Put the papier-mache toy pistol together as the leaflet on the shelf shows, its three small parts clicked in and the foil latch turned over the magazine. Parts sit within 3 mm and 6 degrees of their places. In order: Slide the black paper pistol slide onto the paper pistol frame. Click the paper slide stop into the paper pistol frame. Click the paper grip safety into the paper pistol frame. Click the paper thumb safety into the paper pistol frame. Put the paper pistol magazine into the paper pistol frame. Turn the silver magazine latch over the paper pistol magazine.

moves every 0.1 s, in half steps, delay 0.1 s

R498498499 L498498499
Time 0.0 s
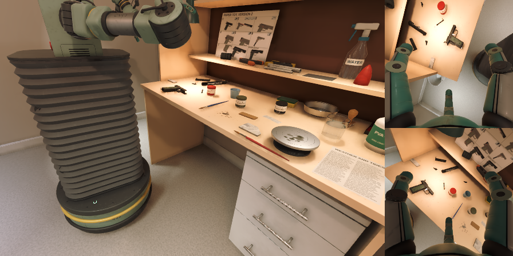C528 R481495493536555575587509451142t500418647i571541647m429541647e481497393 L424505554557581489485497401142t500582647i571459647m429459647e368493616

B502496504
B506487514
B512475529
B519463542
B525453553
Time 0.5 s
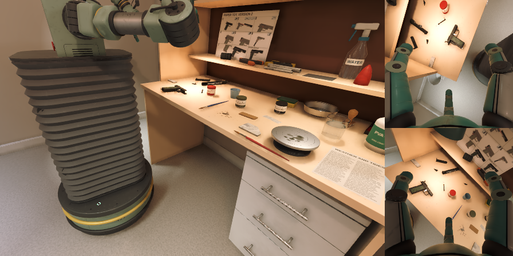C528 R487495497531556577590508458142t500418647i571541647m429541647e495497396 L425505553558581493492496400142t500582647i571459647m429459647e367493610

B529447561
B531443566
B532443567
B530445564
B527451557
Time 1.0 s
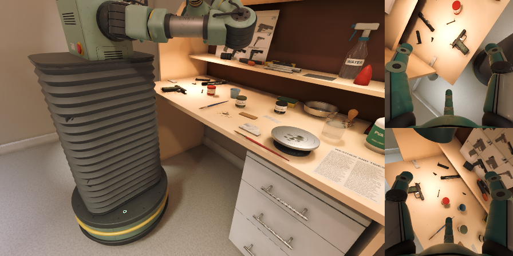C528 R509495508513555582597509479142t500418647i571541647m429541647e538497413 L436505549558582506515497401142t500582647i571459647m429459647e364493593

B521459547
B516470535
B509482520
hold
hold
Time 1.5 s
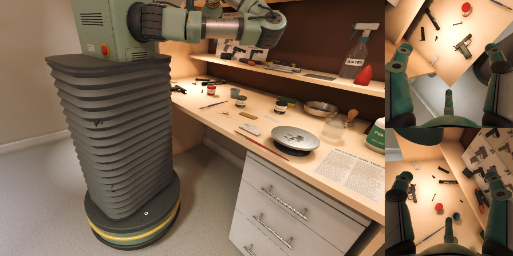C528 R518495516504556583599509490142t500418647i571541647m429541647e557497424 L441505549557582512526497403142t500582647i571459647m429459647e364493584

hold
hold
hold
hold
hold
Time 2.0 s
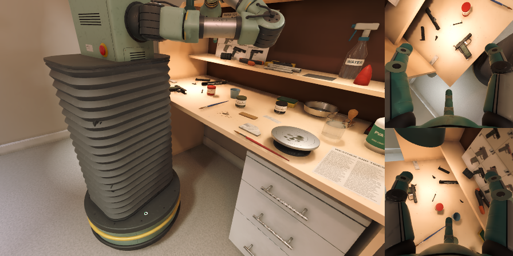C528 R517495516504556583599509489142t500418647i571541647m429541647e556497423 L441505549557581512525497403142t500582647i571459647m429459647e365493584

hold
hold
R492520512496494494500 Lt500492500i493504500m507504500
R487548525490488487500 Lt500488500i489506500m511506500
R479582541484482477500 Lt500489500i490506500m510506500
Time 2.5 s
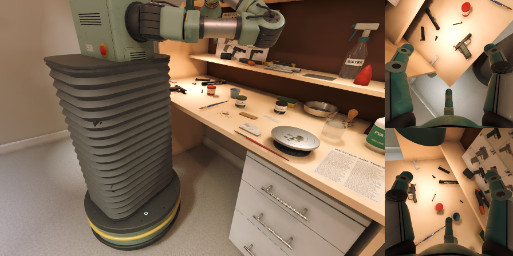C528 R516498518503557582600506492142t500418647i571541647m429541647e556498425 L440505549557581512525497403134t500575647i565463647m435463647e365493584

R475602550480478471500 Lt500491500i491505500m509505500
R470614557477474468500 Lt500494500i490506500m510506500
R469616559475472467500 Lt500495500i490506500m510506500
R469616559475472467500 Lt500495500i491505500m509505500
R469616559477474468500 Lt500493500i490506500m510506500
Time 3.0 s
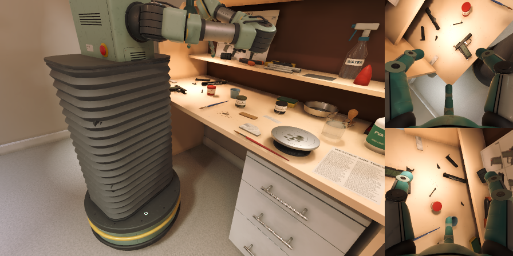C528 R511522529503569572598484512142t500418647i571541647m429541647e555504440 L440505549557581512525497403104t500564647i550471647m450471647e365493584

R469618559477474468500 Lt500492500i490506500m510506500
R469618559477474468500 Lt500492500i490506500m510506500
R469616559477472468500 Lt500492500i490506500m510506500
R471614559477472468500 Lt500492500i490506500m510506500
R476610559475474467500 Lt500491500i489506500m511506500
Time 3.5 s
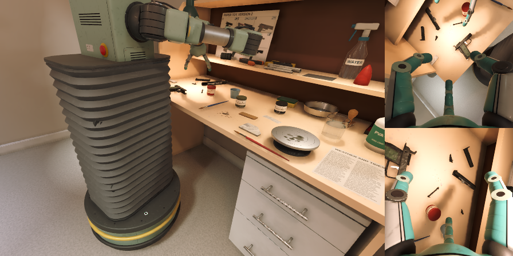C528 R504548542507580560587466535142t500418647i571541647m429541647e550510459 L440505549557581512525497403074t500552647i536479647m464479647e365493584

R479602561475474467500 Lt500490500i489506500m511506500
R489586563473476468500 Lt500488500i495503500m505503500
R497572566472476470500 Lt500488500i495503500m505503500
R511550568468478473500e448470591 Lt500487500
R525534572468478475500t500504500i497498500m503498500e445460589 Lt500496499i493504498m507504498
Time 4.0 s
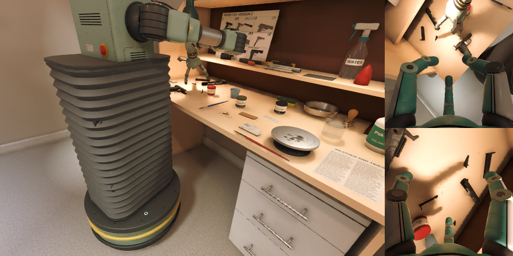C528 R503568556517588545569457558142t500418647i571541647m429541647e540510478 L440505549557581512525497403047t500534647i526485647m474485647e365493584

R547516576466480478500t500512500i490494500m510494500e448458577 Lt500486495i481511491m519511491
R565508580471482482500i490494500m510494500 Lt500497499i497502499m503502499
R585502575476488496500t500510499i491495499m509495499 Lt500489497i490506496m510506496
R591500567483492508500t500507500i491495500m509495500 Lt500502502i510494504m490494504
R567502552485498515500t500506500i490495500m510495500 Lt500502502i508495503m492495503
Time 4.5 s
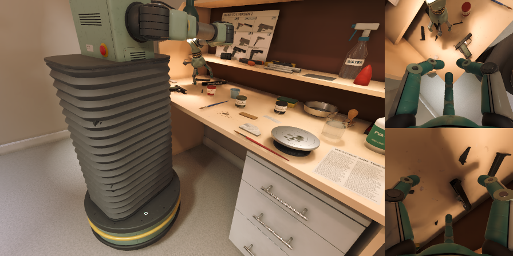C528 R517571572521594527558466574118t500433646i558533647m442533647e531504492 L440505549557581512525497403023t500523644i515491643m485491643e365493584

R532508536483500514500t500505500i490494500m510494500
R504506521t500506500i490494500m510494500
Rt500507500i490494500m510494500
Rt500508500i490494500m510494500
R500498496500500500500t500508500i490494500m510494500
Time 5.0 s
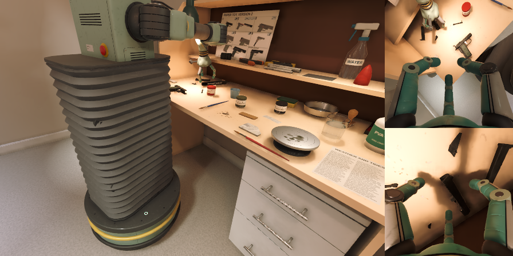C528 R520572578515597520560476576088t500443647i543525647m457525647e525504497 L440505549557581512525496403039t500528647i524486646m476486646e365493584

Rt500509500i490494500m510494500
Rt500509500i489494500m511494500
Rt500509500i495497500m505497500
Rt500512500i495497500m505497500
R500494496t500512500i497498500m503498500 L500496496
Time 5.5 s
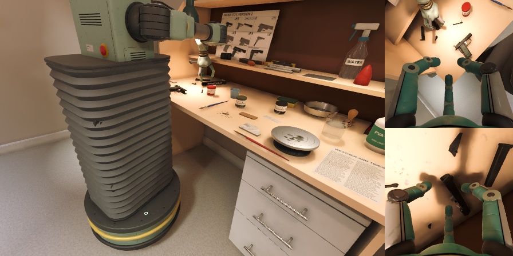C528 R520572577515597519560476576061t500457647i531518647m469518647e525504497 L440505549557581512525497403039t500528647i524486646m476486646e365493584

Rt500503500i495497499m505497499 L501496494
R500494496t500513496i481489493m519489493
R500496496t500503499i497498499m503498499
Rt500513497i489494496m511494496
Rt500498502i510506503m490506503
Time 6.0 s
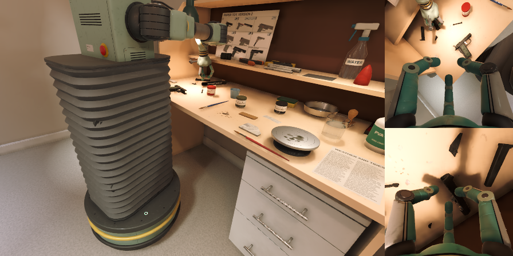C528 R520572577515597519560476576036t500469645i520512644m480512644e525504497 L440505549557581512525497403039t500528647i524486646m476486646e365493584

hold
hold
hold
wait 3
R504506500
R509516504
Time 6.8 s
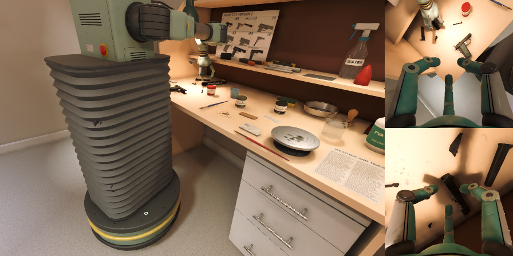C528 R520572577515597519560476576050t500467647i529517646m471517646e525504497 L440505549557581512525497403039t500528647i524486646m476486646e365493584

R514530508
R515536511
R510536507
R505528502
R501522498
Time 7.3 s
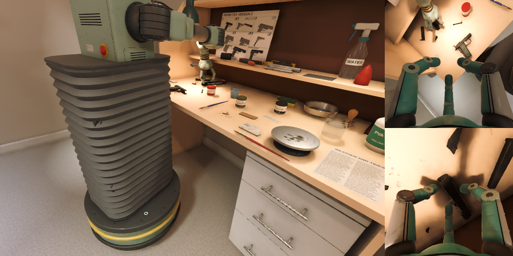C528 R523579580515597519560476577050t500467647i529517646m471517646e522509499 L440505549557581512525497403039t500528647i524486646m476486646e365493584

R500516496 L500496496
hold
hold
R502498496
Rt500504500i497498500m503498500
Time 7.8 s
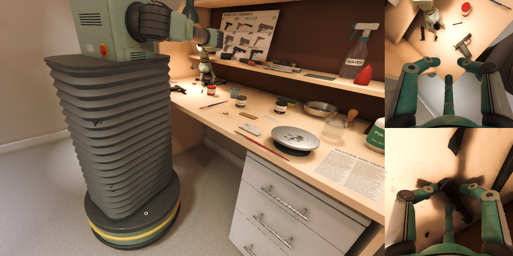C528 R523582579515597519560476576050t500467647i529517646m471517646e522510499 L440505549557581512525497403039t500528647i524486646m476486646e365493584

Rt500505500i496498500m504498500
Rt500505500i496498500m504498500
Rt500505500i496498500m504498500
R499498497t500505500i496498500m504498500
Rt500505500i496498500m504498500
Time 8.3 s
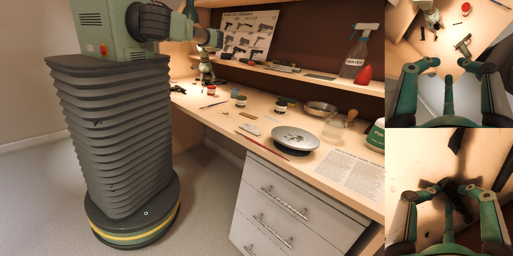C528 R523582579515597519560476576038t500475647i524514646m476514646e522510499 L440505549557581512525497403039t500528647i524486646m476486646e365493584

Rt500505500i496498500m504498500
Rt500505500i496498500m504498500
Rt500505500i496497500m504498500
Rt500505500i501500500m504497500
Rt500506499m504497500
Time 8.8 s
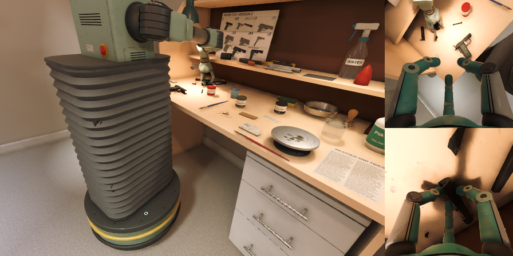C528 R523582580515597519560476576028t500480647i521513647m482511646e521510499 L440505549557581512525497403039t500528647i524486646m476486646e365493584

Rt500502499m504497500
Rm504498500
Rm504498500
Rm504498500
Rm504498500
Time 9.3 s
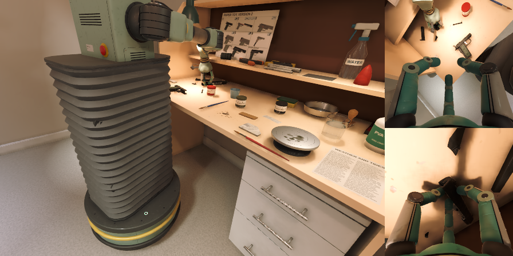C528 R523582580515597519560476576024t500482646i523513647m487507647e521510499 L440505549557581512525496403039t500528647i524486646m476486646e365493584

Rm505497500
Rm505497500
Rm506497499
Rm506497499
Rt500501500i498498499m503499498
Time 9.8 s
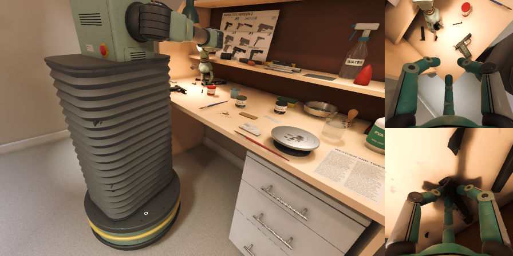C528 R523582580515597519560476576020t500482646i523513647m491504647e521510499 L440505549557581512525497403039t500528647i524486646m476486646e365493584

Rt500503499i494497498m505498497
hold
Ri494497498m505499498
R498496495t500502499
R490496489
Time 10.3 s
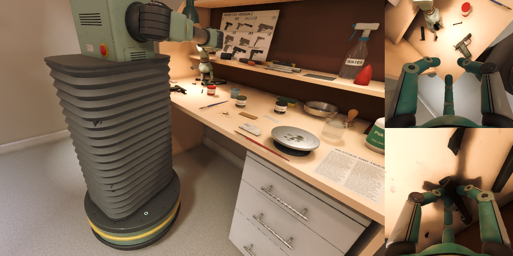C528 R523582579515597519560476576017t500484646i522513647m493502646e521510499 L440505549557581512525497403039t500528647i524486646m476486646e365493584

R477496483500498500500
R461496474
R450496469500496500500
R444498464e513508486
R443498466
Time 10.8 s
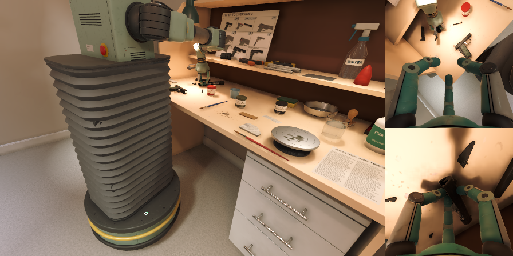C528 R515582575514597520558476578017t500484645i522513647m493502646e525510496 L440505549557581512525496403039t500528647i524486646m476486646e365493584

R440498467
R440498469499502502500
R438496472500508500500
R436496476500514500500
R435496484500522500500
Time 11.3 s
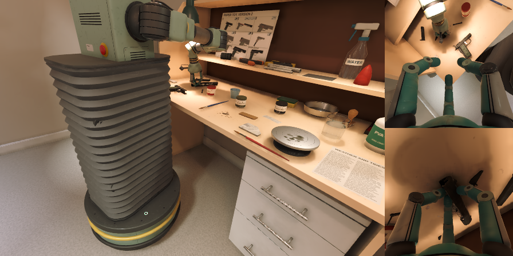C528 R502582569515597519561476575017t500484645i522513647m493502646e525510496 L440505549557581512525497403039t500528647i524486646m476486646e365492584

R434498490500530500500
R435498497500536500500
R436498500500538500500
R438496505500538500500
R439496508500538500500
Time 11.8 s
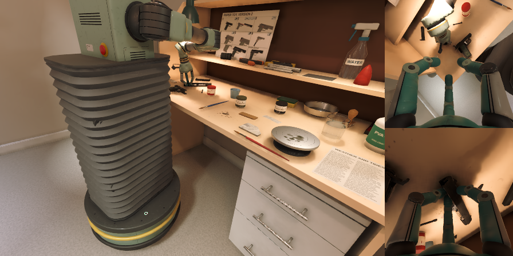C528 R488582568519597515578476558017t500484645i522513647m493502646e516511503 L440505549557581512525497403039t500528647i524486646m476486646e365492584

R448496509500534500500
R457496507502528501500
R474496504
hold
R499498497500502500500
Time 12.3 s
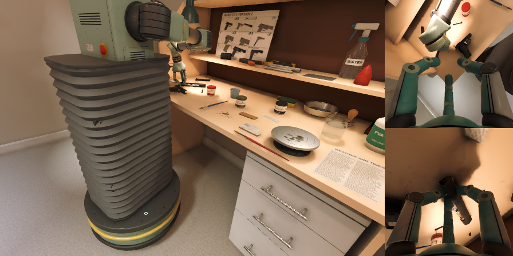C528 R480582570521597511587476543017t500484645i522513647m493502646e509511507 L440505549557581512525497403039t500528647i524486646m476486646e365492584

hold
hold
hold
Rt500496501i498499499m497504500
Rt500487501i504502500m485511501
R499494497t500481501i508504500m477515501
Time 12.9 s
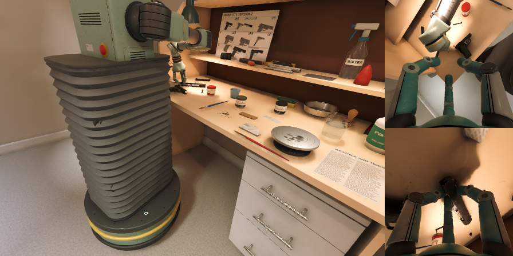C528 R480582570521597511587476543019t500483646i523513647m492503646e508511507 L440505549557581512525497403039t500528647i524486646m476486646e365492584

R499484497t500483500i509505500m478515500
R502470496t500491500m486509500
R516458494504492500500i503502500m494504500e520482494
R533456491506484501500e543482478
R555472485510474502500e563494462
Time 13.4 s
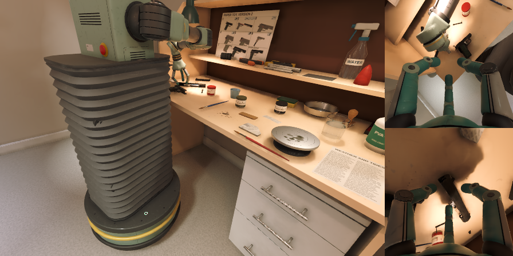C528 R481577570521597513586475544056t500464647i531518647m469518647e512508506 L440505549557581512525496403039t500528647i524486646m476486646e365492584

R571488484510468502500e574504448
R582500484506462505500
R587500486499462508500
R587496493489464510500
R583490496482468512500
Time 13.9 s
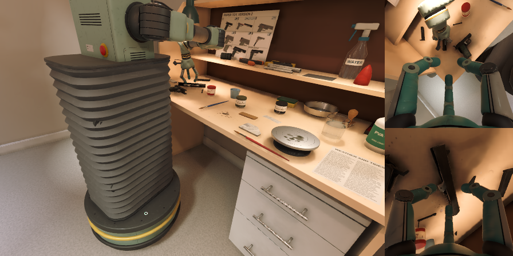C528 R497576568513597520574476563056t500464647i531518647m469518647e526508495 L440505549557581512525497403039t500528647i524486646m476486646e365493584

R579488500475470513500
R574486502472472514500
R563486502473476512500
R550488501479480508500
R531490499487488505500
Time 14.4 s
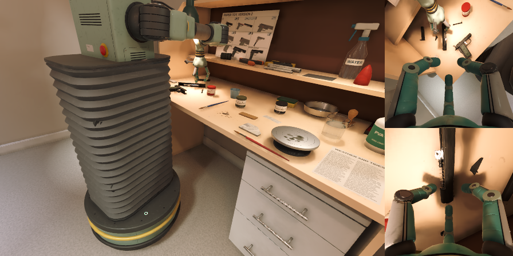C528 R512574568501600504560496580056t500464647i531518647m469518647e525503497 L440505549557581512525497403039t500528647i524486646m476486646e365493584

hold
hold
hold
hold
hold
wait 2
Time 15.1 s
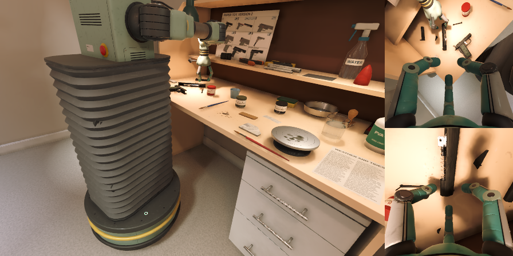C528 R515573568500600500557500582056t500464647i531518647m469518647e523503498 L440505549557581512525497403039t500528647i524486646m476486646e365493584

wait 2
R501510494502504501500
R500522489502508501500
R501534487
R503538488500508500500
R501538492
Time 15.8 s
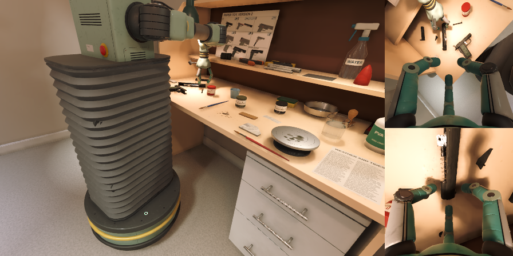C528 R515578567500600500560500580056t500464647i531518647m469518647e524506497 L440505549557581512525497403039t500528647i524486646m476486646e365493584

R501532494
R499522497
R499514497
hold
R502502496
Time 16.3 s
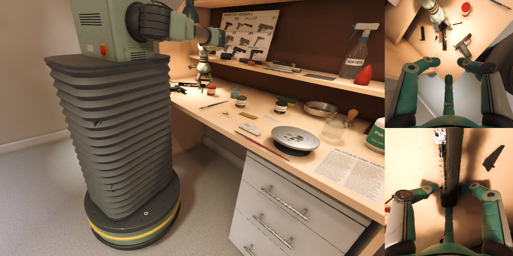C528 R515584566500600500561500579056t500464647i531518647m469518647e523509497 L440505549557581512525497403039t500528647i524486646m476486646e365493584

R502498496
Rt500505500i496497500m505497500
hold
Rt500505500i496497500m505497500
Rt500505500i496498500m505497500
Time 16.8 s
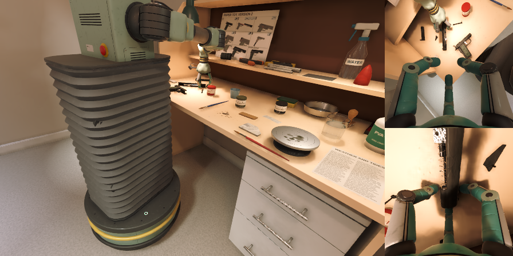C528 R515584566500600500561500579047t500469647i528516647m473516647e523509497 L440505549557581512525497403039t500528647i524486646m476486646e365493584

Rt500505500i496498500m505497500
Rt500505500i495498500m505497500
Rt500505500i495498500m505497500
Rt500502500i500500499m500500499
Rt500503499i496497498m505497498
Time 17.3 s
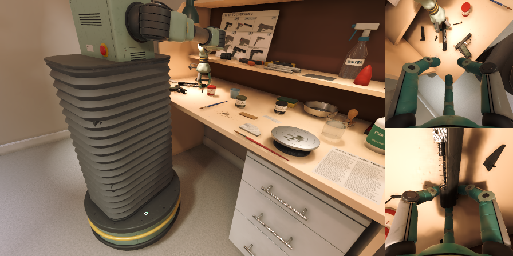C528 R515584566500600500561500579037t500475647i524515647m478513647e523509497 L440505549557581512525497403039t500528647i524486646m476486646e365493584

Rt500506497i491494496m509495496
Rt500508496i488492495m512493495
Rm509495496
Rt500507498i490493496m508496497
hold
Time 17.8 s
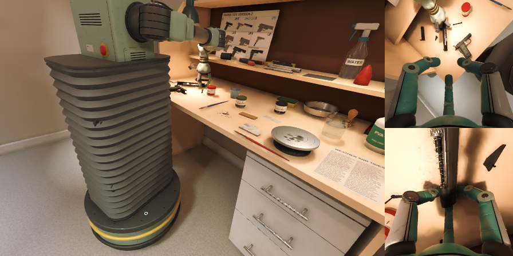C528 R515584566500600500561500579029t500478645i521512645m483510645e523509497 L440505549557581512525497403039t500528647i524486646m476486646e365493584

Rt500507498
Rt500508497i490493496
hold
Ri490492496
hold
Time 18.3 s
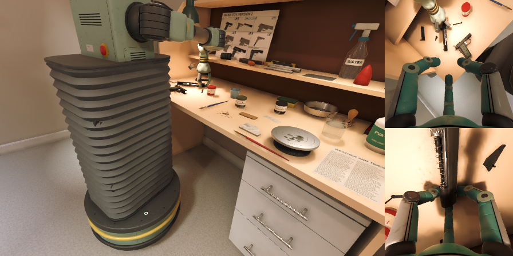C528 R515584566500600500561500579028t500478645i521512646m483510645e523509497 L440505549557581512525497403039t500528647i524486646m476486646e365493584

hold
R499492497
R497486497
R494476493
R490466489i491491495
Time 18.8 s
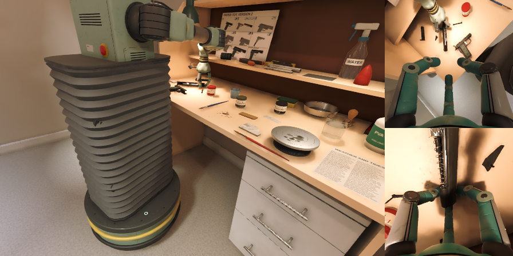C528 R515582566500600500561500579028t500478645i521512646m483510645e524508497 L440505549557581512525496403039t500528647i524486646m476486646e365493584

R480456480
R472452474
R467454470t500509497i490491495m506497498
R469462471500500500500e515490487
R479476479e508496493
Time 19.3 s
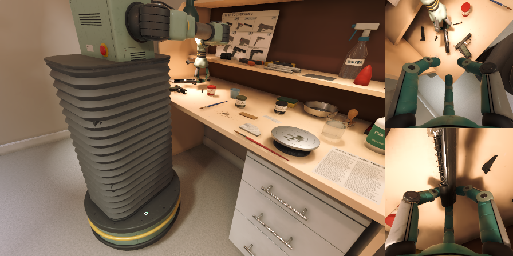C528 R510573562500600500561500579026t500478646i521511646m485509645e528503494 L440505549557581512525496403039t500528647i524486646m476486646e365493584

R490488489
hold
hold
hold
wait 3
Ri489490494m504496498
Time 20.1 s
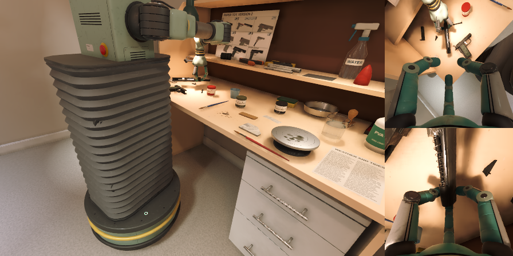C528 R508572561500600500561500579026t500478646i521511646m485509645e529503494 L440505549557581512525497403039t500528647i524486646m476486646e365492584

hold
R500496496 L502498496t500496500i498502500m502502500
R500496480504508500500 L512506499504504506500t500488500i490506500m510506500
R498496460510516502500 L522516499505510513500t500488500
R499498434515528505500 L539530500509516524500i490506500m510506500
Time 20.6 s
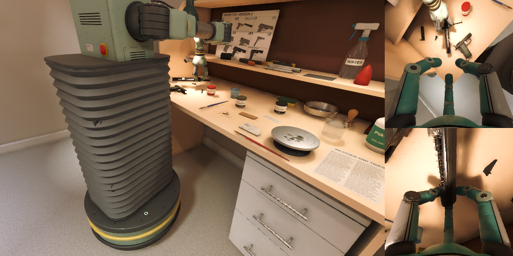C528 R508572559500600502564498577026t500478646i520511646m484509645e531503491 L441506549555583512523499403023t500518647i517490647m483490647e367492584

R501500415517536506500t501509496m504498498 L550540501513522530500t500495500i495503500m505503500
R499500403519540506500 L558546502514524533500t500498499i498501499m502501499
R498498401520542505500 L557548504516526533500t500490496i490506494m511506494
R496494402520542505500 L556554501514526533500t500497499i496502498m504502498
R495492404520542505500e543532403 L554562498514528533500t500493497i490505495m510505495
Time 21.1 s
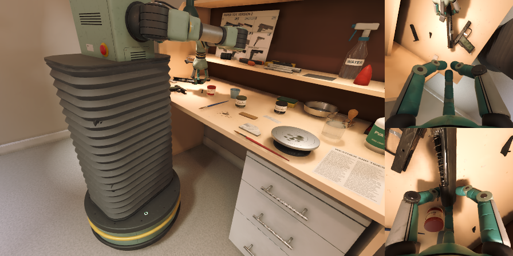C528 R508572540500599516583491555026t500478646i520511646m484509645e545508471 L453517550536592512505511401001t500509644i508496643m493496644e382488585

R493486407519542502500t501507497i491490495m501499500 L552576492513530530500t500491495i488507493m512507493
R492480411518544499500t501505498i492492496m500499500 L550588487512532527500t500504502i504498503m496498503
R490472414514546498500 L544602480510534522500e570544490
R492472415510546498500t501507498 L536610472505534518500m495497503
R502488413502546501500i493492496 L527616468502534514500
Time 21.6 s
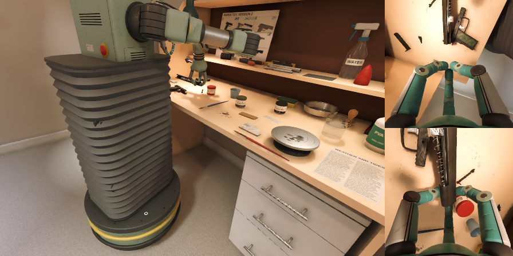C528 R507568521507596528596486524027t500478646i520511646m483509645e551510454 L463537547520597513478517404008t500512646i510494646m490494646e398493583

R512508409494544504500 L522618466500532509500
R520530411488542508500 L521618463500532509500
R524542417483538510500 L521618463499532506500e529580484
R517546442481526509500 L518608471499526506500e523576484
R509542469482514505500 L511596476498520504500
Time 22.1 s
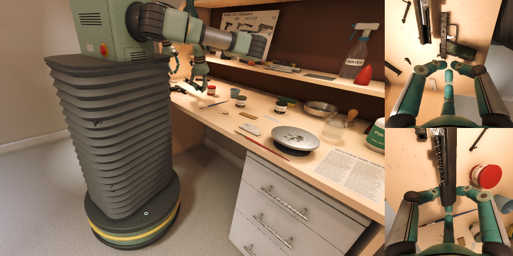C528 R511574503509598517600491496027t500478646i520511646m483509645e553514442 L468563540516598509455515412010t500513647i511494646m489494646e405509580

R501528492488504501500 L505572489499512502500
L501552494
L498528499
hold
R498496499500500500500
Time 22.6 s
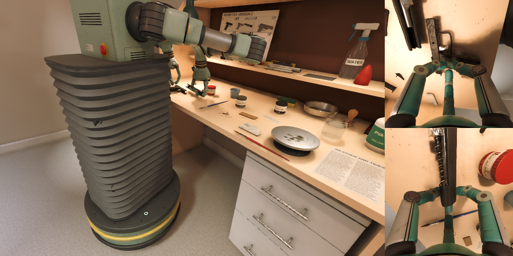C528 R511578502509599512599492494027t500478646i520511646m483509645e553515443 L469574538515599508451514414010t500513647i511494646m489494646e406516579

L498498499
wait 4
R497498501 L496498500
hold
hold
L498498499
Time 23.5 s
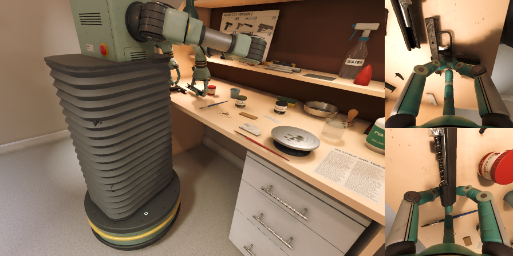C528 R511578502509599512599492494027t500478646i520511646m483509645e553515443 L468574539515599508451514414010t500513647i511494646m489494646e405516579

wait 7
R496508500t501509496i491490495m505498499
R496518500t501516492i482485489m515492493
R496522500t501524487i474480481m523487485
R498518499t501523487i473480480
R498512499t501522488m520487487
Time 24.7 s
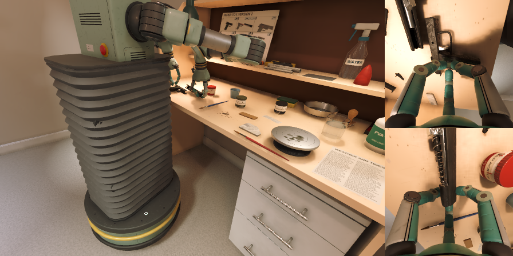C528 R511581503509599512599492494024t500479645i520511646m486509645e552517444 L468574539515599508451514414010t500513647i511494646m489494646e405516579

R498510499t501517491i478485486m515490491
R498506499t500506498i492494497m505497498
Rt500499500i501500500m499500500
Rt500498500i502501500m498501500
Rt500497500i502501500m497502500
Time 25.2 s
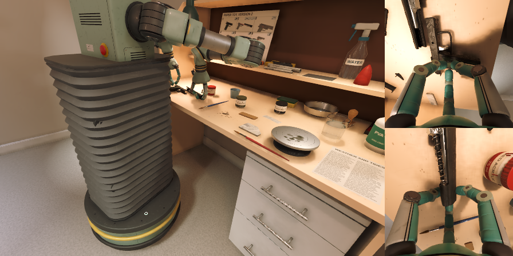C528 R511583503509599512599492494027t500478646i522512646m485509645e552518443 L468574539515599508451514414010t500513647i511494646m489494646e405516579

Rt500496500i503502500m497502500
Rt500487500i510506500m487508501
Rt500488500i509506500m487507501
Rt500492501i505504500m489506501
Rm494503501
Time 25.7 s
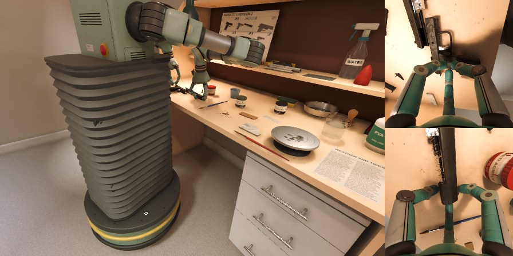C528 R511583503509599512599492494052t500465646i531517646m473516646e552518443 L468574539515599508451514414010t500513647i511494646m489494646e405516579

hold
hold
Rm499500500
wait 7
R497498501497500503500 L498510499
R499498502492498507500 L496520498
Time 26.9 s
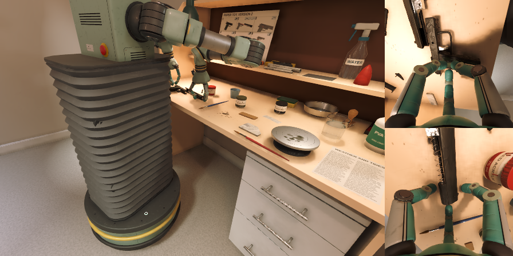C528 R511583502509599512600492494056t500464647i531518646m469518646e552518443 L468574539515599508451514414010t500513647i511494646m489494646e405516579

R498496504487496514500 L496526498
R499494506486494518500 L496522498
R499494508485492519500 L498512499
R499496508485492519500
R499498508484492521500
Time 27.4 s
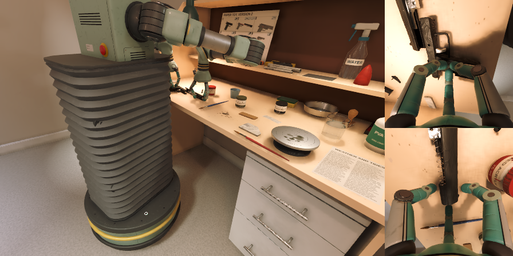C528 R511583503496600502600504499056t500464647i531518646m469518646e552517445 L468578538515599508451514414008t500511645i511494646m489494646e405518578

R499498506482494520500 Lt500503502
R499496506482494520500
R499496508483494519500 Lt500504502
R499496506486494518500
R499498506489494515500 Lt500505503
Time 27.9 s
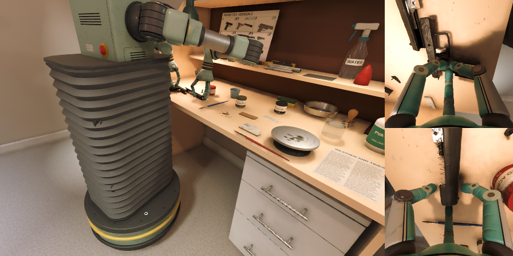C528 R511583505482598489598519502055t500464647i530518646m469518646e551517449 L468578538515599507451514414008t500511645i511494646m489494646e405518578

Ri501500501
Ri502500501 Lt500505503
Lt500506503
Ri504500501
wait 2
Ri505500501 Lt500507504
Ri505500502
hold
Ri505501502 Lt500508503
Ri506501501
R496502498i506501501
R496502498497500501500t500503500i500498501m503499500 Lt500508504
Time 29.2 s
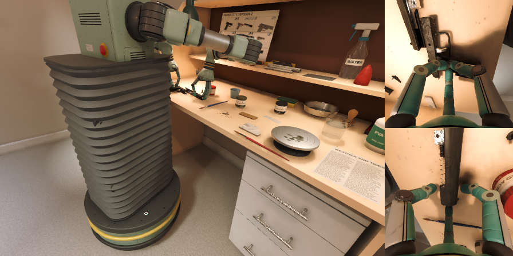C528 R511582505478597486597522503055t500464647i530517646m469518646e551517450 L468577538515599507451514414009t500512646i511494646m489494646e405518578

Rt500505500i497498500m504498500
Rt500505500i496498500 Lt500508504
R497502497t500505500i496498500m504498500
Rt500505500i496498500m504498500
Rt500505500i496498500m504498500
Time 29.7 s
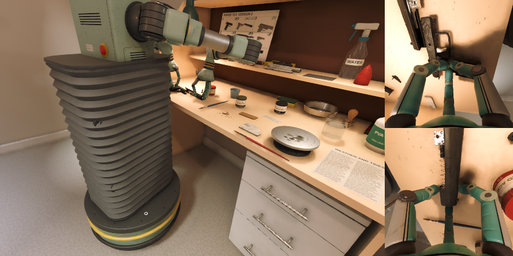C528 R510582505478596485597523503044t500471647i526515646m474515646e551517450 L468577538515599507451514414009t500512646i511494646m489494646e405518578

Rt500500499i501500500m504497500 Lt500509503
Rt500503499i497498499m503498499
Rt500506498i493496498m506496498
Lt500509504
Ri493496498m505497498
hold
hold
Rm505497498
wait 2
R498498499502500496500
R498498499505498494500
R496498498508498488500
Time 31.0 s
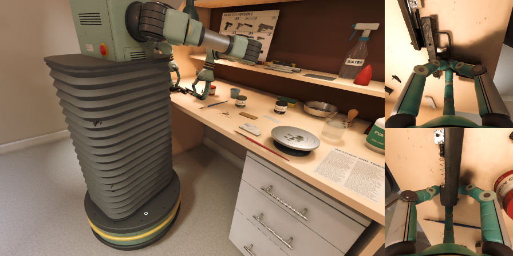C528 R510583505479597486598522503040t500472646i525514646m476514646e551517450 L468577539515599507451514414010t500513646i511494646m489494646e405518578

R496496498508498486500
R496496498509498484500
R496496498509498484500
R496496498509498484500
R496496498509498484500
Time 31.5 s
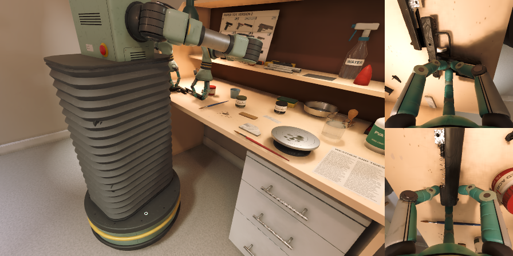C528 R510582505490599492599511506040t500472646i525514646m476514646e552516449 L468577539515599507451514414010t500513646i511494646m489494646e405518578

R496496498509498484500i494495498
R496496498509498484500
R496496498508500486500
R498496499508500488500
hold
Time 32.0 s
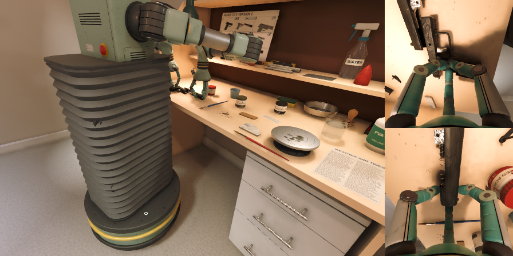C528 R510582505500600499600500507040t500472646i525514646m476514646e552515450 L468577539515599507451514414010t500513646i511494646m489494646e405518578

R498498499
Lt500508504
hold
hold
Lt500508504
hold
R501500498
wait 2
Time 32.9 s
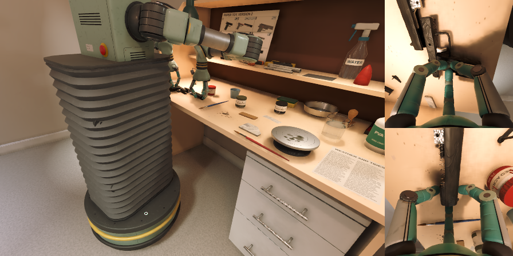C528 R510582505502600500600498507040t500472646i525514646m476514646e552515450 L468577538515599507451514414009t500512647i511494646m489494646e405518578

R498498499
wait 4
Ri494494497m505498498
hold
hold
R494498499
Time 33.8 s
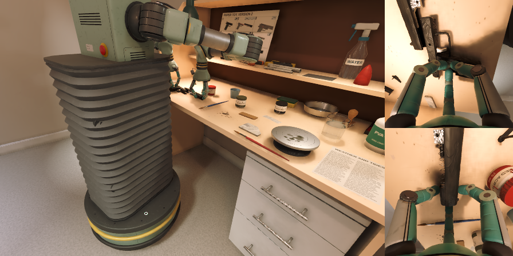C528 R510582504502600500600498507040t500472646i525514646m477514646e552515450 L468577538515599507451514414009t500512647i511494646m489494646e405518578

R487498499i495495498 Lt500508503
R478498499501500498500e495514511
R476498500e494514513
R477500503
R482498507
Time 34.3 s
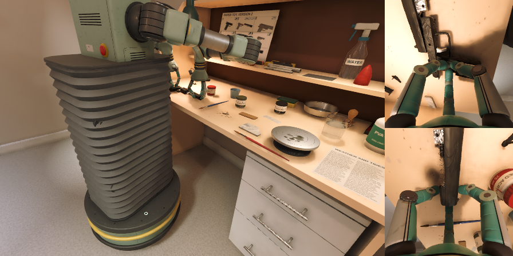C528 R507582504502600500600498507040t500472646i525514646m477514646e551517451 L468577538515599507451514414009t500512646i511494646m489494646e405518578

R484498511
R488498512 Lt500508503
R491498511
R493498510
R493498510
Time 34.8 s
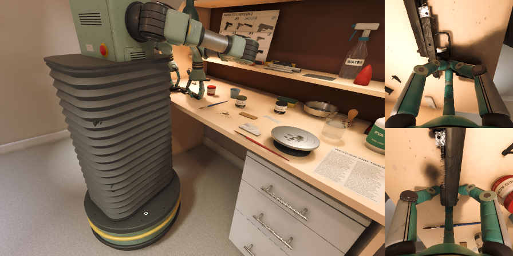C528 R505582506502600500600498507041t500473646i524515646m475515646e550517455 L468577539515599507451514414009t500513646i511494646m489494646e405518578

R493498510
L498508499
R493498506503500499500
R493496506507500494500
R493496506509500491500 Lt500509504
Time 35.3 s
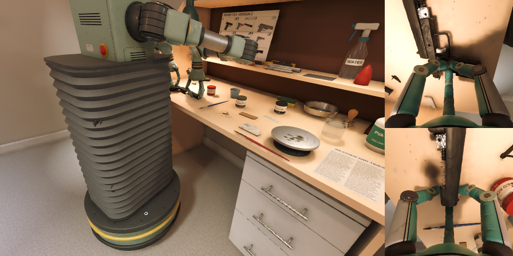C528 R504582507503600501600497506042t500473646i524515646m474516647e549517456 L468577539515599508451514414009t500512646i511494646m489494646e405518578

R494496504509498489500
R493498501508498488500
R493498501506498492500
hold
R496498505499500502500
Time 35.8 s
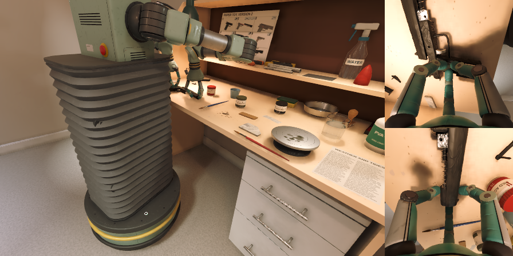C528 R504582508510599506599489507042t500473646i524516646m474516646e549517457 L468577539515599508451514414009t500512646i511494646m489494646e405518578

R495496506497500507500 Lt500509505
R493498510495500511500
R492498512495498511500
R492498512496498509500
Ri496492498m510495497 Lt500510504
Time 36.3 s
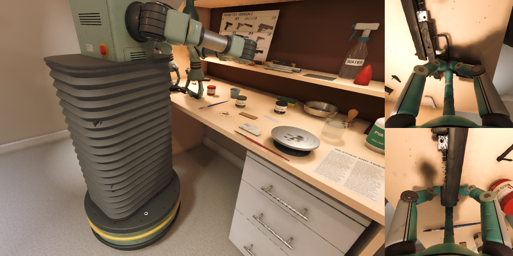C528 R503582509505600502600495506042t500474646i524516646m472516647e549517457 L468577539515599508451514414008t500511646i511494646m489494646e405518578

R494498504
Lt500511504
Rm511497497
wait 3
Lt500511504
hold
hold
R499498502500496500500
R503498503499492502500t500503499i497491498m511497497
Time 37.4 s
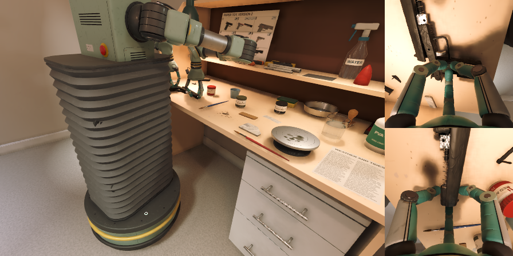C528 R503582509504600502600496507042t500474646i524516646m473516647e549517457 L468577539515599508451514414009t500512646i511494646m489494646e405518578

R507496503498490504500
R511496505498486504500 Lt500512505
R513496506498484504500
R513498506499484502500
R513498506499484502500
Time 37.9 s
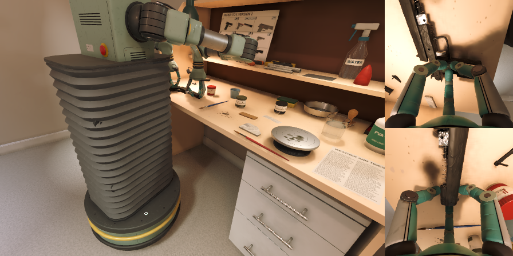C528 R506582510502600500599498515040t500473646i525515646m477515646e550516456 L468577539515599508451514414009t500512646i511494646m489494646e405518578

R513498506499484502500
R511496505500486500500
R511496505500488500500
R505498502m504499499
hold
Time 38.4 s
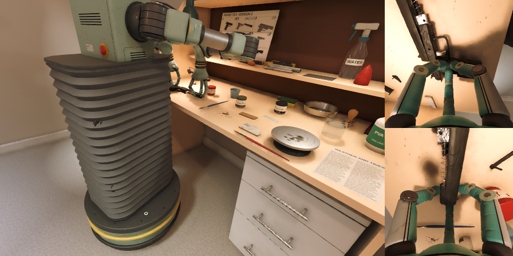C528 R509582511501600500597499525039t500473646i526514646m479514645e550514456 L468577539515598508451514414009t500512646i511494646m489494646e405518578

hold
Ri493494498m503499499
hold
hold
hold
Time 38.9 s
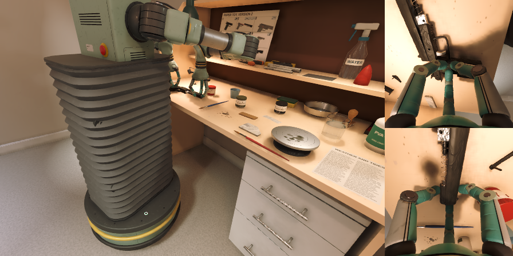C528 R509582511501600500597499525039t500473646i526514647m479514646e550515456 L468577539515599508451514414009t500512646i511494646m489494646e405518578

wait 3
R502498495
R505498489i493494497m502499499
R505498489
R501498492
hold
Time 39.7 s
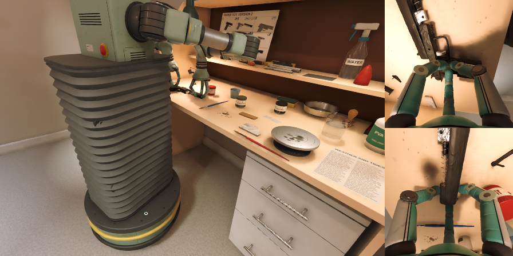C528 R509582510501600500597499525039t500473646i526514646m478514646e551514454 L468577539515599508451514414009t500512646i511494646m489494646e405518578

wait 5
Lt500511504
hold
R499496502500498500500
R502496505501496498500t500505498m502500500 Lt500511505
R502496510499494497500
R501496513499494497500
R496498514
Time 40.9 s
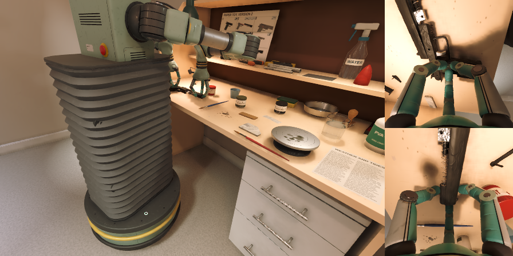C528 R510582511502600500596498527040t500473646i526514646m478514646e550514455 L468577539515599508451514414009t500512646i511494646m489494646e405518578

R492498512
R492498507
hold
hold
hold
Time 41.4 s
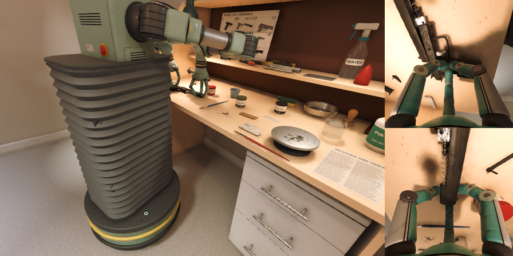C528 R509582513502600500596498528040t500473646i526514646m478514646e550514457 L468577539515599508451514414009t500512646i511494646m489494646e405518578

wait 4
R498498499
hold
R496498498i493494497m502498499
R495496498
R491496496
R491496496
R492496499501502498500
R494498499
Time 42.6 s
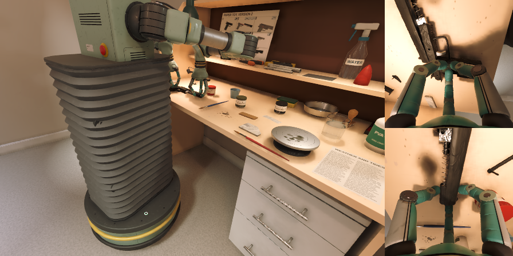C528 R508582513502600500596498528039t500473646i525514646m477513646e550514458 L468577539515599508451514414009t500512646i511494646m489494646e405518578

R493498501
R495498502
R495498502m502500499
R497498503503500499500
R495496502503500497500
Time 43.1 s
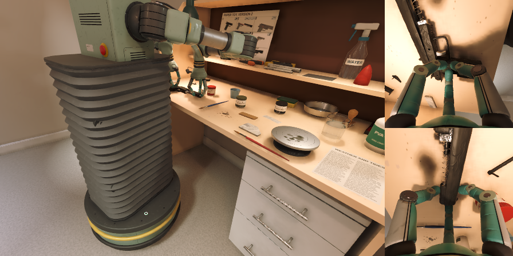C528 R507582513503600500596497527039t500473646i525515646m477513646e549514459 L468577539515599508451514414009t500512646i511494646m489494646e405518578

R496496500508500493500
R496496498509500491500 Lt500511504
R496496498509500489500
R496498498509500491500i493492497m503500500
hold
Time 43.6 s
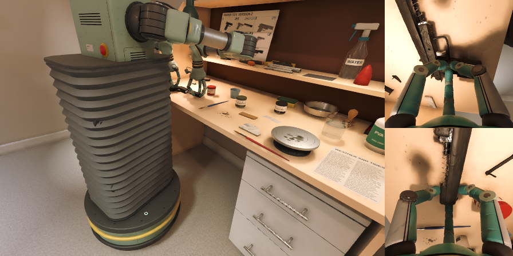C528 R506581513508600506596491527039t500473646i524514646m477514646e549514459 L468577539515599508451514414009t500512646i511494646m489494646e405518578

R497498501500498500500
R497498503495500506500
R497498507491500509500i495494498m503499499
R494498508491500511500
hold
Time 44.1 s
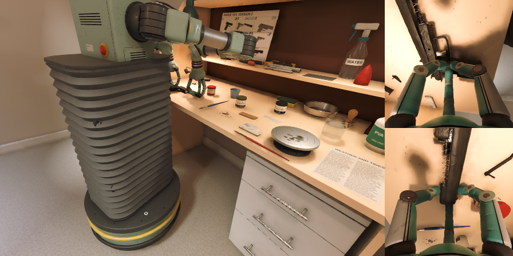C528 R506582514506600504596493527039t500473646i524514646m477514646e549514460 L468577539515599508451514414009t500512646i511494646m489494646e405518578

hold
R497498501
hold
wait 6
R495498502
R489498504498502499500
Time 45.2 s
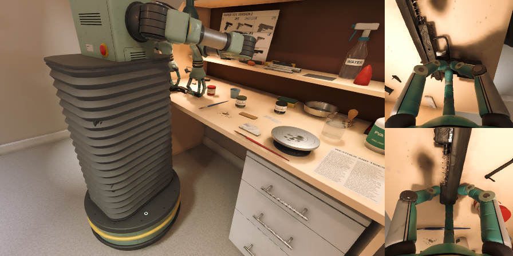C528 R505582515503600502596496527039t500473646i524514646m477514646e549514461 L468577539515599508451514414009t500512646i511494646m489494646e405518578

R485498509
R483498510500504500500
R481496513 Lt500512505
R481498513
R483498514
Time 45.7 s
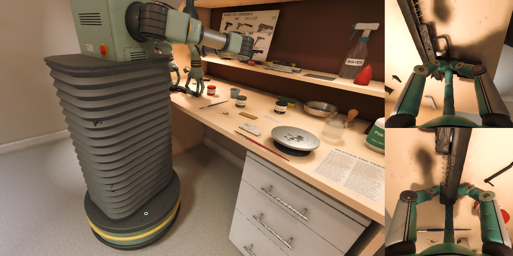C528 R502581517504600502597496525039t500473646i524514646m477514646e547515464 L468577539515599508451514414009t500512646i511494646m489494646e405518578

R486498516
R487498514 Lt500511505
R487498514
R489498510
R491498509502502501500
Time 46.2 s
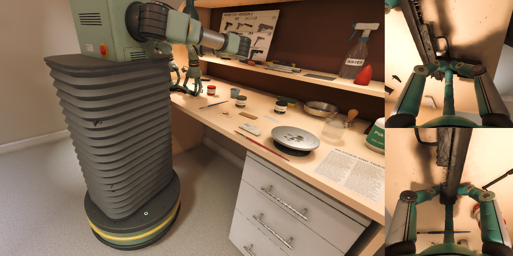C528 R500582520503600502597496525039t500473646i523514646m477514646e545515468 L468577539515599508451514414009t500512646i511494646m489494646e405518578

hold
hold
Ri495493497m503498498
hold
hold
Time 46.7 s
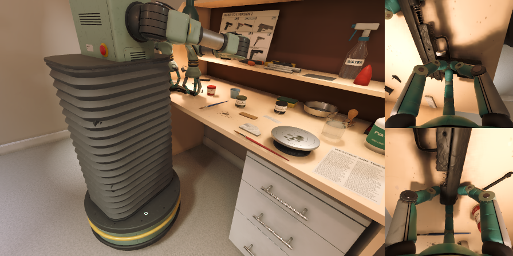C528 R499582521503600503597496524039t500473646i523514646m477514646e545515468 L468577539515599508451514414009t500512646i511494646m489494646e405518578

hold
hold
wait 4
R499498497t500502500i498496499m502499500
R500498496t500501500i500499500m501500500
Rt500499500i501501500m499501500
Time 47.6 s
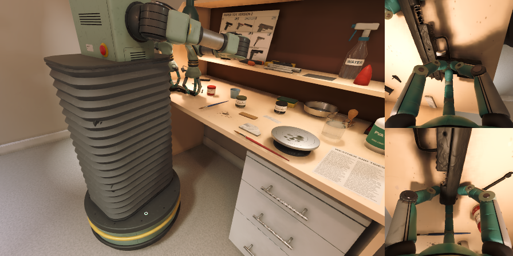C528 R499582521503600503597496524040t500472646i524514646m477514646e545515468 L468577539515599508451514414009t500512646i511494646m489494646e405518578

Rt500498500i502501500m497502500
Rt500496500i503502500m496502500 L498500499t500511504
R501494498t500494500i505502500m495503500 L496490498
R501476498i505502500m495502500 L493474506t500511504
R499454497t500496500e503478503 L486460511
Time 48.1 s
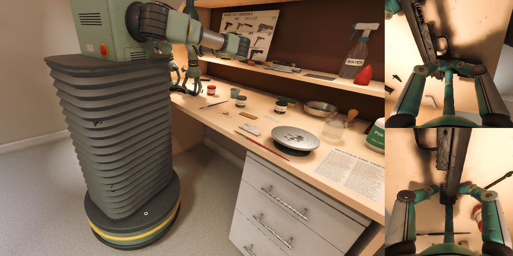C528 R500581520503600502597496524051t500466646i528517646m472517646e545515468 L468576539515599507451514414015t500521650i511494646m489494646e405517579

R496438498e505470504 L483446519t500495498
R496436498i502501500 L480446520t500491497
R498454499 L485460515
hold
Lt500498499
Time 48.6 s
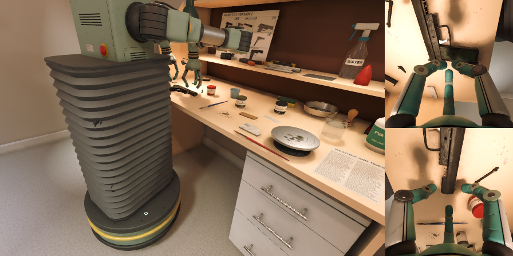C528 R499571520503600503597496524056t500464646i531518646m470518646e546509468 L465567543516598508451514414010t500514647i511494646m489494646e401511581

hold
hold
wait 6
R502486495504506500500t500503500i498499500m502499500
R506474492510514498500t500511500i491494500m509495500
R512458488517524497500t500512500
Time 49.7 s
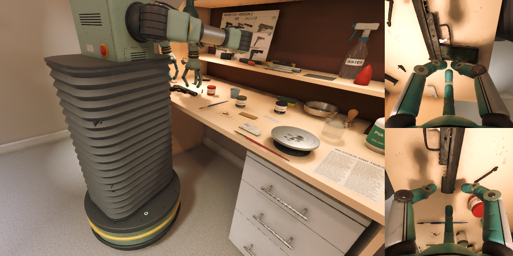C528 R500570520503600504597496523053t500466646i530518646m470517646e547508467 L465567543515599508451514414010t500513647i511494646m489494646e401511581

R515452485521530496500t500512500i491494500m509494500
R515448485523534497500t500505500i491495500m508495500
R516450488526536496500t500505500i496498500m503498500
R517458497523538497500i496498500m503498500
R519470506521540496500t500503499i497498499m503498499
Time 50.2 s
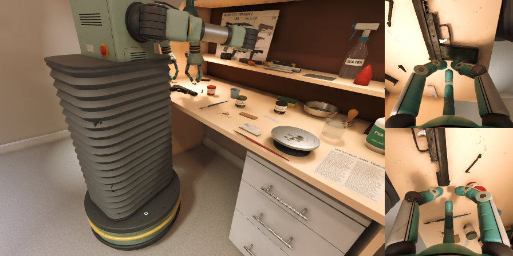C528 R503560518508598519600492499027t500480647i519511646m481511646e550505460 L465567543515599508451514414010t500513647i511494646m489494646e401511581

R521486521516540498500t500509496i489493495m512493495
R523502537513542499500t500502499i498499499m502499499
R525520551509542500500t500506498i493496497m507496497
R525534562506542501500t500495502i504503503m495503503
R524546563504540502500e479520541
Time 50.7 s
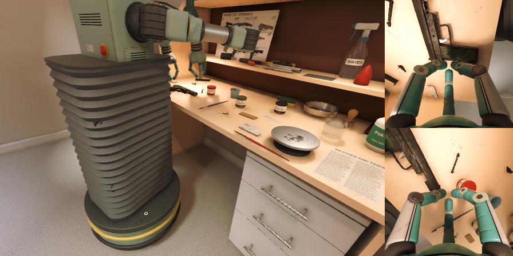C528 R509560525516596525594493468011t500486644i512507644m488507644e549508462 L465567543515599508451514414010t500513647i511494646m489494646e401511581

R522550558504536502500t500495502i505503503e480512539
R515546540504524502500e487510525
R507538518e493512510
R500524504e497514501
hold
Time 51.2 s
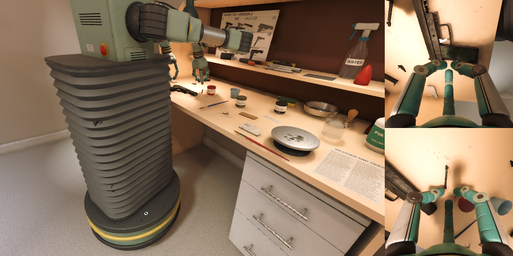C528 R512570534519595523586495450022t500481646i516509647m484509646e546510467 L465567543515599508451514414010t500513647i511494646m489494646e401510581

hold
hold
R499498497
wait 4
R498510499
R499522502501502498500
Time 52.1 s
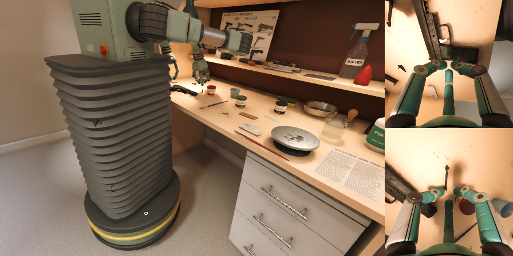C528 R513571534519595524586495450022t500481646i516509647m484509646e546511467 L465567543515599508451514414010t500513647i511494646m489494646e401510581

R499536502e494520504
R501538503e496510505
R500536500e497510503
R501530498
R499522497
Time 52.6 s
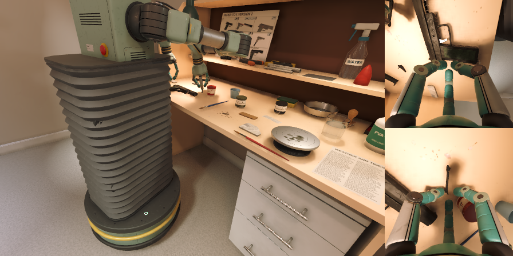C528 R513578535520595524586495449022t500481646i516509647m484509646e546514468 L465567543515599508451514414010t500513647i511494646m489494646e401511581

R498514499
R498508499
hold
hold
Rt500504500i496498500m503498500
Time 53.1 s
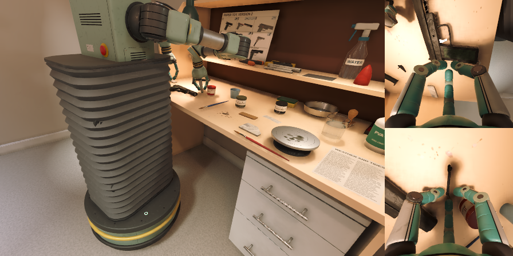C528 R513581535520595524586495449022t500481646i516509647m484509646e545515467 L465567543515599508451514414010t500513647i511494646m489494646e401510581

Rm504498500
Rt500504500i495497500m504498500
Rt500504500i495497500m504498500
Rt500504500i495497500m504498500
Rt500504500i495497500m504498500
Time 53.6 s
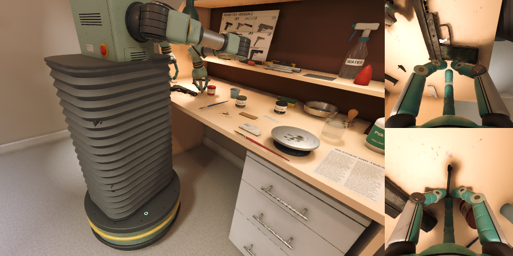C528 R513581535520595524586495449011t500487646i511506647m488507647e545515467 L465567543515599508451514414010t500513647i511494646m489494646e401510581

Rt500504500i495497500m504497500
Rt500504500i495497500m504497500
Rt500504500m504497500
Rt500501500i498499499m501500499
Rt500503498i495497496m505497497
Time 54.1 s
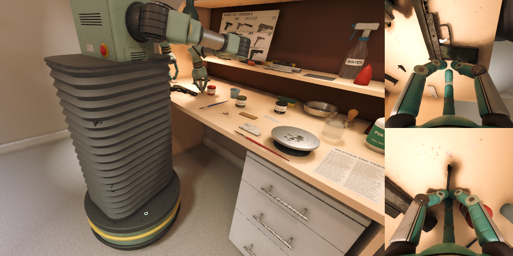C528 R513581535520595524586495449000t500491647i506504648m492504648e545515467 L465567543515599508451514414010t500513647i511494646m489494646e401510581

hold
hold
Ri497498498
hold
hold
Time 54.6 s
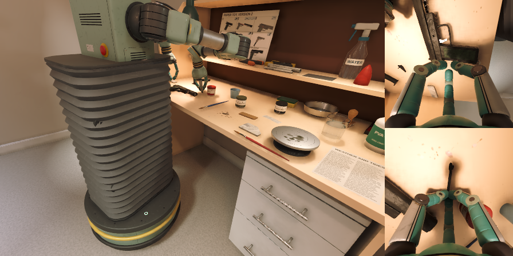C528 R513581535520595524586495449000t500491646i505503646m493504647e545515467 L465567543515599508451514414010t500513647i511494646m489494646e401510581

R498486499
R498470499
R498448499
R499436497
R499448497
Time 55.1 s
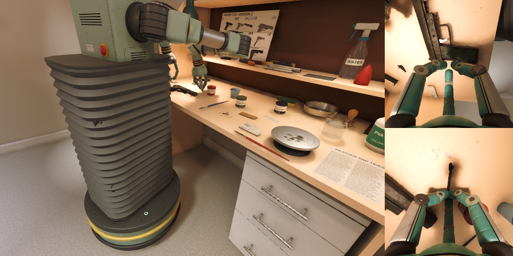C528 R513576535520595524586495449000t500491646i505503646m493504647e546511468 L465567543515599508451514414010t500513647i511494646m489494646e401510581

R499470497
hold
hold
hold
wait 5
R492486499506504507500 L498484499495502491500t500506500i505496500m495497500
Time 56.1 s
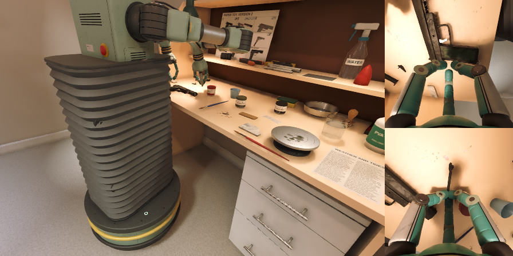C528 R513571535520595524586495449000t500491646i505503646m493504647e546508468 L465567543515599508451514414010t500513647i511494646m489494646e401510581

R485476495511508516500 L496468500488502484500
R473462492515512524500 L492448499481504474500e427520511
R465454491519516531500i497498499m503496497 L489436500475506467500
R462448492520518533500 L489428500473508462500i501500500
R462446492521518536500 L491428500471510461500
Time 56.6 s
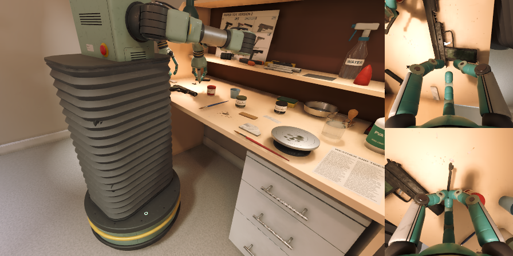C528 R507564534506594533580515442000t500491646i505503647m492503646e549511461 L464557543533594494450512414021t500519647i516490646m484491646e387514583

R462448492521518536500 L492434499471510461500
R463450490523518537500 L492440499470508460500
R463454490522516538500 L492448499469508462500
R465456491520516538500 L492456499469508462500
R465460491520514539500 L494464499469508462500
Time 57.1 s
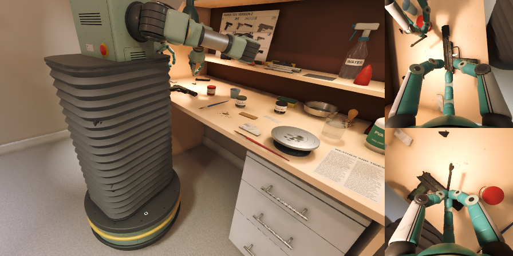C528 R499554533487587548564544437000t500491646i505503647m492503646e551517452 L464544542557577472448508415021t500519647i516491646m484491646e367521581

R467462492520512539500 L494472499470508460500
R467468490519510541500m504498498 L494480499470506460500
R469470491519508541500 L494486499469506462500e443562461
R471474491519508541500 L495490498469506462500
R470476493519508541500 L496494498469508462500
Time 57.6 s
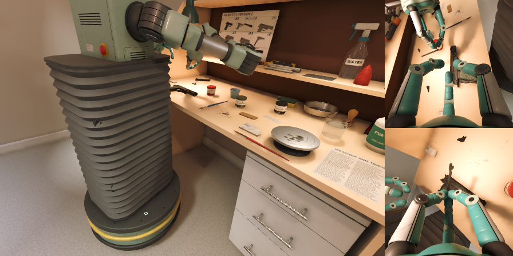C528 R491547532467572561542569441000t500491646i505503647m492504646e550527442 L463540542573550454445504417021t500519647i516491646m484491646e353532574

R472478494518506543500 L496496498469508462500
R470480493516504542500 L496498498469506462500
R473482492516504542500 L496498498469506462500
R473482492516504542500 L496498498471506463500
R473484492518504543500 L496498498473506466500
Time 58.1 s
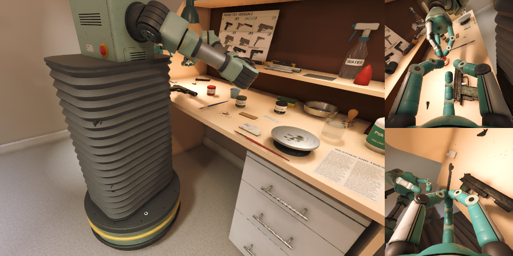C528 R485542531450551570516585449000t500491646i505503647m492504646e545539433 L462538542580516442442501419021t500519647i516491646m484491646e348546564

R470484493518504543500 L497498497480504471500e515566452
R470484493518504543500 L499498497487502481500
R470484493516504542500
R475486493514504537500
R480488495513504530500
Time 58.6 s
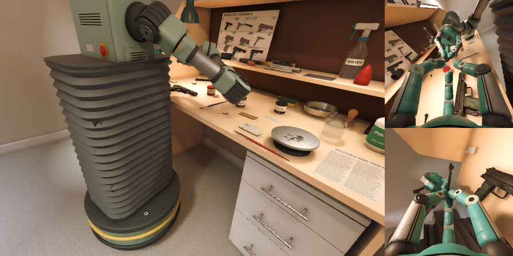C528 R479538530440525576487590460000t500491646i505503647m492504646e537552425 L462538542580500440440501420021t500519647i516491646m484491646e350555557

R488492497509502519500
hold
hold
hold
hold
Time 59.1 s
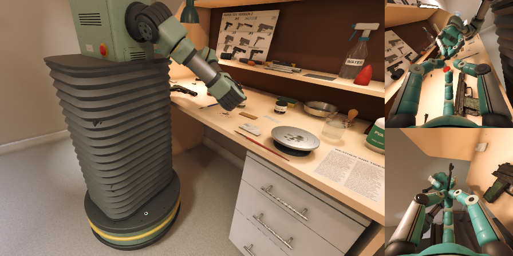C528 R478537530439517578479590463000t500491646i505503647m492504646e534555423 L462538542580500440440501420021t500519647i516491646m484491646e350555557

hold
R497496497 L499496497
hold
hold
L499498497
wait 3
Rt500504498i498498499m503497499
hold
hold
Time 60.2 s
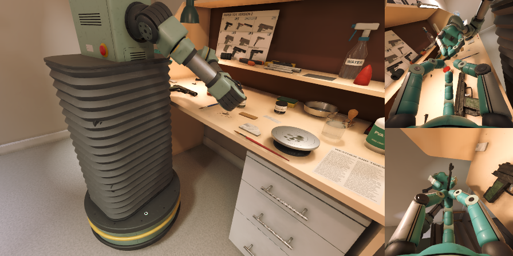C528 R477537530439517578479590463000t500491646i505503647m492504646e534555423 L462538541580500440440501420021t500519647i516491646m484491646e350555557

hold
L511496490497500503500
L523496482491502505500
L538496473488502508500
L543496469489502506500
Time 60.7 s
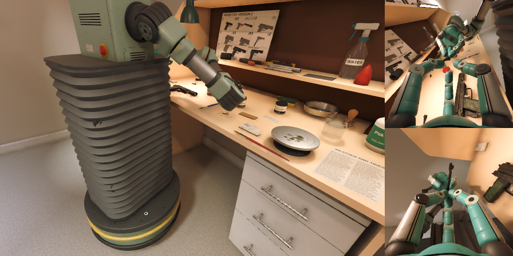C528 R477537530439517578479590463000t500491646i505503647m492504647e534555423 L464538540580499440440497420021t500519647i516491646m484491646e353556557

L539494471491500505500
L529496474
L519496482
L512498488
hold
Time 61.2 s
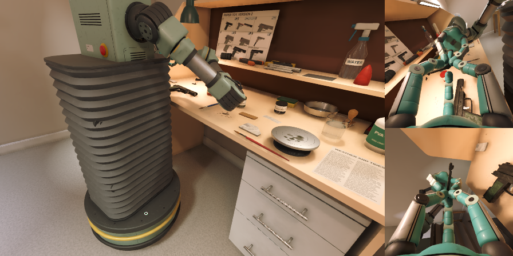C528 R477537530439517578479590463000t500491646i505503647m492504647e534555423 L472538535580499440440491421021t500519647i516491646m484491646e359558558

hold
hold
Lt500496500i497502500m503502500
Lt500495500i496502500m504502500
Lt500495500i496502500m504502500
Lt500495500i496502500m504502500
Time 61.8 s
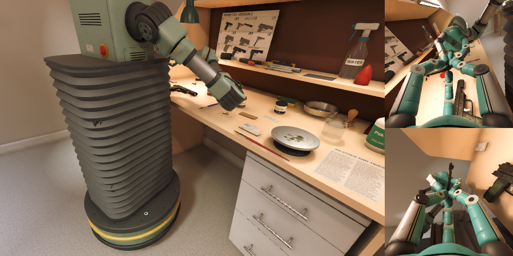C528 R477537530439517578479590463000t500491646i506503647m492504647e534555423 L472538534580499440440491421015t500515647i514492647m486492647e359558558

Lt500495500i496502500m504502500
Lt500495500i496502500m504502500
Lt500495500i496503500m505503500
R496498498 Lt500494500i500500499m500500499
Rt500503499i496499498m503498498 Lt500497498i497502498m503502498
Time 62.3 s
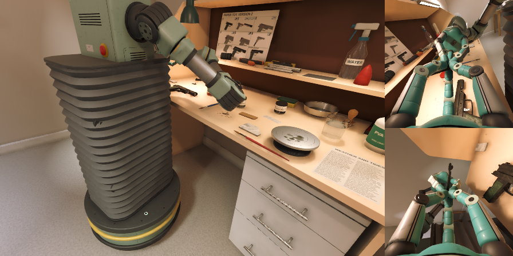C528 R478537530439517578479590463000t500491646i506503647m493503646e534555423 L472538535580499440440491421006t500510648i511494648m490495648e359558558

R496498498 Li495502497m504502497
hold
hold
Li496501499m503501499
hold
hold
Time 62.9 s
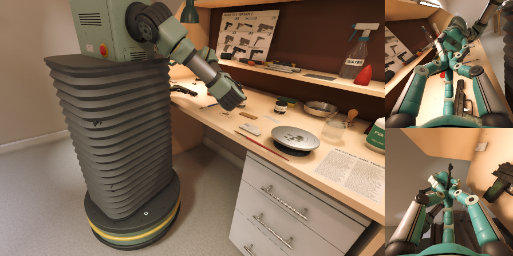C528 R477537530439517578479590463000t500492646i505503647m493504646e534555423 L472538534580499440440491421006t500510647i510495647m490495647e359558558

Lt500498499i498501499m502501499
Lt500499500i500500499m500500499
Lt500502500i501499500m499499500
Lt500503500i503498500m498498500
Rt500503498i497497498m502498499 Lm498499500
hold
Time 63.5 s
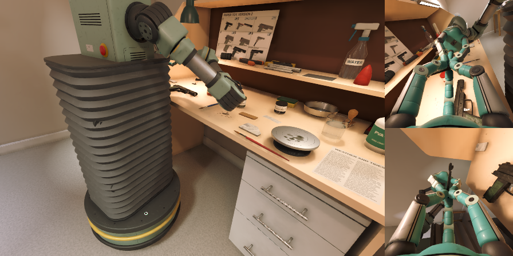C528 R477537529439517578479590463000t500491646i505503647m493504646e534555423 L472538535580499440440491421010t500512647i512494647m488494647e359558558

Li500500499
Lt500502500i499500500
hold
hold
L502496496
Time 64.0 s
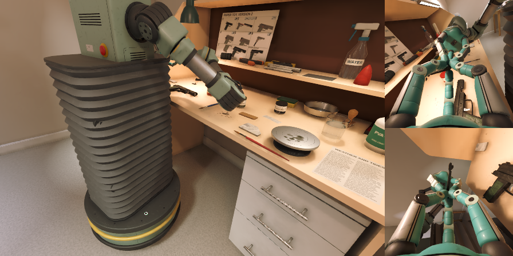C528 R477537529439517578479590463000t500491646i505503647m492504647e534555423 L472538535580499440440491421013t500514647i512493647m487494647e359558558

L504496495501500498500
hold
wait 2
Lt500497501i496502500m504501500
Lt500496500i495503500m505502500
Lt500501500
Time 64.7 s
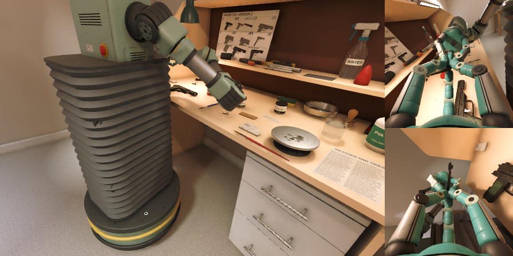C528 R478537529439517578479590463000t500491646i506502647m493503646e534555423 L473537534580498439440492421010t500513647i511493647m489494647e360558558

Lt500498499i497502498m502501499
Lt500497499i496502497m503501498
Lt500495500i497501499m502500499
Lt500499499i496502498m504501498
Lt500499499m504502498
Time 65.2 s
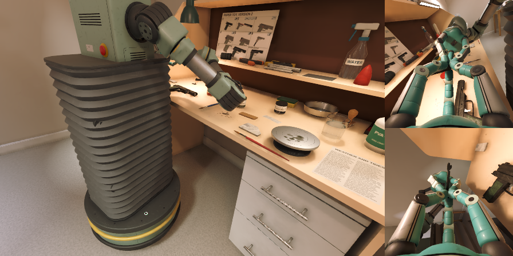C528 R478537529439517578479591463000t500492646i506502647m494504646e534555423 L472537534580498439440492421008t500511647i510494647m489494647e359558558

hold
hold
hold
Ri496499498m502497499 Li496502498
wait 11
Lm505501498
hold
hold
hold
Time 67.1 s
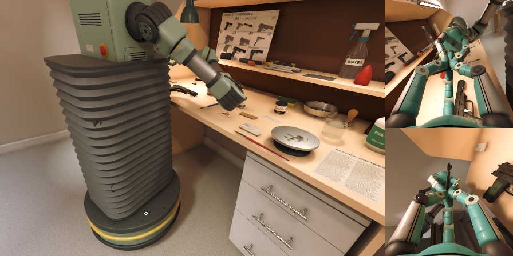C528 R478537529439517578479590463000t500492646i505502647m493504646e534555423 L473537534580498440440492421007t500512646i510495647m490495647e360558558

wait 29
Lm504501498
Li496503498
Rt500501500i497500499m501498499 Lm504501499
Ri499500500m500499500
Rt500499500i501501500m499501500 Li496502498m504502498
Rt500497500i502501500m498501500 Lm504502498
Rt500496500i504502500m496502500
Rt500495500i505503500m495502500
Rt500494501m495503501
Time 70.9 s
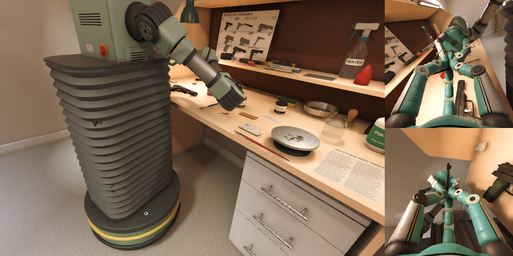C528 R478537529439517578479590463002t500490645i507503646m492504645e534555423 L473537534580498440440492421007t500512647i511495647m490495647e360558558

Rt500494501m494503502
Rt500494502m494504503 Lm502500499
Rt500493502m493504503
Rm492505503 Lm503501499
R500496496t500493503 Lt500498499
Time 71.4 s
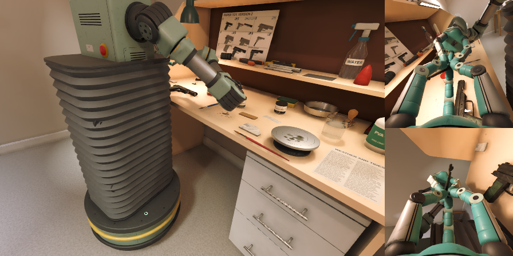C528 R478537529439517578479590463007t500488644i511506647m491504645e534555423 L473537534580498440440492421008t500513647i511494647m491496646e360558558

R505494489t500493503m492506503
R512492479m492506503 Lm502500499
R518490469t500493503m493505503 Lm502500499
R529488454t500503500
R536486448t500505499i502501500m499500501
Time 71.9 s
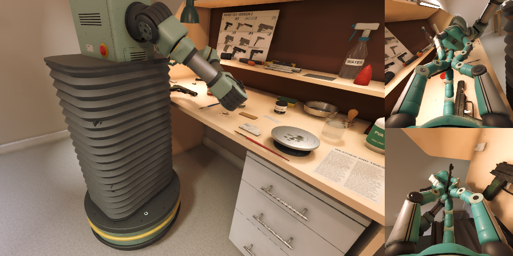C528 R481536525439517578479590463018t500481647i511506647m483510648e536552417 L473537534580498440440492421006t500512646i510495647m491496646e360559558

R535488452t500505499m503498499
R528488462m505497499
R517492477i501501500m504498498
hold
R499498497
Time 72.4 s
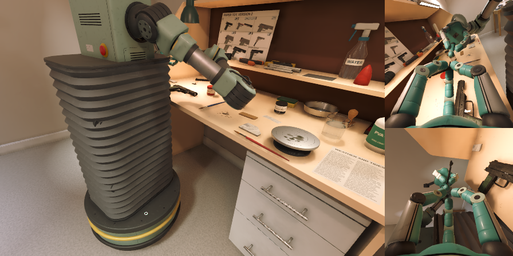C528 R486535518439517578479591463013t500486646i513507647m487507647e538547408 L473537534580498440440492421006t500512646i510495647m491496646e360558558

hold
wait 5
Lm504500499
R505496494 L499498497501498503500
R532486473 L499502497502496510500
R563478452e504460436 L497504497504494520500i496502498
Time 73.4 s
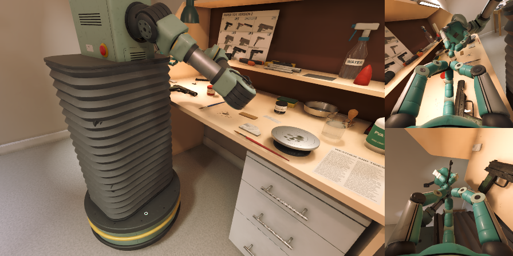C528 R488534517439517577479590463013t500486646i513507647m488507646e538546406 L473538534580500440440491420006t500512646i510495647m491496647e359558558

R584470435e502450418 L497508497505490528500
R582470434e497454424 L496508494507486538500
R556478453 L496512494507486543500i495501498
L496512494508486545500t500499500
L498512495506486544500
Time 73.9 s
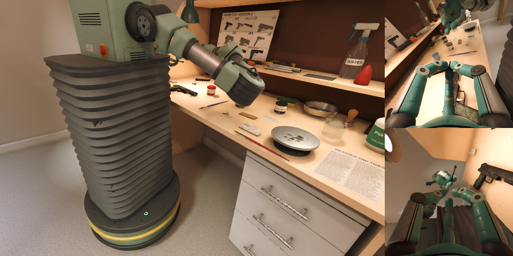C528 R502530506439517578479591463013t500486646i513507647m488507646e538537392 L473541533582524448451481415006t500512646i510495647m491496647e357547567

L498512495506484544500
L498512495507484543500i496502498
L498512495509484543500
L500512496508484545500
L500512496508482545500
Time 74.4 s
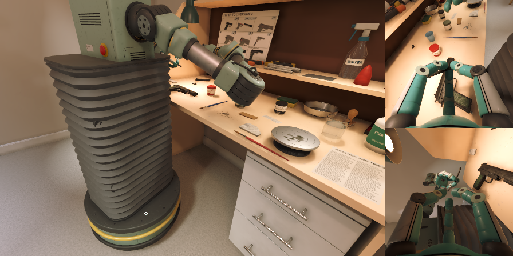C528 R502530506439517578479591463013t500486646i513507647m488507646e538537392 L473545532574552459469473409006t500512647i510495647m491496647e365537574

L501514494509482543500
L499514493509480543500
L499514493510480542500
L499514493510478542500
L499514493508478541500
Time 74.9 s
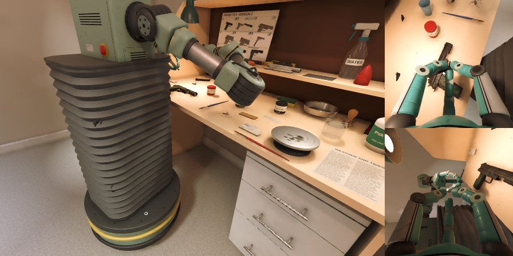C528 R502530506439517578479590463013t500486646i513507647m488507646e538537392 L473549532559576472491472404006t500512647i510495647m491496647e380527579

L501514494509476539500m504501498
L501516494511476540500
L501516494511474538500
L499516493512472536500
L499516493513472534500
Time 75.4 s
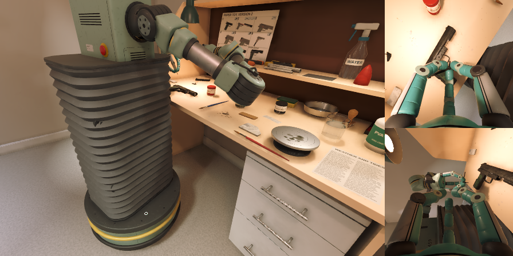C528 R502530506439517578479590463013t500486646i513507647m488507646e538537392 L473554531538592487517480403006t500512647i510495647m491496646e397517580

L499518493515472535500
L501518494515470535500
L502518495516470533500
L502518495514470533500
L503520497514470533500
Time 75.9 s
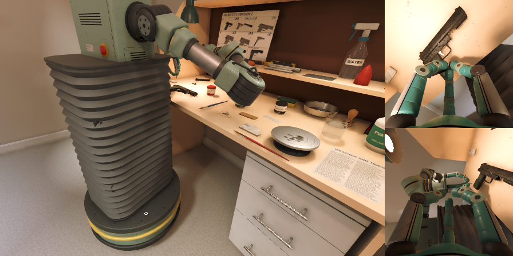C528 R502530506439517578479590463013t500486646i513507647m488507646e538537392 L473558530514599503540497408006t500512647i510495647m491496646e415509577

L507522499514470533500e573488465
L515528507514470533500e569492463
L525532513514472528500
L533532524511480520500
L539528531
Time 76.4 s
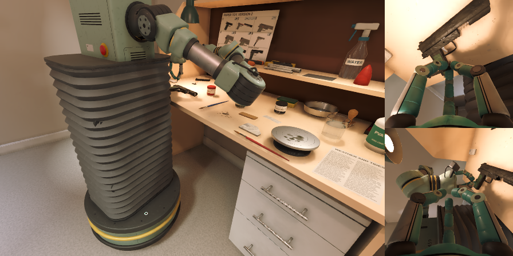C528 R502530506439517578479590463013t500486646i513507647m488507646e538537392 L476565532490599513557517419006t500512647i510495647m491496646e428507569

L537524530
L528518526
L516510514
L506502507
hold
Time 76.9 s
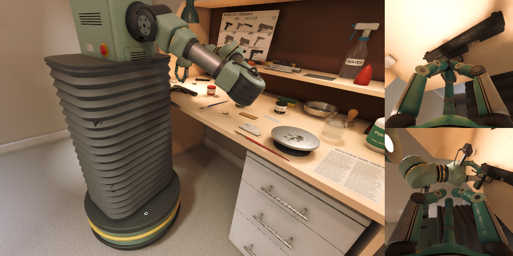C528 R502530506439517578479590463013t500486646i513507647m488507646e538537392 L482569536488598514558518420006t500512647i510495647m491496646e431507568

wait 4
R497498501 L497498501
hold
hold
hold
Lm504500498
hold
hold
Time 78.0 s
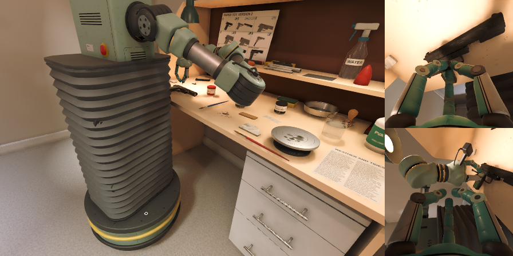C528 R502530506439517578479590463013t500486646i513507647m488507646e538537392 L482569537488598514558518420006t500512647i510495647m491496646e430507568

hold
hold
L498510499498500499500
L501520498497502497500
L501524498
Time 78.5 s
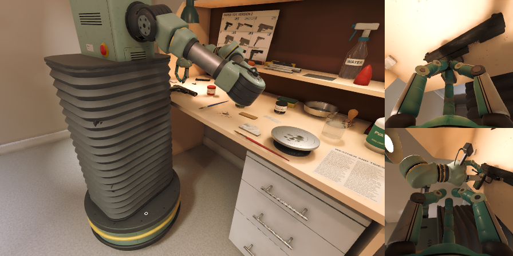C528 R502530506439517578479590463013t500486646i513507647m488507646e538537392 L482570537489599513557517420006t500512647i510495647m491496646e430509568

L498520499
L498510499498500499500
Li496501498
L498498499
hold
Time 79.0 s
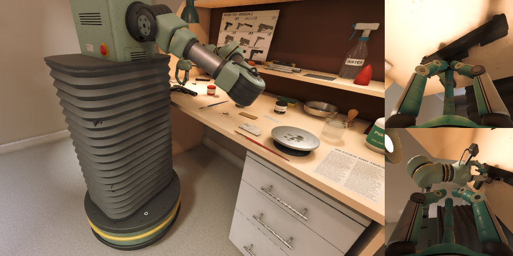C528 R502530506439517578479590463013t500486646i513507647m488507646e538537392 L483573536490599512557516420006t500512647i510495647m491496646e430511568

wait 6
L498498499501500498500
hold
hold
L496500500
hold
hold
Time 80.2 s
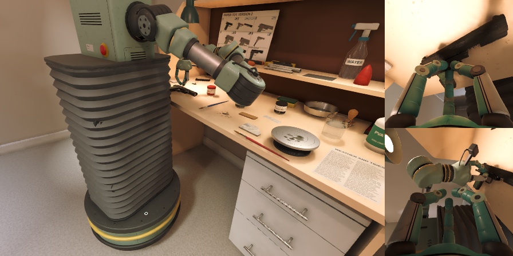C528 R502530506439517578479590463013t500486646i513507647m488507646e538537392 L482574537490599512557516420006t500512647i510495647m491496646e429511568

L496500498
hold
L496500498
L496500500
hold
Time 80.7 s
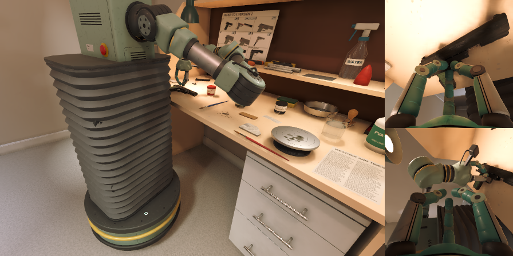C528 R502530506439517578479590463013t500486646i513507647m488507646e538537392 L482574536490599512557516420006t500512647i510495647m491496646e429512568

L496500500
hold
L497500501
L498500499
hold
L499502497
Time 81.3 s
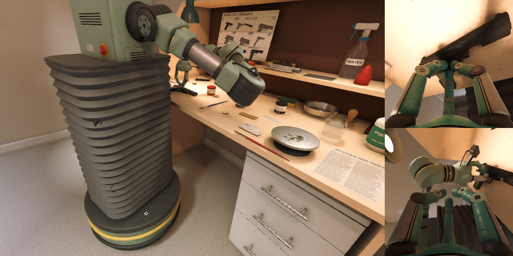C528 R502530506439517578479590463013t500486646i513507647m488507646e538537392 L482575537490599512557516420006t500512647i510495647m491496646e429512568

L498504499
L498504499
hold
Lm503501499
hold
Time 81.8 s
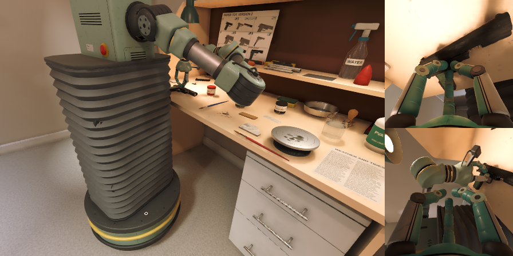C528 R502530506439517578479590463013t500486646i513507647m488507646e538537392 L482576536490599512557516420006t500512647i510495647m491496646e429513568

hold
hold
Lm504501498
hold
hold
hold
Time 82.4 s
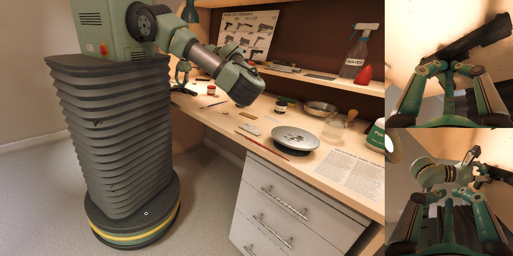C528 R502530506439517578479590463013t500486646i513507647m488507646e538537392 L482576536490599512557516420006t500512647i510495647m491496646e429513568

L498502499i496501499
L498504499
L498508499
L498506499
L498504499
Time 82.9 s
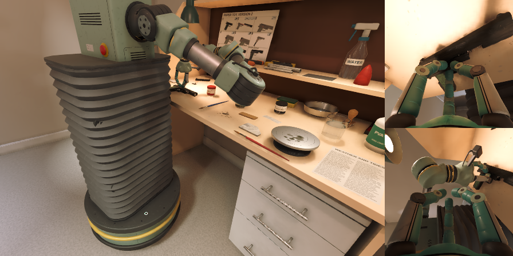C528 R502530506439517578479590463013t500486646i513507647m488507646e538537392 L482577536490599512557516420006t500512647i510494647m491496646e429513568

Li496502498
Lt500499499m503501499
hold
hold
hold
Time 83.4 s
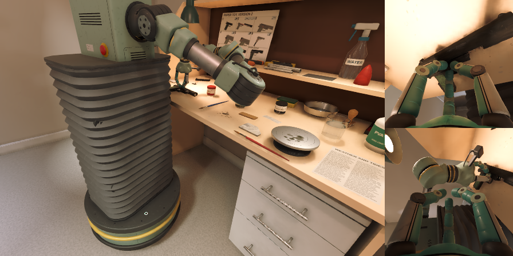C528 R502530506439517578479590463013t500486646i513507647m488507646e538537392 L482577536490599512557516420006t500512646i510494647m491496646e429514568

hold
hold
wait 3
Li497502499
L497496501t500499500i499501500m501500500
Lt500501500i501500500m499500500
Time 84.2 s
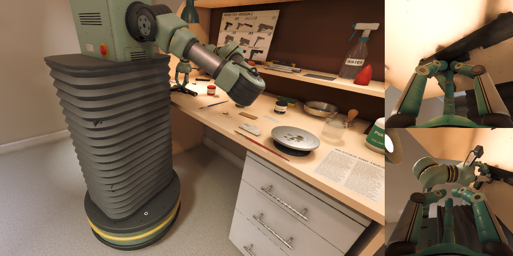C528 R502530506439517578479590463013t500486646i513507647m488507646e538537392 L482577536490599512557516420006t500512646i510494647m491496647e429514568

hold
L498496499t500502500i501499500m498499500
Lt500503500i502498500m497498500
Li503498500
Lm497497500
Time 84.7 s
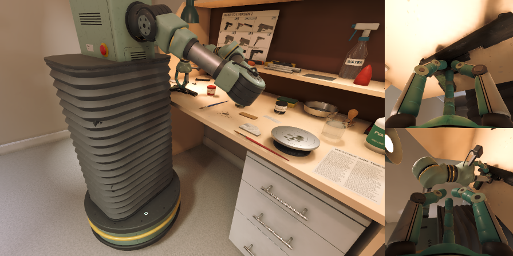C528 R502530506439517578479590463013t500486646i513507647m488507646e538537392 L482577537490599512557516420012t500515646i512493647m488495647e429513568

hold
Li501499499
hold
L498494499
L496484500
L494472504
L488466512504502502500
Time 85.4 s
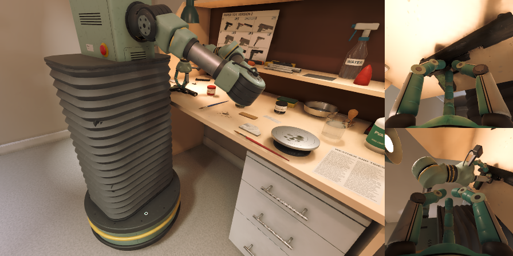C528 R502530506439517578479590463013t500486646i513507647m488507646e538537392 L482576537490599512557516420016t500516646i514492646m486492647e429512568

L484464521505500502500
L479466528507500503500
L478470530507500503500
L484478521
hold
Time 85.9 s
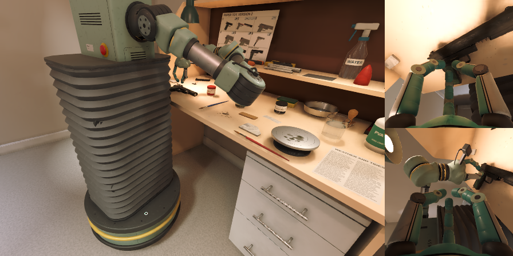C528 R502530506439517578479590463013t500486646i513507647m488507646e538537392 L479569542489598516557520420016t500516646i514492646m486492647e427505571

hold
hold
hold
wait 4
L498504499506500505500
L499510497513500510500
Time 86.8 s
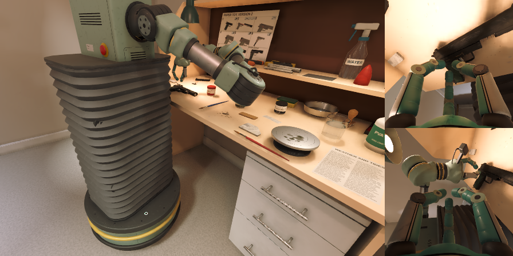C528 R502530506439517578479590463013t500486646i513507647m488507646e538537392 L479568542488598518556521420016t500516646i514492646m486492647e427505571

L500518496515500511500
L500522496512500508500
L499520497507500503500
L497514501
L497510501
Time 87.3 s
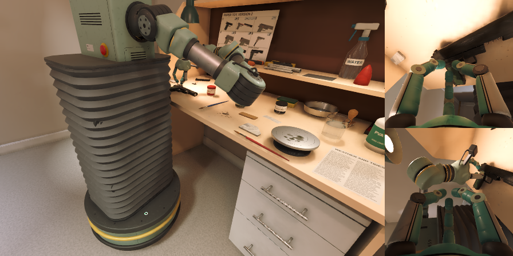C528 R502530506439517578479590463013t500486646i513507647m488507646e538537392 L479573542482595525555531422016t500516646i514492646m486492647e432505567

L496508498
L496510498
L496510498t500503501
L497510501t500504502
L497510501t500506503
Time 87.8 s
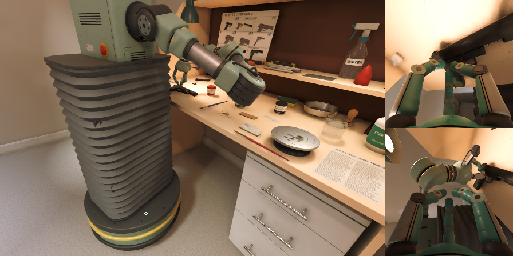C528 R502530506439517578479591463013t500486646i513507647m488507646e538537392 L479574542483595525555530422013t500511644i514492646m486492647e432506567

Lt500507504
L495508502t500509505
Lt500511505
Lt500512506
Lt500513506
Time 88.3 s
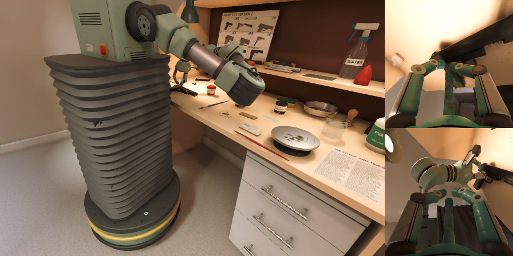C528 R502530506439517578479591463013t500486646i513507647m488507646e538537392 L479574542483595525555530422013t500510644i514492646m486492647e432506567

Lt500515506
Lt500516506
Lt500517506
Lt500517507
L496506500t500518507
L496496498t500519507
L496484498t500519507
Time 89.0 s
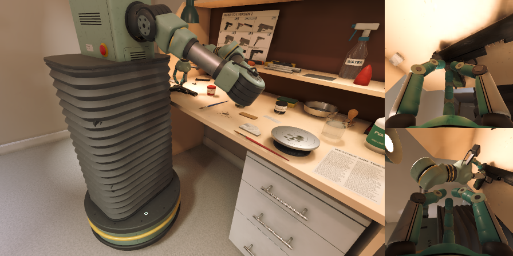C528 R502530506439517578479591463013t500486646i513507647m488507646e538538392 L479574542483595525555530422014t500512645i514492646m486492647e432506567

L496460498t500519506
L496438498t500495498
R496496498 L496446498t500488496
L496470498t500487496
hold
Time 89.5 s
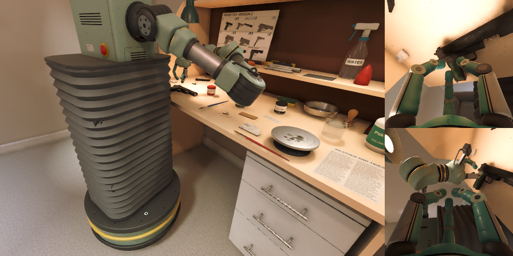C528 R502530506439517578479591463013t500486646i513507647m488507646e538537392 L479566542483595525555531422020t500521648i514492646m486492647e432499568

L497496501
hold
hold
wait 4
L497504512t500503500i503499500m497498500
L496510524t500508500i508496500m493495500
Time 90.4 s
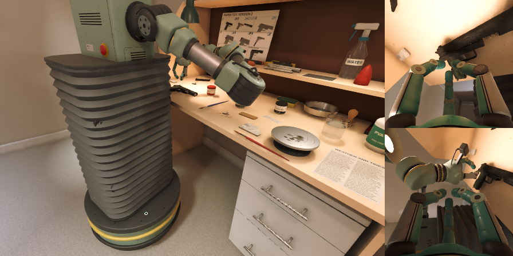C528 R502530506439517578479590463013t500486646i513507647m488507646e538537392 L479565542483595525555531422017t500517647i514492646m486492647e432499568

L493518541
L493522550
L493524556500500500500
L494524552
L494524539
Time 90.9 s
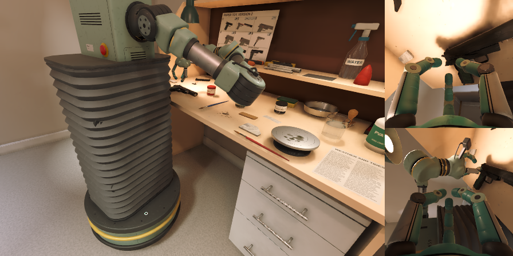C528 R502530506439517578479590463013t500486646i513507647m488507646e538537392 L478570551482595525555531422033t500525647i522488646m479488647e427501571

L495524520
L497522507500500500500
L496518500
L495510498
hold
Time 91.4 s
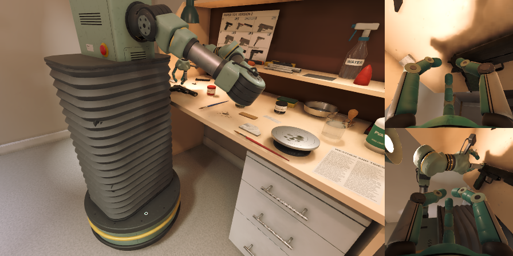C528 R502530506439517578479590463013t500486646i513507647m488507646e538537392 L478575555482595525555531422034t500525647i522488646m479487647e426504571

L493500497
hold
L494498499
L494496499
hold
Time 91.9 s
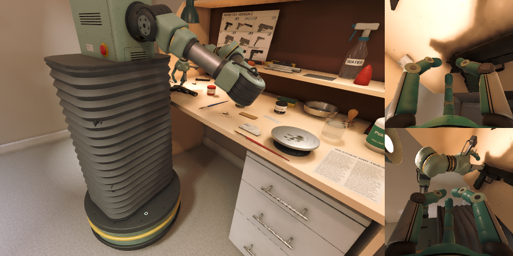C528 R502530506439517578479590463013t500486646i513507647m488507646e538537392 L477576555482595525555531422034t500525647i522488646m479487647e426504571

L495496498
L495498498
L494498499
L494498499
hold
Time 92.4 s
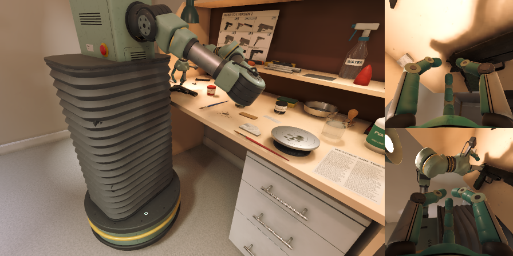C528 R502530506439517578479590463013t500486646i513507647m488507646e538537392 L476576555482595525555531422034t500525647i522488646m479487647e425504572

L495498498
hold
L494498499
hold
L494498499
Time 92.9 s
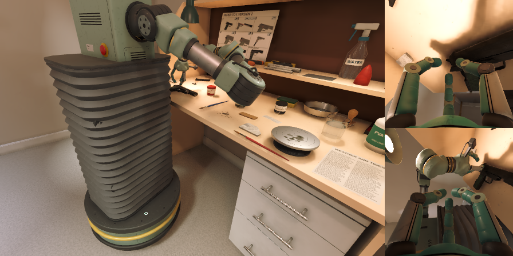C528 R502530506439517578479590463013t500486646i513507647m488507646e538537392 L475576554482595525555531422034t500525647i522488646m479487647e425504572

hold
hold
hold
hold
hold
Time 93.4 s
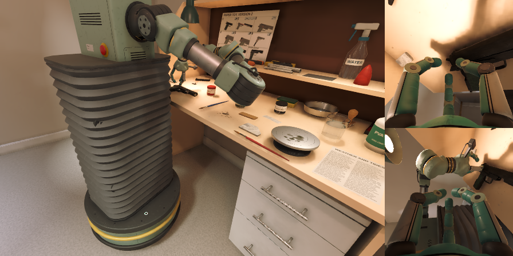C528 R502530506439517578479590463013t500486646i513507647m488507646e538537392 L475576554482595525555531422034t500525647i522488646m479487647e425504572

hold
hold
hold
L496496498
hold
L495496498
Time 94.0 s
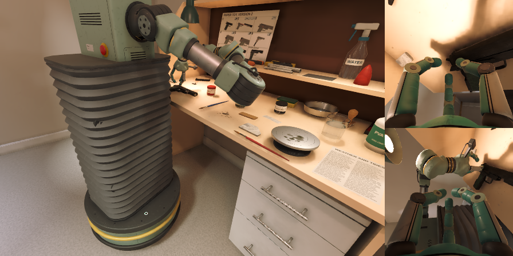C528 R502530506439517578479590463013t500486646i513507647m488507646e538537392 L475576554482595525555531422034t500525647i522488646m479487647e425504572

hold
L495498498
L495498498
L493498497
hold
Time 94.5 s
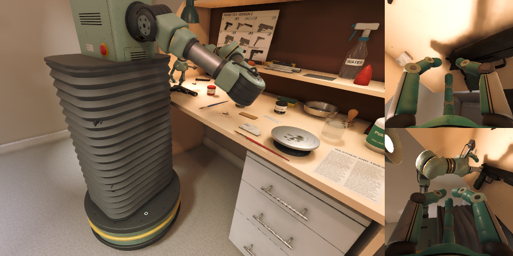C528 R502530506439517578479590463013t500486646i513507647m488507646e538537392 L474576554482595525555531422034t500525647i522488646m479487647e424504572

L494496499
L494496499
hold
L495498498
L495498498
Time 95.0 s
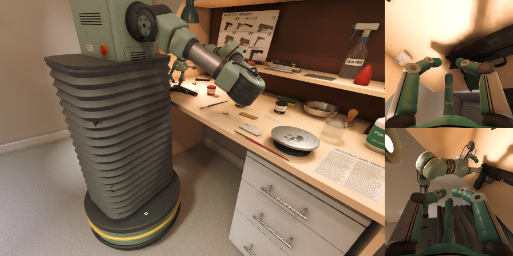C528 R502530506439517578479590463013t500486646i513507647m488507646e538537392 L474575554482595525555531422034t500525647i522488646m479487647e424504572

hold
hold
L497494501
L500482500
L502470495
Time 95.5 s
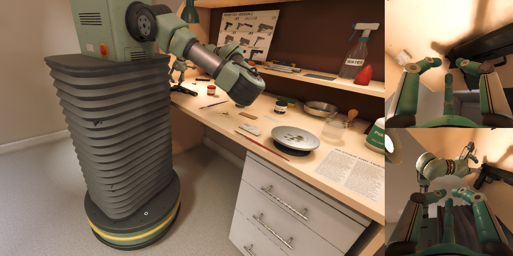C528 R502530506439517578479590463013t500486646i513507647m488507646e538537392 L473575554482595525555531422034t500525647i522488646m479487647e424504573

L510466478
L515468461
L520474450
L522476446
L519480452e535500476
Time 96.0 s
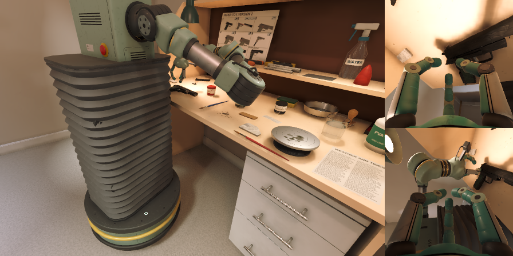C528 R502530506439517578479590463013t500486646i513507647m488507646e538537392 L477569547482595525555531422034t500525647i522488646m479487647e429500569

L515484461
L509490475
hold
hold
hold
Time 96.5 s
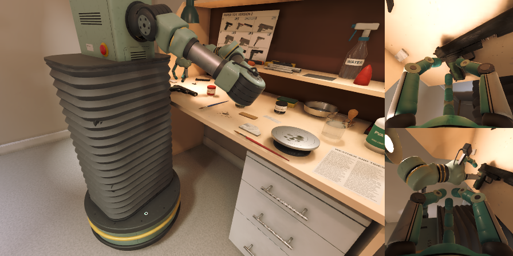C528 R502530506439517578479590463013t500486646i513507647m488507646e538537392 L479567541482595525555531422034t500525647i522488646m479487647e433500567

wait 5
L491502511
L485506524
L478514540
L475518550
L473522556
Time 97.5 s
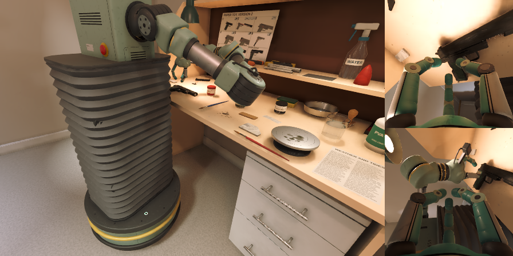C528 R502530506439517578479590463013t500486646i513507647m488507646e538537392 L477569545482595525555531422034t500525647i522488646m479487647e429501570

L474524552
L480526535
L487526518
L492518503
L494510499
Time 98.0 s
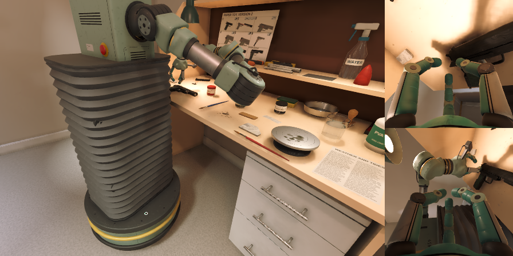C528 R502530506439517578479590463013t500486646i513507647m488507646e538537392 L473575554482595525555531422034t500525647i522488646m479487647e424504573

L493502497
hold
L495498498
L495498498
hold
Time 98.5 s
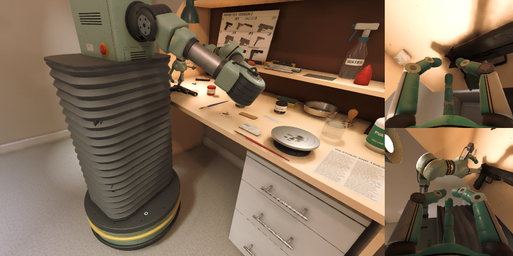C528 R502530506439517578479590463013t500486646i513507647m488507646e538537392 L473576553482595525555531422034t500525647i522488646m479487647e423504573

L496494498
L500484500
L503474499
L509468484
L516468465
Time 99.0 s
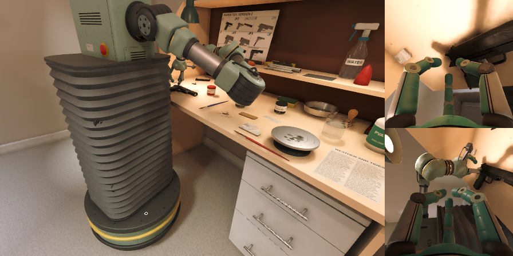C528 R502530506439517578479590463013t500486646i513507647m488507646e538537392 L473573553482595525555531422034t500525647i522488646m479487647e424502573

L522470451e542492475
L527474444e543494473
L525478450e541500472
L519482458501500498500
L510488474
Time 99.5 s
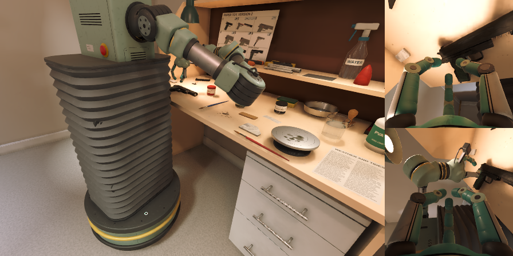C528 R503530506439517578479590463013t500486646i513507647m488507646e538537392 L478568543482595525555531422034t500525647i522488646m479487647e432500568

L503494488
hold
hold
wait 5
L498508499
L498518499
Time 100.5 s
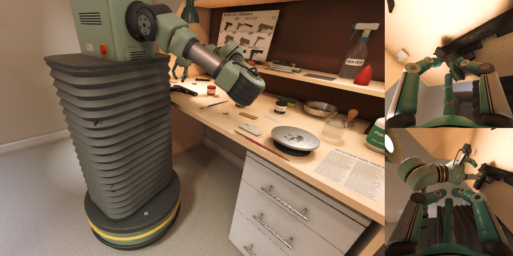C528 R502530506439517578479590463013t500486646i513507647m488507646e538537392 L479567541483595525555531422034t500525647i522488646m479487647e433500567

L498530499
L498532499
L496528498
L496520498500500500500
L498512499
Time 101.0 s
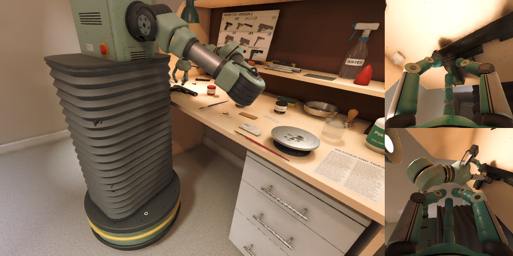C528 R502530506439517578479590463013t500486646i513507647m488507646e538537392 L479573541482595525555531422034t500525647i522488646m479487647e433504566

L498508499
L498506499
L498506499
L498504499
L497504501
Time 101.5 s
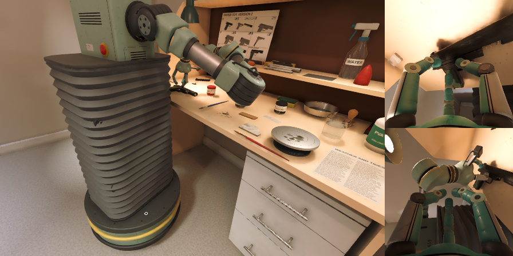C528 R502530506439517578479591463013t500486646i513507647m488507646e538537392 L480575541482595525555531422033t500523646i522488646m479487647e433506566

Lt500502500
Lt500503500
Lt500504501
hold
Lt500504502
Lt500505502
hold
Lt500505502
Lt500506502
Lt500506503
L496494500
L496482500t500506503
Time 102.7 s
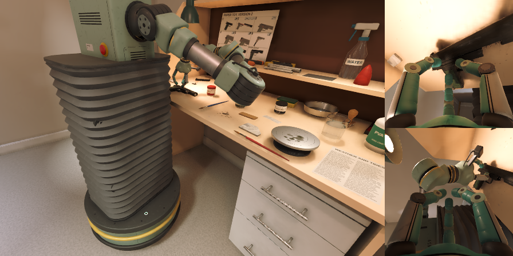C528 R502530506439517578479590463013t500486646i513507647m488507646e538537392 L480575541483595525555530422033t500524646i522488646m479487647e433506566

L497462501t500506502
L498444499t500504501
L498450499t500498499
L496470498t500496498
hold
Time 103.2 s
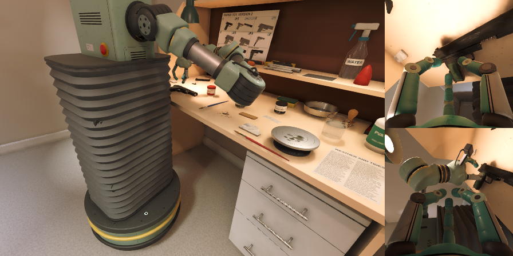C528 R502530506439517578479591463013t500486646i513507647m488507646e538537392 L480567541483595525555531422036t500527648i522488646m479487647e433499567

hold
Lt500499500
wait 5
L491502511
L485506524
L476514540
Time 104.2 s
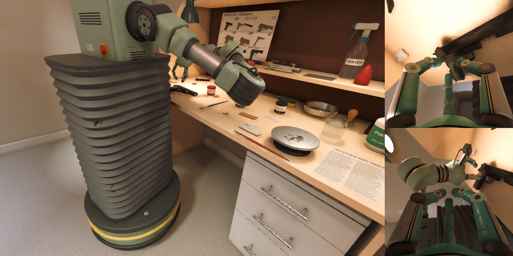C528 R502530506439517578479590463013t500486646i513507647m488507646e538537392 L479567542482595525555531422034t500525647i522488646m479487647e432499568

L472518549e463514525
L469522554e457518527
L471522550e462522522
L477524536
L486524518
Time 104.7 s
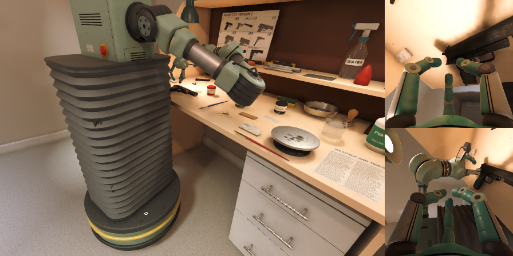C528 R502530506439517578479590463013t500486646i513507647m488507646e538537392 L474572552482595525555531422034t500525647i522488646m479487647e424503573

L492520503
L495510498
L494504495
L493500497
hold
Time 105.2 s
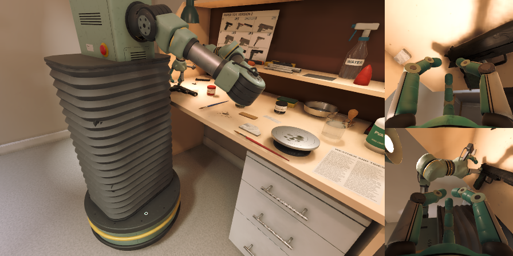C528 R503530506439517578479590463013t500486646i513507647m488507646e538537392 L472575553482595525555531422034t500525647i522488646m479487647e423505573

L496494500
L500484500
L503472497
L512468483
L519468467
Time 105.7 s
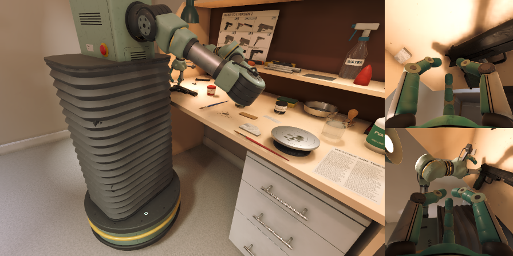C528 R502530506439517578479590463013t500486646i513507647m488507646e538537392 L473573553482595525555531422034t500525647i522488646m479487647e424502573

L527472451
L527474444
L525478450
L520482461500500500500
L511488476
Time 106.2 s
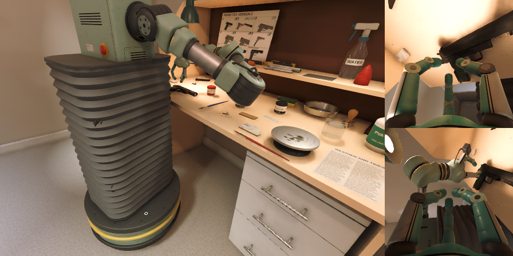C528 R503530506439517578479590463013t500486646i513507647m488507646e538537392 L478568543482595525555531422034t500525647i522488646m479487647e432500567

hold
L499496497
L498498499
hold
hold
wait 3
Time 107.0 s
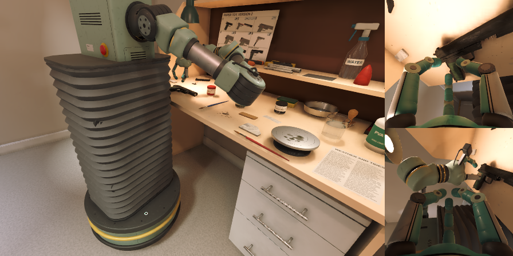C528 R502530506439517578479590463013t500486646i513507647m488507646e538537392 L480567541482595525555531422034t500525647i522488646m479487647e433499567

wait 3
R504496506492506499500t500504500i495498500m503498500 L478488495500502491500t500495500i496502500m504503500
R511494514484514497500 L458480492497502481500
R520492524476522496500t500504500i495498500m503498500 L431470487497504468500t500495500m504503500e417516553
R523492532469526495500t500504500i495497499m504498500 L415466484494504460500t500496500i496502500m503502500e398522557
R530492535465528495500t500504500i495497500m504498500 L406466491494506456500t500494497i493504497m508504496
R532492536463530494500t500504500i496497500m504498500 L409474507495506456500t500499500i498501500m502501500
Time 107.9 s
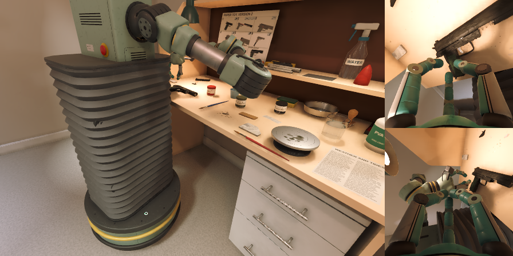C528 R506530510449530581475585453002t500491646i507504647m491505646e544528396 L469562539501597523558519420023t500519647i517490646m483491647e417502576

R534492537463530494500t500504500m504497500 L424494543498504460500
R534492537463532494500t500503498i496497497m504498498 L441516572501504468500
R535492540463532494500t500505498i493496496m506496497 L461528588503502475500
R533492539466532493500t500505497 L473528580503502484500
R533494539466532493500i493496497 L485518553
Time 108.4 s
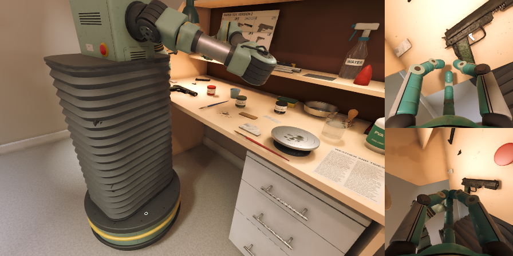C528 R515529519469554578466571438000t500493647i506504647m493504647e550523411 L456564550527594523558503419020t500518647i516491646m485491647e386508584

R532496536466532493500t500505498m506497497 L493508525502500496500
R532500536466534493500
R530506535468536492500
R530512535471538491500
R528516536474538490500
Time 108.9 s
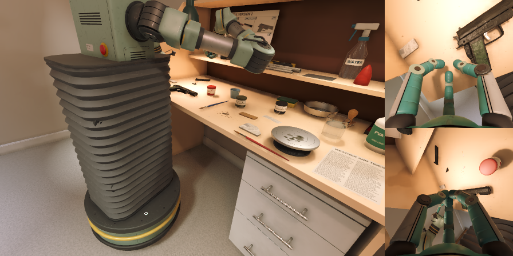C528 R523531526490573568453557432000t500493647i506504648m493504647e554517430 L456565556529593524558502419020t500518647i516491646m485491647e382509584

R528520535476540489500
R527526534477540488500
R526534531482542487500
R524540530484542486500t500504497e490480570
R522544530488542484500i494497496e493468565
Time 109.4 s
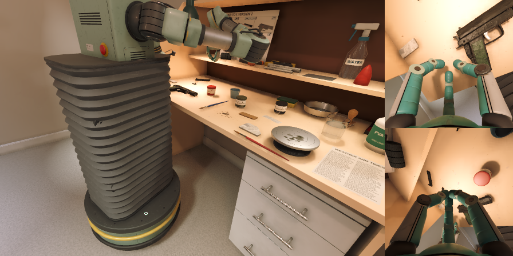C528 R530537534514583554437550440000t500493647i506504648m493504647e553511446 L455566556529593524558502419020t500518647i516491646m485491647e382509584

R522548530490544483500m505497497e489460568
R521552527491544481500e487460569
R519556526493544482500t500504498e484448570
R518558523495542482500e476440579
R518560523496542480500e470438583 L499498497e500504500
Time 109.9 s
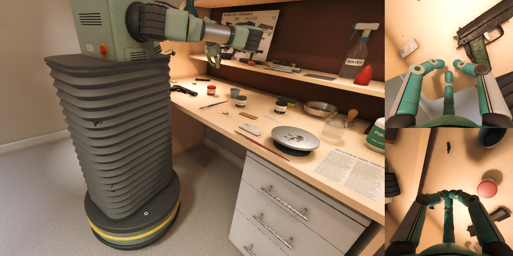C528 R535549540540583539427554458000t500492647i506504647m493504647e551501460 L455565556529593524558502419020t500518647i516491646m485491647e383509584

R520558524496542480500e462452590 Le497504501
R522560523496544480500e454472593
R529562524496542479500e448488593 Le500500500
R540564524497540477500e446504587
R556562523499532473500e449514574
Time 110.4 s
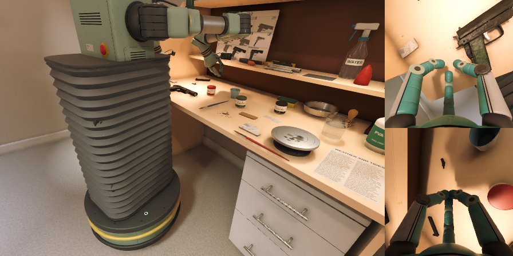C528 R541562545561577520426564480000t500492647i506504647m493504647e541495479 L455565555529593524558502419020t500518647i516491646m485491647e383509584

R572556521501524472500e456520559
R582548517503514473500e469524539
R584542513505506474500e477522527
R577534510504500477500e482522520
R562524508504498482500e487520514
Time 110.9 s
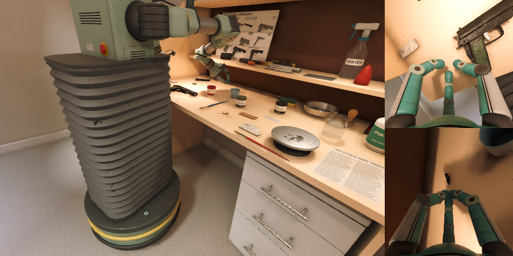C528 R558574549577563511438578491000t500492647i506504647m493504647e534498488 L455566555529593524558502419020t500518647i516491646m485491647e383509584

R538512504e491512509
R518506499i495498497e496510505
R503500497501500498500t500503498m504497497e496506505
Re496506505
hold
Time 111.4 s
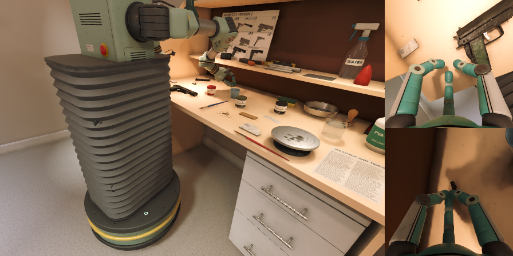C528 R564576550581557512443582491000t500492646i506504647m493504647e533499489 L455565555529593524558502419020t500518647i516491646m485491647e383509584

hold
hold
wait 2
R502496496 L502498496
hold
hold
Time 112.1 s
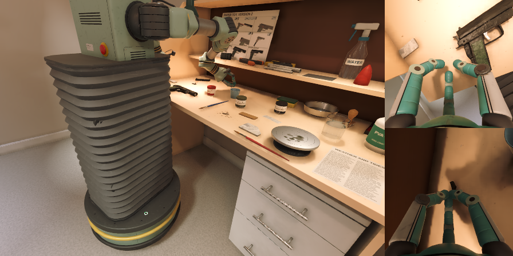C528 R565576550581557512443582491000t500492646i506504647m493504647e533499489 L456566555529593524558502419020t500518647i516491646m485491647e383509584

hold
R499498497
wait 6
R514500498501500498500
R533504499501500494500
R555508500501500492500
R566510503502500490500
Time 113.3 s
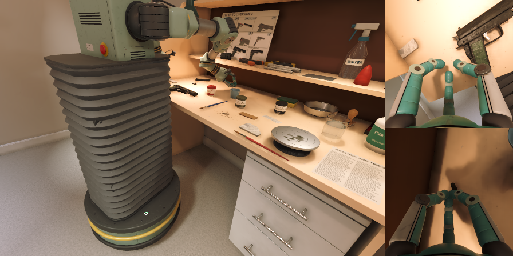C528 R568577550582556512445583491000t500492646i506504647m493504647e534501488 L456566555529593524558502419020t500518647i516491646m485491647e383509584

R567514502
R558518502500498500500
R535522500500498511500
R513520499498500519500
R490514498499502517500
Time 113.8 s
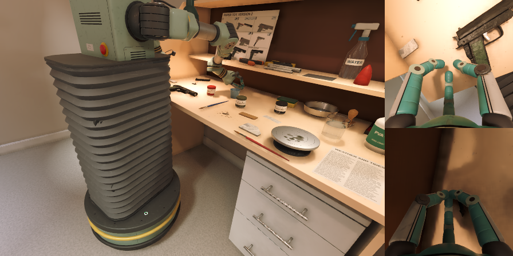C528 R580581551582556513445583491000t500492646i506504647m493504647e535506486 L456566555529593524558502419020t500518647i516491646m485491647e383509584

R476504496500504511500e494496508
R468498494499506506500
R463496494498506504500
R464498493498508504500
R463498494498506504500
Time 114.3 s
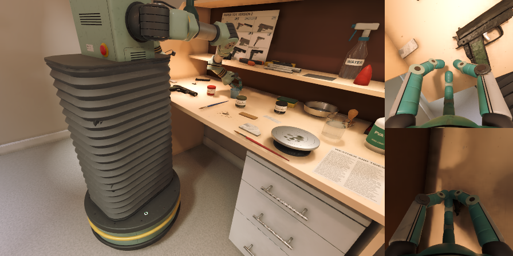C528 R575583550578562509439579492000t500492646i505504647m494503646e534504488 L456566555529593524558502419020t500518647i516491646m485491647e383509584

R463498494500508504500m503497498
R461496494500508504500i497497498
R457496494500510504500m502497498
R452496494500510504500
R447498496499510506500i498497498
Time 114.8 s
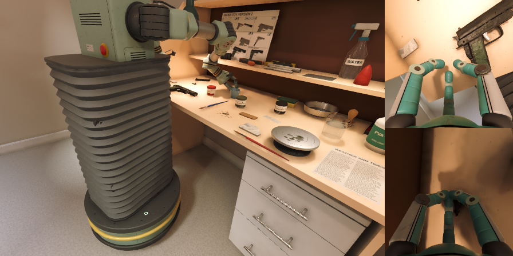C528 R566583549576564505436577496000t500492646i505504647m493503646e532503490 L456566555529593524558502419020t500518647i516491646m485491647e383509584

R444498497499512506500m501497498
R443498496499514506500
R442498498501514507500i498498498
R444496499501514507500
R443498501500514509500
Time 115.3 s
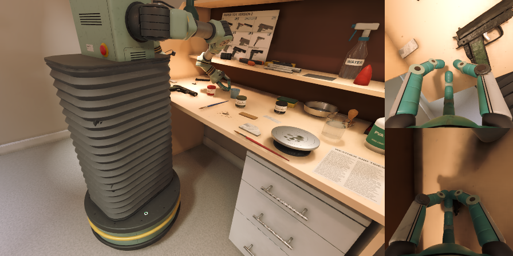C528 R554583549573568498432573502000t500492646i505504646m493503646e528502495 L456566555529593524558502419020t500518647i516491646m485491647e383509584

R442498502500514509500
R442498502501514507500
R442498502501514507500
R443498505499514506500
R445498506499514506500
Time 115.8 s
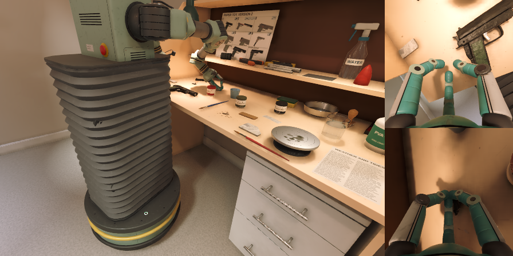C528 R542583549569572491429569510000t500492646i506504646m493503646e522503500 L456566555529593524558502419020t500518647i516491646m485491647e383509584

R445496506500512504500
R447496507502512505500
R451496507503510503500
R455498508501510503500
R462498507501510503500i498497498
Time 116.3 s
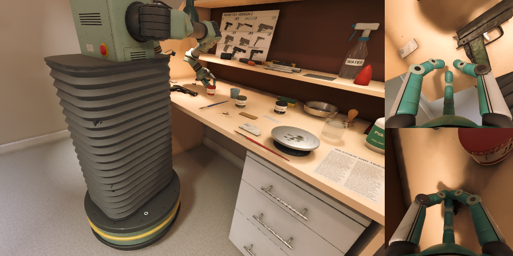C528 R530583551565574485428567517000t500492646i506504646m493503646e515503504 L456566555529593524558502419020t500518647i516491646m485491647e383509584

R477494503501508503500
R494488499
R504470495
R506452496
R503444497
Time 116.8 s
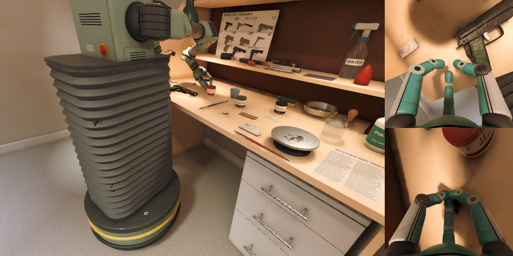C528 R527581552564575483428566520000t500492646i506504646m493503646e514501505 L456566555529593523558502419020t500518647i516491646m485491647e383509584

R500450496
R499466497
hold
R501494498
hold
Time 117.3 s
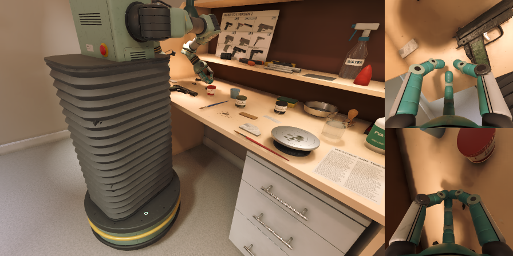C528 R527573552564575483427566520000t500492646i506504646m492503646e515496505 L456566555529593523558502419020t500518647i516491646m485491647e383509584

hold
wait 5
R501498498499492502500
R502500501498482504500
R503500503499470506500
R503502503499462508500
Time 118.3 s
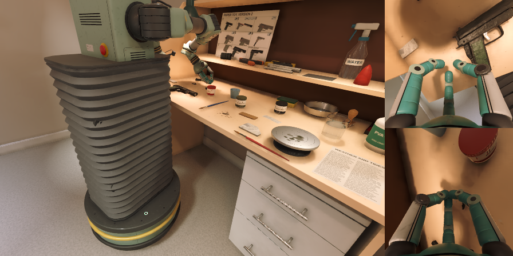C528 R527574552564576486426565515000t500492646i506504646m492503646e517496504 L456566555529593523558502419020t500518647i516491646m485491647e383509584

R505502504498456510500t500504498
R505502504498454510500
R504502506498454510500
R504502506499454508500
R506502507499456508500t500501501i503500501m498499501
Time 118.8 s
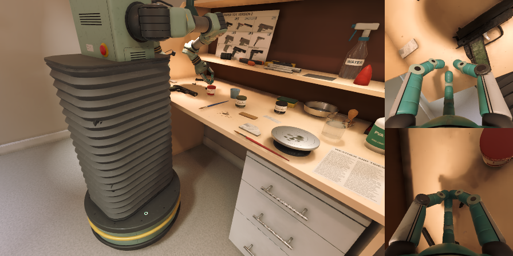C528 R528575555560580505421560489000t500492646i506504646m492503646e525494497 L456566555529593523558502419020t500518647i516491646m485491647e383509584

R506504507500456511500t500502501i502499501m499499501
R506504507500456511500t500502500
R504504506498454510500i500499500m501498500
R504504506499454508500t500503498i500499498m500498498
R506504507499454508500t500504497i498498497m502497497
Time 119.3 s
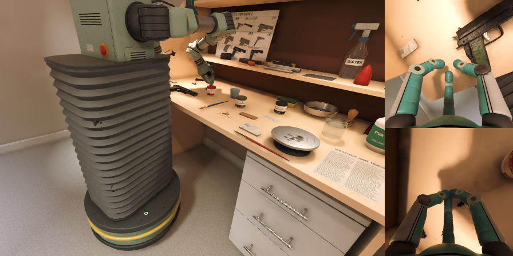C528 R529576557549584522425554462002t500493647i508504647m491503647e533494490 L456566555529593524558502419020t500518647i516491646m485491647e383509584

R506512507499458508500
R506518507499462508500
R503526503499474506500
R498530499
R484524491501494503500
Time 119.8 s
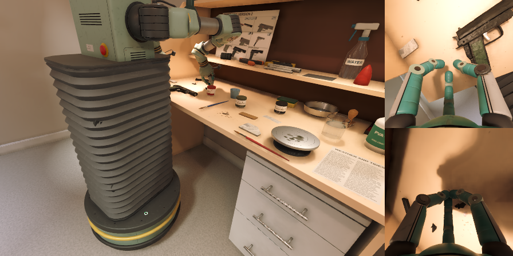C528 R529580559537587533435550442000t500493646i508504645m491503645e538498484 L456566555529593524558502419020t500518647i516491646m485491647e383509584

R471514482500494500500
R459506475500490500500
R453500472500488500500i499497499
R451498472500488500500
R451496472500490500500
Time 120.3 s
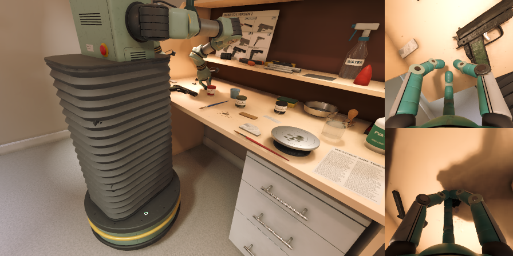C528 R522583556534587536439550438000t500493646i508504645m491503645e538499483 L456566555529593524558502419020t500518647i516491646m485491647e383509584

R452498474500490500500i498498499e494494508
R451498473500490500500
R452498474500488500500
R456496476500490500500i498497499 L499496497
R471494482500492500500
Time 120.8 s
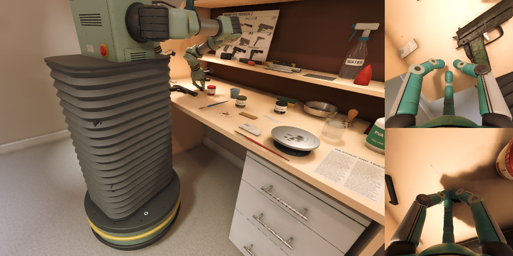C528 R512583550532587538444550433000t500493646i508504645m491503645e537498485 L456566555529593524558502419020t500518647i516491646m485491647e383509584

R483490490500494500500
R497472497
R503452499
R504444500
R503450499
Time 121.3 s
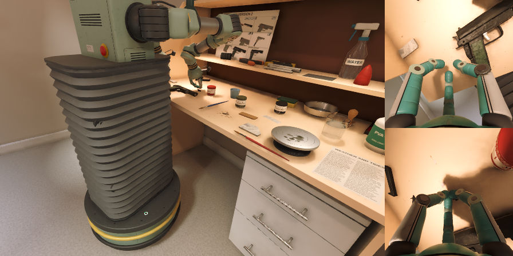C528 R510578549530587539447550432000t500493646i507504646m491503645e538493484 L456565555529593524558502419020t500518647i516491646m485491647e383509584

R499468497
hold
hold
R501496498
hold
hold
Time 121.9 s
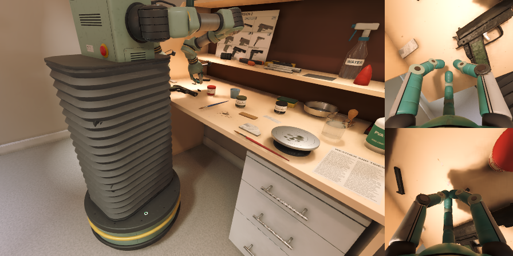C528 R510573549530587539447550431000t500493646i507504646m491503645e538491483 L456565555529593524558502419020t500518647i516491646m485491647e383509584

Rm502497499
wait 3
R509488480499500502500 L509500500499492502500
R521476459498500504500 L517502501497482503500
R536460430497498507500e543466429 L529506504493468506500
R543450414494498508500 L536508507491460509500e560492494
R548446403493498510500 L541508507491456511500e570490490
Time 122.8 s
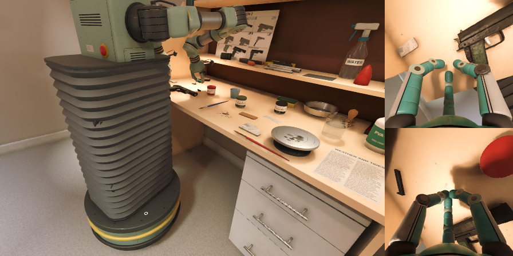C528 R514569542528588538446547431000t500493646i507504646m492503646e544486473 L459567556524594524567502426020t500518647i516491646m485491647e390509583

R549448399491500509500 L542508510491454511500e568484491
R550454398492500507500 L542508510491454509500e564486489
R550462398491500505500 L542510510491454509500e560492488
R551470396491502500500 L542508508490454509500
R552480394490502498500 L544508504490454509500
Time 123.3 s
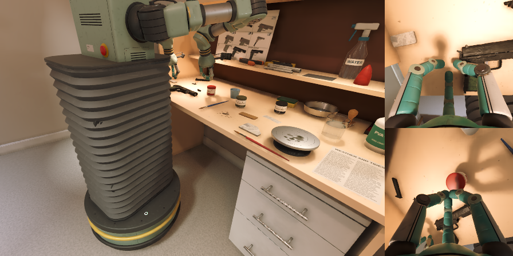C528 R525560520523591533444541428000t500493646i507504646m492503646e553478448 L467569558508597523588503452020t500518647i516491646m485491647e404507581

R551488391489502495500 L546506501490454509500
R550494393490502493500 L547506497491454509500
R544496406493502492500 L549506493491454509500
R536496424494502495500 L551506490491454509500
R521498453495502496500 L551504488490454509500
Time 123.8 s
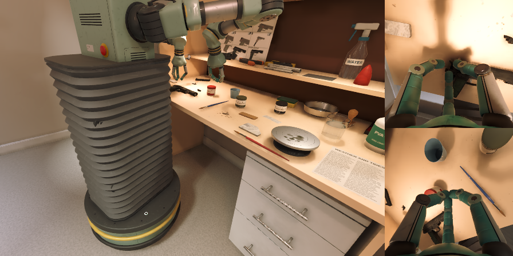C528 R536558498527592527444538426000t500493646i507504646m492503646e555479425 L477571558494599516598508485020t500518647i516491646m485491647e417509575

Rm502497498 L553504484490454509500
L554502482490454509500
L557502480490454509500
L558500478491454509500
L557502475491454509500
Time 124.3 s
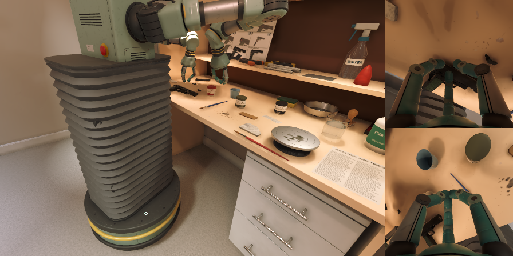C528 R538558494528592526444538426000t500493646i507504646m492503645e555479422 L489572554483599504597516518020t500518647i516491646m485491647e432511566

L557502475491456509500
L556502477490456509500
L556500477490454507500
L556500477490454507500
L549500478492460507500
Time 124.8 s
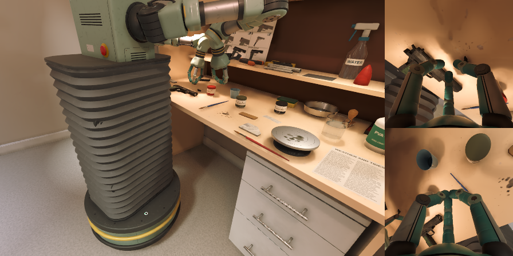C528 R538558494528592526444538426000t500493646i507504646m492503645e555479422 L502573548477597489584525548020t500518647i516491646m485491647e446511553

L539500482493468506500
L523498488497480503500
hold
hold
hold
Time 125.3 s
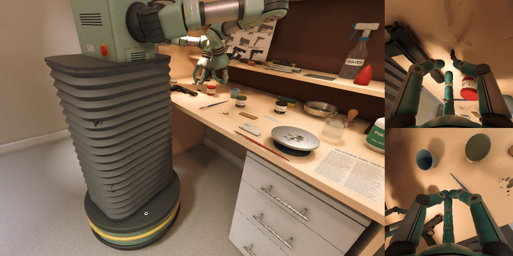C528 R538558494528592526444538426000t500493646i507504646m492503645e555479422 L509574545476595481573530561020t500518647i516491646m485491647e454510544

hold
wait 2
L492498499
R497496501 L489498500
hold
L492496499
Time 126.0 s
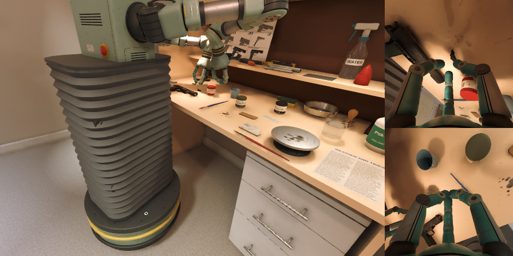C528 R538558494528592526444537426000t500493646i507504646m492503645e555479422 L509574546476595482573530561020t500518647i516491646m485491647e453510545

hold
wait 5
Rm501497499
hold
L496500498
Ri498497499 L498510495500502500500
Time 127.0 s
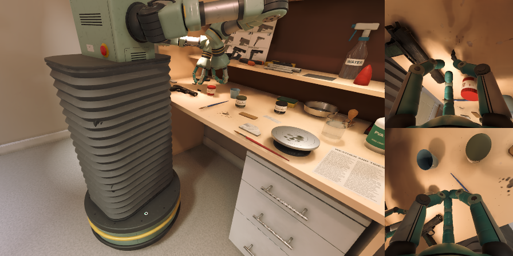C528 R538558494528592526444538426000t500493646i507504646m491503646e555479422 L508574546476595481573530561020t500518647i516491646m485491647e453510545

L498520490
L499530488500504500500
Ri498497498 L498532490
L498530495
L495524498
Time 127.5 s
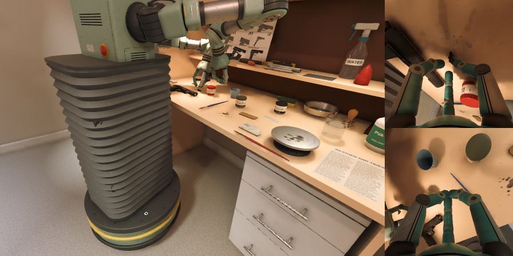C528 R538558494528592526444538426000t500493646i507504646m491503646e555479422 L509580544476595482574530560020t500518647i516491646m485491647e454513542

L494518499
L494510499
L496504498
hold
hold
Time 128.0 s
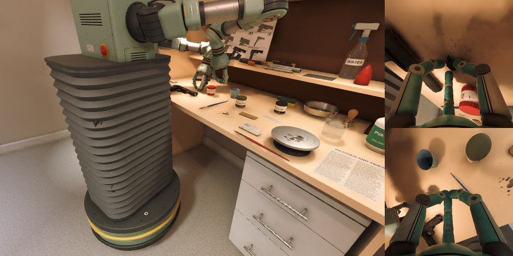C528 R538558494528592526444538426000t500493646i507504646m491503646e555479423 L509583544476595482574530560020t500518647i516491646m485491647e455515540

Lt500495500i496502500m504503500
hold
Lt500495500m505503500
Lt500495500i496502500m505503500
Lt500495500i496502500m505502500
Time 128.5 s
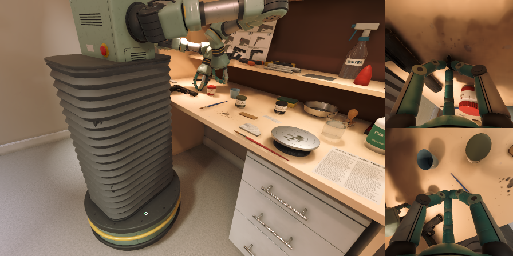C528 R538558494528592526444538426000t500493646i507504646m491503646e555479423 L509583544476595482574530560010t500513647i512493646m489494647e455515540

Lt500499499i496502500m505503499
Lt500500499i496503500m501501499
Li496503500
Li496503500
Li495504499
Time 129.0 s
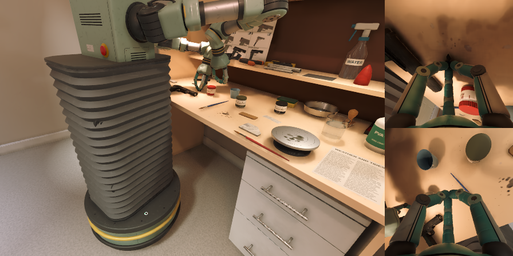C528 R538558494528592526444538426000t500493646i507504646m491503646e555479423 L509583544476595482574530560005t500512646i507495647m491495647e455515540

Lt500498499i498502498m504502498
hold
Li499502498m504502498
hold
Lm503503499
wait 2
L494494499
L494492499
L494488499
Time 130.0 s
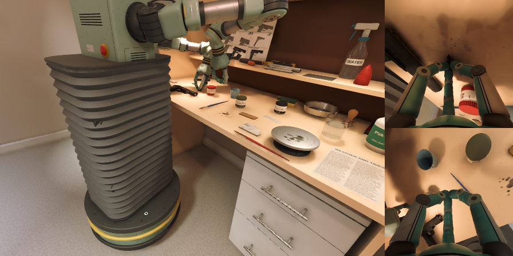C528 R538558494528592526444538426000t500493646i507504646m491503646e555479423 L509583544476595482574530560003t500512646i507496646m493495647e455515540

L495484498
L495472498
L495464498t500499500
L495462498
L493466497t500497501i497501501m503501500
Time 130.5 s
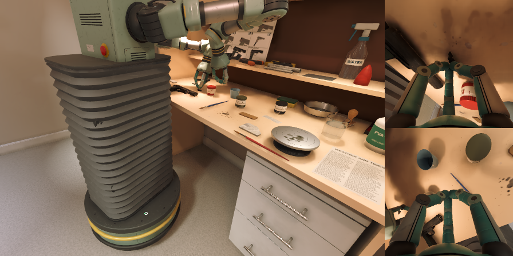C528 R538558494528592526444538426000t500493646i507504646m491503646e555479423 L509578544476595482574530560001t500510646i507497646m493497646e454512543

L495476498t500497501
Lt500496500
Rm502497499 Lt500498499i497501498
Lt500496498i494503497m506503497
hold
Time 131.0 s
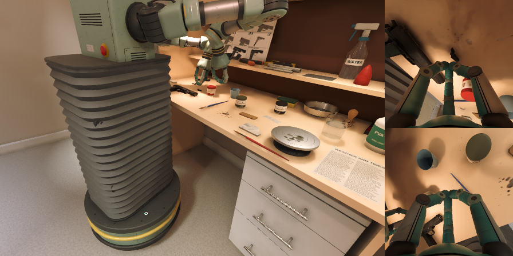C528 R538558494528592526444538426000t500493646i507504646m491503646e555479423 L509575544476595482574530560000t500508647i506497648m493497648e454510544

Rm502497498
hold
L496498500500496500500t500499499i497502498m503502498
L496502500500492500500t500504500i503498499m498498499
L496504500500488500500t500508500i508495499m492495499
Rt500503499 L496506500500486500500t500508500i509494499m491494499
L497506503500484500500
L497506501500486500500
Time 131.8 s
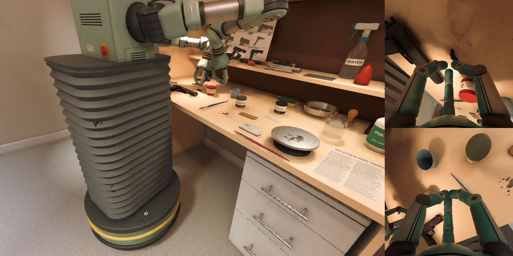C528 R538558494528592526444538426000t500493646i507503646m491502645e555479423 L509576544477595480570531565015t500516647i513493646m487493646e453511543

Rt500503498 L496508500501490498500
L496512498
L494518499
L495520498
L495518498
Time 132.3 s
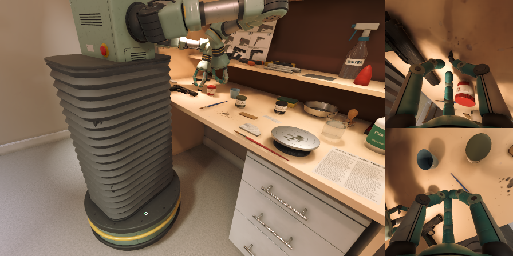C528 R538558494528592526444538426000t500492646i507503645m491502645e555479423 L510579545478595479566530569020t500518647i516491647m484491646e453514543

L496514498
L496510498
L496508500
L494506499
L494504499
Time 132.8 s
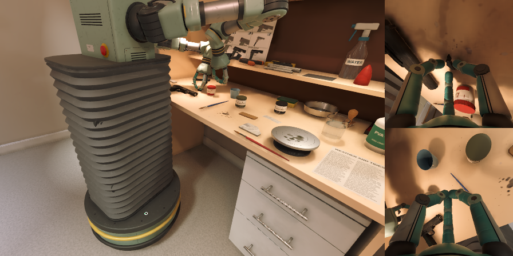C528 R538558494528592526444538426000t500492646i507503645m491502645e555479423 L510583545478595479566530569020t500518647i516491647m484491646e454515541

L495502498
hold
Lt500501500
hold
Lt500502500
hold
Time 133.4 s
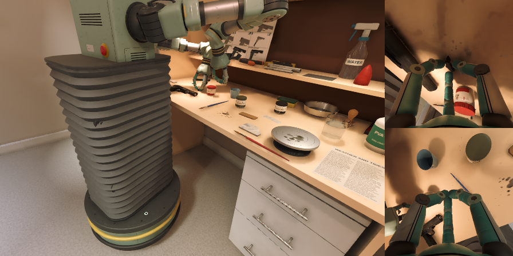C528 R538558494528592526444538426000t500492646i507503645m491502645e555479423 L510583545478595479566530569020t500517646i516491647m484491646e454515541

hold
Lt500502501
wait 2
Lt500502501
hold
Rt500504499 Lt500498501i497502500m503502500
Lt500496501i496502500m504502500
Li496502500m504502500
Lt500495500i496503500m504502500
Lt500494500i496503500m504503500
Lt500498499i499501499m501501499
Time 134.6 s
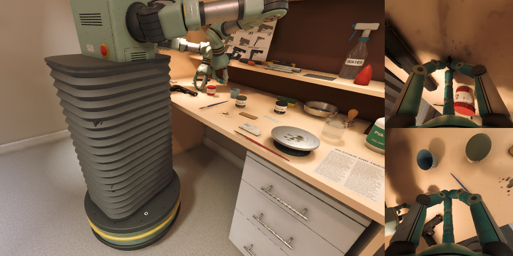C528 R538558494528592526444538426000t500493647i507503645m491502645e555479423 L510583545478595479566530569011t500513647i512493647m488493647e454515541

Li498501498m502502498
hold
Lm501501499
Lt500498499
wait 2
L494494499
L495490498
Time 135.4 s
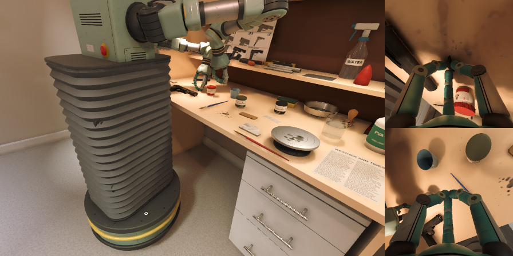C528 R538558494528592526444538426000t500493647i507503645m491502645e555479423 L510583545478595479566530569010t500513647i510493646m489493646e454515541

L495486498
L495484498
L494476499
L494468499
L494462499
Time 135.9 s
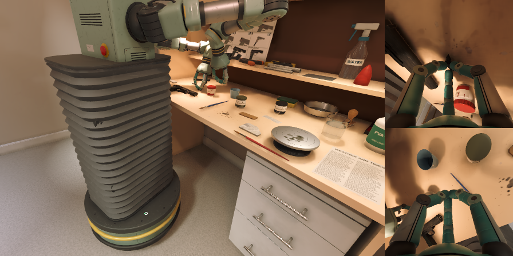C528 R538558494528592526444538426000t500493647i507503645m491502645e555479423 L510581545478595479566530569008t500511646i510494646m489493646e453514543

L493466497
L495478498
L495488498
hold
hold
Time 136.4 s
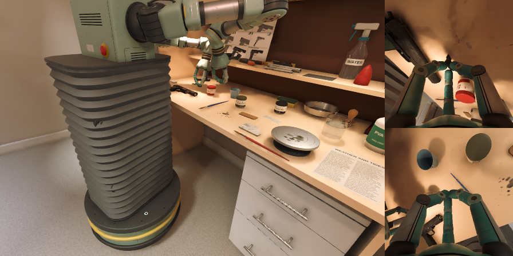C528 R538558494528592526444538426000t500493647i507503645m491502645e555479422 L510576545478595479566530569008t500511646i510494646m489493646e453511545

hold
L485494500496492500500
L473490501494482499500
L457486503492472499500
L448484503490466498500
L441482504488462497500
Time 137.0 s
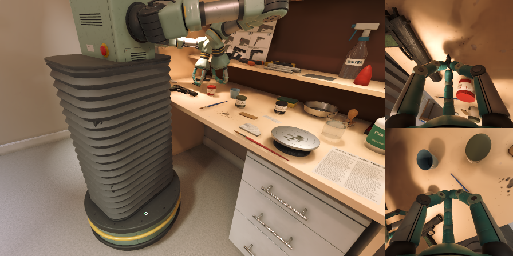C528 R538558494528592526444538426000t500493647i507503645m491502645e555479423 L506575545481595474559532574008t500511646i510494645m489493646e444514554

Rt500503498 L441484504486460496500
L442484502486460496500
L444488503487460499500e420550541
L444490503487460499500
L443494505487460499500
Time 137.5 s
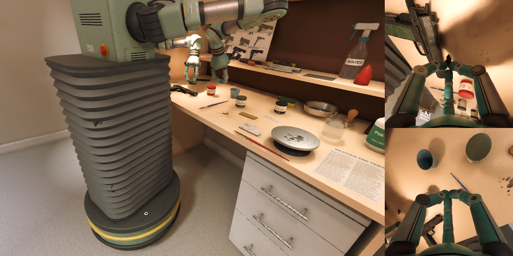C528 R538558494528592526444538426000t500493646i507503645m491502645e555479422 L494572546493592462536538585008t500511646i510494645m489493646e426524566

L443496505487460499500
L443496505487460499500
L443498505487460499500
L442498502488460497500
L442500502488460497500
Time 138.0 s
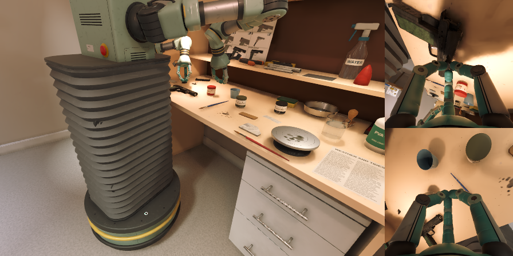C528 R538558494528592526444538426000t500493646i507503645m491502645e555479422 L483571547507589454509545589008t500511646i510494645m489493646e408535571

L444502503488460497500
L443504505486460498500
L444506503486460498500
L444510503488462497500
L445512501488462497500
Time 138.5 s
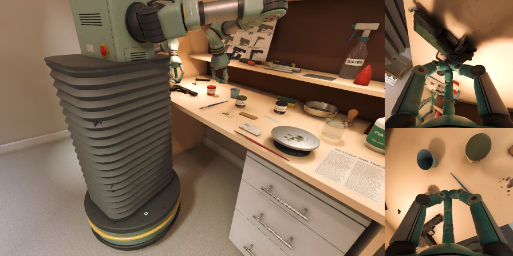C528 R538558494528592526444538426000t500493646i507503645m491502645e555479422 L472572548523584450484553583008t500511646i510494645m489493646e390546569

L451512502490466498500
L460510502492472499500e448538474
L475506502494484499500
hold
hold
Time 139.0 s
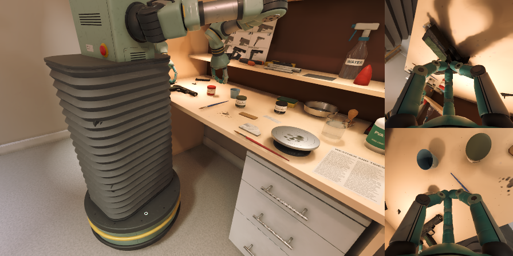C528 R538558494528592526444538426000t500493646i507503645m491502645e555479422 L463575548534580451468559575008t500511646i510494645m489493646e380554564

L498498499500500500500
hold
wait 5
L498504499501500498500
L500510500503500499500
L500516500503500497500
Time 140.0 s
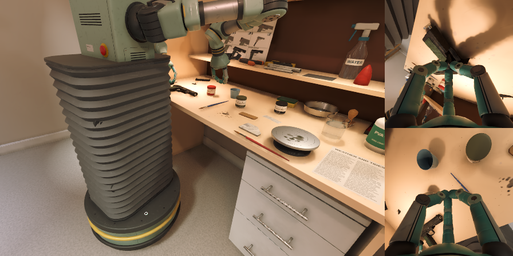C528 R538558494528592526444538426000t500493646i507503645m491502645e555479422 L463575549534580451468559574008t500511646i510494645m489493646e379554564

L500520500503500497500
L499520497
L499518497
L502512496
L502510496
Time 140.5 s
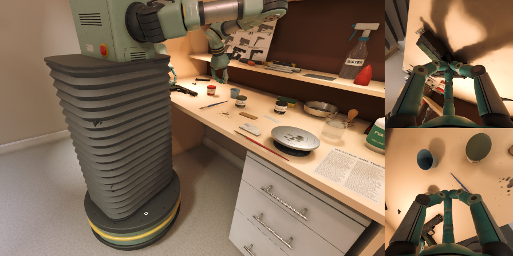C528 R538558494528592526444538426000t500493646i507503645m491502645e555479422 L464580549535581453469558575008t500511646i510494645m489493646e378556562

L501506498
hold
L498502499
hold
hold
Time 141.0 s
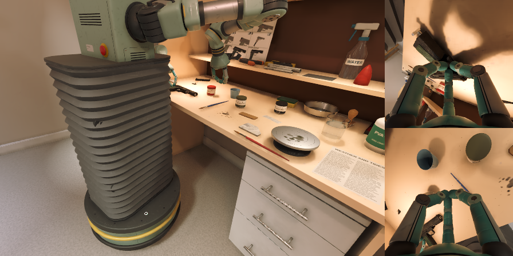C528 R538558494528592526444538426000t500493646i507503645m491502645e555479422 L464581548536581453469558575008t500511646i510494645m489493646e378556562

hold
Rt500504499
hold
hold
Rt500504498
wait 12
Rt500503498
Lt500501500i501500500m499500500
Lt500503500i503499501m498499501
Lt500504500i504498501m497499501
Lt500504501i504498502
L499498497i504498502m497499502
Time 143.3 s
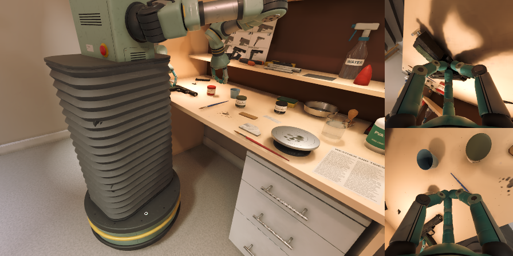C528 R538558494528592526444538426000t500493646i507503645m491502645e555479422 L464581548536581453469558575011t500514646i511493645m489493646e378556562

L498496499i504498502m497499502
L496494498i505499502m497499501
L496492498
L496490500
L497486501t500504500i506497500m496498500
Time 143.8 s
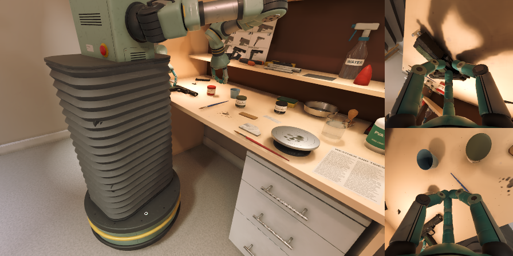C528 R538558494528592526444538426000t500493646i507503645m491502645e555479422 L464580548535581453469558575017t500516647i515492647m485492647e378556562

L497484501t500507500i505496500m495497500
L497480501i504497499
L497478501
L497476501
L497476501
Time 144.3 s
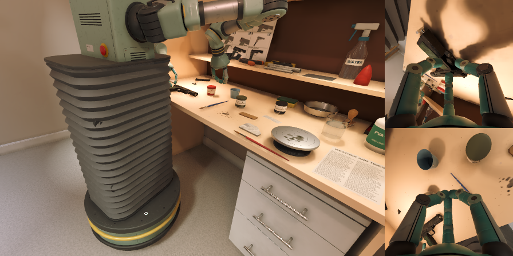C528 R538558494528592526444538426000t500493646i507503645m491502645e555479422 L464577549535581453469558575030t500523647i520489647m481489647e379554564

L497478501
hold
hold
L498496499
hold
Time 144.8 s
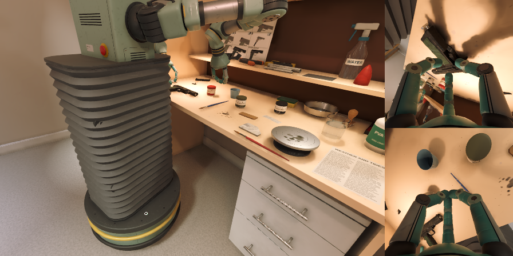C528 R538558494528592526444538426000t500493646i507503645m491502645e555479422 L464574549535581453469558575030t500523647i520489647m480489647e379553565

hold
hold
hold
L500498500
L502498501
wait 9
L500500489
L504504477
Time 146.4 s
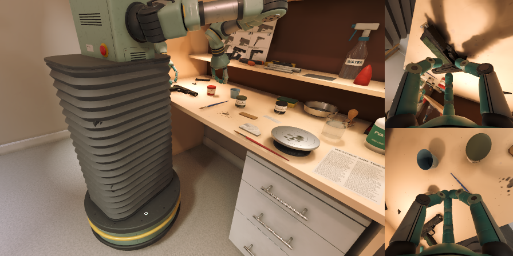C528 R538558494528592526444538426000t500493646i507503645m491502645e555479422 L464574549535581453469558575030t500523647i520489647m480489647e379553565

L507508466
L508512462
L506512472
L503512484
L502510496
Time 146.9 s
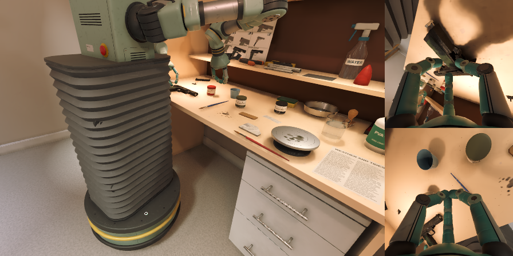C528 R538558494528592526444538426000t500493646i507503645m491502645e555479422 L466577543535581453469558575030t500523647i520489647m480489647e381556562

L501508498
hold
L502504496t500503501
L503502497
L503502497t500505501
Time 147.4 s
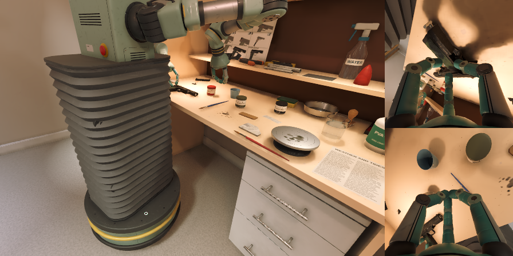C528 R538558494528592526444538426000t500493646i507503645m491502645e555479422 L466578543536581453469558576028t500520645i520489647m480489647e381557562

Lt500505502
Lt500506502
Lt500506503
Lt500507503
Rt500504499 Lt500508503
hold
Lt500509503
Rt500504498
L498498499t500509503
L497492501t500510503
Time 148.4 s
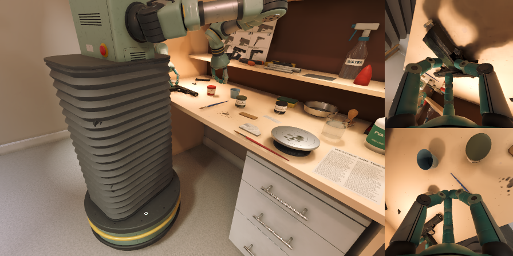C528 R538558494528592526444538426000t500493647i507503646m491502645e555479422 L467577543535581453469558576029t500521646i520489647m480489647e382556562

L494488508
L491486520t500509503
L486484531
L484484535t500500501
L489486526t500494498
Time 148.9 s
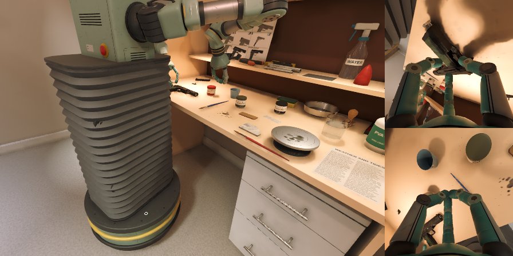C528 R538558494528592526444537426000t500493647i507503646m491502645e555479422 L465575547535581453469558575035t500531649i520489647m480489647e380554564

L492492514t500493498
hold
Lt500497499
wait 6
L502500490
L506502481
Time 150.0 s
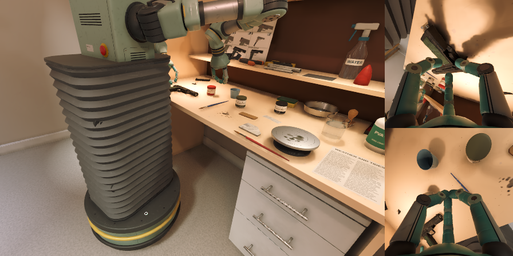C528 R538558494528592526444538426000t500493647i507503646m491502645e555479422 L464574549535581453469558575030t500523647i520489647m480489647e379553565

L512504468e520518485
Rt500503498 L515504463
L512508468
L506510481
L501512494
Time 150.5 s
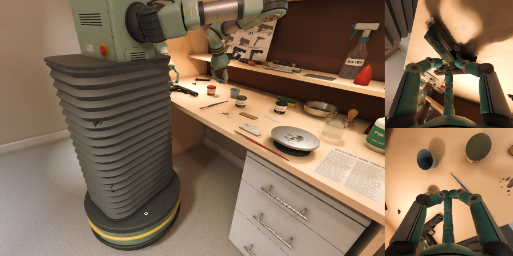C528 R538558494528592526444537426000t500493646i507503645m491502645e555479422 L467576543535581453469558575030t500523647i520489647m480489647e382557562

L498510499
hold
L496502500
L496500500t500502501
L495500502t500503501
L495500502
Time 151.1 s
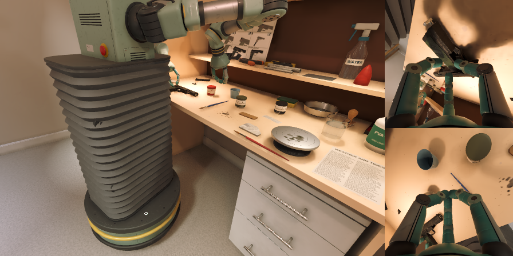C528 R538558494528592526444538426000t500493646i507503645m491502645e555479422 L467577543535581453469558576029t500521646i520489647m480489647e382557562

L495500502t500504501
Lt500505502
hold
Lt500506502
L497500501
Lt500506502
L497498501
L496492505t500507502
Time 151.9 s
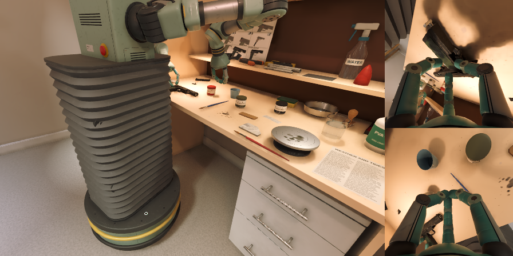C528 R538558494528592526444538426000t500493646i507503645m491502645e555479422 L466577543535581453469558575029t500521646i520489647m480489647e382557562

L493486510
L488482527t500506502
L482480540
L484484537t500497499
Lt500496499
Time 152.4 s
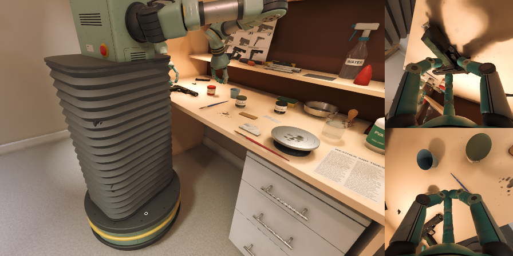C528 R538558494528592526444537426000t500493646i507503645m491502645e555479422 L464574549536581453469558575033t500528648i520489647m480489647e380554564

Lt500496499
hold
hold
hold
Lt500499500
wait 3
L502496501505494504500t500494500i496502500m505503500
L507494503507488510500
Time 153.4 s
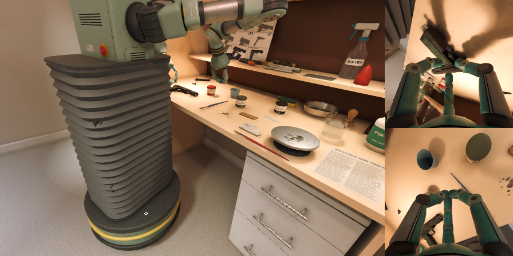C528 R538558494528592526444538426000t500493646i507503645m491502645e555479422 L464574549535581453468557575029t500522647i520489647m481489647e380553565

L515492507512478516500t500494499i496502500m505503499
L520492509514472522500t500496499i496502500m504502499
L522492510515468524500i498501499m503502499
L524492511515468524500t500492497i491505495m510506495e544462524
L524492511515468524500t500499500i497502499m503501499e542452528
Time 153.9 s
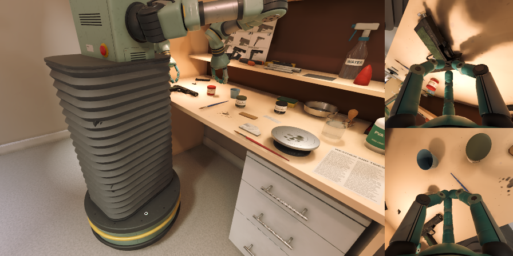C528 R538558494528592526444538426000t500493646i507503645m491502645e555479422 L468573552530590468446544572013t500514646i514492645m488493646e387549568

L524494511518468523500t500494497i491505496m508505495e544444529
L524496511518468523500t500502501i503498502m497498502e548444526
L524498511517468525500t500503502i503498503m495497503e554444522
L524500511515468524500e557444519
L523500512515468524500e560442514
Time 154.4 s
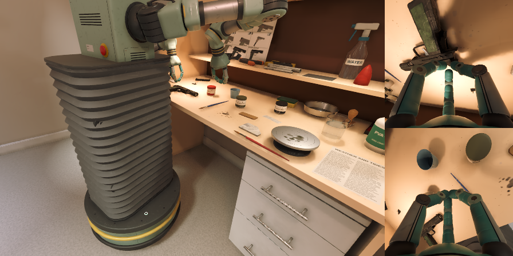C528 R538558494528592526444537426000t500493646i507503645m491502645e555479422 L474573555518597485424523561013t500514646i513492647m488493646e397537573

L524500511517468525500t500501500e561442510
L523500512517468525500e564444504
L520500509514472522500e558448502
L516500509512476516500e548456500
Le530468500
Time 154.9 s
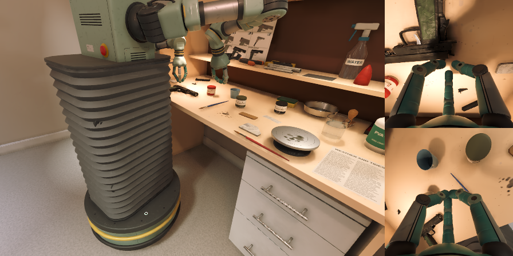C528 R538558494528592526444537426000t500493646i507503645m491502645e555479422 L478574557502600498410503544015t500515646i514492647m487492647e409525575

hold
hold
L498498499500500500500
hold
L498498499
hold
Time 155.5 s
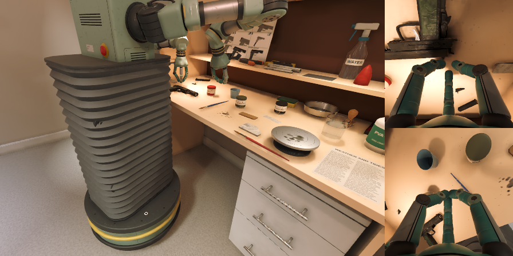C528 R538558494528592526444538426000t500493646i507503645m491502645e555479422 L479574558500600500409500541015t500515646i514492647m487492647e411523575

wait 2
Rt500504499
hold
Rt500504498 Lt500503500i502499499m497499500
L494498495497502497500t500512500i510495499m490494500
L487496490493504490500t500520500i517490500m483490500
L479494484490508483500t500518500i516490500m484490500e453514512
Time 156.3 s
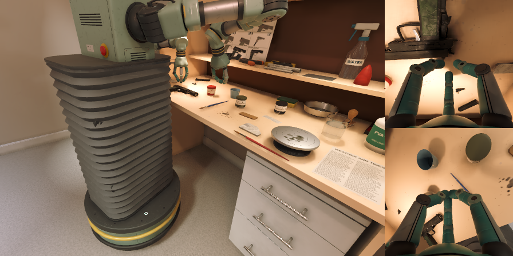C528 R538558494528592526444538426000t500493646i507503645m491502645e555479422 L478574557502600499409502542033t500525647i521488646m479488647e409524575

L472492479486510476500i511493500e438522512
L469492477485512474500
L468494475484512473500m498499500
L469494475484512473500t500501500i501500500
L470494474484512473500
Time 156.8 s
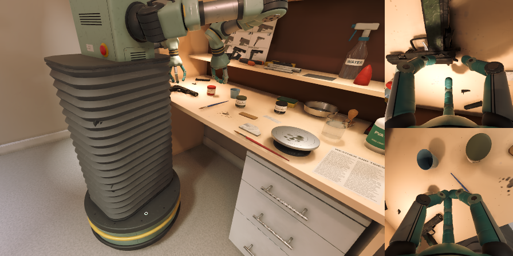C528 R538558494528592526444538426000t500493646i507503645m491502645e555479422 L473573552520597488415523548057t500537647i532481646m468481647e395530577

L470492474484512473500
L470494474484512473500
L469496475484512473500
L469500475483512475500
L476510480487510481500
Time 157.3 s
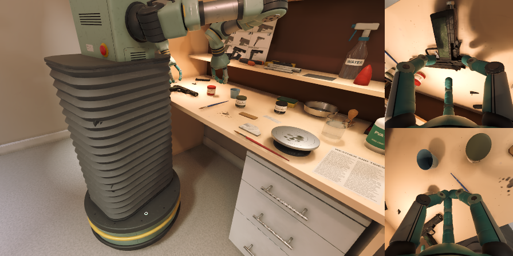C528 R538558494528592526444538426000t500493646i507503645m491502645e555479422 L467572546537589474426545551058t500537647i532482646m468481647e380539574

L483520484491508485500
L491528490
L496530494
L500524496
L499518497
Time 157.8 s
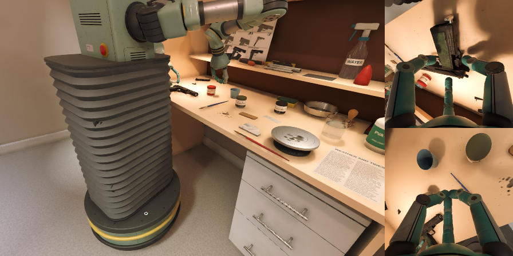C528 R538558494528592526444538426000t500493646i507503645m491502645e555479422 L466578544541586469431551551058t500537647i532482646m468481647e374545571

hold
hold
hold
L498498499
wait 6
L499498497
L501498498498500499500
L502498496
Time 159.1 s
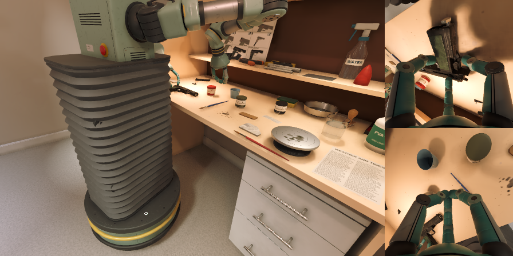C528 R538558494528592526444538426000t500493646i507503645m491502645e555479422 L466579544541586469431551551058t500537647i532482646m468481647e374546570

L500498496
L501498494
hold
L500498496
hold
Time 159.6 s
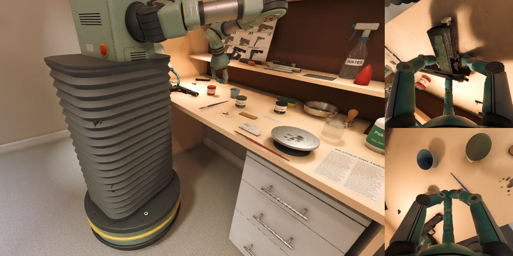C528 R538558494528592526444538426000t500493646i507503645m491502645e555479422 L466579543541586469431552551058t500537647i532482646m468481647e374546570

L499496497
hold
L499496497
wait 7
R478492519501498503500
R458488540501496507500
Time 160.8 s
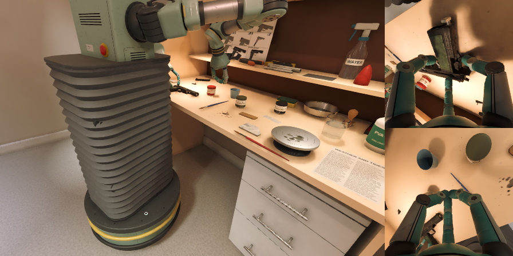C528 R538558494528592526444538426000t500493646i507503645m491502645e555479423 L466579543541586469431552551058t500537647i532482646m468481647e374546570

R431482566503494512500
R415478582503494517500
R405476591504492520500e486486610
R399476593504492520500
R395482589504492520500
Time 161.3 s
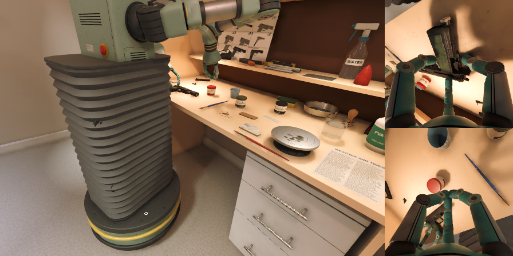C528 R522554510517594529444533424000t500493646i507503645m491502645e553476443 L466579543541586469431552551058t500537647i532482646m468481647e375546570

R391490583505492522500
R385506567507490523500
R380524547510488526500e481544577
R382544519512488527500
R386562495512488527500
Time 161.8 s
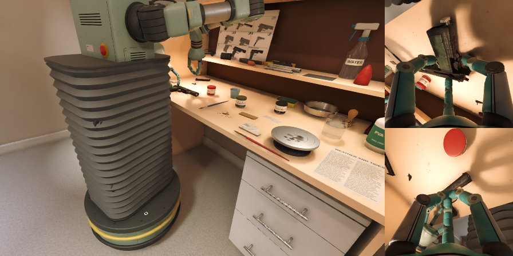C528 R498556525500594533444527422000t500493646i507503645m491502645e549482462 L466579543541585469431552551058t500537647i532482646m468481647e375546570

R391574473512490527500
R397578467513490525500 L499498497
R409578477511492520500
R426574493509492515500
R447566511505496509500e478572530
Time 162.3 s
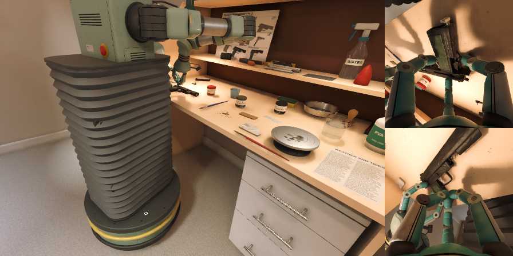C528 R475571522481590540445524420000t500493646i507503645m491502645e547504468 L466579543541585469431552551058t500537647i532482646m468481647e374546570

R465558524
R476542529
R482528525
R487514520
R492506514
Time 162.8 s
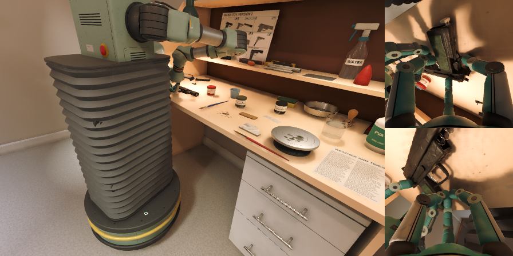C528 R468582527478588541445523420000t500493646i507503645m491502645e542512474 L466579543541585469431552551058t500537647i532482646m468481647e374546570

R494502508t500503498
hold
hold
hold
hold
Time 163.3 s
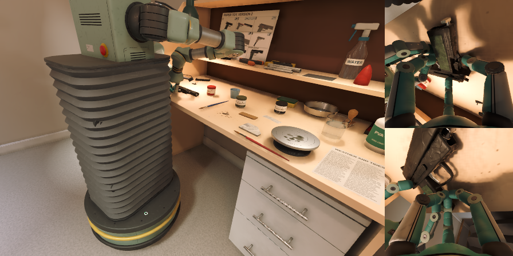C528 R467583528478588541445524420000t500493646i507503645m491502645e542513475 L466579543541585469431552551058t500537647i532482646m468481647e374546570

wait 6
R500496500 L500498496
hold
L501498494
R498498499
hold
Lt500499500
hold
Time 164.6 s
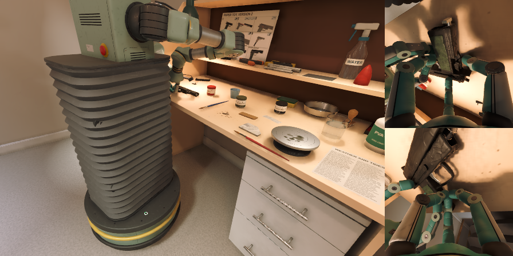C528 R467583529478588541445524420000t500493646i507503645m492503645e542513475 L466579542541586469431552551058t500538647i532482646m468481647e375546570

hold
hold
hold
Lt500498500
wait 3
R500498500 L500498496
L501498494t500498500
hold
L501498494
R498498499m501498499
L500496496t500500499
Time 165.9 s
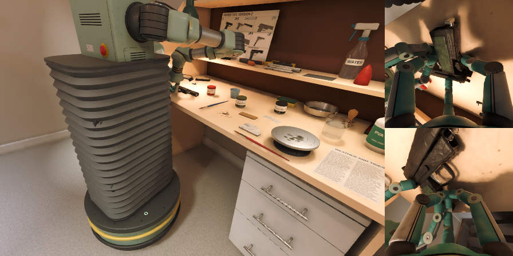C528 R467583529478588541445524420000t500493646i507503645m492502645e542513475 L466579542541586469431552551057t500536647i532482646m468481647e375546570

hold
R498498499
hold
L501498498t500500501
hold
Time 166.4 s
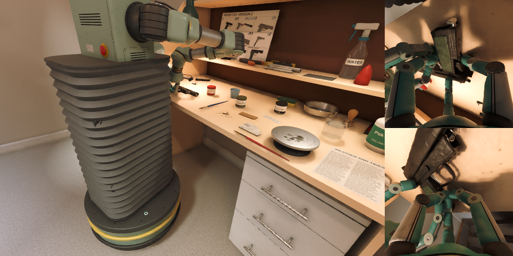C528 R467583529478588541445524420000t500493646i507503645m492503645e541513475 L466579541541585469431552551058t500537646i532482646m468481647e375546570

hold
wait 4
R503496493 L499498502
R507496485 L498498505
R512496479 L501496513
R512496477 L506496516
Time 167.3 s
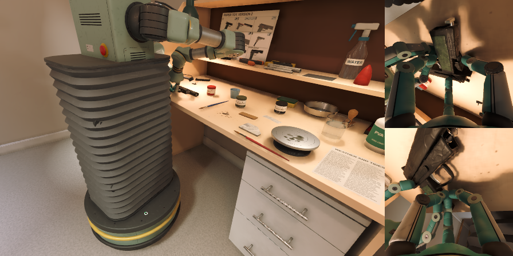C528 R468582527478588541445524420000t500493646i507503645m491502645e542513474 L466579543541585469431552551058t500537647i532482646m468481647e375546570

R508496482 L514496517
L520496513
L518498508
L513498501
hold
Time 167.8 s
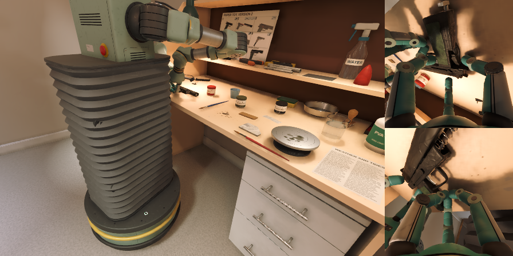C528 R469582525478588541445524420000t500493646i507503645m491502645e544513472 L470579545541585469431552551058t500537647i532482646m468481647e378546570

Rm502497499
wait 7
L502498496
L502498495
L503498493
hold
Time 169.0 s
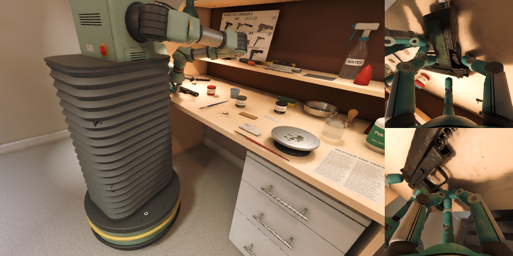C528 R469582525478588541445524420000t500492646i507503645m491502646e544513472 L470579545541585469431552551058t500537647i532482646m468481647e378546570

L502496495
hold
hold
L499498497
hold
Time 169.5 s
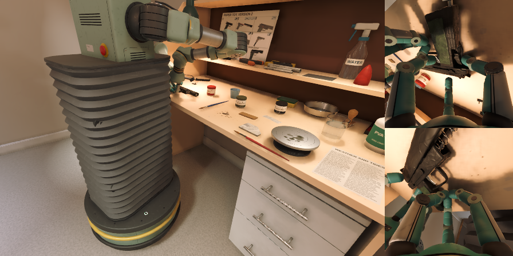C528 R469582525478588541445524420000t500492646i507503645m491502646e544513472 L471579544541585469431552551058t500537647i532482646m468481647e379546570

L499498497
hold
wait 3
Ri498497499
hold
hold
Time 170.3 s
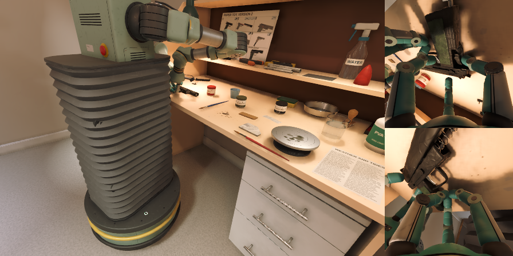C528 R469582525478588541445524420000t500492646i507503646m491502646e544513472 L471579544541585469431552551058t500537647i532482646m468481647e379546570

L499496497
L498494499
L499492497
hold
hold
L502496496
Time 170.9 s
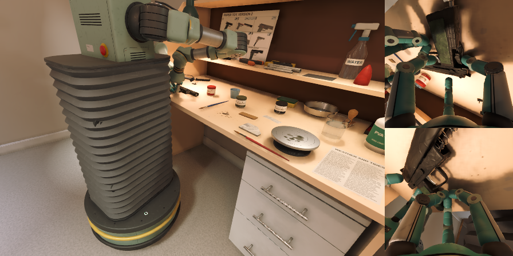C528 R469582525478588541445524420000t500492646i507503646m491502646e544513472 L471578544541585469431552551058t500537647i532482646m468481647e379546570

hold
hold
hold
hold
hold
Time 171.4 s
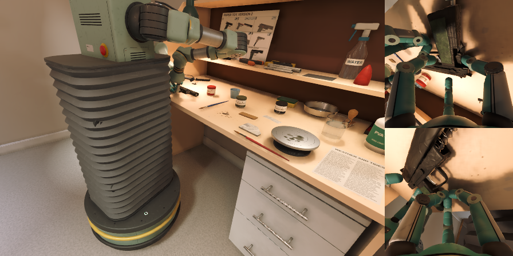C528 R469582525478588541445524420000t500492646i507503646m491502646e544513472 L471578544541585469431552551058t500537647i532482646m468481647e379546570

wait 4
R502494495 L498496499
R505492489 L496492500
R507488484e510486487 L494484499
R508488482 L495478496
R508488482 L498476490
R507490484 L502480486
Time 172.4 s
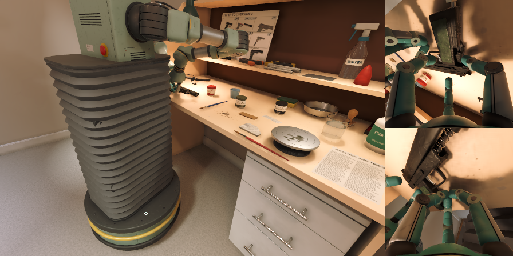C528 R471581523478588541445524420000t500492646i507503646m491502646e545510470 L470576544541585469431552551058t500537647i532482646m468481647e379544571

R505492489 L506488483
L508494482
L506500487
L501502492
L499504497
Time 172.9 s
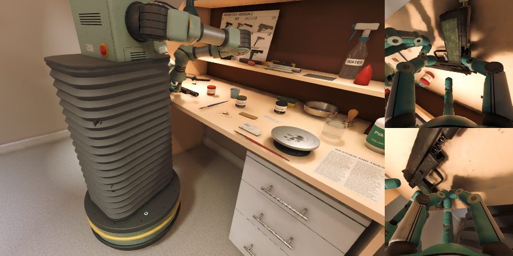C528 R472580521478588541445524420000t500492646i507503646m491502646e546510468 L472574541541585469431552551058t500537647i532482646m468481647e381544571

L499506497
hold
L499504497
Lt500501500
L499504497
hold
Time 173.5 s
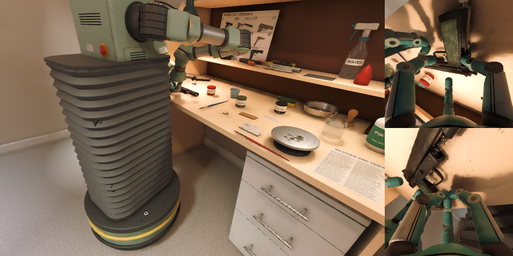C528 R472580522478588541445524420000t500492646i507503646m491502646e546510468 L471576541541586469431552551057t500535646i532482646m468481647e381545571

L498502499t500502500
hold
Lt500503500
Lt500504501
hold
hold
Lt500504501
hold
Lt500505502
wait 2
L499500497t500505501
L499498497
L499492497t500506501
L496488498
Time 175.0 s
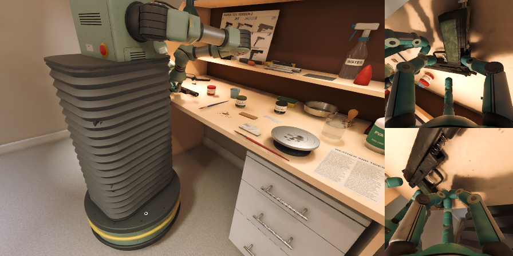C528 R472580522478588541445524420000t500492646i507503646m491502646e546510468 L471575541541586469431552551058t500537647i532482646m468481647e381545571

L483488503
L473492507t500501500
L467502509t500497499
L473512507t500496499
L482520505
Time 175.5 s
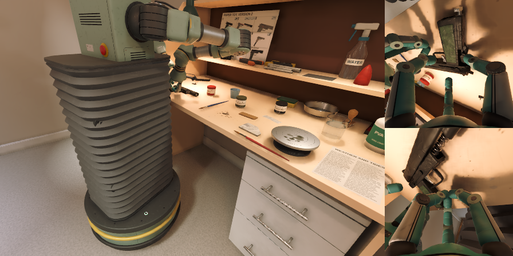C528 R472580522478588541445524420000t500492646i507503646m491502646e546510468 L467574542542585469431552551060t500540647i532482646m468481647e376544571

L493522501t500498500
L498518499
L499514497
hold
hold
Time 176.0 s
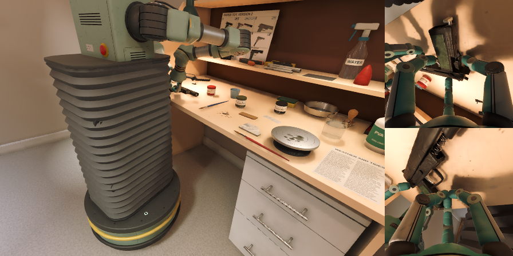C528 R472580522478588541445524420000t500492646i507503646m491502646e546510468 L466579543541585469431552551058t500537647i532482646m468481647e374546570

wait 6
L501498498
hold
L500498496
L500498496
L501498494
hold
L500498496
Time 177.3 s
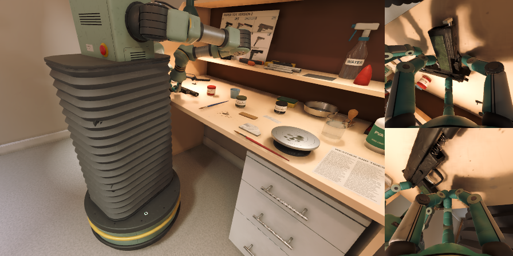C528 R472580522478588541445524420000t500492646i507503646m491502646e546510468 L466579543542585469431552551058t500537647i532482646m468481647e374546570

L500498496
hold
Rt500503498
hold
hold
Ri498498499
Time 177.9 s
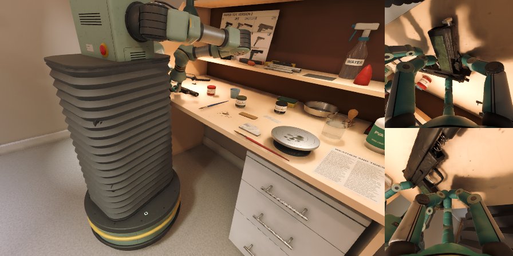C528 R472580522478588541445524420000t500492646i507503646m491502645e546510468 L466579542541585469431552551058t500537647i532482646m468481647e375546570

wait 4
L497492501t500492500i494504500m507504500
L498484505t500488500i490506500m511506500
L498464510502500501500t500487500i490506500m511507500
L503448512504498500500t500487500i490506500m499500500
L519450526517492501500t500488500i490506500
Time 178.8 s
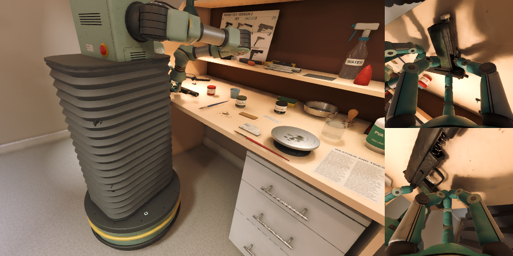C528 R472580522478588541445524420000t500492646i507503646m491502645e546510468 L466575544541586470431551551034t500523647i522488647m477487647e375544571

L538464543528486501500t500494500i491505500
L554480555538482504500t500496500i495502500
L561490565541480505500t500496498i496502498m507504498
L569494570540480509500t500485492i485509490m521512491
L578496581536480514500t500499500i499501500m507504500e594438516
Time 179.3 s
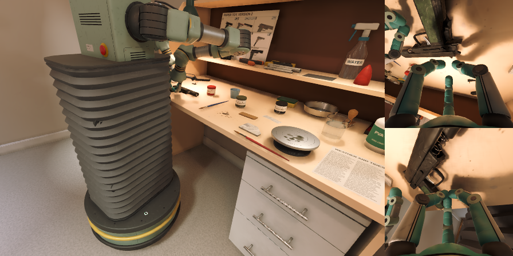C528 R472580522478588541445524420000t500492646i507503646m491502645e546510468 L477571556541591496423536553016t500512645i511494644m479488645e388535575

L585496589524482524500m507504502e612418513
L587496594512482532500t500504503i503498503m496498503e626400506
L579494588499486537500t500490495i487507492m512507493e627408491
L570492579493488536500t500502500i502499501m503502500
L558494566489490530500m502501502
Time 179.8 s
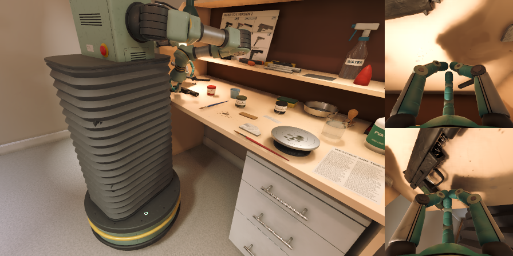C528 R472580522478588541445524420000t500492646i507503646m491502645e546510468 L494571575519598507412513546002t500508644i505496643m490494643e413517576

L547498552489492524500t500507503
L539502544491494520500
L535504540494494519500
L527508532495496515500
L515520520498496510500
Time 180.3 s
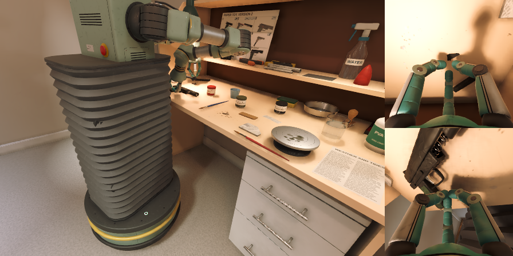C528 R472580521478588541445524420000t500492646i507503646m491502645e546510468 L503572585502600500409502542014t500515647i513493646m487493647e434509565

L505524509
hold
hold
Rt500504499
hold
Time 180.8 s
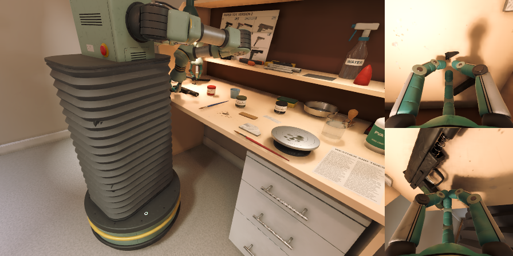C528 R472580521477588541445524420000t500492647i507503646m491502646e546510468 L504575586500600500409500541014t500515647i513493646m487493647e438510562

hold
Rt500504498
Ri498497498
L495498498
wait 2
L495496498
hold
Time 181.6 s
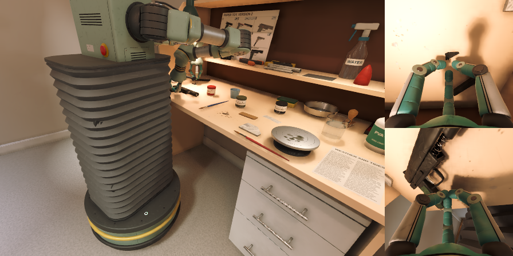C528 R472580521478588541445524420000t500492646i507503646m491502646e546510468 L504576586500600500409500541014t500515647i513493646m487493647e437510562

hold
hold
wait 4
L497506497
L497518497500498500500
L498528495
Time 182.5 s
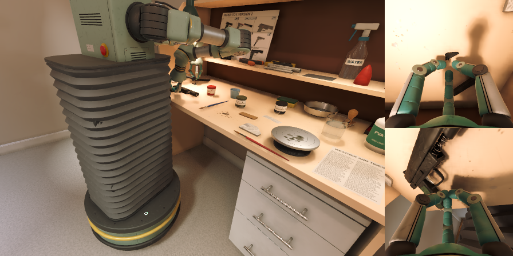C528 R472580521478588541445524420000t500492646i507503646m491502646e546510468 L504577586500600500409500540014t500515647i513493646m487493647e437511562

L498534495
L498530495
L497524497
Rt500503498 L496516498
L496510498
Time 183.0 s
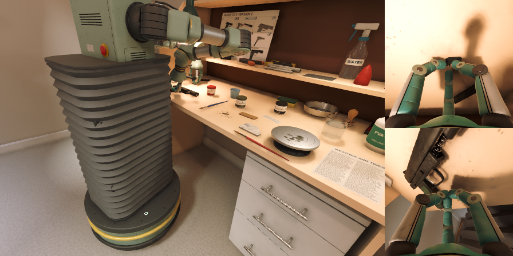C528 R472580521478588541445524420000t500492646i507503646m491502646e546510468 L504583586500600500408500540014t500515647i513493646m487493647e439515560

hold
Ri498498499
hold
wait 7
L495498498t500496500i497502500m504502500
Lt500495500i496502500m505503500
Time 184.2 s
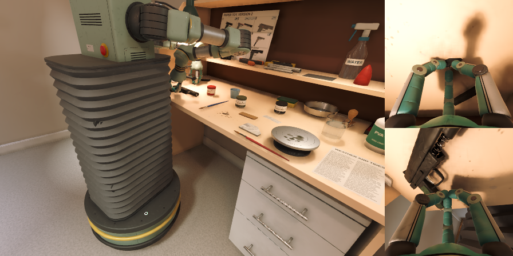C528 R472580521478588541445524420001t500492646i507503646m491502646e546510468 L504584586500600500408500540013t500514647i513493647m487493647e439515559

Lt500495500i496502500
Lt500495500i495502500m505503500
Lt500495500i496502500m505503500
Lt500495500i495503500m501500500
Lt500499499i499501499m503502498
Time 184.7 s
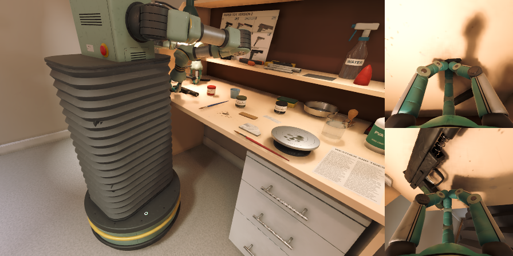C528 R472580521478588541445524420001t500492646i507503646m491502646e546510468 L504584586500600500408500540001t500507647i507495648m492495648e439515560

hold
Li499501498
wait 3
L496494498
L495490496
L494480495
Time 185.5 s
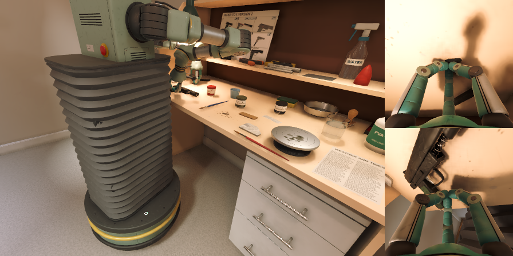C528 R472580521478588541445524420001t500492646i507503646m491502646e546510468 L504584586500600500408500540001t500508646i508496646m493496647e439515560

L490470493
Rt500504498 L483458488m501500500
L479452484
L477452483498498499500
L480458487
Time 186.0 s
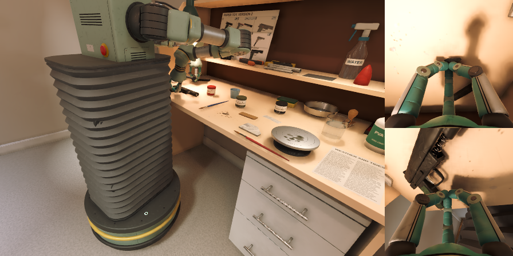C528 R472580521477588541445524420000t500492646i507503646m491502646e546510468 L502577584500600500408500540001t500508646i507496646m493496647e433512565

L485472489m501501499
hold
hold
hold
hold
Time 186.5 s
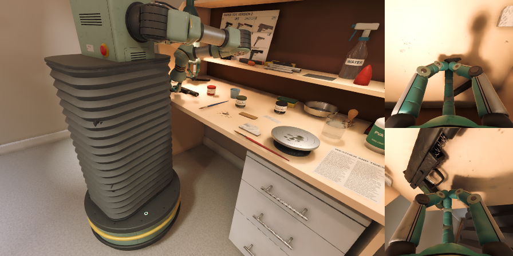C528 R472580521477588541445524420000t500492646i507503646m491502646e546510468 L500573582500600499408500539000t500508646i507496646m493496647e431510567

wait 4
R498470499 L487492494502508495500
R498444499498502504500 L479488488503518488500
R501428503495512511500t500500499i501499499m499500499e512456488 L464482482506528481500
R500434504491524520500t500492500i508503500m492503500e513470480 L455480478506534476500
R501448507488532527500t500487500i512506501m488506501e514486473 L450478475507538475500
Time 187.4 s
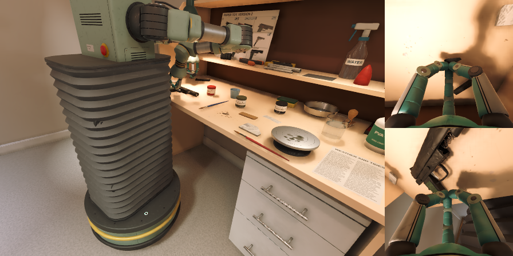C528 R472572522476588541442520421002t500491646i508503645m491502645e547504467 L497571581507600501413506549000t500508646i507496646m493496647e420512574

R501460507488534532500m490506501e515500467 L450478475507540475500
R503468508488534532500e512508468 L452476474505540474500
R504472506488534532500i502502500m499503500 L452478474505540474500
R501472507488534532500 L452476474506540472500
R501474507488534532500i500501500 L450478475508540473500
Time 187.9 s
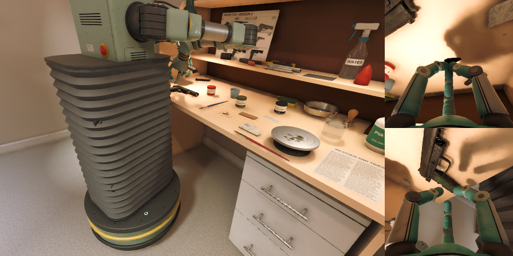C528 R473564523466585540422498438026t500479646i519509646m481508646e550505460 L487566576527596502433518572000t500508646i507496646m493496647e399516580

R501472507489534530500i500501500 L452476476508540473500
R502474505487534529500 L452478476508540473500
R504474506486532531500 L454476475508540473500
R504476506485532533500t500501500i499501500m501501500 L456478476508538473500
R503476508485530533500 L457478474509538471500
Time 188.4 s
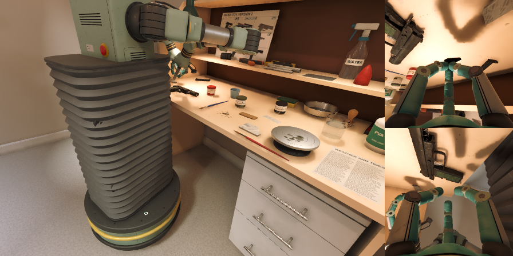C528 R473558525457580541412474460026t500479646i519510646m481509646e551510455 L478562571546589497462523589000t500508646i507496646m493496647e380520582

R501476507484530535500 L459478473511538470500
R503478508483528534500 L462478472511536470500
R502478505482526536500e503516479 L465478471512536468500
R504478506482524536500 L468478473512534468500
R504480506481524538500 L468478473515532467500
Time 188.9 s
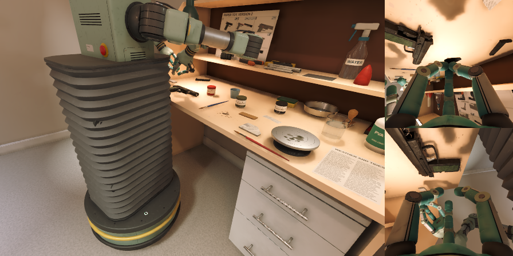C528 R473553527447573542416448484025t500480646i518510646m482510646e552513450 L470557565563577489492520598000t500508646i507496646m493496647e362524579

R504480506481522538500 L471478472515532467500
R504482506481520538500 L474478471516530465500
R502484505481518538500 L479478469516530463500
R502484505480518539500 L481478469519528462500
R504484506480516539500 L483478468519526462500
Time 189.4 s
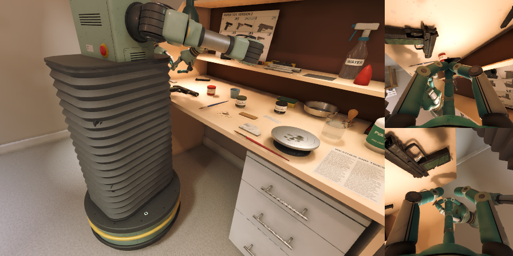C528 R474550529434563541433426505025t500480646i518510646m482510646e552519446 L465552559577561481519507598000t500508646i507496646m493496647e349527575

R504486506479514541500 L483480468519524462500
R503488503479514541500 L488480468517524462500
R502488505479514541500 L491480467518522460500
R502486505479512541500 L492480468518522460500
R502488505481510542500 L492480468520520461500
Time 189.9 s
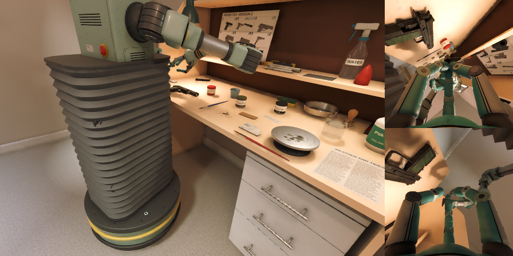C528 R474547530422547540459412524025t500480646i518510646m482510646e550526443 L462548553587541473535486593000t500508646i507496646m493496647e340529570

R502488505481510542500 L492480468520520461500
R503490503481512542500 L492480468520522461500
R503488503479512541500 L493480466518522460500
R503488503479512541500 L495480467519522458500
R502488505479510541500 L495480467521522459500
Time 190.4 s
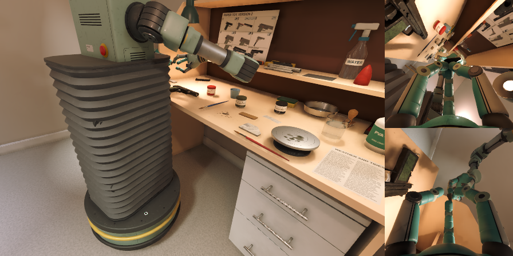C528 R475544531413528542490409540025t500480646i518510646m482510646e547534440 L461543546591519463541462583000t500508646i507496646m493496647e337537564

R500490504479510541500 L494480469521520459500
R500490504481510542500 L495482472518518464500
R501490503481510542500 L495484476513516471500
R501490503483510538500 L498488486508510482500
R501490503484508530500
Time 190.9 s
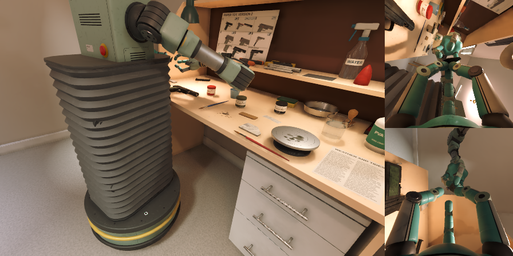C528 R475541533411507546521418553025t500480646i518510646m482510646e543542437 L460539540588501452539442571000t500508646i507496646m493496647e339549557

R499492502492506518500
R500494500496502509500 L499498497
R499498497
hold
R499498497
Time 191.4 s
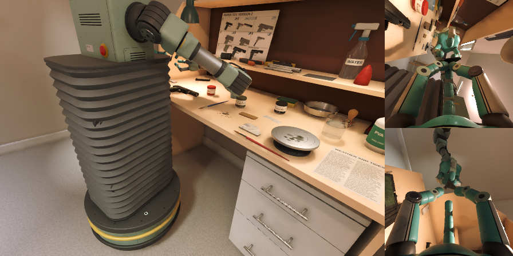C528 R475540534412500548531424557025t500480646i518510646m482510646e542545436 L460539540587499452539441571000t500508646i507496646m493496647e339549557

hold
L499498497
L502498496
hold
L502498496
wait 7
R479496502499508497500
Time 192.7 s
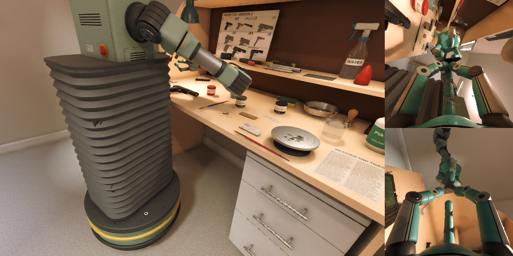C528 R475540533412500548531424557025t500480646i518510646m482510646e542544436 L460539540587499452539441571000t500508646i507496646m493496647e340549557

R460496506497516497500
R452494509496516498500
R460496511
R476496509
hold
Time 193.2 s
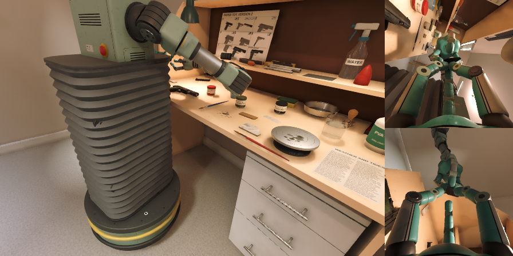C528 R468540536416502555535424555025t500480646i518510646m482510646e542544438 L460539540587499452539441571000t500508646i507496646m493496647e340549557

hold
L501498498
hold
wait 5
R493498501496504498500
R488496503495506498500
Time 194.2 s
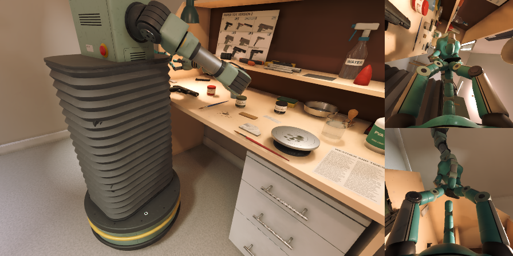C528 R468540536416502555535425556025t500480646i518510646m482510646e542544438 L460539540587499452539441571000t500508646i507496646m493496647e340549557

R485496504
R487496505498502499500
R492498503
hold
hold
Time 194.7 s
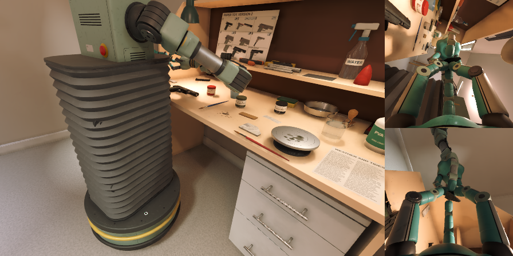C528 R466540538418504557535426557025t500480646i518510646m482510646e543543440 L460539540587499452539441571000t500508646i507496646m493496647e340549557

Rt500503500i497498500m503499500
Rt500504500i496498500
Ri496498500
Rt500504501i495497500m503498501
Rt500504501m503498501 Li499501500
Rt500505500i494497499m504498500
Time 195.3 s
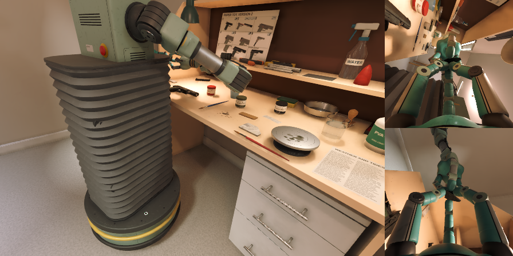C528 R466540537418504557535425557018t500484647i516509648m485509647e543543440 L460539540588499452539441571000t500508646i507497646m493496647e340549557

Rt500506500i493496499m501500500
Rt500502499m500500499
Rt500503498i495497497m504497498 Li500499500m501502499
hold
hold
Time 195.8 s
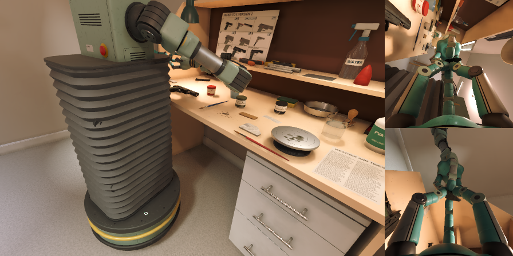C528 R466540537418504557535426557016t500486647i515509648m486508647e543543440 L460539540588499452539441571000t500508646i507497646m493496647e340549557

Rm503498499
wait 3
Li499498500
hold
Ri494498498
hold
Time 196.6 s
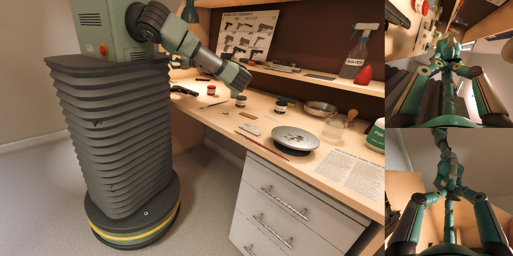C528 R466540537418504557535426557016t500486647i516509648m486508647e543543440 L460539540588499452539441571000t500508646i507497646m493496647e340549557

Rm504499499 Li500499500m501501500
Li501500500m501500500
Lt500502500i501499500m499499500
Lt500503500i503498500m497499500
Rt500502500 Lt500505500i504497500m496498499
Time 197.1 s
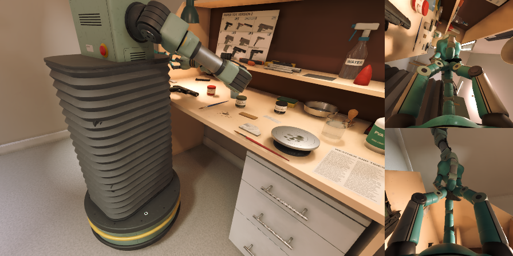C528 R466540537418504557535425557016t500487647i516509648m486509647e543543440 L460539540588499452539441571001t500508646i507497645m493495647e340549557

Lt500506501i505496501m495497500
Lt500506501i506495502m496498500
Rt500502499i495497498m502498499 Lt500506501i506495502
L499498497t500505501i507494503
Li507494503
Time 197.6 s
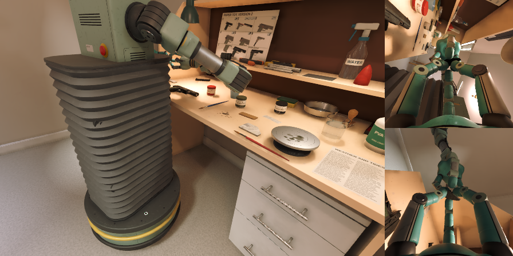C528 R466540537418504557535426557015t500487647i515509648m486507647e543543440 L460539540587499452539441571011t500515646i510495645m487493647e340549557

L496498500
Rm503500499 L490498502i507494504
L484500506t500499500
L475500511t500498500i505495503
L464500521505498502500t500497500
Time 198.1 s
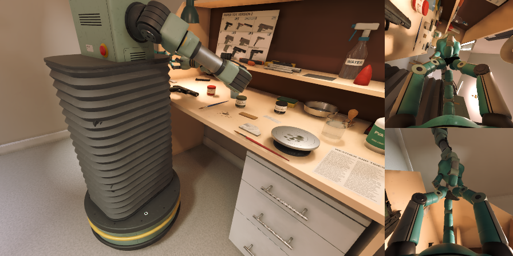C528 R466540537418504557535426557015t500487647i515508648m486507647e543543440 L458539541587499452539441571017t500517647i515491648m487492647e338549556

L450504534513492506500i499501500
L442508546524486511500i496503498
Rm504500498 L446514548529480513500i496504498
L452514549536478514500
L455516548537476515500
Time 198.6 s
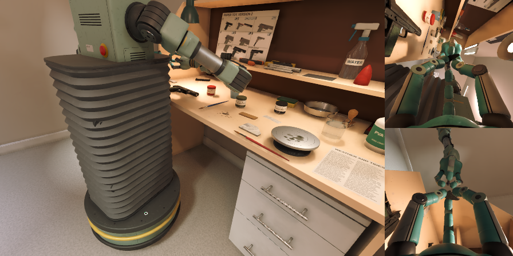C528 R465540538418504557535425557014t500487647i515508648m486507647e543543440 L448542549591511460537434565014t500515647i514492647m487493647e325537556

L455516548538476517500
L455516548537474516500i499500500
L459514543535476516500
L466514537529480513500
L475510526522486510500
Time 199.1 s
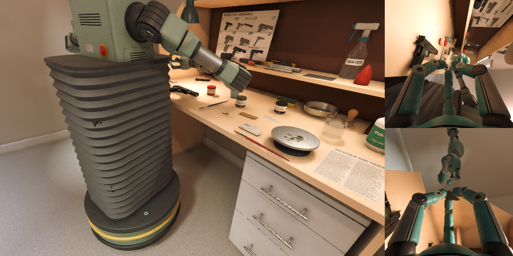C528 R465540538418504557535426557014t500487647i515508648m486507647e543543440 L439546560594530482535422552014t500515647i513492647m487492647e315519555

L485504515513492506500
hold
hold
hold
hold
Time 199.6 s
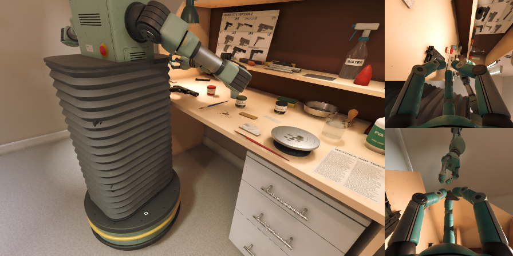C528 R465540538418504557535426557014t500487647i515508648m486507647e543543440 L436548564593534489535419548014t500515647i513492647m487492647e313515555

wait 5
R499498497
R493500497499496497500
R484506497496490494500
R473510497493482490500
R467516496491476485500e498486548
R464520497491472481500e495486555
R464526497490468478500e492484562
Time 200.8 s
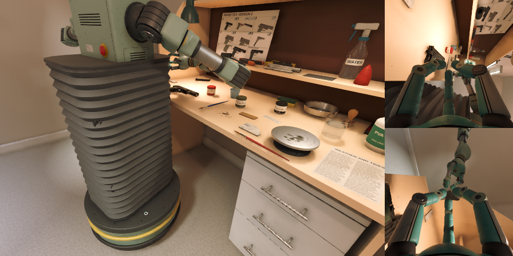C528 R460543537412513545522426564014t500487647i515508648m486507647e543540447 L436548564593534489535419548014t500515647i513492647m487492647e313515555

R466528498489466475500e490480570
R467532496489460471500e486476579
R469534495491456467500e480472588
R473536497492452464500e475466594
R477538498496448461500e469458602
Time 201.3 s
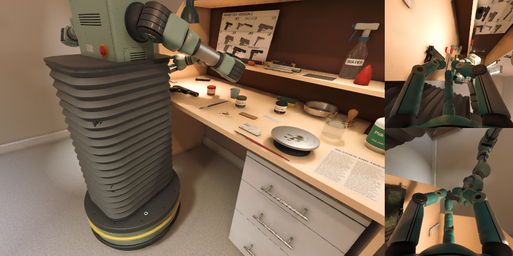C528 R453551536408534517487430570014t500487647i515508648m486507647e540535464 L436547564593534489535419548014t500515647i513492647m487492647e313515555

R480540500497444457500e461448612
R487542501502436452500e450440618
R494544504507430446500e438428624
R501546507516420439500e425422624
R510546511524414436500e417418616
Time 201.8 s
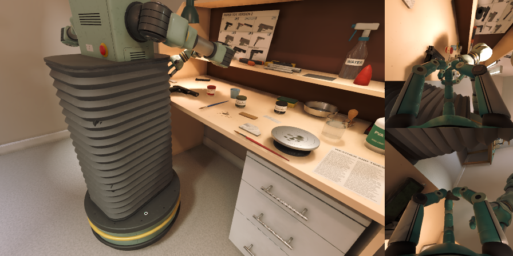C528 R451562536428565478434443549014t500488647i515508648m486507646e529523488 L436548564593534489535419548014t500515647i513492647m487492647e313515555

R520542518535410437500e416426600
R530536522541414442500e430440574
R537528525544420450500e451458546
R541518527545430459500e471474526 L502498496
R542508528543442467500e489488510
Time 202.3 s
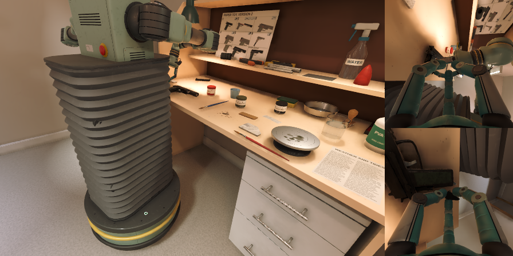C528 R458571541478593472405473484014t500488647i515508648m486507646e516511503 L436548564593534489535419548014t500515647i513492647m487492647e313515555

R542498530540452474500e503498497
R538490528535460481500e511506490
R535486524530468487500e511512490
R530484522526476490500e514508489
R525484518520484494500e510508491
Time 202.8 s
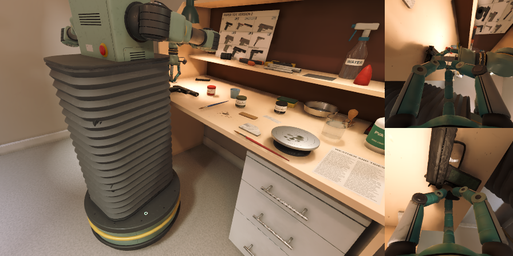C528 R467570548497600493412495453014t500488647i515508648m486507646e518512501 L436548564593534489535419548014t500515647i513492647m487492647e313515555

R517486512515488496500e507506494
R510490507508494497500i495499498m503500499e501506498
hold
R503496499
hold
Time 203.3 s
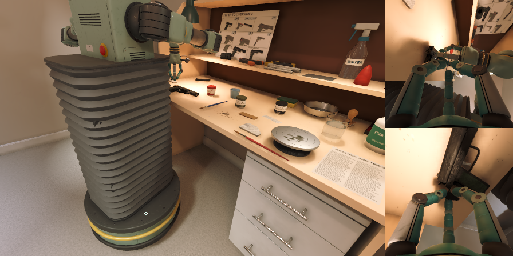C528 R469569550500600500415500448014t500488647i515508648m486507647e519512500 L436548564593534489535419548014t500515647i513492647m487492647e313515555

hold
Rt500501500
hold
hold
R502498496
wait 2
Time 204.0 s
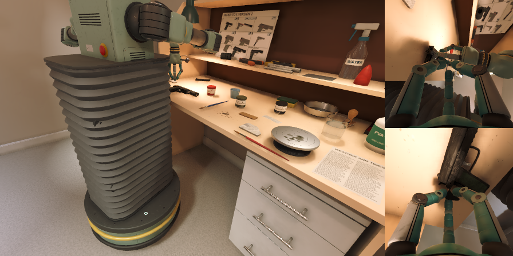C528 R470569550500600500415500448014t500488647i515508648m486507647e519512500 L436548564593534489535419548014t500515647i513492647m487492647e313515555

hold
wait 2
Rt500501499
hold
hold
R500502496499498502500
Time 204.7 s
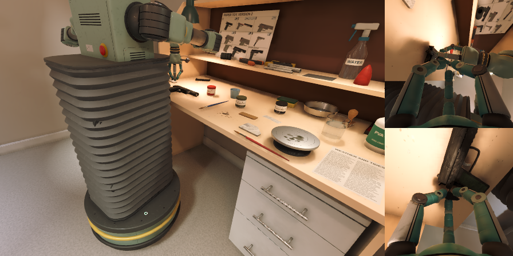C528 R470569550500600500415500448014t500488646i515508648m486507647e519512500 L436548564593534489535419548014t500515647i513492647m487492647e313515555

R502506496498496504500
R502512495495494506500
R504516495494494508500
R502518495492494507500
R502518496495496506500
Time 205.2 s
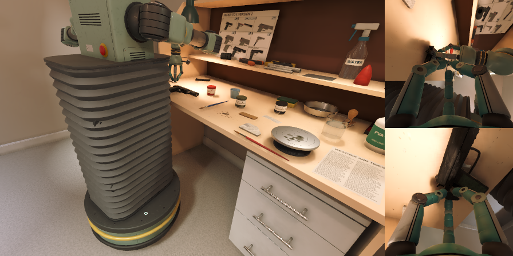C528 R470572549496600496417494445014t500488646i515508648m486507647e520515499 L436548564593534489535419548014t500515647i513492647m487492647e313515555

R500516496
R501512498499498502500
hold
hold
hold
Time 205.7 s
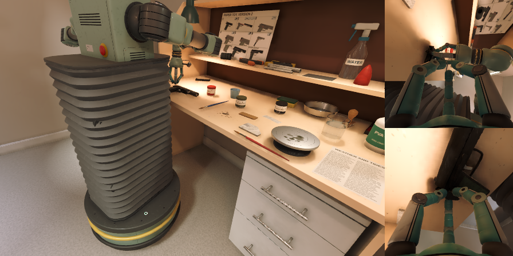C528 R470574549494600494418492444014t500488646i515508648m486507647e519516499 L436548564593534489535419548014t500515647i513492647m487492647e313515555

hold
hold
Ri495498498
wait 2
R497490497 L509514480505502498500t500502500i501499500m499499500
R493484497 L518534464509506495500
R485476500498504504500 L527554451507508485500
R478476501497510507500 L527564449504510476500i501500500
R472478503495514511500 L524564456499510469500
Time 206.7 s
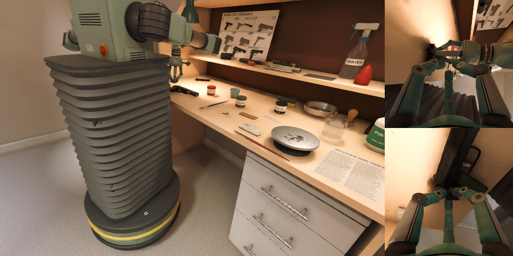C528 R468571550493600494417490446014t500488646i515508648m486507647e519515500 L440555557595528486531416544016t500516647i514492647m486492647e316527553

R471484502494518513500 L518558464498508464500
R470488504494518513500 L515550472495508463500
R471490502494520513500 L511548474495508463500
R471492502494518513500 L510540478495506467500
R472492503494520513500 L510532483496504474500
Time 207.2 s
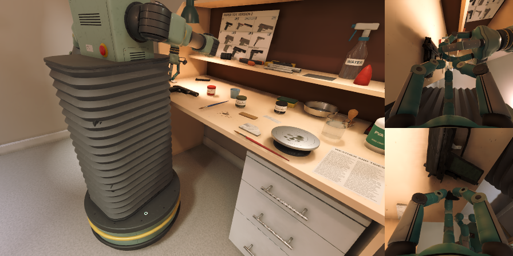C528 R461569551482598491411480458014t500488646i515508648m486507647e516518501 L443567551598502480511412546017t500516647i514492647m486492647e323558532

R474492504494516513500 L508518488498502484500
R479492502495514511500
R487494501
L499498497
hold
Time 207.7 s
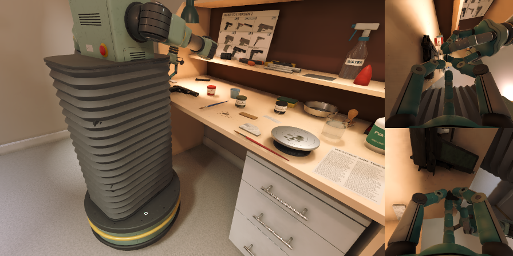C528 R457568552475596490410473467014t500488646i515508648m486507647e514520502 L444569550598494479505412546017t500516647i514492647m486492647e326563527

hold
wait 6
L505498498
L510500498
L515502496
L518502495
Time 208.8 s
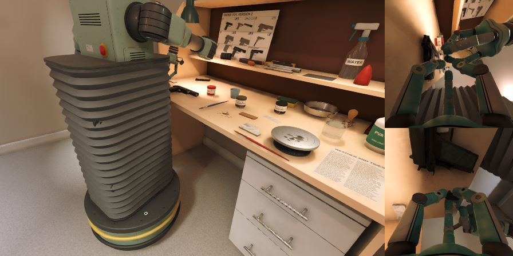C528 R457568552475596490410473467014t500488646i515508648m486507647e514520502 L445570550598495479505411546017t500516647i514492647m486492647e327564527

L518500495
L515498496
L513496495
L511496496
hold
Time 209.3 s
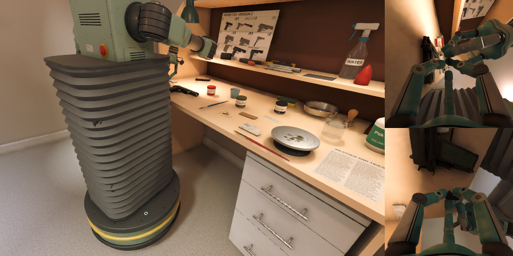C528 R457568552475596490410473467014t500488646i515508648m486507647e514520502 L448570549598495479505412546017t500516647i514492647m486492647e329565528

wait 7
L502498496
L503498497
L506498496
hold
L503498497
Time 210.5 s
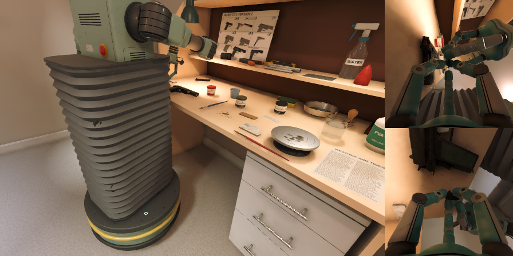C528 R457568552475596490410473467014t500488646i515508648m486507647e514520502 L449570549598495479505412546017t500516647i514492647m486492647e330565528

hold
Lt500495500i496502500m504503500
Lt500494500i495503500
Lm505503500
Lt500494500i495503500m505503500
Lt500494500i495503500m505503500
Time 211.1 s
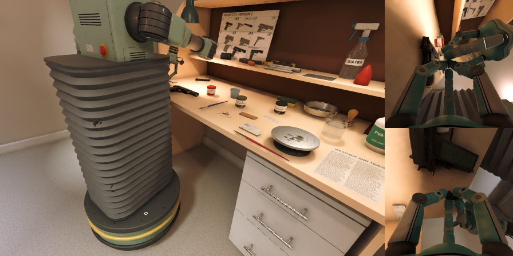C528 R457568552475596490410473467014t500488646i515508648m486507647e514520502 L449570549598495479505412546005t500510647i509495647m491495647e330565528

Lt500496500i495503500m505503500
Lt500497498i496503497m503502498
hold
hold
hold
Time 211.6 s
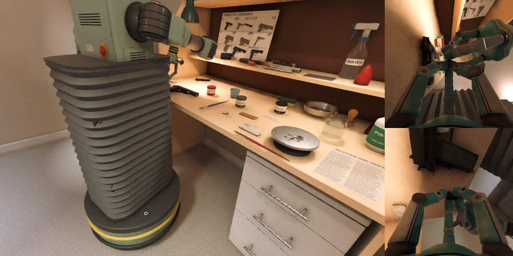C528 R457568552475596490410473467014t500488646i515508648m486507647e514520502 L449570549598495479505412546001t500509647i508495647m494496646e330565528

hold
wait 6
Ri497499499m502500500
Rt500501500i499500500m501500500
Rt500498500i501501500m499501500
Rt500497500i502501500m498501500
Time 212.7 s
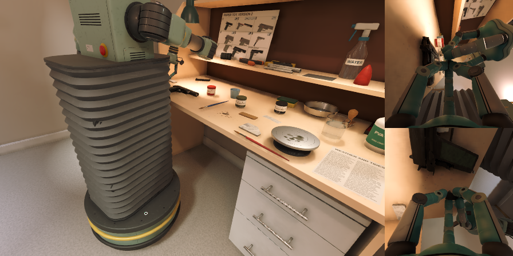C528 R457568552475596490410473467015t500488647i516509648m486508647e514520502 L449570549598495479505412546001t500509647i508495647m494496646e330565528

Rt500495500i503502500m496502500
Ri503502500
Rt500496500i501501500m499501500
Ri500500499
Ri499499499
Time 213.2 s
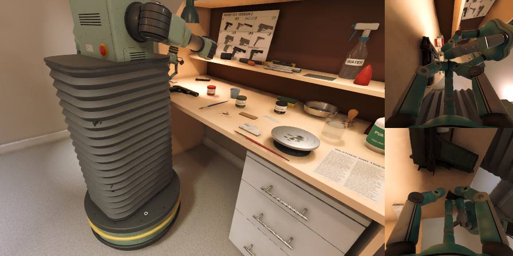C528 R457568552475596490410473467023t500481646i518510647m483510647e514520502 L449570549598495479505412546001t500509647i508495647m494496646e330565528

hold
hold
Ri499500500
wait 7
R500496496502502496500
R498494495504502491500 Li498503499
R498492495507502485500
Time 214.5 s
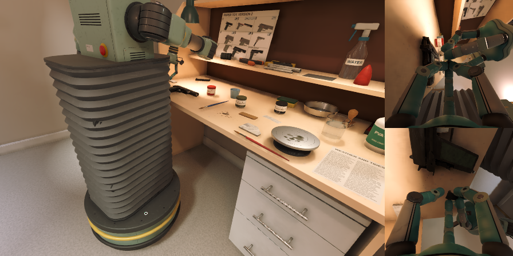C528 R457568551477597491409475467023t500481646i517510647m483510647e514520502 L449570549598495479505412546001t500509647i508495647m494496646e330565528

R495490496507502484500
R496490494508502482500
R498490495509502480500
R498492495510502478500
R498494495510502478500
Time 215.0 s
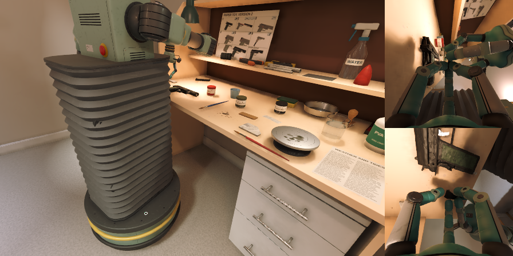C528 R457567551490599497406490467023t500481646i517510647m483510647e513516504 L449570549598495479505412546001t500509647i509495647m494496646e330565528

R496494494510504478500
R496494494509504480500
R495494496508502482500
R497494497507502485500
hold
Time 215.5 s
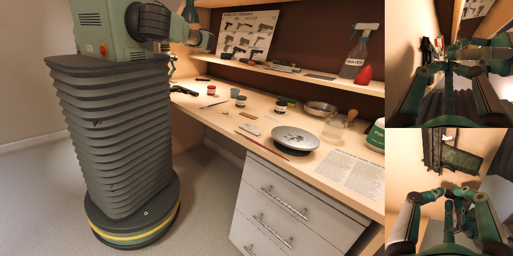C528 R456566551505600503405506469023t500481646i517510647m483510647e510511507 L449570549598495479505412546001t500509647i509495647m494496646e330565528

R502496496502502495500
hold
hold
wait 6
R499500497
R501504498
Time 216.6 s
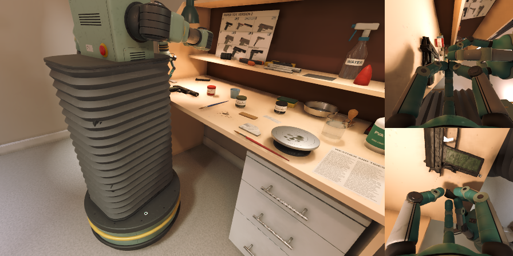C528 R456566551507600504405508470023t500481646i517510647m483510647e509511507 L449570549598495479505412546001t500509647i509495647m494496646e330565528

hold
hold
hold
Rt500504500i496497500m504498500 Lt500498499i497504498
Rt500505500i495497500m505497500
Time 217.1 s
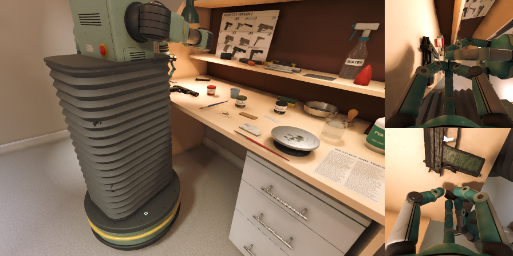C528 R457567551507600504405508470021t500482646i516509647m484509647e509511507 L449570549598495479505412546001t500509647i509495647m494496646e330565528

Ri495497499
Rt500505500i498499499m501500499
Rt500501499i497498498m504498498
hold
hold
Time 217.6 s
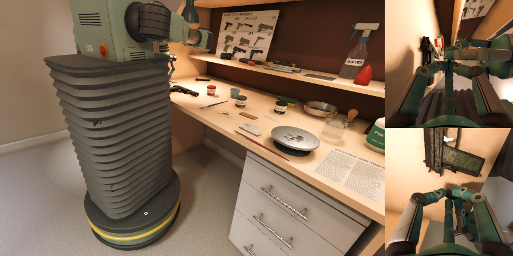C528 R457567551507600504405508470015t500485647i514507647m486508647e509511507 L449570549598495479505412546001t500509647i508495647m494497646e330565528

Ri497499499m503499499
hold
hold
hold
hold
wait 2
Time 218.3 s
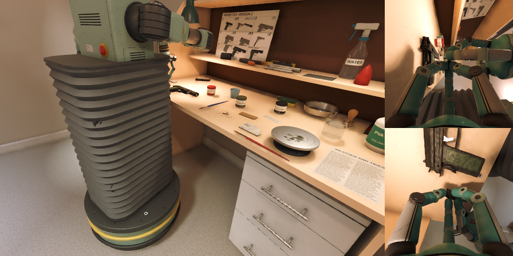C528 R457567551507600504405508470015t500485646i514507647m486508647e509511507 L449570549598495479505412546002t500509647i508495647m494497646e330565528

hold
hold
Rt500499500i499500499m501500499
Rt500497501i502502500m499501500
Rt500496501i503502500m498502500
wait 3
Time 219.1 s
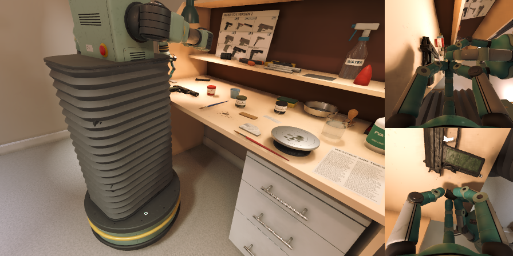C528 R457567551507600504405508470022t500481647i516509647m484509647e509511507 L449570549598495479505412546001t500509647i508495647m494497646e330565528

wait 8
R499500497
hold
R500502496
hold
Rt500506500i495497500m505497500
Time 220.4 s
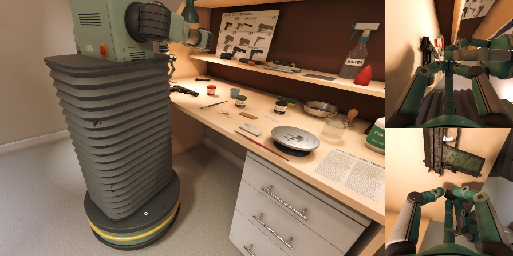C528 R456567551507600504405508470022t500481647i516509647m484510647e509511507 L449570549598495479505412546001t500509647i508495647m494497646e330565528

R501498498
Rt500506500i495497500m506497500
Rt500503498i497499498m504498498
hold
hold
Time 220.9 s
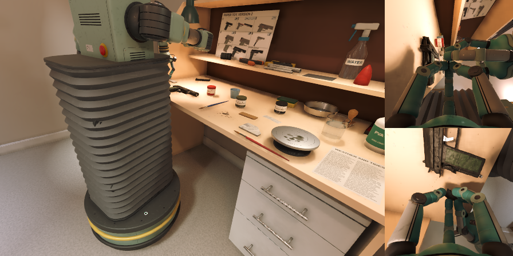C528 R457567551507600504405508470016t500485647i514508647m486508648e509511507 L449570549598495479505412546001t500509647i508495647m494497646e330565528

hold
hold
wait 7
Rt500501500i498499500m502499499
Rt500501500i499500500m501500500
Rt500499500i501501500m499501500
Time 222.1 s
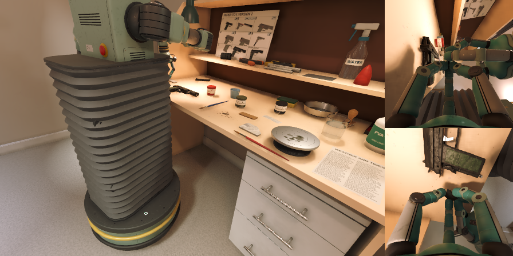C528 R456567551507600504405508470017t500484647i514508647m485509648e509512507 L449570549598495479505412546001t500509647i508495647m494497646e330565528

Rt500498500i502501500m498501500
hold
Ri501501500
hold
hold
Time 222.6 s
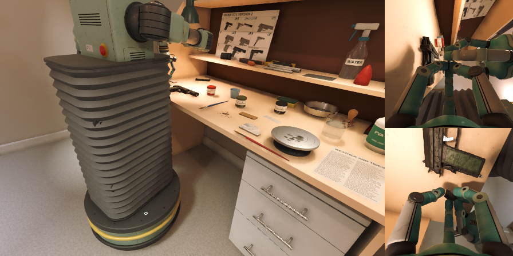C528 R456567551507600504405508470021t500482647i516509647m484510648e509512507 L449570549598495479505412546001t500509647i508495647m494497646e330565528

Rm499501500
Rm500500499
R501496498
R501494498
hold
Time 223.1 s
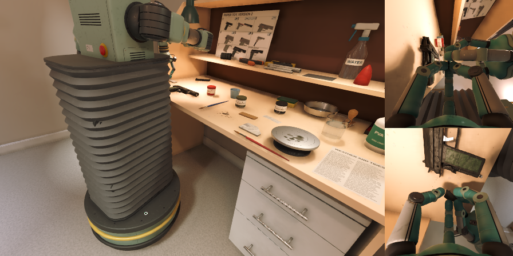C528 R457567551507600504405508470021t500482647i516510647m484510647e509511507 L449570549598495479505412546001t500509647i508495647m494497646e330565528

hold
hold
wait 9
Rt500505500i496497500m504498500
Rt500506500i495497500m504497500
Rt500506500i495497500m504497500
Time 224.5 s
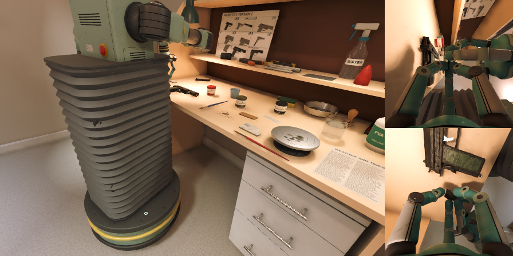C528 R457567551507600504405508470018t500484647i515509647m485509647e509511507 L449570549598495479505412546001t500509647i508495647m494497646e330565528

R500498496t500503498i497498498
Rm503499498
Ri497499498
L501496498501502498500
R501498498m502500499
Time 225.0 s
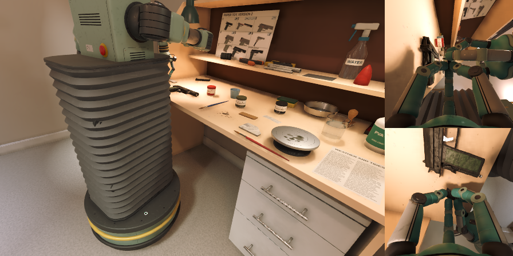C528 R456567550507600504405508470013t500488646i513507646m486507647e509511507 L449570549598495479505412546002t500509647i508495647m494497646e330565528

hold
L501498498500500500500
hold
hold
hold
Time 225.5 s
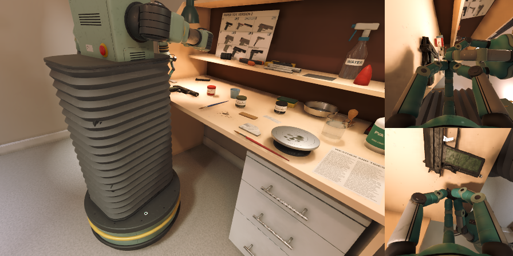C528 R457567551507600504405508470013t500488646i513507646m486508646e509511507 L449570549597494478505411546002t500509647i508495647m494497646e331566528

L499496497
hold
hold
hold
hold
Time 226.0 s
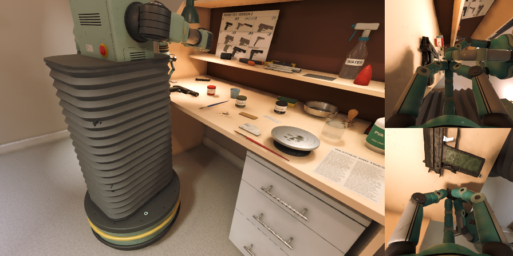C528 R456567551507600504405508470013t500488646i513507646m486508646e509511507 L449570549597494478505411546002t500509647i508495647m494497646e330566528

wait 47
Rt500499500i499500499
Rt500497501i501501500m500501500
Rt500495501i503502500m499501500
Rt500495501
Ri503502500m499501500
Ri501501500m499501500
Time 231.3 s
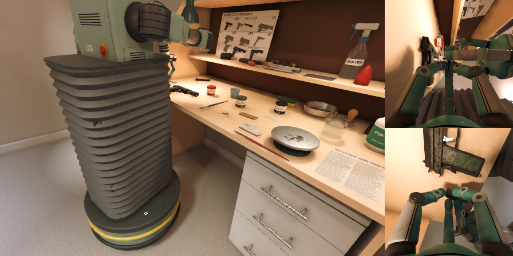C528 R457567551507600504405508470019t500483647i515509646m485508647e509511507 L449570549597494478505411546002t500509647i508495647m494497646e330566528

hold
hold
hold
hold
hold
R499500497
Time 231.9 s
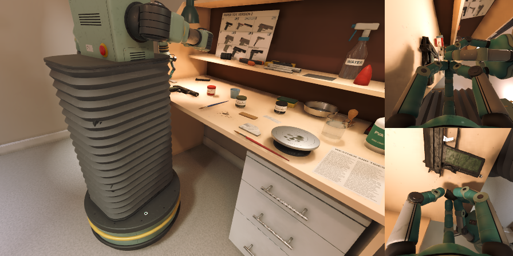C528 R457567551507600504405508470021t500482647i516509646m484509647e509511507 L449570549597494478505411546002t500509647i508495647m494497646e330566528

hold
hold
R501498498
hold
hold
hold
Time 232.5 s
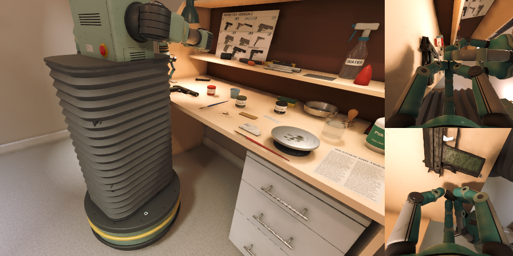C528 R456567551507600504405508470021t500482647i516509646m484509647e509512507 L449570549597494478505411546002t500509647i508495647m494497646e330566528

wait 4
Rt500505500i497498500m504498500
Ri496498500
Rt500506500i496498500m505498500
Rt500502499i499499499m502499499
Rt500502498i498499498m503498498
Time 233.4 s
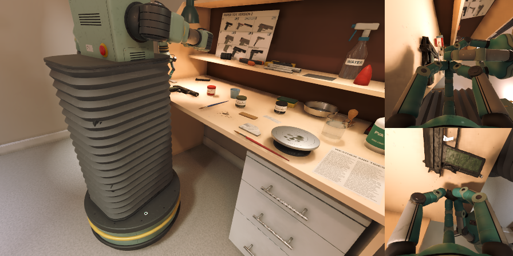C528 R456567551507600504405508470017t500485648i514508647m485508648e509512507 L449570549597494478505411546001t500509647i508495647m494497646e330566528

Li498503499
Ri498499499
Rm502499499
hold
hold
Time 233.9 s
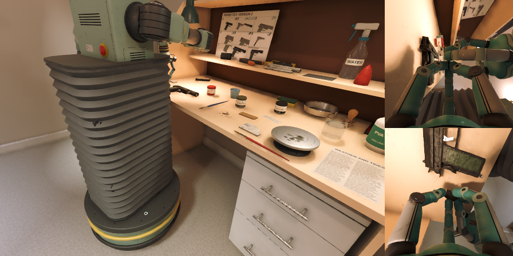C528 R456567551507600504405508470017t500484647i514508646m485508647e509512507 L449570549597494478505411546002t500509647i508495647m494497646e330566528

Lt500498499i499501499m501500499
Lt500501500i500501500m501500500
Lt500502500i501499500m499499500
Lt500503500i503499500m497499500
hold
hold
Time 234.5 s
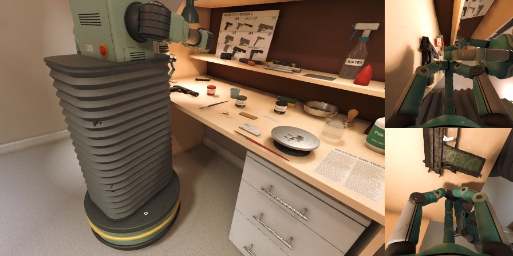C528 R456567551507600504405508470017t500484647i514508646m485508647e509512507 L449570549597494478505411546005t500512647i510494647m492496646e330566528

Lm498499500
hold
Li499500499
L500498496
L498498495
L496498494
L492498494
L488498492
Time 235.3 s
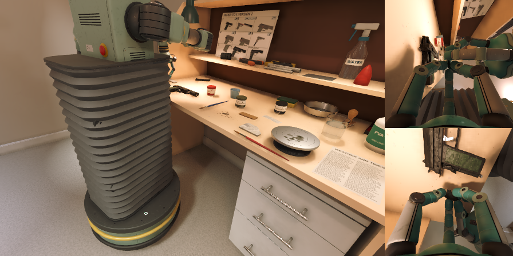C528 R456567551507600504405508470017t500485647i514509646m485508647e509512507 L449570549597494478505411546008t500512647i510494646m490495646e330565528

L481498494
L476498496
L470500500
L463500503
L463500505
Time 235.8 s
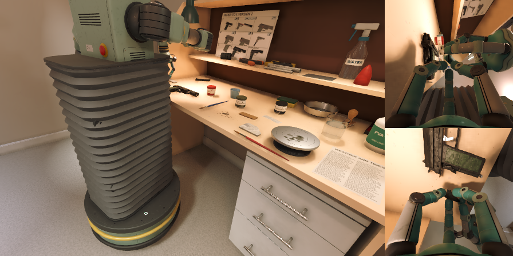C528 R456567551507600504405508470017t500485647i514509646m485508647e509512507 L444570548597494478505411546008t500512647i510494646m490495646e326564526

L464500506
L472498503
L484498502
hold
hold
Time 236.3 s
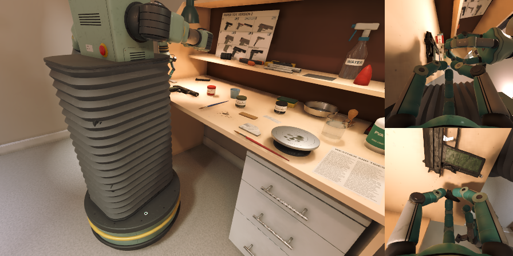C528 R456567551507600504405508470017t500485647i514509646m485508647e509512507 L438571549597494478505411546008t500512647i510494646m490495646e323562524

hold
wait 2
R508500497497494501500
R520502496496488500500
R531504494495480502500
R537506495492476503500
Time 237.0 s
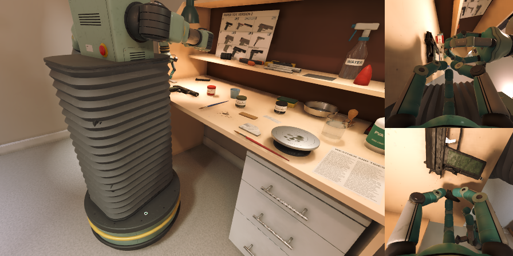C528 R459568550507600502407507464017t500485647i514509646m485508647e511511506 L438571550597494478505411546008t500512647i510494646m490495646e323562524

R542508495492474503500
R544510495492474503500
R542512495492474503500
R537514495495476502500
R527516494495484502500
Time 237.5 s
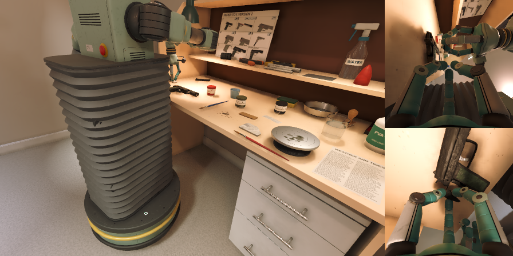C528 R468571550504600497415502447017t500485647i514509646m485508647e516511503 L438571549597494478505411546008t500512647i510494646m490495646e323562524

R515518496497490501500
R506518496
R501516498
hold
hold
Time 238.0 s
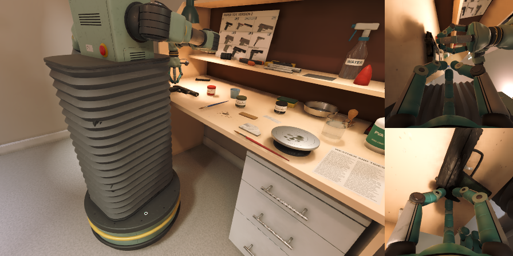C528 R469575549504600496418501443017t500485647i514509646m485508647e517512502 L438571550597494478505411546008t500512647i510494646m490495646e323562524

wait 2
R503504497
R505510498503502499500
R505512498
R501508498
R499504497
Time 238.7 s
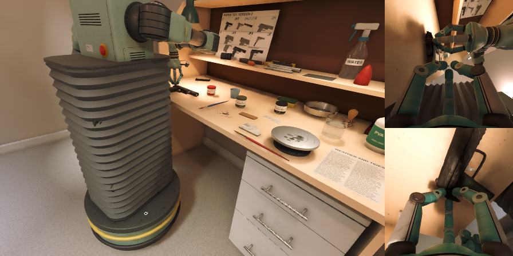C528 R470577550504600497417502444017t500485647i514509646m485508647e517514501 L438571549597494478505411546008t500512647i510494646m490495646e323562524

R498502499
R498502499
hold
R499502497
hold
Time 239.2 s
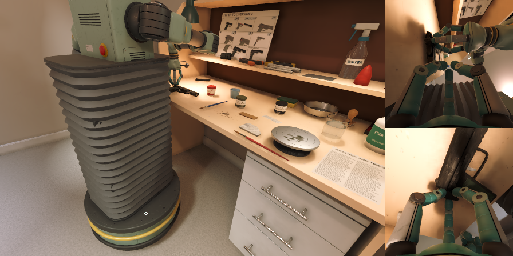C528 R470578550505600497417502444016t500486646i514508646m485508647e517514502 L438571550597494478505411546008t500512647i510494646m490495646e323562524

hold
R501500498
Rm503499499
hold
hold
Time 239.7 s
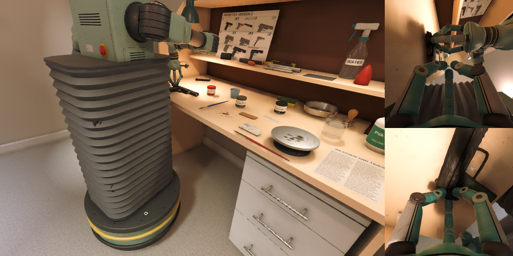C528 R470578550505600497417502444016t500486646i514508646m486508647e517515502 L438571549597494478505411546008t500512647i510494646m490495646e323562524

R502498496 Lt500504499i504498500m496497500
R502494496
R502482496 Lt500503500
R499470497m502500499
R492458499503506499500
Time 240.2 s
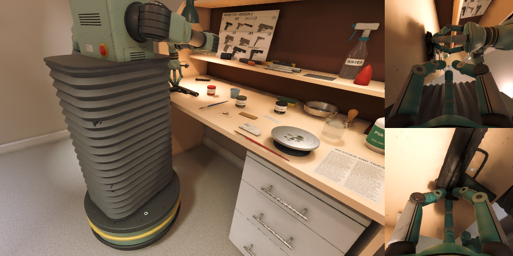C528 R470577550505600497417502444016t500486646i515508646m486508647e517513502 L438571550597494478505411546016t500516646i514492646m486492646e323562524

R481456498505512498500
R468464499507520499500
R459472499507526499500
R452482500508528497500
R452484500510530498500
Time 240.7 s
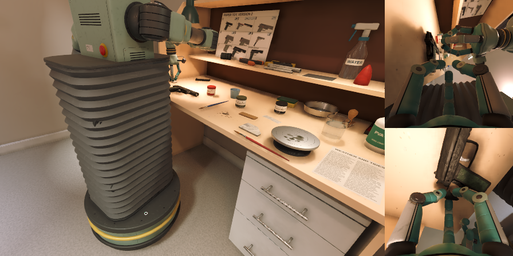C528 R464569550505600500411505455016t500486646i515508646m486508646e514510504 L438571549597494478505411546016t500516647i514492646m486492646e323562524

R456486500508526497500
R465488500507522499500
R479492497
hold
hold
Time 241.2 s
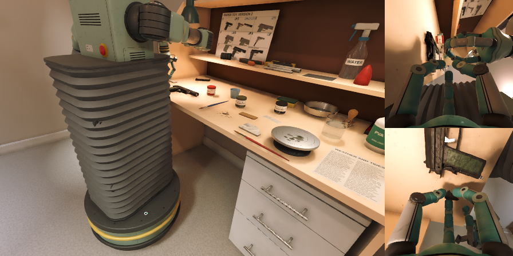C528 R457567551507600504405508470016t500486646i515508646m486508646e509511507 L438571549597494478505411546016t500516647i514492646m486492646e323562524

hold
L511498494500496500500
L523500493500494500500
L535502490500490500500
L542502488500490500500
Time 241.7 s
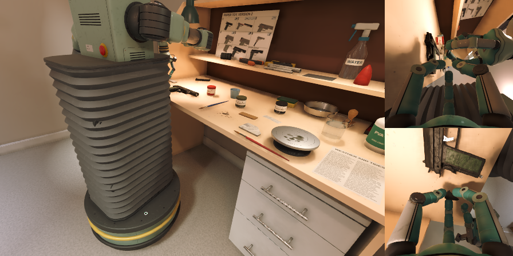C528 R457567551507600504405508470016t500486646i515508646m486508646e509511507 L441571549598494481504411546016t500516647i514492646m486492646e324563523

L542500490500490500500
L536496492500490500500
L528496497
L522496501
L514496502
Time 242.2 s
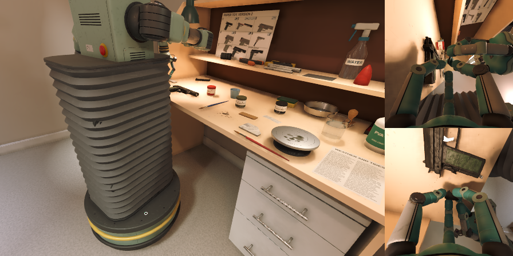C528 R457567551507600504405508470016t500486646i515508646m486508646e509511507 L448571548599494487501412547017t500516647i514492646m486492646e328567523

L510496502
hold
hold
hold
Lt500494500i496502501m503502501
hold
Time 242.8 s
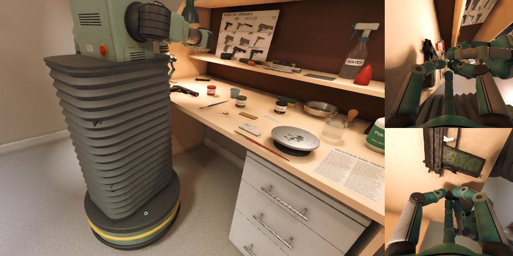C528 R457567551507600504405508470016t500486646i515508646m486508646e509511507 L449571549599494487501412547015t500515647i514492647m486492646e329567524

Lt500494500i496502500m504502500
Lt500494500i494503500m505503500
Lt500494500i494503500m505503500
Lt500499500i499501500m505503500
Li500501498m505503499
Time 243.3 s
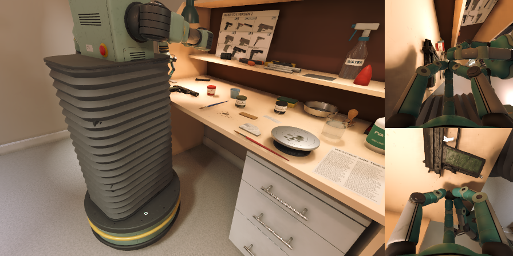C528 R457567551507600504405508470016t500486646i515508646m486508646e509511507 L449571549599494487501412547003t500508648i509494649m492496647e329567524

Ri497500499 Lt500495497i494505496m503502497
Li494504497m502501498
hold
Lt500495498
hold
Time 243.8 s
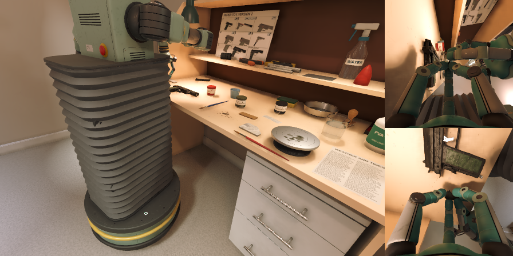C528 R457568551507600504405508470016t500486646i515508646m486508646e509511507 L449571549599494487501412547001t500508647i508494648m493496646e329567524

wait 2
Lt500498499i498502499m501501499
Lt500501500i500501500m500501500
Lt500502500i501499500m499499500
Lt500503500i502499500m497498500
Lt500504500i503498500m496498500
Li503498500m497498500
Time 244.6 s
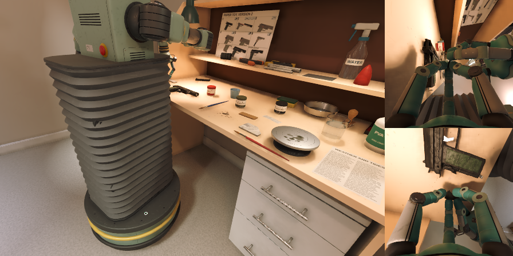C528 R457567551507600504405508470016t500486646i514508646m486508646e509511507 L449571549599494487501412547006t500511647i510493648m492495646e329567524

Li502499499
Lt500501499i500500499
Li499501499m499500500
L502498496
L503498497
Li500501500
L503496497
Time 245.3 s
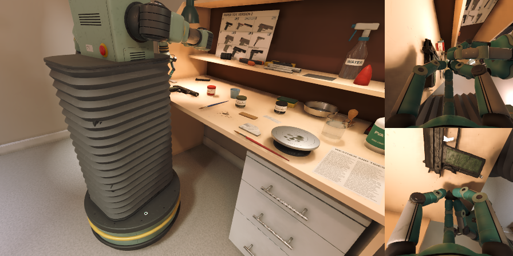C528 R457567551507600504405508470016t500486646i514509646m486508646e509511507 L450571549599494487501412547011t500514647i511493647m489494646e330567524

L502494496
L502492496
L499492497
L499490497
hold
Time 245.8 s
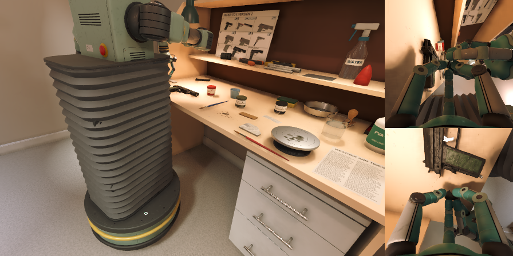C528 R457567551507600504405508470016t500486646i514509646m486508646e509511507 L450571549599494487501412547011t500514647i512493647m489494646e329567524

Ri498499499 L499492497
L499492497
hold
Li499501499
hold
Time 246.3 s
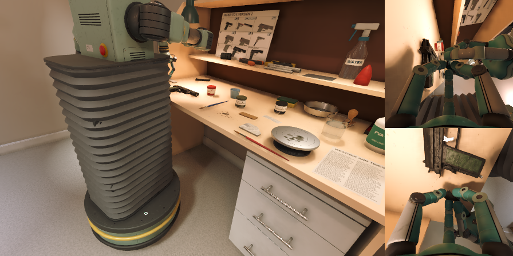C528 R457567551507600504405508470016t500486646i514508646m486508646e509511507 L450569549599494487501412547011t500514647i512493647m489494646e329566525

hold
hold
hold
L502496496i499502499
hold
hold
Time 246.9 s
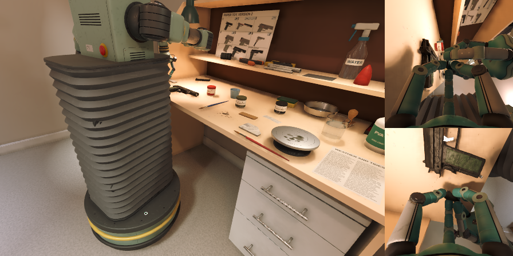C528 R457567551507600504405508470016t500486646i514508646m486508646e509511507 L450569548599494487501412547011t500514647i512493646m489494646e329566525

L501496498
hold
Li499501500
hold
L498498499499502497500
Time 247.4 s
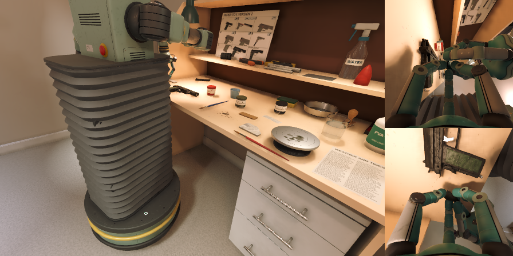C528 R457567551507600504405508470016t500486646i514508646m486508646e509511507 L450569548599494487501412547010t500514647i511494647m489494646e329566525

L498500499t500496500m503502500
L497502501t500495500i500500499m504502500
Lt500495500i501500500
Lt500495500m504502500
L501498498t500495500m504502500
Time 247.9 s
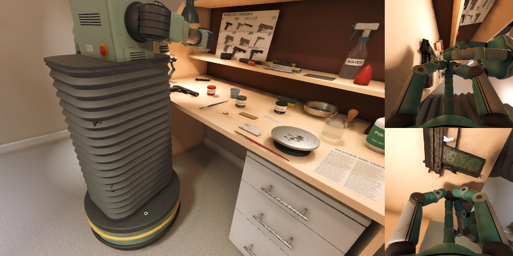C528 R457567551507600504405508470016t500486646i514508646m486508646e509511507 L449570549599493486500412547005t500508647i512493647m492495647e330567524

Lt500497500m502502500
Lt500498498i496502498m503502498
hold
Lt500497498i495503498m504503497
Lm503503498
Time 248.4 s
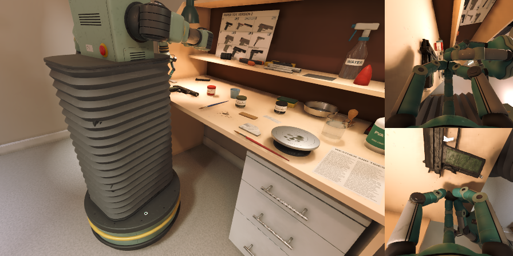C528 R457567551507600504405508470016t500486646i514508646m486508646e509511507 L449570549599493486500412547002t500507646i510494646m494496646e330567524

Li497502499
hold
Rm501499500
Ri499500500m501500500
Rt500499500i501500500m499500500
Rt500498500i502501500m498501500
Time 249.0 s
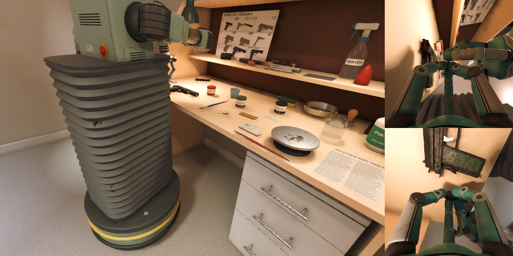C528 R457567551507600504405508470016t500485646i515508646m485508647e509511507 L449570549599493486500412547002t500507647i510494646m494496646e330567524

Rt500498500
hold
Ri499500500
Rt500498500i499500500
hold
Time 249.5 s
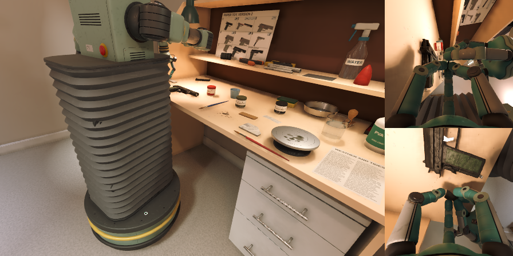C528 R457567551507600504405508470020t500483646i516509646m484509647e509511507 L449570549599493486500412547002t500507647i510494646m494496646e330567524

Ri501500500
Ri501500500
hold
hold
L499496497498500505500
L499494497496498509500
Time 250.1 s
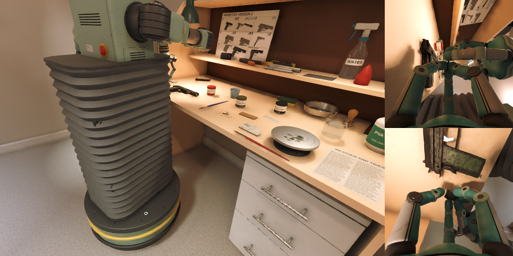C528 R457567551507600504405508470021t500482646i516509646m484509647e509511507 L449570549599493486500412547002t500507647i510494646m494496646e330567524

L499494497493498515500
L501494498493498516500
L501494498493500515500
L499494497495500511500
L499494497497500507500
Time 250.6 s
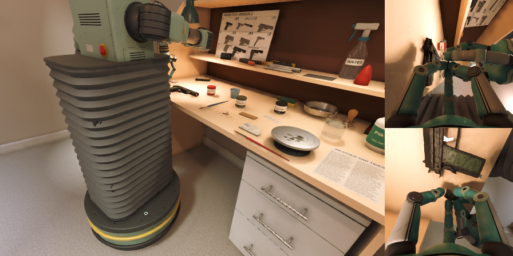C528 R457567551507600504405508470021t500482646i516509646m484509647e509511507 L450569549599502487508415552002t500507647i510494646m494496646e326560532

L499496497
hold
hold
hold
Rt500504500i496498500m505498500
hold
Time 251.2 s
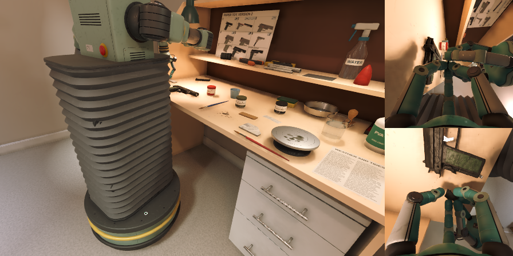C528 R457567551507600504405508470020t500482646i516509646m484509647e509511507 L449569549599504487511416553002t500507647i510494646m494496646e325559533

Rt500504500m505498500
Rt500500501i499500500m502499499
Rt500501500i497499499m503498498
Rt500501499
hold
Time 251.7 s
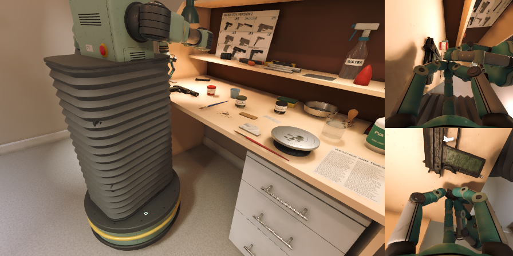C528 R457567551507600504405508470017t500484647i515508647m486508647e509511507 L449569549599504487510416553002t500507647i510494646m494496646e325559533

Rm503499499
hold
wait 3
Lt500498499i499501499m502501499
Lt500500501i499500500m501500500
Lt500502500i501499500m499499500
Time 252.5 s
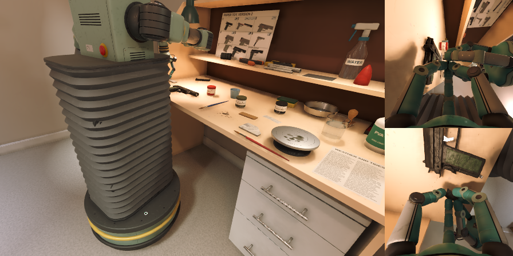C528 R457567551507600504405508470017t500484646i515508647m486508647e509511507 L449569549599504487510416553002t500507647i510494646m494496646e325559533

Li502499500m498499500
hold
Rm503500499
Lt500502500i499501500m498500500
Li497502500
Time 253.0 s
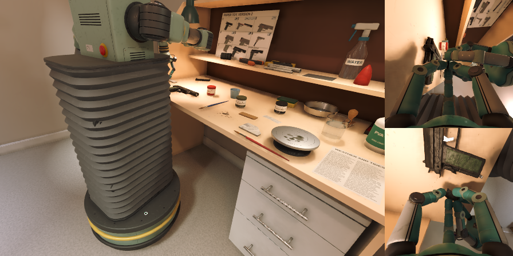C528 R457567551507600504405508470017t500485646i515508647m486508647e509511507 L449569549599504487510416553006t500509647i512493646m492494647e325559533

Rm503499499 Lt500501500
Ri498499499m503498499
hold
hold
hold
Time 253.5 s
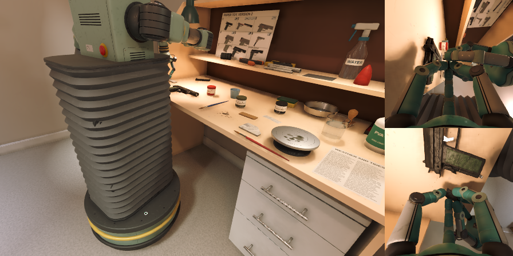C528 R457567551507600504405508470016t500485646i515508647m486507647e509511507 L449569549599504487510416553006t500511647i509495646m491495647e325559533

L502498496t500495499i497502500m504502500
Li496502500
Lt500499500i501500500m504503500
L500496496t500498499i498502499m502501499
Lt500497498i497503498m502502498
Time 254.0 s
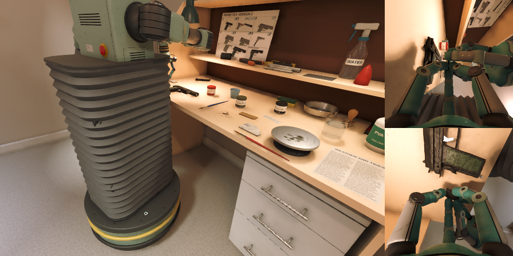C528 R457567551507600504405508470016t500485646i515507647m487507647e509511507 L449569549599504487510416552003t500510647i509494647m493496647e325559533

Lt500496498i496503498m502501498
hold
hold
hold
hold
L501500498502506496500
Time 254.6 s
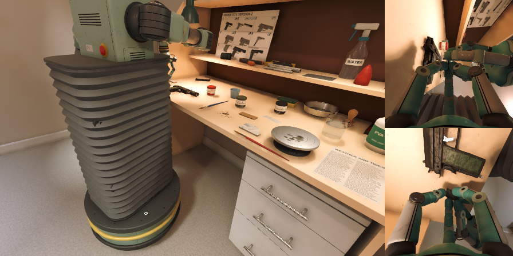C528 R457567551507600504405508470016t500485646i515507647m487507647e509511507 L449569549599504487510416553002t500509647i508495647m493496646e325559533

L501502498504510491500t500497499i497502499
L501502498506512487500t500499500i499501500m501500500
L500502496508510486500t500501500i501500500m499500500
L500502496508508486500t500502500i501499500m499499500
L501502494508508488500t500498499i499501499m503502500
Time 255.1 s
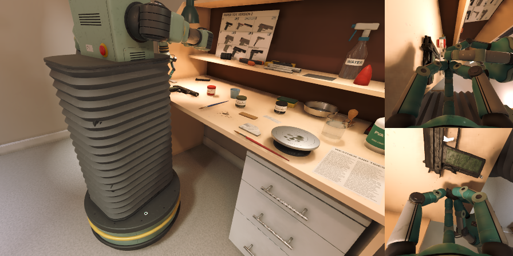C528 R457568551507600504405508470016t500485646i515507647m487507647e509511507 L449570548598497480507413548004t500511647i509495647m493496646e329564529

L500500496504506491500t500495498i496503498m503502498
L501498498
L501496498m502501498
Lt500497499
hold
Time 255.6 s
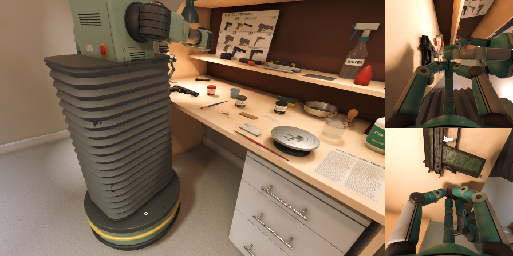C528 R457567551507600504405508470016t500485646i515507647m487507647e509511507 L449570548597494478505412547000t500509647i508495647m495497646e331566528

hold
hold
Lt500499499i498501499m501500500
L499498497502500501500t500500499i499500500m500501500
L500498496502502501500t500502500i501499500m499499500
L500498496502504501500t500499500i500501500m502501501
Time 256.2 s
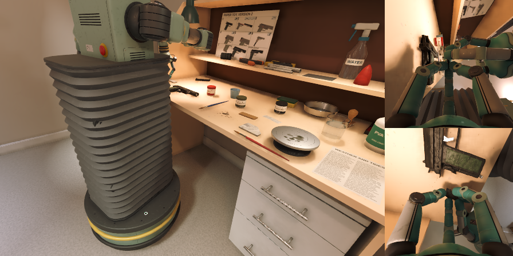C528 R457567551507600504405508470016t500485646i515507647m487507647e509511507 L449570548597494478505411546002t500510647i509494647m494497646e330566528

Lt500497499i497503498m502501499
Li496503498
Lt500496498
hold
hold
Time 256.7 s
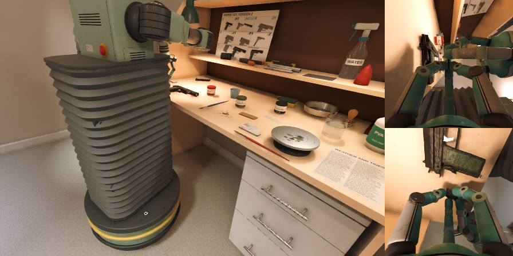C528 R457567551507600504405508470016t500485646i515507647m487507647e509511507 L449570548597494476506411546001t500509647i508495647m494497646e331565529

hold
hold
Lt500498499i498501499m501501499
Lt500501500i500501500m501500500
Lt500502500i501499500m499499500
Lt500501500
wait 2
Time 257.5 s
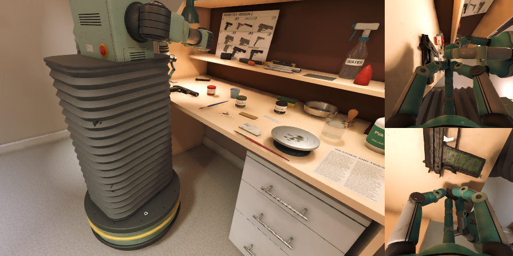C528 R457567551507600504405508470016t500485646i515507647m487507647e509511507 L449570548597494476506411546004t500511647i509494647m494496646e331565529

Lt500501500i501499500m498499500
hold
Li501500500
Ri498499499 Lm498499500
Rm501500499
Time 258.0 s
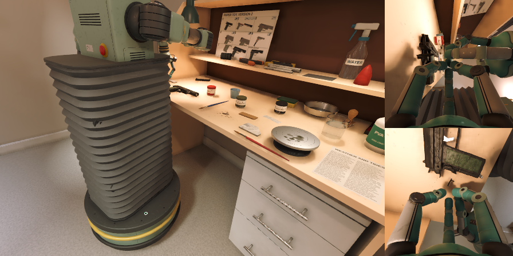C528 R457567551507600504405508470013t500485646i513507646m489506646e509511507 L449570548597494476506411546007t500512647i510493647m492495646e331565529

Rt500504500i496498500m504498500 Lm498499501
Rt500504501i497499501
Ri497499501
Rt500504500i496498500m504498500
Rt500505500i495497500m504498500
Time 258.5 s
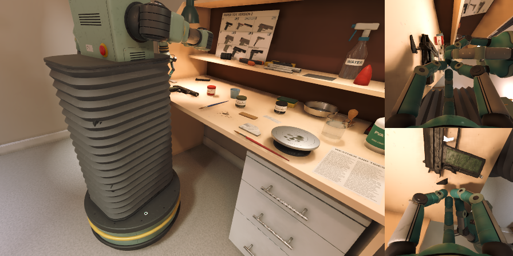C528 R457567551507600504405508470005t500489647i510506647m492505646e509511507 L449570548597494476506411546008t500512647i510494647m490494647e331565529

Rt500505500i495497500m504498500 Lt500496500i497502500m503502500
Ri497498500m502499500 Lt500494500i495503500m505503500
Rt500503499i496498498m504497498
Rt500504498m505497497 Lt500495500i495503500m505503500
Lt500496498i496503497m505503497
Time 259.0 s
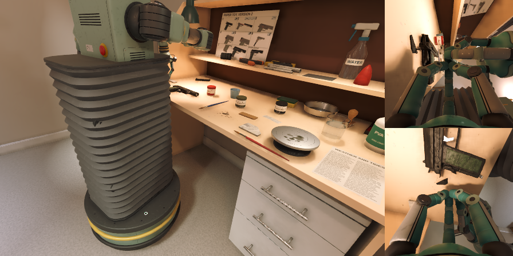C528 R457567551507600504405508470000t500492648i507504648m494504648e509511507 L449570548597494476506411546000t500508648i507495648m493496648e331565529

Rt500505497i494496496m507496496 L494498499t500494497i494504496m507504496
L481498503t500494497i494504496
Rt500502498i496498497m504497497 L462496507500500504500t500495498m506503497
Rt500488501i509505501m491505501 L439492514503500512500t500500498i499501498m501501498
R503498497503504499500t500473501i524514501m475514501 L423486520506500520500t500506499i504498499m496498499
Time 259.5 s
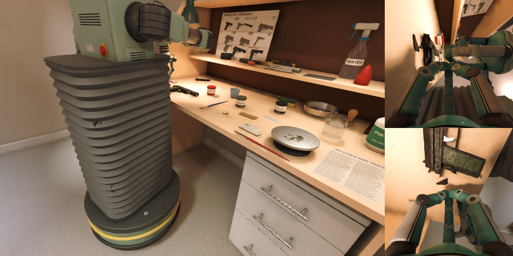C528 R457567551507600504405508470002t500491647i508504647m493504647e509511507 L444570549597497476508411545000t500507647i507496647m493496647e326562529

R507498499505512498500t500471500i529517500m470518500 L413480527507500527500t500508499i506497499m494497499
R513500499511522496500t500475499m476514499e508492497 L416476526508500532500
R522500501514530493500e513484495 L429476521507500529500
R525500503517536490500e512476497 L448482514505500522500
R527500503519540491500e510478498 L473490507503500512500
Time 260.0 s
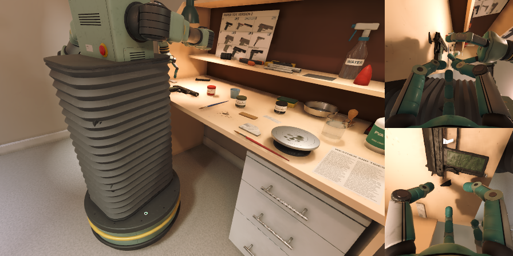C528 R460568551512599510402513486068t500457647i536521647m464521647e511509506 L427567555596518477526413541013t500515646i512493646m488493646e311541536

R527502503519542491500i501501500e504476502 L488494501
R527500503519542491500e504474502
R527502503519542491500e501474503
R527500503519542491500e498474504
R526502501519540491500e496476505
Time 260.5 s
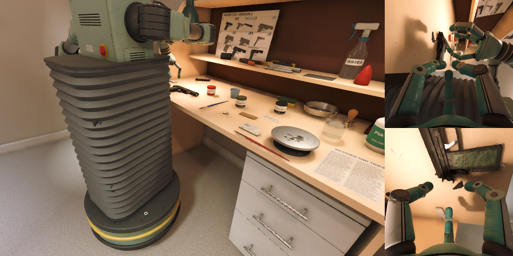C528 R466569553523595519404520519070t500457647i537521647m463521647e512503506 L426566555595520477528413540013t500515646i513493646m488493646e310539536

R525500503519540491500e493478506
R525502503519538491500e490486507
R523500504517534492500
R517500501511526494500
hold
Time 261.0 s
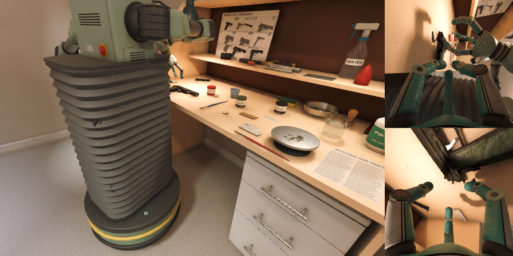C528 R471569554534591523414521546070t500457647i537522647m463522647e511500507 L426566555595520477528413540013t500515646i513493646m488493646e310539536

hold
hold
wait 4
R499508497
R500520496
R500536496
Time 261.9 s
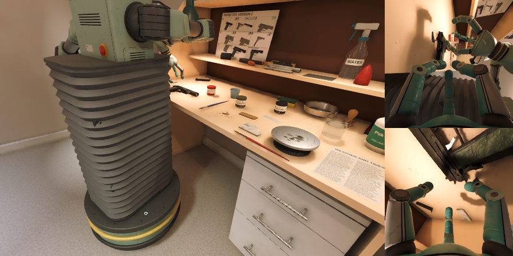C528 R471571554535591523415521548070t500457647i537522647m463522647e511501507 L426566555595520477528413540013t500515646i513493646m488493646e310539536

R500544496
R500540496
R499532497
R499518502
R498510505
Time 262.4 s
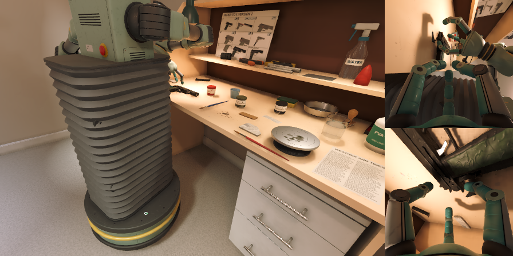C528 R471579554535591522415521548070t500457647i537522647m463522647e510507507 L426566555595520477528413540013t500515646i513493646m488493646e310539536

R495502511
R493498515
R490496517
R491496520
R489498519
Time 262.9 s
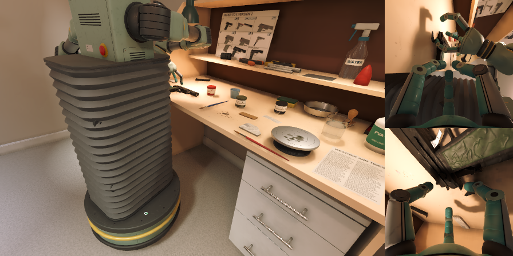C528 R470579557535591522415521548070t500457647i537522647m463522647e507508509 L426566555595520477528413540013t500515646i513493646m488493646e310539536

R491498520
R490496517
R492492512
R497482501
R503470493
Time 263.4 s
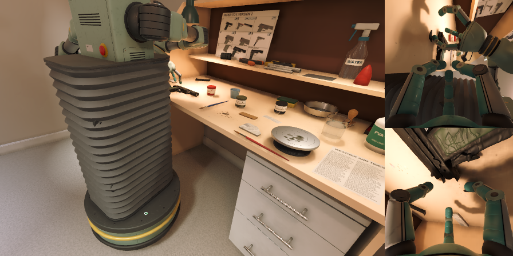C528 R468579561535591522415521548070t500457647i537522647m463522647e504508510 L426566555595520477528413540013t500515646i513493646m488493646e310539536

R507456479
R512448473
R513448466
R512456468
R508472477
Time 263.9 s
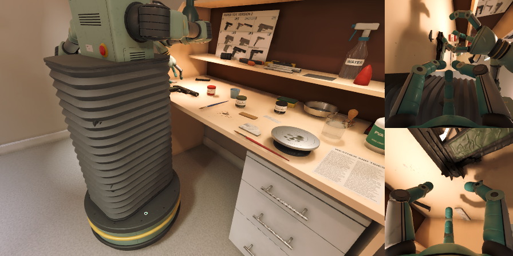C528 R470569556535591523415521548070t500457647i537522647m463522647e509501508 L426566555595520477528413540013t500515646i513493646m488493646e310539536

hold
hold
hold
R512486477
R525476454503500503500
R539464438509498515500
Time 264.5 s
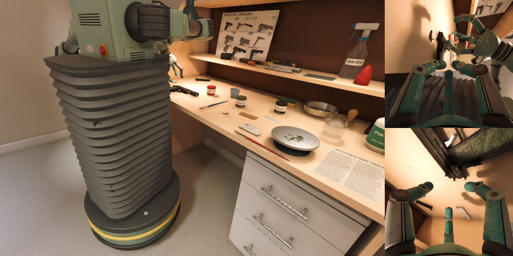C528 R471567554535591523415521548070t500457647i537522647m463522647e512498507 L426566555595520477528413540013t500515646i513493646m488493646e310539536

R542460436514496528500t500505500i496498500m504498500 L503496497501500503500
R541462444516494538500t500512500i489494500m510494500 L510496498500498511500
R535466452517494540500t500512500i489494500m510494500 L518496499498496519500
R531472461517494540500t500513500i489493500m511494500 L529496500496494529500
R526474466518494539500t500513500i489493500m511494500 L532496501495492535500
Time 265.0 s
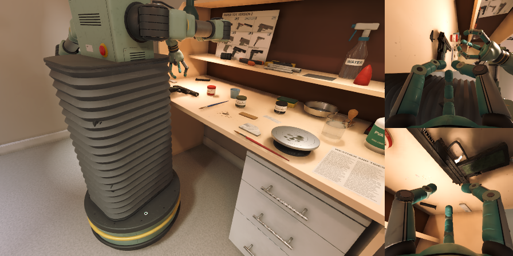C528 R479560542514593533411497546049t500468647i528516647m472517647e534503488 L428567555594526478533415541013t500515646i513493646m488493646e310533542

R525476468516494538500t500503499i497498499m503498499 L534494502496492538500
R525478469517494536500t500512495i484491493m515491493 L532492501496492538500
R525480468517494536500t500503500i496498500m504497500 L535492500495492540500
R525482468518494539500t500512496i486492494m514492494 L539494502494490543500
R524484465519494541500t500519490i478487485m522487486 L542496504497488547500
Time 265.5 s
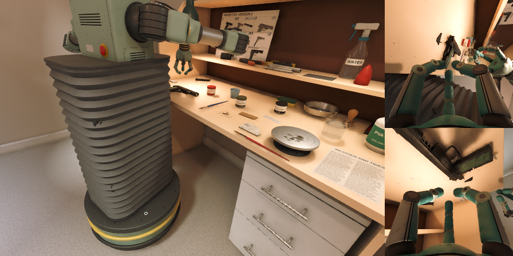C528 R483555536487589544415467540020t500481645i515509645m484509644e547514465 L435567556584550480553429546013t500515646i513493646m488493646e319524557

R525488468520494544500t500500501i500500501m500500501 L543496506497486547500
R525492468520492544500t500491505i511506506m490506506e519552375 L542496504498484548500
R525496469520492544500 L540496503499484546500
R525498469521492542500 L539496500499484546500
R523500469521494542500 L536498498501484547500
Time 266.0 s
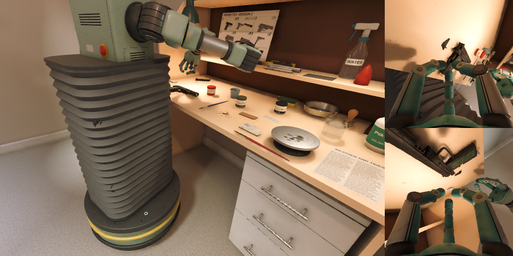C528 R488553530458573554428437530022t500481646i516509646m484509646e551526439 L444567557564575486568451554013t500515646i513493646m488493646e338531568

R522502470521494542500 L534498498501484547500
R522504470520492544500 L534498498504484545500
R521508472520492544500 L532498497504482545500
R521508472520492544500 L530500496505482544500
R520510474519494541500 L530502496504480545500
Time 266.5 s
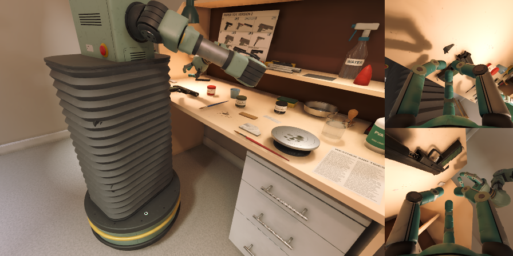C528 R492554524436548560451414515025t500480647i518510646m483510646e548534420 L451568557537592494574475563013t500515646i513493646m488493646e365528578

R519510473519494541500 L530502496505482544500
R518510475521494542500 L530506496505482544500
R516508474521492542500 L528516495505482542500
R516506474521492542500 L523526497503484537500
R514506478517494536500 L514534498
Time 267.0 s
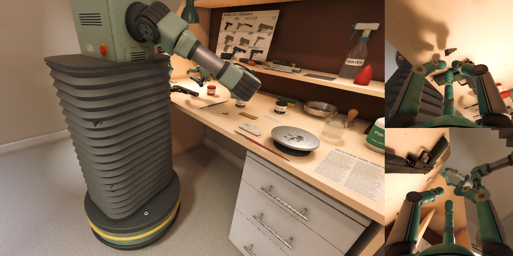C528 R496555519423517561479402501025t500480647i518510646m483510646e540545412 L457570556507600499569496572013t500515646i513493646m488493646e390521581

R509504484514496528500 L504532500502496510500
R504502491509498515500
L496508498
hold
hold
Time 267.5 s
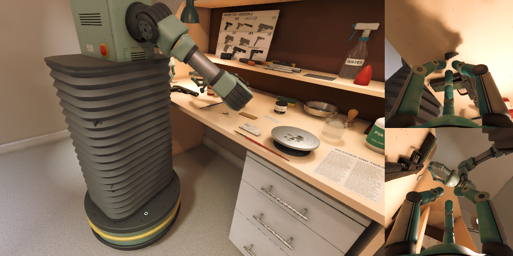C528 R498556516420500560494400493025t500480647i518510646m483510646e536550411 L458575556499600500567500574013t500515646i513493646m488493646e392523580

hold
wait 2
R495496502 L496498500
R493498501
hold
R496498500 L497496501
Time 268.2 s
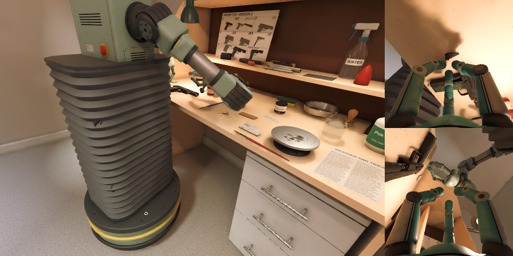C528 R498556516420500560494400493025t500480647i518510646m483510646e536550411 L458576556500600500567500574013t500515646i513493646m488493646e392523580

hold
hold
L498502499500508500500t500499500i499500500m501500500
L496506498500518500500t500498499i498501499m503502499
L496512500498530499500t500495498i494503497m507504497
L496514500498538499500t500499500i499501500m501501500
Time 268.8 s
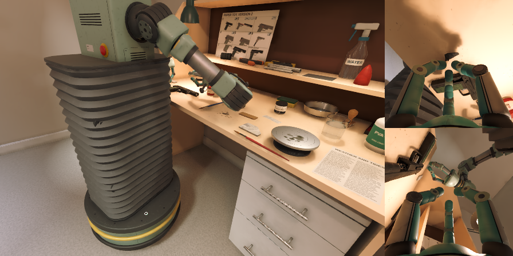C528 R498556516420500560494400493025t500480647i518510646m483510646e536550411 L457577556500600500573500568009t500513645i511494645m490494646e392523580

L496518500498542499500t500497499i496502498m504502498
L496518498500540500500t500502502i502499502m497498502
L496522498500532500500t500501501
L498524499500522500500
L498522499
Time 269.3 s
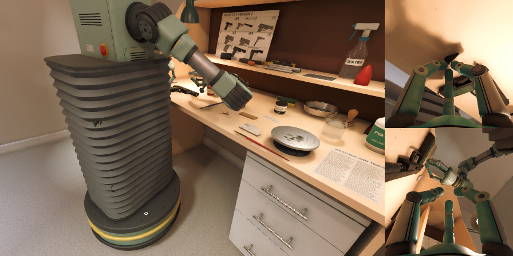C528 R498556516420500560494400493025t500480647i518510646m483510646e536550411 L457581556500600500589500546009t500513646i511494646m489494646e391523580

L498514499
L498508499
L498504499
hold
hold
L496498498t500501501
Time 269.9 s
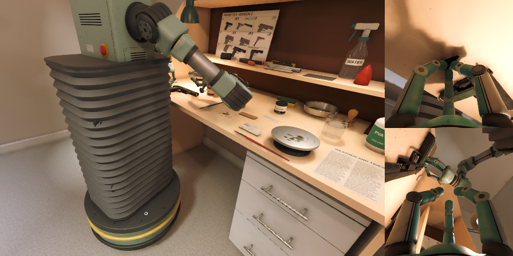C528 R498556516420500560494400493025t500480647i518510646m483510646e536550411 L457584556500600500589500545009t500512646i511494646m489494647e391524580

L496496498t500497501i497502500m504502500
Lt500496501i496502500m504503500
Lt500495500m505503500
Lt500494500i496503500m505503500
Li496503500m501500500
Lt500499499i499501499m502501498
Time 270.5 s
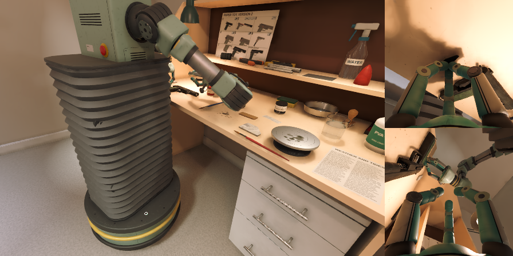C528 R498556516420500560494400493025t500480647i518510646m483510646e536550411 L457583556500600500589500545000t500507648i507496647m493496648e391524580

hold
hold
Li499500499m502501499
hold
L498496499
hold
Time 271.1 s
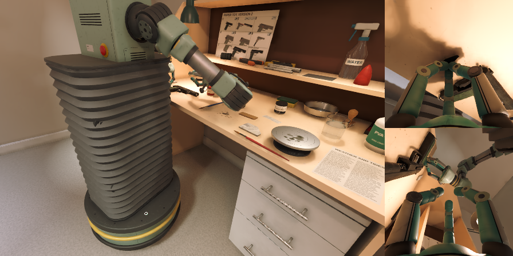C528 R498556516420500560494400493025t500480647i518510646m483510646e536550411 L457583556500600500589500545000t500508647i507496646m493496647e391524580

hold
L498496499
L498494499
L498490499
L498486499
L497480501
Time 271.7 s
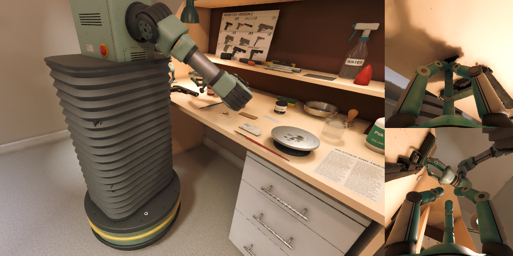C528 R498556516420500560494400493025t500480647i518510646m483510646e536550411 L457582556500600500589500545000t500508647i507496646m493496647e391523580

L497474501
L497466501
L498464499
L499472497
hold
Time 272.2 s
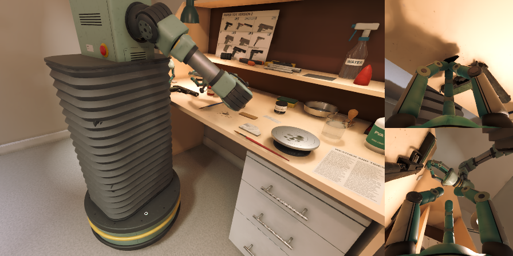C528 R498556516420500560494400493025t500480647i518510646m483510646e536550411 L457577556500600500589500545000t500508647i507496646m493496647e391519581

hold
hold
L500494496499504493500
L504488491495510487500
L507482485490518478500
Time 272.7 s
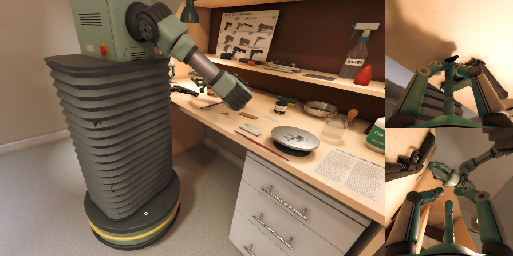C528 R498556516420500560494400493025t500480647i518510646m483510646e536550411 L457575555503600499590498543000t500508647i507496646m493496647e390520581

L512478483488524473500
L511476481488526468500
L513476480486526467500
L513476480486526467500e458532492
L514478478486526467500
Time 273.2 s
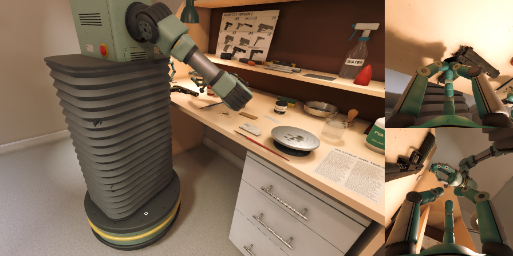C528 R498556516420500560494400493025t500480647i518510646m483510646e536550411 L461571551523596487594481527000t500508647i507496646m493496647e382524581

L514478478489524466500
L514478478489524466500
L514478478490524465500
L514480478490524463500
L514482478493522462500
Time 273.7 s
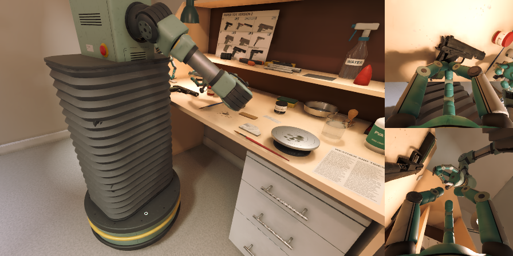C528 R498556516420500560494400493025t500480647i518510646m483510646e536550411 L465566546543587474590459512000t500508647i507496646m493496647e374530578

L514484478495520463500
L515486476495520463500
L518486475496518461500
L518488475496518459500
L518488475498516460500
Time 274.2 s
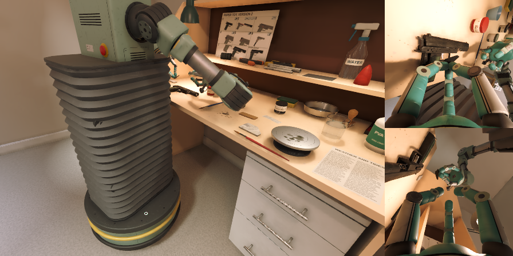C528 R498556516420500560494400493025t500480647i518510646m483510646e536550411 L470563541561571464576436502000t500508646i507496646m493496647e367538574

L515490476498516460500
L517490477498514460500
L518492475498514460500
L518492475499514458500
L519492473499514458500
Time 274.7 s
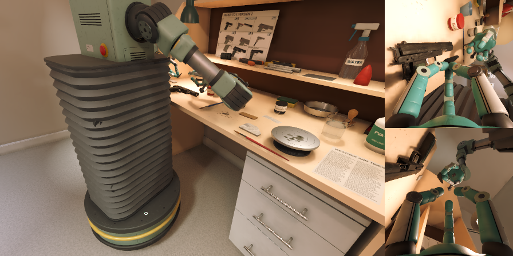C528 R498556516420500560494400493025t500480647i518510646m483510646e536550411 L474561536574550455554416495000t500508646i507496646m493496647e362547568

L518492475501512459500
L518492475501512459500
L518492475501512459500
L518492475499514458500
L518492475499512458500
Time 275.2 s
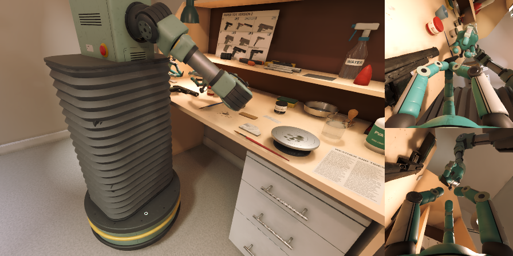C528 R498556516420500560494400493025t500480647i518510646m483510646e536550411 L478559531581527448526404491000t500508646i507496646m493496647e361556560

L520492476499512458500
L518492475501512459500
L516492479501512463500
L513492482500508470500
L508494488500504480500
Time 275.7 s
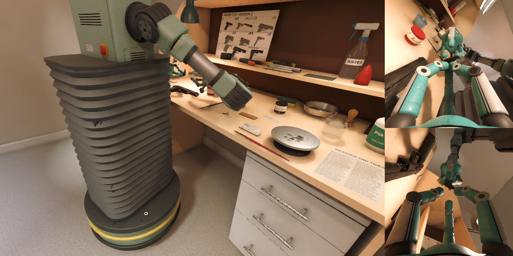C528 R498556516420500560494400493025t500480647i518510646m483510646e536550411 L482557526581504441497401490000t500508646i507496646m493496647e366566551

L502496495
hold
hold
hold
B498503496
B494512485
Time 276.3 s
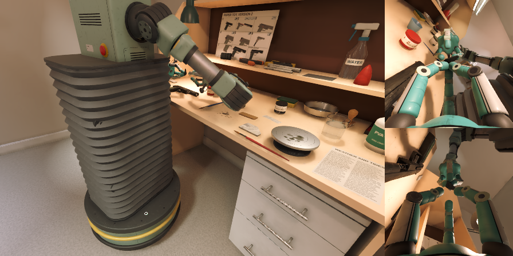C528 R498556516420500560494400493025t500480647i518510646m483510646e536550411 L483557526580500441493401490000t500508646i507496646m493496647e367567550

B487525469
B481538453
B477549441
B474556434
B473558431
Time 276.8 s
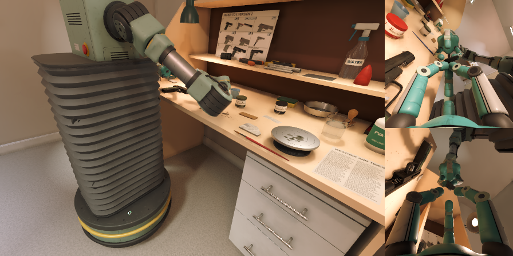C528 R485556506431500573493400494025t500480647i518510646m483510646e506550396 L472557518569500428491401491000t500508646i507496646m493496647e361567562

B474555432
B477549439
B481540450
B486529465
B493515481
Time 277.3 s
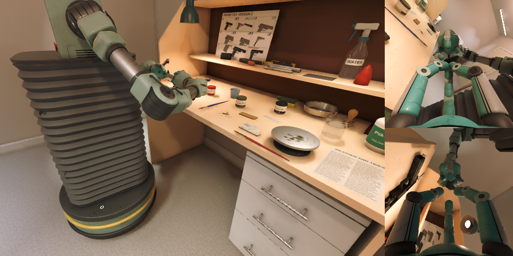C528 R470556499447501585492400496025t500480647i518510646m483510646e469550386 L459557513554500416490401494000t500508646i507496646m493496647e360567576

hold
hold
hold
hold
hold
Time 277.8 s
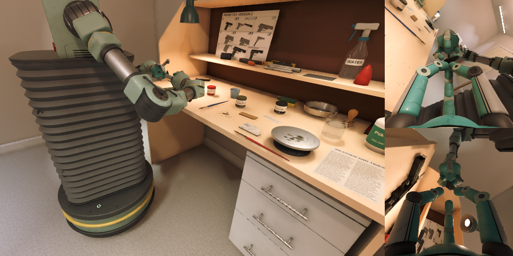C528 R470556497448500585492400495025t500480647i518510646m483510646e467550386 L459557512553500415490401493000t500508646i507496646m493496647e360567577

hold
hold
hold
hold
hold
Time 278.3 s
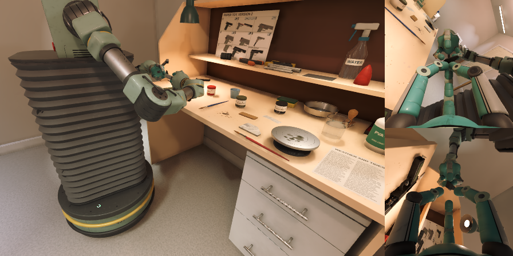C528 R470556498448500585492400495025t500480647i518510646m483510646e467550386 L459557512553500415490401493000t500508646i507496646m493496647e360567577

R498500495502502490500t500502500i499500501m500500501
R500504489505506480500t500505500i496498501m503498501
R504510482506508468500t500505500i496498500m504498500
R506514476506512461500t500504500i495497500m505497500
R505516474509512456500t500504499i495497498m505497498 L501500498510502498500
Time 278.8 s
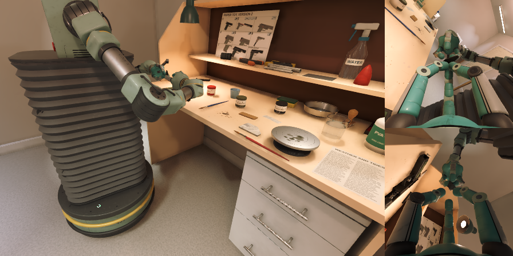C528 R470558495452505587477403493016t500485647i514508647m486508647e465549382 L459557512553500415490401493000t500508646i507496646m493496647e360567577

R505516474510512454500t500509496i488493494m511493494 L503502497520506496500
R505516474510512454500t500501500i499500500m501499500 L506502496531508494500
R505516474507512455500t500498501 L508504497540510494500
R505516474507512455500i505503503 L511506496544512494500
R503516475508512453500 L511506496547514493500
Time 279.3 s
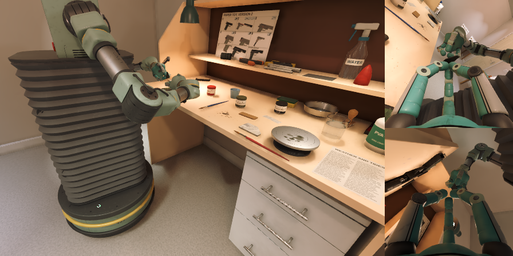C528 R472562490463514592445417491010t500487646i511507646m489506646e460546374 L461558511548517414485405473000t500508646i507496646m493496647e366560583

R502516477508512453500 L511506494547514493500
R499516478508512453500 L510506493548512491500
R497516481508512453500 L510506493547512493500
R495516482505512454500 L510506493545512492500
R494516484505512454500 L510506493544514494500
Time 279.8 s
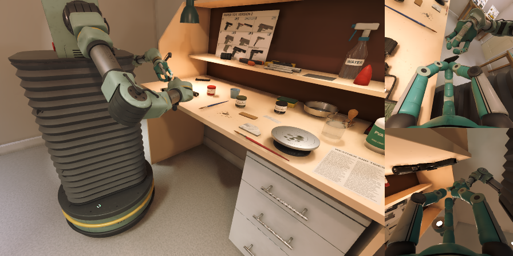C528 R473566485477519596420441493011t500486646i512507647m488507647e454545367 L463561510542543420476421444000t500508646i507496646m493496647e378549590

R493514486503512453500 L510506491544516494500
R490514487503510453500 L511506490546518494500
R488514488503510453500 L512508488546520494500
R487516490503510453500 L511510485545522496500
R486516492502510452500 L511510485543522497500
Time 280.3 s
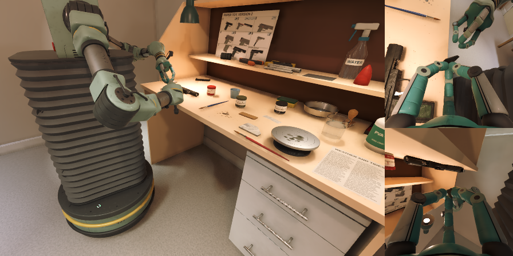C528 R472570482493522597404472499012t500486646i512507647m488507647e447545362 L466564508534566434464444425000t500508646i507496646m493496647e392537591

R485514493502510452500 L512510483542524499500
R484514493502512452500 L512512483541526501500
R483514494502512452500 L511512481540526503500
R483516494502512452500e454522495 L511512481540528503500
R484516497500510452500e452526498 L512512479540528505500
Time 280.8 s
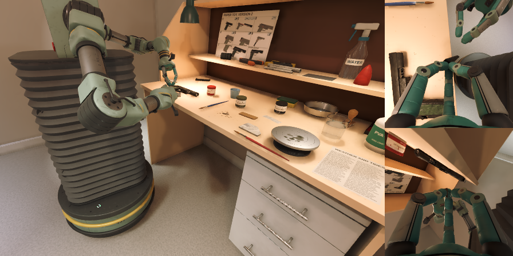C528 R470574481508521597401508507012t500486646i512507647m488507647e439548360 L468568504523584451449467420000t500508646i507496646m493496647e408524585

R484518497499510453500e449530501 L512512479540530505500
R484516497499510453500e447532505 L511514476539530506500
R486518498499512453500 L511514476536532507500
R485518500499512453500 L511514476536530507500
R487518501497512453500 L511514476536530507500
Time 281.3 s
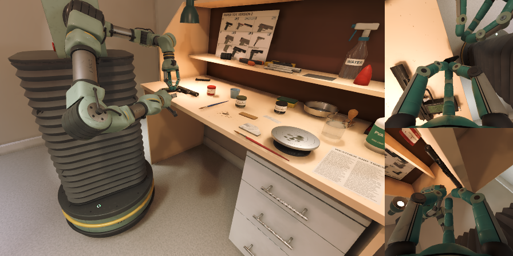C528 R467578480523516596410541514012t500486646i512507647m488507647e426555361 L471572499510596473433486428000t500508646i507496646m493496647e424512572

R486520502497512453500 L511514476538530508500
R488520503497512453500 L511516476536530507500
R487522505496512455500 L510522478532528506500
R488522508494514454500 L507530484526524505500
R487522510494514454500 L504534491518516504500
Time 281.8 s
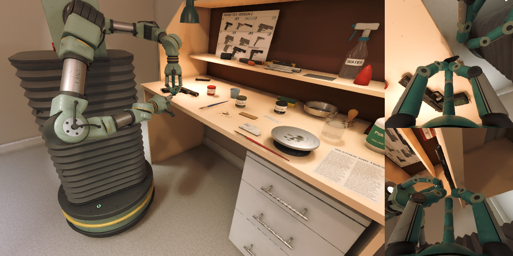C528 R465583481535508593431569520012t500486646i512507647m488507647e403567370 L473577495501600496419499442000t500508646i507496646m493496647e435504555

R489522510494514454500 L502528496
R490520509495512458500 L498518499
R492516507496510465500
R494510504496506479500
R497502501
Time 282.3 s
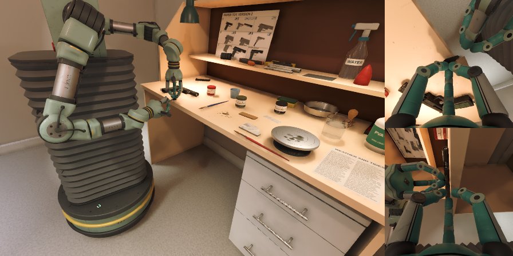C528 R464587483544500590454586523012t500486646i512507647m488507647e384574386 L473581495500600500417500444000t500508646i507496646m493496647e436505552

hold
hold
hold
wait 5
L498500499
L496504498
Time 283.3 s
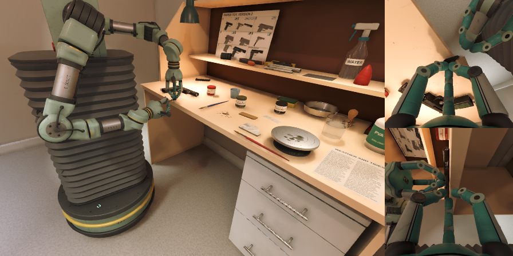C528 R464587483545500589455587522012t500486646i512507647m488507647e384574386 L473581495500600500417500444000t500508646i507496646m493496647e436505552

L496508498
L496510498
L496508500
L496506500
L497504501
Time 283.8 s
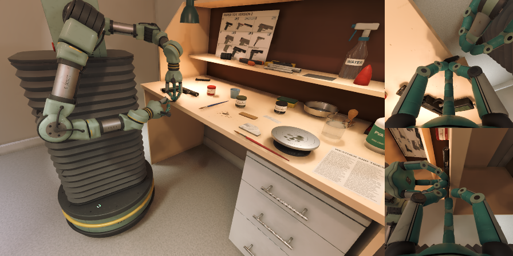C528 R464587483545500589455587522012t500486646i512507647m488507647e384574386 L473583494500600500417500444000t500508646i507496646m493496647e436506551

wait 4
Lt500496498i494503497m505503497
Li495503497
L497498501t500499499i499501499m502501499
Lt500501500i502499500m499499500
Lt500503500i503498500m498498500
Lt500504500i503498500m496498500
Lt500505500i504497500m496498500
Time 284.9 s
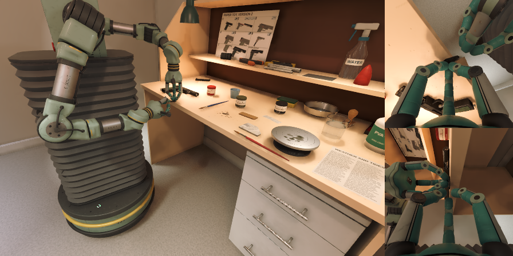C528 R464587483545500589455587522012t500486646i512507647m488507647e384574386 L473583494500600500417500444003t500508646i509495646m492495646e436507551

Lt500504501i502498501
Lt500504501
Lm499499500
hold
hold
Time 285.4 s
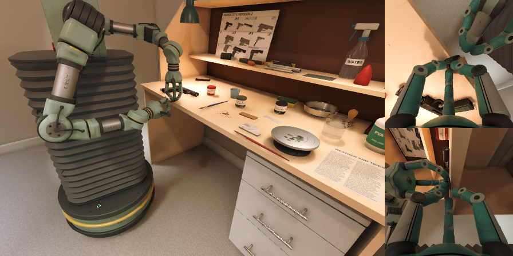C528 R464587482545500589455587522012t500486646i512507647m488507647e384574386 L473583494500600500417500444011t500514646i511493647m488493646e436507551

L498496499
L498494499
L498484499
L497474501
L497458501i501500500
L497452501e499476508
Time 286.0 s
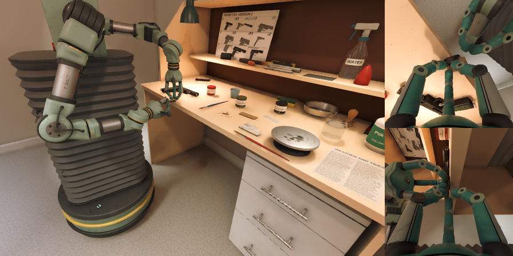C528 R464587482545500589455587522012t500486646i512507647m488507647e384574386 L473581494500600500417500444012t500514647i511493647m488493646e436504552

L497460501
L497478501
hold
hold
hold
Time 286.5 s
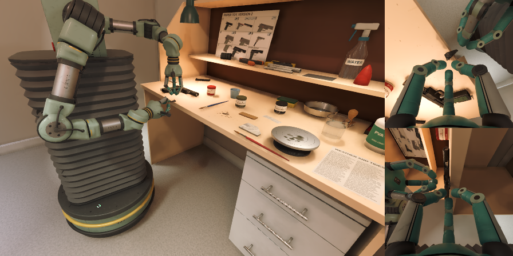C528 R464587483545500589455587522012t500486646i512507647m488507647e384574386 L473575494500600500417500444012t500514647i512493647m488493646e436502552

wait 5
R499498506500502500500
R503498512500504500500
R506498520500506500500
R508500526500508500500
R509500524
R508498521
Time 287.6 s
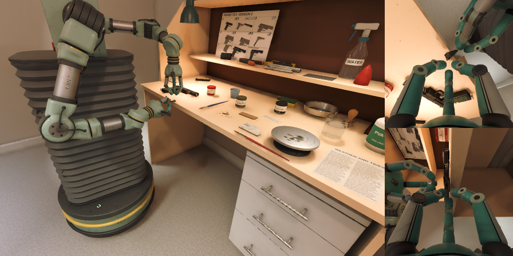C528 R466587486548500588456587524012t500486646i512507647m488507647e384576390 L473575494500600500417500444012t500514647i512493647m488493646e436502552

R505496513
R504498511
hold
hold
hold
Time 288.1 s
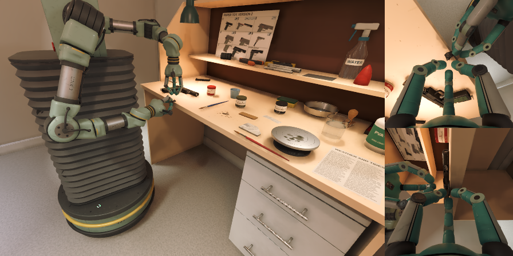C528 R467587488549500587456586524012t500486646i512507647m488507647e387577391 L473575494500600500417500444012t500514647i512493647m488493646e436502552

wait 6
Rt500505500i496497500m504498500
hold
Rt500505500i495497500m505498500
Rt500505500i495497500m505497500
Rt500500499i499500499m505497500
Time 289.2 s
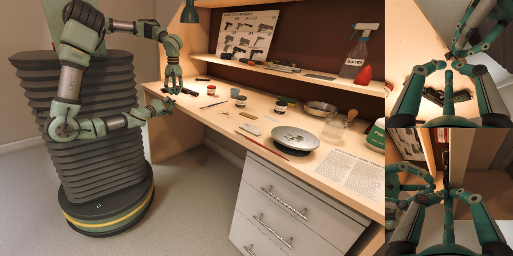C528 R467587488549500587456586524003t500491647i508505648m493504647e387577391 L473575494500600500417500444012t500514647i512493647m488493646e436502552

Rt500503498i496497497m502498498
hold
Rt500504499i495496498m501500498
Rm502500499
hold
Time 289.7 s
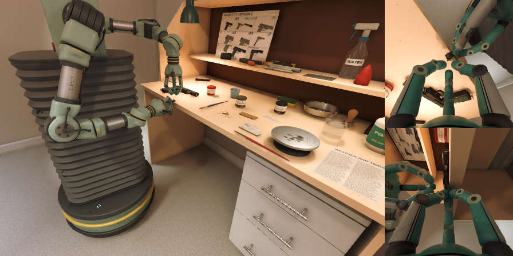C528 R467587488549500587456586524001t500491647i508505647m494504646e387577391 L473575494500600500417500444012t500514647i512493647m488493646e436502552

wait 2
Rt500502499i498498499m501499500
Rt500501500i499500500m500500499
Rt500499500i501501500m499501500
Rt500497500i502501500m497502500
Rt500496499i504502499m496502500
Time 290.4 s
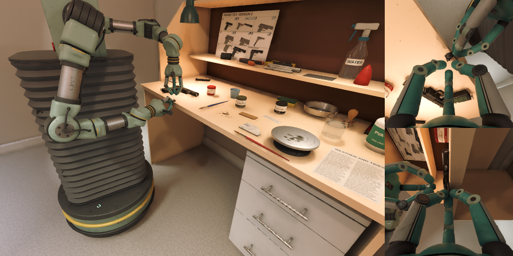C528 R467587488549500587456586524003t500490647i509506648m493504646e387577391 L473575494500600500417500444012t500514647i512493647m488493646e436502552

Rt500496500
hold
Rt500499500i501500500
hold
Rm499501501
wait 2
R497496503
hold
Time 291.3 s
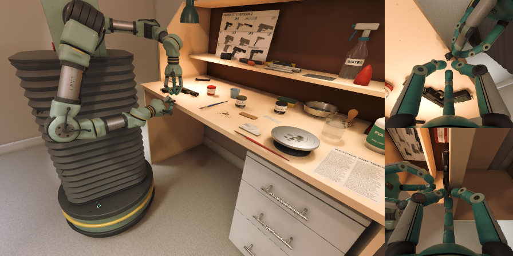C528 R467587488549500587456586524011t500486647i512507647m489507647e387577391 L473575494500600500417500444012t500514647i512493647m488493646e436502552

hold
hold
Rt500505500i495497500m504497500
Rm505497500
R497498501t500505500i495496500
Rt500506500i494496499m505497499
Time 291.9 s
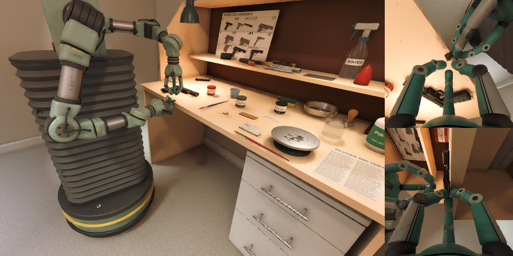C528 R467587489549500587456586524004t500490647i509506648m492505647e387577391 L473575494500600500417500444012t500514647i512493647m488493646e436502552

Rt500503498i496497497m503498498
hold
hold
Rt500502499
hold
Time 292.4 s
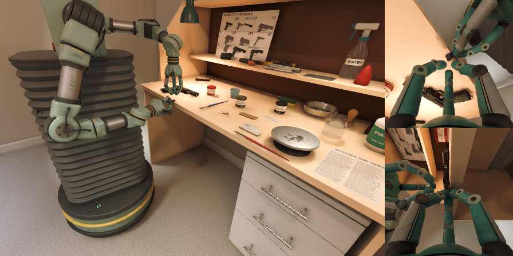C528 R467587489549500587456586524000t500491646i508505647m494503646e387577391 L473575494500600500417500444012t500514647i512493647m488493646e436502552

hold
R497494501
R497492501
R497490501
R498490499
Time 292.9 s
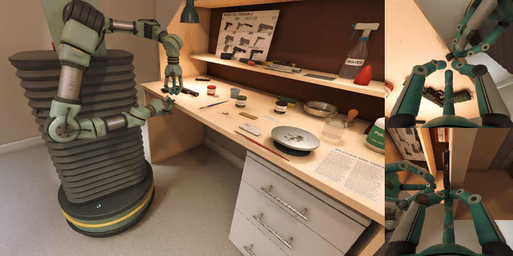C528 R467587489549500587456586524000t500491647i508505647m494503646e387577390 L473575494500600500417500444012t500514647i512493647m488493646e436502552

hold
Ri497496498m500501500
hold
hold
Rm501499499 L500480504t500508500i507496500m492496500
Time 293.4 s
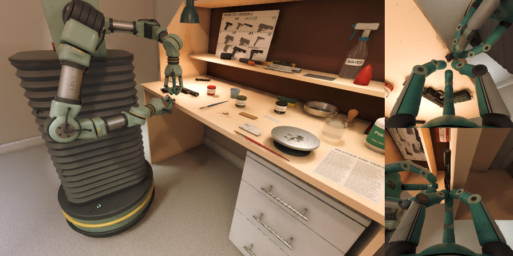C528 R467586489549500587456586524001t500491647i508505647m494504646e388576389 L473575494500600500417500444012t500514647i512493647m488493646e436502552

L505466513500498500500t500516500i515492500m485491500
L519466541501496498500t500523500i521488500m479488500
L534478572500492500500t500524500i522488500m478487500
R499498502 L543492596500490500500t500516500
R499496502 L550494603498490499500
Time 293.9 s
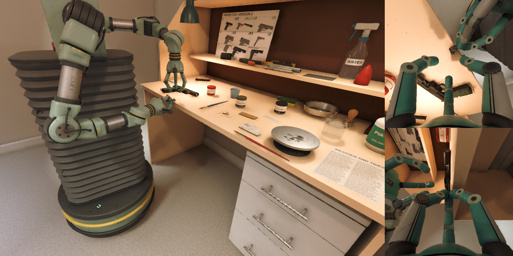C528 R467586489549500587456586524001t500491647i508505647m494503646e388577389 L477571502500600500418500442063t500540647i534481647m467481647e434498557

R499488502 L550496603500492500500m497498500
R497478501502500501500 L550496603500492500500i501499500
R497460501507500510500e527492473 L548496603500492500500
R497446501513500521500i498497499e519494482 L546498597501490498500
R497434501523498541500e490504513 L535508575
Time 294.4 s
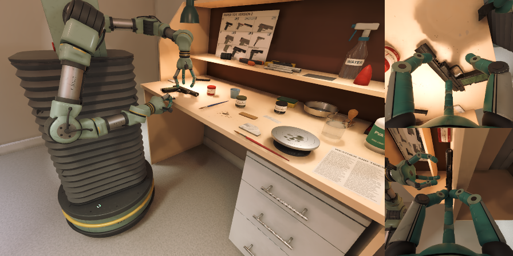C528 R467582489549500587453585526001t500491647i508505647m494503646e391575386 L488571524500600500422500437074t500545647i539478647m461477646e431497563

R499434502532498556500e458516549 L519518546
R501444503538500567500e450520567 L506518520500498500500
R503454503538500572500e462518564
R502464505538500572500e475516561
R504470506538498572500
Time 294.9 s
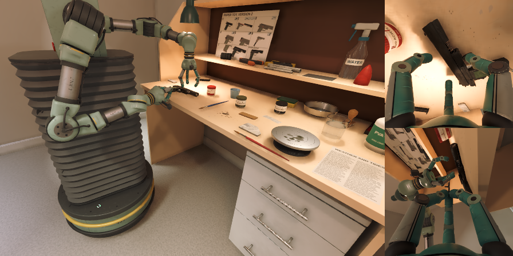C528 R467570490548500588424550542001t500491647i508505647m494503646e383578397 L492574532500600500424500435074t500545647i539478647m461477646e431499564

R504476506538498572500
R504478506538498572500
R503482508538498572500
R503486508538500572500e495510546
R502488505539500570500e505508524
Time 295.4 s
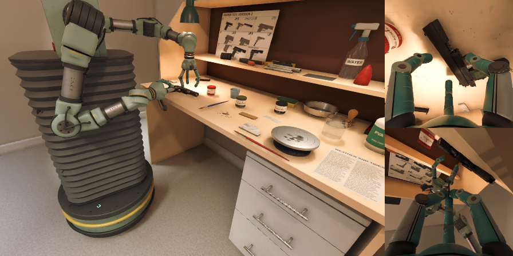C528 R469566491547501588412491547001t500491647i508505647m494503646e379581409 L492574532500600500424500435074t500545647i539478647m461477646e431499564

R502490505537500569500e513506506
R502490505539498570500e514504504
R502492505538498572500e514504504
R502494505538498572500e514504504 L497498501
R502496505536498571500e512504503
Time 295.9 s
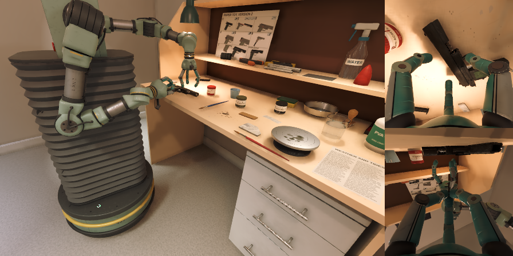C528 R469564492546500589431437536001t500491647i508505647m494503646e381582410 L492574532500600500424500435074t500545647i539478647m461477646e431499564

R501496507536498571500e512504503
R499496506535498573500e513502501
R499496506537500574500e507504508
R500498504537500574500e507504510
R499500506538500572500e504504511
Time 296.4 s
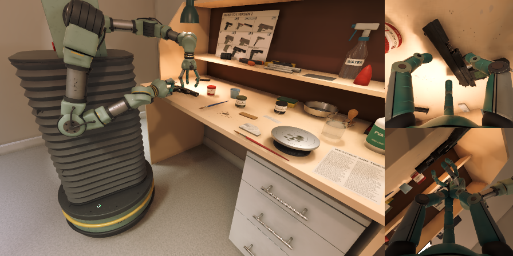C528 R470564494545500589475404513001t500491647i508505647m494503646e383582411 L492574532500600500424500435074t500545647i539478647m461477646e431499564

R500502504536498571500e508504506
R499502506536498571500e510502502
R500502504534498570500e508502506
R500502504531498562500e506502507
R500502504525500551500e503502512
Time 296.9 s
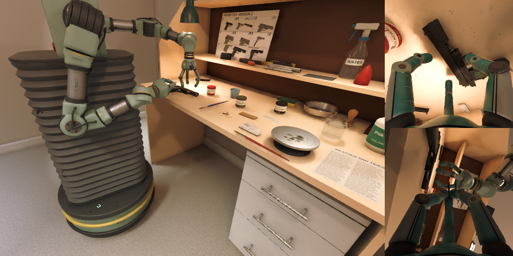C528 R470565495544500590527405487001t500491647i508505647m494503646e383583412 L492574532500600500424500435074t500545647i539478647m461477646e431499564

R498500504517500532500
hold
R497498501
hold
R498498499500500500500
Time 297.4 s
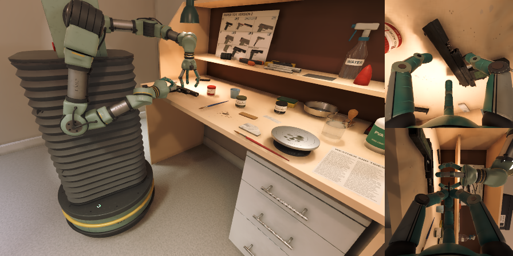C528 R471565495544500590545413478001t500491647i508505647m494503646e383583413 L492574532500600500424500435074t500545647i539478647m461477646e431499564

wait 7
L498504499
L500514500
L500526500
L500532500
L500530500
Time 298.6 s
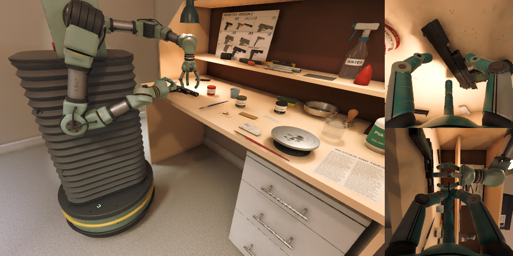C528 R471565495544500590545413478001t500491647i508505647m494503646e383583413 L492578532500600500424500435074t500545647i539478647m461477646e431502563

L500526500
L498520499
L498514499
hold
L498502499
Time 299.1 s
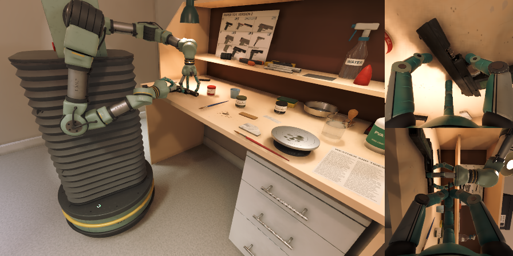C528 R471565495544500590545413478001t500491647i508505647m494503646e383583413 L493582532500600500424500435074t500545647i539478647m461477646e431505562

hold
Lt500495500i495502500m504503500
hold
Lt500495500i495503500m504503500
Lt500494500i495503500m504502500
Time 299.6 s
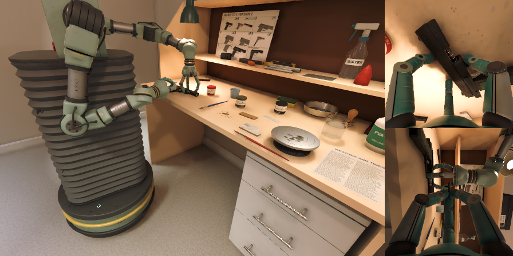C528 R471565495544500590545413478001t500491647i508505647m494503646e383583413 L493583532500600500424500435065t500541647i535479647m465480646e431505562

Lt500494500i495503500m504502500
Lt500499500i495503500m504502500
Li495504499m499500500
Li495504499m499500500
Li495504499
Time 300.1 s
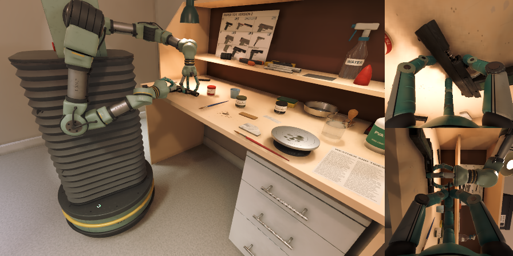C528 R471565495544500590545413478001t500491647i508505647m494503646e383583413 L493583532500600500424500435060t500540647i530481647m467481647e431505562

Lt500499499i496504500
Li496504500
Li496504500
Li499502499m501501500
Lt500494499i495504498m506503499
Lt500492498i494505497m508504498
Lm507504498
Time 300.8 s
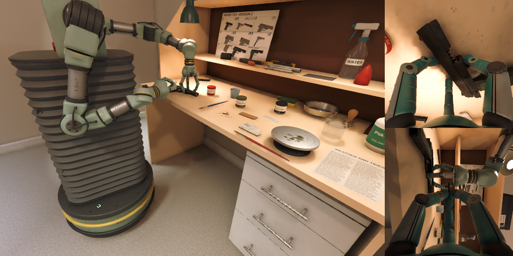C528 R471565495544500590545413478001t500491647i508505647m494503646e383583413 L493583532500600500424500435056t500540647i526483647m469482646e431505562

Lt500493499i494506498
hold
hold
hold
hold
Lt500493499i495506499m503503500
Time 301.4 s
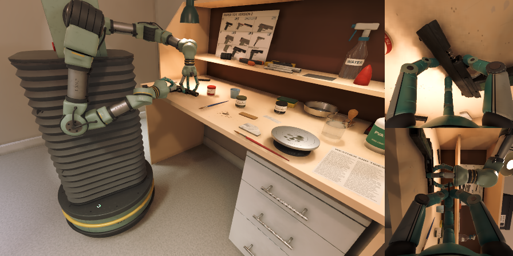C528 R471565495544500590545413478001t500491647i508505647m494503646e383583413 L493583532500600500424500435050t500539647i523484646m473483645e431505562

Lm502503500
Rt500503498i497498498 Li496506498
hold
hold
hold
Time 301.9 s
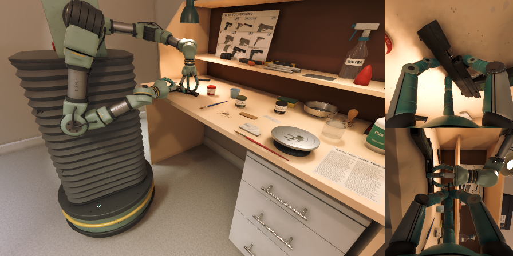C528 R471565495544500590545413478001t500491646i508505647m494503645e383583413 L493582532500600500424500435050t500540647i522484646m473483646e431505562

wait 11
Rt500502499m502499499
hold
hold
hold
hold
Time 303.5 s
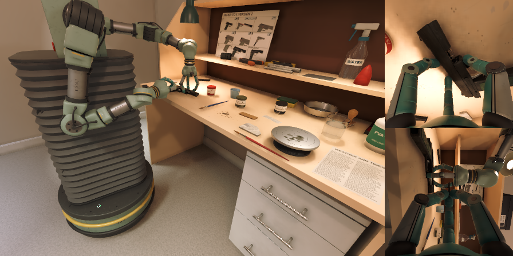C528 R471565495544500590545413478000t500491646i508505647m495503645e383583413 L493582532500600500424500435050t500540647i522484646m473483646e431505562

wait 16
L496498500500498500500
L496498498500496500500
L496498498500492500500
L495498496498486499500m502503499
L495498491498478499500e501514498
L494498489501470498500
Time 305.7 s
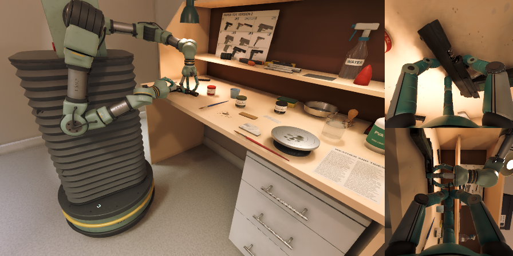C528 R471565495544500590545413478000t500491646i508505647m495503645e383583413 L492582531500600500428500430050t500540647i522484646m474482645e431505562

L495498487501464498500
L495498487500462500500
L495498487500460500500
L495498487500460500500
Ri498496498 L494498484500460500500
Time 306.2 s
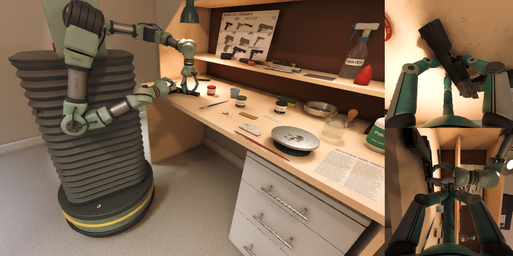C528 R471565495544500590545413478000t500491646i508505647m495503645e383583413 L492582529500600500449500414049t500540647i522485645m474482645e431507561

L495498487498462499500
L495498487498462499500
L494498489500462500500
L493498486500460500500
L494498484500460500500
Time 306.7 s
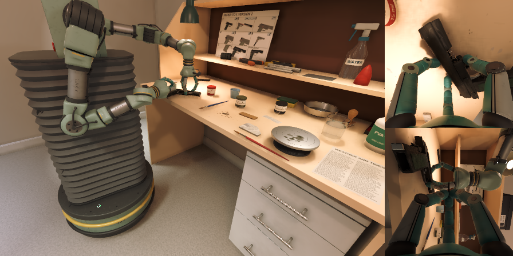C528 R471565495544500590545413478000t500491646i508505647m495503645e383583413 L491582526500600500475500403049t500540647i522485645m475482645e432508561

L493498486500462500500
L495498487500462500500
L494498489500462500500
L495498487499460497500
L495498487501460498500
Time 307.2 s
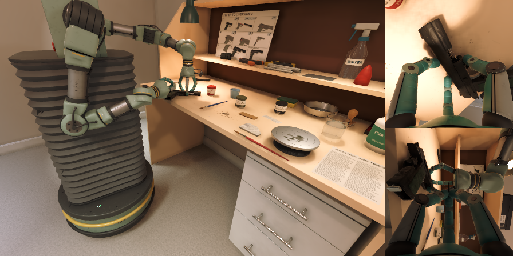C528 R471565495544500590545413478000t500491646i508505647m495503645e383583413 L490582523500600500504500400049t500540647i522485645m475482645e432509560

L495498487500462500500e498514495
L493498486500462500500e501516492
L495498487498462499500i497504499
L494498489498466499500
L495498491500472500500
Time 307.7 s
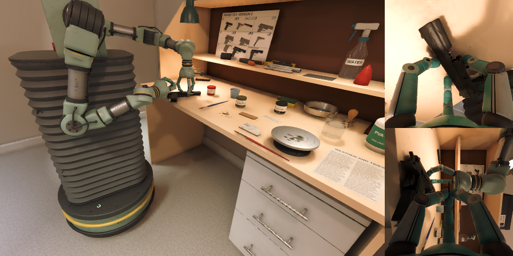C528 R471565495544500590545413478000t500491646i508505647m495503645e383583413 L490582520500600500532499405049t500540647i522485645m475482645e432512559

hold
Rt500502500i497498499 L497498497500492500500
hold
hold
hold
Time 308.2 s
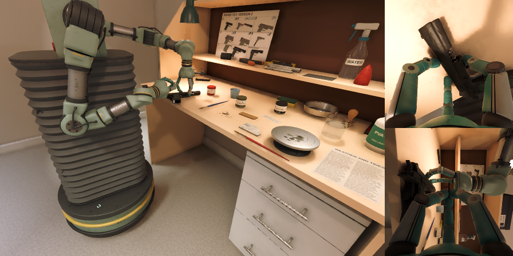C528 R471565495544500590545413478000t500491647i508505647m495503645e383583413 L489582519500600500541500409049t500540647i522485646m475482645e432512559

hold
hold
Lm500505500
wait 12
Lm500505499
hold
hold
hold
Rt500502498i497497498m500499500
hold
hold
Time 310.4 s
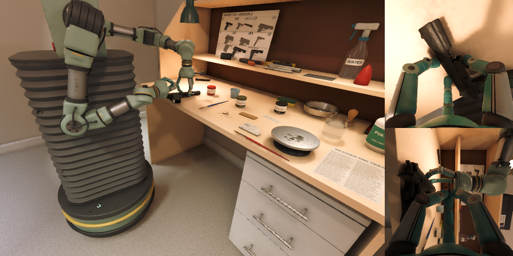C528 R471565495544500590545413478001t500491647i508505647m494503645e383583413 L489582519500600499541499409049t500540647i522485646m475482645e432512559

hold
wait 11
Rm502500499
hold
hold
hold
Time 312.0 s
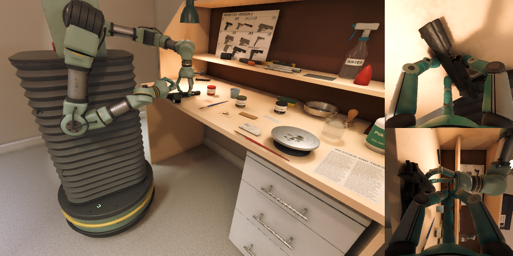C528 R471565495544500590545413478000t500491646i508505647m495503645e383583413 L489582519500600499541499409049t500540647i522485646m475482645e432512559

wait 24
Lt500496499i498502499m500503500
Lt500499500i499500500m501500500
Lt500502500i501499500m499499500
Lt500503500i503499500m497499500
Lt500504500i504498500m495498500
Lt500507500i512494501m490496501
Lt500504500i513494501m490497501
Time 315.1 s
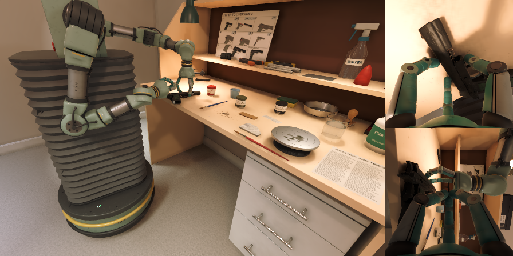C528 R471565495544500590545413478000t500491646i508505647m495503645e383583413 L489583519500600499541499409056t500544647i525483646m472480645e432512559

Lt500500499i511496501
Lt500497499
Lt500497500i503500500m498500500
hold
Li501500500
hold
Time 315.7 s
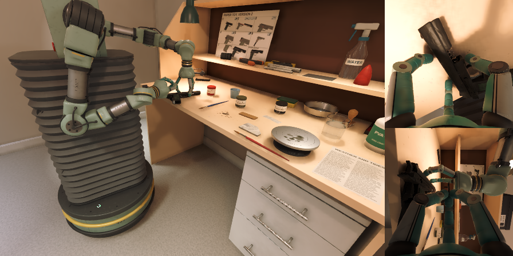C528 R471565495544500590545413478000t500491646i508505647m495503645e383583413 L489583519500600499541499409071t500544647i537478647m463478646e432512559

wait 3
L497492501
L497482501
L497466501
L498452499
L496450500504508502500
L492456499507522503500
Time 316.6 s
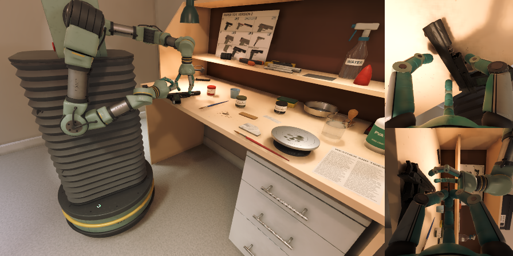C528 R471565495544500590545413478000t500491646i508505647m495503645e383583413 L489576519500600500540500409071t500544647i537478647m463478646e432508560

L489468500514536504500t500491500i493504500m507504500
L489478500515542505500t500488500i490506500m510506500
R496500500 L489486500515544505500t500487500i490506500m510506500
R489504504500502500500e493498497 L488490501515544507500t500494500i494503500m509506500
R482510507500506500500e484494491 L487494501515544507500t500495500i495503500m504503500
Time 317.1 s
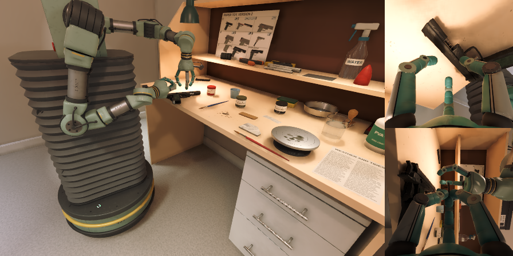C528 R470565495544500590545413478000t500491646i508505647m495503645e383583413 L488572519498599510512510401047t500531647i528484647m473484646e434500557

R474516508500508500500e476490485 L488494501515544507500t500499500i499501500m501501500
R473520507500508500500e473488481 L487496501515544505500t500495499i495503499m503502499
R473520507500508500500e473488486 L489494500515544505500t500499500i498501500m501501500
R477522507e477490492 L487496499515544505500t500496499i496502499m504502499
R484522506500504500500 L489498500516544507500t500501500i500500501m500500501
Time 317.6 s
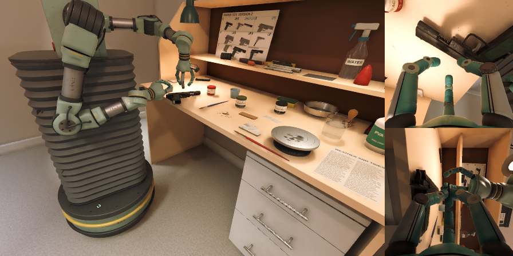C528 R465570497549500587543413475000t500491646i508505647m495503645e377580409 L485571520500598522479521405039t500527647i524486646m476486646e436496553

R492522503 L488500501515544507500i501500500
R497516501 L488500501515544505500
R498512499 L487502501515544505500
L487502499515544505500e502488490
L487502501515542507500e501490492
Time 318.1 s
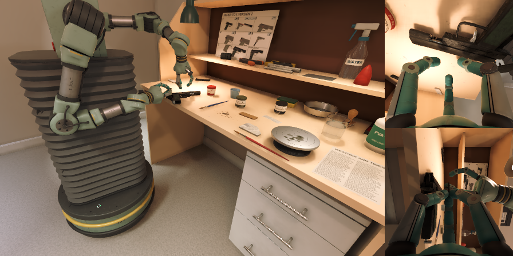C528 R465574497550500587543413475000t500491646i508505647m495503645e376580409 L483572520505595532449530420040t500528646i524486646m476486647e437492550

R497498501 L488502501515542507500e501492494
L488502501515542505500
L487504501515544505500
L487504501515544505500
L487504501515544507500
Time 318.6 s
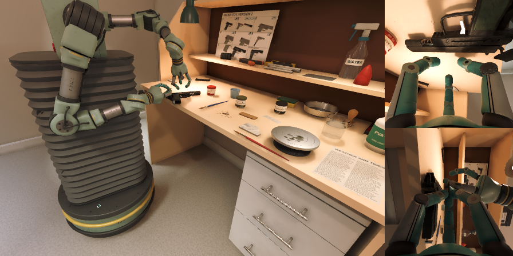C528 R465574497550500587543413475000t500491646i508505647m495503645e376581409 L482573520513591540425535444040t500528646i525486646m476486647e437489549

L488502501515540507500
L488502501513536506500
L491502500510526502500
hold
L497498501
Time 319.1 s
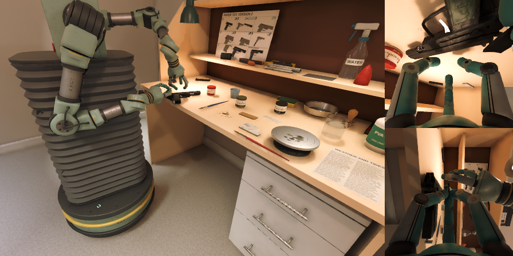C528 R465574497550500587543413475000t500491646i508505647m495503645e376581409 L480574520520588544413537467040t500528646i525486646m476486647e437486547

hold
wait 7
R498502499
R496506498
R497512497
R497514497
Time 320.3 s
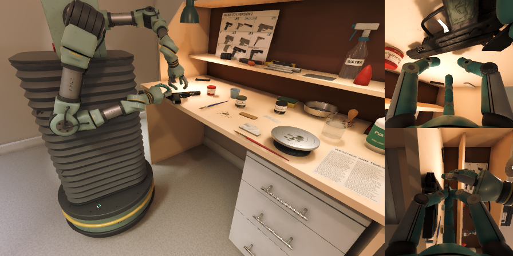C528 R465574497550500587543413475000t500491646i508505647m495503645e376580408 L480574520521588544413537467040t500528646i525486646m476486647e437486547

R496514498
R498512499
R498508499
R498506499
hold
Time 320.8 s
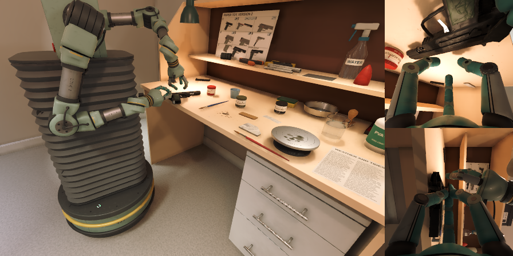C528 R465577497550500587543413475000t500491646i508505647m495503645e376580407 L480574520521588544413537467040t500528646i525486646m476486647e437486547

hold
R497498501
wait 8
R497500501
hold
R497502501
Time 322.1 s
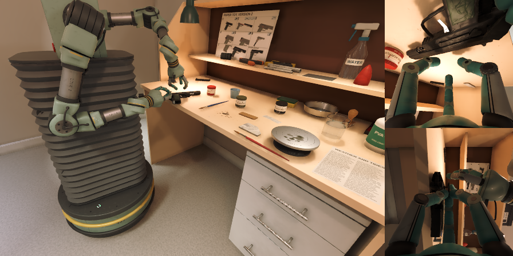C528 R465578497550500587543413475000t500491646i508505647m495503645e376580407 L480574520521588544413537467040t500528646i525486646m476486647e437486547

hold
R498502499
hold
R497502501
R497502501
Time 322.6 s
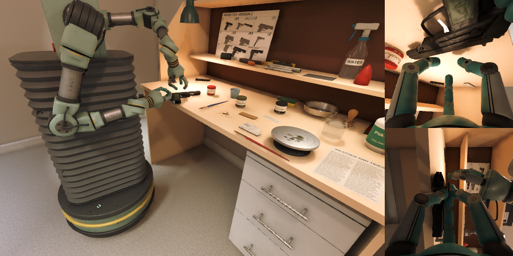C528 R465579497550500587543413475000t500491646i508505647m495503645e377580407 L480574520521588544413537467040t500528646i525486646m476486647e437486547

hold
R498500499
R498502499
Rt500502500m500499500
hold
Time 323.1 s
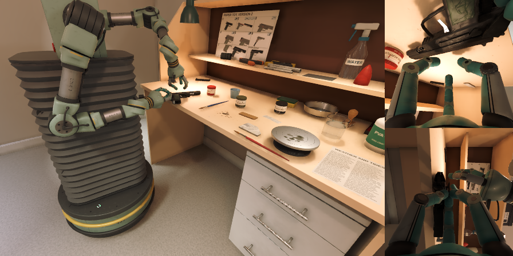C528 R465580497550500587543413475000t500491646i508505647m495503645e377580406 L480574520521588544413537467040t500528646i525486646m476486647e437486547

hold
R497498501
hold
hold
R497498501t500501499i499498499
Rt500499500i499500500
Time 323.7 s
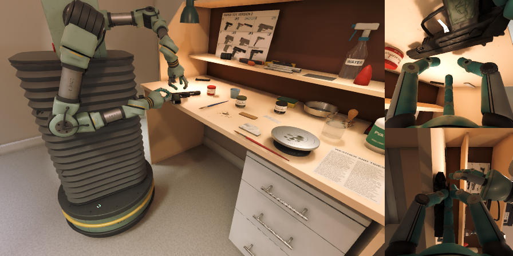C528 R465580497550500587543413475001t500491647i508505647m494503646e377580406 L480574520521588544413537467040t500528646i525486646m476486647e437486547

Rt500498500i501501500m499501500
Rt500497500i503502500m497502500
Rt500496500i504502500m496502500
Ri504502500m495503501
hold
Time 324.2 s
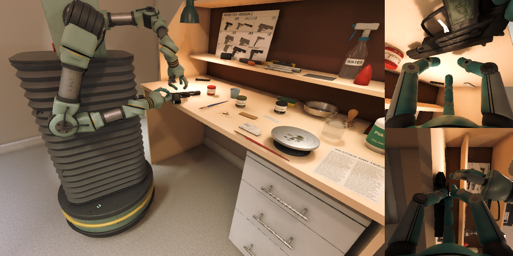C528 R465580497550500587543413475008t500487647i511507647m491504646e377580406 L480574520521588544413537467040t500528646i525486646m476486647e437486547

Rm497502501
hold
R497496501m499501500
hold
R498496499
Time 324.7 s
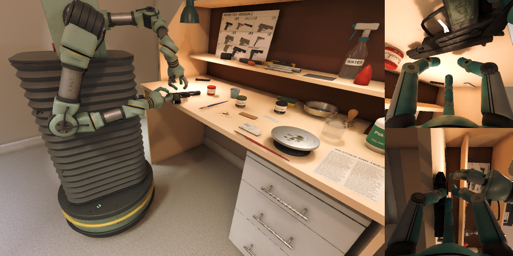C528 R464580497550500587543413475013t500486647i513508647m488507646e377580406 L480574520521588544413537467040t500528646i525486646m476486647e437486547

R497496497i500499499
R496496494
R493496490
R492498488
R489498484
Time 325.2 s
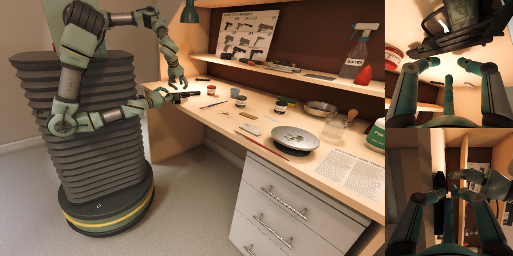C528 R464579495550500587543413475013t500485647i513507646m488507646e376580405 L480574520521588544413537467040t500528646i525486646m476486647e437486547

R488496482
R488496484
R490496487
R493496492
hold
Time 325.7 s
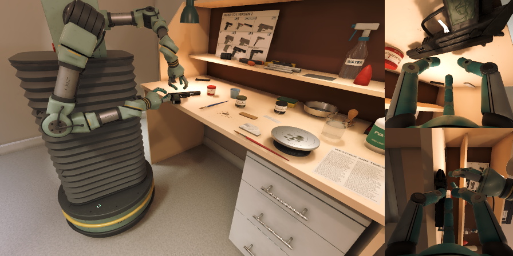C528 R462579492550500587543413475013t500485647i513507646m488507646e374578402 L480574520521588544413537467040t500528646i525486646m476486647e437486547

hold
hold
L491484500498500499500t500497500i497501500m503501500
L482470501496502498500t500495498i493503498m508504497
R504490500 L471452500493504497500t500498500i498501500m502501500
R513480499e515502505 L464446497491506496500t500494498i492505497m509505496e481466542
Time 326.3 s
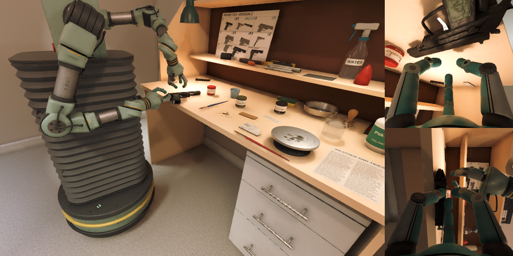C528 R462579492550500587543413475013t500485647i513507646m488507646e374578402 L478570520522588542413537467031t500524645i520488645m480488645e436483550

R529464498e527506508 L462448487487508494500t500501501i501499501m498499501
R543454493e540512509 L462458477484508493500
R561450481498500499500e556520507 L465474467482508492500
R575450470494500499500e572522501 L468486459482510492500i502499501
R589454459484500497500e592520491 L470492458483510490500
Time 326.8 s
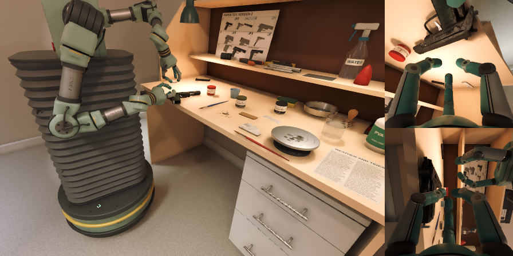C528 R472570489550501587543413476013t500485647i513507646m488507646e383581403 L471562515529591530413538468033t500525646i521487646m479488646e432479557

R594458452473502492500e610514479 L471496456483510490500
R598464447461502489500e619510479 L471498456483510490500
R596466447456502487500e625504479 L473500457484510493500
R593470449453500488500 L476508461485510493500
R585472453455500489500t500496499i503502500m496502500 L482516466489506495500
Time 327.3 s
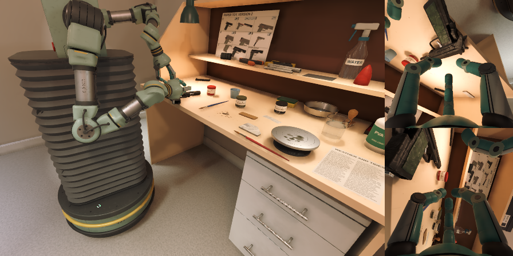C528 R493564479551520584537407500013t500485647i513507646m488507646e408582398 L466563505536592517413540470034t500525646i521487647m479487646e432482560

R578476458454498490500t500488499i511506500m489507500 L489526471493504497500
R570478461454496490500t500484500i514508500m486508500 L496532479
R561480466453492492500 L500530485
R555482470453490492500 L500526491
R549484474453490492500m497502500e614420446 L499514493
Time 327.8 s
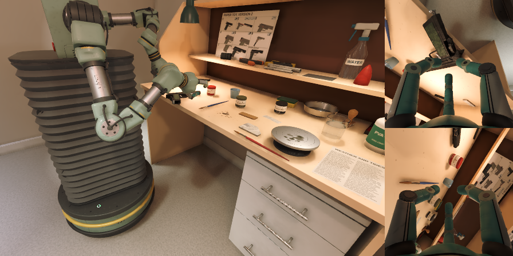C528 R508561470550544575530410533044t500469647i526515646m474515646e435572386 L465569501538592513413540470034t500525646i521487647m479487646e434488557

R544486476453490492500
R541488477453488492500
R538490480454488495500
R537490481454486495500
R534490482454486495500
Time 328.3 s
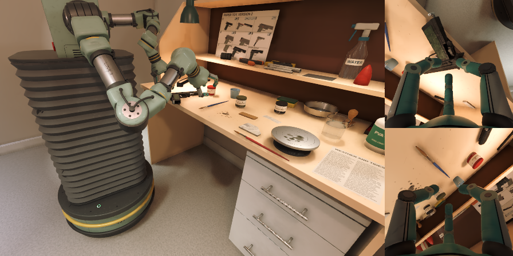C528 R518559465546565561521426563046t500469647i527515646m473516646e456554378 L465570500538592513413540470034t500525646i521487647m479487646e434489557

R532490482454486495500
R532492482454486495500
R532492482454488495500
R532492483453486497500
R532492483454486495500
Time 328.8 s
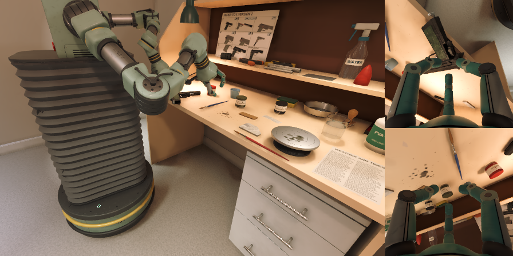C528 R525559461544580540511451586046t500469647i527515646m473516646e471538379 L465570500538592513413540470034t500525646i521487647m479487646e434489557

R531492485454486495500e556436527
R531492485454486495500e554430526
R531490485456488496500e551426527
R528492486460488497500e541434525
R523494488469490497500e531448523
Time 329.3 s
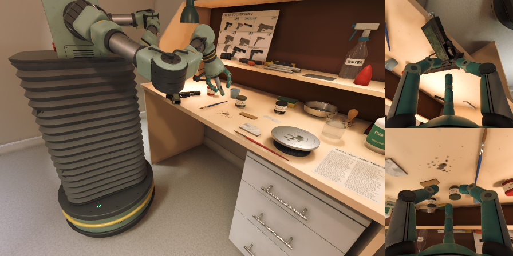C528 R533558457544588516501482598046t500469647i527515646m473516646e482523384 L465570500538592513413540470034t500525646i521487647m479487646e434489557

R512496492479494497500e519466515
Re509486509
R498496499
hold
L497498501
hold
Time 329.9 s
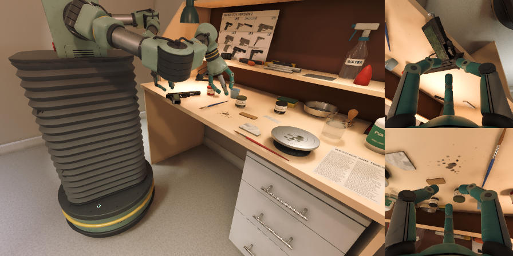C528 R534558455544589509498491600046t500469647i527515646m473516646e484519385 L465570500538592513413540470034t500525646i521487647m479487646e434489557

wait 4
L497506501
L497516501501500498500
L497526501
L498528499
L500522500
L500514500
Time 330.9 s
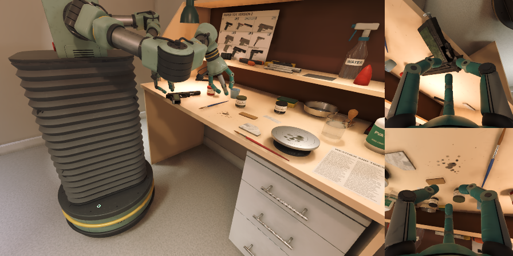C528 R534558455544589509498491600046t500469647i527515646m473516646e484519385 L465574500538591513414541470034t500525646i521487647m479487646e435492556

L502506501
L503502499
hold
L501498498
L501498498
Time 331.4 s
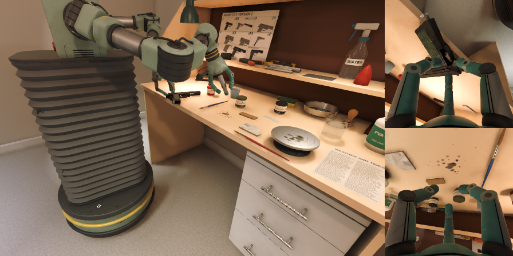C528 R534558455544589509498491600046t500469647i527515646m473516646e484519385 L466576500538591513414541470034t500525646i521487647m479487646e435493555

L501498498
L501498498
L501496498
L501496498
L501496498
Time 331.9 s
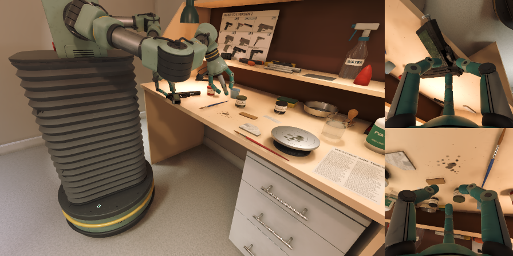C528 R534558455544589509498491600046t500469647i527515646m473516646e484519385 L467576500538591513414541470034t500525646i521487647m479487646e435493555

L501498498
L501498498
L501498498
L501498498
L501498498
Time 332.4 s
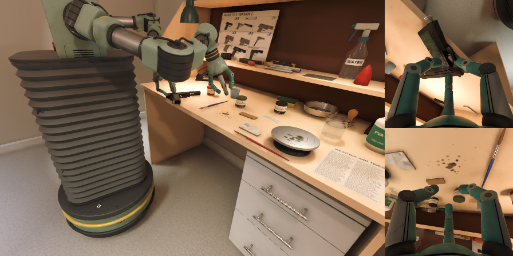C528 R534558455544589509498491600046t500469647i527515646m473516646e484519385 L468576499538591513414541470034t500525646i521487647m479487646e435493554

hold
L500498500
hold
hold
hold
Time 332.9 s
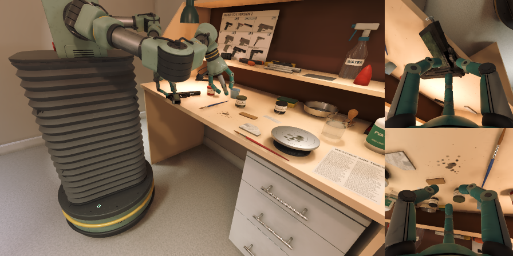C528 R534558455544589509498491600046t500469647i527515646m473516646e484519385 L468576499538591513414541470034t500525646i521487647m479487646e435493554

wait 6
L498496499
hold
hold
L496490498
L494482499t500504500i504498500m496498500
L498474505497502503500t500505500i505498500m495498500
L506470516497502507500i504498500m496498500
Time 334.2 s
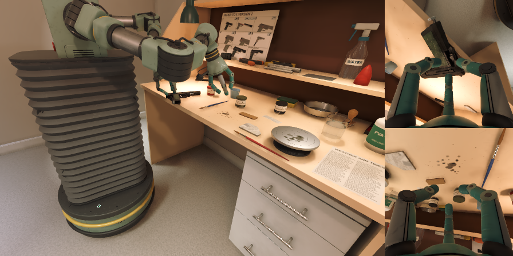C528 R535558455544589509498491600046t500469647i527515646m473516646e484519385 L468574499538592513413540470039t500528646i524486647m476486646e435492554

L518472528494500513500
L524478535494500517500
L524484535494500517500
L520488529494500513500
L512492518497500507500
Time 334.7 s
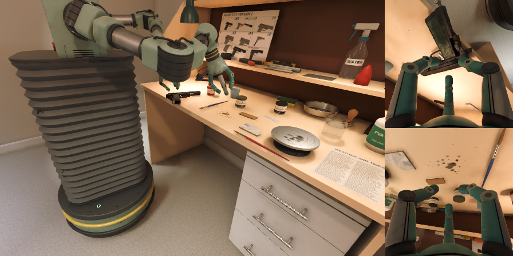C528 R535558456544589509498491600046t500469647i527515646m473516646e484519385 L472570505528596509410530469044t500530646i526485647m474485646e432489561

hold
hold
L497496501500500500500
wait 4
L498498499
hold
hold
L497504501
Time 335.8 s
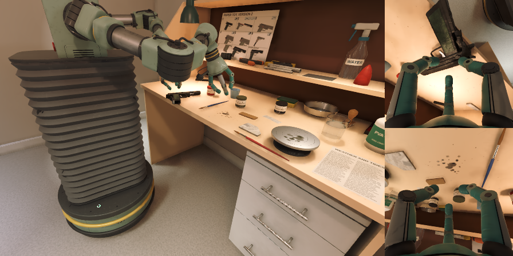C528 R534558455544589509498491600046t500469647i527515646m473516646e484519385 L473570506527596509409528469044t500530646i526485647m474485646e432489562

L497508501
L497516501
L496518500
L496518500
L497512503
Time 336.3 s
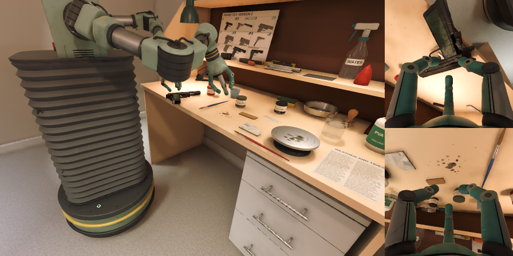C528 R534558455544589509498491600046t500469647i527515646m473516646e484519385 L473573506527596509409528469044t500530646i526485647m474485646e432491562

L497508501499498502500
L497506501
L497506501
L497504501
Le501510498
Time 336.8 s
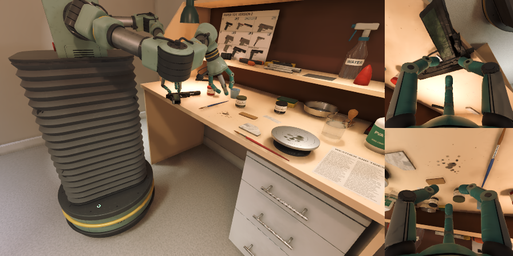C528 R534558455544589509498491600046t500469647i527515646m473516646e484519385 L473575506526596508409527468043t500529646i526485647m474485646e432493561

L499502502501500498500
Lt500501501
L499500502
Lt500502501
Lt500502501
hold
hold
hold
L499504502
Lt500503502
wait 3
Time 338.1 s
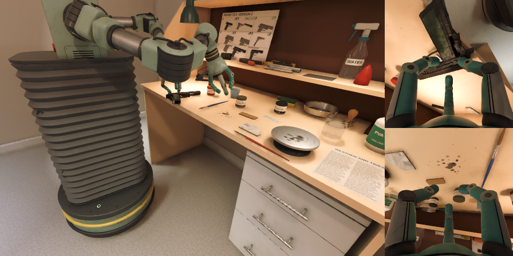C528 R534558455544589509498491600046t500469647i527515646m473516646e484519385 L473575506526596508409527468043t500529647i526485647m474485646e432493562

hold
L499502502t500504501
L499496502
L496490498
L492484494
L486482483502500496500
L482484472503500493500t500498499
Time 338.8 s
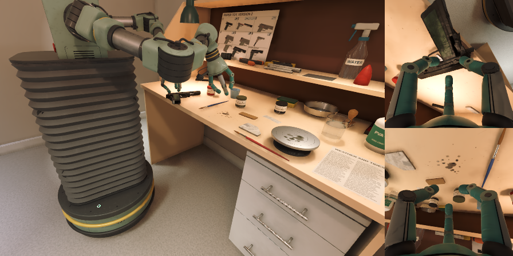C528 R535558455544589509498491600046t500469647i527515646m473516646e484519385 L473573505526596509409528468045t500533648i526485647m474485646e432492561

L480492462505500489500
L481500465503500488500
L485510474
L490516487
L495518496501500498500
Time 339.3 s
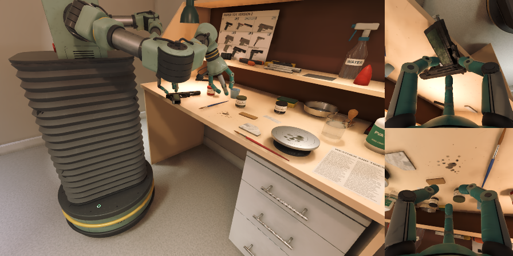C528 R535558455544589509498491600046t500469647i527515646m473516646e484519385 L470574499532594511411534469044t500531647i526485647m474485646e435492556

L497514501
hold
L497502501
hold
hold
hold
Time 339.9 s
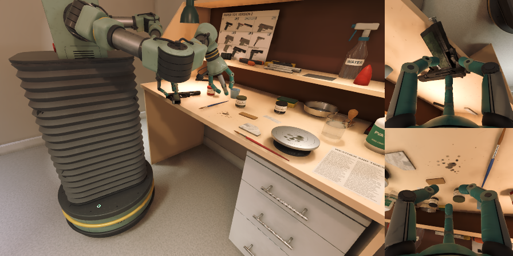C528 R534558455544589509498491600046t500469647i527515646m473516646e484519385 L470576499532594511411534469044t500531647i526485647m474485646e435493555

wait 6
L499498502
hold
L501498503
hold
hold
L500496500
Lt500499500
L502496501
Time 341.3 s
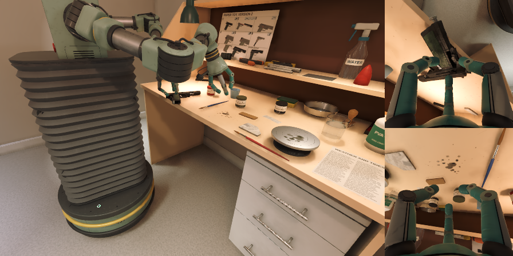C528 R534558455544589509498491600046t500469647i527515646m473516646e484519385 L470576499532594511411534469044t500531647i526485647m474485646e435493555

L499498502
L499498502e500512504
Le498510505
hold
hold
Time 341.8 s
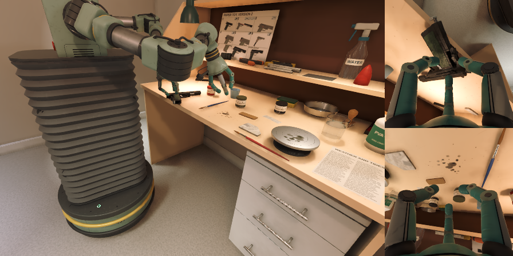C528 R535558455544589509498491600046t500469647i527515646m473516646e484518385 L471576499532594511411534469044t500530647i526485647m474485646e435494556

hold
hold
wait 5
L498490499500502500500t500503500i503498500m497498500
L498480499500500500500t500513500i510494500m490494500
L499464502497494501500t500516500i513492500m487492500
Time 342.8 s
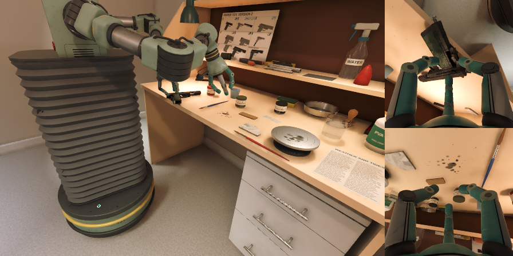C528 R535558455544589509498491600046t500469647i527515646m473516646e484518385 L471575499532594511411534470051t500534647i529484647m471484647e435493556

L504454506495484502500t500511500i510494500
L510458513492474503500
L513474515489464504500m498499500
L516486518487460505500
L516492518485456504500
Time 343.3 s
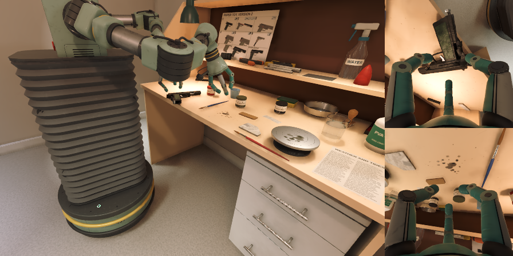C528 R534558455544589509498491600046t500469647i527515646m473516646e484518385 L473569501528595511418529451073t500545647i538478647m461478647e434491558

L517492521485456504500
L517494521487456505500
L517494521487458505500
L518496519488458503500
L518496519488456503500
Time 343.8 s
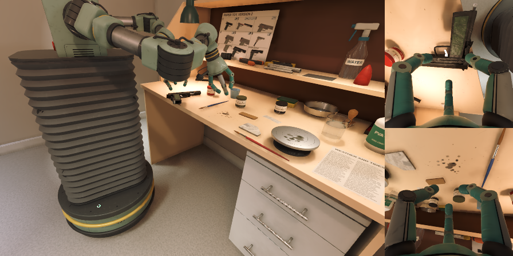C528 R534558455544589509498491600046t500469647i527515646m473516646e484518385 L477568505521597509437520425073t500545647i538478647m461478647e432494561

L517496521489456504500e498522505
L517496521489456504500e498522504
L515498520489456504500e499522502
L516498518489456504500e500520500
L518498519491456505500e502518496
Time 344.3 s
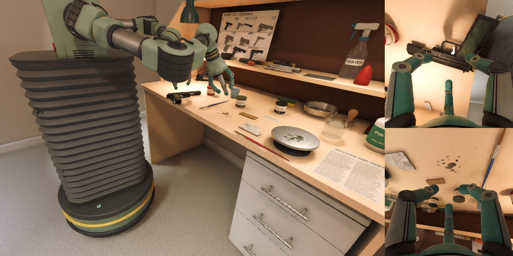C528 R534558455544589509498491600046t500469647i527515646m473516646e484519385 L481568509514599507465511407073t500545647i538478647m461478647e432498562

L518500519490456507500
L517502521492456507500
L518502519493456506500
L517504521493456506500
L518504519493456506500
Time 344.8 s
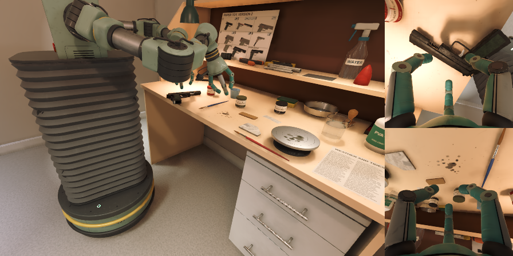C528 R535558455544589509498491600046t500469647i527515646m473516646e484519385 L485569514507600505497505400073t500545647i538478647m461478647e432501561

L517504521493456506500
L515502520495456506500
L515502520495456506500
L514502517495462506500
L511502514496470505500
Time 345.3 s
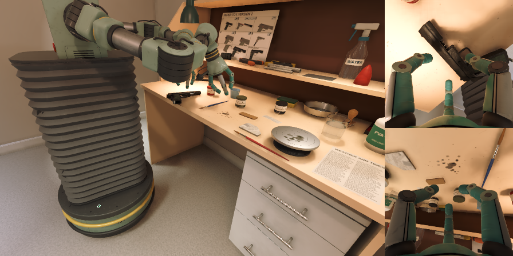C528 R534558455544589509498491600046t500469647i527515646m473516646e484519385 L489570518501600501528501404073t500545647i538478647m461478647e432503560

L505500509497482503500
hold
hold
hold
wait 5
L497508501t500503500i503498500m497498500
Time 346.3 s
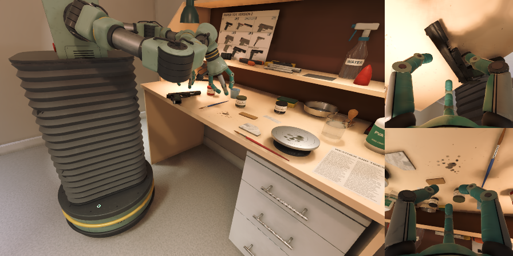C528 R534558455544589509498491600046t500469647i527515646m473516646e484519385 L490570519499600500536500407073t500545647i538478647m461478647e433504560

L497520503
L497536503
L497544503
L498544504499500497500
L497538501
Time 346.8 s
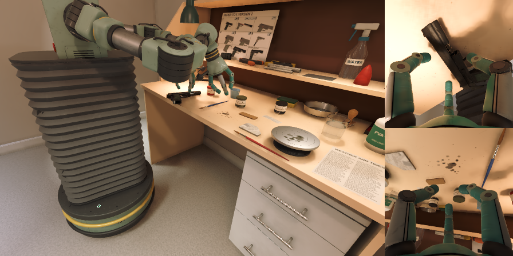C528 R535558455544589509498491600046t500469647i527515646m473516646e484519385 L490578519499600500536500407079t500547647i541476647m459476646e432509559

L497530501
L497522501
hold
L497504501
hold
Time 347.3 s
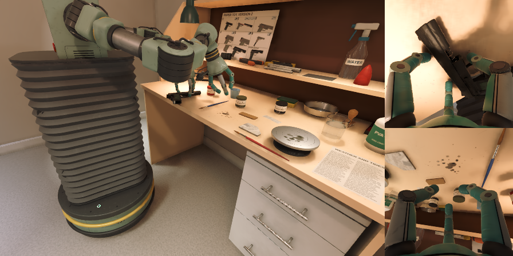C528 R534558455544589509498491600046t500469647i527515646m473516646e484519385 L490583519500600500536499407079t500547647i541476647m459476646e432512559

Lt500496500i496502500m504502500
Lt500495500i496503500m504503500
Lt500495500i496503500m504503500
Lt500495500i496503500m504503500
Lt500495500i495503500m504502500
Lt500494500m504502500
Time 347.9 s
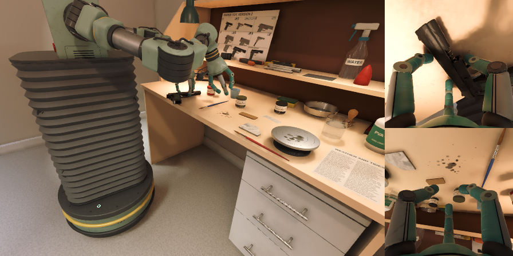C528 R534558455544589509498491600046t500469647i527515646m473516646e484519385 L490583519500600500536499407066t500541647i536480647m464479647e432512559

Lt500494500i495502500m504502500
Lt500500499i495503500m504502500
Lm500501500
Li495504500m499500500
Lt500499500i499501500m500501500
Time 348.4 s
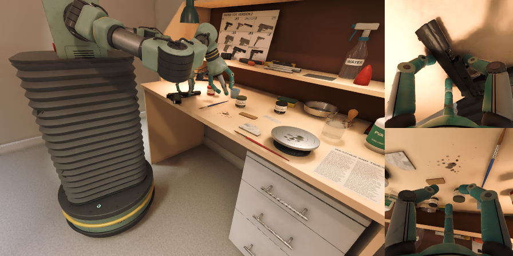C528 R534558455544589509498491600046t500469647i527515646m473516646e484519385 L490583519500600500536500407061t500541646i530482647m466480647e432512559

Lt500495500i496503499m505503499
Lt500492499i494505498m508505498
hold
Lt500492499i494506498
Lm503504499
Lt500493498
Lt500493498i496506498m502505499
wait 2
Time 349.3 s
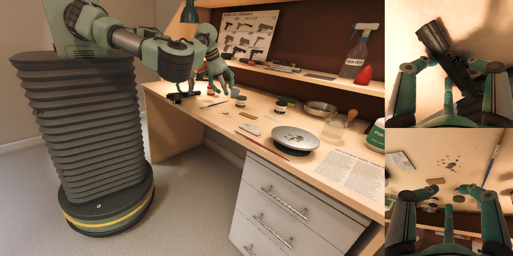C528 R534558455544589509498491600046t500469647i527515646m473516646e484519385 L490583519500600500536500407055t500540647i528483647m471483646e432512559

Li497506499
hold
Li498507499m502505500
Lm501505500
hold
hold
hold
hold
Lm500505499
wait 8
Li494504498m505503499
hold
Li495504498
hold
Li497505499m503504499
Lm502504499
Li498506499m502505499
hold
hold
hold
hold
hold
Lm501505499
hold
hold
Li498506499
hold
hold
hold
L499498508500506500500i499506499e500508496
L501498518502512501500
L503498532502520501500m501505499
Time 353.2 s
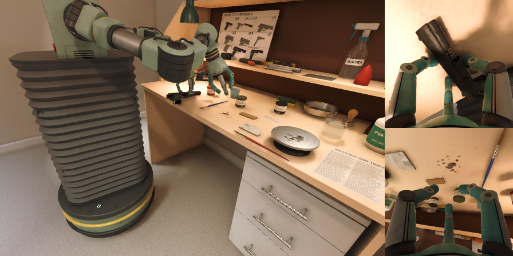C528 R534558455544589509498491600046t500469647i527515646m473516646e484519385 L490583520500600500534500406053t500540647i526483646m472483646e432512559

L505496537500524500500
L505496537500530500500
L504496530500534500500m500505499
L502496521502536501500
L502496516500536500500
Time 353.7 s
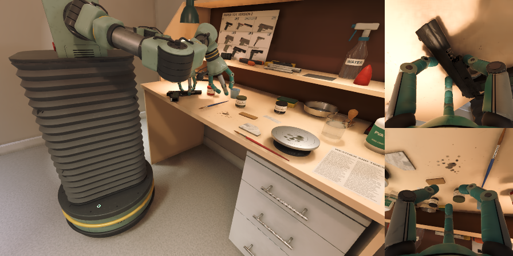C528 R534558455544589509498491600046t500469647i527515646m473516646e484519385 L492583527500600500515500401053t500540647i526483646m472483646e431511561

L501496512500536500500
L500498511500536500500
L499498508500536500500
L498498505500536500500
L500496504500536500500
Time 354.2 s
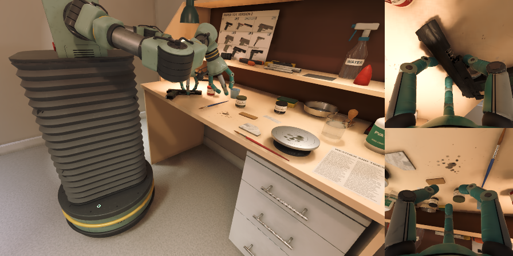C528 R534558455544589509498491600046t500469647i527515646m473516646e484519385 L492583529500600500488500401053t500540647i526483646m472484646e431509562

L500496504500536500500
L500496504500536500500
L498498504500536500500
L499498502500536500500
L498496499500538500500
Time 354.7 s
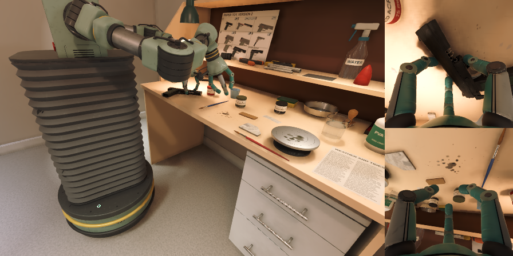C528 R535558455544589509498491600046t500469647i527515646m473516646e484519385 L493583530500600500462500408053t500540647i526483646m472484646e431508561

L498496499500538500500
L500496500502536501500
L500498500500536500500
L500496500500536500500
L498496499500536500500
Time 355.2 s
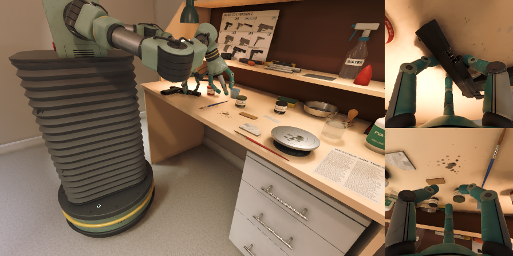C528 R535558455544589509498491600046t500469647i527515646m473516646e484519385 L493583530500600500438500421053t500540647i526483646m472484646e432507561

L498496499500534500500
L498498499500532500500
L498498499500526500500
hold
hold
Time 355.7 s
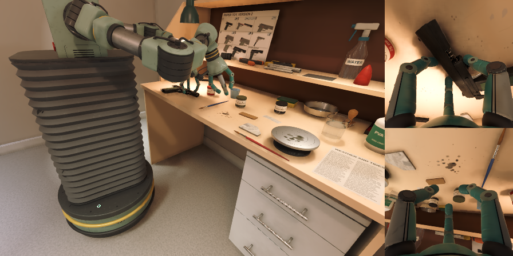C528 R534558455544589509498491600046t500469647i527515646m473516646e484519385 L494583529500600500422500438053t500540647i526483646m472484646e432506560

L497496501500502500500
hold
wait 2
Lt500494499i499504499m501503499
L496498498t500498500i500502500m500501500
Lt500501500i501500500m499500500
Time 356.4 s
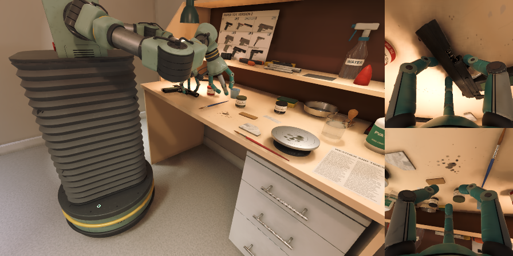C528 R534558455544589509498491600046t500469647i527515646m473516646e484519385 L494583529500600500420500439054t500541647i526483646m472483646e432506560

L496496498t500502500i502499500m498499500
L496488500t500503500i503498500m496499500e498504499
L496476500501500498500t500504500i504498500m495498500
L493462501500500496500t500505499i510495500m492496500
L488452501501500492500t500501500m494496501
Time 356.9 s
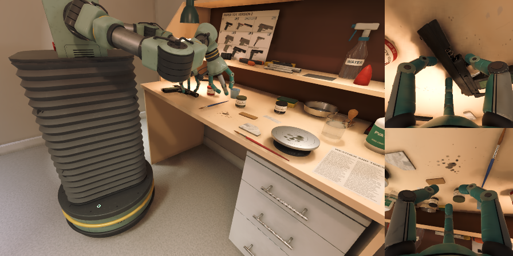C528 R535558455544589509498491600046t500469647i527515646m473516646e484519385 L494580529501600500420501440064t500546647i531480646m467481646e432505561

L479450504502500481500t500498500i507497500m495497501
L468452503502500470500i503499500
L458456505502500461500
L456456505502500461500
L460460502500500465500
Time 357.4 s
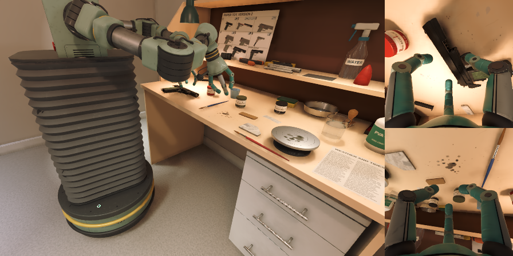C528 R534558455544589509498491600046t500469647i527515646m473516646e484519385 L488570530521598502422518440071t500544647i537478646m462478647e424499575

L468468499500500471500
L480480500500500480500
hold
hold
hold
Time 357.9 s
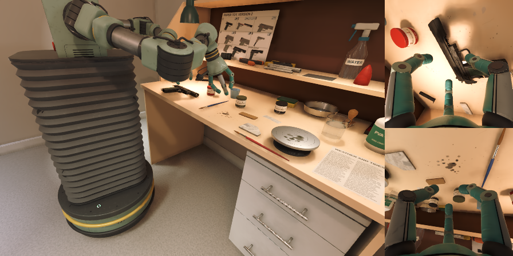C528 R535558455544589509498491600046t500469647i527515646m473516646e484519385 L485566530535594503426529439071t500544647i537478646m462478647e419498581

hold
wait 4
Rt500504500i498499500m503498500 L475492511500494500500t500496500i498502500m503502500
R496496505t500512500i490495500m510494500 L451486526500486500500t500488500i490506500m510506500
R489496524503496499500t500513500m510494500 L421478544498476499500t500488500m510506500
R482494549505492498500t500513500i490494500m510494500e515498526 L403472555496470498500t500496499i496503499m505503499
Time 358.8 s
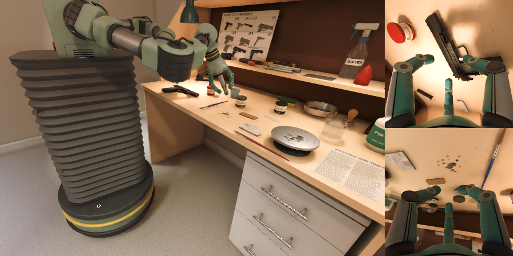C528 R534558456544589510498490599030t500478647i521512647m480512647e484519386 L479565534534594505430529435055t500534647i531482646m469482647e415496585

R474496578510488498500t500509500i490494500m511494500e522492538 L392472561496466498500t500485495i482511494m519511493
R469496598512484499500i492495500m505497500e525496551 L391472563496464500500t500497499i498502499m503502499
R465496612512482497500t500504500i495498500m505497500 L392474566496464500500t500487497i486508496m515508495
R465498613512482497500t500504498i497499498m503498498 L395478569496462498500t500505503i506497503m493496503
R465502613513482495500t500509496i492495495m510494495 L395484573496462498500t500505502i505497503e403500555
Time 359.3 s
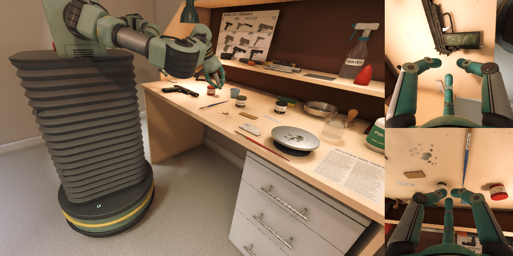C528 R528558477544587521486483598009t500488647i511506646m489506647e489519396 L456559548534594511450527418029t500523644i519489643m482489643e397493599

R463504613513482495500t500501500i499499500m501499500 L398488577497462497500e396508552
R465508613513482495500t500498501 L400492580497462497500e388508549
R462512614513482495500e510532577 L402494581497462497500
R465516613514482493500m499501501e509522574 L415496573497466497500
R464518609514482493500e508512569 L430496559499472497500
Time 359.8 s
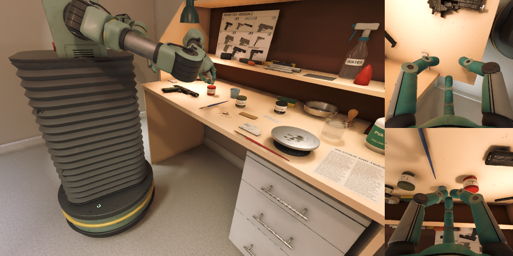C528 R521560502543583535473475593006t500489646i509505646m490505646e491526412 L435558565532593518475526407046t500531646i526485647m473484646e373494609

R470516596513484495500e506506560 L458498536
R476512577511488496500e505502548 L480496515500492500500
R485506548507492499500
L499498497
R497498503
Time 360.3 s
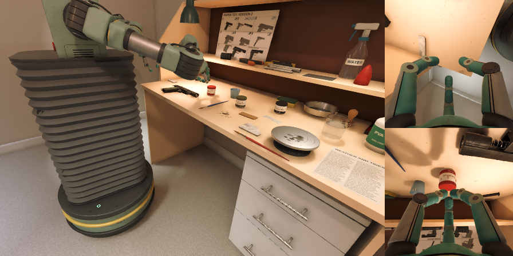C528 R517563517542579544465469588006t500489646i509505646m490506647e493526421 L430558570531593519482526405046t500531646i526485647m473484646e366494611

hold
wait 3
R501496498
R502496496
hold
R499498497
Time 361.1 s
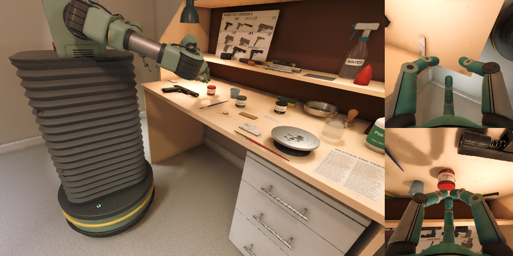C528 R517563517542579545464469588006t500489646i509505646m490506647e492526421 L430558570531593520482526405046t500531646i527485647m473484646e366494611

hold
L499498497
B500501501
B503504510
B509511526
B515519544
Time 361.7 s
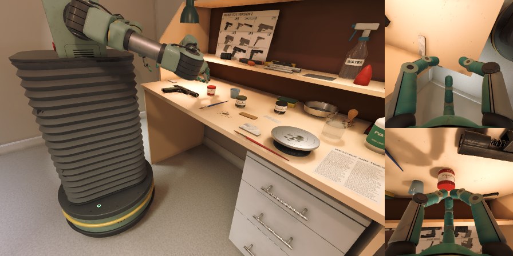C528 R516563520541579546463469587006t500489646i509505646m490506647e494526427 L429558571531593520484526405046t500531646i527485647m473484646e362494613

B519526558
B521529565
B521529566
B519525559
B514519545
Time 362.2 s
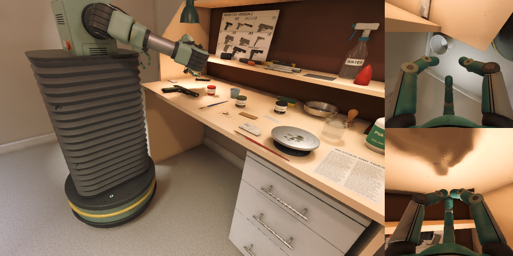C528 R503563567531579553445469578006t500489646i509505646m490506647e501526471 L407558599526593526504526403046t500531646i527485647m473484646e332494625

B508512527
hold
hold
hold
hold
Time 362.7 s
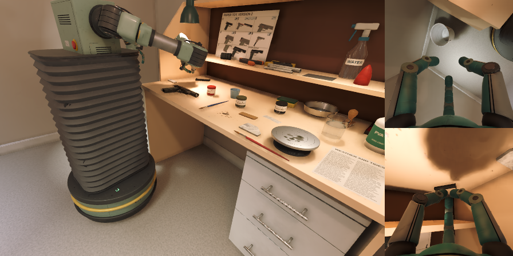C528 R496563580527579555440469574006t500489646i509505646m490506647e501526481 L398558605524593528510526404046t500531646i527485647m473484646e325494626

L498500504
hold
hold
hold
hold
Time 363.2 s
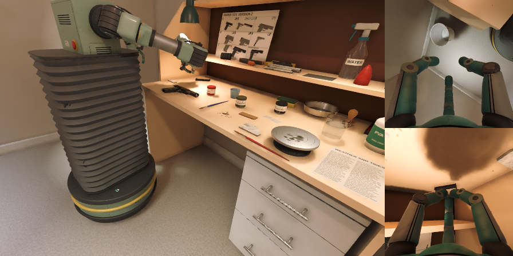C528 R496563580527579555440469574006t500489646i509505646m490506647e501526481 L398558606524593528510526404046t500531646i527485647m473484646e325494626

hold
hold
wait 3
R507506514503500499500
R516514533505500498500
R526526555506500496500
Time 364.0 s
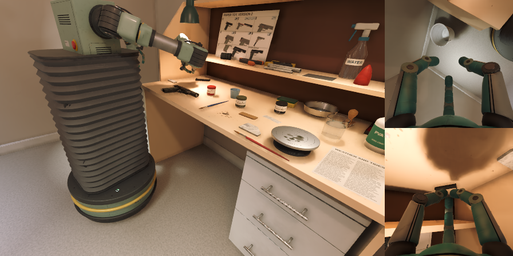C528 R497564581527579555440469574006t500489646i509505646m490506647e500527482 L398558606524593528510526404046t500531646i527485647m473484646e325494626

R533530569509500495500e479522547
R536536577510500493500e474522552
R537536578511500494500e471524555
R537536578511500494500e467526560
R536534575511500494500
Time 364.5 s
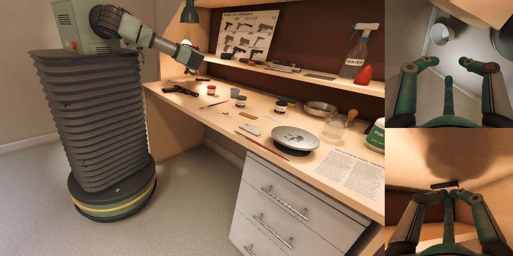C528 R504571597530574560439466572006t500489646i509505646m490506647e495532493 L398558606524593528510526404046t500531646i527485647m473484646e325494626

R533530569
R528526559
R524522550
R521520542
R516518529
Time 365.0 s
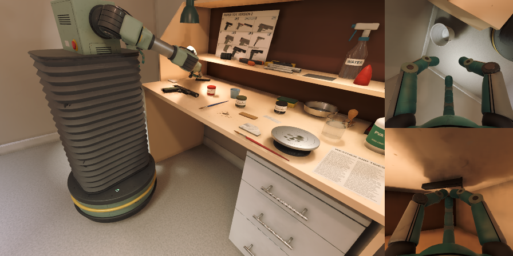C528 R511578611531571563438465571006t500489646i509505646m490506647e488535504 L398558606524593528510526404046t500531646i527485647m473484646e325494626

R509516515
R503512503
R500510500
R499508497
hold
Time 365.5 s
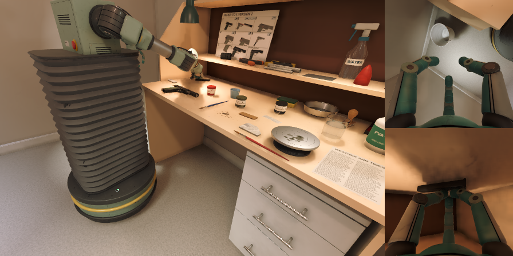C528 R513580614532571563438465570005t500490645i509506646m490506647e486536507 L398558605524593528510526404046t500531646i527485647m473484646e325494626

Rt500498502
Rt500497502
hold
Rt500496502i501499501
Rt500495503i502499501
hold
R495506491t500495503
R493506486t500494503i502500501
R484506471497500503500
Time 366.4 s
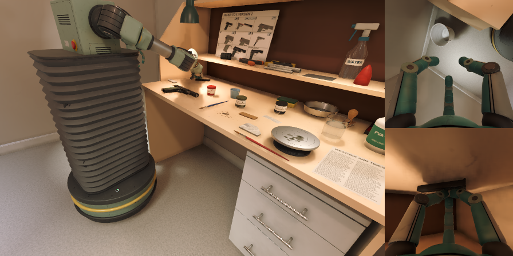C528 R513580614532570563438465570005t500491646i509505646m490506647e486536506 L398558606524593528510526404046t500531646i527485647m473484646e325494626

R477504454494500504500t500494502
R471504443491500505500t500493502i502500501
R469506438
R467502437494500504500t500500499
R467498437494500504500t500504499i500500499e524494456
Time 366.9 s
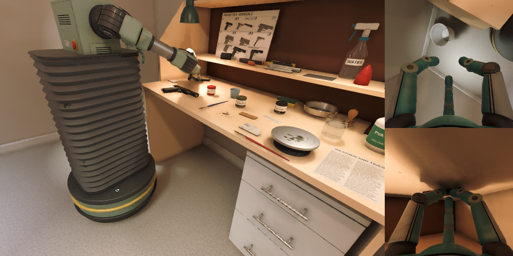C528 R507581604530574560439466572010t500485648i511505647m490506647e490538497 L398558606524593528510526404046t500531646i527485647m473484646e325494626

R468494440491500505500t500504499e524486460
R468496440491500505500t500503499e522484466
R468496440489500506500e518486469
R468498440489500506500e518486471
R470496440486500507500
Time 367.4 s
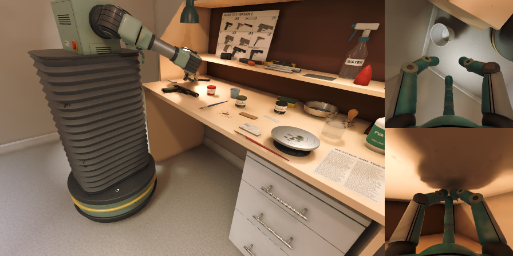C528 R500581591528579555440469574006t500489646i510505646m490506647e495535489 L398558606524593528510526404046t500531646i527485647m473484646e325494626

R470496440486500507500
R467496441486500507500
R467498441486500507500
R470496449488500508500
R478496457489500506500
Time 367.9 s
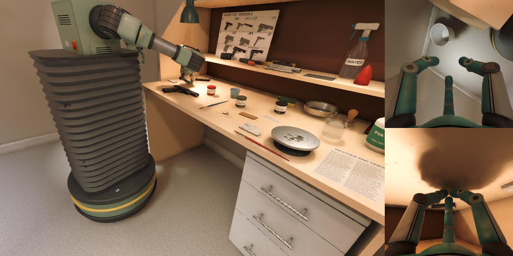C528 R493581578524585547442474577006t500489646i510505646m490506647e498532483 L398558606524593528510526404046t500531646i527485647m473484646e325494626

R485490474
R495484487t500495500i503503500m496502500
R504472495494496499500t500487500i511507500m489506500
R511466496489490500500t500481500i516510500m483510500
R520462496481484498500m486508500
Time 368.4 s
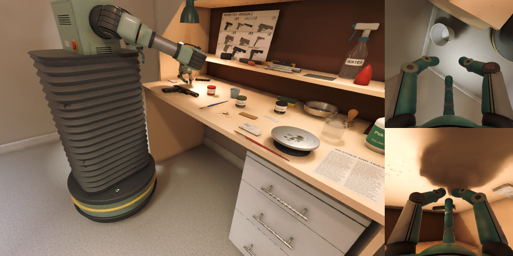C528 R492578575522588543440477577027t500478647i518510646m482510647e500528482 L398558606524593528510526404046t500531646i527485647m473484646e325494626

R525466494474478499500t500491500
R529474493471474500500
R531482494471472500500
R529490493471472500500
R528492495471474500500
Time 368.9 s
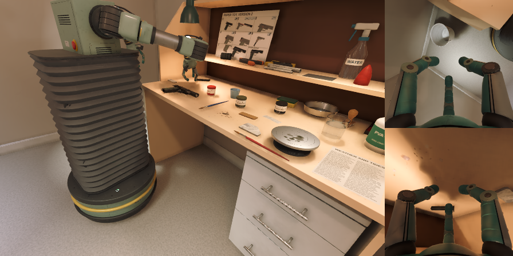C528 R498573574515595528427492568046t500469647i526515646m473515647e502518487 L398558606524593528510526404046t500531646i527485647m473484646e325494626

R525496494475476502500
R522498495479480502500
hold
R505498498494494499500
hold
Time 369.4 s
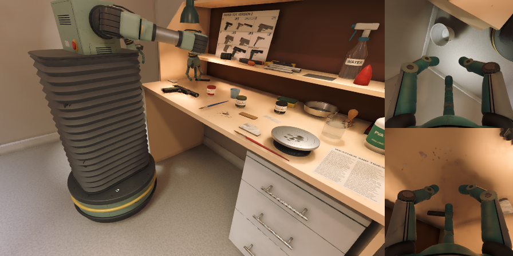C528 R502574573511598517419500558046t500469647i526515646m473515647e501513492 L398558606524593528510526404046t500531646i527485647m473484646e325494626

hold
hold
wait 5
R491490490507500503500t500497500i504502500m497502500
R484482482516500507500t500488500i511506500m490506500
R475474473530498511500t500480500i518510500m483510500
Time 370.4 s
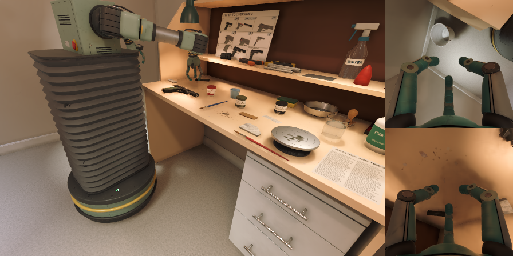C528 R501572572510597520419497558053t500465647i530517646m470517647e502514490 L398558606524593528510526404046t500531646i527485647m473484646e325494626

R468470468537496515500t500480500i518510500m482510500
R463466466541496516500
R462466463540496518500
R461470465540496518500
R461474465541496516500e494534401
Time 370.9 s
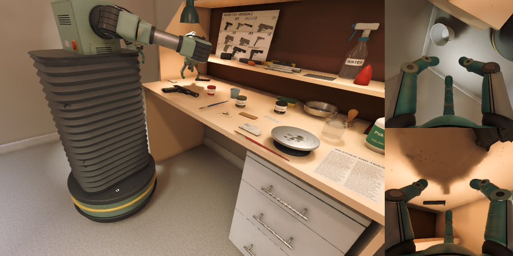C528 R494566566499589546419472551093t500446647i547527646m453527647e504521469 L398558605524593528510526404046t500531646i527485647m473484646e325494626

R461476465543496517500
R461478465543496517500
R461484465543496517500
R463486466541496516500
R462488468541496516500
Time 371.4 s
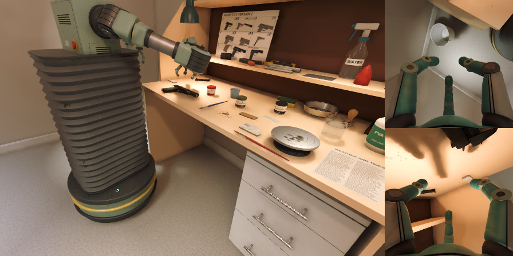C528 R485562559488569571423449537093t500445647i547527646m453527647e501528448 L398558605524593528510526404046t500531646i527485647m473484646e325494626

R462488468541496516500
R465490471537496515500
R472490474530498511500
R482492486519498506500
hold
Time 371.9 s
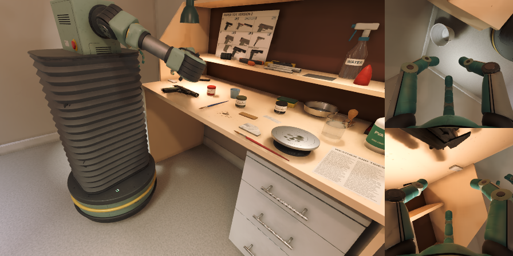C528 R479559554481549585427434521093t500445647i547527646m453527647e495532434 L398558605524593528510526404046t500531646i527485647m473484646e325494626

hold
R498498499
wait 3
R496498498
R496498500
hold
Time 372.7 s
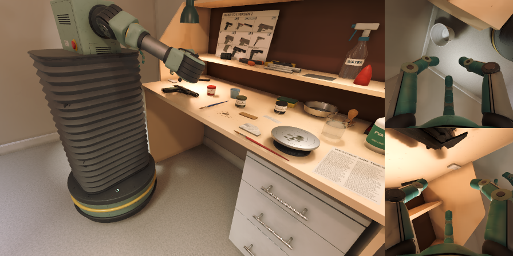C528 R478559554480547586428434520093t500445647i547527646m453527647e495532433 L398558605524593528510526404046t500531646i527485647m473484646e325494626

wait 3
R496496500502500501500
R492492503504498502500
R488488508505496502500e505498509
R484482512509494504500e506498511
R477476516513492506500e505500513
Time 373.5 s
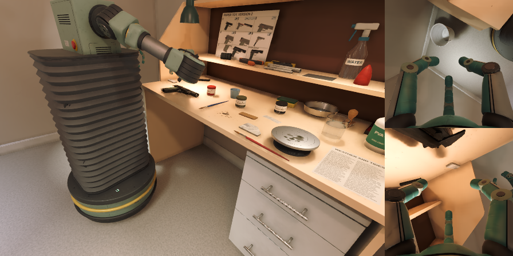C528 R477558555478545586428433517093t500445647i547527646m453527647e495532434 L398558605524593528510526404046t500531646i527485647m473484646e325494626

R473468521516492507500e503504517
R469460526520490509500e504506520
R467454529524490511500e505508524
R468448532525490513500e506508527
R469442534528492515500e506508531
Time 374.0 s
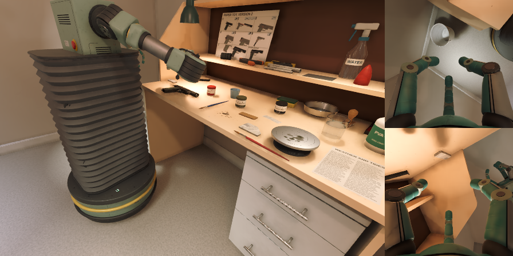C528 R471551560470532590432427503093t500445647i547527646m453527647e496533438 L398558605524593528510526404046t500531646i527485647m473484646e325494626

R475434537531494514500e507506534
R478430540533498515500e506508536
R486426542535502516500e506506540
R492428542534506517500e505508542
R502430545531512518500e506506544
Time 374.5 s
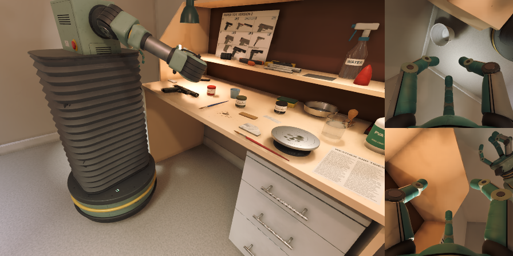C528 R467536569465507594441421483093t500445647i547527646m453527647e498534445 L398558606524593528510526404046t500531646i527485647m473484646e325494626

R513434545528516517500e507506547
R521440547525520518500e507504549
R530450546519526515500e507502549
R537462549513530515500e506500551
R544476548508534512500e505498553
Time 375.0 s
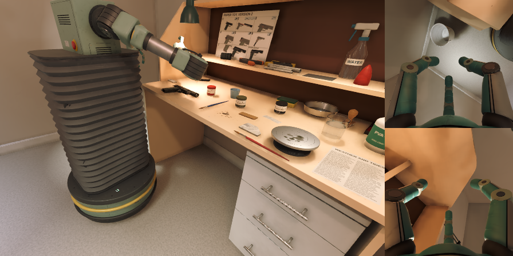C528 R471523579479485597448418476093t500445647i547527646m453527647e499534455 L398558606524593528510526404046t500531646i527485647m473484646e325494626

R546490549500534511500e505496553
R547506547492536507500e505492553
R546520545484536506500e505490553
R543534541477534503500e505486553
R538544537471532500500e503488552
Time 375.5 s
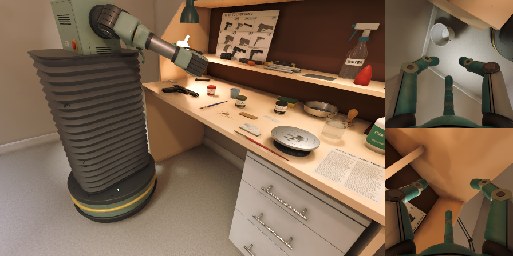C528 R482523590505487599449415492093t500445647i547527646m453527647e500532465 L398558606524593528510526404046t500531646i527485647m473484646e325494626

R532554532464530497500e503484552
R524560524461526494500e502482549
R519566517456522491500e502480549
R513568510454518490500e501480547
R506568505452514490500e502480545
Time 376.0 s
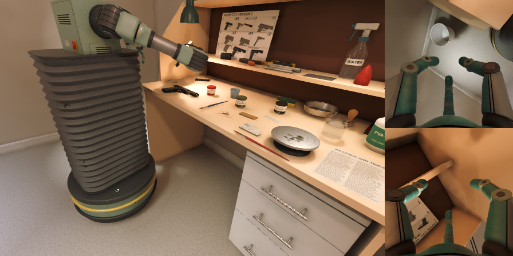C528 R489537596525513596447419525093t500445647i547527646m453527647e501529475 L398558606524593528510526404046t500531646i527485647m473484646e325494626

R503564499453510488500e500480544
R499560493453506488500e500480539
R496556489455504489500e499482537
R493550486457502487500e498482534
R492544483461500489500e497486531
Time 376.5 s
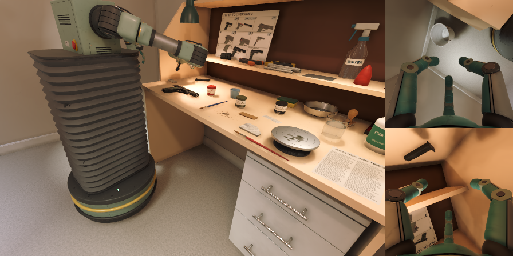C528 R490552596533542585443437553093t500445647i547527646m453527647e501525483 L398558606524593528510526404046t500531646i527485647m473484646e325494626

R492536483466498489500
R492532483469496491500
R493524486475496493500
R495518487478496495500
R496512489485498495500
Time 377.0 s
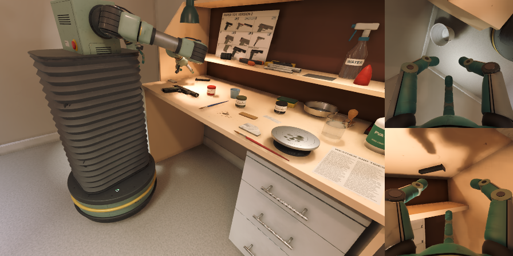C528 R488560592535558574437456564093t500445647i547527646m453527647e501522487 L398558606524593528510526404046t500531646i527485647m473484646e325494626

hold
hold
R499498497
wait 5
R502496496
hold
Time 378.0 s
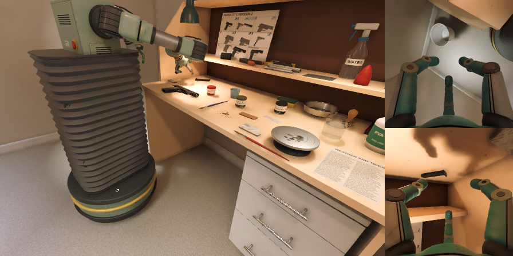C528 R488562591535561571436461566093t500445647i547527646m453527647e501521488 L398558606524593528510526404046t500531646i527485647m473484646e325494626

hold
hold
R498498499
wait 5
R507508510499508502500
R516522523497518501500
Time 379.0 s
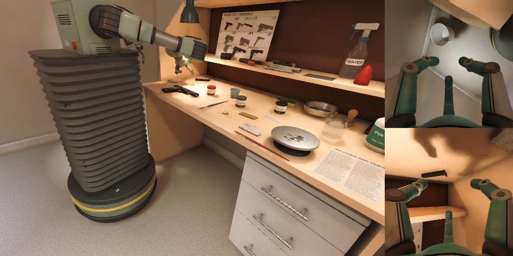C528 R489562591536561570437460567093t500445647i547527646m453527647e501522488 L398558606524593528510526404046t500531646i527485647m473484646e325494626

R528538541497528501500
R534546550498536499500
R538550557500540500500
R540550557500540500500
R542542554500538500500
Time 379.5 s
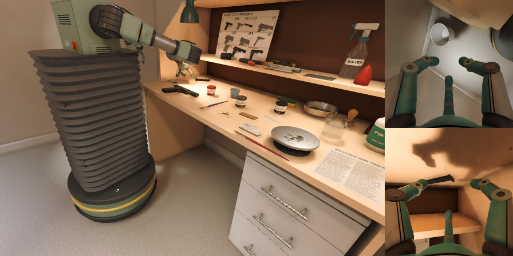C528 R496572602551563558456461581093t500445647i547527646m453527647e492529502 L398558606524593528510526404046t500531646i527485647m473484646e325494626

R543532550501536498500
R541522545502532496500
R541514540502530495500
R540508533503522497500
R536504527503518497500
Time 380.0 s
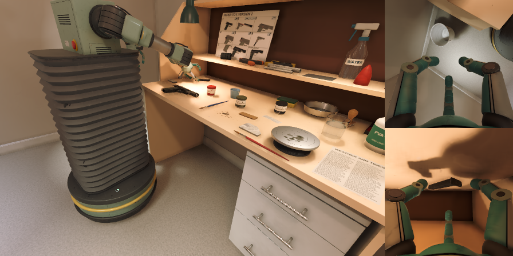C528 R506578612565561545475461589093t500445647i547527646m453527647e482532516 L398558606524593528510526404046t500531646i527485647m473484646e325494626

R534500522
R530500520501508498500
R530498520500506500500
R529500519500506500500
R524498515
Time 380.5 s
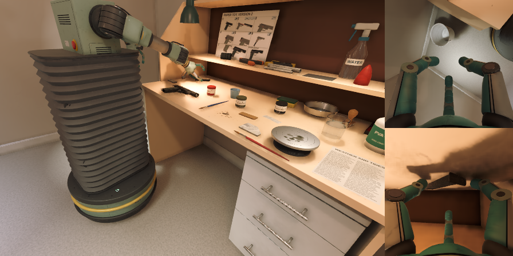C528 R513579617568561541481461590093t500445647i547527646m453527647e476530523 L398558606524593528510526404046t500531646i527485647m473484646e325494626

R520498509
R511496505500502500500
hold
hold
hold
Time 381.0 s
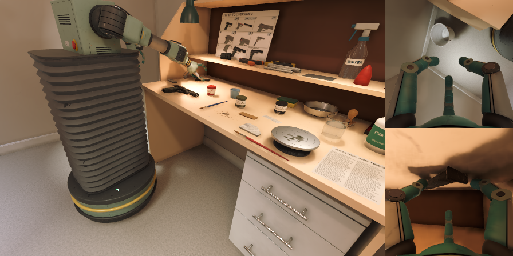C528 R516579619569561540482461590093t500445647i547527646m453527647e474529526 L398558606524593528510526404046t500531646i527485647m473484646e325494626

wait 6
R500498496502500501500t500502500i497499500m502499500
R500500496t500506500i492496500m507496500
R500500496501502503500t500501500i499500500m501500500
R500500496498502504500t500504500i495497500m505497500
R500500496498502504500t500503500m503499500
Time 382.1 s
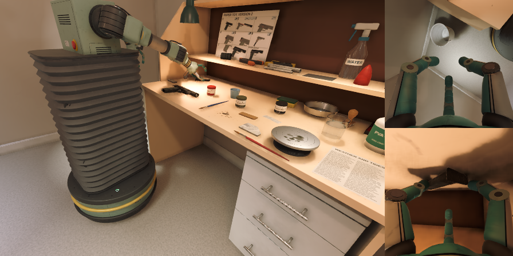C528 R516579619568561540483460590086t500449647i544525646m456525647e474529526 L398558606524593528510526404046t500531646i527485647m473484646e325494626

R500500496498502504500t500502500
Rt500506499i492495499m508496499
R498500495498502504500t500505500i496497500m504497500
R498500495498502504500t500505500i496498500m504497500
R498500495498502504500t500504500i497498500m504497500
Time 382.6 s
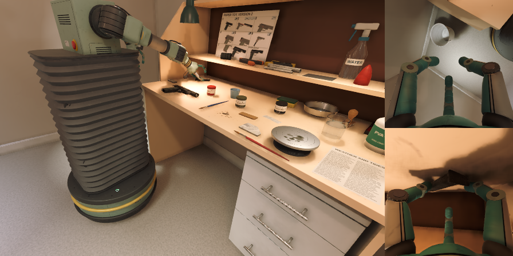C528 R516580618567564538486461591070t500456646i536521646m463521647e474529527 L398558606524593528510526404046t500531646i527485647m473484646e325494626

R497498497498502504500t500505500i497498500
R497498497498502504500t500505500i496498500m504498500
R498498495t500505500i496498500m504498500
R498500495498502504500t500505500m504498500
R498500495498504504500t500505500i496498500m504498500
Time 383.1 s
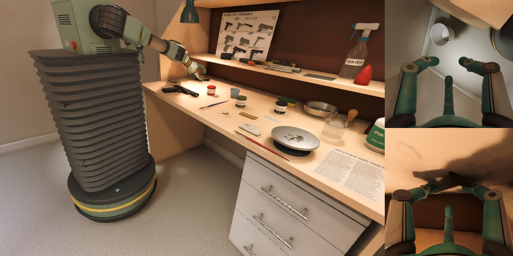C528 R515581618566566536488462592057t500463646i532518646m469518646e473528527 L398558606524593528510526404046t500531646i527485647m473484646e325494626

R498502495t500505500m504498500
R498500495499502502500t500505500i497498500m504498500
R498500495498502504500t500505500i497498500m504498500
Rt500505500i497498500m504498500
R498498495498502504500t500505500i497498500m504498500
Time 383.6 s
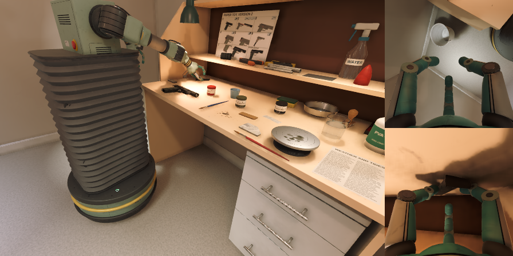C528 R515581618565568534491463592045t500470646i527516646m474515646e472528528 L398558606524593528510526404046t500531646i527485647m473484646e325494626

R498500495498502504500t500505500i497498500m504498500
R498500495498502504500i497498500m503498500
Ri497498500
Ri497498500
Rt500502499m503498499
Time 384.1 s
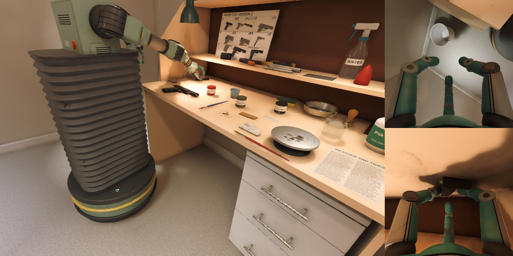C528 R515582618564569532492464593036t500475646i523514646m478513646e471528529 L398558606524593528510526404046t500531646i527485647m473484646e325494626

Rt500506498i494497498m507496497
Rt500504500i497498500m504498500
hold
Rt500499500i500499500m499501500
Rt500503498i496496498m503498498
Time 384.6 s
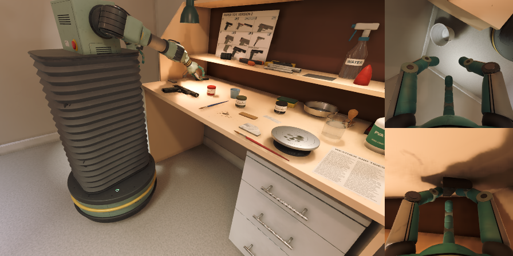C528 R515582618564569532492464593028t500478646i520512646m482510646e471528529 L398558606524593528510526404046t500531646i527485647m473484646e325494626

Rt500501499i498498499m502499499
Rt500503499i497497499m502498499
Rm501499500
hold
Ri497497499m501499500
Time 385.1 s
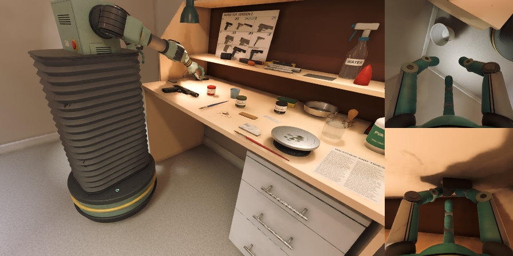C528 R515582618564569532492464593024t500479645i519512646m485508644e471528529 L398558606524593528510526404046t500531646i527485647m473484646e325494626

Rt500503499m501499500
hold
Rt500504499i496496498m502499499
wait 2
Rt500504499i496495498
Ri495495498m501500500
R498496495
Rt500505498m502499500
Ri495494498
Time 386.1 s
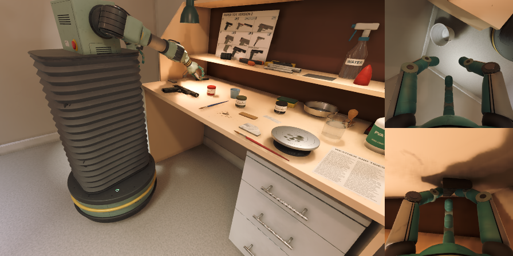C528 R515582618564569532492464593022t500480646i518512646m487507644e472528529 L398558606524593528510526404046t500531646i527485647m473484646e325494626

Rt500506498
Ri495493497m502499499
Ri494493497
R495498491t500506498
R489498486
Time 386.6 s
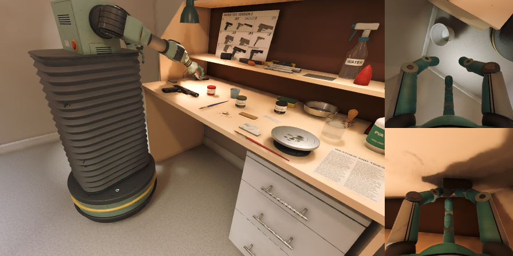C528 R515582617564569532492464593019t500480646i517512646m490506643e472528529 L398558606524593528510526404046t500531646i527485647m473484646e325494626

R481498478500498500500i494492497m501499500e516504483
R477498474499496502500
R472498464498492504500
R468498453498488505500i495492497
R465498445496486505500t500505498i496492497m499501500
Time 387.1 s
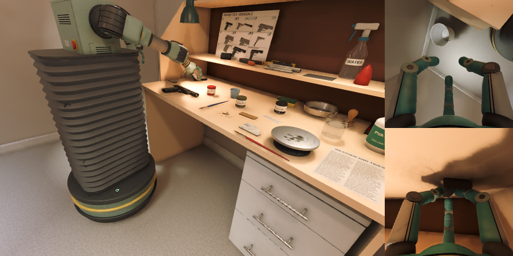C528 R509582612562571534489464593018t500480646i517512646m491505643e478530521 L398558606524593528510526404046t500531646i527485647m473484646e325494626

R464498442496484505500i497492498
R464498442495484506500t500504498i498493498m498501501
R467498441495486506500m498501501
R470498440494486508500t500505498i497492498m499500501e535500450
R470498440493488510500t500507498i496492497m501499500
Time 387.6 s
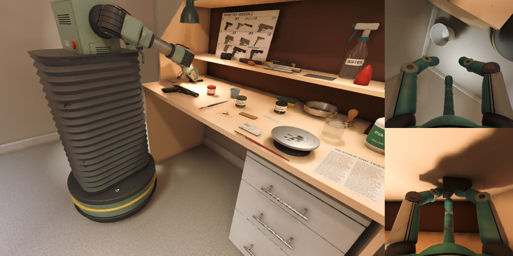C528 R502582600555574539480467592020t500480646i517511646m489506644e486533509 L398558606524593528510526404046t500531646i527485647m473484646e325494626

R472498439493488510500t500508497i495491496m503499498
R472498439491488509500
R472498439491488511500t500506497i496492497m500500499
R472498441491488511500t500505498i497492498m498501501
R471498443491490511500m498501501
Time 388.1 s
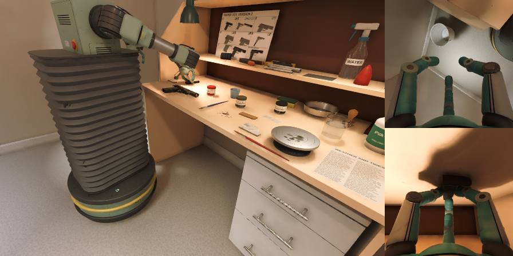C528 R496582587545580539474470592019t500480646i518511646m491506642e493532498 L398558606524593528510526404046t500531646i527485647m473484646e325494626

R470498445491490511500t500507497i494490496m501499500
R471498452491492511500
R477498459491492509500t500506497i495493497
R485498474t500502499i498498499m500501500
Rt500499500i501500500m498502500
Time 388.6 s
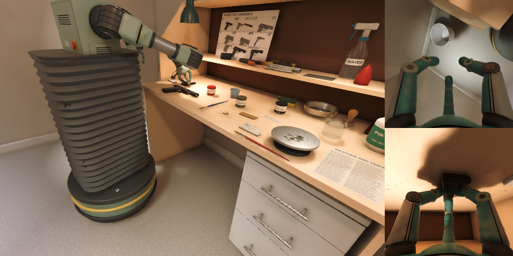C528 R490582578537585537470474592018t500480646i518512646m491505642e496531491 L398558606524593528510526404046t500531646i527485647m473484646e325494626

R497494497t500497500i502501500m496502500
Rt500496500i504501500m495502501
R498492499t500496500i505502500m495503501
R499492497t500492501i508503501m489507503
R501484498i506502501m488507503
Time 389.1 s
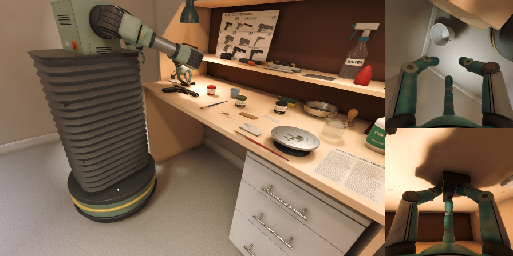C528 R490582577537586536470474592031t500474646i523514646m485509644e496531492 L398558606524593528510526404046t500531646i527485647m473484646e325494626

R501476498499502502500m490506503
R505468502499510508500t500498500m494503502
R508468506497518516500t500499500m497502501
R514474508494528524500m498501500
R516480509494534528500
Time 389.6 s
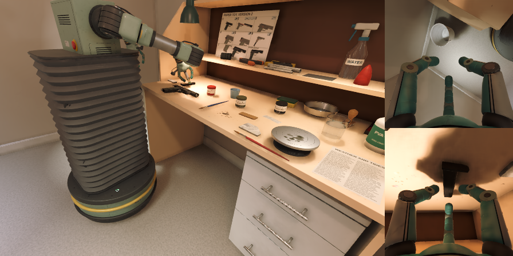C528 R491577578533589532480474594045t500469647i526515647m474515647e497527494 L398558606524593528510526404046t500531646i527485647m473484646e325494626

R517486510493536530500
R520488509495536531500
R519488511494536532500
R518488508495536531500
R516488509495532526500
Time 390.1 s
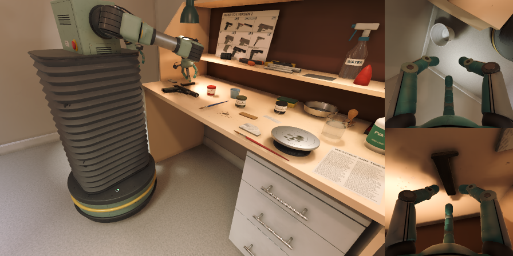C528 R495575581518596520512477597045t500469647i526515647m474515646e496522499 L398558606524593528510526404046t500531646i527485647m473484646e325494626

R513492506496526523500
R507494503498516514500
hold
hold
hold
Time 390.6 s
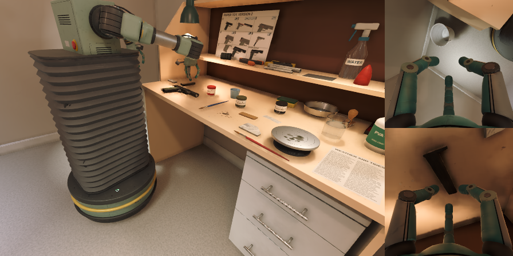C528 R496574581511598517526481595045t500469647i526515647m474516646e496520501 L398558606524593528510526404046t500531646i527485647m473484646e325494626

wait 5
R501502498494504504500t500499500i501501500m499500500
R503506499488508508500
R506514501480512515500
R506520501477514518500
R506526501477514516500
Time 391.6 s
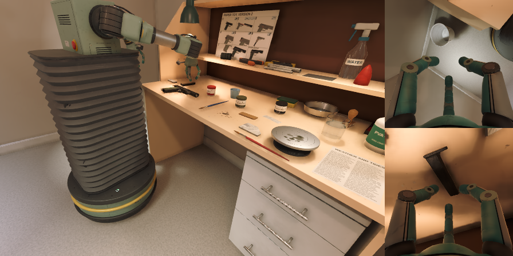C528 R497577581504600507532492594047t500468647i527516647m473516646e494519507 L398558606524593528510526404046t500531646i527485647m473484646e325494626

R503530499484510511500
R501528498491506505500
R500526496
R499518497
R499514497
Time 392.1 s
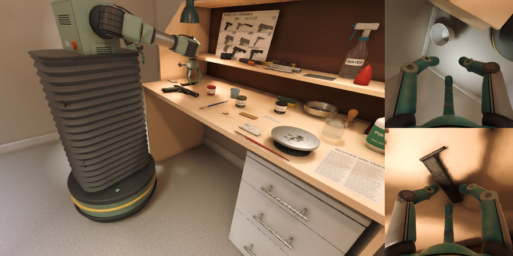C528 R497583581499600499537501593047t500468647i527516647m473516646e490521512 L398558606524593528510526404046t500531646i527485647m473484646e325494626

hold
hold
hold
Rt500505500i496497500m503498500
Ri495497500m504498500
Rt500506500
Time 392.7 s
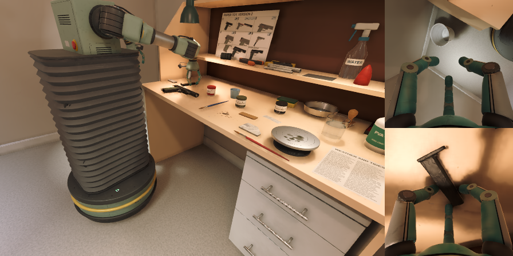C528 R497584582500600499537501593044t500471647i526515647m474515646e490521512 L398558606524593528510526404046t500531646i527485647m473484646e325494626

Rt500506500i495497500m504498500
Rt500506500i495497500m504498500
Rt500500499i499500499m504498500
Rm504498500
Rm505498500
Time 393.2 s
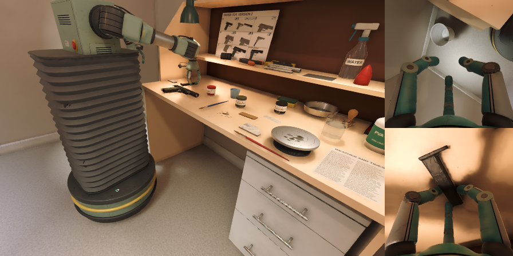C528 R497584582500600499537501593035t500476647i523514647m478512647e490521512 L398558606524593528510526404046t500531646i527485647m473484646e325494626

Rm505498500
Ri499500500m505498500
Rt500499501m503499500
Rt500502499i495497498m505498497
hold
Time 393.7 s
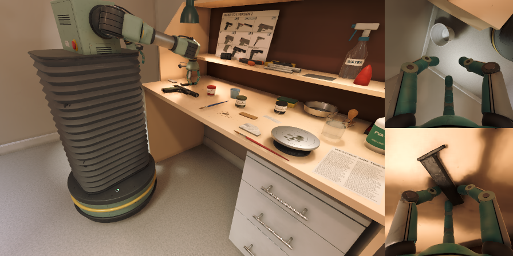C528 R497584581500600499537501593035t500474646i524514647m481510648e490521512 L398558606524593528510526404046t500531646i527485647m473484646e325494626

Rt500504499i494497498m505498497
Rm504499499
Rt500502500
hold
hold
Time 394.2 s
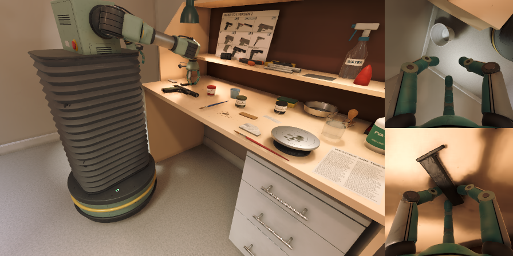C528 R497584581500600499537501593031t500476646i524513646m483508646e490521512 L398558606524593528510526404046t500531646i527485647m473484646e325494626

R501492498
R498484495
R487472490505500498500
R473462481513500495500
R456454471520500489500
R440448462525500487500
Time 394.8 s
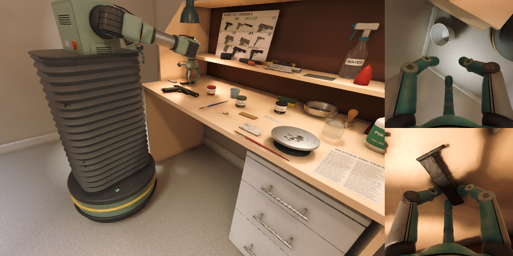C528 R495580580502600503537496593031t500477646i524513647m483508646e494520506 L398558606524593528510526404046t500531646i527485647m473484646e325494626

R428446455531500485500
R421446451535500485500
R414448448539500482500
R410450447539500482500
R418454452533498484500
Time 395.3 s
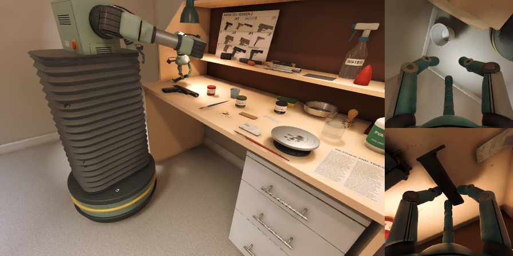C528 R480569571514595527535469589031t500477646i524513647m483508646e501519490 L398558606524593528510526404046t500531646i527485647m473484646e325494626

R432462461527498488500
R458476477518500493500
R480488487
hold
hold
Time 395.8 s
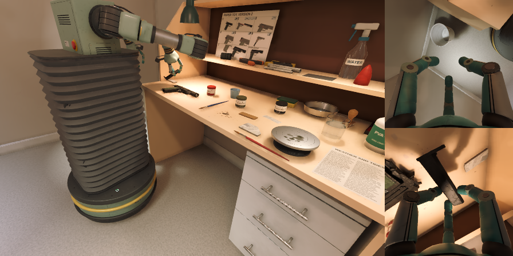C528 R469563566521588542532453582031t500477646i524513647m483508646e502519487 L398558606524593528510526404046t500531646i527485647m473484646e325494626

hold
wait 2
R500498500
R499498502
hold
R498498499
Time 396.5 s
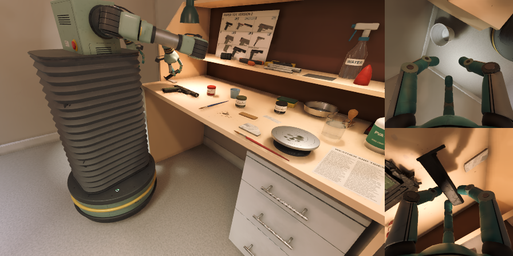C528 R469563566521588542532453582031t500477646i524513647m483508646e502519488 L398558606524593528510526404046t500531646i527485647m473484646e325494626

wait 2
B498498501
B493492505
B485482510
B477472516
B469463520
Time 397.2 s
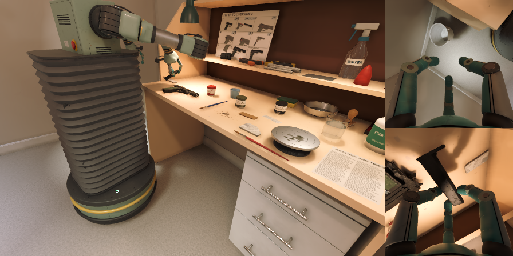C528 R468563563520589542530454583031t500477646i524513647m483508646e503518483 L397559601524593528512525404046t500531646i527485647m473484646e323494617

B464457524
B460451527
B457448529
B456447530
B457448529
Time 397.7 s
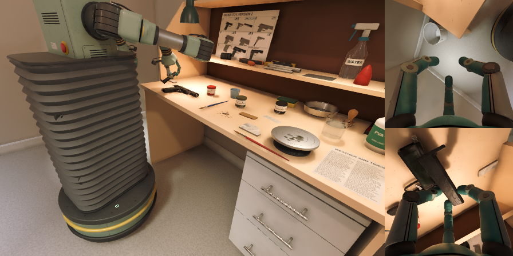C528 R467563541516588544523453585031t500477646i524513647m483508646e509519464 L392558572521593530521526406046t500531646i527485647m473484646e317494581

B460451527
B464456524
B469462521
B475470517
B483480512
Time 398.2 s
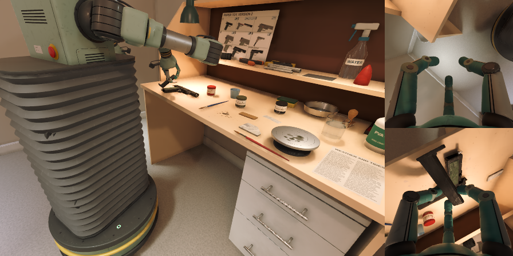C528 R468563520512588546515453587031t500477646i524513647m483508646e515519449 L391558544518593532529526408046t500531646i527485647m473484646e314494549

B491490506
hold
hold
hold
hold
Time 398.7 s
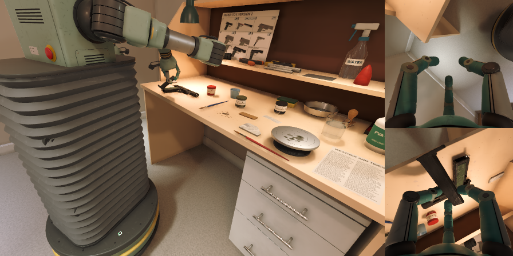C528 R467563517511588545514453587031t500477646i524513647m483508646e516519447 L390558541518593532531526408046t500531646i527485647m473484646e314494545

hold
hold
hold
hold
R501486503504494506500 L512494497494496495500
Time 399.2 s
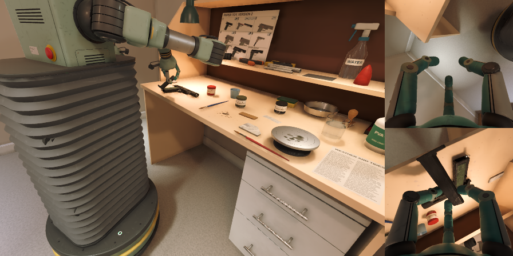C528 R468563516511588546514453587031t500477646i524513647m483508646e516519447 L390558540518593532531526408046t500531646i527485647m473484646e314494545

R501472507505486513500 L525490494486494487500
R504456511510476522500 L542486490477490479500
R506448516512470527500 L551486488470486474500
R507442518515466531500 L559484487467484470500
R508442521515466531500 L560484488467484470500
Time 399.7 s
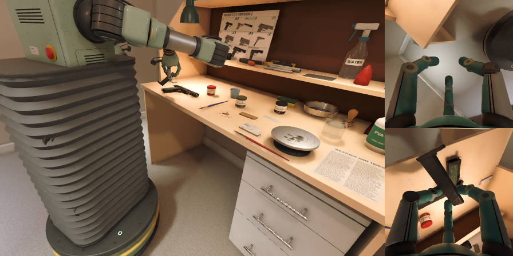C528 R468556519493586550508450586031t500477646i524513647m483508646e520519439 L397556538527594521539509408046t500531646i527485647m473484646e314498545

R506444520517466532500 L560484488466486467500
R505448522519466531500 L560484489466486469500
R504456520523468532500 L558484489466486469500
R504462520525472533500 L556486488465488471500
R506472516524474535500 L553486489463490470500
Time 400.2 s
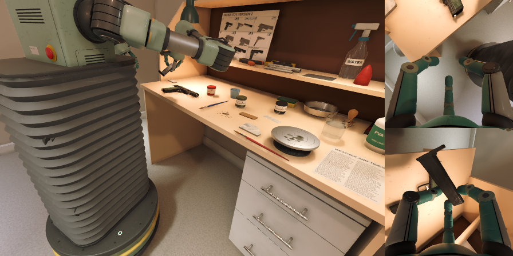C528 R468545524461574555500440580031t500477646i524513647m483508646e522522431 L411553536547588502547477415046t500531646i527485647m473484646e314505544

R506476516527476534500 L551488490463492470500
R506482516527478534500 L550486492461492469500
R503486517528478535500 L548488491460492471500
R502490516528480535500 L546488490460494471500
R502494516528480535500 L546490490461496474500
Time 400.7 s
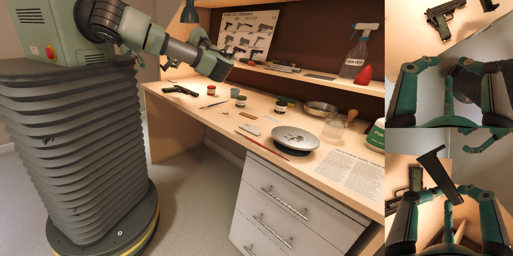C528 R469540528435550558504426568031t500477646i524513647m483508646e519532427 L422550533565574482544444429046t500531646i527485647m473484646e314515543

R502494514528482535500 L543490491461498474500
R502494514530482535500 L542490490459498473500
R502494514530482535500 L541492492459498473500
R501496513528482535500 L541492492459498473500
R501496513526484531500 L541492492459500473500
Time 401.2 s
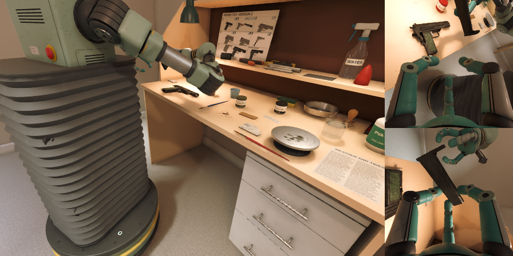C528 R469539531419518555517416552031t500477646i524513647m483508646e510545431 L432548531577552464532419451046t500531646i527485647m473484646e318526541

R500496511522486525500 L540492489459500473500
L540492489459500473500
L540492489459498473500
R498496499502500501500 L542492490459498473500
R499496497 L540492489461498474500
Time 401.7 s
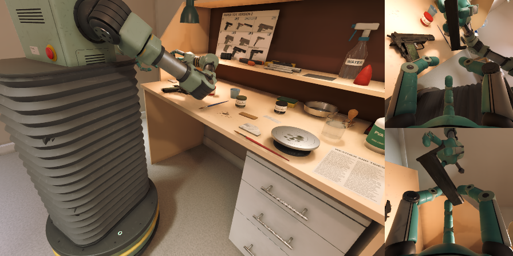C528 R469538533413501550525414544031t500477646i524513647m483508646e506549435 L441546529585523453514403478046t500531646i527485647m473484646e325541535

L535492490466500478500
L528494491471500481500
L518494495482500487500
hold
hold
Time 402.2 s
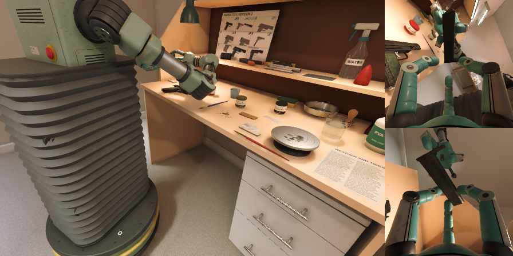C528 R469538533413500550525414544031t500477646i524513647m483508646e506549435 L448545528587500450500400500046t500531646i527485647m473484646e332551530

hold
L513498490499500497500
L527500484498502495500
L540502474498504495500
L546502470498504495500
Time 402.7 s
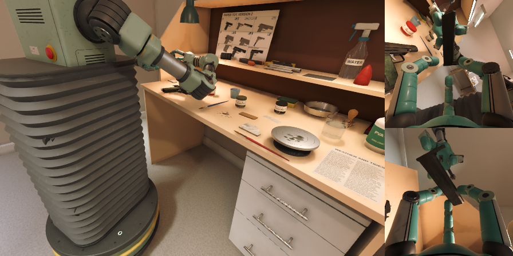C528 R469538533413500550525414544031t500477646i524513647m483508646e506549435 L452545526586497450498400501046t500531646i527485647m473484646e336553530

L541500472
L534496478499500497500
L522496486
L513496490
hold
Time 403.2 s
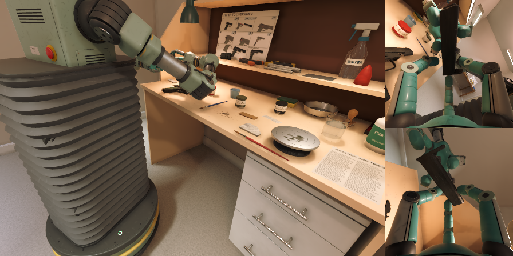C528 R469538533413500550525414544031t500477646i524513647m483508646e506549435 L459545522586495449496400502046t500531646i527485647m473484646e342554528

L502496496
hold
Lt500496500i496502500m503502500
Lt500495500i495503500m504502500
Lm504502500
Lt500495500i495503500m504502500
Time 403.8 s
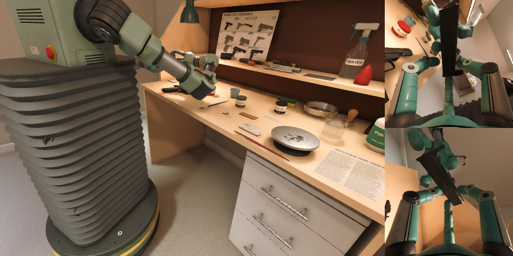C528 R469538533413500550525414544031t500477646i524513647m483508646e506549435 L459545522586495449496400502039t500527646i523487647m476486646e342554528

Lt500495500i495503500m504502500
Lt500495500i495503500m504502500
Lt500498500i498501500m504503500
Lt500501500i500500499m504503500
Lt500497499i495503498m502502499
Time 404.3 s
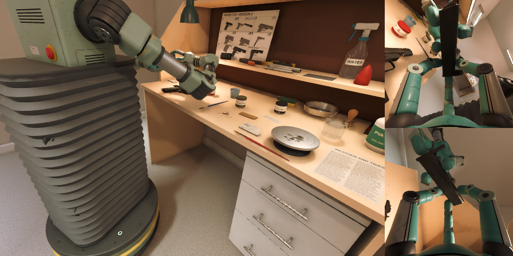C528 R469538533413500550525414544031t500477646i524513647m483508646e506549435 L459545522586495449496400502030t500523647i520488647m480488647e342554528

Lt500495498i493504497m503502498
Li494504498
hold
Lm503501499
Li496504498
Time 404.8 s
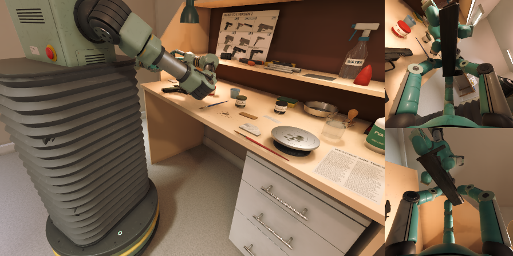C528 R469538533413500550525414544031t500477646i524514647m483508646e506549435 L459545522586495449496400502028t500522647i518489647m481489646e342554528

hold
hold
Rt500500499i496498499m503500499 Lt500492497i491507496m508504497
Rt500497500i499499499m498503500 Lt500487495i485511492m514508493
Rt500493501i502501500m492506501 Lt500483492i480514488m519511489
Rt500493501i503502500m490507500 Lm518510490
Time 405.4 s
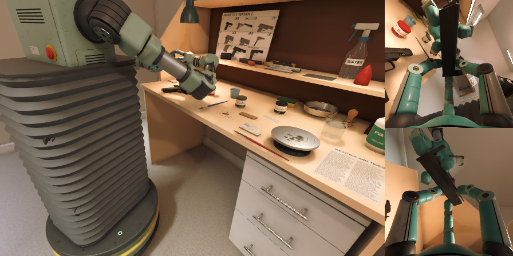C528 R469538533413500550525414544033t500475646i524514646m482509646e506549435 L459545522586495449496400502026t500521646i518489647m482489646e342554528

Rm491506501 Lt500487494i482510489
Rm495503500 Lt500510506i511492507m489494508
Rt500499500m498501500
Lm490494506
hold
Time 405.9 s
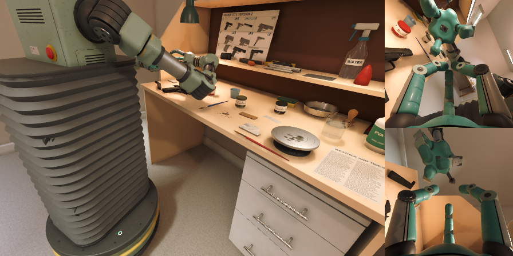C528 R469538533413500550525414544046t500469646i527515647m473515647e506549435 L459545522586495449496400502017t500518646i514492646m485492646e342554528

hold
Lt500501500
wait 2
R510504491498498495500t500508500i493496500m507496500 L480498511505502502500t500508500i507496500m493496500
R519512487495498487500t500512500i490494500m510494500 L463498523511504505500t500511500i510494500m490494500
R516528489492494474500t500512500i490494500m511494500 L455498532523510508500
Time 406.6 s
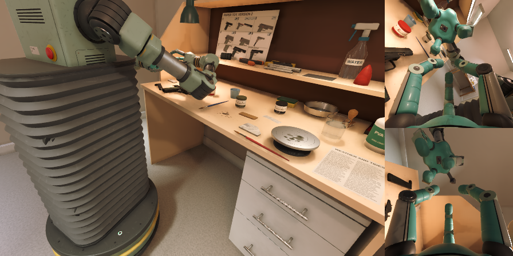C528 R471539532413503549522413545035t500475647i522513647m477513647e507548435 L457545523586498448497400500034t500526647i521488647m478488646e340553530

R502540496490492465500t500512500i489494500m511494500 L460498530532516512500
R490550502486490459500t500504499i494497498m506497498 L467496529539518515500
R489552504485490456500t500515493i481489489m519490489 L473496527543520517500
R489552506485490456500t500502499i497498498m503498498 L473496525543520517500
R489550506486490454500t500512495i486492493m514492493 L473496525543520517500
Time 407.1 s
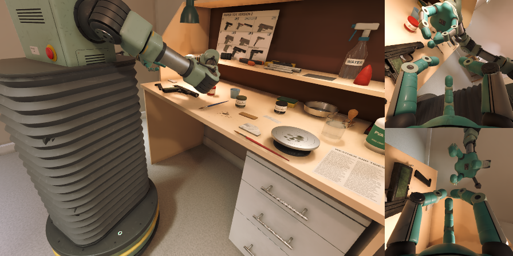C528 R470550532415532542495416554000t500491643i506503642m493504642e510541438 L449546530577521440505404473046t500531647i527485647m473485647e339539539

R488546508485490456500t500496504i505503505m495503505 L473496525542518519500
R490542509483488455500t500500501i500500501m500500501 L473494525543518517500
R493540510482488457500t500498501i502501501m498502501 L473494525543520517500
R497536512482486457500t500498501i503502502m497502502 L476496524543520517500
R501532513482486457500 L476496524542520519500
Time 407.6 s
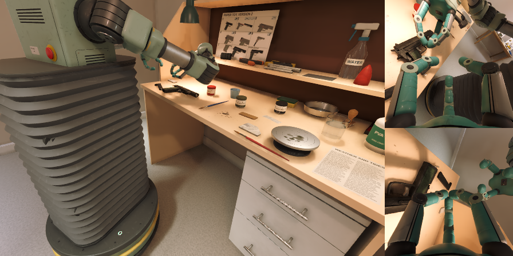C528 R469561534427562529464430561004t500489645i508504645m491505644e509534447 L444546535565549441510418444046t500531647i527485647m473485647e340524545

R500526515482484457500 L479498523541520516500
R502524516481484459500 L479498523541522516500
R502522516481484459500 L480502524541524516500
R502518514483486464500 L482502525541526516500
R501514512487488470500 L486504527540526514500
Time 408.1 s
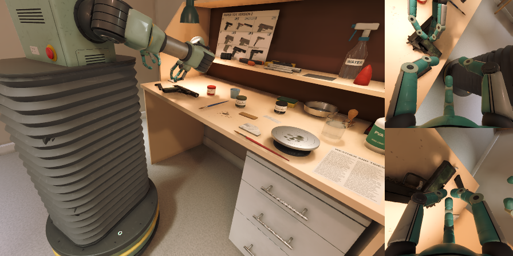C528 R470568538447584512439453564009t500488646i511506647m489506646e505524460 L439547541548572450507440420046t500531647i527485647m473485647e344511548

R501508507493492482500 L489506526538528513500
L490508526538528513500
L494512528536530514500
L497514527536532514500
L500516529534534513500
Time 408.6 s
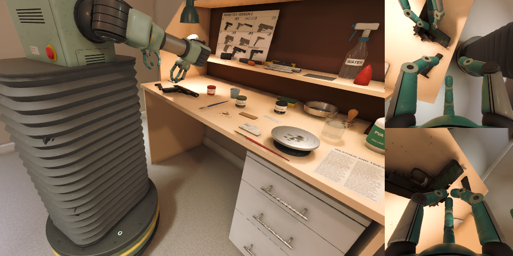C528 R470569539454588507433460563009t500488646i511506647m489506646e502522464 L437550548532588464493464407046t500531647i527485647m473485647e350501549

L502518529532536512500
L506520531530538511500
L507522529528540510500
L511524529526542510500
L511526529526542510500
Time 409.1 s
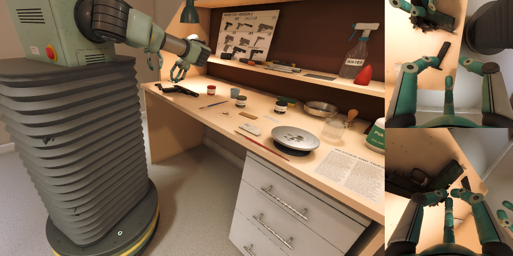C528 R470569539454588507433460563009t500488646i511506647m489506646e502522464 L438556555516596477468483407046t500531647i527485647m473485647e360495548

L513528530526540510500
L512528532526540510500
L512526532524540511500
L511530529524540511500
L510540526522538510500
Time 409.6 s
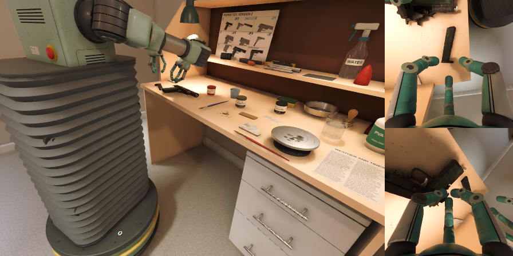C528 R470569539454588507433460563009t500488646i511506647m489506646e502522464 L440562562504600492442496419046t500531647i527485647m473485647e371493545

Re495498506 L508550521521532507500e544504485
L505552513514520504500e532508488
L502542505
L497526501502502501500
hold
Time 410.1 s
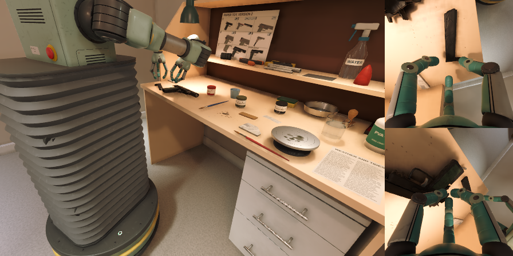C528 R471569539454588507433460563009t500488646i511506647m489506646e502522464 L442572566500600501431501428046t500531647i527485647m473485647e376495544

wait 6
L497496497
hold
hold
hold
L497510497
L495524496
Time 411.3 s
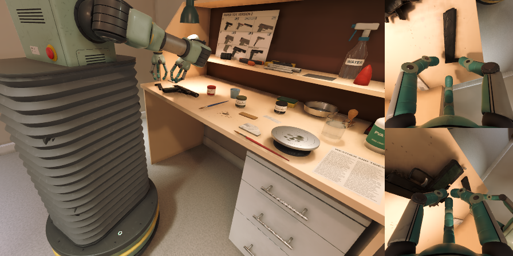C528 R470569539454588507433460563009t500488646i511506647m489506646e502522464 L442573566500600501431500428046t500531647i527485647m473485647e376495544

L494538495501498498500
L495542496
L495540496
L497534497
L499524497500500500500
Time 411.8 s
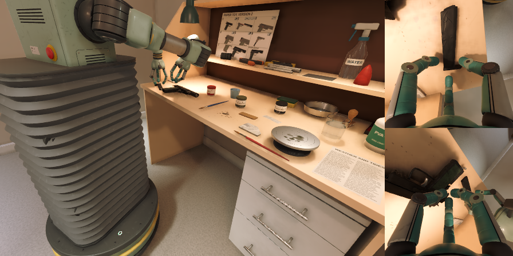C528 R470569539454588507433460563009t500488646i511506647m489506646e502522464 L441582565500600501431501427046t500531647i527485647m473485647e376501544

L499516497
hold
hold
hold
Lt500494500i495503500m504502500
hold
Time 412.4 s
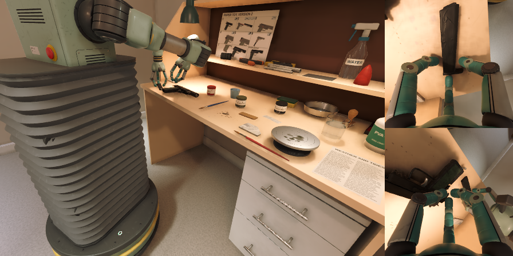C528 R470569539454588507433460563009t500488646i511506647m489506646e502522464 L441584565500600501431501427044t500530647i526485647m473485646e377502543

Li495503500m504502500
Lt500494500i495503500m504502500
Lt500495500i495503500m504502500
Lt500494500i495503500m504502500
Lt500500499i499501499m504503500
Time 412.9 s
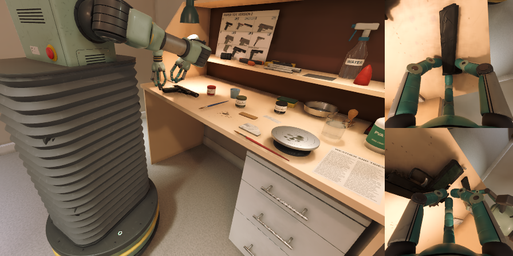C528 R470569539454588507433460563009t500488646i511506647m489506646e502522464 L441584565500600501431501427030t500522647i520488648m479488647e377502543

Lt500500499m504503500
Lt500496498i495503498m502501499
Lt500493498i493504497m503501498
Li493504498
Lt500495499
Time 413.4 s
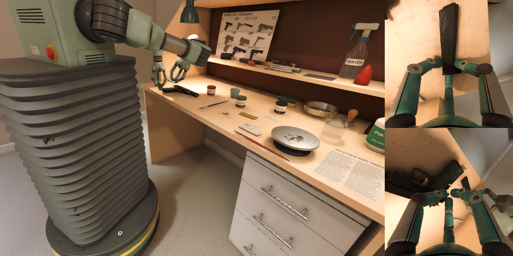C528 R470569539454588507433460563009t500488646i511506647m489506646e502522464 L441584565500600501431501427027t500521647i519488647m481489646e377502543

Li495505498m503502499
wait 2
Lt500492497i491508496m507504497
Lt500489495i487511493m512507494
Lt500488495i485512493m513507494
Li486511492
Lt500488495
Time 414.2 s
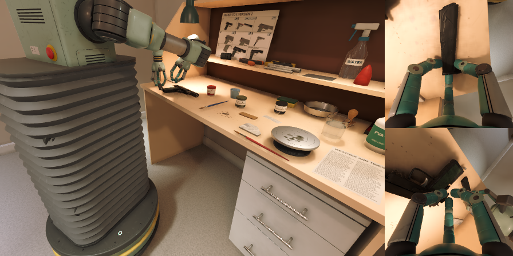C528 R470569539454588507433460563009t500488646i511506647m489506646e502522464 L441584565500600501431501427025t500520647i518488647m482489646e377502543

Li486511492
hold
hold
L497492497
L497486497
L496472498i487512493m511506494
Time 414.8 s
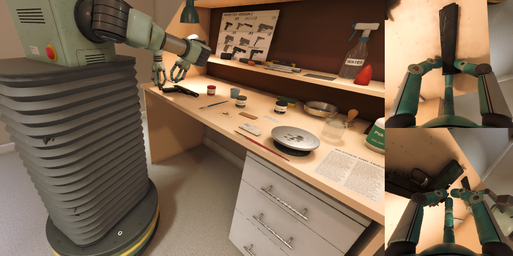C528 R470569539454588507433460563009t500488646i511506647m489506646e502522464 L441583565500600501431501427025t500520647i518489647m482490646e377502543

L498462499
L498452499
L499450497
L497460497i485511492m509504496
L497478497
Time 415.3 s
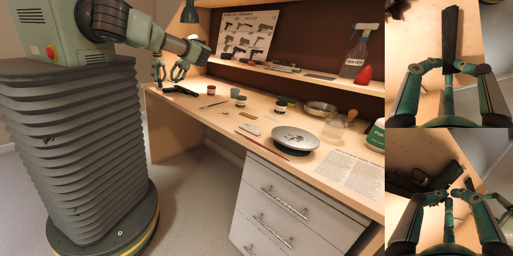C528 R470569539454588507433460563009t500488646i511506647m489506646e502522464 L441575565500600501431501427024t500519646i519490647m484490645e375496544

hold
Li484511491m510505496
Lt500488495i483511491
hold
Li484511492
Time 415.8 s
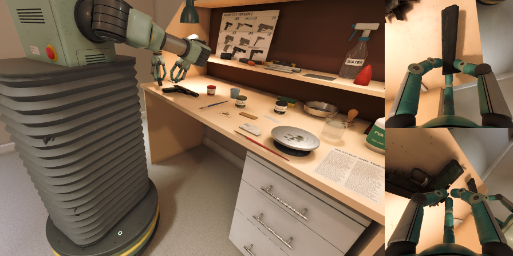C528 R471569539454588507433460563009t500488646i511506647m489506646e502522464 L441574565500600501431501427024t500519646i519490647m484490645e375495544

hold
Lt501490496i486510493m509504496
hold
Lt501491496i487510493m508504497
L496498498500492500500t501491496m507503497
L493500497500482500500t501491496i487509493
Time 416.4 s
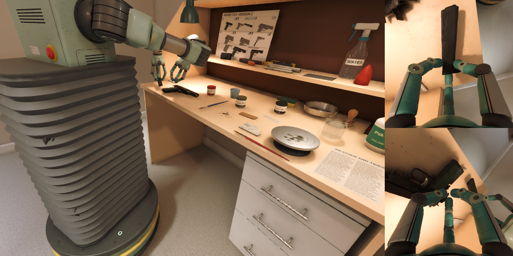C528 R470569539454588507433460563009t500488646i511506647m489506646e502522464 L441574565500600501431501427024t500519646i519490647m483490645e375496544

L488502497500470500500t501491496
L485504495500462500500t501491496
L484506497500458500500t501491496m506503497
L485506495500456500500
L485506495501456498500
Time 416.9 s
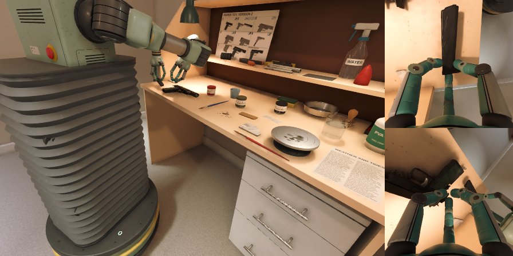C528 R470569539454588507433460563009t500488646i511506647m489506646e502522464 L439575565499600501450501413024t500519646i519489647m483490645e373497545

L485506495501456498500
L484506497500456500500
L485506495500456500500t501491496i486510493m508503497
L484506497500456500500
L482506496500456500500
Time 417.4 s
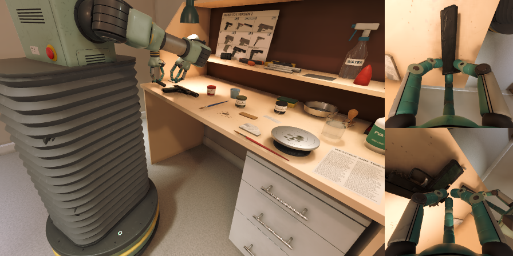C528 R470569539454588507433460563009t500488646i511506647m489506646e502522464 L436577564499600501481501402024t500519646i519489647m483490645e370498546

L484508497500456500500
L485510495500458500500
L491512496500470500500
L493514497
L497516497t501491496m507502498
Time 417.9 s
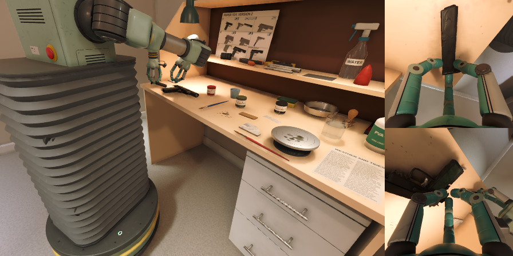C528 R470569539454588507433460563009t500488646i511506647m489506646e502522464 L433580564499600500510501401024t500519646i519489647m483490645e368500546

L499516497
L499514497
L498510499t501493497i489508494m506502497
L498506499t500497499i496503498m502501499
Lt500501500i501500500m500500499
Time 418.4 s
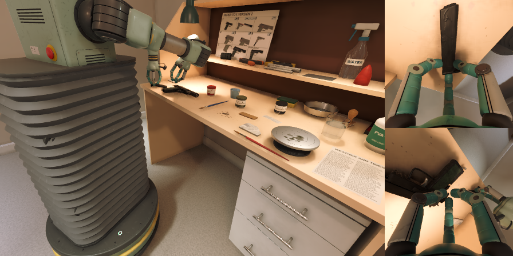C528 R470569539454588507433460563009t500488646i511506647m489506646e502522464 L433583564499600500511500401025t500519646i519489647m483489646e368502546

L499500497t500502500i502499500m498499500
Lt500504500i502499500m497499500
Lt500505500i503499500m496498500
Lt500512500i508496499m491495500
Lt500510500i507497499m493496500
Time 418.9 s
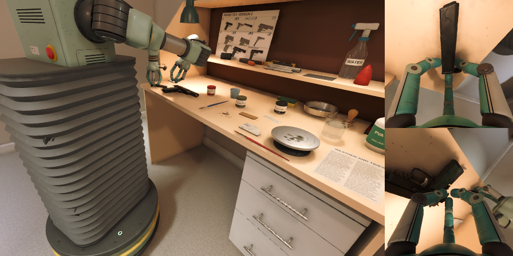C528 R470569539454588507433460563009t500488646i511506647m489506646e502522464 L433584564499600500511500401033t500524646i522487647m479488646e368503546

Lt500506500i505498499
hold
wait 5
L499490497
L499484497
L501476498500508500500
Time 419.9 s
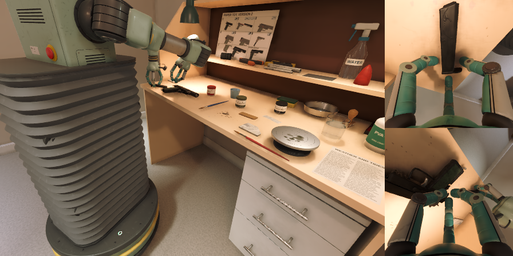C528 R470569539454588507433460563009t500488646i511506647m489506646e502522464 L433583564499600500511501401048t500532646i528484646m473484646e368502546

L503474499500518500500
L507476499500530500500
L510482498500536500500
L512488497500540500500
L512490497500540500500
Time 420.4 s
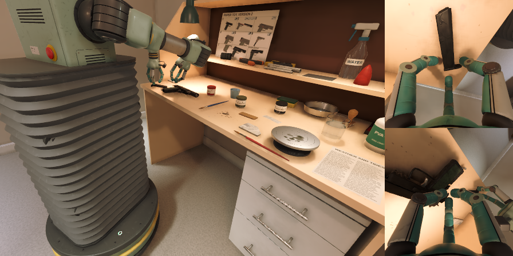C528 R470569539454588507433460563009t500488646i511506647m489506646e502522464 L434579564499600500494500400048t500532646i528484646m473484646e370499546

L510488498500540500500
L510488498500540500500
L508488497500536500500
L508492497500530500500
L503494497500518500500
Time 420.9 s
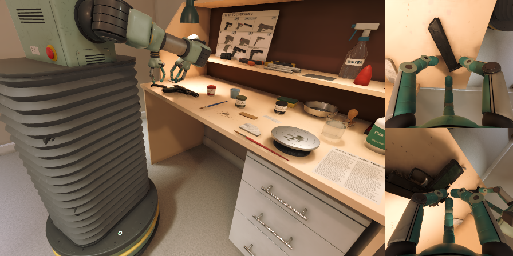C528 R470569539454588507433460563009t500488646i511506647m489506646e502522464 L437577564499600501465500406048t500532646i528484646m473484646e372497545

hold
hold
hold
L501504498500504500500
L503512499498506499500
L504522500497508501500
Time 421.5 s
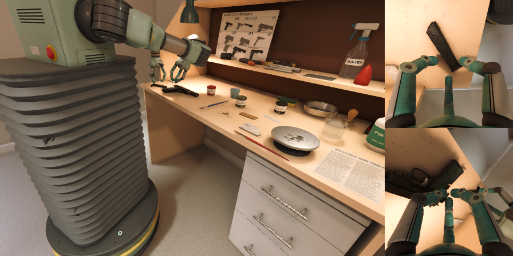C528 R470569539454588507433460563009t500488646i511506647m489506646e502522464 L438578564499600501459500409048t500532646i528484646m473484646e373498545

L502526501500508500500
L501524498500506500500
L499520497
L499514497
L498510499
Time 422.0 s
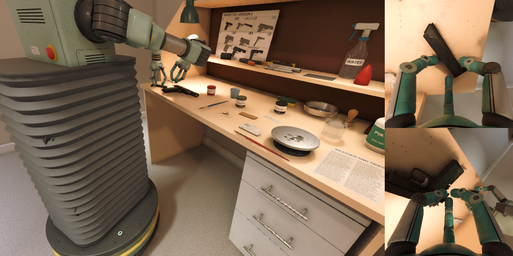C528 R470569539454588507433460563009t500488646i511506647m489506646e502522464 L438583564499600500455499411048t500532646i528484646m473484646e374501544

hold
hold
hold
Lt500496500i496502500m503502500
hold
Lt500496500
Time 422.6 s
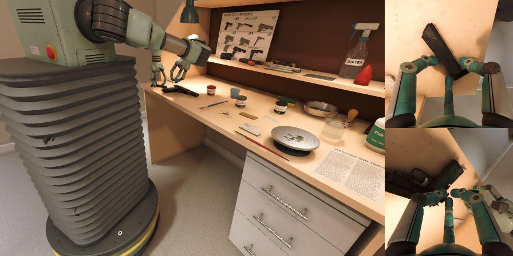C528 R470569539454588507433460563009t500488646i511506647m489506646e502522464 L438584564499600500455499411043t500529646i526485646m475485646e375502544

Lt500496500i496502500m503502500
Lt500496500i496502500m503502500
Lt500496500i496502500
Lt500501500i501500500m503502500
Lm504503500
hold
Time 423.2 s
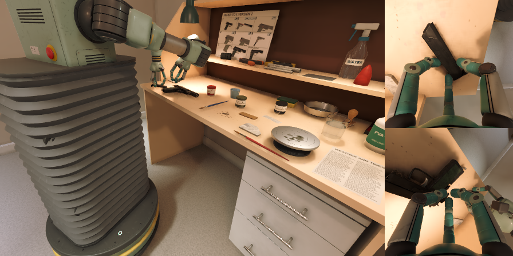C528 R470569539454588507433460563009t500488646i511506647m489506646e502522464 L438584564499600500455499411037t500527647i523486647m479487647e375502544

Lm504503500
Lt500495499i496502499m502502499
Lt500493498i493504498m503503498
hold
Lm504503498
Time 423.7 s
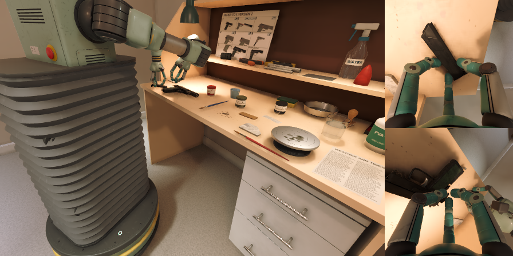C528 R470569539454588507433460563009t500488646i511506647m489506646e502522464 L438584564499600500455499411032t500526647i520487646m481488646e375502544

Li498503499m503504498
Li499503499
hold
hold
L499490497
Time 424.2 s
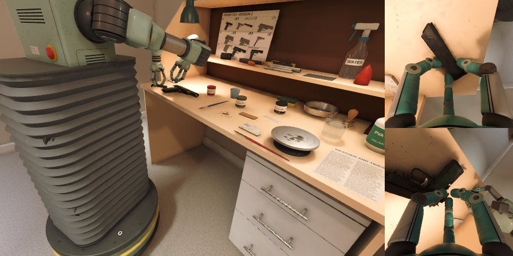C528 R470569539454588507433460563009t500488646i511506647m489506646e502522464 L438584564499600500455499411031t500526647i520488646m482488646e375502544

L499482497
L499470497
L497460497i500504499m501504499
L497452497e499482502
L499450497
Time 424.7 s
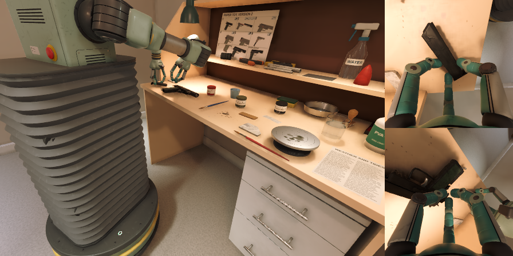C528 R470569539454588507433460563009t500488646i511506647m489506646e502522464 L438578564499600500455500411031t500526647i520488645m482489645e374498545

L499464497
L498480499i496502499m503503499
hold
hold
hold
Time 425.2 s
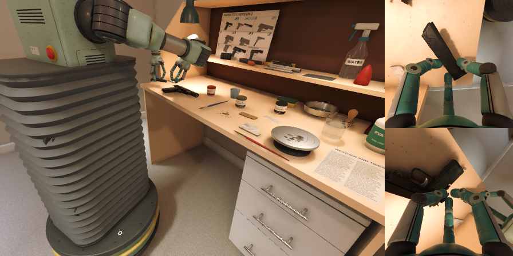C528 R471569539454588507433460563009t500488646i511506647m489506646e503522464 L439574564499600500455499411030t500526647i518488645m483488646e373496545

hold
R499504497 L498496486500490500500
R499514497 L497496472500482500500
R499526497 L496496455498470499500
R499530497 L497496444498464499500
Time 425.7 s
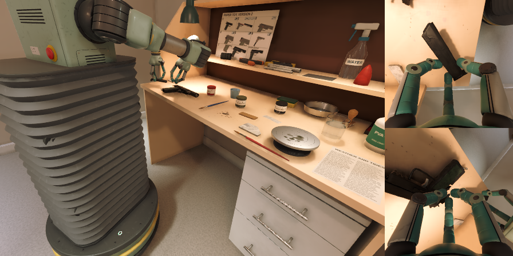C528 R471572539453588507433460563009t500488646i511506647m489506646e502523464 L438574561499600500463499407029t500526647i518488645m483489645e372496545

R499528497 L497494437496458498500
R499524497 L496494435496456498500
R499518497 L497496437496456498500
R499512497 L498498436496456498500
L502498437496456498500
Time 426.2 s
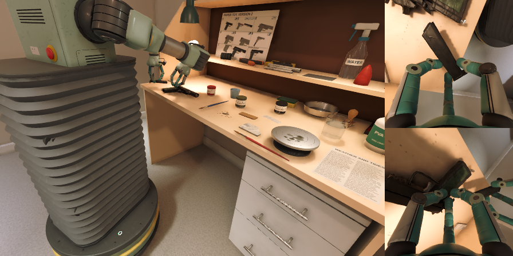C528 R471577539453588507433460563008t500489646i511506647m489506646e501526464 L438573548501600497494497400029t500526647i518488645m484489645e369496546

Rt500498501 L504500436496456498500
L506502437496456500500
Rt500496502 L509504436496458500500
L512504435496458500500
Rt500495502 L511504437496458500500
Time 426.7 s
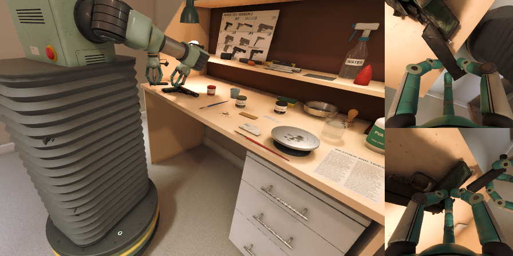C528 R471577539453588507433460563008t500490645i511506647m489506646e501526464 L440574534502600495526494404029t500526647i518488645m484488645e370499546

L509504445496462498500
Rt500494503 L509502456498468499500
Rt500494503 L506502472
Rt500493503 L502500486
L498498495500498500500
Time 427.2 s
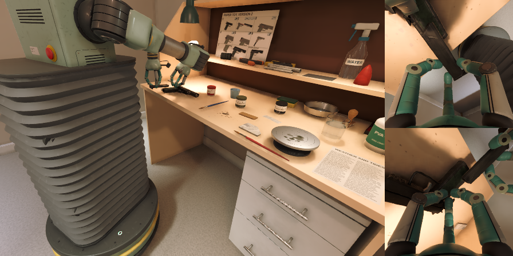C528 R471577539453588507433460563008t500489646i511506647m489506646e501526464 L442575526503600494545493411029t500526647i518488645m484488645e373502545

R499504497498500499500t500493503
hold
Rt500493503
Rt500492504
hold
L500498500
Rt500491504 L500500500
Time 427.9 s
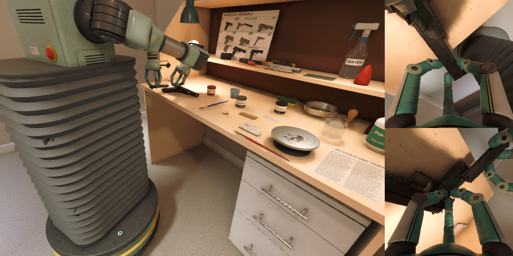C528 R471577539453588507433460563009t500489646i511506647m489506646e501526464 L442575526503600494545493411029t500526647i518488645m484488645e372502545

hold
hold
Rt500490503
hold
hold
Rt500490504
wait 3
Rt500490504
hold
Lm501504499
hold
Rt500489505
hold
hold
L492494494496496505500
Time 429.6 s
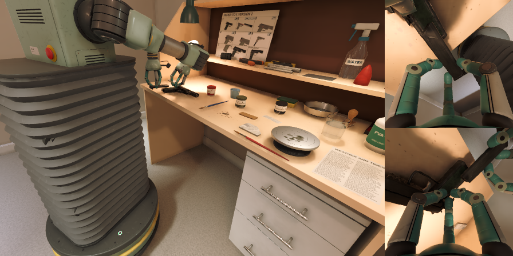C528 R470576539453588507433460563009t500487647i511506647m489506646e501526464 L442575526503600494545493411029t500526647i518488645m484489645e372502545

L482490486491492509500
Rt500489504 L471486476487488514500e500504500
L465486471486486518500
L464490468485484519500
L471496472484482521500
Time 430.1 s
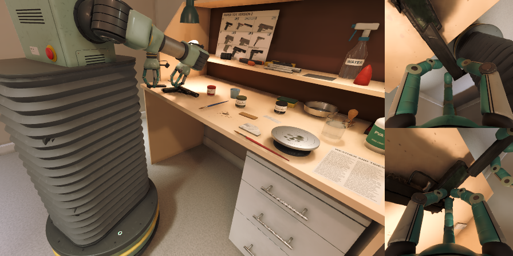C528 R470576539453588507433460563009t500487647i511506647m489506646e501526464 L437574522496599487552491415029t500526647i518488645m484489645e372502545

Rt500490503 L485508480485484519500
L498518490489486515500
L505522498493492510500
L506518501
L504512500
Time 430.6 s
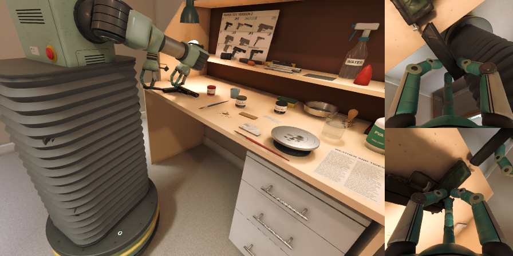C528 R470577539453588507433460563009t500487646i511506647m489506646e501526464 L435576519486596477561490422029t500526647i518488645m484489645e375505544

L502508501
L502504501
hold
Rt500491504
hold
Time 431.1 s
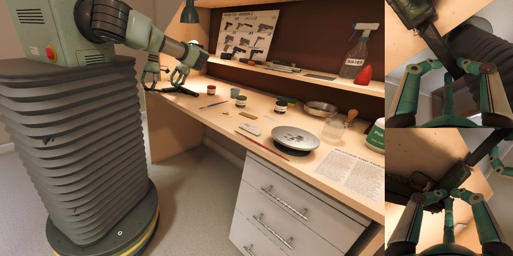C528 R470577539453588507433460563009t500488646i511506647m489506646e501526464 L435578519486596477561490422029t500526647i518488645m484489645e376506543

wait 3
L502500501501500498500
L504500502
L505500502
L507498503
L507498503
L505498502
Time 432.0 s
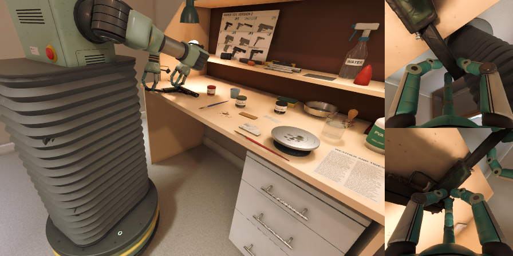C528 R470577539453588507433460563009t500488646i511506647m489506646e501526464 L437578520486596477561490422029t500526647i518488645m484489645e377506543

hold
L501498498
L502496496
L502494496
L502492495
Rt500491504 L502492495501502498500
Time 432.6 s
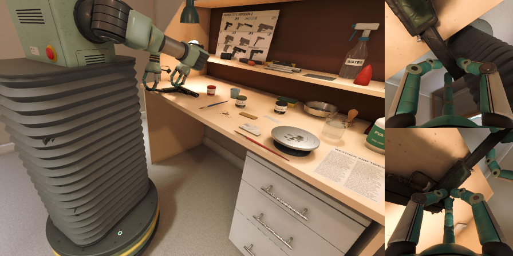C528 R470577539453588507433460563009t500488646i511506647m489506646e501526464 L437578520486597478561490422029t500526647i517488645m483489645e377506543

hold
L501498498502502495500
L497504501506506492500
L494510504511510485500t500497500i499502500m502501500
L492516507513516480500i499501500m502500500
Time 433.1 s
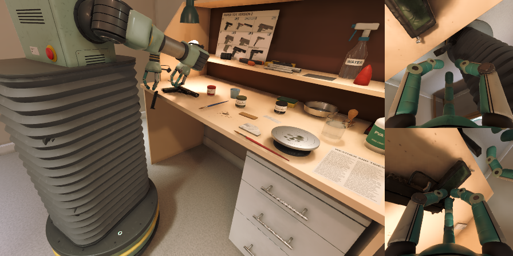C528 R471577539453588507433460563009t500488646i511506647m489506646e501526464 L438578519489597480559490420023t500521645i517490645m484492645e376506543

L493518510514518478500t500499502i500500502m501499502
L494518513515520476500t500498501i499500502m501500502
L497516512512518477500t500497501i499501502m501501502
L497512507509512484500t500495500i497502500m503502500
L498506504t500495500i496503500m504503500
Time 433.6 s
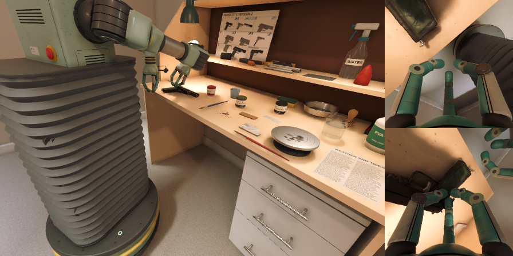C528 R471576539453588507433460563009t500488646i511506647m489506646e501526464 L437582522504599491546490412019t500518647i516491647m486492647e368508545

Lt500495500i495503500m505503500
Lt500495500i496502500m504502500
R499498497500500500500 Lt500495500i495502500m505502500
Lt500495500i495503500m505503500
Lt500495500i495503500m505503500
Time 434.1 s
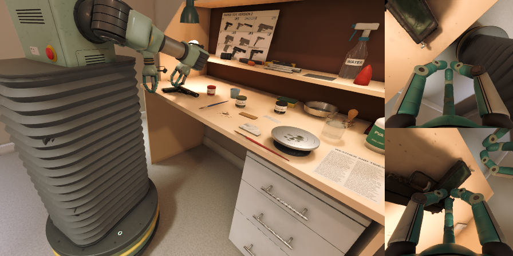C528 R470576539453588507433460563010t500487647i511506647m489506646e501526464 L437583523505600492545490411005t500510647i510494647m492495647e368508546

Lt500495500i495503500
Rt500493502 Lt500497499i496502498m504503498
Lt500495497i493504496m507504496
Rt500494502 Lt500495497
Rt500495502 Lm507504496
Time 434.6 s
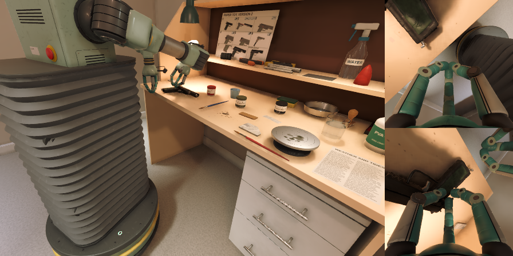C528 R470576539453588507433460563011t500485647i511506647m489506646e501526464 L437583523505600492545490411000t500507647i507496647m494496648e368508546

Lt500495498
R499498497t500496501 L488498503t500497498i496502497m505503497
R499492497 L465502510503496499500t500508500i506497499m494497499
R496480494t500496501 L435506523506492501500t500520500i518490500m482490500
R491462485t500498501 L406510534509486500500t500521500i522487500m477487500
R489448471502500496500t500503500 L387512542511484500500t500519500m481489500
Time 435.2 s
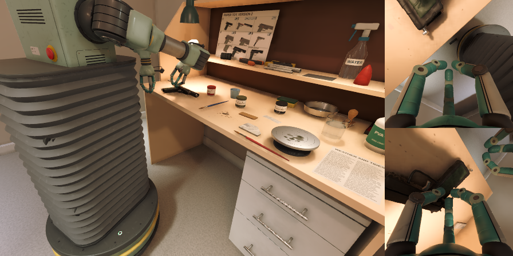C528 R470574538453588507433460563013t500482648i511506647m489506646e502525464 L429584526505600495549493413029t500524647i520489647m481489647e360508548

R495444447506502487500t500505499 L377514544511484500500
R509452425509502475500t500496499i508505500m493504500 L377516544511484500500
R530468408513504466500t500492499i509506500m491505500 L377514544511484500500
R544482401514504460500i508505500 L380514543511484500500
R553490401514506458500 L377514544511484500500
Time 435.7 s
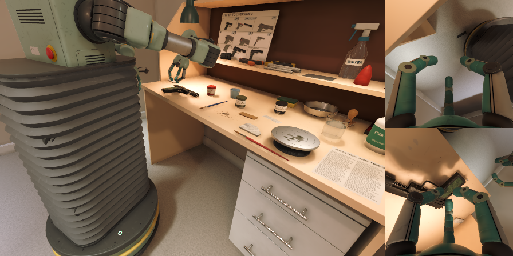C528 R474566524470594514428468562027t500478647i518511646m482510646e514520449 L403587536506600504559500419052t500534647i530483647m471483647e334507548

R555492402515506456500 L379514545511484500500
R555494402515506456500 L377516546511482500500
R555494402515504456500 L379514545511482500500
R555494402515504456500 L379514545511482500500
R552494407514504458500e523496418 L387512542511484500500
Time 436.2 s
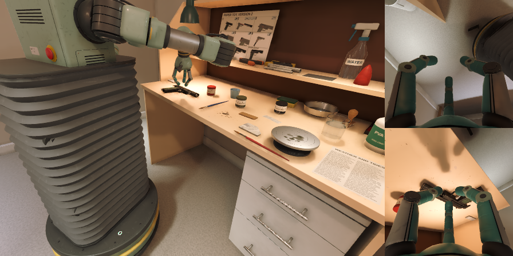C528 R487565503503596526423485562030t500477647i520512647m480511646e524516429 L377591547505599512569506427052t500534647i530483647m471483647e308507542

R545494419512504464500 L400512536509488500500
R531496440510504474500 L427508526508492501500
R517498466505502485500 L459504514
hold
R502498496 L497498501500498500500
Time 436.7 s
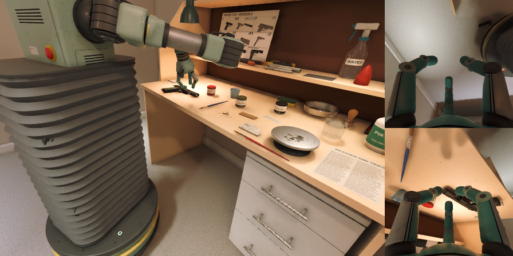C528 R494564492521592532423495563030t500477647i520512647m480511646e526516419 L362593552503598517573509432052t500534647i530483647m471483647e296506536

R501498498500500500500
hold
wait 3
L501498498
hold
hold
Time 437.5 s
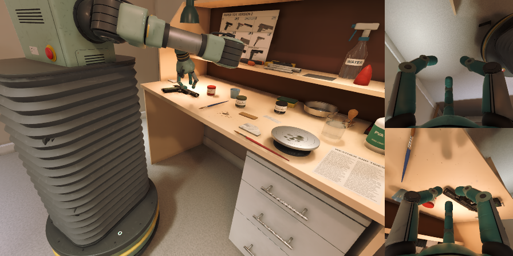C528 R494564492521592532423495563030t500477647i520512647m480511646e526515419 L362593553503599517573509433052t500534647i530483647m471483647e296506536

hold
L501500494
L503504488496502498500
L505512478490504498500
L509518471485504495500
L511526461480504495500
L514530454476504494500
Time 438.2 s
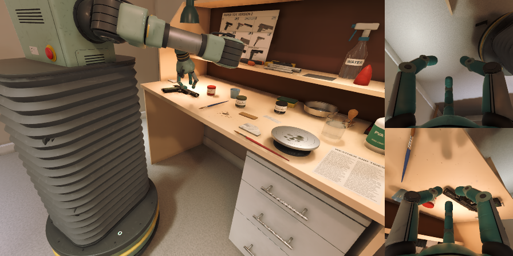C528 R494564492521592532423495563030t500477647i520512647m480511646e526515419 L363596549505599511572504431052t500534647i530483647m471483647e297508536

L518534445472506490500
L521538437469504486500
L525538430465504484500
L529538425462500481500e513528501
L534538423461498478500e516528503
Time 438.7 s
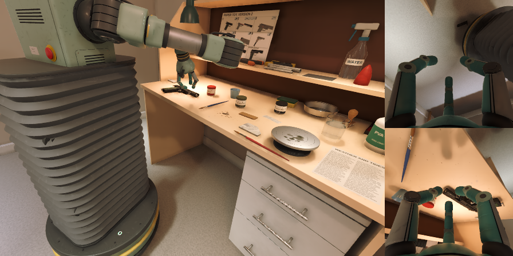C528 R494564492521592532423495563030t500477647i520512647m480511646e526515419 L368604536513598489569483430052t500534647i530483647m471483647e298513536

L539536423460494476500
L542534425461490474500
L547532429462484472500e512548492
L549530434463480470500e512546492
L551532446465474471500e513548490
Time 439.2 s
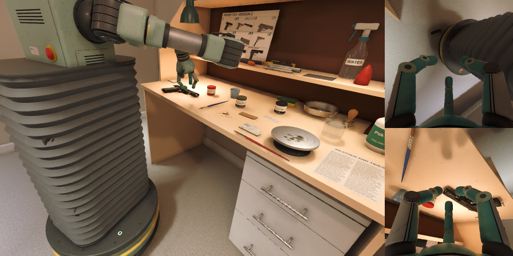C528 R494564492521592532423495563030t500477647i520512647m480511646e526516419 L378612519532587463567452444052t500534647i530483647m471483647e301521535

L550534457468468473500e510550487
L549538469474462475500e509552484
L541544481479456478500e506552481
L534554493483452484500e505552478
L523564504487448490500e505554474
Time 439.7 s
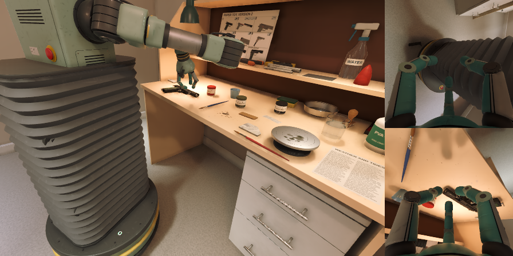C528 R494564492521592532423495563030t500477647i520512647m480511646e526516419 L389620512558570458566430474052t500534647i530483647m471483647e302532532

L510574511493446497500e504554471
L493582515496446505500e501554468
L476592515499446513500e499552467
L459600514500446520500e499550467
L443606510502450525500e500548465
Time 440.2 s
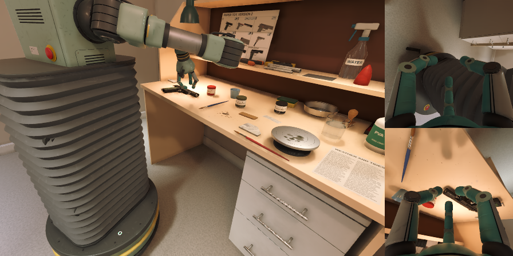C528 R494564492521592532423495563030t500477647i520512647m480511646e526516419 L389637515569569480571430505052t500534647i530483647m471483647e303543525

L427608502501452531500e498546464
L413608494502458536500e497544462
L400604484502462540500
L393598474500466544500e498536464
L391588464500470544500e499534467
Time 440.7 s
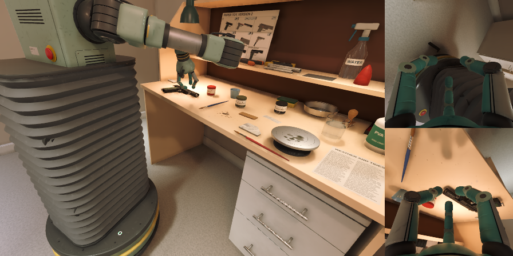C528 R494564492521592532423495563030t500477647i520512647m480511646e526516419 L371661515553585501581449529052t500534647i530483647m471483647e302553517

L388580456497476545500e499532467
L388568452496480544500e499528469
L394558448493484541500e498524471
L403548448493486536500e499522473
L411538449493488534500e500520476
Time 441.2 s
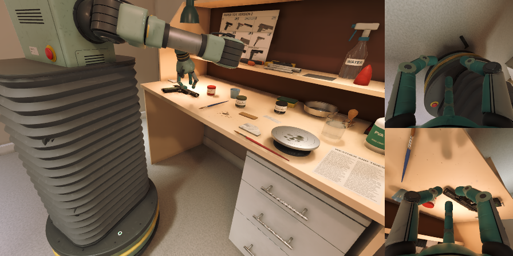C528 R494564492521592532423495563030t500477647i520512647m480511646e526516419 L347677506524597505586477545052t500534647i530483647m471483647e301559509

L423528452493490530500e500516480
L434520457493494525500e501512483
L448516464494496519500e501510487
L461510474495496515500e501508492
L475506482
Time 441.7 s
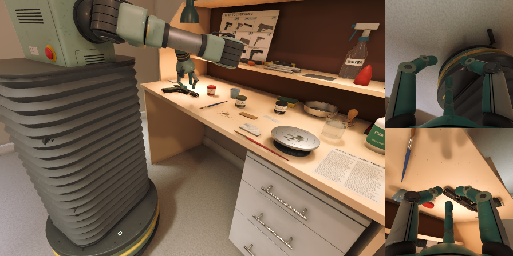C528 R494564492521592532423495563030t500477647i520512647m480511646e526516419 L332683497505600501586496550052t500534647i530483647m471483647e300561506

hold
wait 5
L500498500
hold
hold
L500498500 B500500498
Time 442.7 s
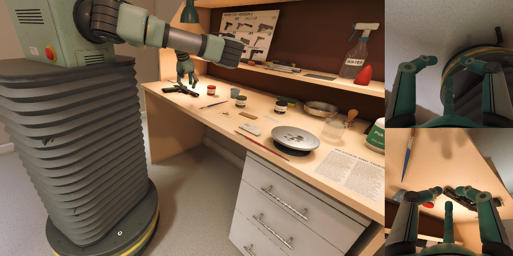C528 R494564492521592532423495563030t500477647i520512647m480511646e526516419 L329684495502600500586499551052t500534647i530483647m471483647e300562505

B500500492
B499499482
B498499471
B498498460
B498498451
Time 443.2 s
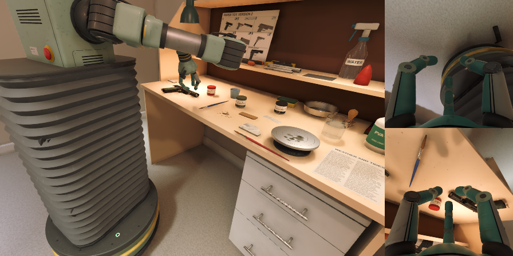C528 R499564483523592531428495569030t500477647i520512647m480511646e526516407 L335684499502600500589499545052t500534647i530483647m471483647e307562511

B498498442
B497498435
B496497428
B496497423
B496497418
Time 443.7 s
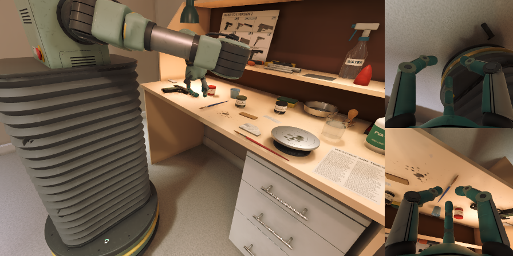C528 R510564453530592524446495584030t500477647i520512647m480511646e518516373 L354684506501600499597499523052t500534647i530483647m471483647e330562525

B496497415
B496497414
B496497415
B496497416
B496497419
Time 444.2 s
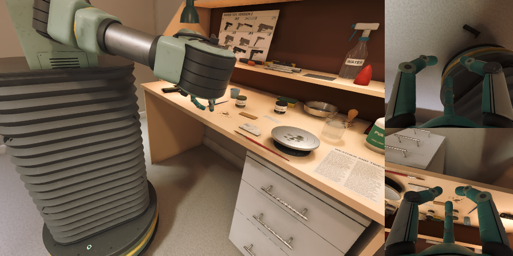C528 R514564412536592514473495596030t500477647i520512647m480511646e498516333 L381684509501600499600499492052t500534647i530483647m471483647e363561534

B496497423
B497497429
B497497435
B498498443
B498498452
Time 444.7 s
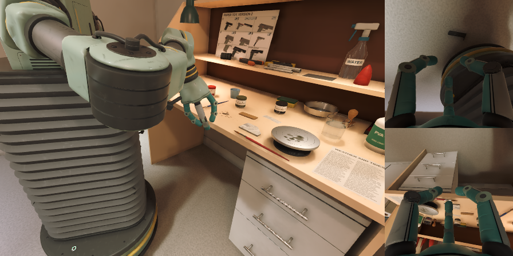C528 R507564378538592505498495600030t500477647i520512647m480511646e473516306 L403684506501600499595499468052t500534647i530483647m471483647e391562534

B498499462
B498499472
B499499483
hold
hold
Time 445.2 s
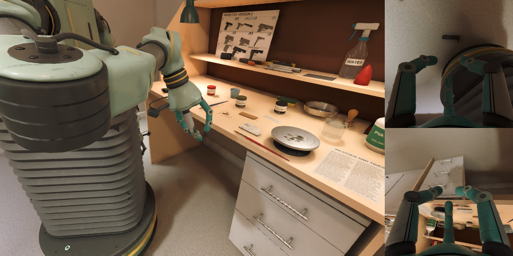C528 R503564367538592502507495600030t500477647i520512647m480511646e462516298 L410684503501600499592499460052t500534647i530483647m471483647e401562533

hold
hold
hold
R498498499
R498502499 L500504500
R498512499e502514501 L500512500e503514499
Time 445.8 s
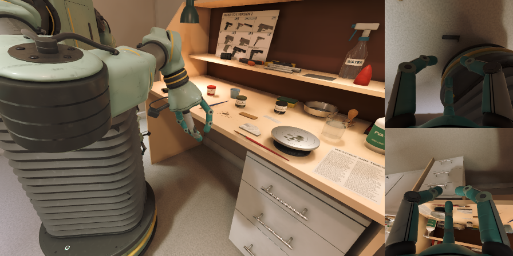C528 R503564367538592502506495600030t500477647i520512647m480511646e462516299 L410684503501600499592499460052t500534647i530483647m471483647e401562533

R498522499e502526501 L498524499e502526501
R498534499e502540501 L498534499e501538503
R498542499e502548501 L500542500e502546501
R498552499e499554502 L500552500e502552496
R498560499e499560502 L500560500e503558493
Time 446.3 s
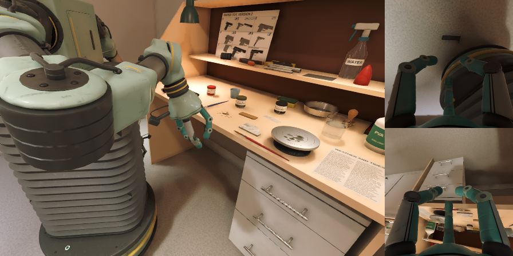C528 R503572367538592502506495600030t500477647i520512647m480511646e462524298 L410692503501600499592499460052t500534647i530483647m471483647e401570532

R498560499e499560502 L498560499e503558493
R499554502e501556503 L498554499e502556496
R499550502e502552501 L500550500e503552499
R498548499e502552501 L500550500e503552499
R498550499e500554500 L500552500e503554499
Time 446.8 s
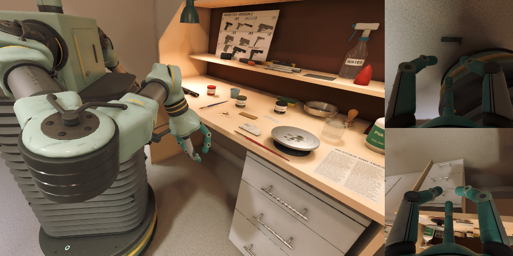C528 R503585367538592502506495600030t500477647i520512647m480511646e462536299 L410705503501600499592499460052t500534647i530483647m471483647e401582531

R498548499e500554500 L501550498e502552501
R498550499e502554501 L499550497e500554500
R498552499e502556501 L498552499e500554500
R498552499e502554501 L497552501e500554500
R498552499e502556501 L500552500e503554499
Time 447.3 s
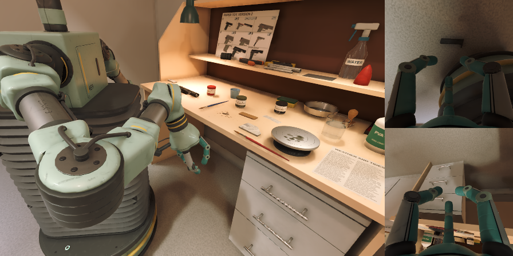C528 R503596367538592502506495600030t500477647i520512647m480511646e462547299 L410717503501600499592499460052t500534647i530483647m471483647e401593531

R498550499e502554501 L500550500e502552501
R498550499e502556501 L500552500e502554501
R498552499e502556501 L500552500e502556501
R500552500e502556501 L500552500e502556501
R500554500e501558503 L500554500e501556498
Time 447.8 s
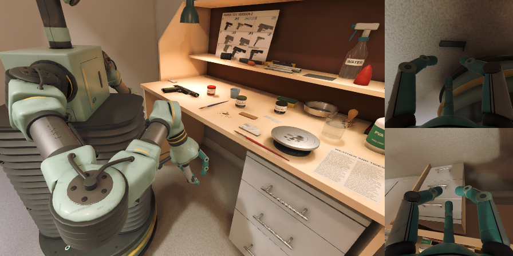C528 R503608367538592502506495600030t500477647i520512647m480511646e462559298 L410728503501600499592499460052t500534647i530483647m471483647e401605531

R499552502e501556503 L500554500e501554498
R497550501e502554501 L498552499e501554498
R497548501e502552501 L498548499e502552501
R498550499e500552500 L498550499e502552501
R498550499e500552500 L500548500e502552501
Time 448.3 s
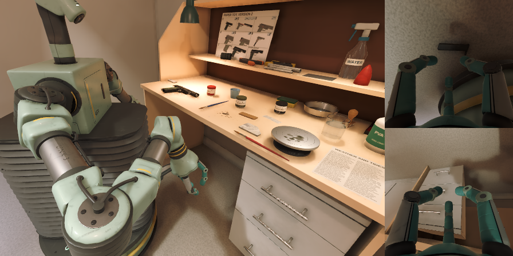C528 R503620367538592502506495600030t500477647i520512647m480511646e462570299 L410740503501600499592499460052t500534647i530483647m471483647e401616531

R498550499e500552500 L500550500e500552500
R498544499e502550501 L500544500e501548503
R500536500e502546501 L499538502e499544506
R500526500e504534502 L500528500e500534509
R500516500e502522501 L500516500
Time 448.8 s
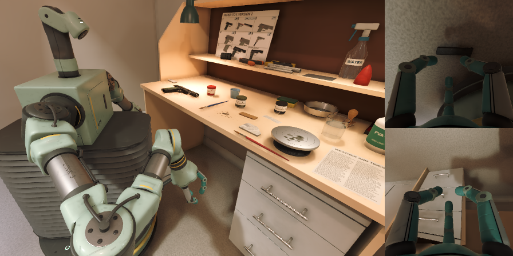C528 R503629367538592502506495600030t500477647i520512647m480511646e462580299 L410749503501600499592499460052t500534647i530483647m471483647e401626532

L500506500
hold
hold
hold
hold
L501510503
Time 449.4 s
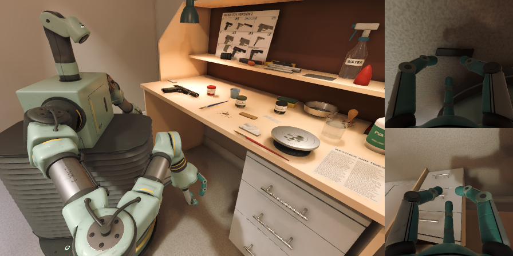C528 R503630367538592502506495600030t500477647i520512647m480511646e462582299 L410750503501600499592499460052t500534647i530483647m471483647e401627533

L503522503500502500500
L504538506
L506548507500504500500
L505552509500504500500
L505552509
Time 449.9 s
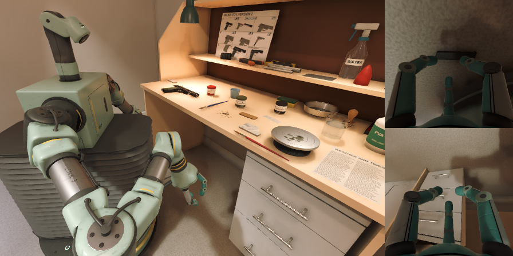C528 R503630367538592502506495600030t500477647i520512647m480511646e462582299 L410757504501600499591499459052t500534647i530483647m471483647e403632526

L505546509502504501500
L504538506
L503522503
L501510503
hold
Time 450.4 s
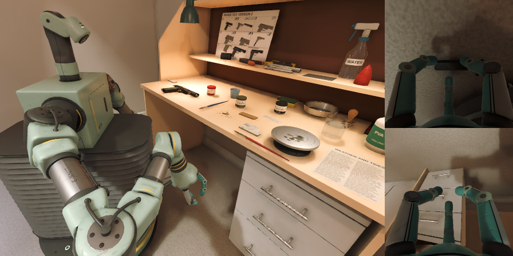C528 R503630367538592502506495600030t500477647i520512647m480511646e462582299 L411765506500600499590499457052t500534647i530483647m471483647e405637519

hold
hold
L500502500
L500506500
L499510502499502497500
L500512500
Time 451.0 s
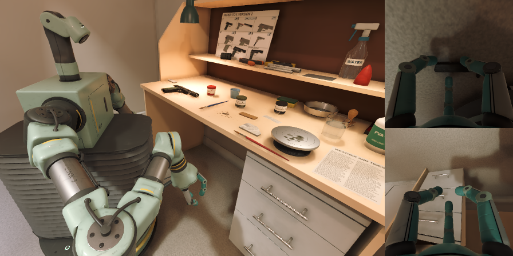C528 R503630367538592502506495600030t500477647i520512647m480511646e462582299 L411767506500600499590499457052t500534647i530483647m471483647e406638517

L499514502
L500512500
L499510502
L500506500
L500504500
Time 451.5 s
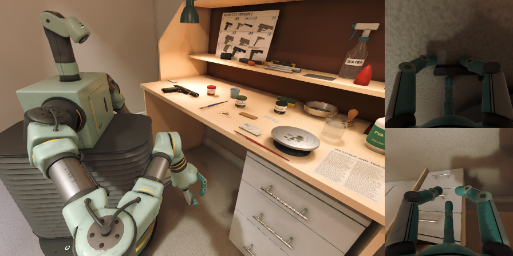C528 R503630367538592502506495600030t500477647i520512647m480511646e462582299 L411769506501600499590498456052t500534647i529483646m470483647e405640513

L500504500
hold
hold
hold
L499500497i501499501
L499496497501498498500m501499501
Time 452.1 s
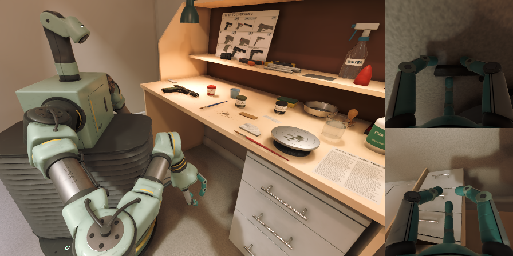C528 R503630367538592502506495600030t500477647i520512647m480511646e462582299 L411769506501600499590499456051t500534647i529484646m470484646e406641513

hold
Li501499501
hold
hold
hold
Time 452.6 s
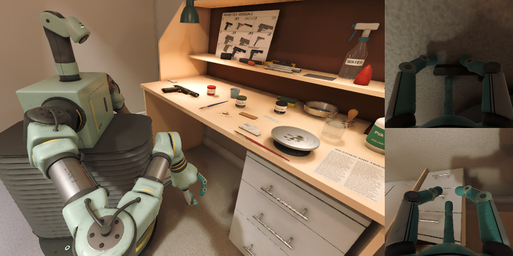C528 R503630367538592502506495600030t500477647i520512647m480511646e462582299 L411769506501600499590499457052t500534647i530483647m471483647e405640514

Lt500494500i495503500m505503500
hold
Li495503500
Lt500494500i494503500m505503500
Lt500495500i495503500m505503500
Lt500494500i494503500m505503500
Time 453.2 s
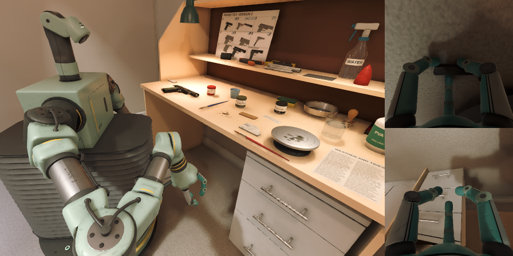C528 R503630367538592502506495600030t500477647i520512647m480511646e462582299 L411769506501600499590499457037t500525647i524486647m476486647e405640514

Lt500497500i494503499m502501499
Lt500500499i494503499m501501499
Li494503499
Li494503499
hold
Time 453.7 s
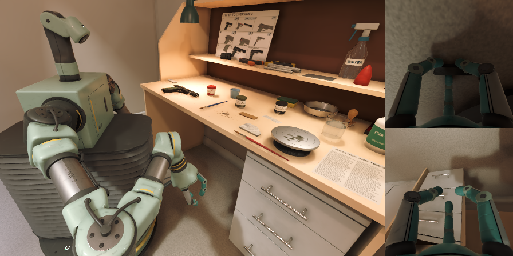C528 R503630367538592502506495600030t500477647i520512647m480511646e462582299 L411769506501600499590499457032t500524646i518491647m476486647e405640514

Li498500499
Lt500497499i495501498m506504498
hold
hold
hold
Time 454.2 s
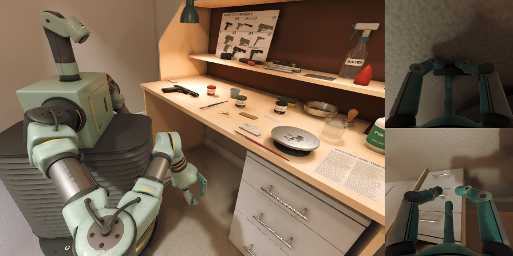C528 R503630367538592502506495600030t500477647i520512647m480511646e462582299 L411769506501600499590499457030t500523646i517492646m476486647e405640514

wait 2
L500494500
L500490500
L499484502
L500478500
L500466500
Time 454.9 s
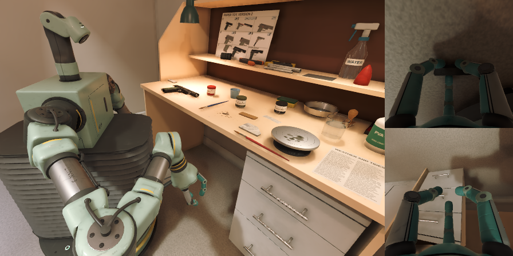C528 R503630367538592502506495600030t500477647i520512647m480511646e462582299 L411767506501600499590499457030t500523646i516492646m476486647e404639517

L500454500
L498446499
L500444500
L500450500
L500460500
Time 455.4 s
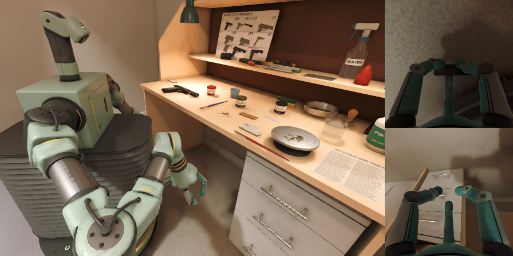C528 R503630367538592502506495600030t500477647i520512647m480511646e462582299 L411757506501600500590499457030t500523646i516492646m476486647e403631528

L499476497
L498488499
hold
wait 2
L500496500
R498492499 L500492500
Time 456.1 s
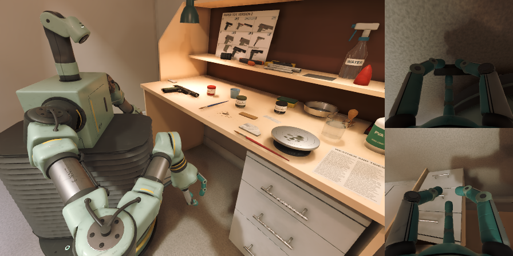C528 R503630367538592502506495600030t500477647i520512647m480511646e462582299 L411754506501600499590498457030t500523646i516492646m476486647e403629530

R498484499e502488501 L500486500e497488501
R498474499e502478501 L500476500e498478499
R498462499e502466501 L500464500e499466497
R500454500e502456501 L500454500e500456500
R500444500e502448501 L498444499e500448504
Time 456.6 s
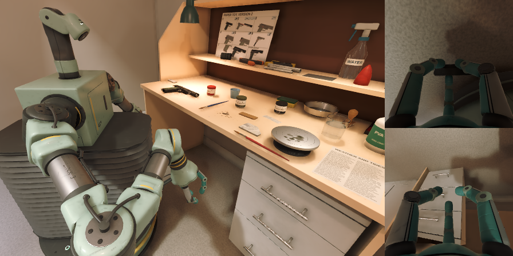C528 R503626367538592502506495600030t500477647i520512647m480511646e462576298 L411750506501600499590498457030t500523646i516492646m476486647e402624530

R500436500e504444502 L498436499e500442509
R497438501e502446501 L500440500e502444505
R497442501e502448501 L500444500e502446501
R498448499e500450500 L500448500e501448498
R498446499e500448500 L500446500e501448498
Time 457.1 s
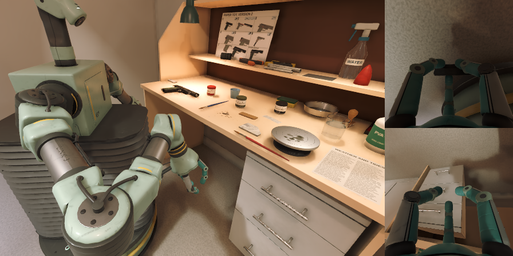C528 R503613367538592502506495600030t500477647i520512647m480511646e463564299 L411738506501600499590498457030t500523646i516492646m476486647e402612532

R498444499e500448500 L500444500e500446500
R498442499e502446501 L498442499e502444501
R500444500e502448501 L498444499e503446499
R500444500e502446501 L498444499e503446499
R498446499e502448501 L500446500e501448498
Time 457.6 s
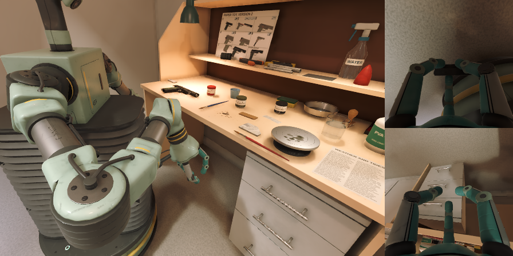C528 R503602367538592502506495600030t500477647i520512647m480511646e463553298 L411726506501600499590498457030t500523646i516492646m476486647e402601532

R498448499e500450500 L500448500e501448498
R498446499e500450500 L500446500e502448501
R498446499e502450501 L500446500e503448499
R498444499e502448501 L500444500e502446501
R497446501e501450503 L500448500e501448498
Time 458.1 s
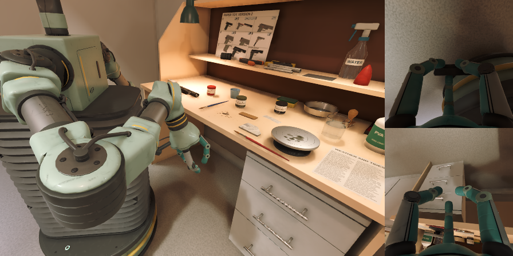C528 R503591367538592502506495600030t500477647i520512647m480511646e463542298 L411715506501600499590498457030t500523646i516492646m476486647e402589532

R497446501e501450503 L500448500e501450498
R497448501e501450503 L498448499e501450498
R498448499e500450500 L498448499e503448499
R498448499e500452500 L498448499e503450499
R500448500e500452500 L500448500e503450499
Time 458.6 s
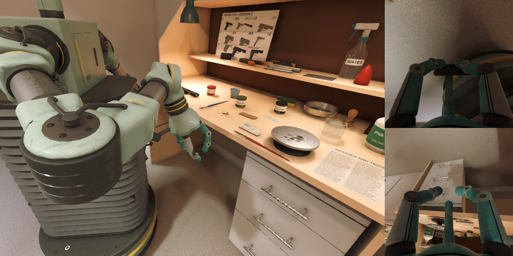C528 R503580367538592502506495600030t500477647i520512647m480511646e463531298 L411704506501600499590499457030t500523646i516492646m476486647e402578532

R500446500e501452503 L500448500e503450499
R500448500e501450503 L500448500e503450499
R498448499e500450500 L500448500e503450499
R498452499e500454500 L498452499e502452496
R498458499e497458501 L498458499e502458490
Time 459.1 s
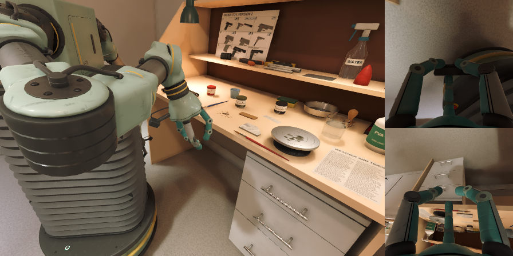C528 R503569367538592502506495600030t500477647i520512647m480511646e463520298 L411693506501600499590499457030t500523646i516492646m476486647e402568532

R498470499e499470502 L498470499e502468490
R497482501 L498482499e503482493
Le503494497
hold
L500496500
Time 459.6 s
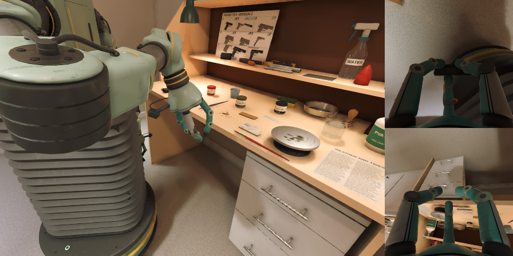C528 R503565367538592502506495600030t500477647i520512647m480511646e462516299 L411689506501600499590498457030t500523646i516492646m476486647e402564530

R498494499
L500496500
hold
B500502504
B499507514
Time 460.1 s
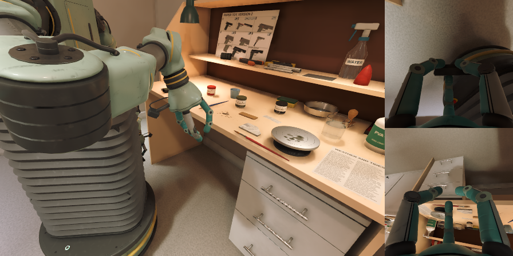C528 R503564368538592502506495600030t500477647i520512647m480511646e463516299 L411688506501600500590499457030t500523646i516492646m476486647e402564530

B497514528
B496520543
B495526555
B494531566
B492535573
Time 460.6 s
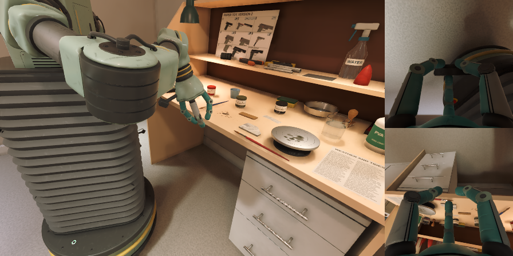C528 R506564397537592508490495599030t500477647i520512647m480511646e477516323 L393688520501600500596499472030t500523646i516492646m476486647e380564542

B491537578
B491538578
B492537577
B493534572
B494530565
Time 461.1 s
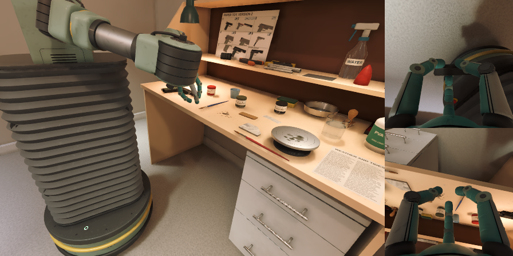C528 R498564449534592518464495593030t500477647i520512647m480511646e490516369 L357689536502600500600498499030t500523646i516492646m476486647e339564554

L501496498500500500500 B495526554
B496520542
B497513528
B499506513
hold
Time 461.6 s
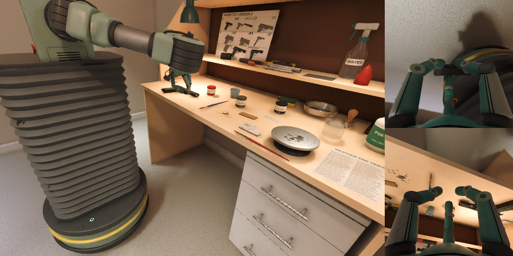C528 R490564472532592522452496588030t500477647i520512647m480511646e493516392 L338689540502600500599498512030t500523646i516492646m476486647e318564556

hold
hold
hold
hold
hold
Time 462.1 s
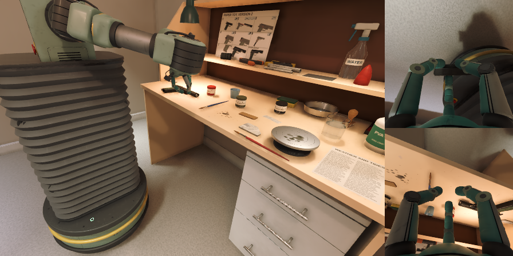C528 R490564472531592522452495588030t500477647i520512647m480511646e493516392 L338688540502600500599498512030t500523646i516492646m476486647e318564556

hold
Rt500497500i503502500m497502500 L506474507502496496500
Rt500491500i508504500m492505500 L513450515503492493500
L522420525503488488500
Rm495503500 L528402530504486486500
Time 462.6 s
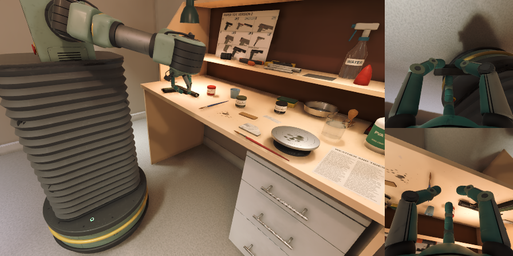C528 R490564472531592522452495588043t500470647i525515647m474515646e493516392 L340682542505600501599495515030t500523646i516492646m476486647e314559559

L533390534505484485500
L535386535506482483500
L535384535506482483500
L532384536506482483500
L533384534506484483500
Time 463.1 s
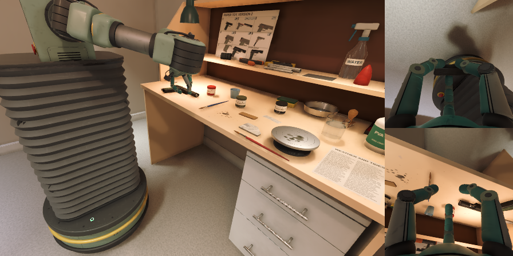C528 R490564472531592522452495588048t500468647i528516647m473516647e493516392 L348658550516599507595483527030t500523646i516492646m476486647e303543568

R497498501500498500500 L533386534506484483500
R492494518501492503500 L535386533503484484500
R483492538503482508500 L538386532500482485500
R476488564506472511500 L543386526498482486500
R469486578507464514500 L546388520495484487500
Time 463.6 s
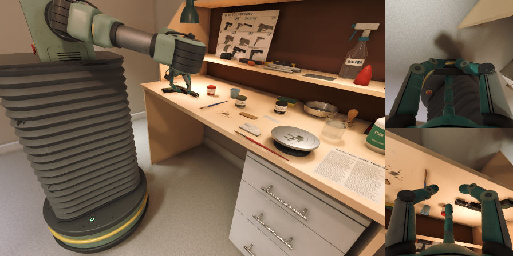C528 R488563477526593526445492583048t500468647i528516647m473516647e493516396 L356634557526596511588472538030t500523646i516492646m476486647e296527572

R466484590506460516500 L550388516491484490500
R465482594508458517500 L554390511487484490500
R464482596508458517500 L559392505482486492500
R465484594510458517500 L564394500479486493500
R463488593511458516500 L569394493476488496500
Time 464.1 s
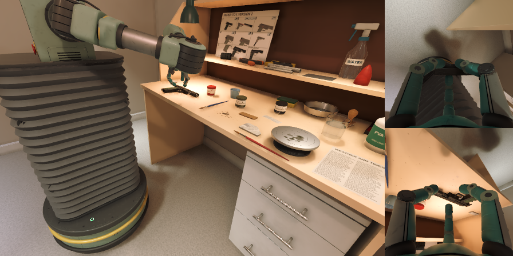C528 R480561498505594535424481562048t500468647i528516647m473516647e494519410 L368611560532595505581470551030t500523646i516492646m476486647e294515575

R464490596512458516500e487534578 L571398488473488497500
R462494595513458515500 L573400484469488497500
R464498596516458514500 L576404482466490498500
R465502594518458513500 L578404478465490500500
R465504594521460512500 L579406476463490499500
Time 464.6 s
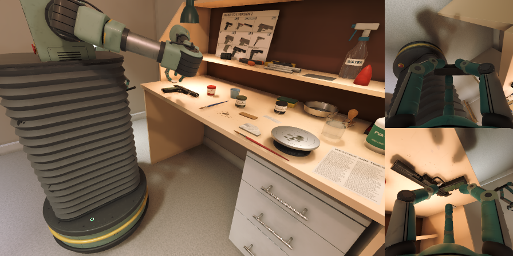C528 R472560519483589542412467534048t500468647i528516647m473516647e491526427 L384590557534593487575482563030t500523646i516492646m476486647e299512578

R464508591523462512500 L578404478463490499500
R464510589524464511500 L578406478463490499500
R465512587524464511500 L580410479465490500500
R467510588524466511500 L581416480465490500500
R466512586524466511500 L587428486464488502500
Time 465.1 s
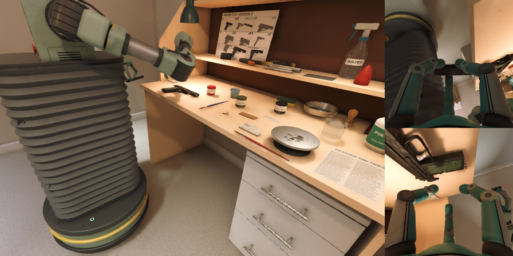C528 R464562539462579548410456502048t500468647i528516647m473516647e483533443 L401570552536587465570499571030t500523646i516492646m476486647e311512583

R466512586524466511500 L590444494464488502500
R471510575523470508500 L592470504465488504500
R477510562517476506500 L591492512468488503500
R486504536512486503500 L586514519472490505500
R491500516 L582528523476490505500
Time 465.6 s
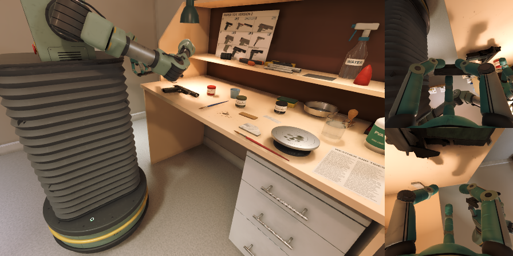C528 R458565555447570549415452478048t500468647i528516647m473516647e474536458 L421564553538577448564520575030t500523646i516492646m476486647e328516586

R497496501 L576536525480490506500
L574538526482490505500
L565534522485492504500e574526491
L552528517488494503500
L531516509492496503500
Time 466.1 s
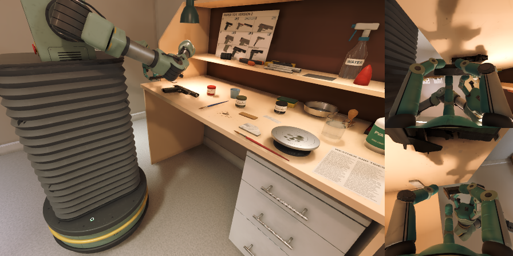C528 R457565556447569549415452477048t500468647i528516647m473516647e474536458 L436572558538570439558533574030t500523646i516492646m476486647e344523584

hold
hold
hold
hold
hold
hold
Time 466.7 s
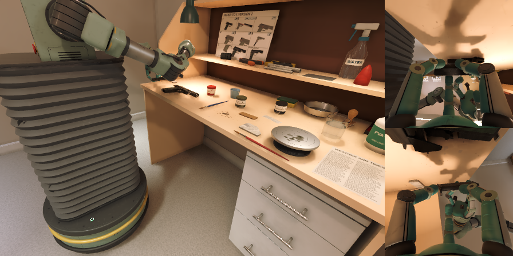C528 R457565556447569549415452477048t500468647i528516647m473516647e474536458 L438573559538569439557535574030t500523646i516492646m476486647e346523584

R500496496
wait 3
R496504500
R490510507498500499500
R484520512
R479522517499500497500
R479526517
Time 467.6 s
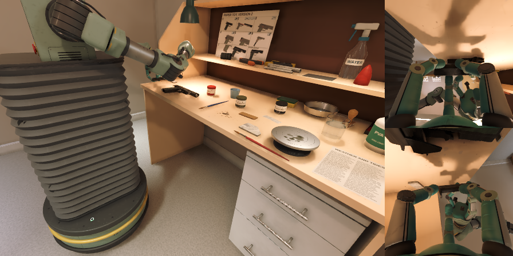C528 R456567557447570549415452477048t500468647i528516647m473516647e472537460 L438573559538569439557535574030t500523646i516492646m476486647e346523584

R479524517
R480522515 L500496496
R484518512
R485512509
R489506506
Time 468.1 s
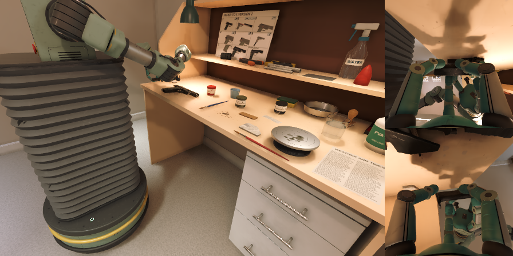C528 R452572561448570549415453477048t500468647i528516647m473516647e468539464 L438573559538569439557535574030t500523646i516492646m476486647e346523584

R495502502
hold
hold
hold
Rt500505500i495498500m504498500
hold
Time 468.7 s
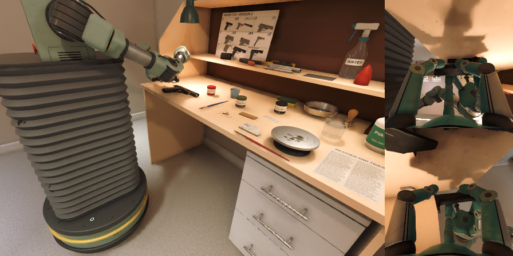C528 R451573562448570549415453477047t500469647i527515647m473516647e467539464 L438573559538569439557535574030t500523646i516492646m476486647e346523584

Rt500505500i496498500m504498500
Rt500505500i496497500m504497500
Rt500505500i496497500m504497500
Rt500505500i496497500m504497500
Rt500505500i495497500m504498500
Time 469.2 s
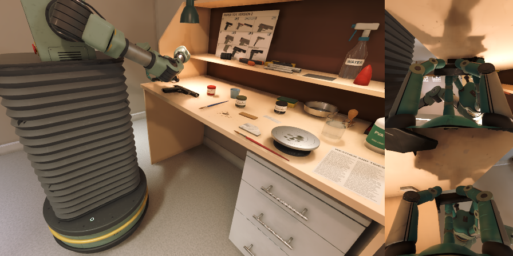C528 R451573562448570549415453477031t500477647i520511647m479512647e467539464 L438573559538569439557535574030t500523646i516492646m476486647e346523584

Rt500505500i495498500m504498500
Rt500505500i495498500m504498500
Rt500505500i495497500m504498500
Rt500505500i495497500m504498500
Rt500505500i495497500m501500500
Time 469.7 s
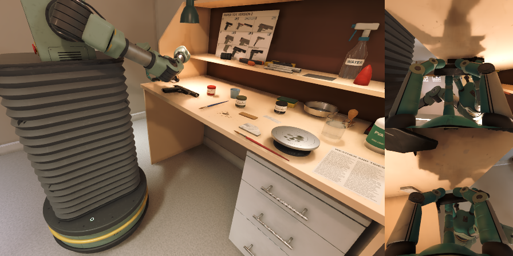C528 R451573562448570549415453477018t500484647i514508647m484509647e467539464 L438573559538569439557535574030t500523646i516492646m476487647e346523584

Rt500500499i494497500
Rt500499499i494497499m500500499
Ri493497499
Ri493497498
Ri493497499
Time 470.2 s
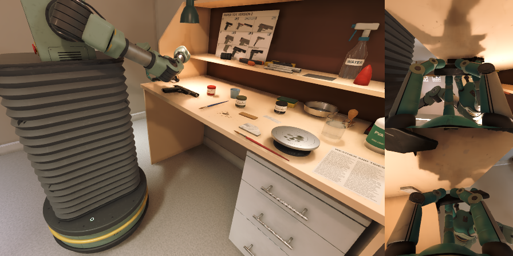C528 R451573562448570549415453477015t500484646i510504648m482510647e467539464 L438573559538569439557535575030t500523646i516492646m476487647e346523584

Rt500502499i494498497m505497498
Rt500506498i491496494m510495496
Rt500506498i491496494
Rm510495496
Ri492499496
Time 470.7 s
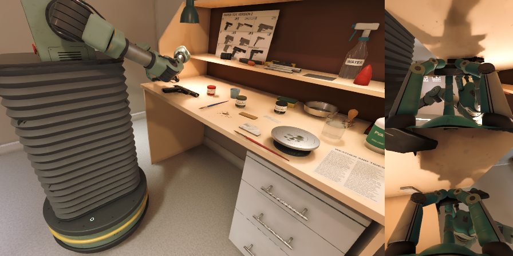C528 R451573562448570549415453477010t500488645i507501646m483509647e467539464 L438573559538569439557535574029t500523646i516493646m476487647e346523584

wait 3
Ri491500496
hold
hold
Rt500507496i486497492m515491492
Rt500512493i480493487m522487487
Rt500513493i479493486m522487486
Rm523487486
hold
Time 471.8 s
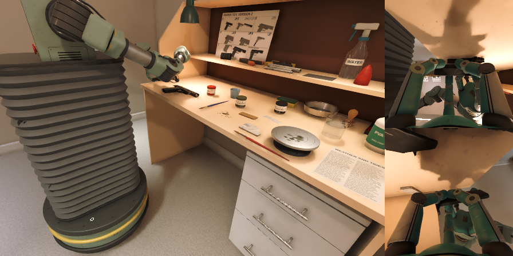C528 R451573562448570549415453477007t500490644i506500645m484509646e467539464 L438573559538569439557535574029t500523646i516493646m476487647e346523584

Rt500511494
Rm522487486
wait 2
Lt500499500i498499499m505502498
Ri479495487 Lt500503501i503496500m502500499
Lt500507501i508493501m499498500
Lt500508501i510492501m497498500
Li509493500
Li505496500
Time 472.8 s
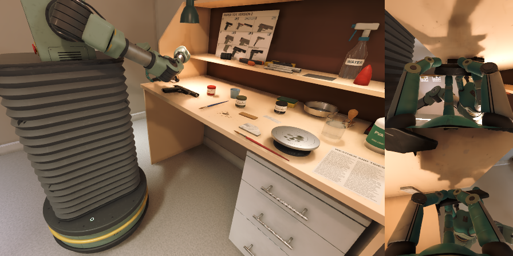C528 R451573562448570549415453477007t500490644i506500645m484509646e467539464 L438573559538569439557535574044t500530647i525486647m474485647e346523584

Li502499500
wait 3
Ri479496488m523488486 L498496499
L497492503
L495488506
L491482509
L488474517
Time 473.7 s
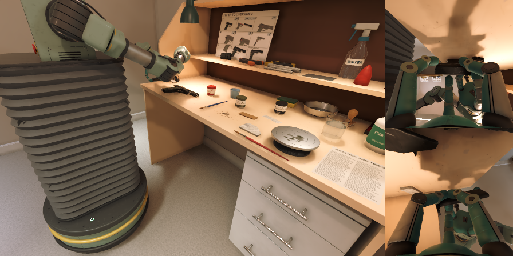C528 R451573562448570549415453477007t500490644i506500645m484509646e467539464 L437572560538569439557535574046t500531647i527485647m473485647e345523584

L482464525
Ri479497487 L480460530
L479462528
L485472519
L491482509
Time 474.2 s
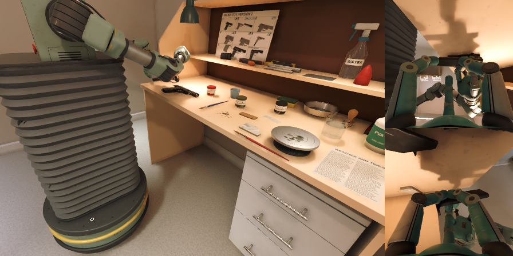C528 R451573562448570549415453477007t500490644i506500645m484509646e467539464 L433566565538569439557535575046t500531647i527485647m473485647e342519586

Ri479498488m524487485
hold
hold
R494490484494510508500 Lt500491500i492504500m508504500
R487484470490522517500 Lt500487500i489506500m511506500
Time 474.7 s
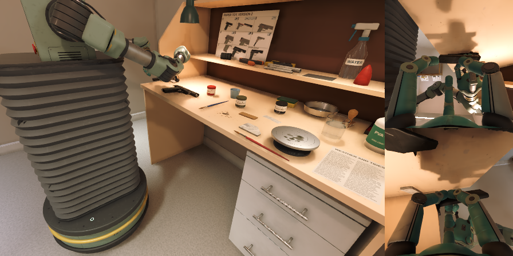C528 R451573562448570549415452478007t500490644i506500645m484509646e468539464 L433565566538569439557535574044t500529647i526485647m474485647e342518586

R480476456485536528500 Lt500487500i489506500m511506500
R475472447481544538500 Lt500491499i489506499m511506499
R474472445476548544500 Lt500491496i488507494m512507494
R475476447474548548500 Lt500496500i497502500m503502500
R477482453475546550500 Lt500494497i492504496m508504496
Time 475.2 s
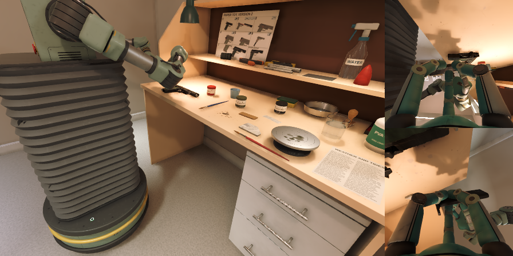C528 R446568552447564556429430512007t500490644i506500645m484509646e473545450 L433564566538569439557535574008t500513645i510494644m490494644e342518586

R478484457474546552500 Lt500486492i482510488m518510488
R478486457474546552500e503530449 Lt500499500i499501500m501501500
R477486459474546554500 Lt500493497i491505495m509505495
R477488459474544554500 Lt500505503i505496504m495496504
R479488460475544557500 Lt500503502i502499502m498499502
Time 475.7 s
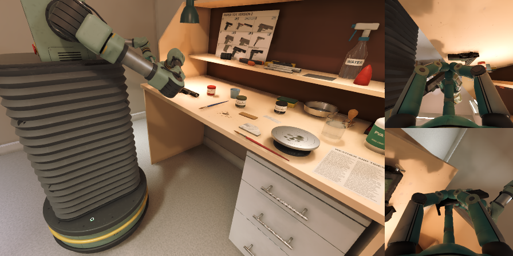C528 R441565543444554563470416545007t500490644i506500645m484509646e474551438 L433565566538569439557535574000t500509644i507497643m494497643e342518586

R480490461475544557500t500512493i480499489m523487485 Lt500504503i505497503m495497503
R480492461473542556500
R482492461473540556500
R481494463475538557500
R483498464474536558500
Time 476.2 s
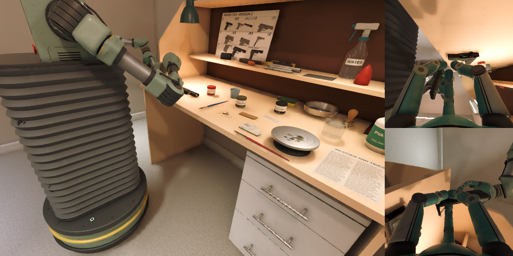C528 R438564536445544571521425563007t500491644i506501645m484509646e474555426 L433565566538569439557535574009t500513647i511494646m489494646e342518586

R485498465474534558500
R487500466474532558500
R489502466476532559500 L502496496
R491504467478530560500e477528454 L513496486502496501500
R491506467478528560500e474528455 L526496472505490504500
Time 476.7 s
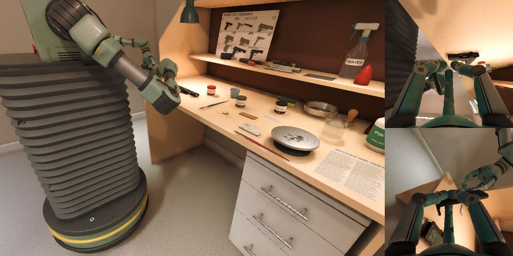C528 R435564529446534577564456564007t500491644i506501645m484509646e471560415 L433564566538569439557535575010t500513647i511494646m489494646e342518586

R492508470478526560500e473526457 L541494457507482508500
R492508470477524562500e475522458 L552492447511478509500
R493508471479524563500 L559492441511476509500
R493508471479524563500 L561492437513476510500
R492508470479524561500 L561492437510476513500
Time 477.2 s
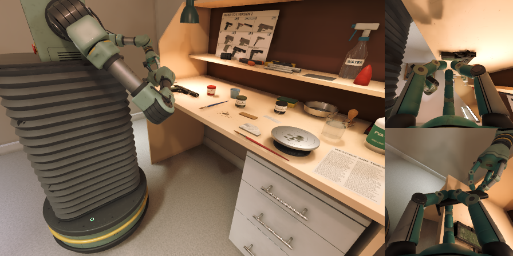C528 R434566523448523582585502553007t500491644i506501645m484509646e466565406 L444564556542576450543533584010t500513647i511494646m489494646e349516586

R493508473480524559500 L562494440509476515500e576474492
R493510473481524557500 L562496445504478520500
R494512475482522555500 L563498447499480526500
R497516477482520551500 L561500453494484532500
R498522479484516550500 L560502454490488537500
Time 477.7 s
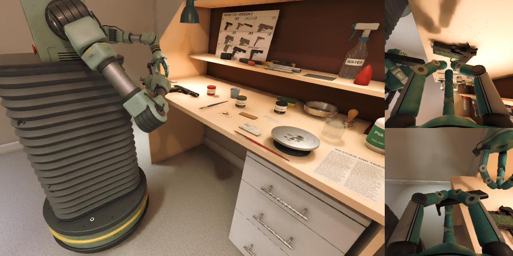C528 R433569518454515588582545535007t500491644i505501645m484509646e460568397 L458564544535583457524536590010t500513647i511494646m489494646e368511583

R501528483486514546500i481499490m524486485 L557504462486490540500
R502534486489512543500 L556506464485492539500
R505534489490508537500 L554506467483492538500
R504528491493506530500 L550510467483492538500
R502516495494504517500 L538518473487494529500
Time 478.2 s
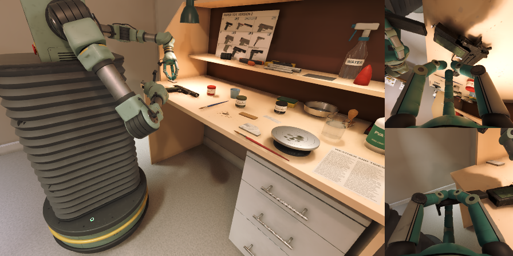C528 R434575515458509590566571524007t500491644i506501646m484509646e454571392 L469566536513585449505551586010t500513647i511494646m489494646e391508571

L526526481491496520500
L510532491
R497498501500500500500 L502526496
L496516498
L498506499
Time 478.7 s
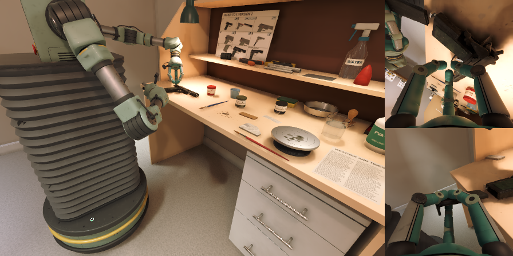C528 R434577515458509591564573523007t500491644i506501646m484509646e454571392 L473572534506584445499555584010t500513647i511494646m489494646e399512564

L498500499
hold
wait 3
Rt499511493i482499490m524486484 L496496500
R496498500 L495496502
hold
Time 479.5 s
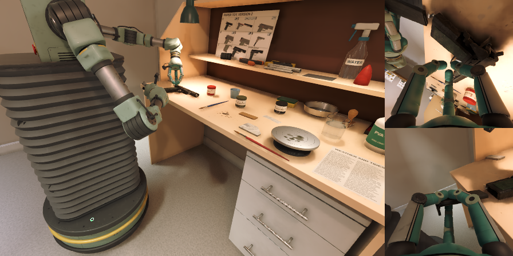C528 R434577515458509591564573523007t500491644i506501646m484509646e454572392 L473572534507584446499555584010t500513647i511494646m489494646e398512564

hold
R497496501
hold
hold
R502498501 L496510498
R504500502503502499500t499511494i482500491 L496522500
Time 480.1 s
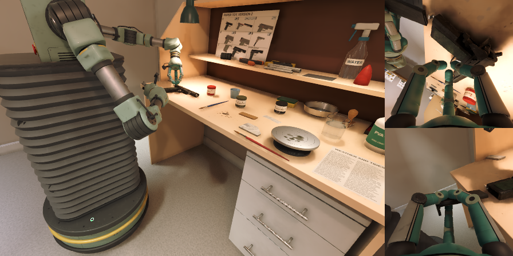C528 R434577515458509590564573523007t500491643i506501645m484509646e454572392 L472572534507584446499555584010t500513647i511494646m489494646e398512564

R505502504 L496528500
R503502503504502500500 L497522501
R505500504503502499500 L498512499
R505500502503502499500
R504500502503502499500 Lt500502500
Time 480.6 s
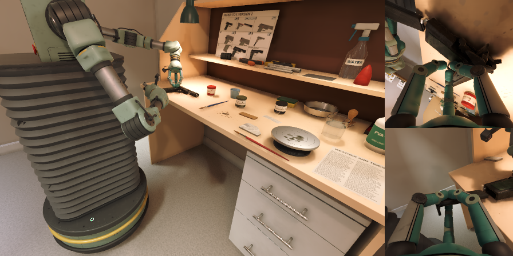C528 R435577516460507591565572523007t500491644i506501646m484509646e452573392 L472577535507584446499555584008t500511646i511494646m489494646e399515563

hold
Lt500504501
hold
Lt500504502
Lt500505502
hold
Lt500505502
R499496502497500497500t499511493i483499491m525487483 Lt500505503
R501496503493498492500 Lt500506503
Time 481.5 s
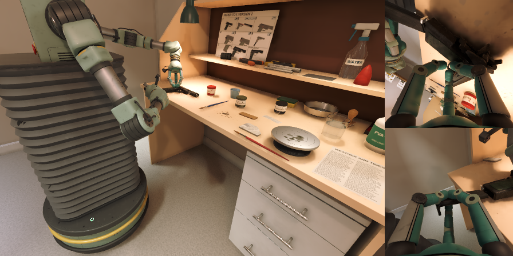C528 R436578516460506592565572524007t500491644i506501646m484509646e451573392 L472577534507584446499555584009t500511645i511494646m489494646e399515563

R505496504493498490500
R507498503 Lt500506503
R505498502
R505498502 Lt500507503
R504498502 Lt500507503
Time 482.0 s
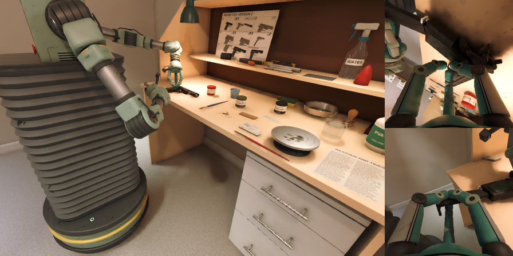C528 R437578517460511591568570522007t500491643i506501646m484510646e455571393 L472577534507584446499555584009t500512646i511494646m489494646e399515563

R504498502
Lt500508503
R500496500
R500496500
R501494498
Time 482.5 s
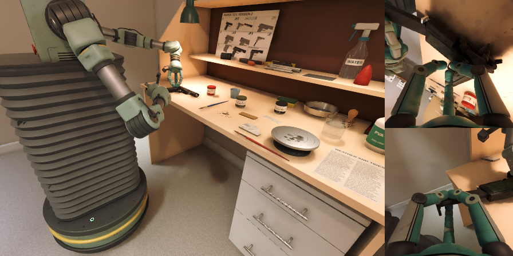C528 R438578517460511591568570522007t500491643i506501646m484510646e455571394 L472577534507584446499555584009t500512646i511494646m489494646e399515563

R501496498501502498500
R500500500502504495500 Lt500508503
R497506503506506492500
R496508505508510488500
R493510506511512485500e462522501 Lt500509503
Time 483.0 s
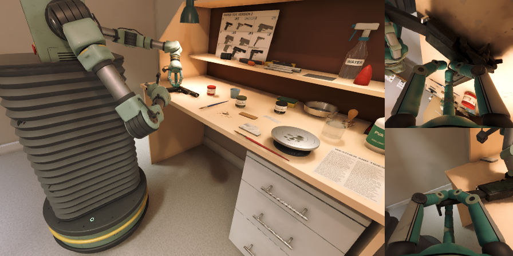C528 R438578517462510592570568522006t500491643i506501646m484510646e453572393 L472577534507584445499555584009t500512646i511494646m489494646e399515563

R493510506509512484500e460524502 Lt500509503
R494512508511512485500e456526505 Lt500509504
R496512509510514483500t499511494i483499492e458524505
R495512511510514483500t499511494
R495514511510514483500t499511494
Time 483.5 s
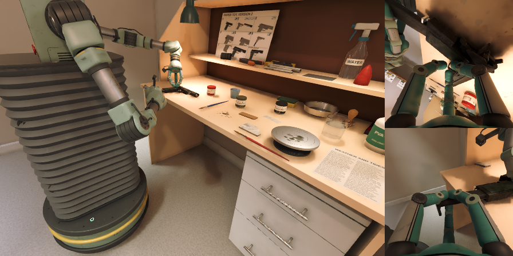C528 R437581519472507596580557519007t500491644i506502646m484510646e444577393 L472576534507584445499555584010t500513647i511494646m489494646e399515563

R498510510508512486500t499511493
R501506507t499511493
Rt499511493
Rt499511493 Lt500509503
Rt499511493
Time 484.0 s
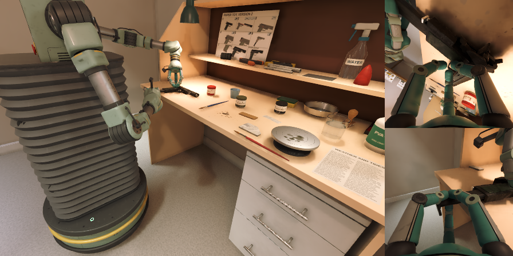C528 R438583521478504598585550516007t500492644i506502646m484510646e440579394 L472576534507584445499555584010t500513647i511494646m489494646e399515563

Rt499511493
Rt499511493
Rt499511493
Rt499511493 Lt500510503
Rt499511493 Lt500510503
Rt499511493 Lt500510504
Rt499511493 Lt500509504
Rt499511493
Rt499511493
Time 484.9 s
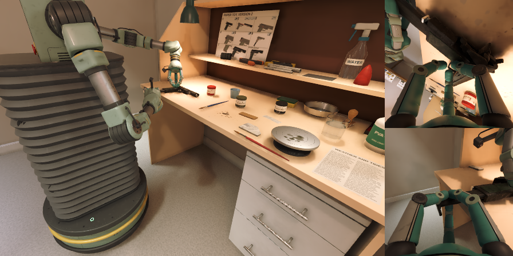C528 R438583521478504598585550516006t500492643i506502646m484510646e440579394 L472576534507584445499555584010t500514647i511494646m489494646e399515563

Rt499511493m525486483
R501498503t499511493 Lt500508503
R503498503502500501500t499510493
R506496505502502501500t499510493
R508496506503502503500t499511494 Lt500507503
R512496508t499511494
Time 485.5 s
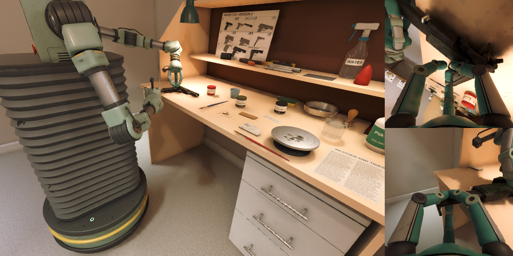C528 R439583522479503598585551516007t500491643i506502646m484510646e439580395 L472576534507584445499555584010t500513646i511494646m489494646e399515563

R514498508502502501500t499511494
R516498509t499511494
R514498508t499511493
R512498508t499511493
R510498507t498511493
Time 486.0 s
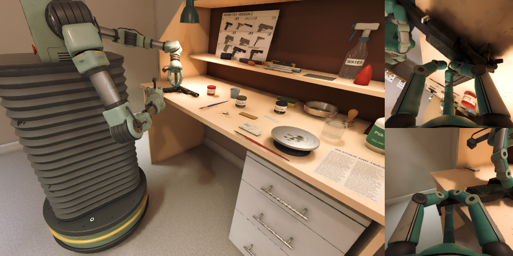C528 R442583524480503598584551516007t500492644i506502646m484510646e440580397 L472577534507584446499555584010t500513646i511494646m489494646e399515563

Rt498511493 Lt500507503
Rt498511494
Rt498511494
Rt498511494
Rt498511493 Lt500506503
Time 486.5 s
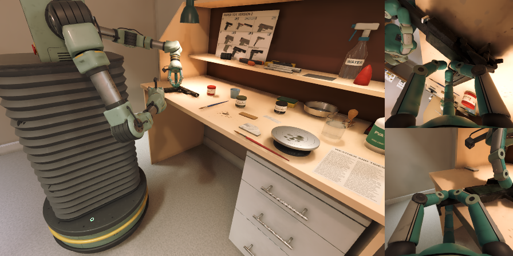C528 R443583524480503598584551516007t500492644i506502646m484510646e440580397 L472577534507584446499555584010t500513646i511494646m489494646e399515563

Rt498511493
Rt498511493
Rt498511493
Rt499505497i492499496m513492493
Rt500500501i499500500m501500500
Rt500499500i501501500m499501500
Rt500498500i502502500m498502500
Rt500497499i503503500m498502500
Rt500491501i511507500m494504500
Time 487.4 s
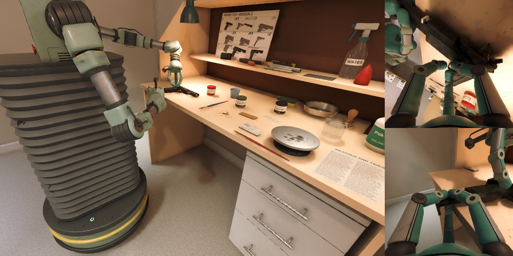C528 R443583524480503598584551516012t500489644i508502646m481510647e440580397 L472577535507584446499555584010t500512646i511494646m489494646e399515563

Rt500485502i519513500m490507500
Ri514510500m489508500
Ri508506500m490507499
hold
hold
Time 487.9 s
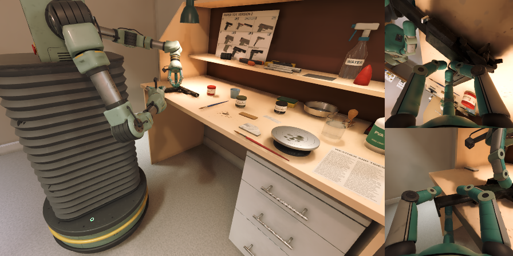C528 R443583524480503598584551516043t500474646i524513646m469517646e440580397 L472577535507584446499555584009t500512646i511494646m489494646e399515563

R498500499m500501500
Rm503498501
R498502499m505498501
Rm504498501
hold
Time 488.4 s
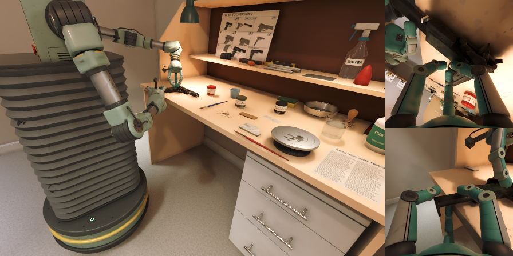C528 R443583524480503598584551516043t500474646i524513646m470517646e440580397 L472577535507584446499555584009t500512646i511494646m489494646e399515563

Rm502499500
Rt500499500
hold
hold
Rm501500500
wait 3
Rm501501500
Lt500507502
hold
hold
R502496490
R503496479
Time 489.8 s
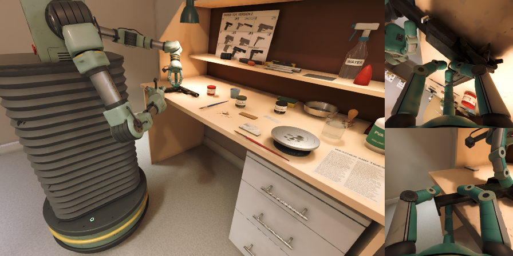C528 R443583524480503598584551516042t500473646i524513646m472516647e440580397 L472577534507584446499555584010t500513646i511494646m489494646e399515563

R507496466
R506496457m501499500
R508494449498498499500m502498500
R508488449495492498500m504497500 Lt500506503
R503474453481474494500
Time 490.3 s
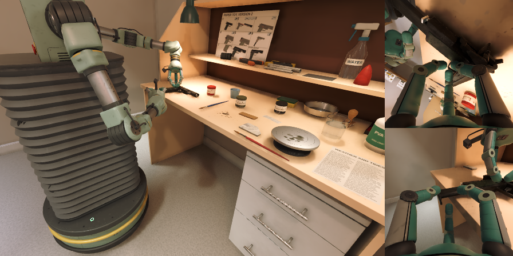C528 R445583515479504598584551516040t500473646i524513646m474515647e441578389 L472577534507584446499555584010t500513646i511494646m489494646e399515563

R502460461471458487500
R497456472465448476500 Lt500506503
R493460482467446466500
R488462492472448455500 L496498498
R485464500479448449500e586432567 L496492498502500501500
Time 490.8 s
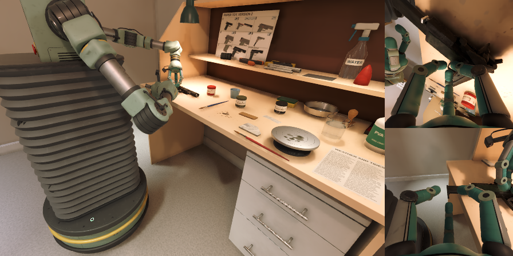C528 R443576509451530582584541535039t500473646i524513646m477514647e468559390 L472577535507584446499555584010t500512646i511494646m489494646e399515563

R484466506483450444500 L496486498503496503500
R483470510488450444500 L497484501504492506500
R482470512490452443500 L499484502506486511500
R480474511490452443500 L502488501511482516500t500499500
R480476511493452442500 L503490499511478520500t500496498
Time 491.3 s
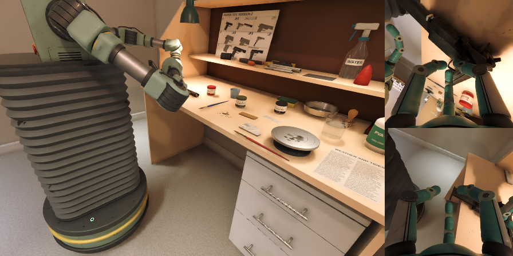C528 R440570510445559558577511562039t500473646i524513646m477514647e482546407 L473574535505586449490551585013t500518649i511494646m489494646e400511563

R482480512495450443500 L503492499513478521500t500495498e525474478
R484482512499450445500 L503494499513476521500e530474476
R484484512499450443500 L502496501513478521500
R485488513501450444500 L502500501512478518500
R486490511503450444500 L502504501509482515500
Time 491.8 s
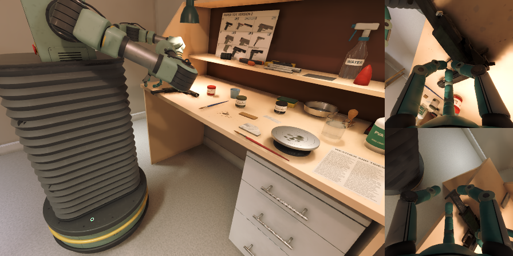C528 R437568512457582539548484586039t500473646i524513646m477514647e488534425 L474574535499590457468540586010t500513647i511494646m489494646e405506559

R486492511505448445500 L499510502507488510500
R486494511505448445500 L498514499
R486496511505448445500e491466573 L496514498
R488498512504450447500 L496510498
R489498510501450448500
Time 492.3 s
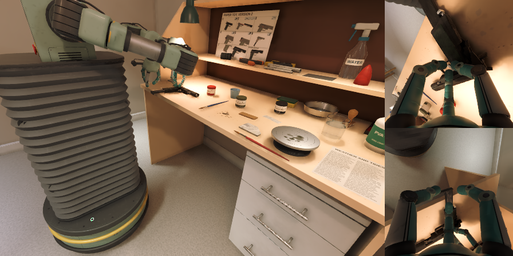C528 R435568514480593530503470595039t500473646i524513646m477514647e487525441 L474577536497591460462536585009t500512646i511494646m489494646e406507557

R491500511501450448500
R491502511500450447500 Lt500502501
R491506511497452448500 Lt500503501
R492508512492454448500
R492510512490456449500e466472570
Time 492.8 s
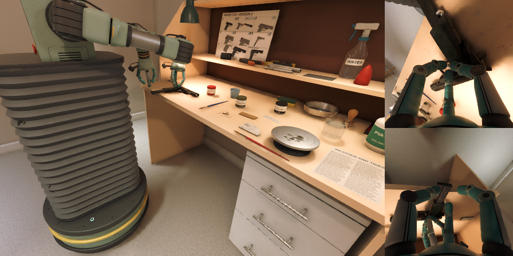C528 R434569517507596526458479589039t500473646i524513646m477514647e483517456 L474577536497591460462536585009t500511646i511494646m489494646e406507557

R492512512486456448500e458474575 Lt500504501
R494516513483458449500 Lt500504502
R495516511483458449500
R497518512483460451500
R500522511486464454500 Lt500505502
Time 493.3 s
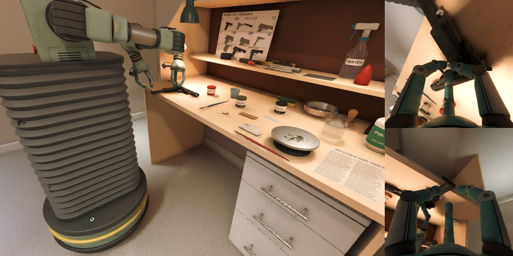C528 R434573519535591522430510571039t500473646i524513646m477514647e473511472 L474577536497591460462536585009t500512646i511494646m489494646e406507557

R503526512489470462500 Lt500505502
R509526510494480475500 Lt500505503
R512526508 Lt500505503
R514522504
R511520500e505536485 Lt500506503
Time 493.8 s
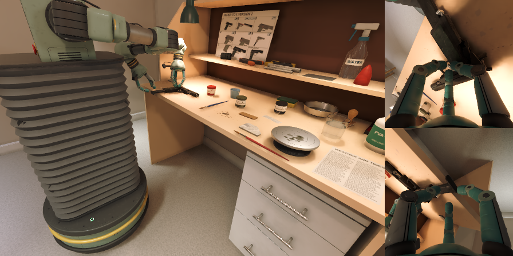C528 R436578522548585523424526559039t500473646i524513646m477514647e468513477 L474577536497591460462537585009t500512646i511494646m489494646e406507557

R506510501
R503504499
R500498500500500500500
Lt500506502
hold
Lt500507502
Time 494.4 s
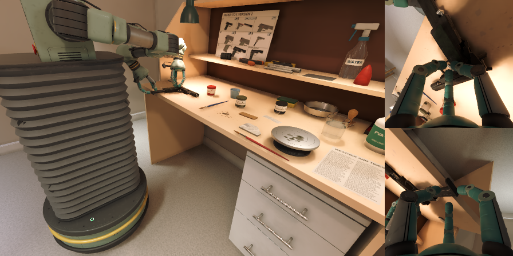C528 R437580522548585523424526559039t500473646i524513646m477514647e469516475 L474577535497591460462537585010t500512646i511494646m489494646e406507557

R499498497
R503500497 Lt500507503
R507502499
R512502499
R514500502
R516498503
R515498505
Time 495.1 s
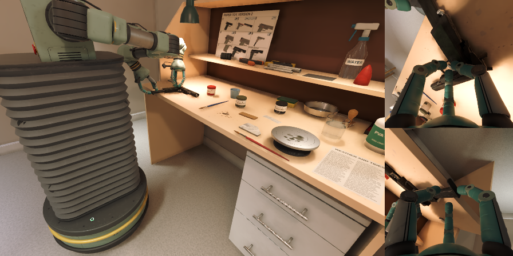C528 R439581522548585523424526559039t500473646i524513646m477514647e470517474 L474577535497591459462537585010t500513646i511494646m489494646e406507557

R516496507 Lt500507503
R516496507
R520496509
R520496509
R518496508
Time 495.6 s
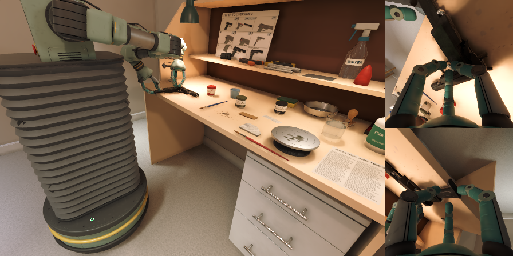C528 R443580524548585523424526559039t500473646i524514646m477514647e472517472 L474577535497591459462537585010t500513646i511494646m489494646e406507557

R515496507
hold
hold
hold
hold
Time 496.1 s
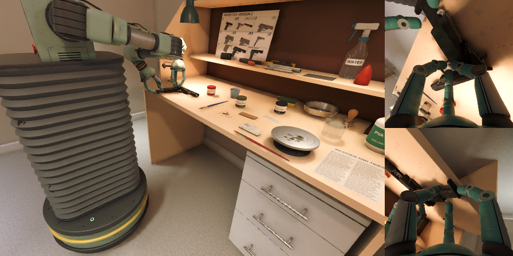C528 R446580526548585523424526559039t500473646i524514646m477514647e473518471 L474577535497591459462537585010t500513646i511494646m489494646e406507557

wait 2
R501498498
hold
Lt500508503
hold
Lt500508503
Lt500508503
Lt500508503
R504496502501500498500 Lt500507503
R509494504502500496500 Lt500507504
R516492507502500495500
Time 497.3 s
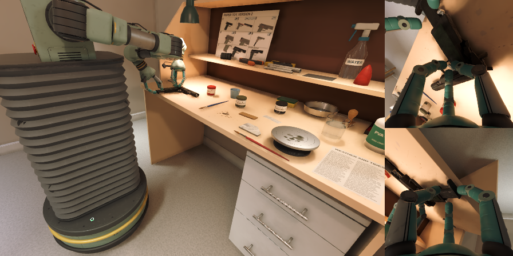C528 R446580526548585523424527559039t500473646i524514646m477514647e473518470 L474577535497591459462537585010t500513646i511494646m489494646e406507557

R522494510503500493500
R527494514 Lt500508503
R528496515e506514487
R527496512
R522498510
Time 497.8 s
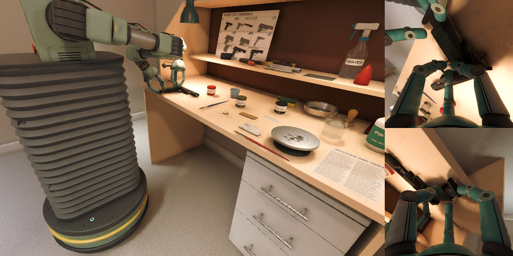C528 R451579529551582525425528560039t500473646i524514646m477514647e474519469 L474577535497591460462537585010t500513647i511494646m489494646e406507557

R518498508
R515498507 Lt500508502
R511498505 Lt500507502
R507498503
hold
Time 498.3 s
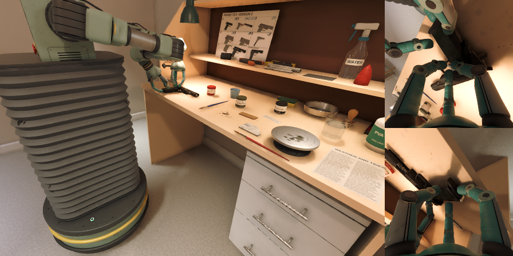C528 R455580530551582525425528560039t500473646i524514646m477514647e474519468 L474577535497591459462537585010t500513646i511494646m489494646e406507557

hold
hold
Ri499500500
Ri498500501
hold
hold
Ri498499500
hold
hold
Ri497499499
Lt500506502
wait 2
Lt500506503
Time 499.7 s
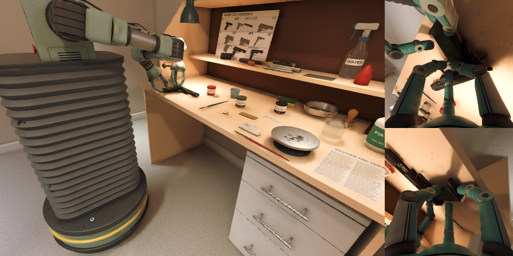C528 R456580531551583525425528560039t500473646i524514647m477514647e475519467 L474577535498591460462537585010t500513646i511494646m489494646e406507557

hold
R495496498
R489496495500500500500
R480494500
R473494506
R472492518i501500500 Lt500506503
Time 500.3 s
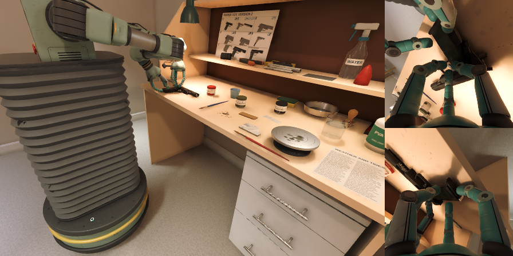C528 R453579531551583525425528560037t500473646i522513646m477514647e473519469 L474577535497591460462537585010t500513646i511494646m489494646e406507557

R478492525
R485492528
R492494527
R500494520
R506496511
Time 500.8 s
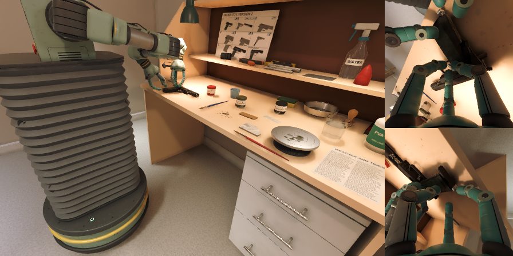C528 R450578536551583524425528560038t500473646i523513647m477514647e470518474 L474577536498591460462537585010t500513646i511494646m489494646e406507557

R508494501
R510492493
R508490488500500500500
R507490485
R505490485 Lt500506502
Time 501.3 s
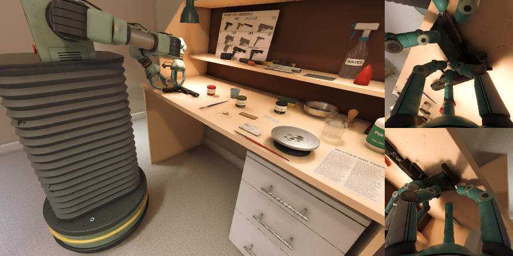C528 R452577536551583525425528560038t500473646i523514647m477514647e471517472 L474577536498591460462537585010t500513647i511494646m489494646e406507557

R507494484
R506498483i501499500
R506500483i502499500
R504502486
R503504488
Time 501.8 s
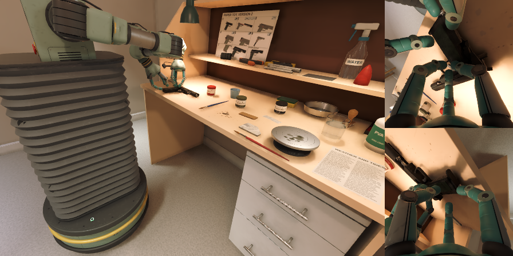C528 R454577533551583524425528560038t500473646i523513646m477514647e473517470 L474577535498591460462537585010t500513646i511494646m489494646e406507557

R501504492
Ri501500501 Lt500505503
R500496496
R495488496
R489480491i503501501
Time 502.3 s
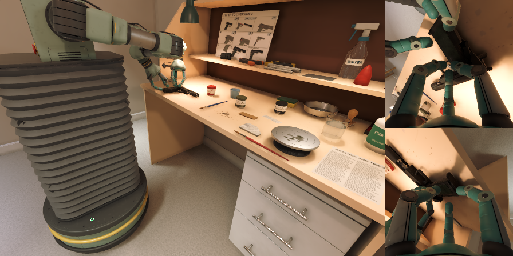C528 R454577532551583524425528560038t500473646i523513647m477514647e474517470 L474577536498591460462537585009t500512647i511494646m489494646e406507557

R480474487
R480476487i500501500e500488504
hold
Lt500506502
hold
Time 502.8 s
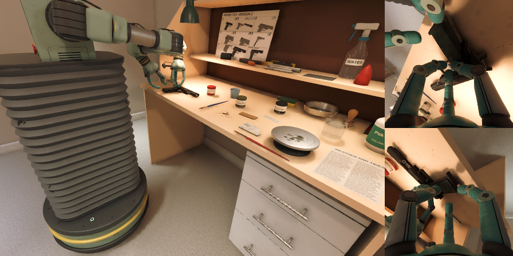C528 R451574530551583524425528560039t500473646i524514647m477514647e474514471 L474577536497591460462536585009t500512646i511494646m489494646e406507557

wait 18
Lt500506503
hold
hold
hold
hold
hold
hold
hold
hold
hold
hold
Lt500506502
hold
hold
hold
hold
hold
hold
hold
hold
hold
hold
hold
hold
hold
hold
hold
hold
hold
Lt500506503
hold
hold
hold
hold
hold
hold
hold
hold
hold
hold
hold
hold
hold
Lt500506502
hold
hold
R499496497t500499500i500500499m499501500
R495488491503498508500t500491500i508504499m491505500 L496496498
R494476484505496518500t500484500i513507500m486508500 L496490498
R492462474509494528500i512507500 L496474498
R491454467511492534500t500492500 L496460500t500509501i504497500m496497500e498492504
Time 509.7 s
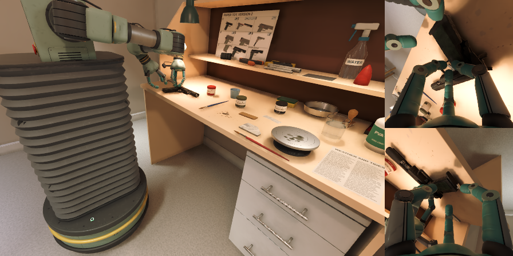C528 R450571528543586527422521559064t500459646i534519647m466520647e477513467 L474576536497591460462536585013t500517648i511494646m489494646e406506558

R490448463511492538500 L486448518t500513499i511493500m488493500
R489448462511492538500 L471444540t500517498i518489500m482489500
R491452467510492535500 L460446561t500515499i518490501m482490501
R492462474509494528500 L456450570m487493500
R494476484507496518500 L458460564i507496500
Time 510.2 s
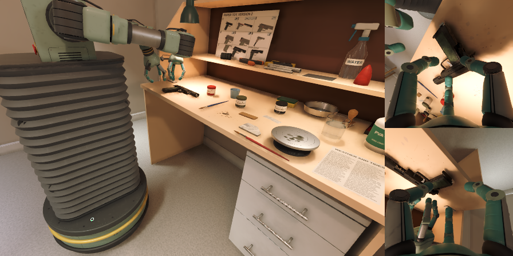C528 R448561521518591537417495555070t500457646i537521646m463522647e486513451 L469565544498592460462536585055t500537647i530483647m470483647e400501565

L464468552
L477478531
hold
hold
hold
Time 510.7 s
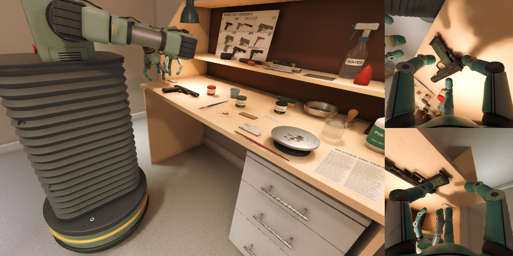C528 R447560521514591538416490554070t500457646i537521646m463522647e487514449 L464561552497591459462537585060t500538647i533481647m467481646e395499568

hold
L496498498
hold
hold
hold
hold
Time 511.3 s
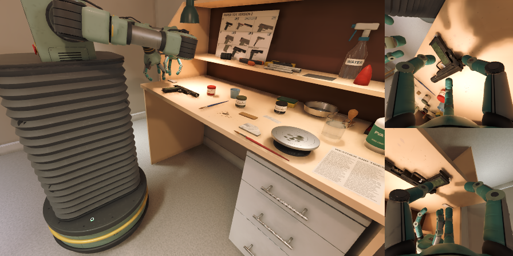C528 R447560521514591538417490554070t500457646i537521646m463522647e487514449 L464561552497591460462537585060t500538647i533481647m467481646e395499568

hold
hold
hold
hold
hold
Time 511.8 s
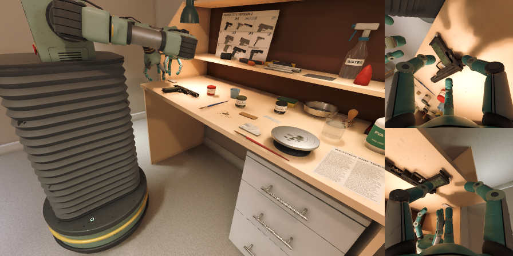C528 R447560521514591538417490554070t500457646i537521646m463522647e487514449 L464561552497591459462537585060t500538647i533481647m467481646e395499568

hold
hold
hold
hold
hold
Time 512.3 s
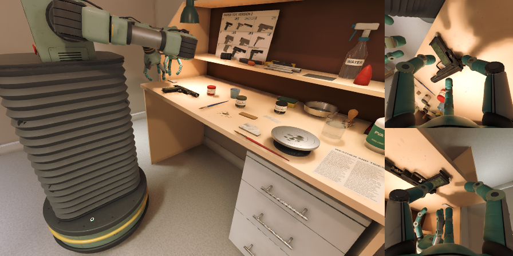C528 R447560521514591538417490554070t500457646i537521646m463522647e487514449 L464561552497591459462537585060t500538647i533481647m467481646e395499568

done
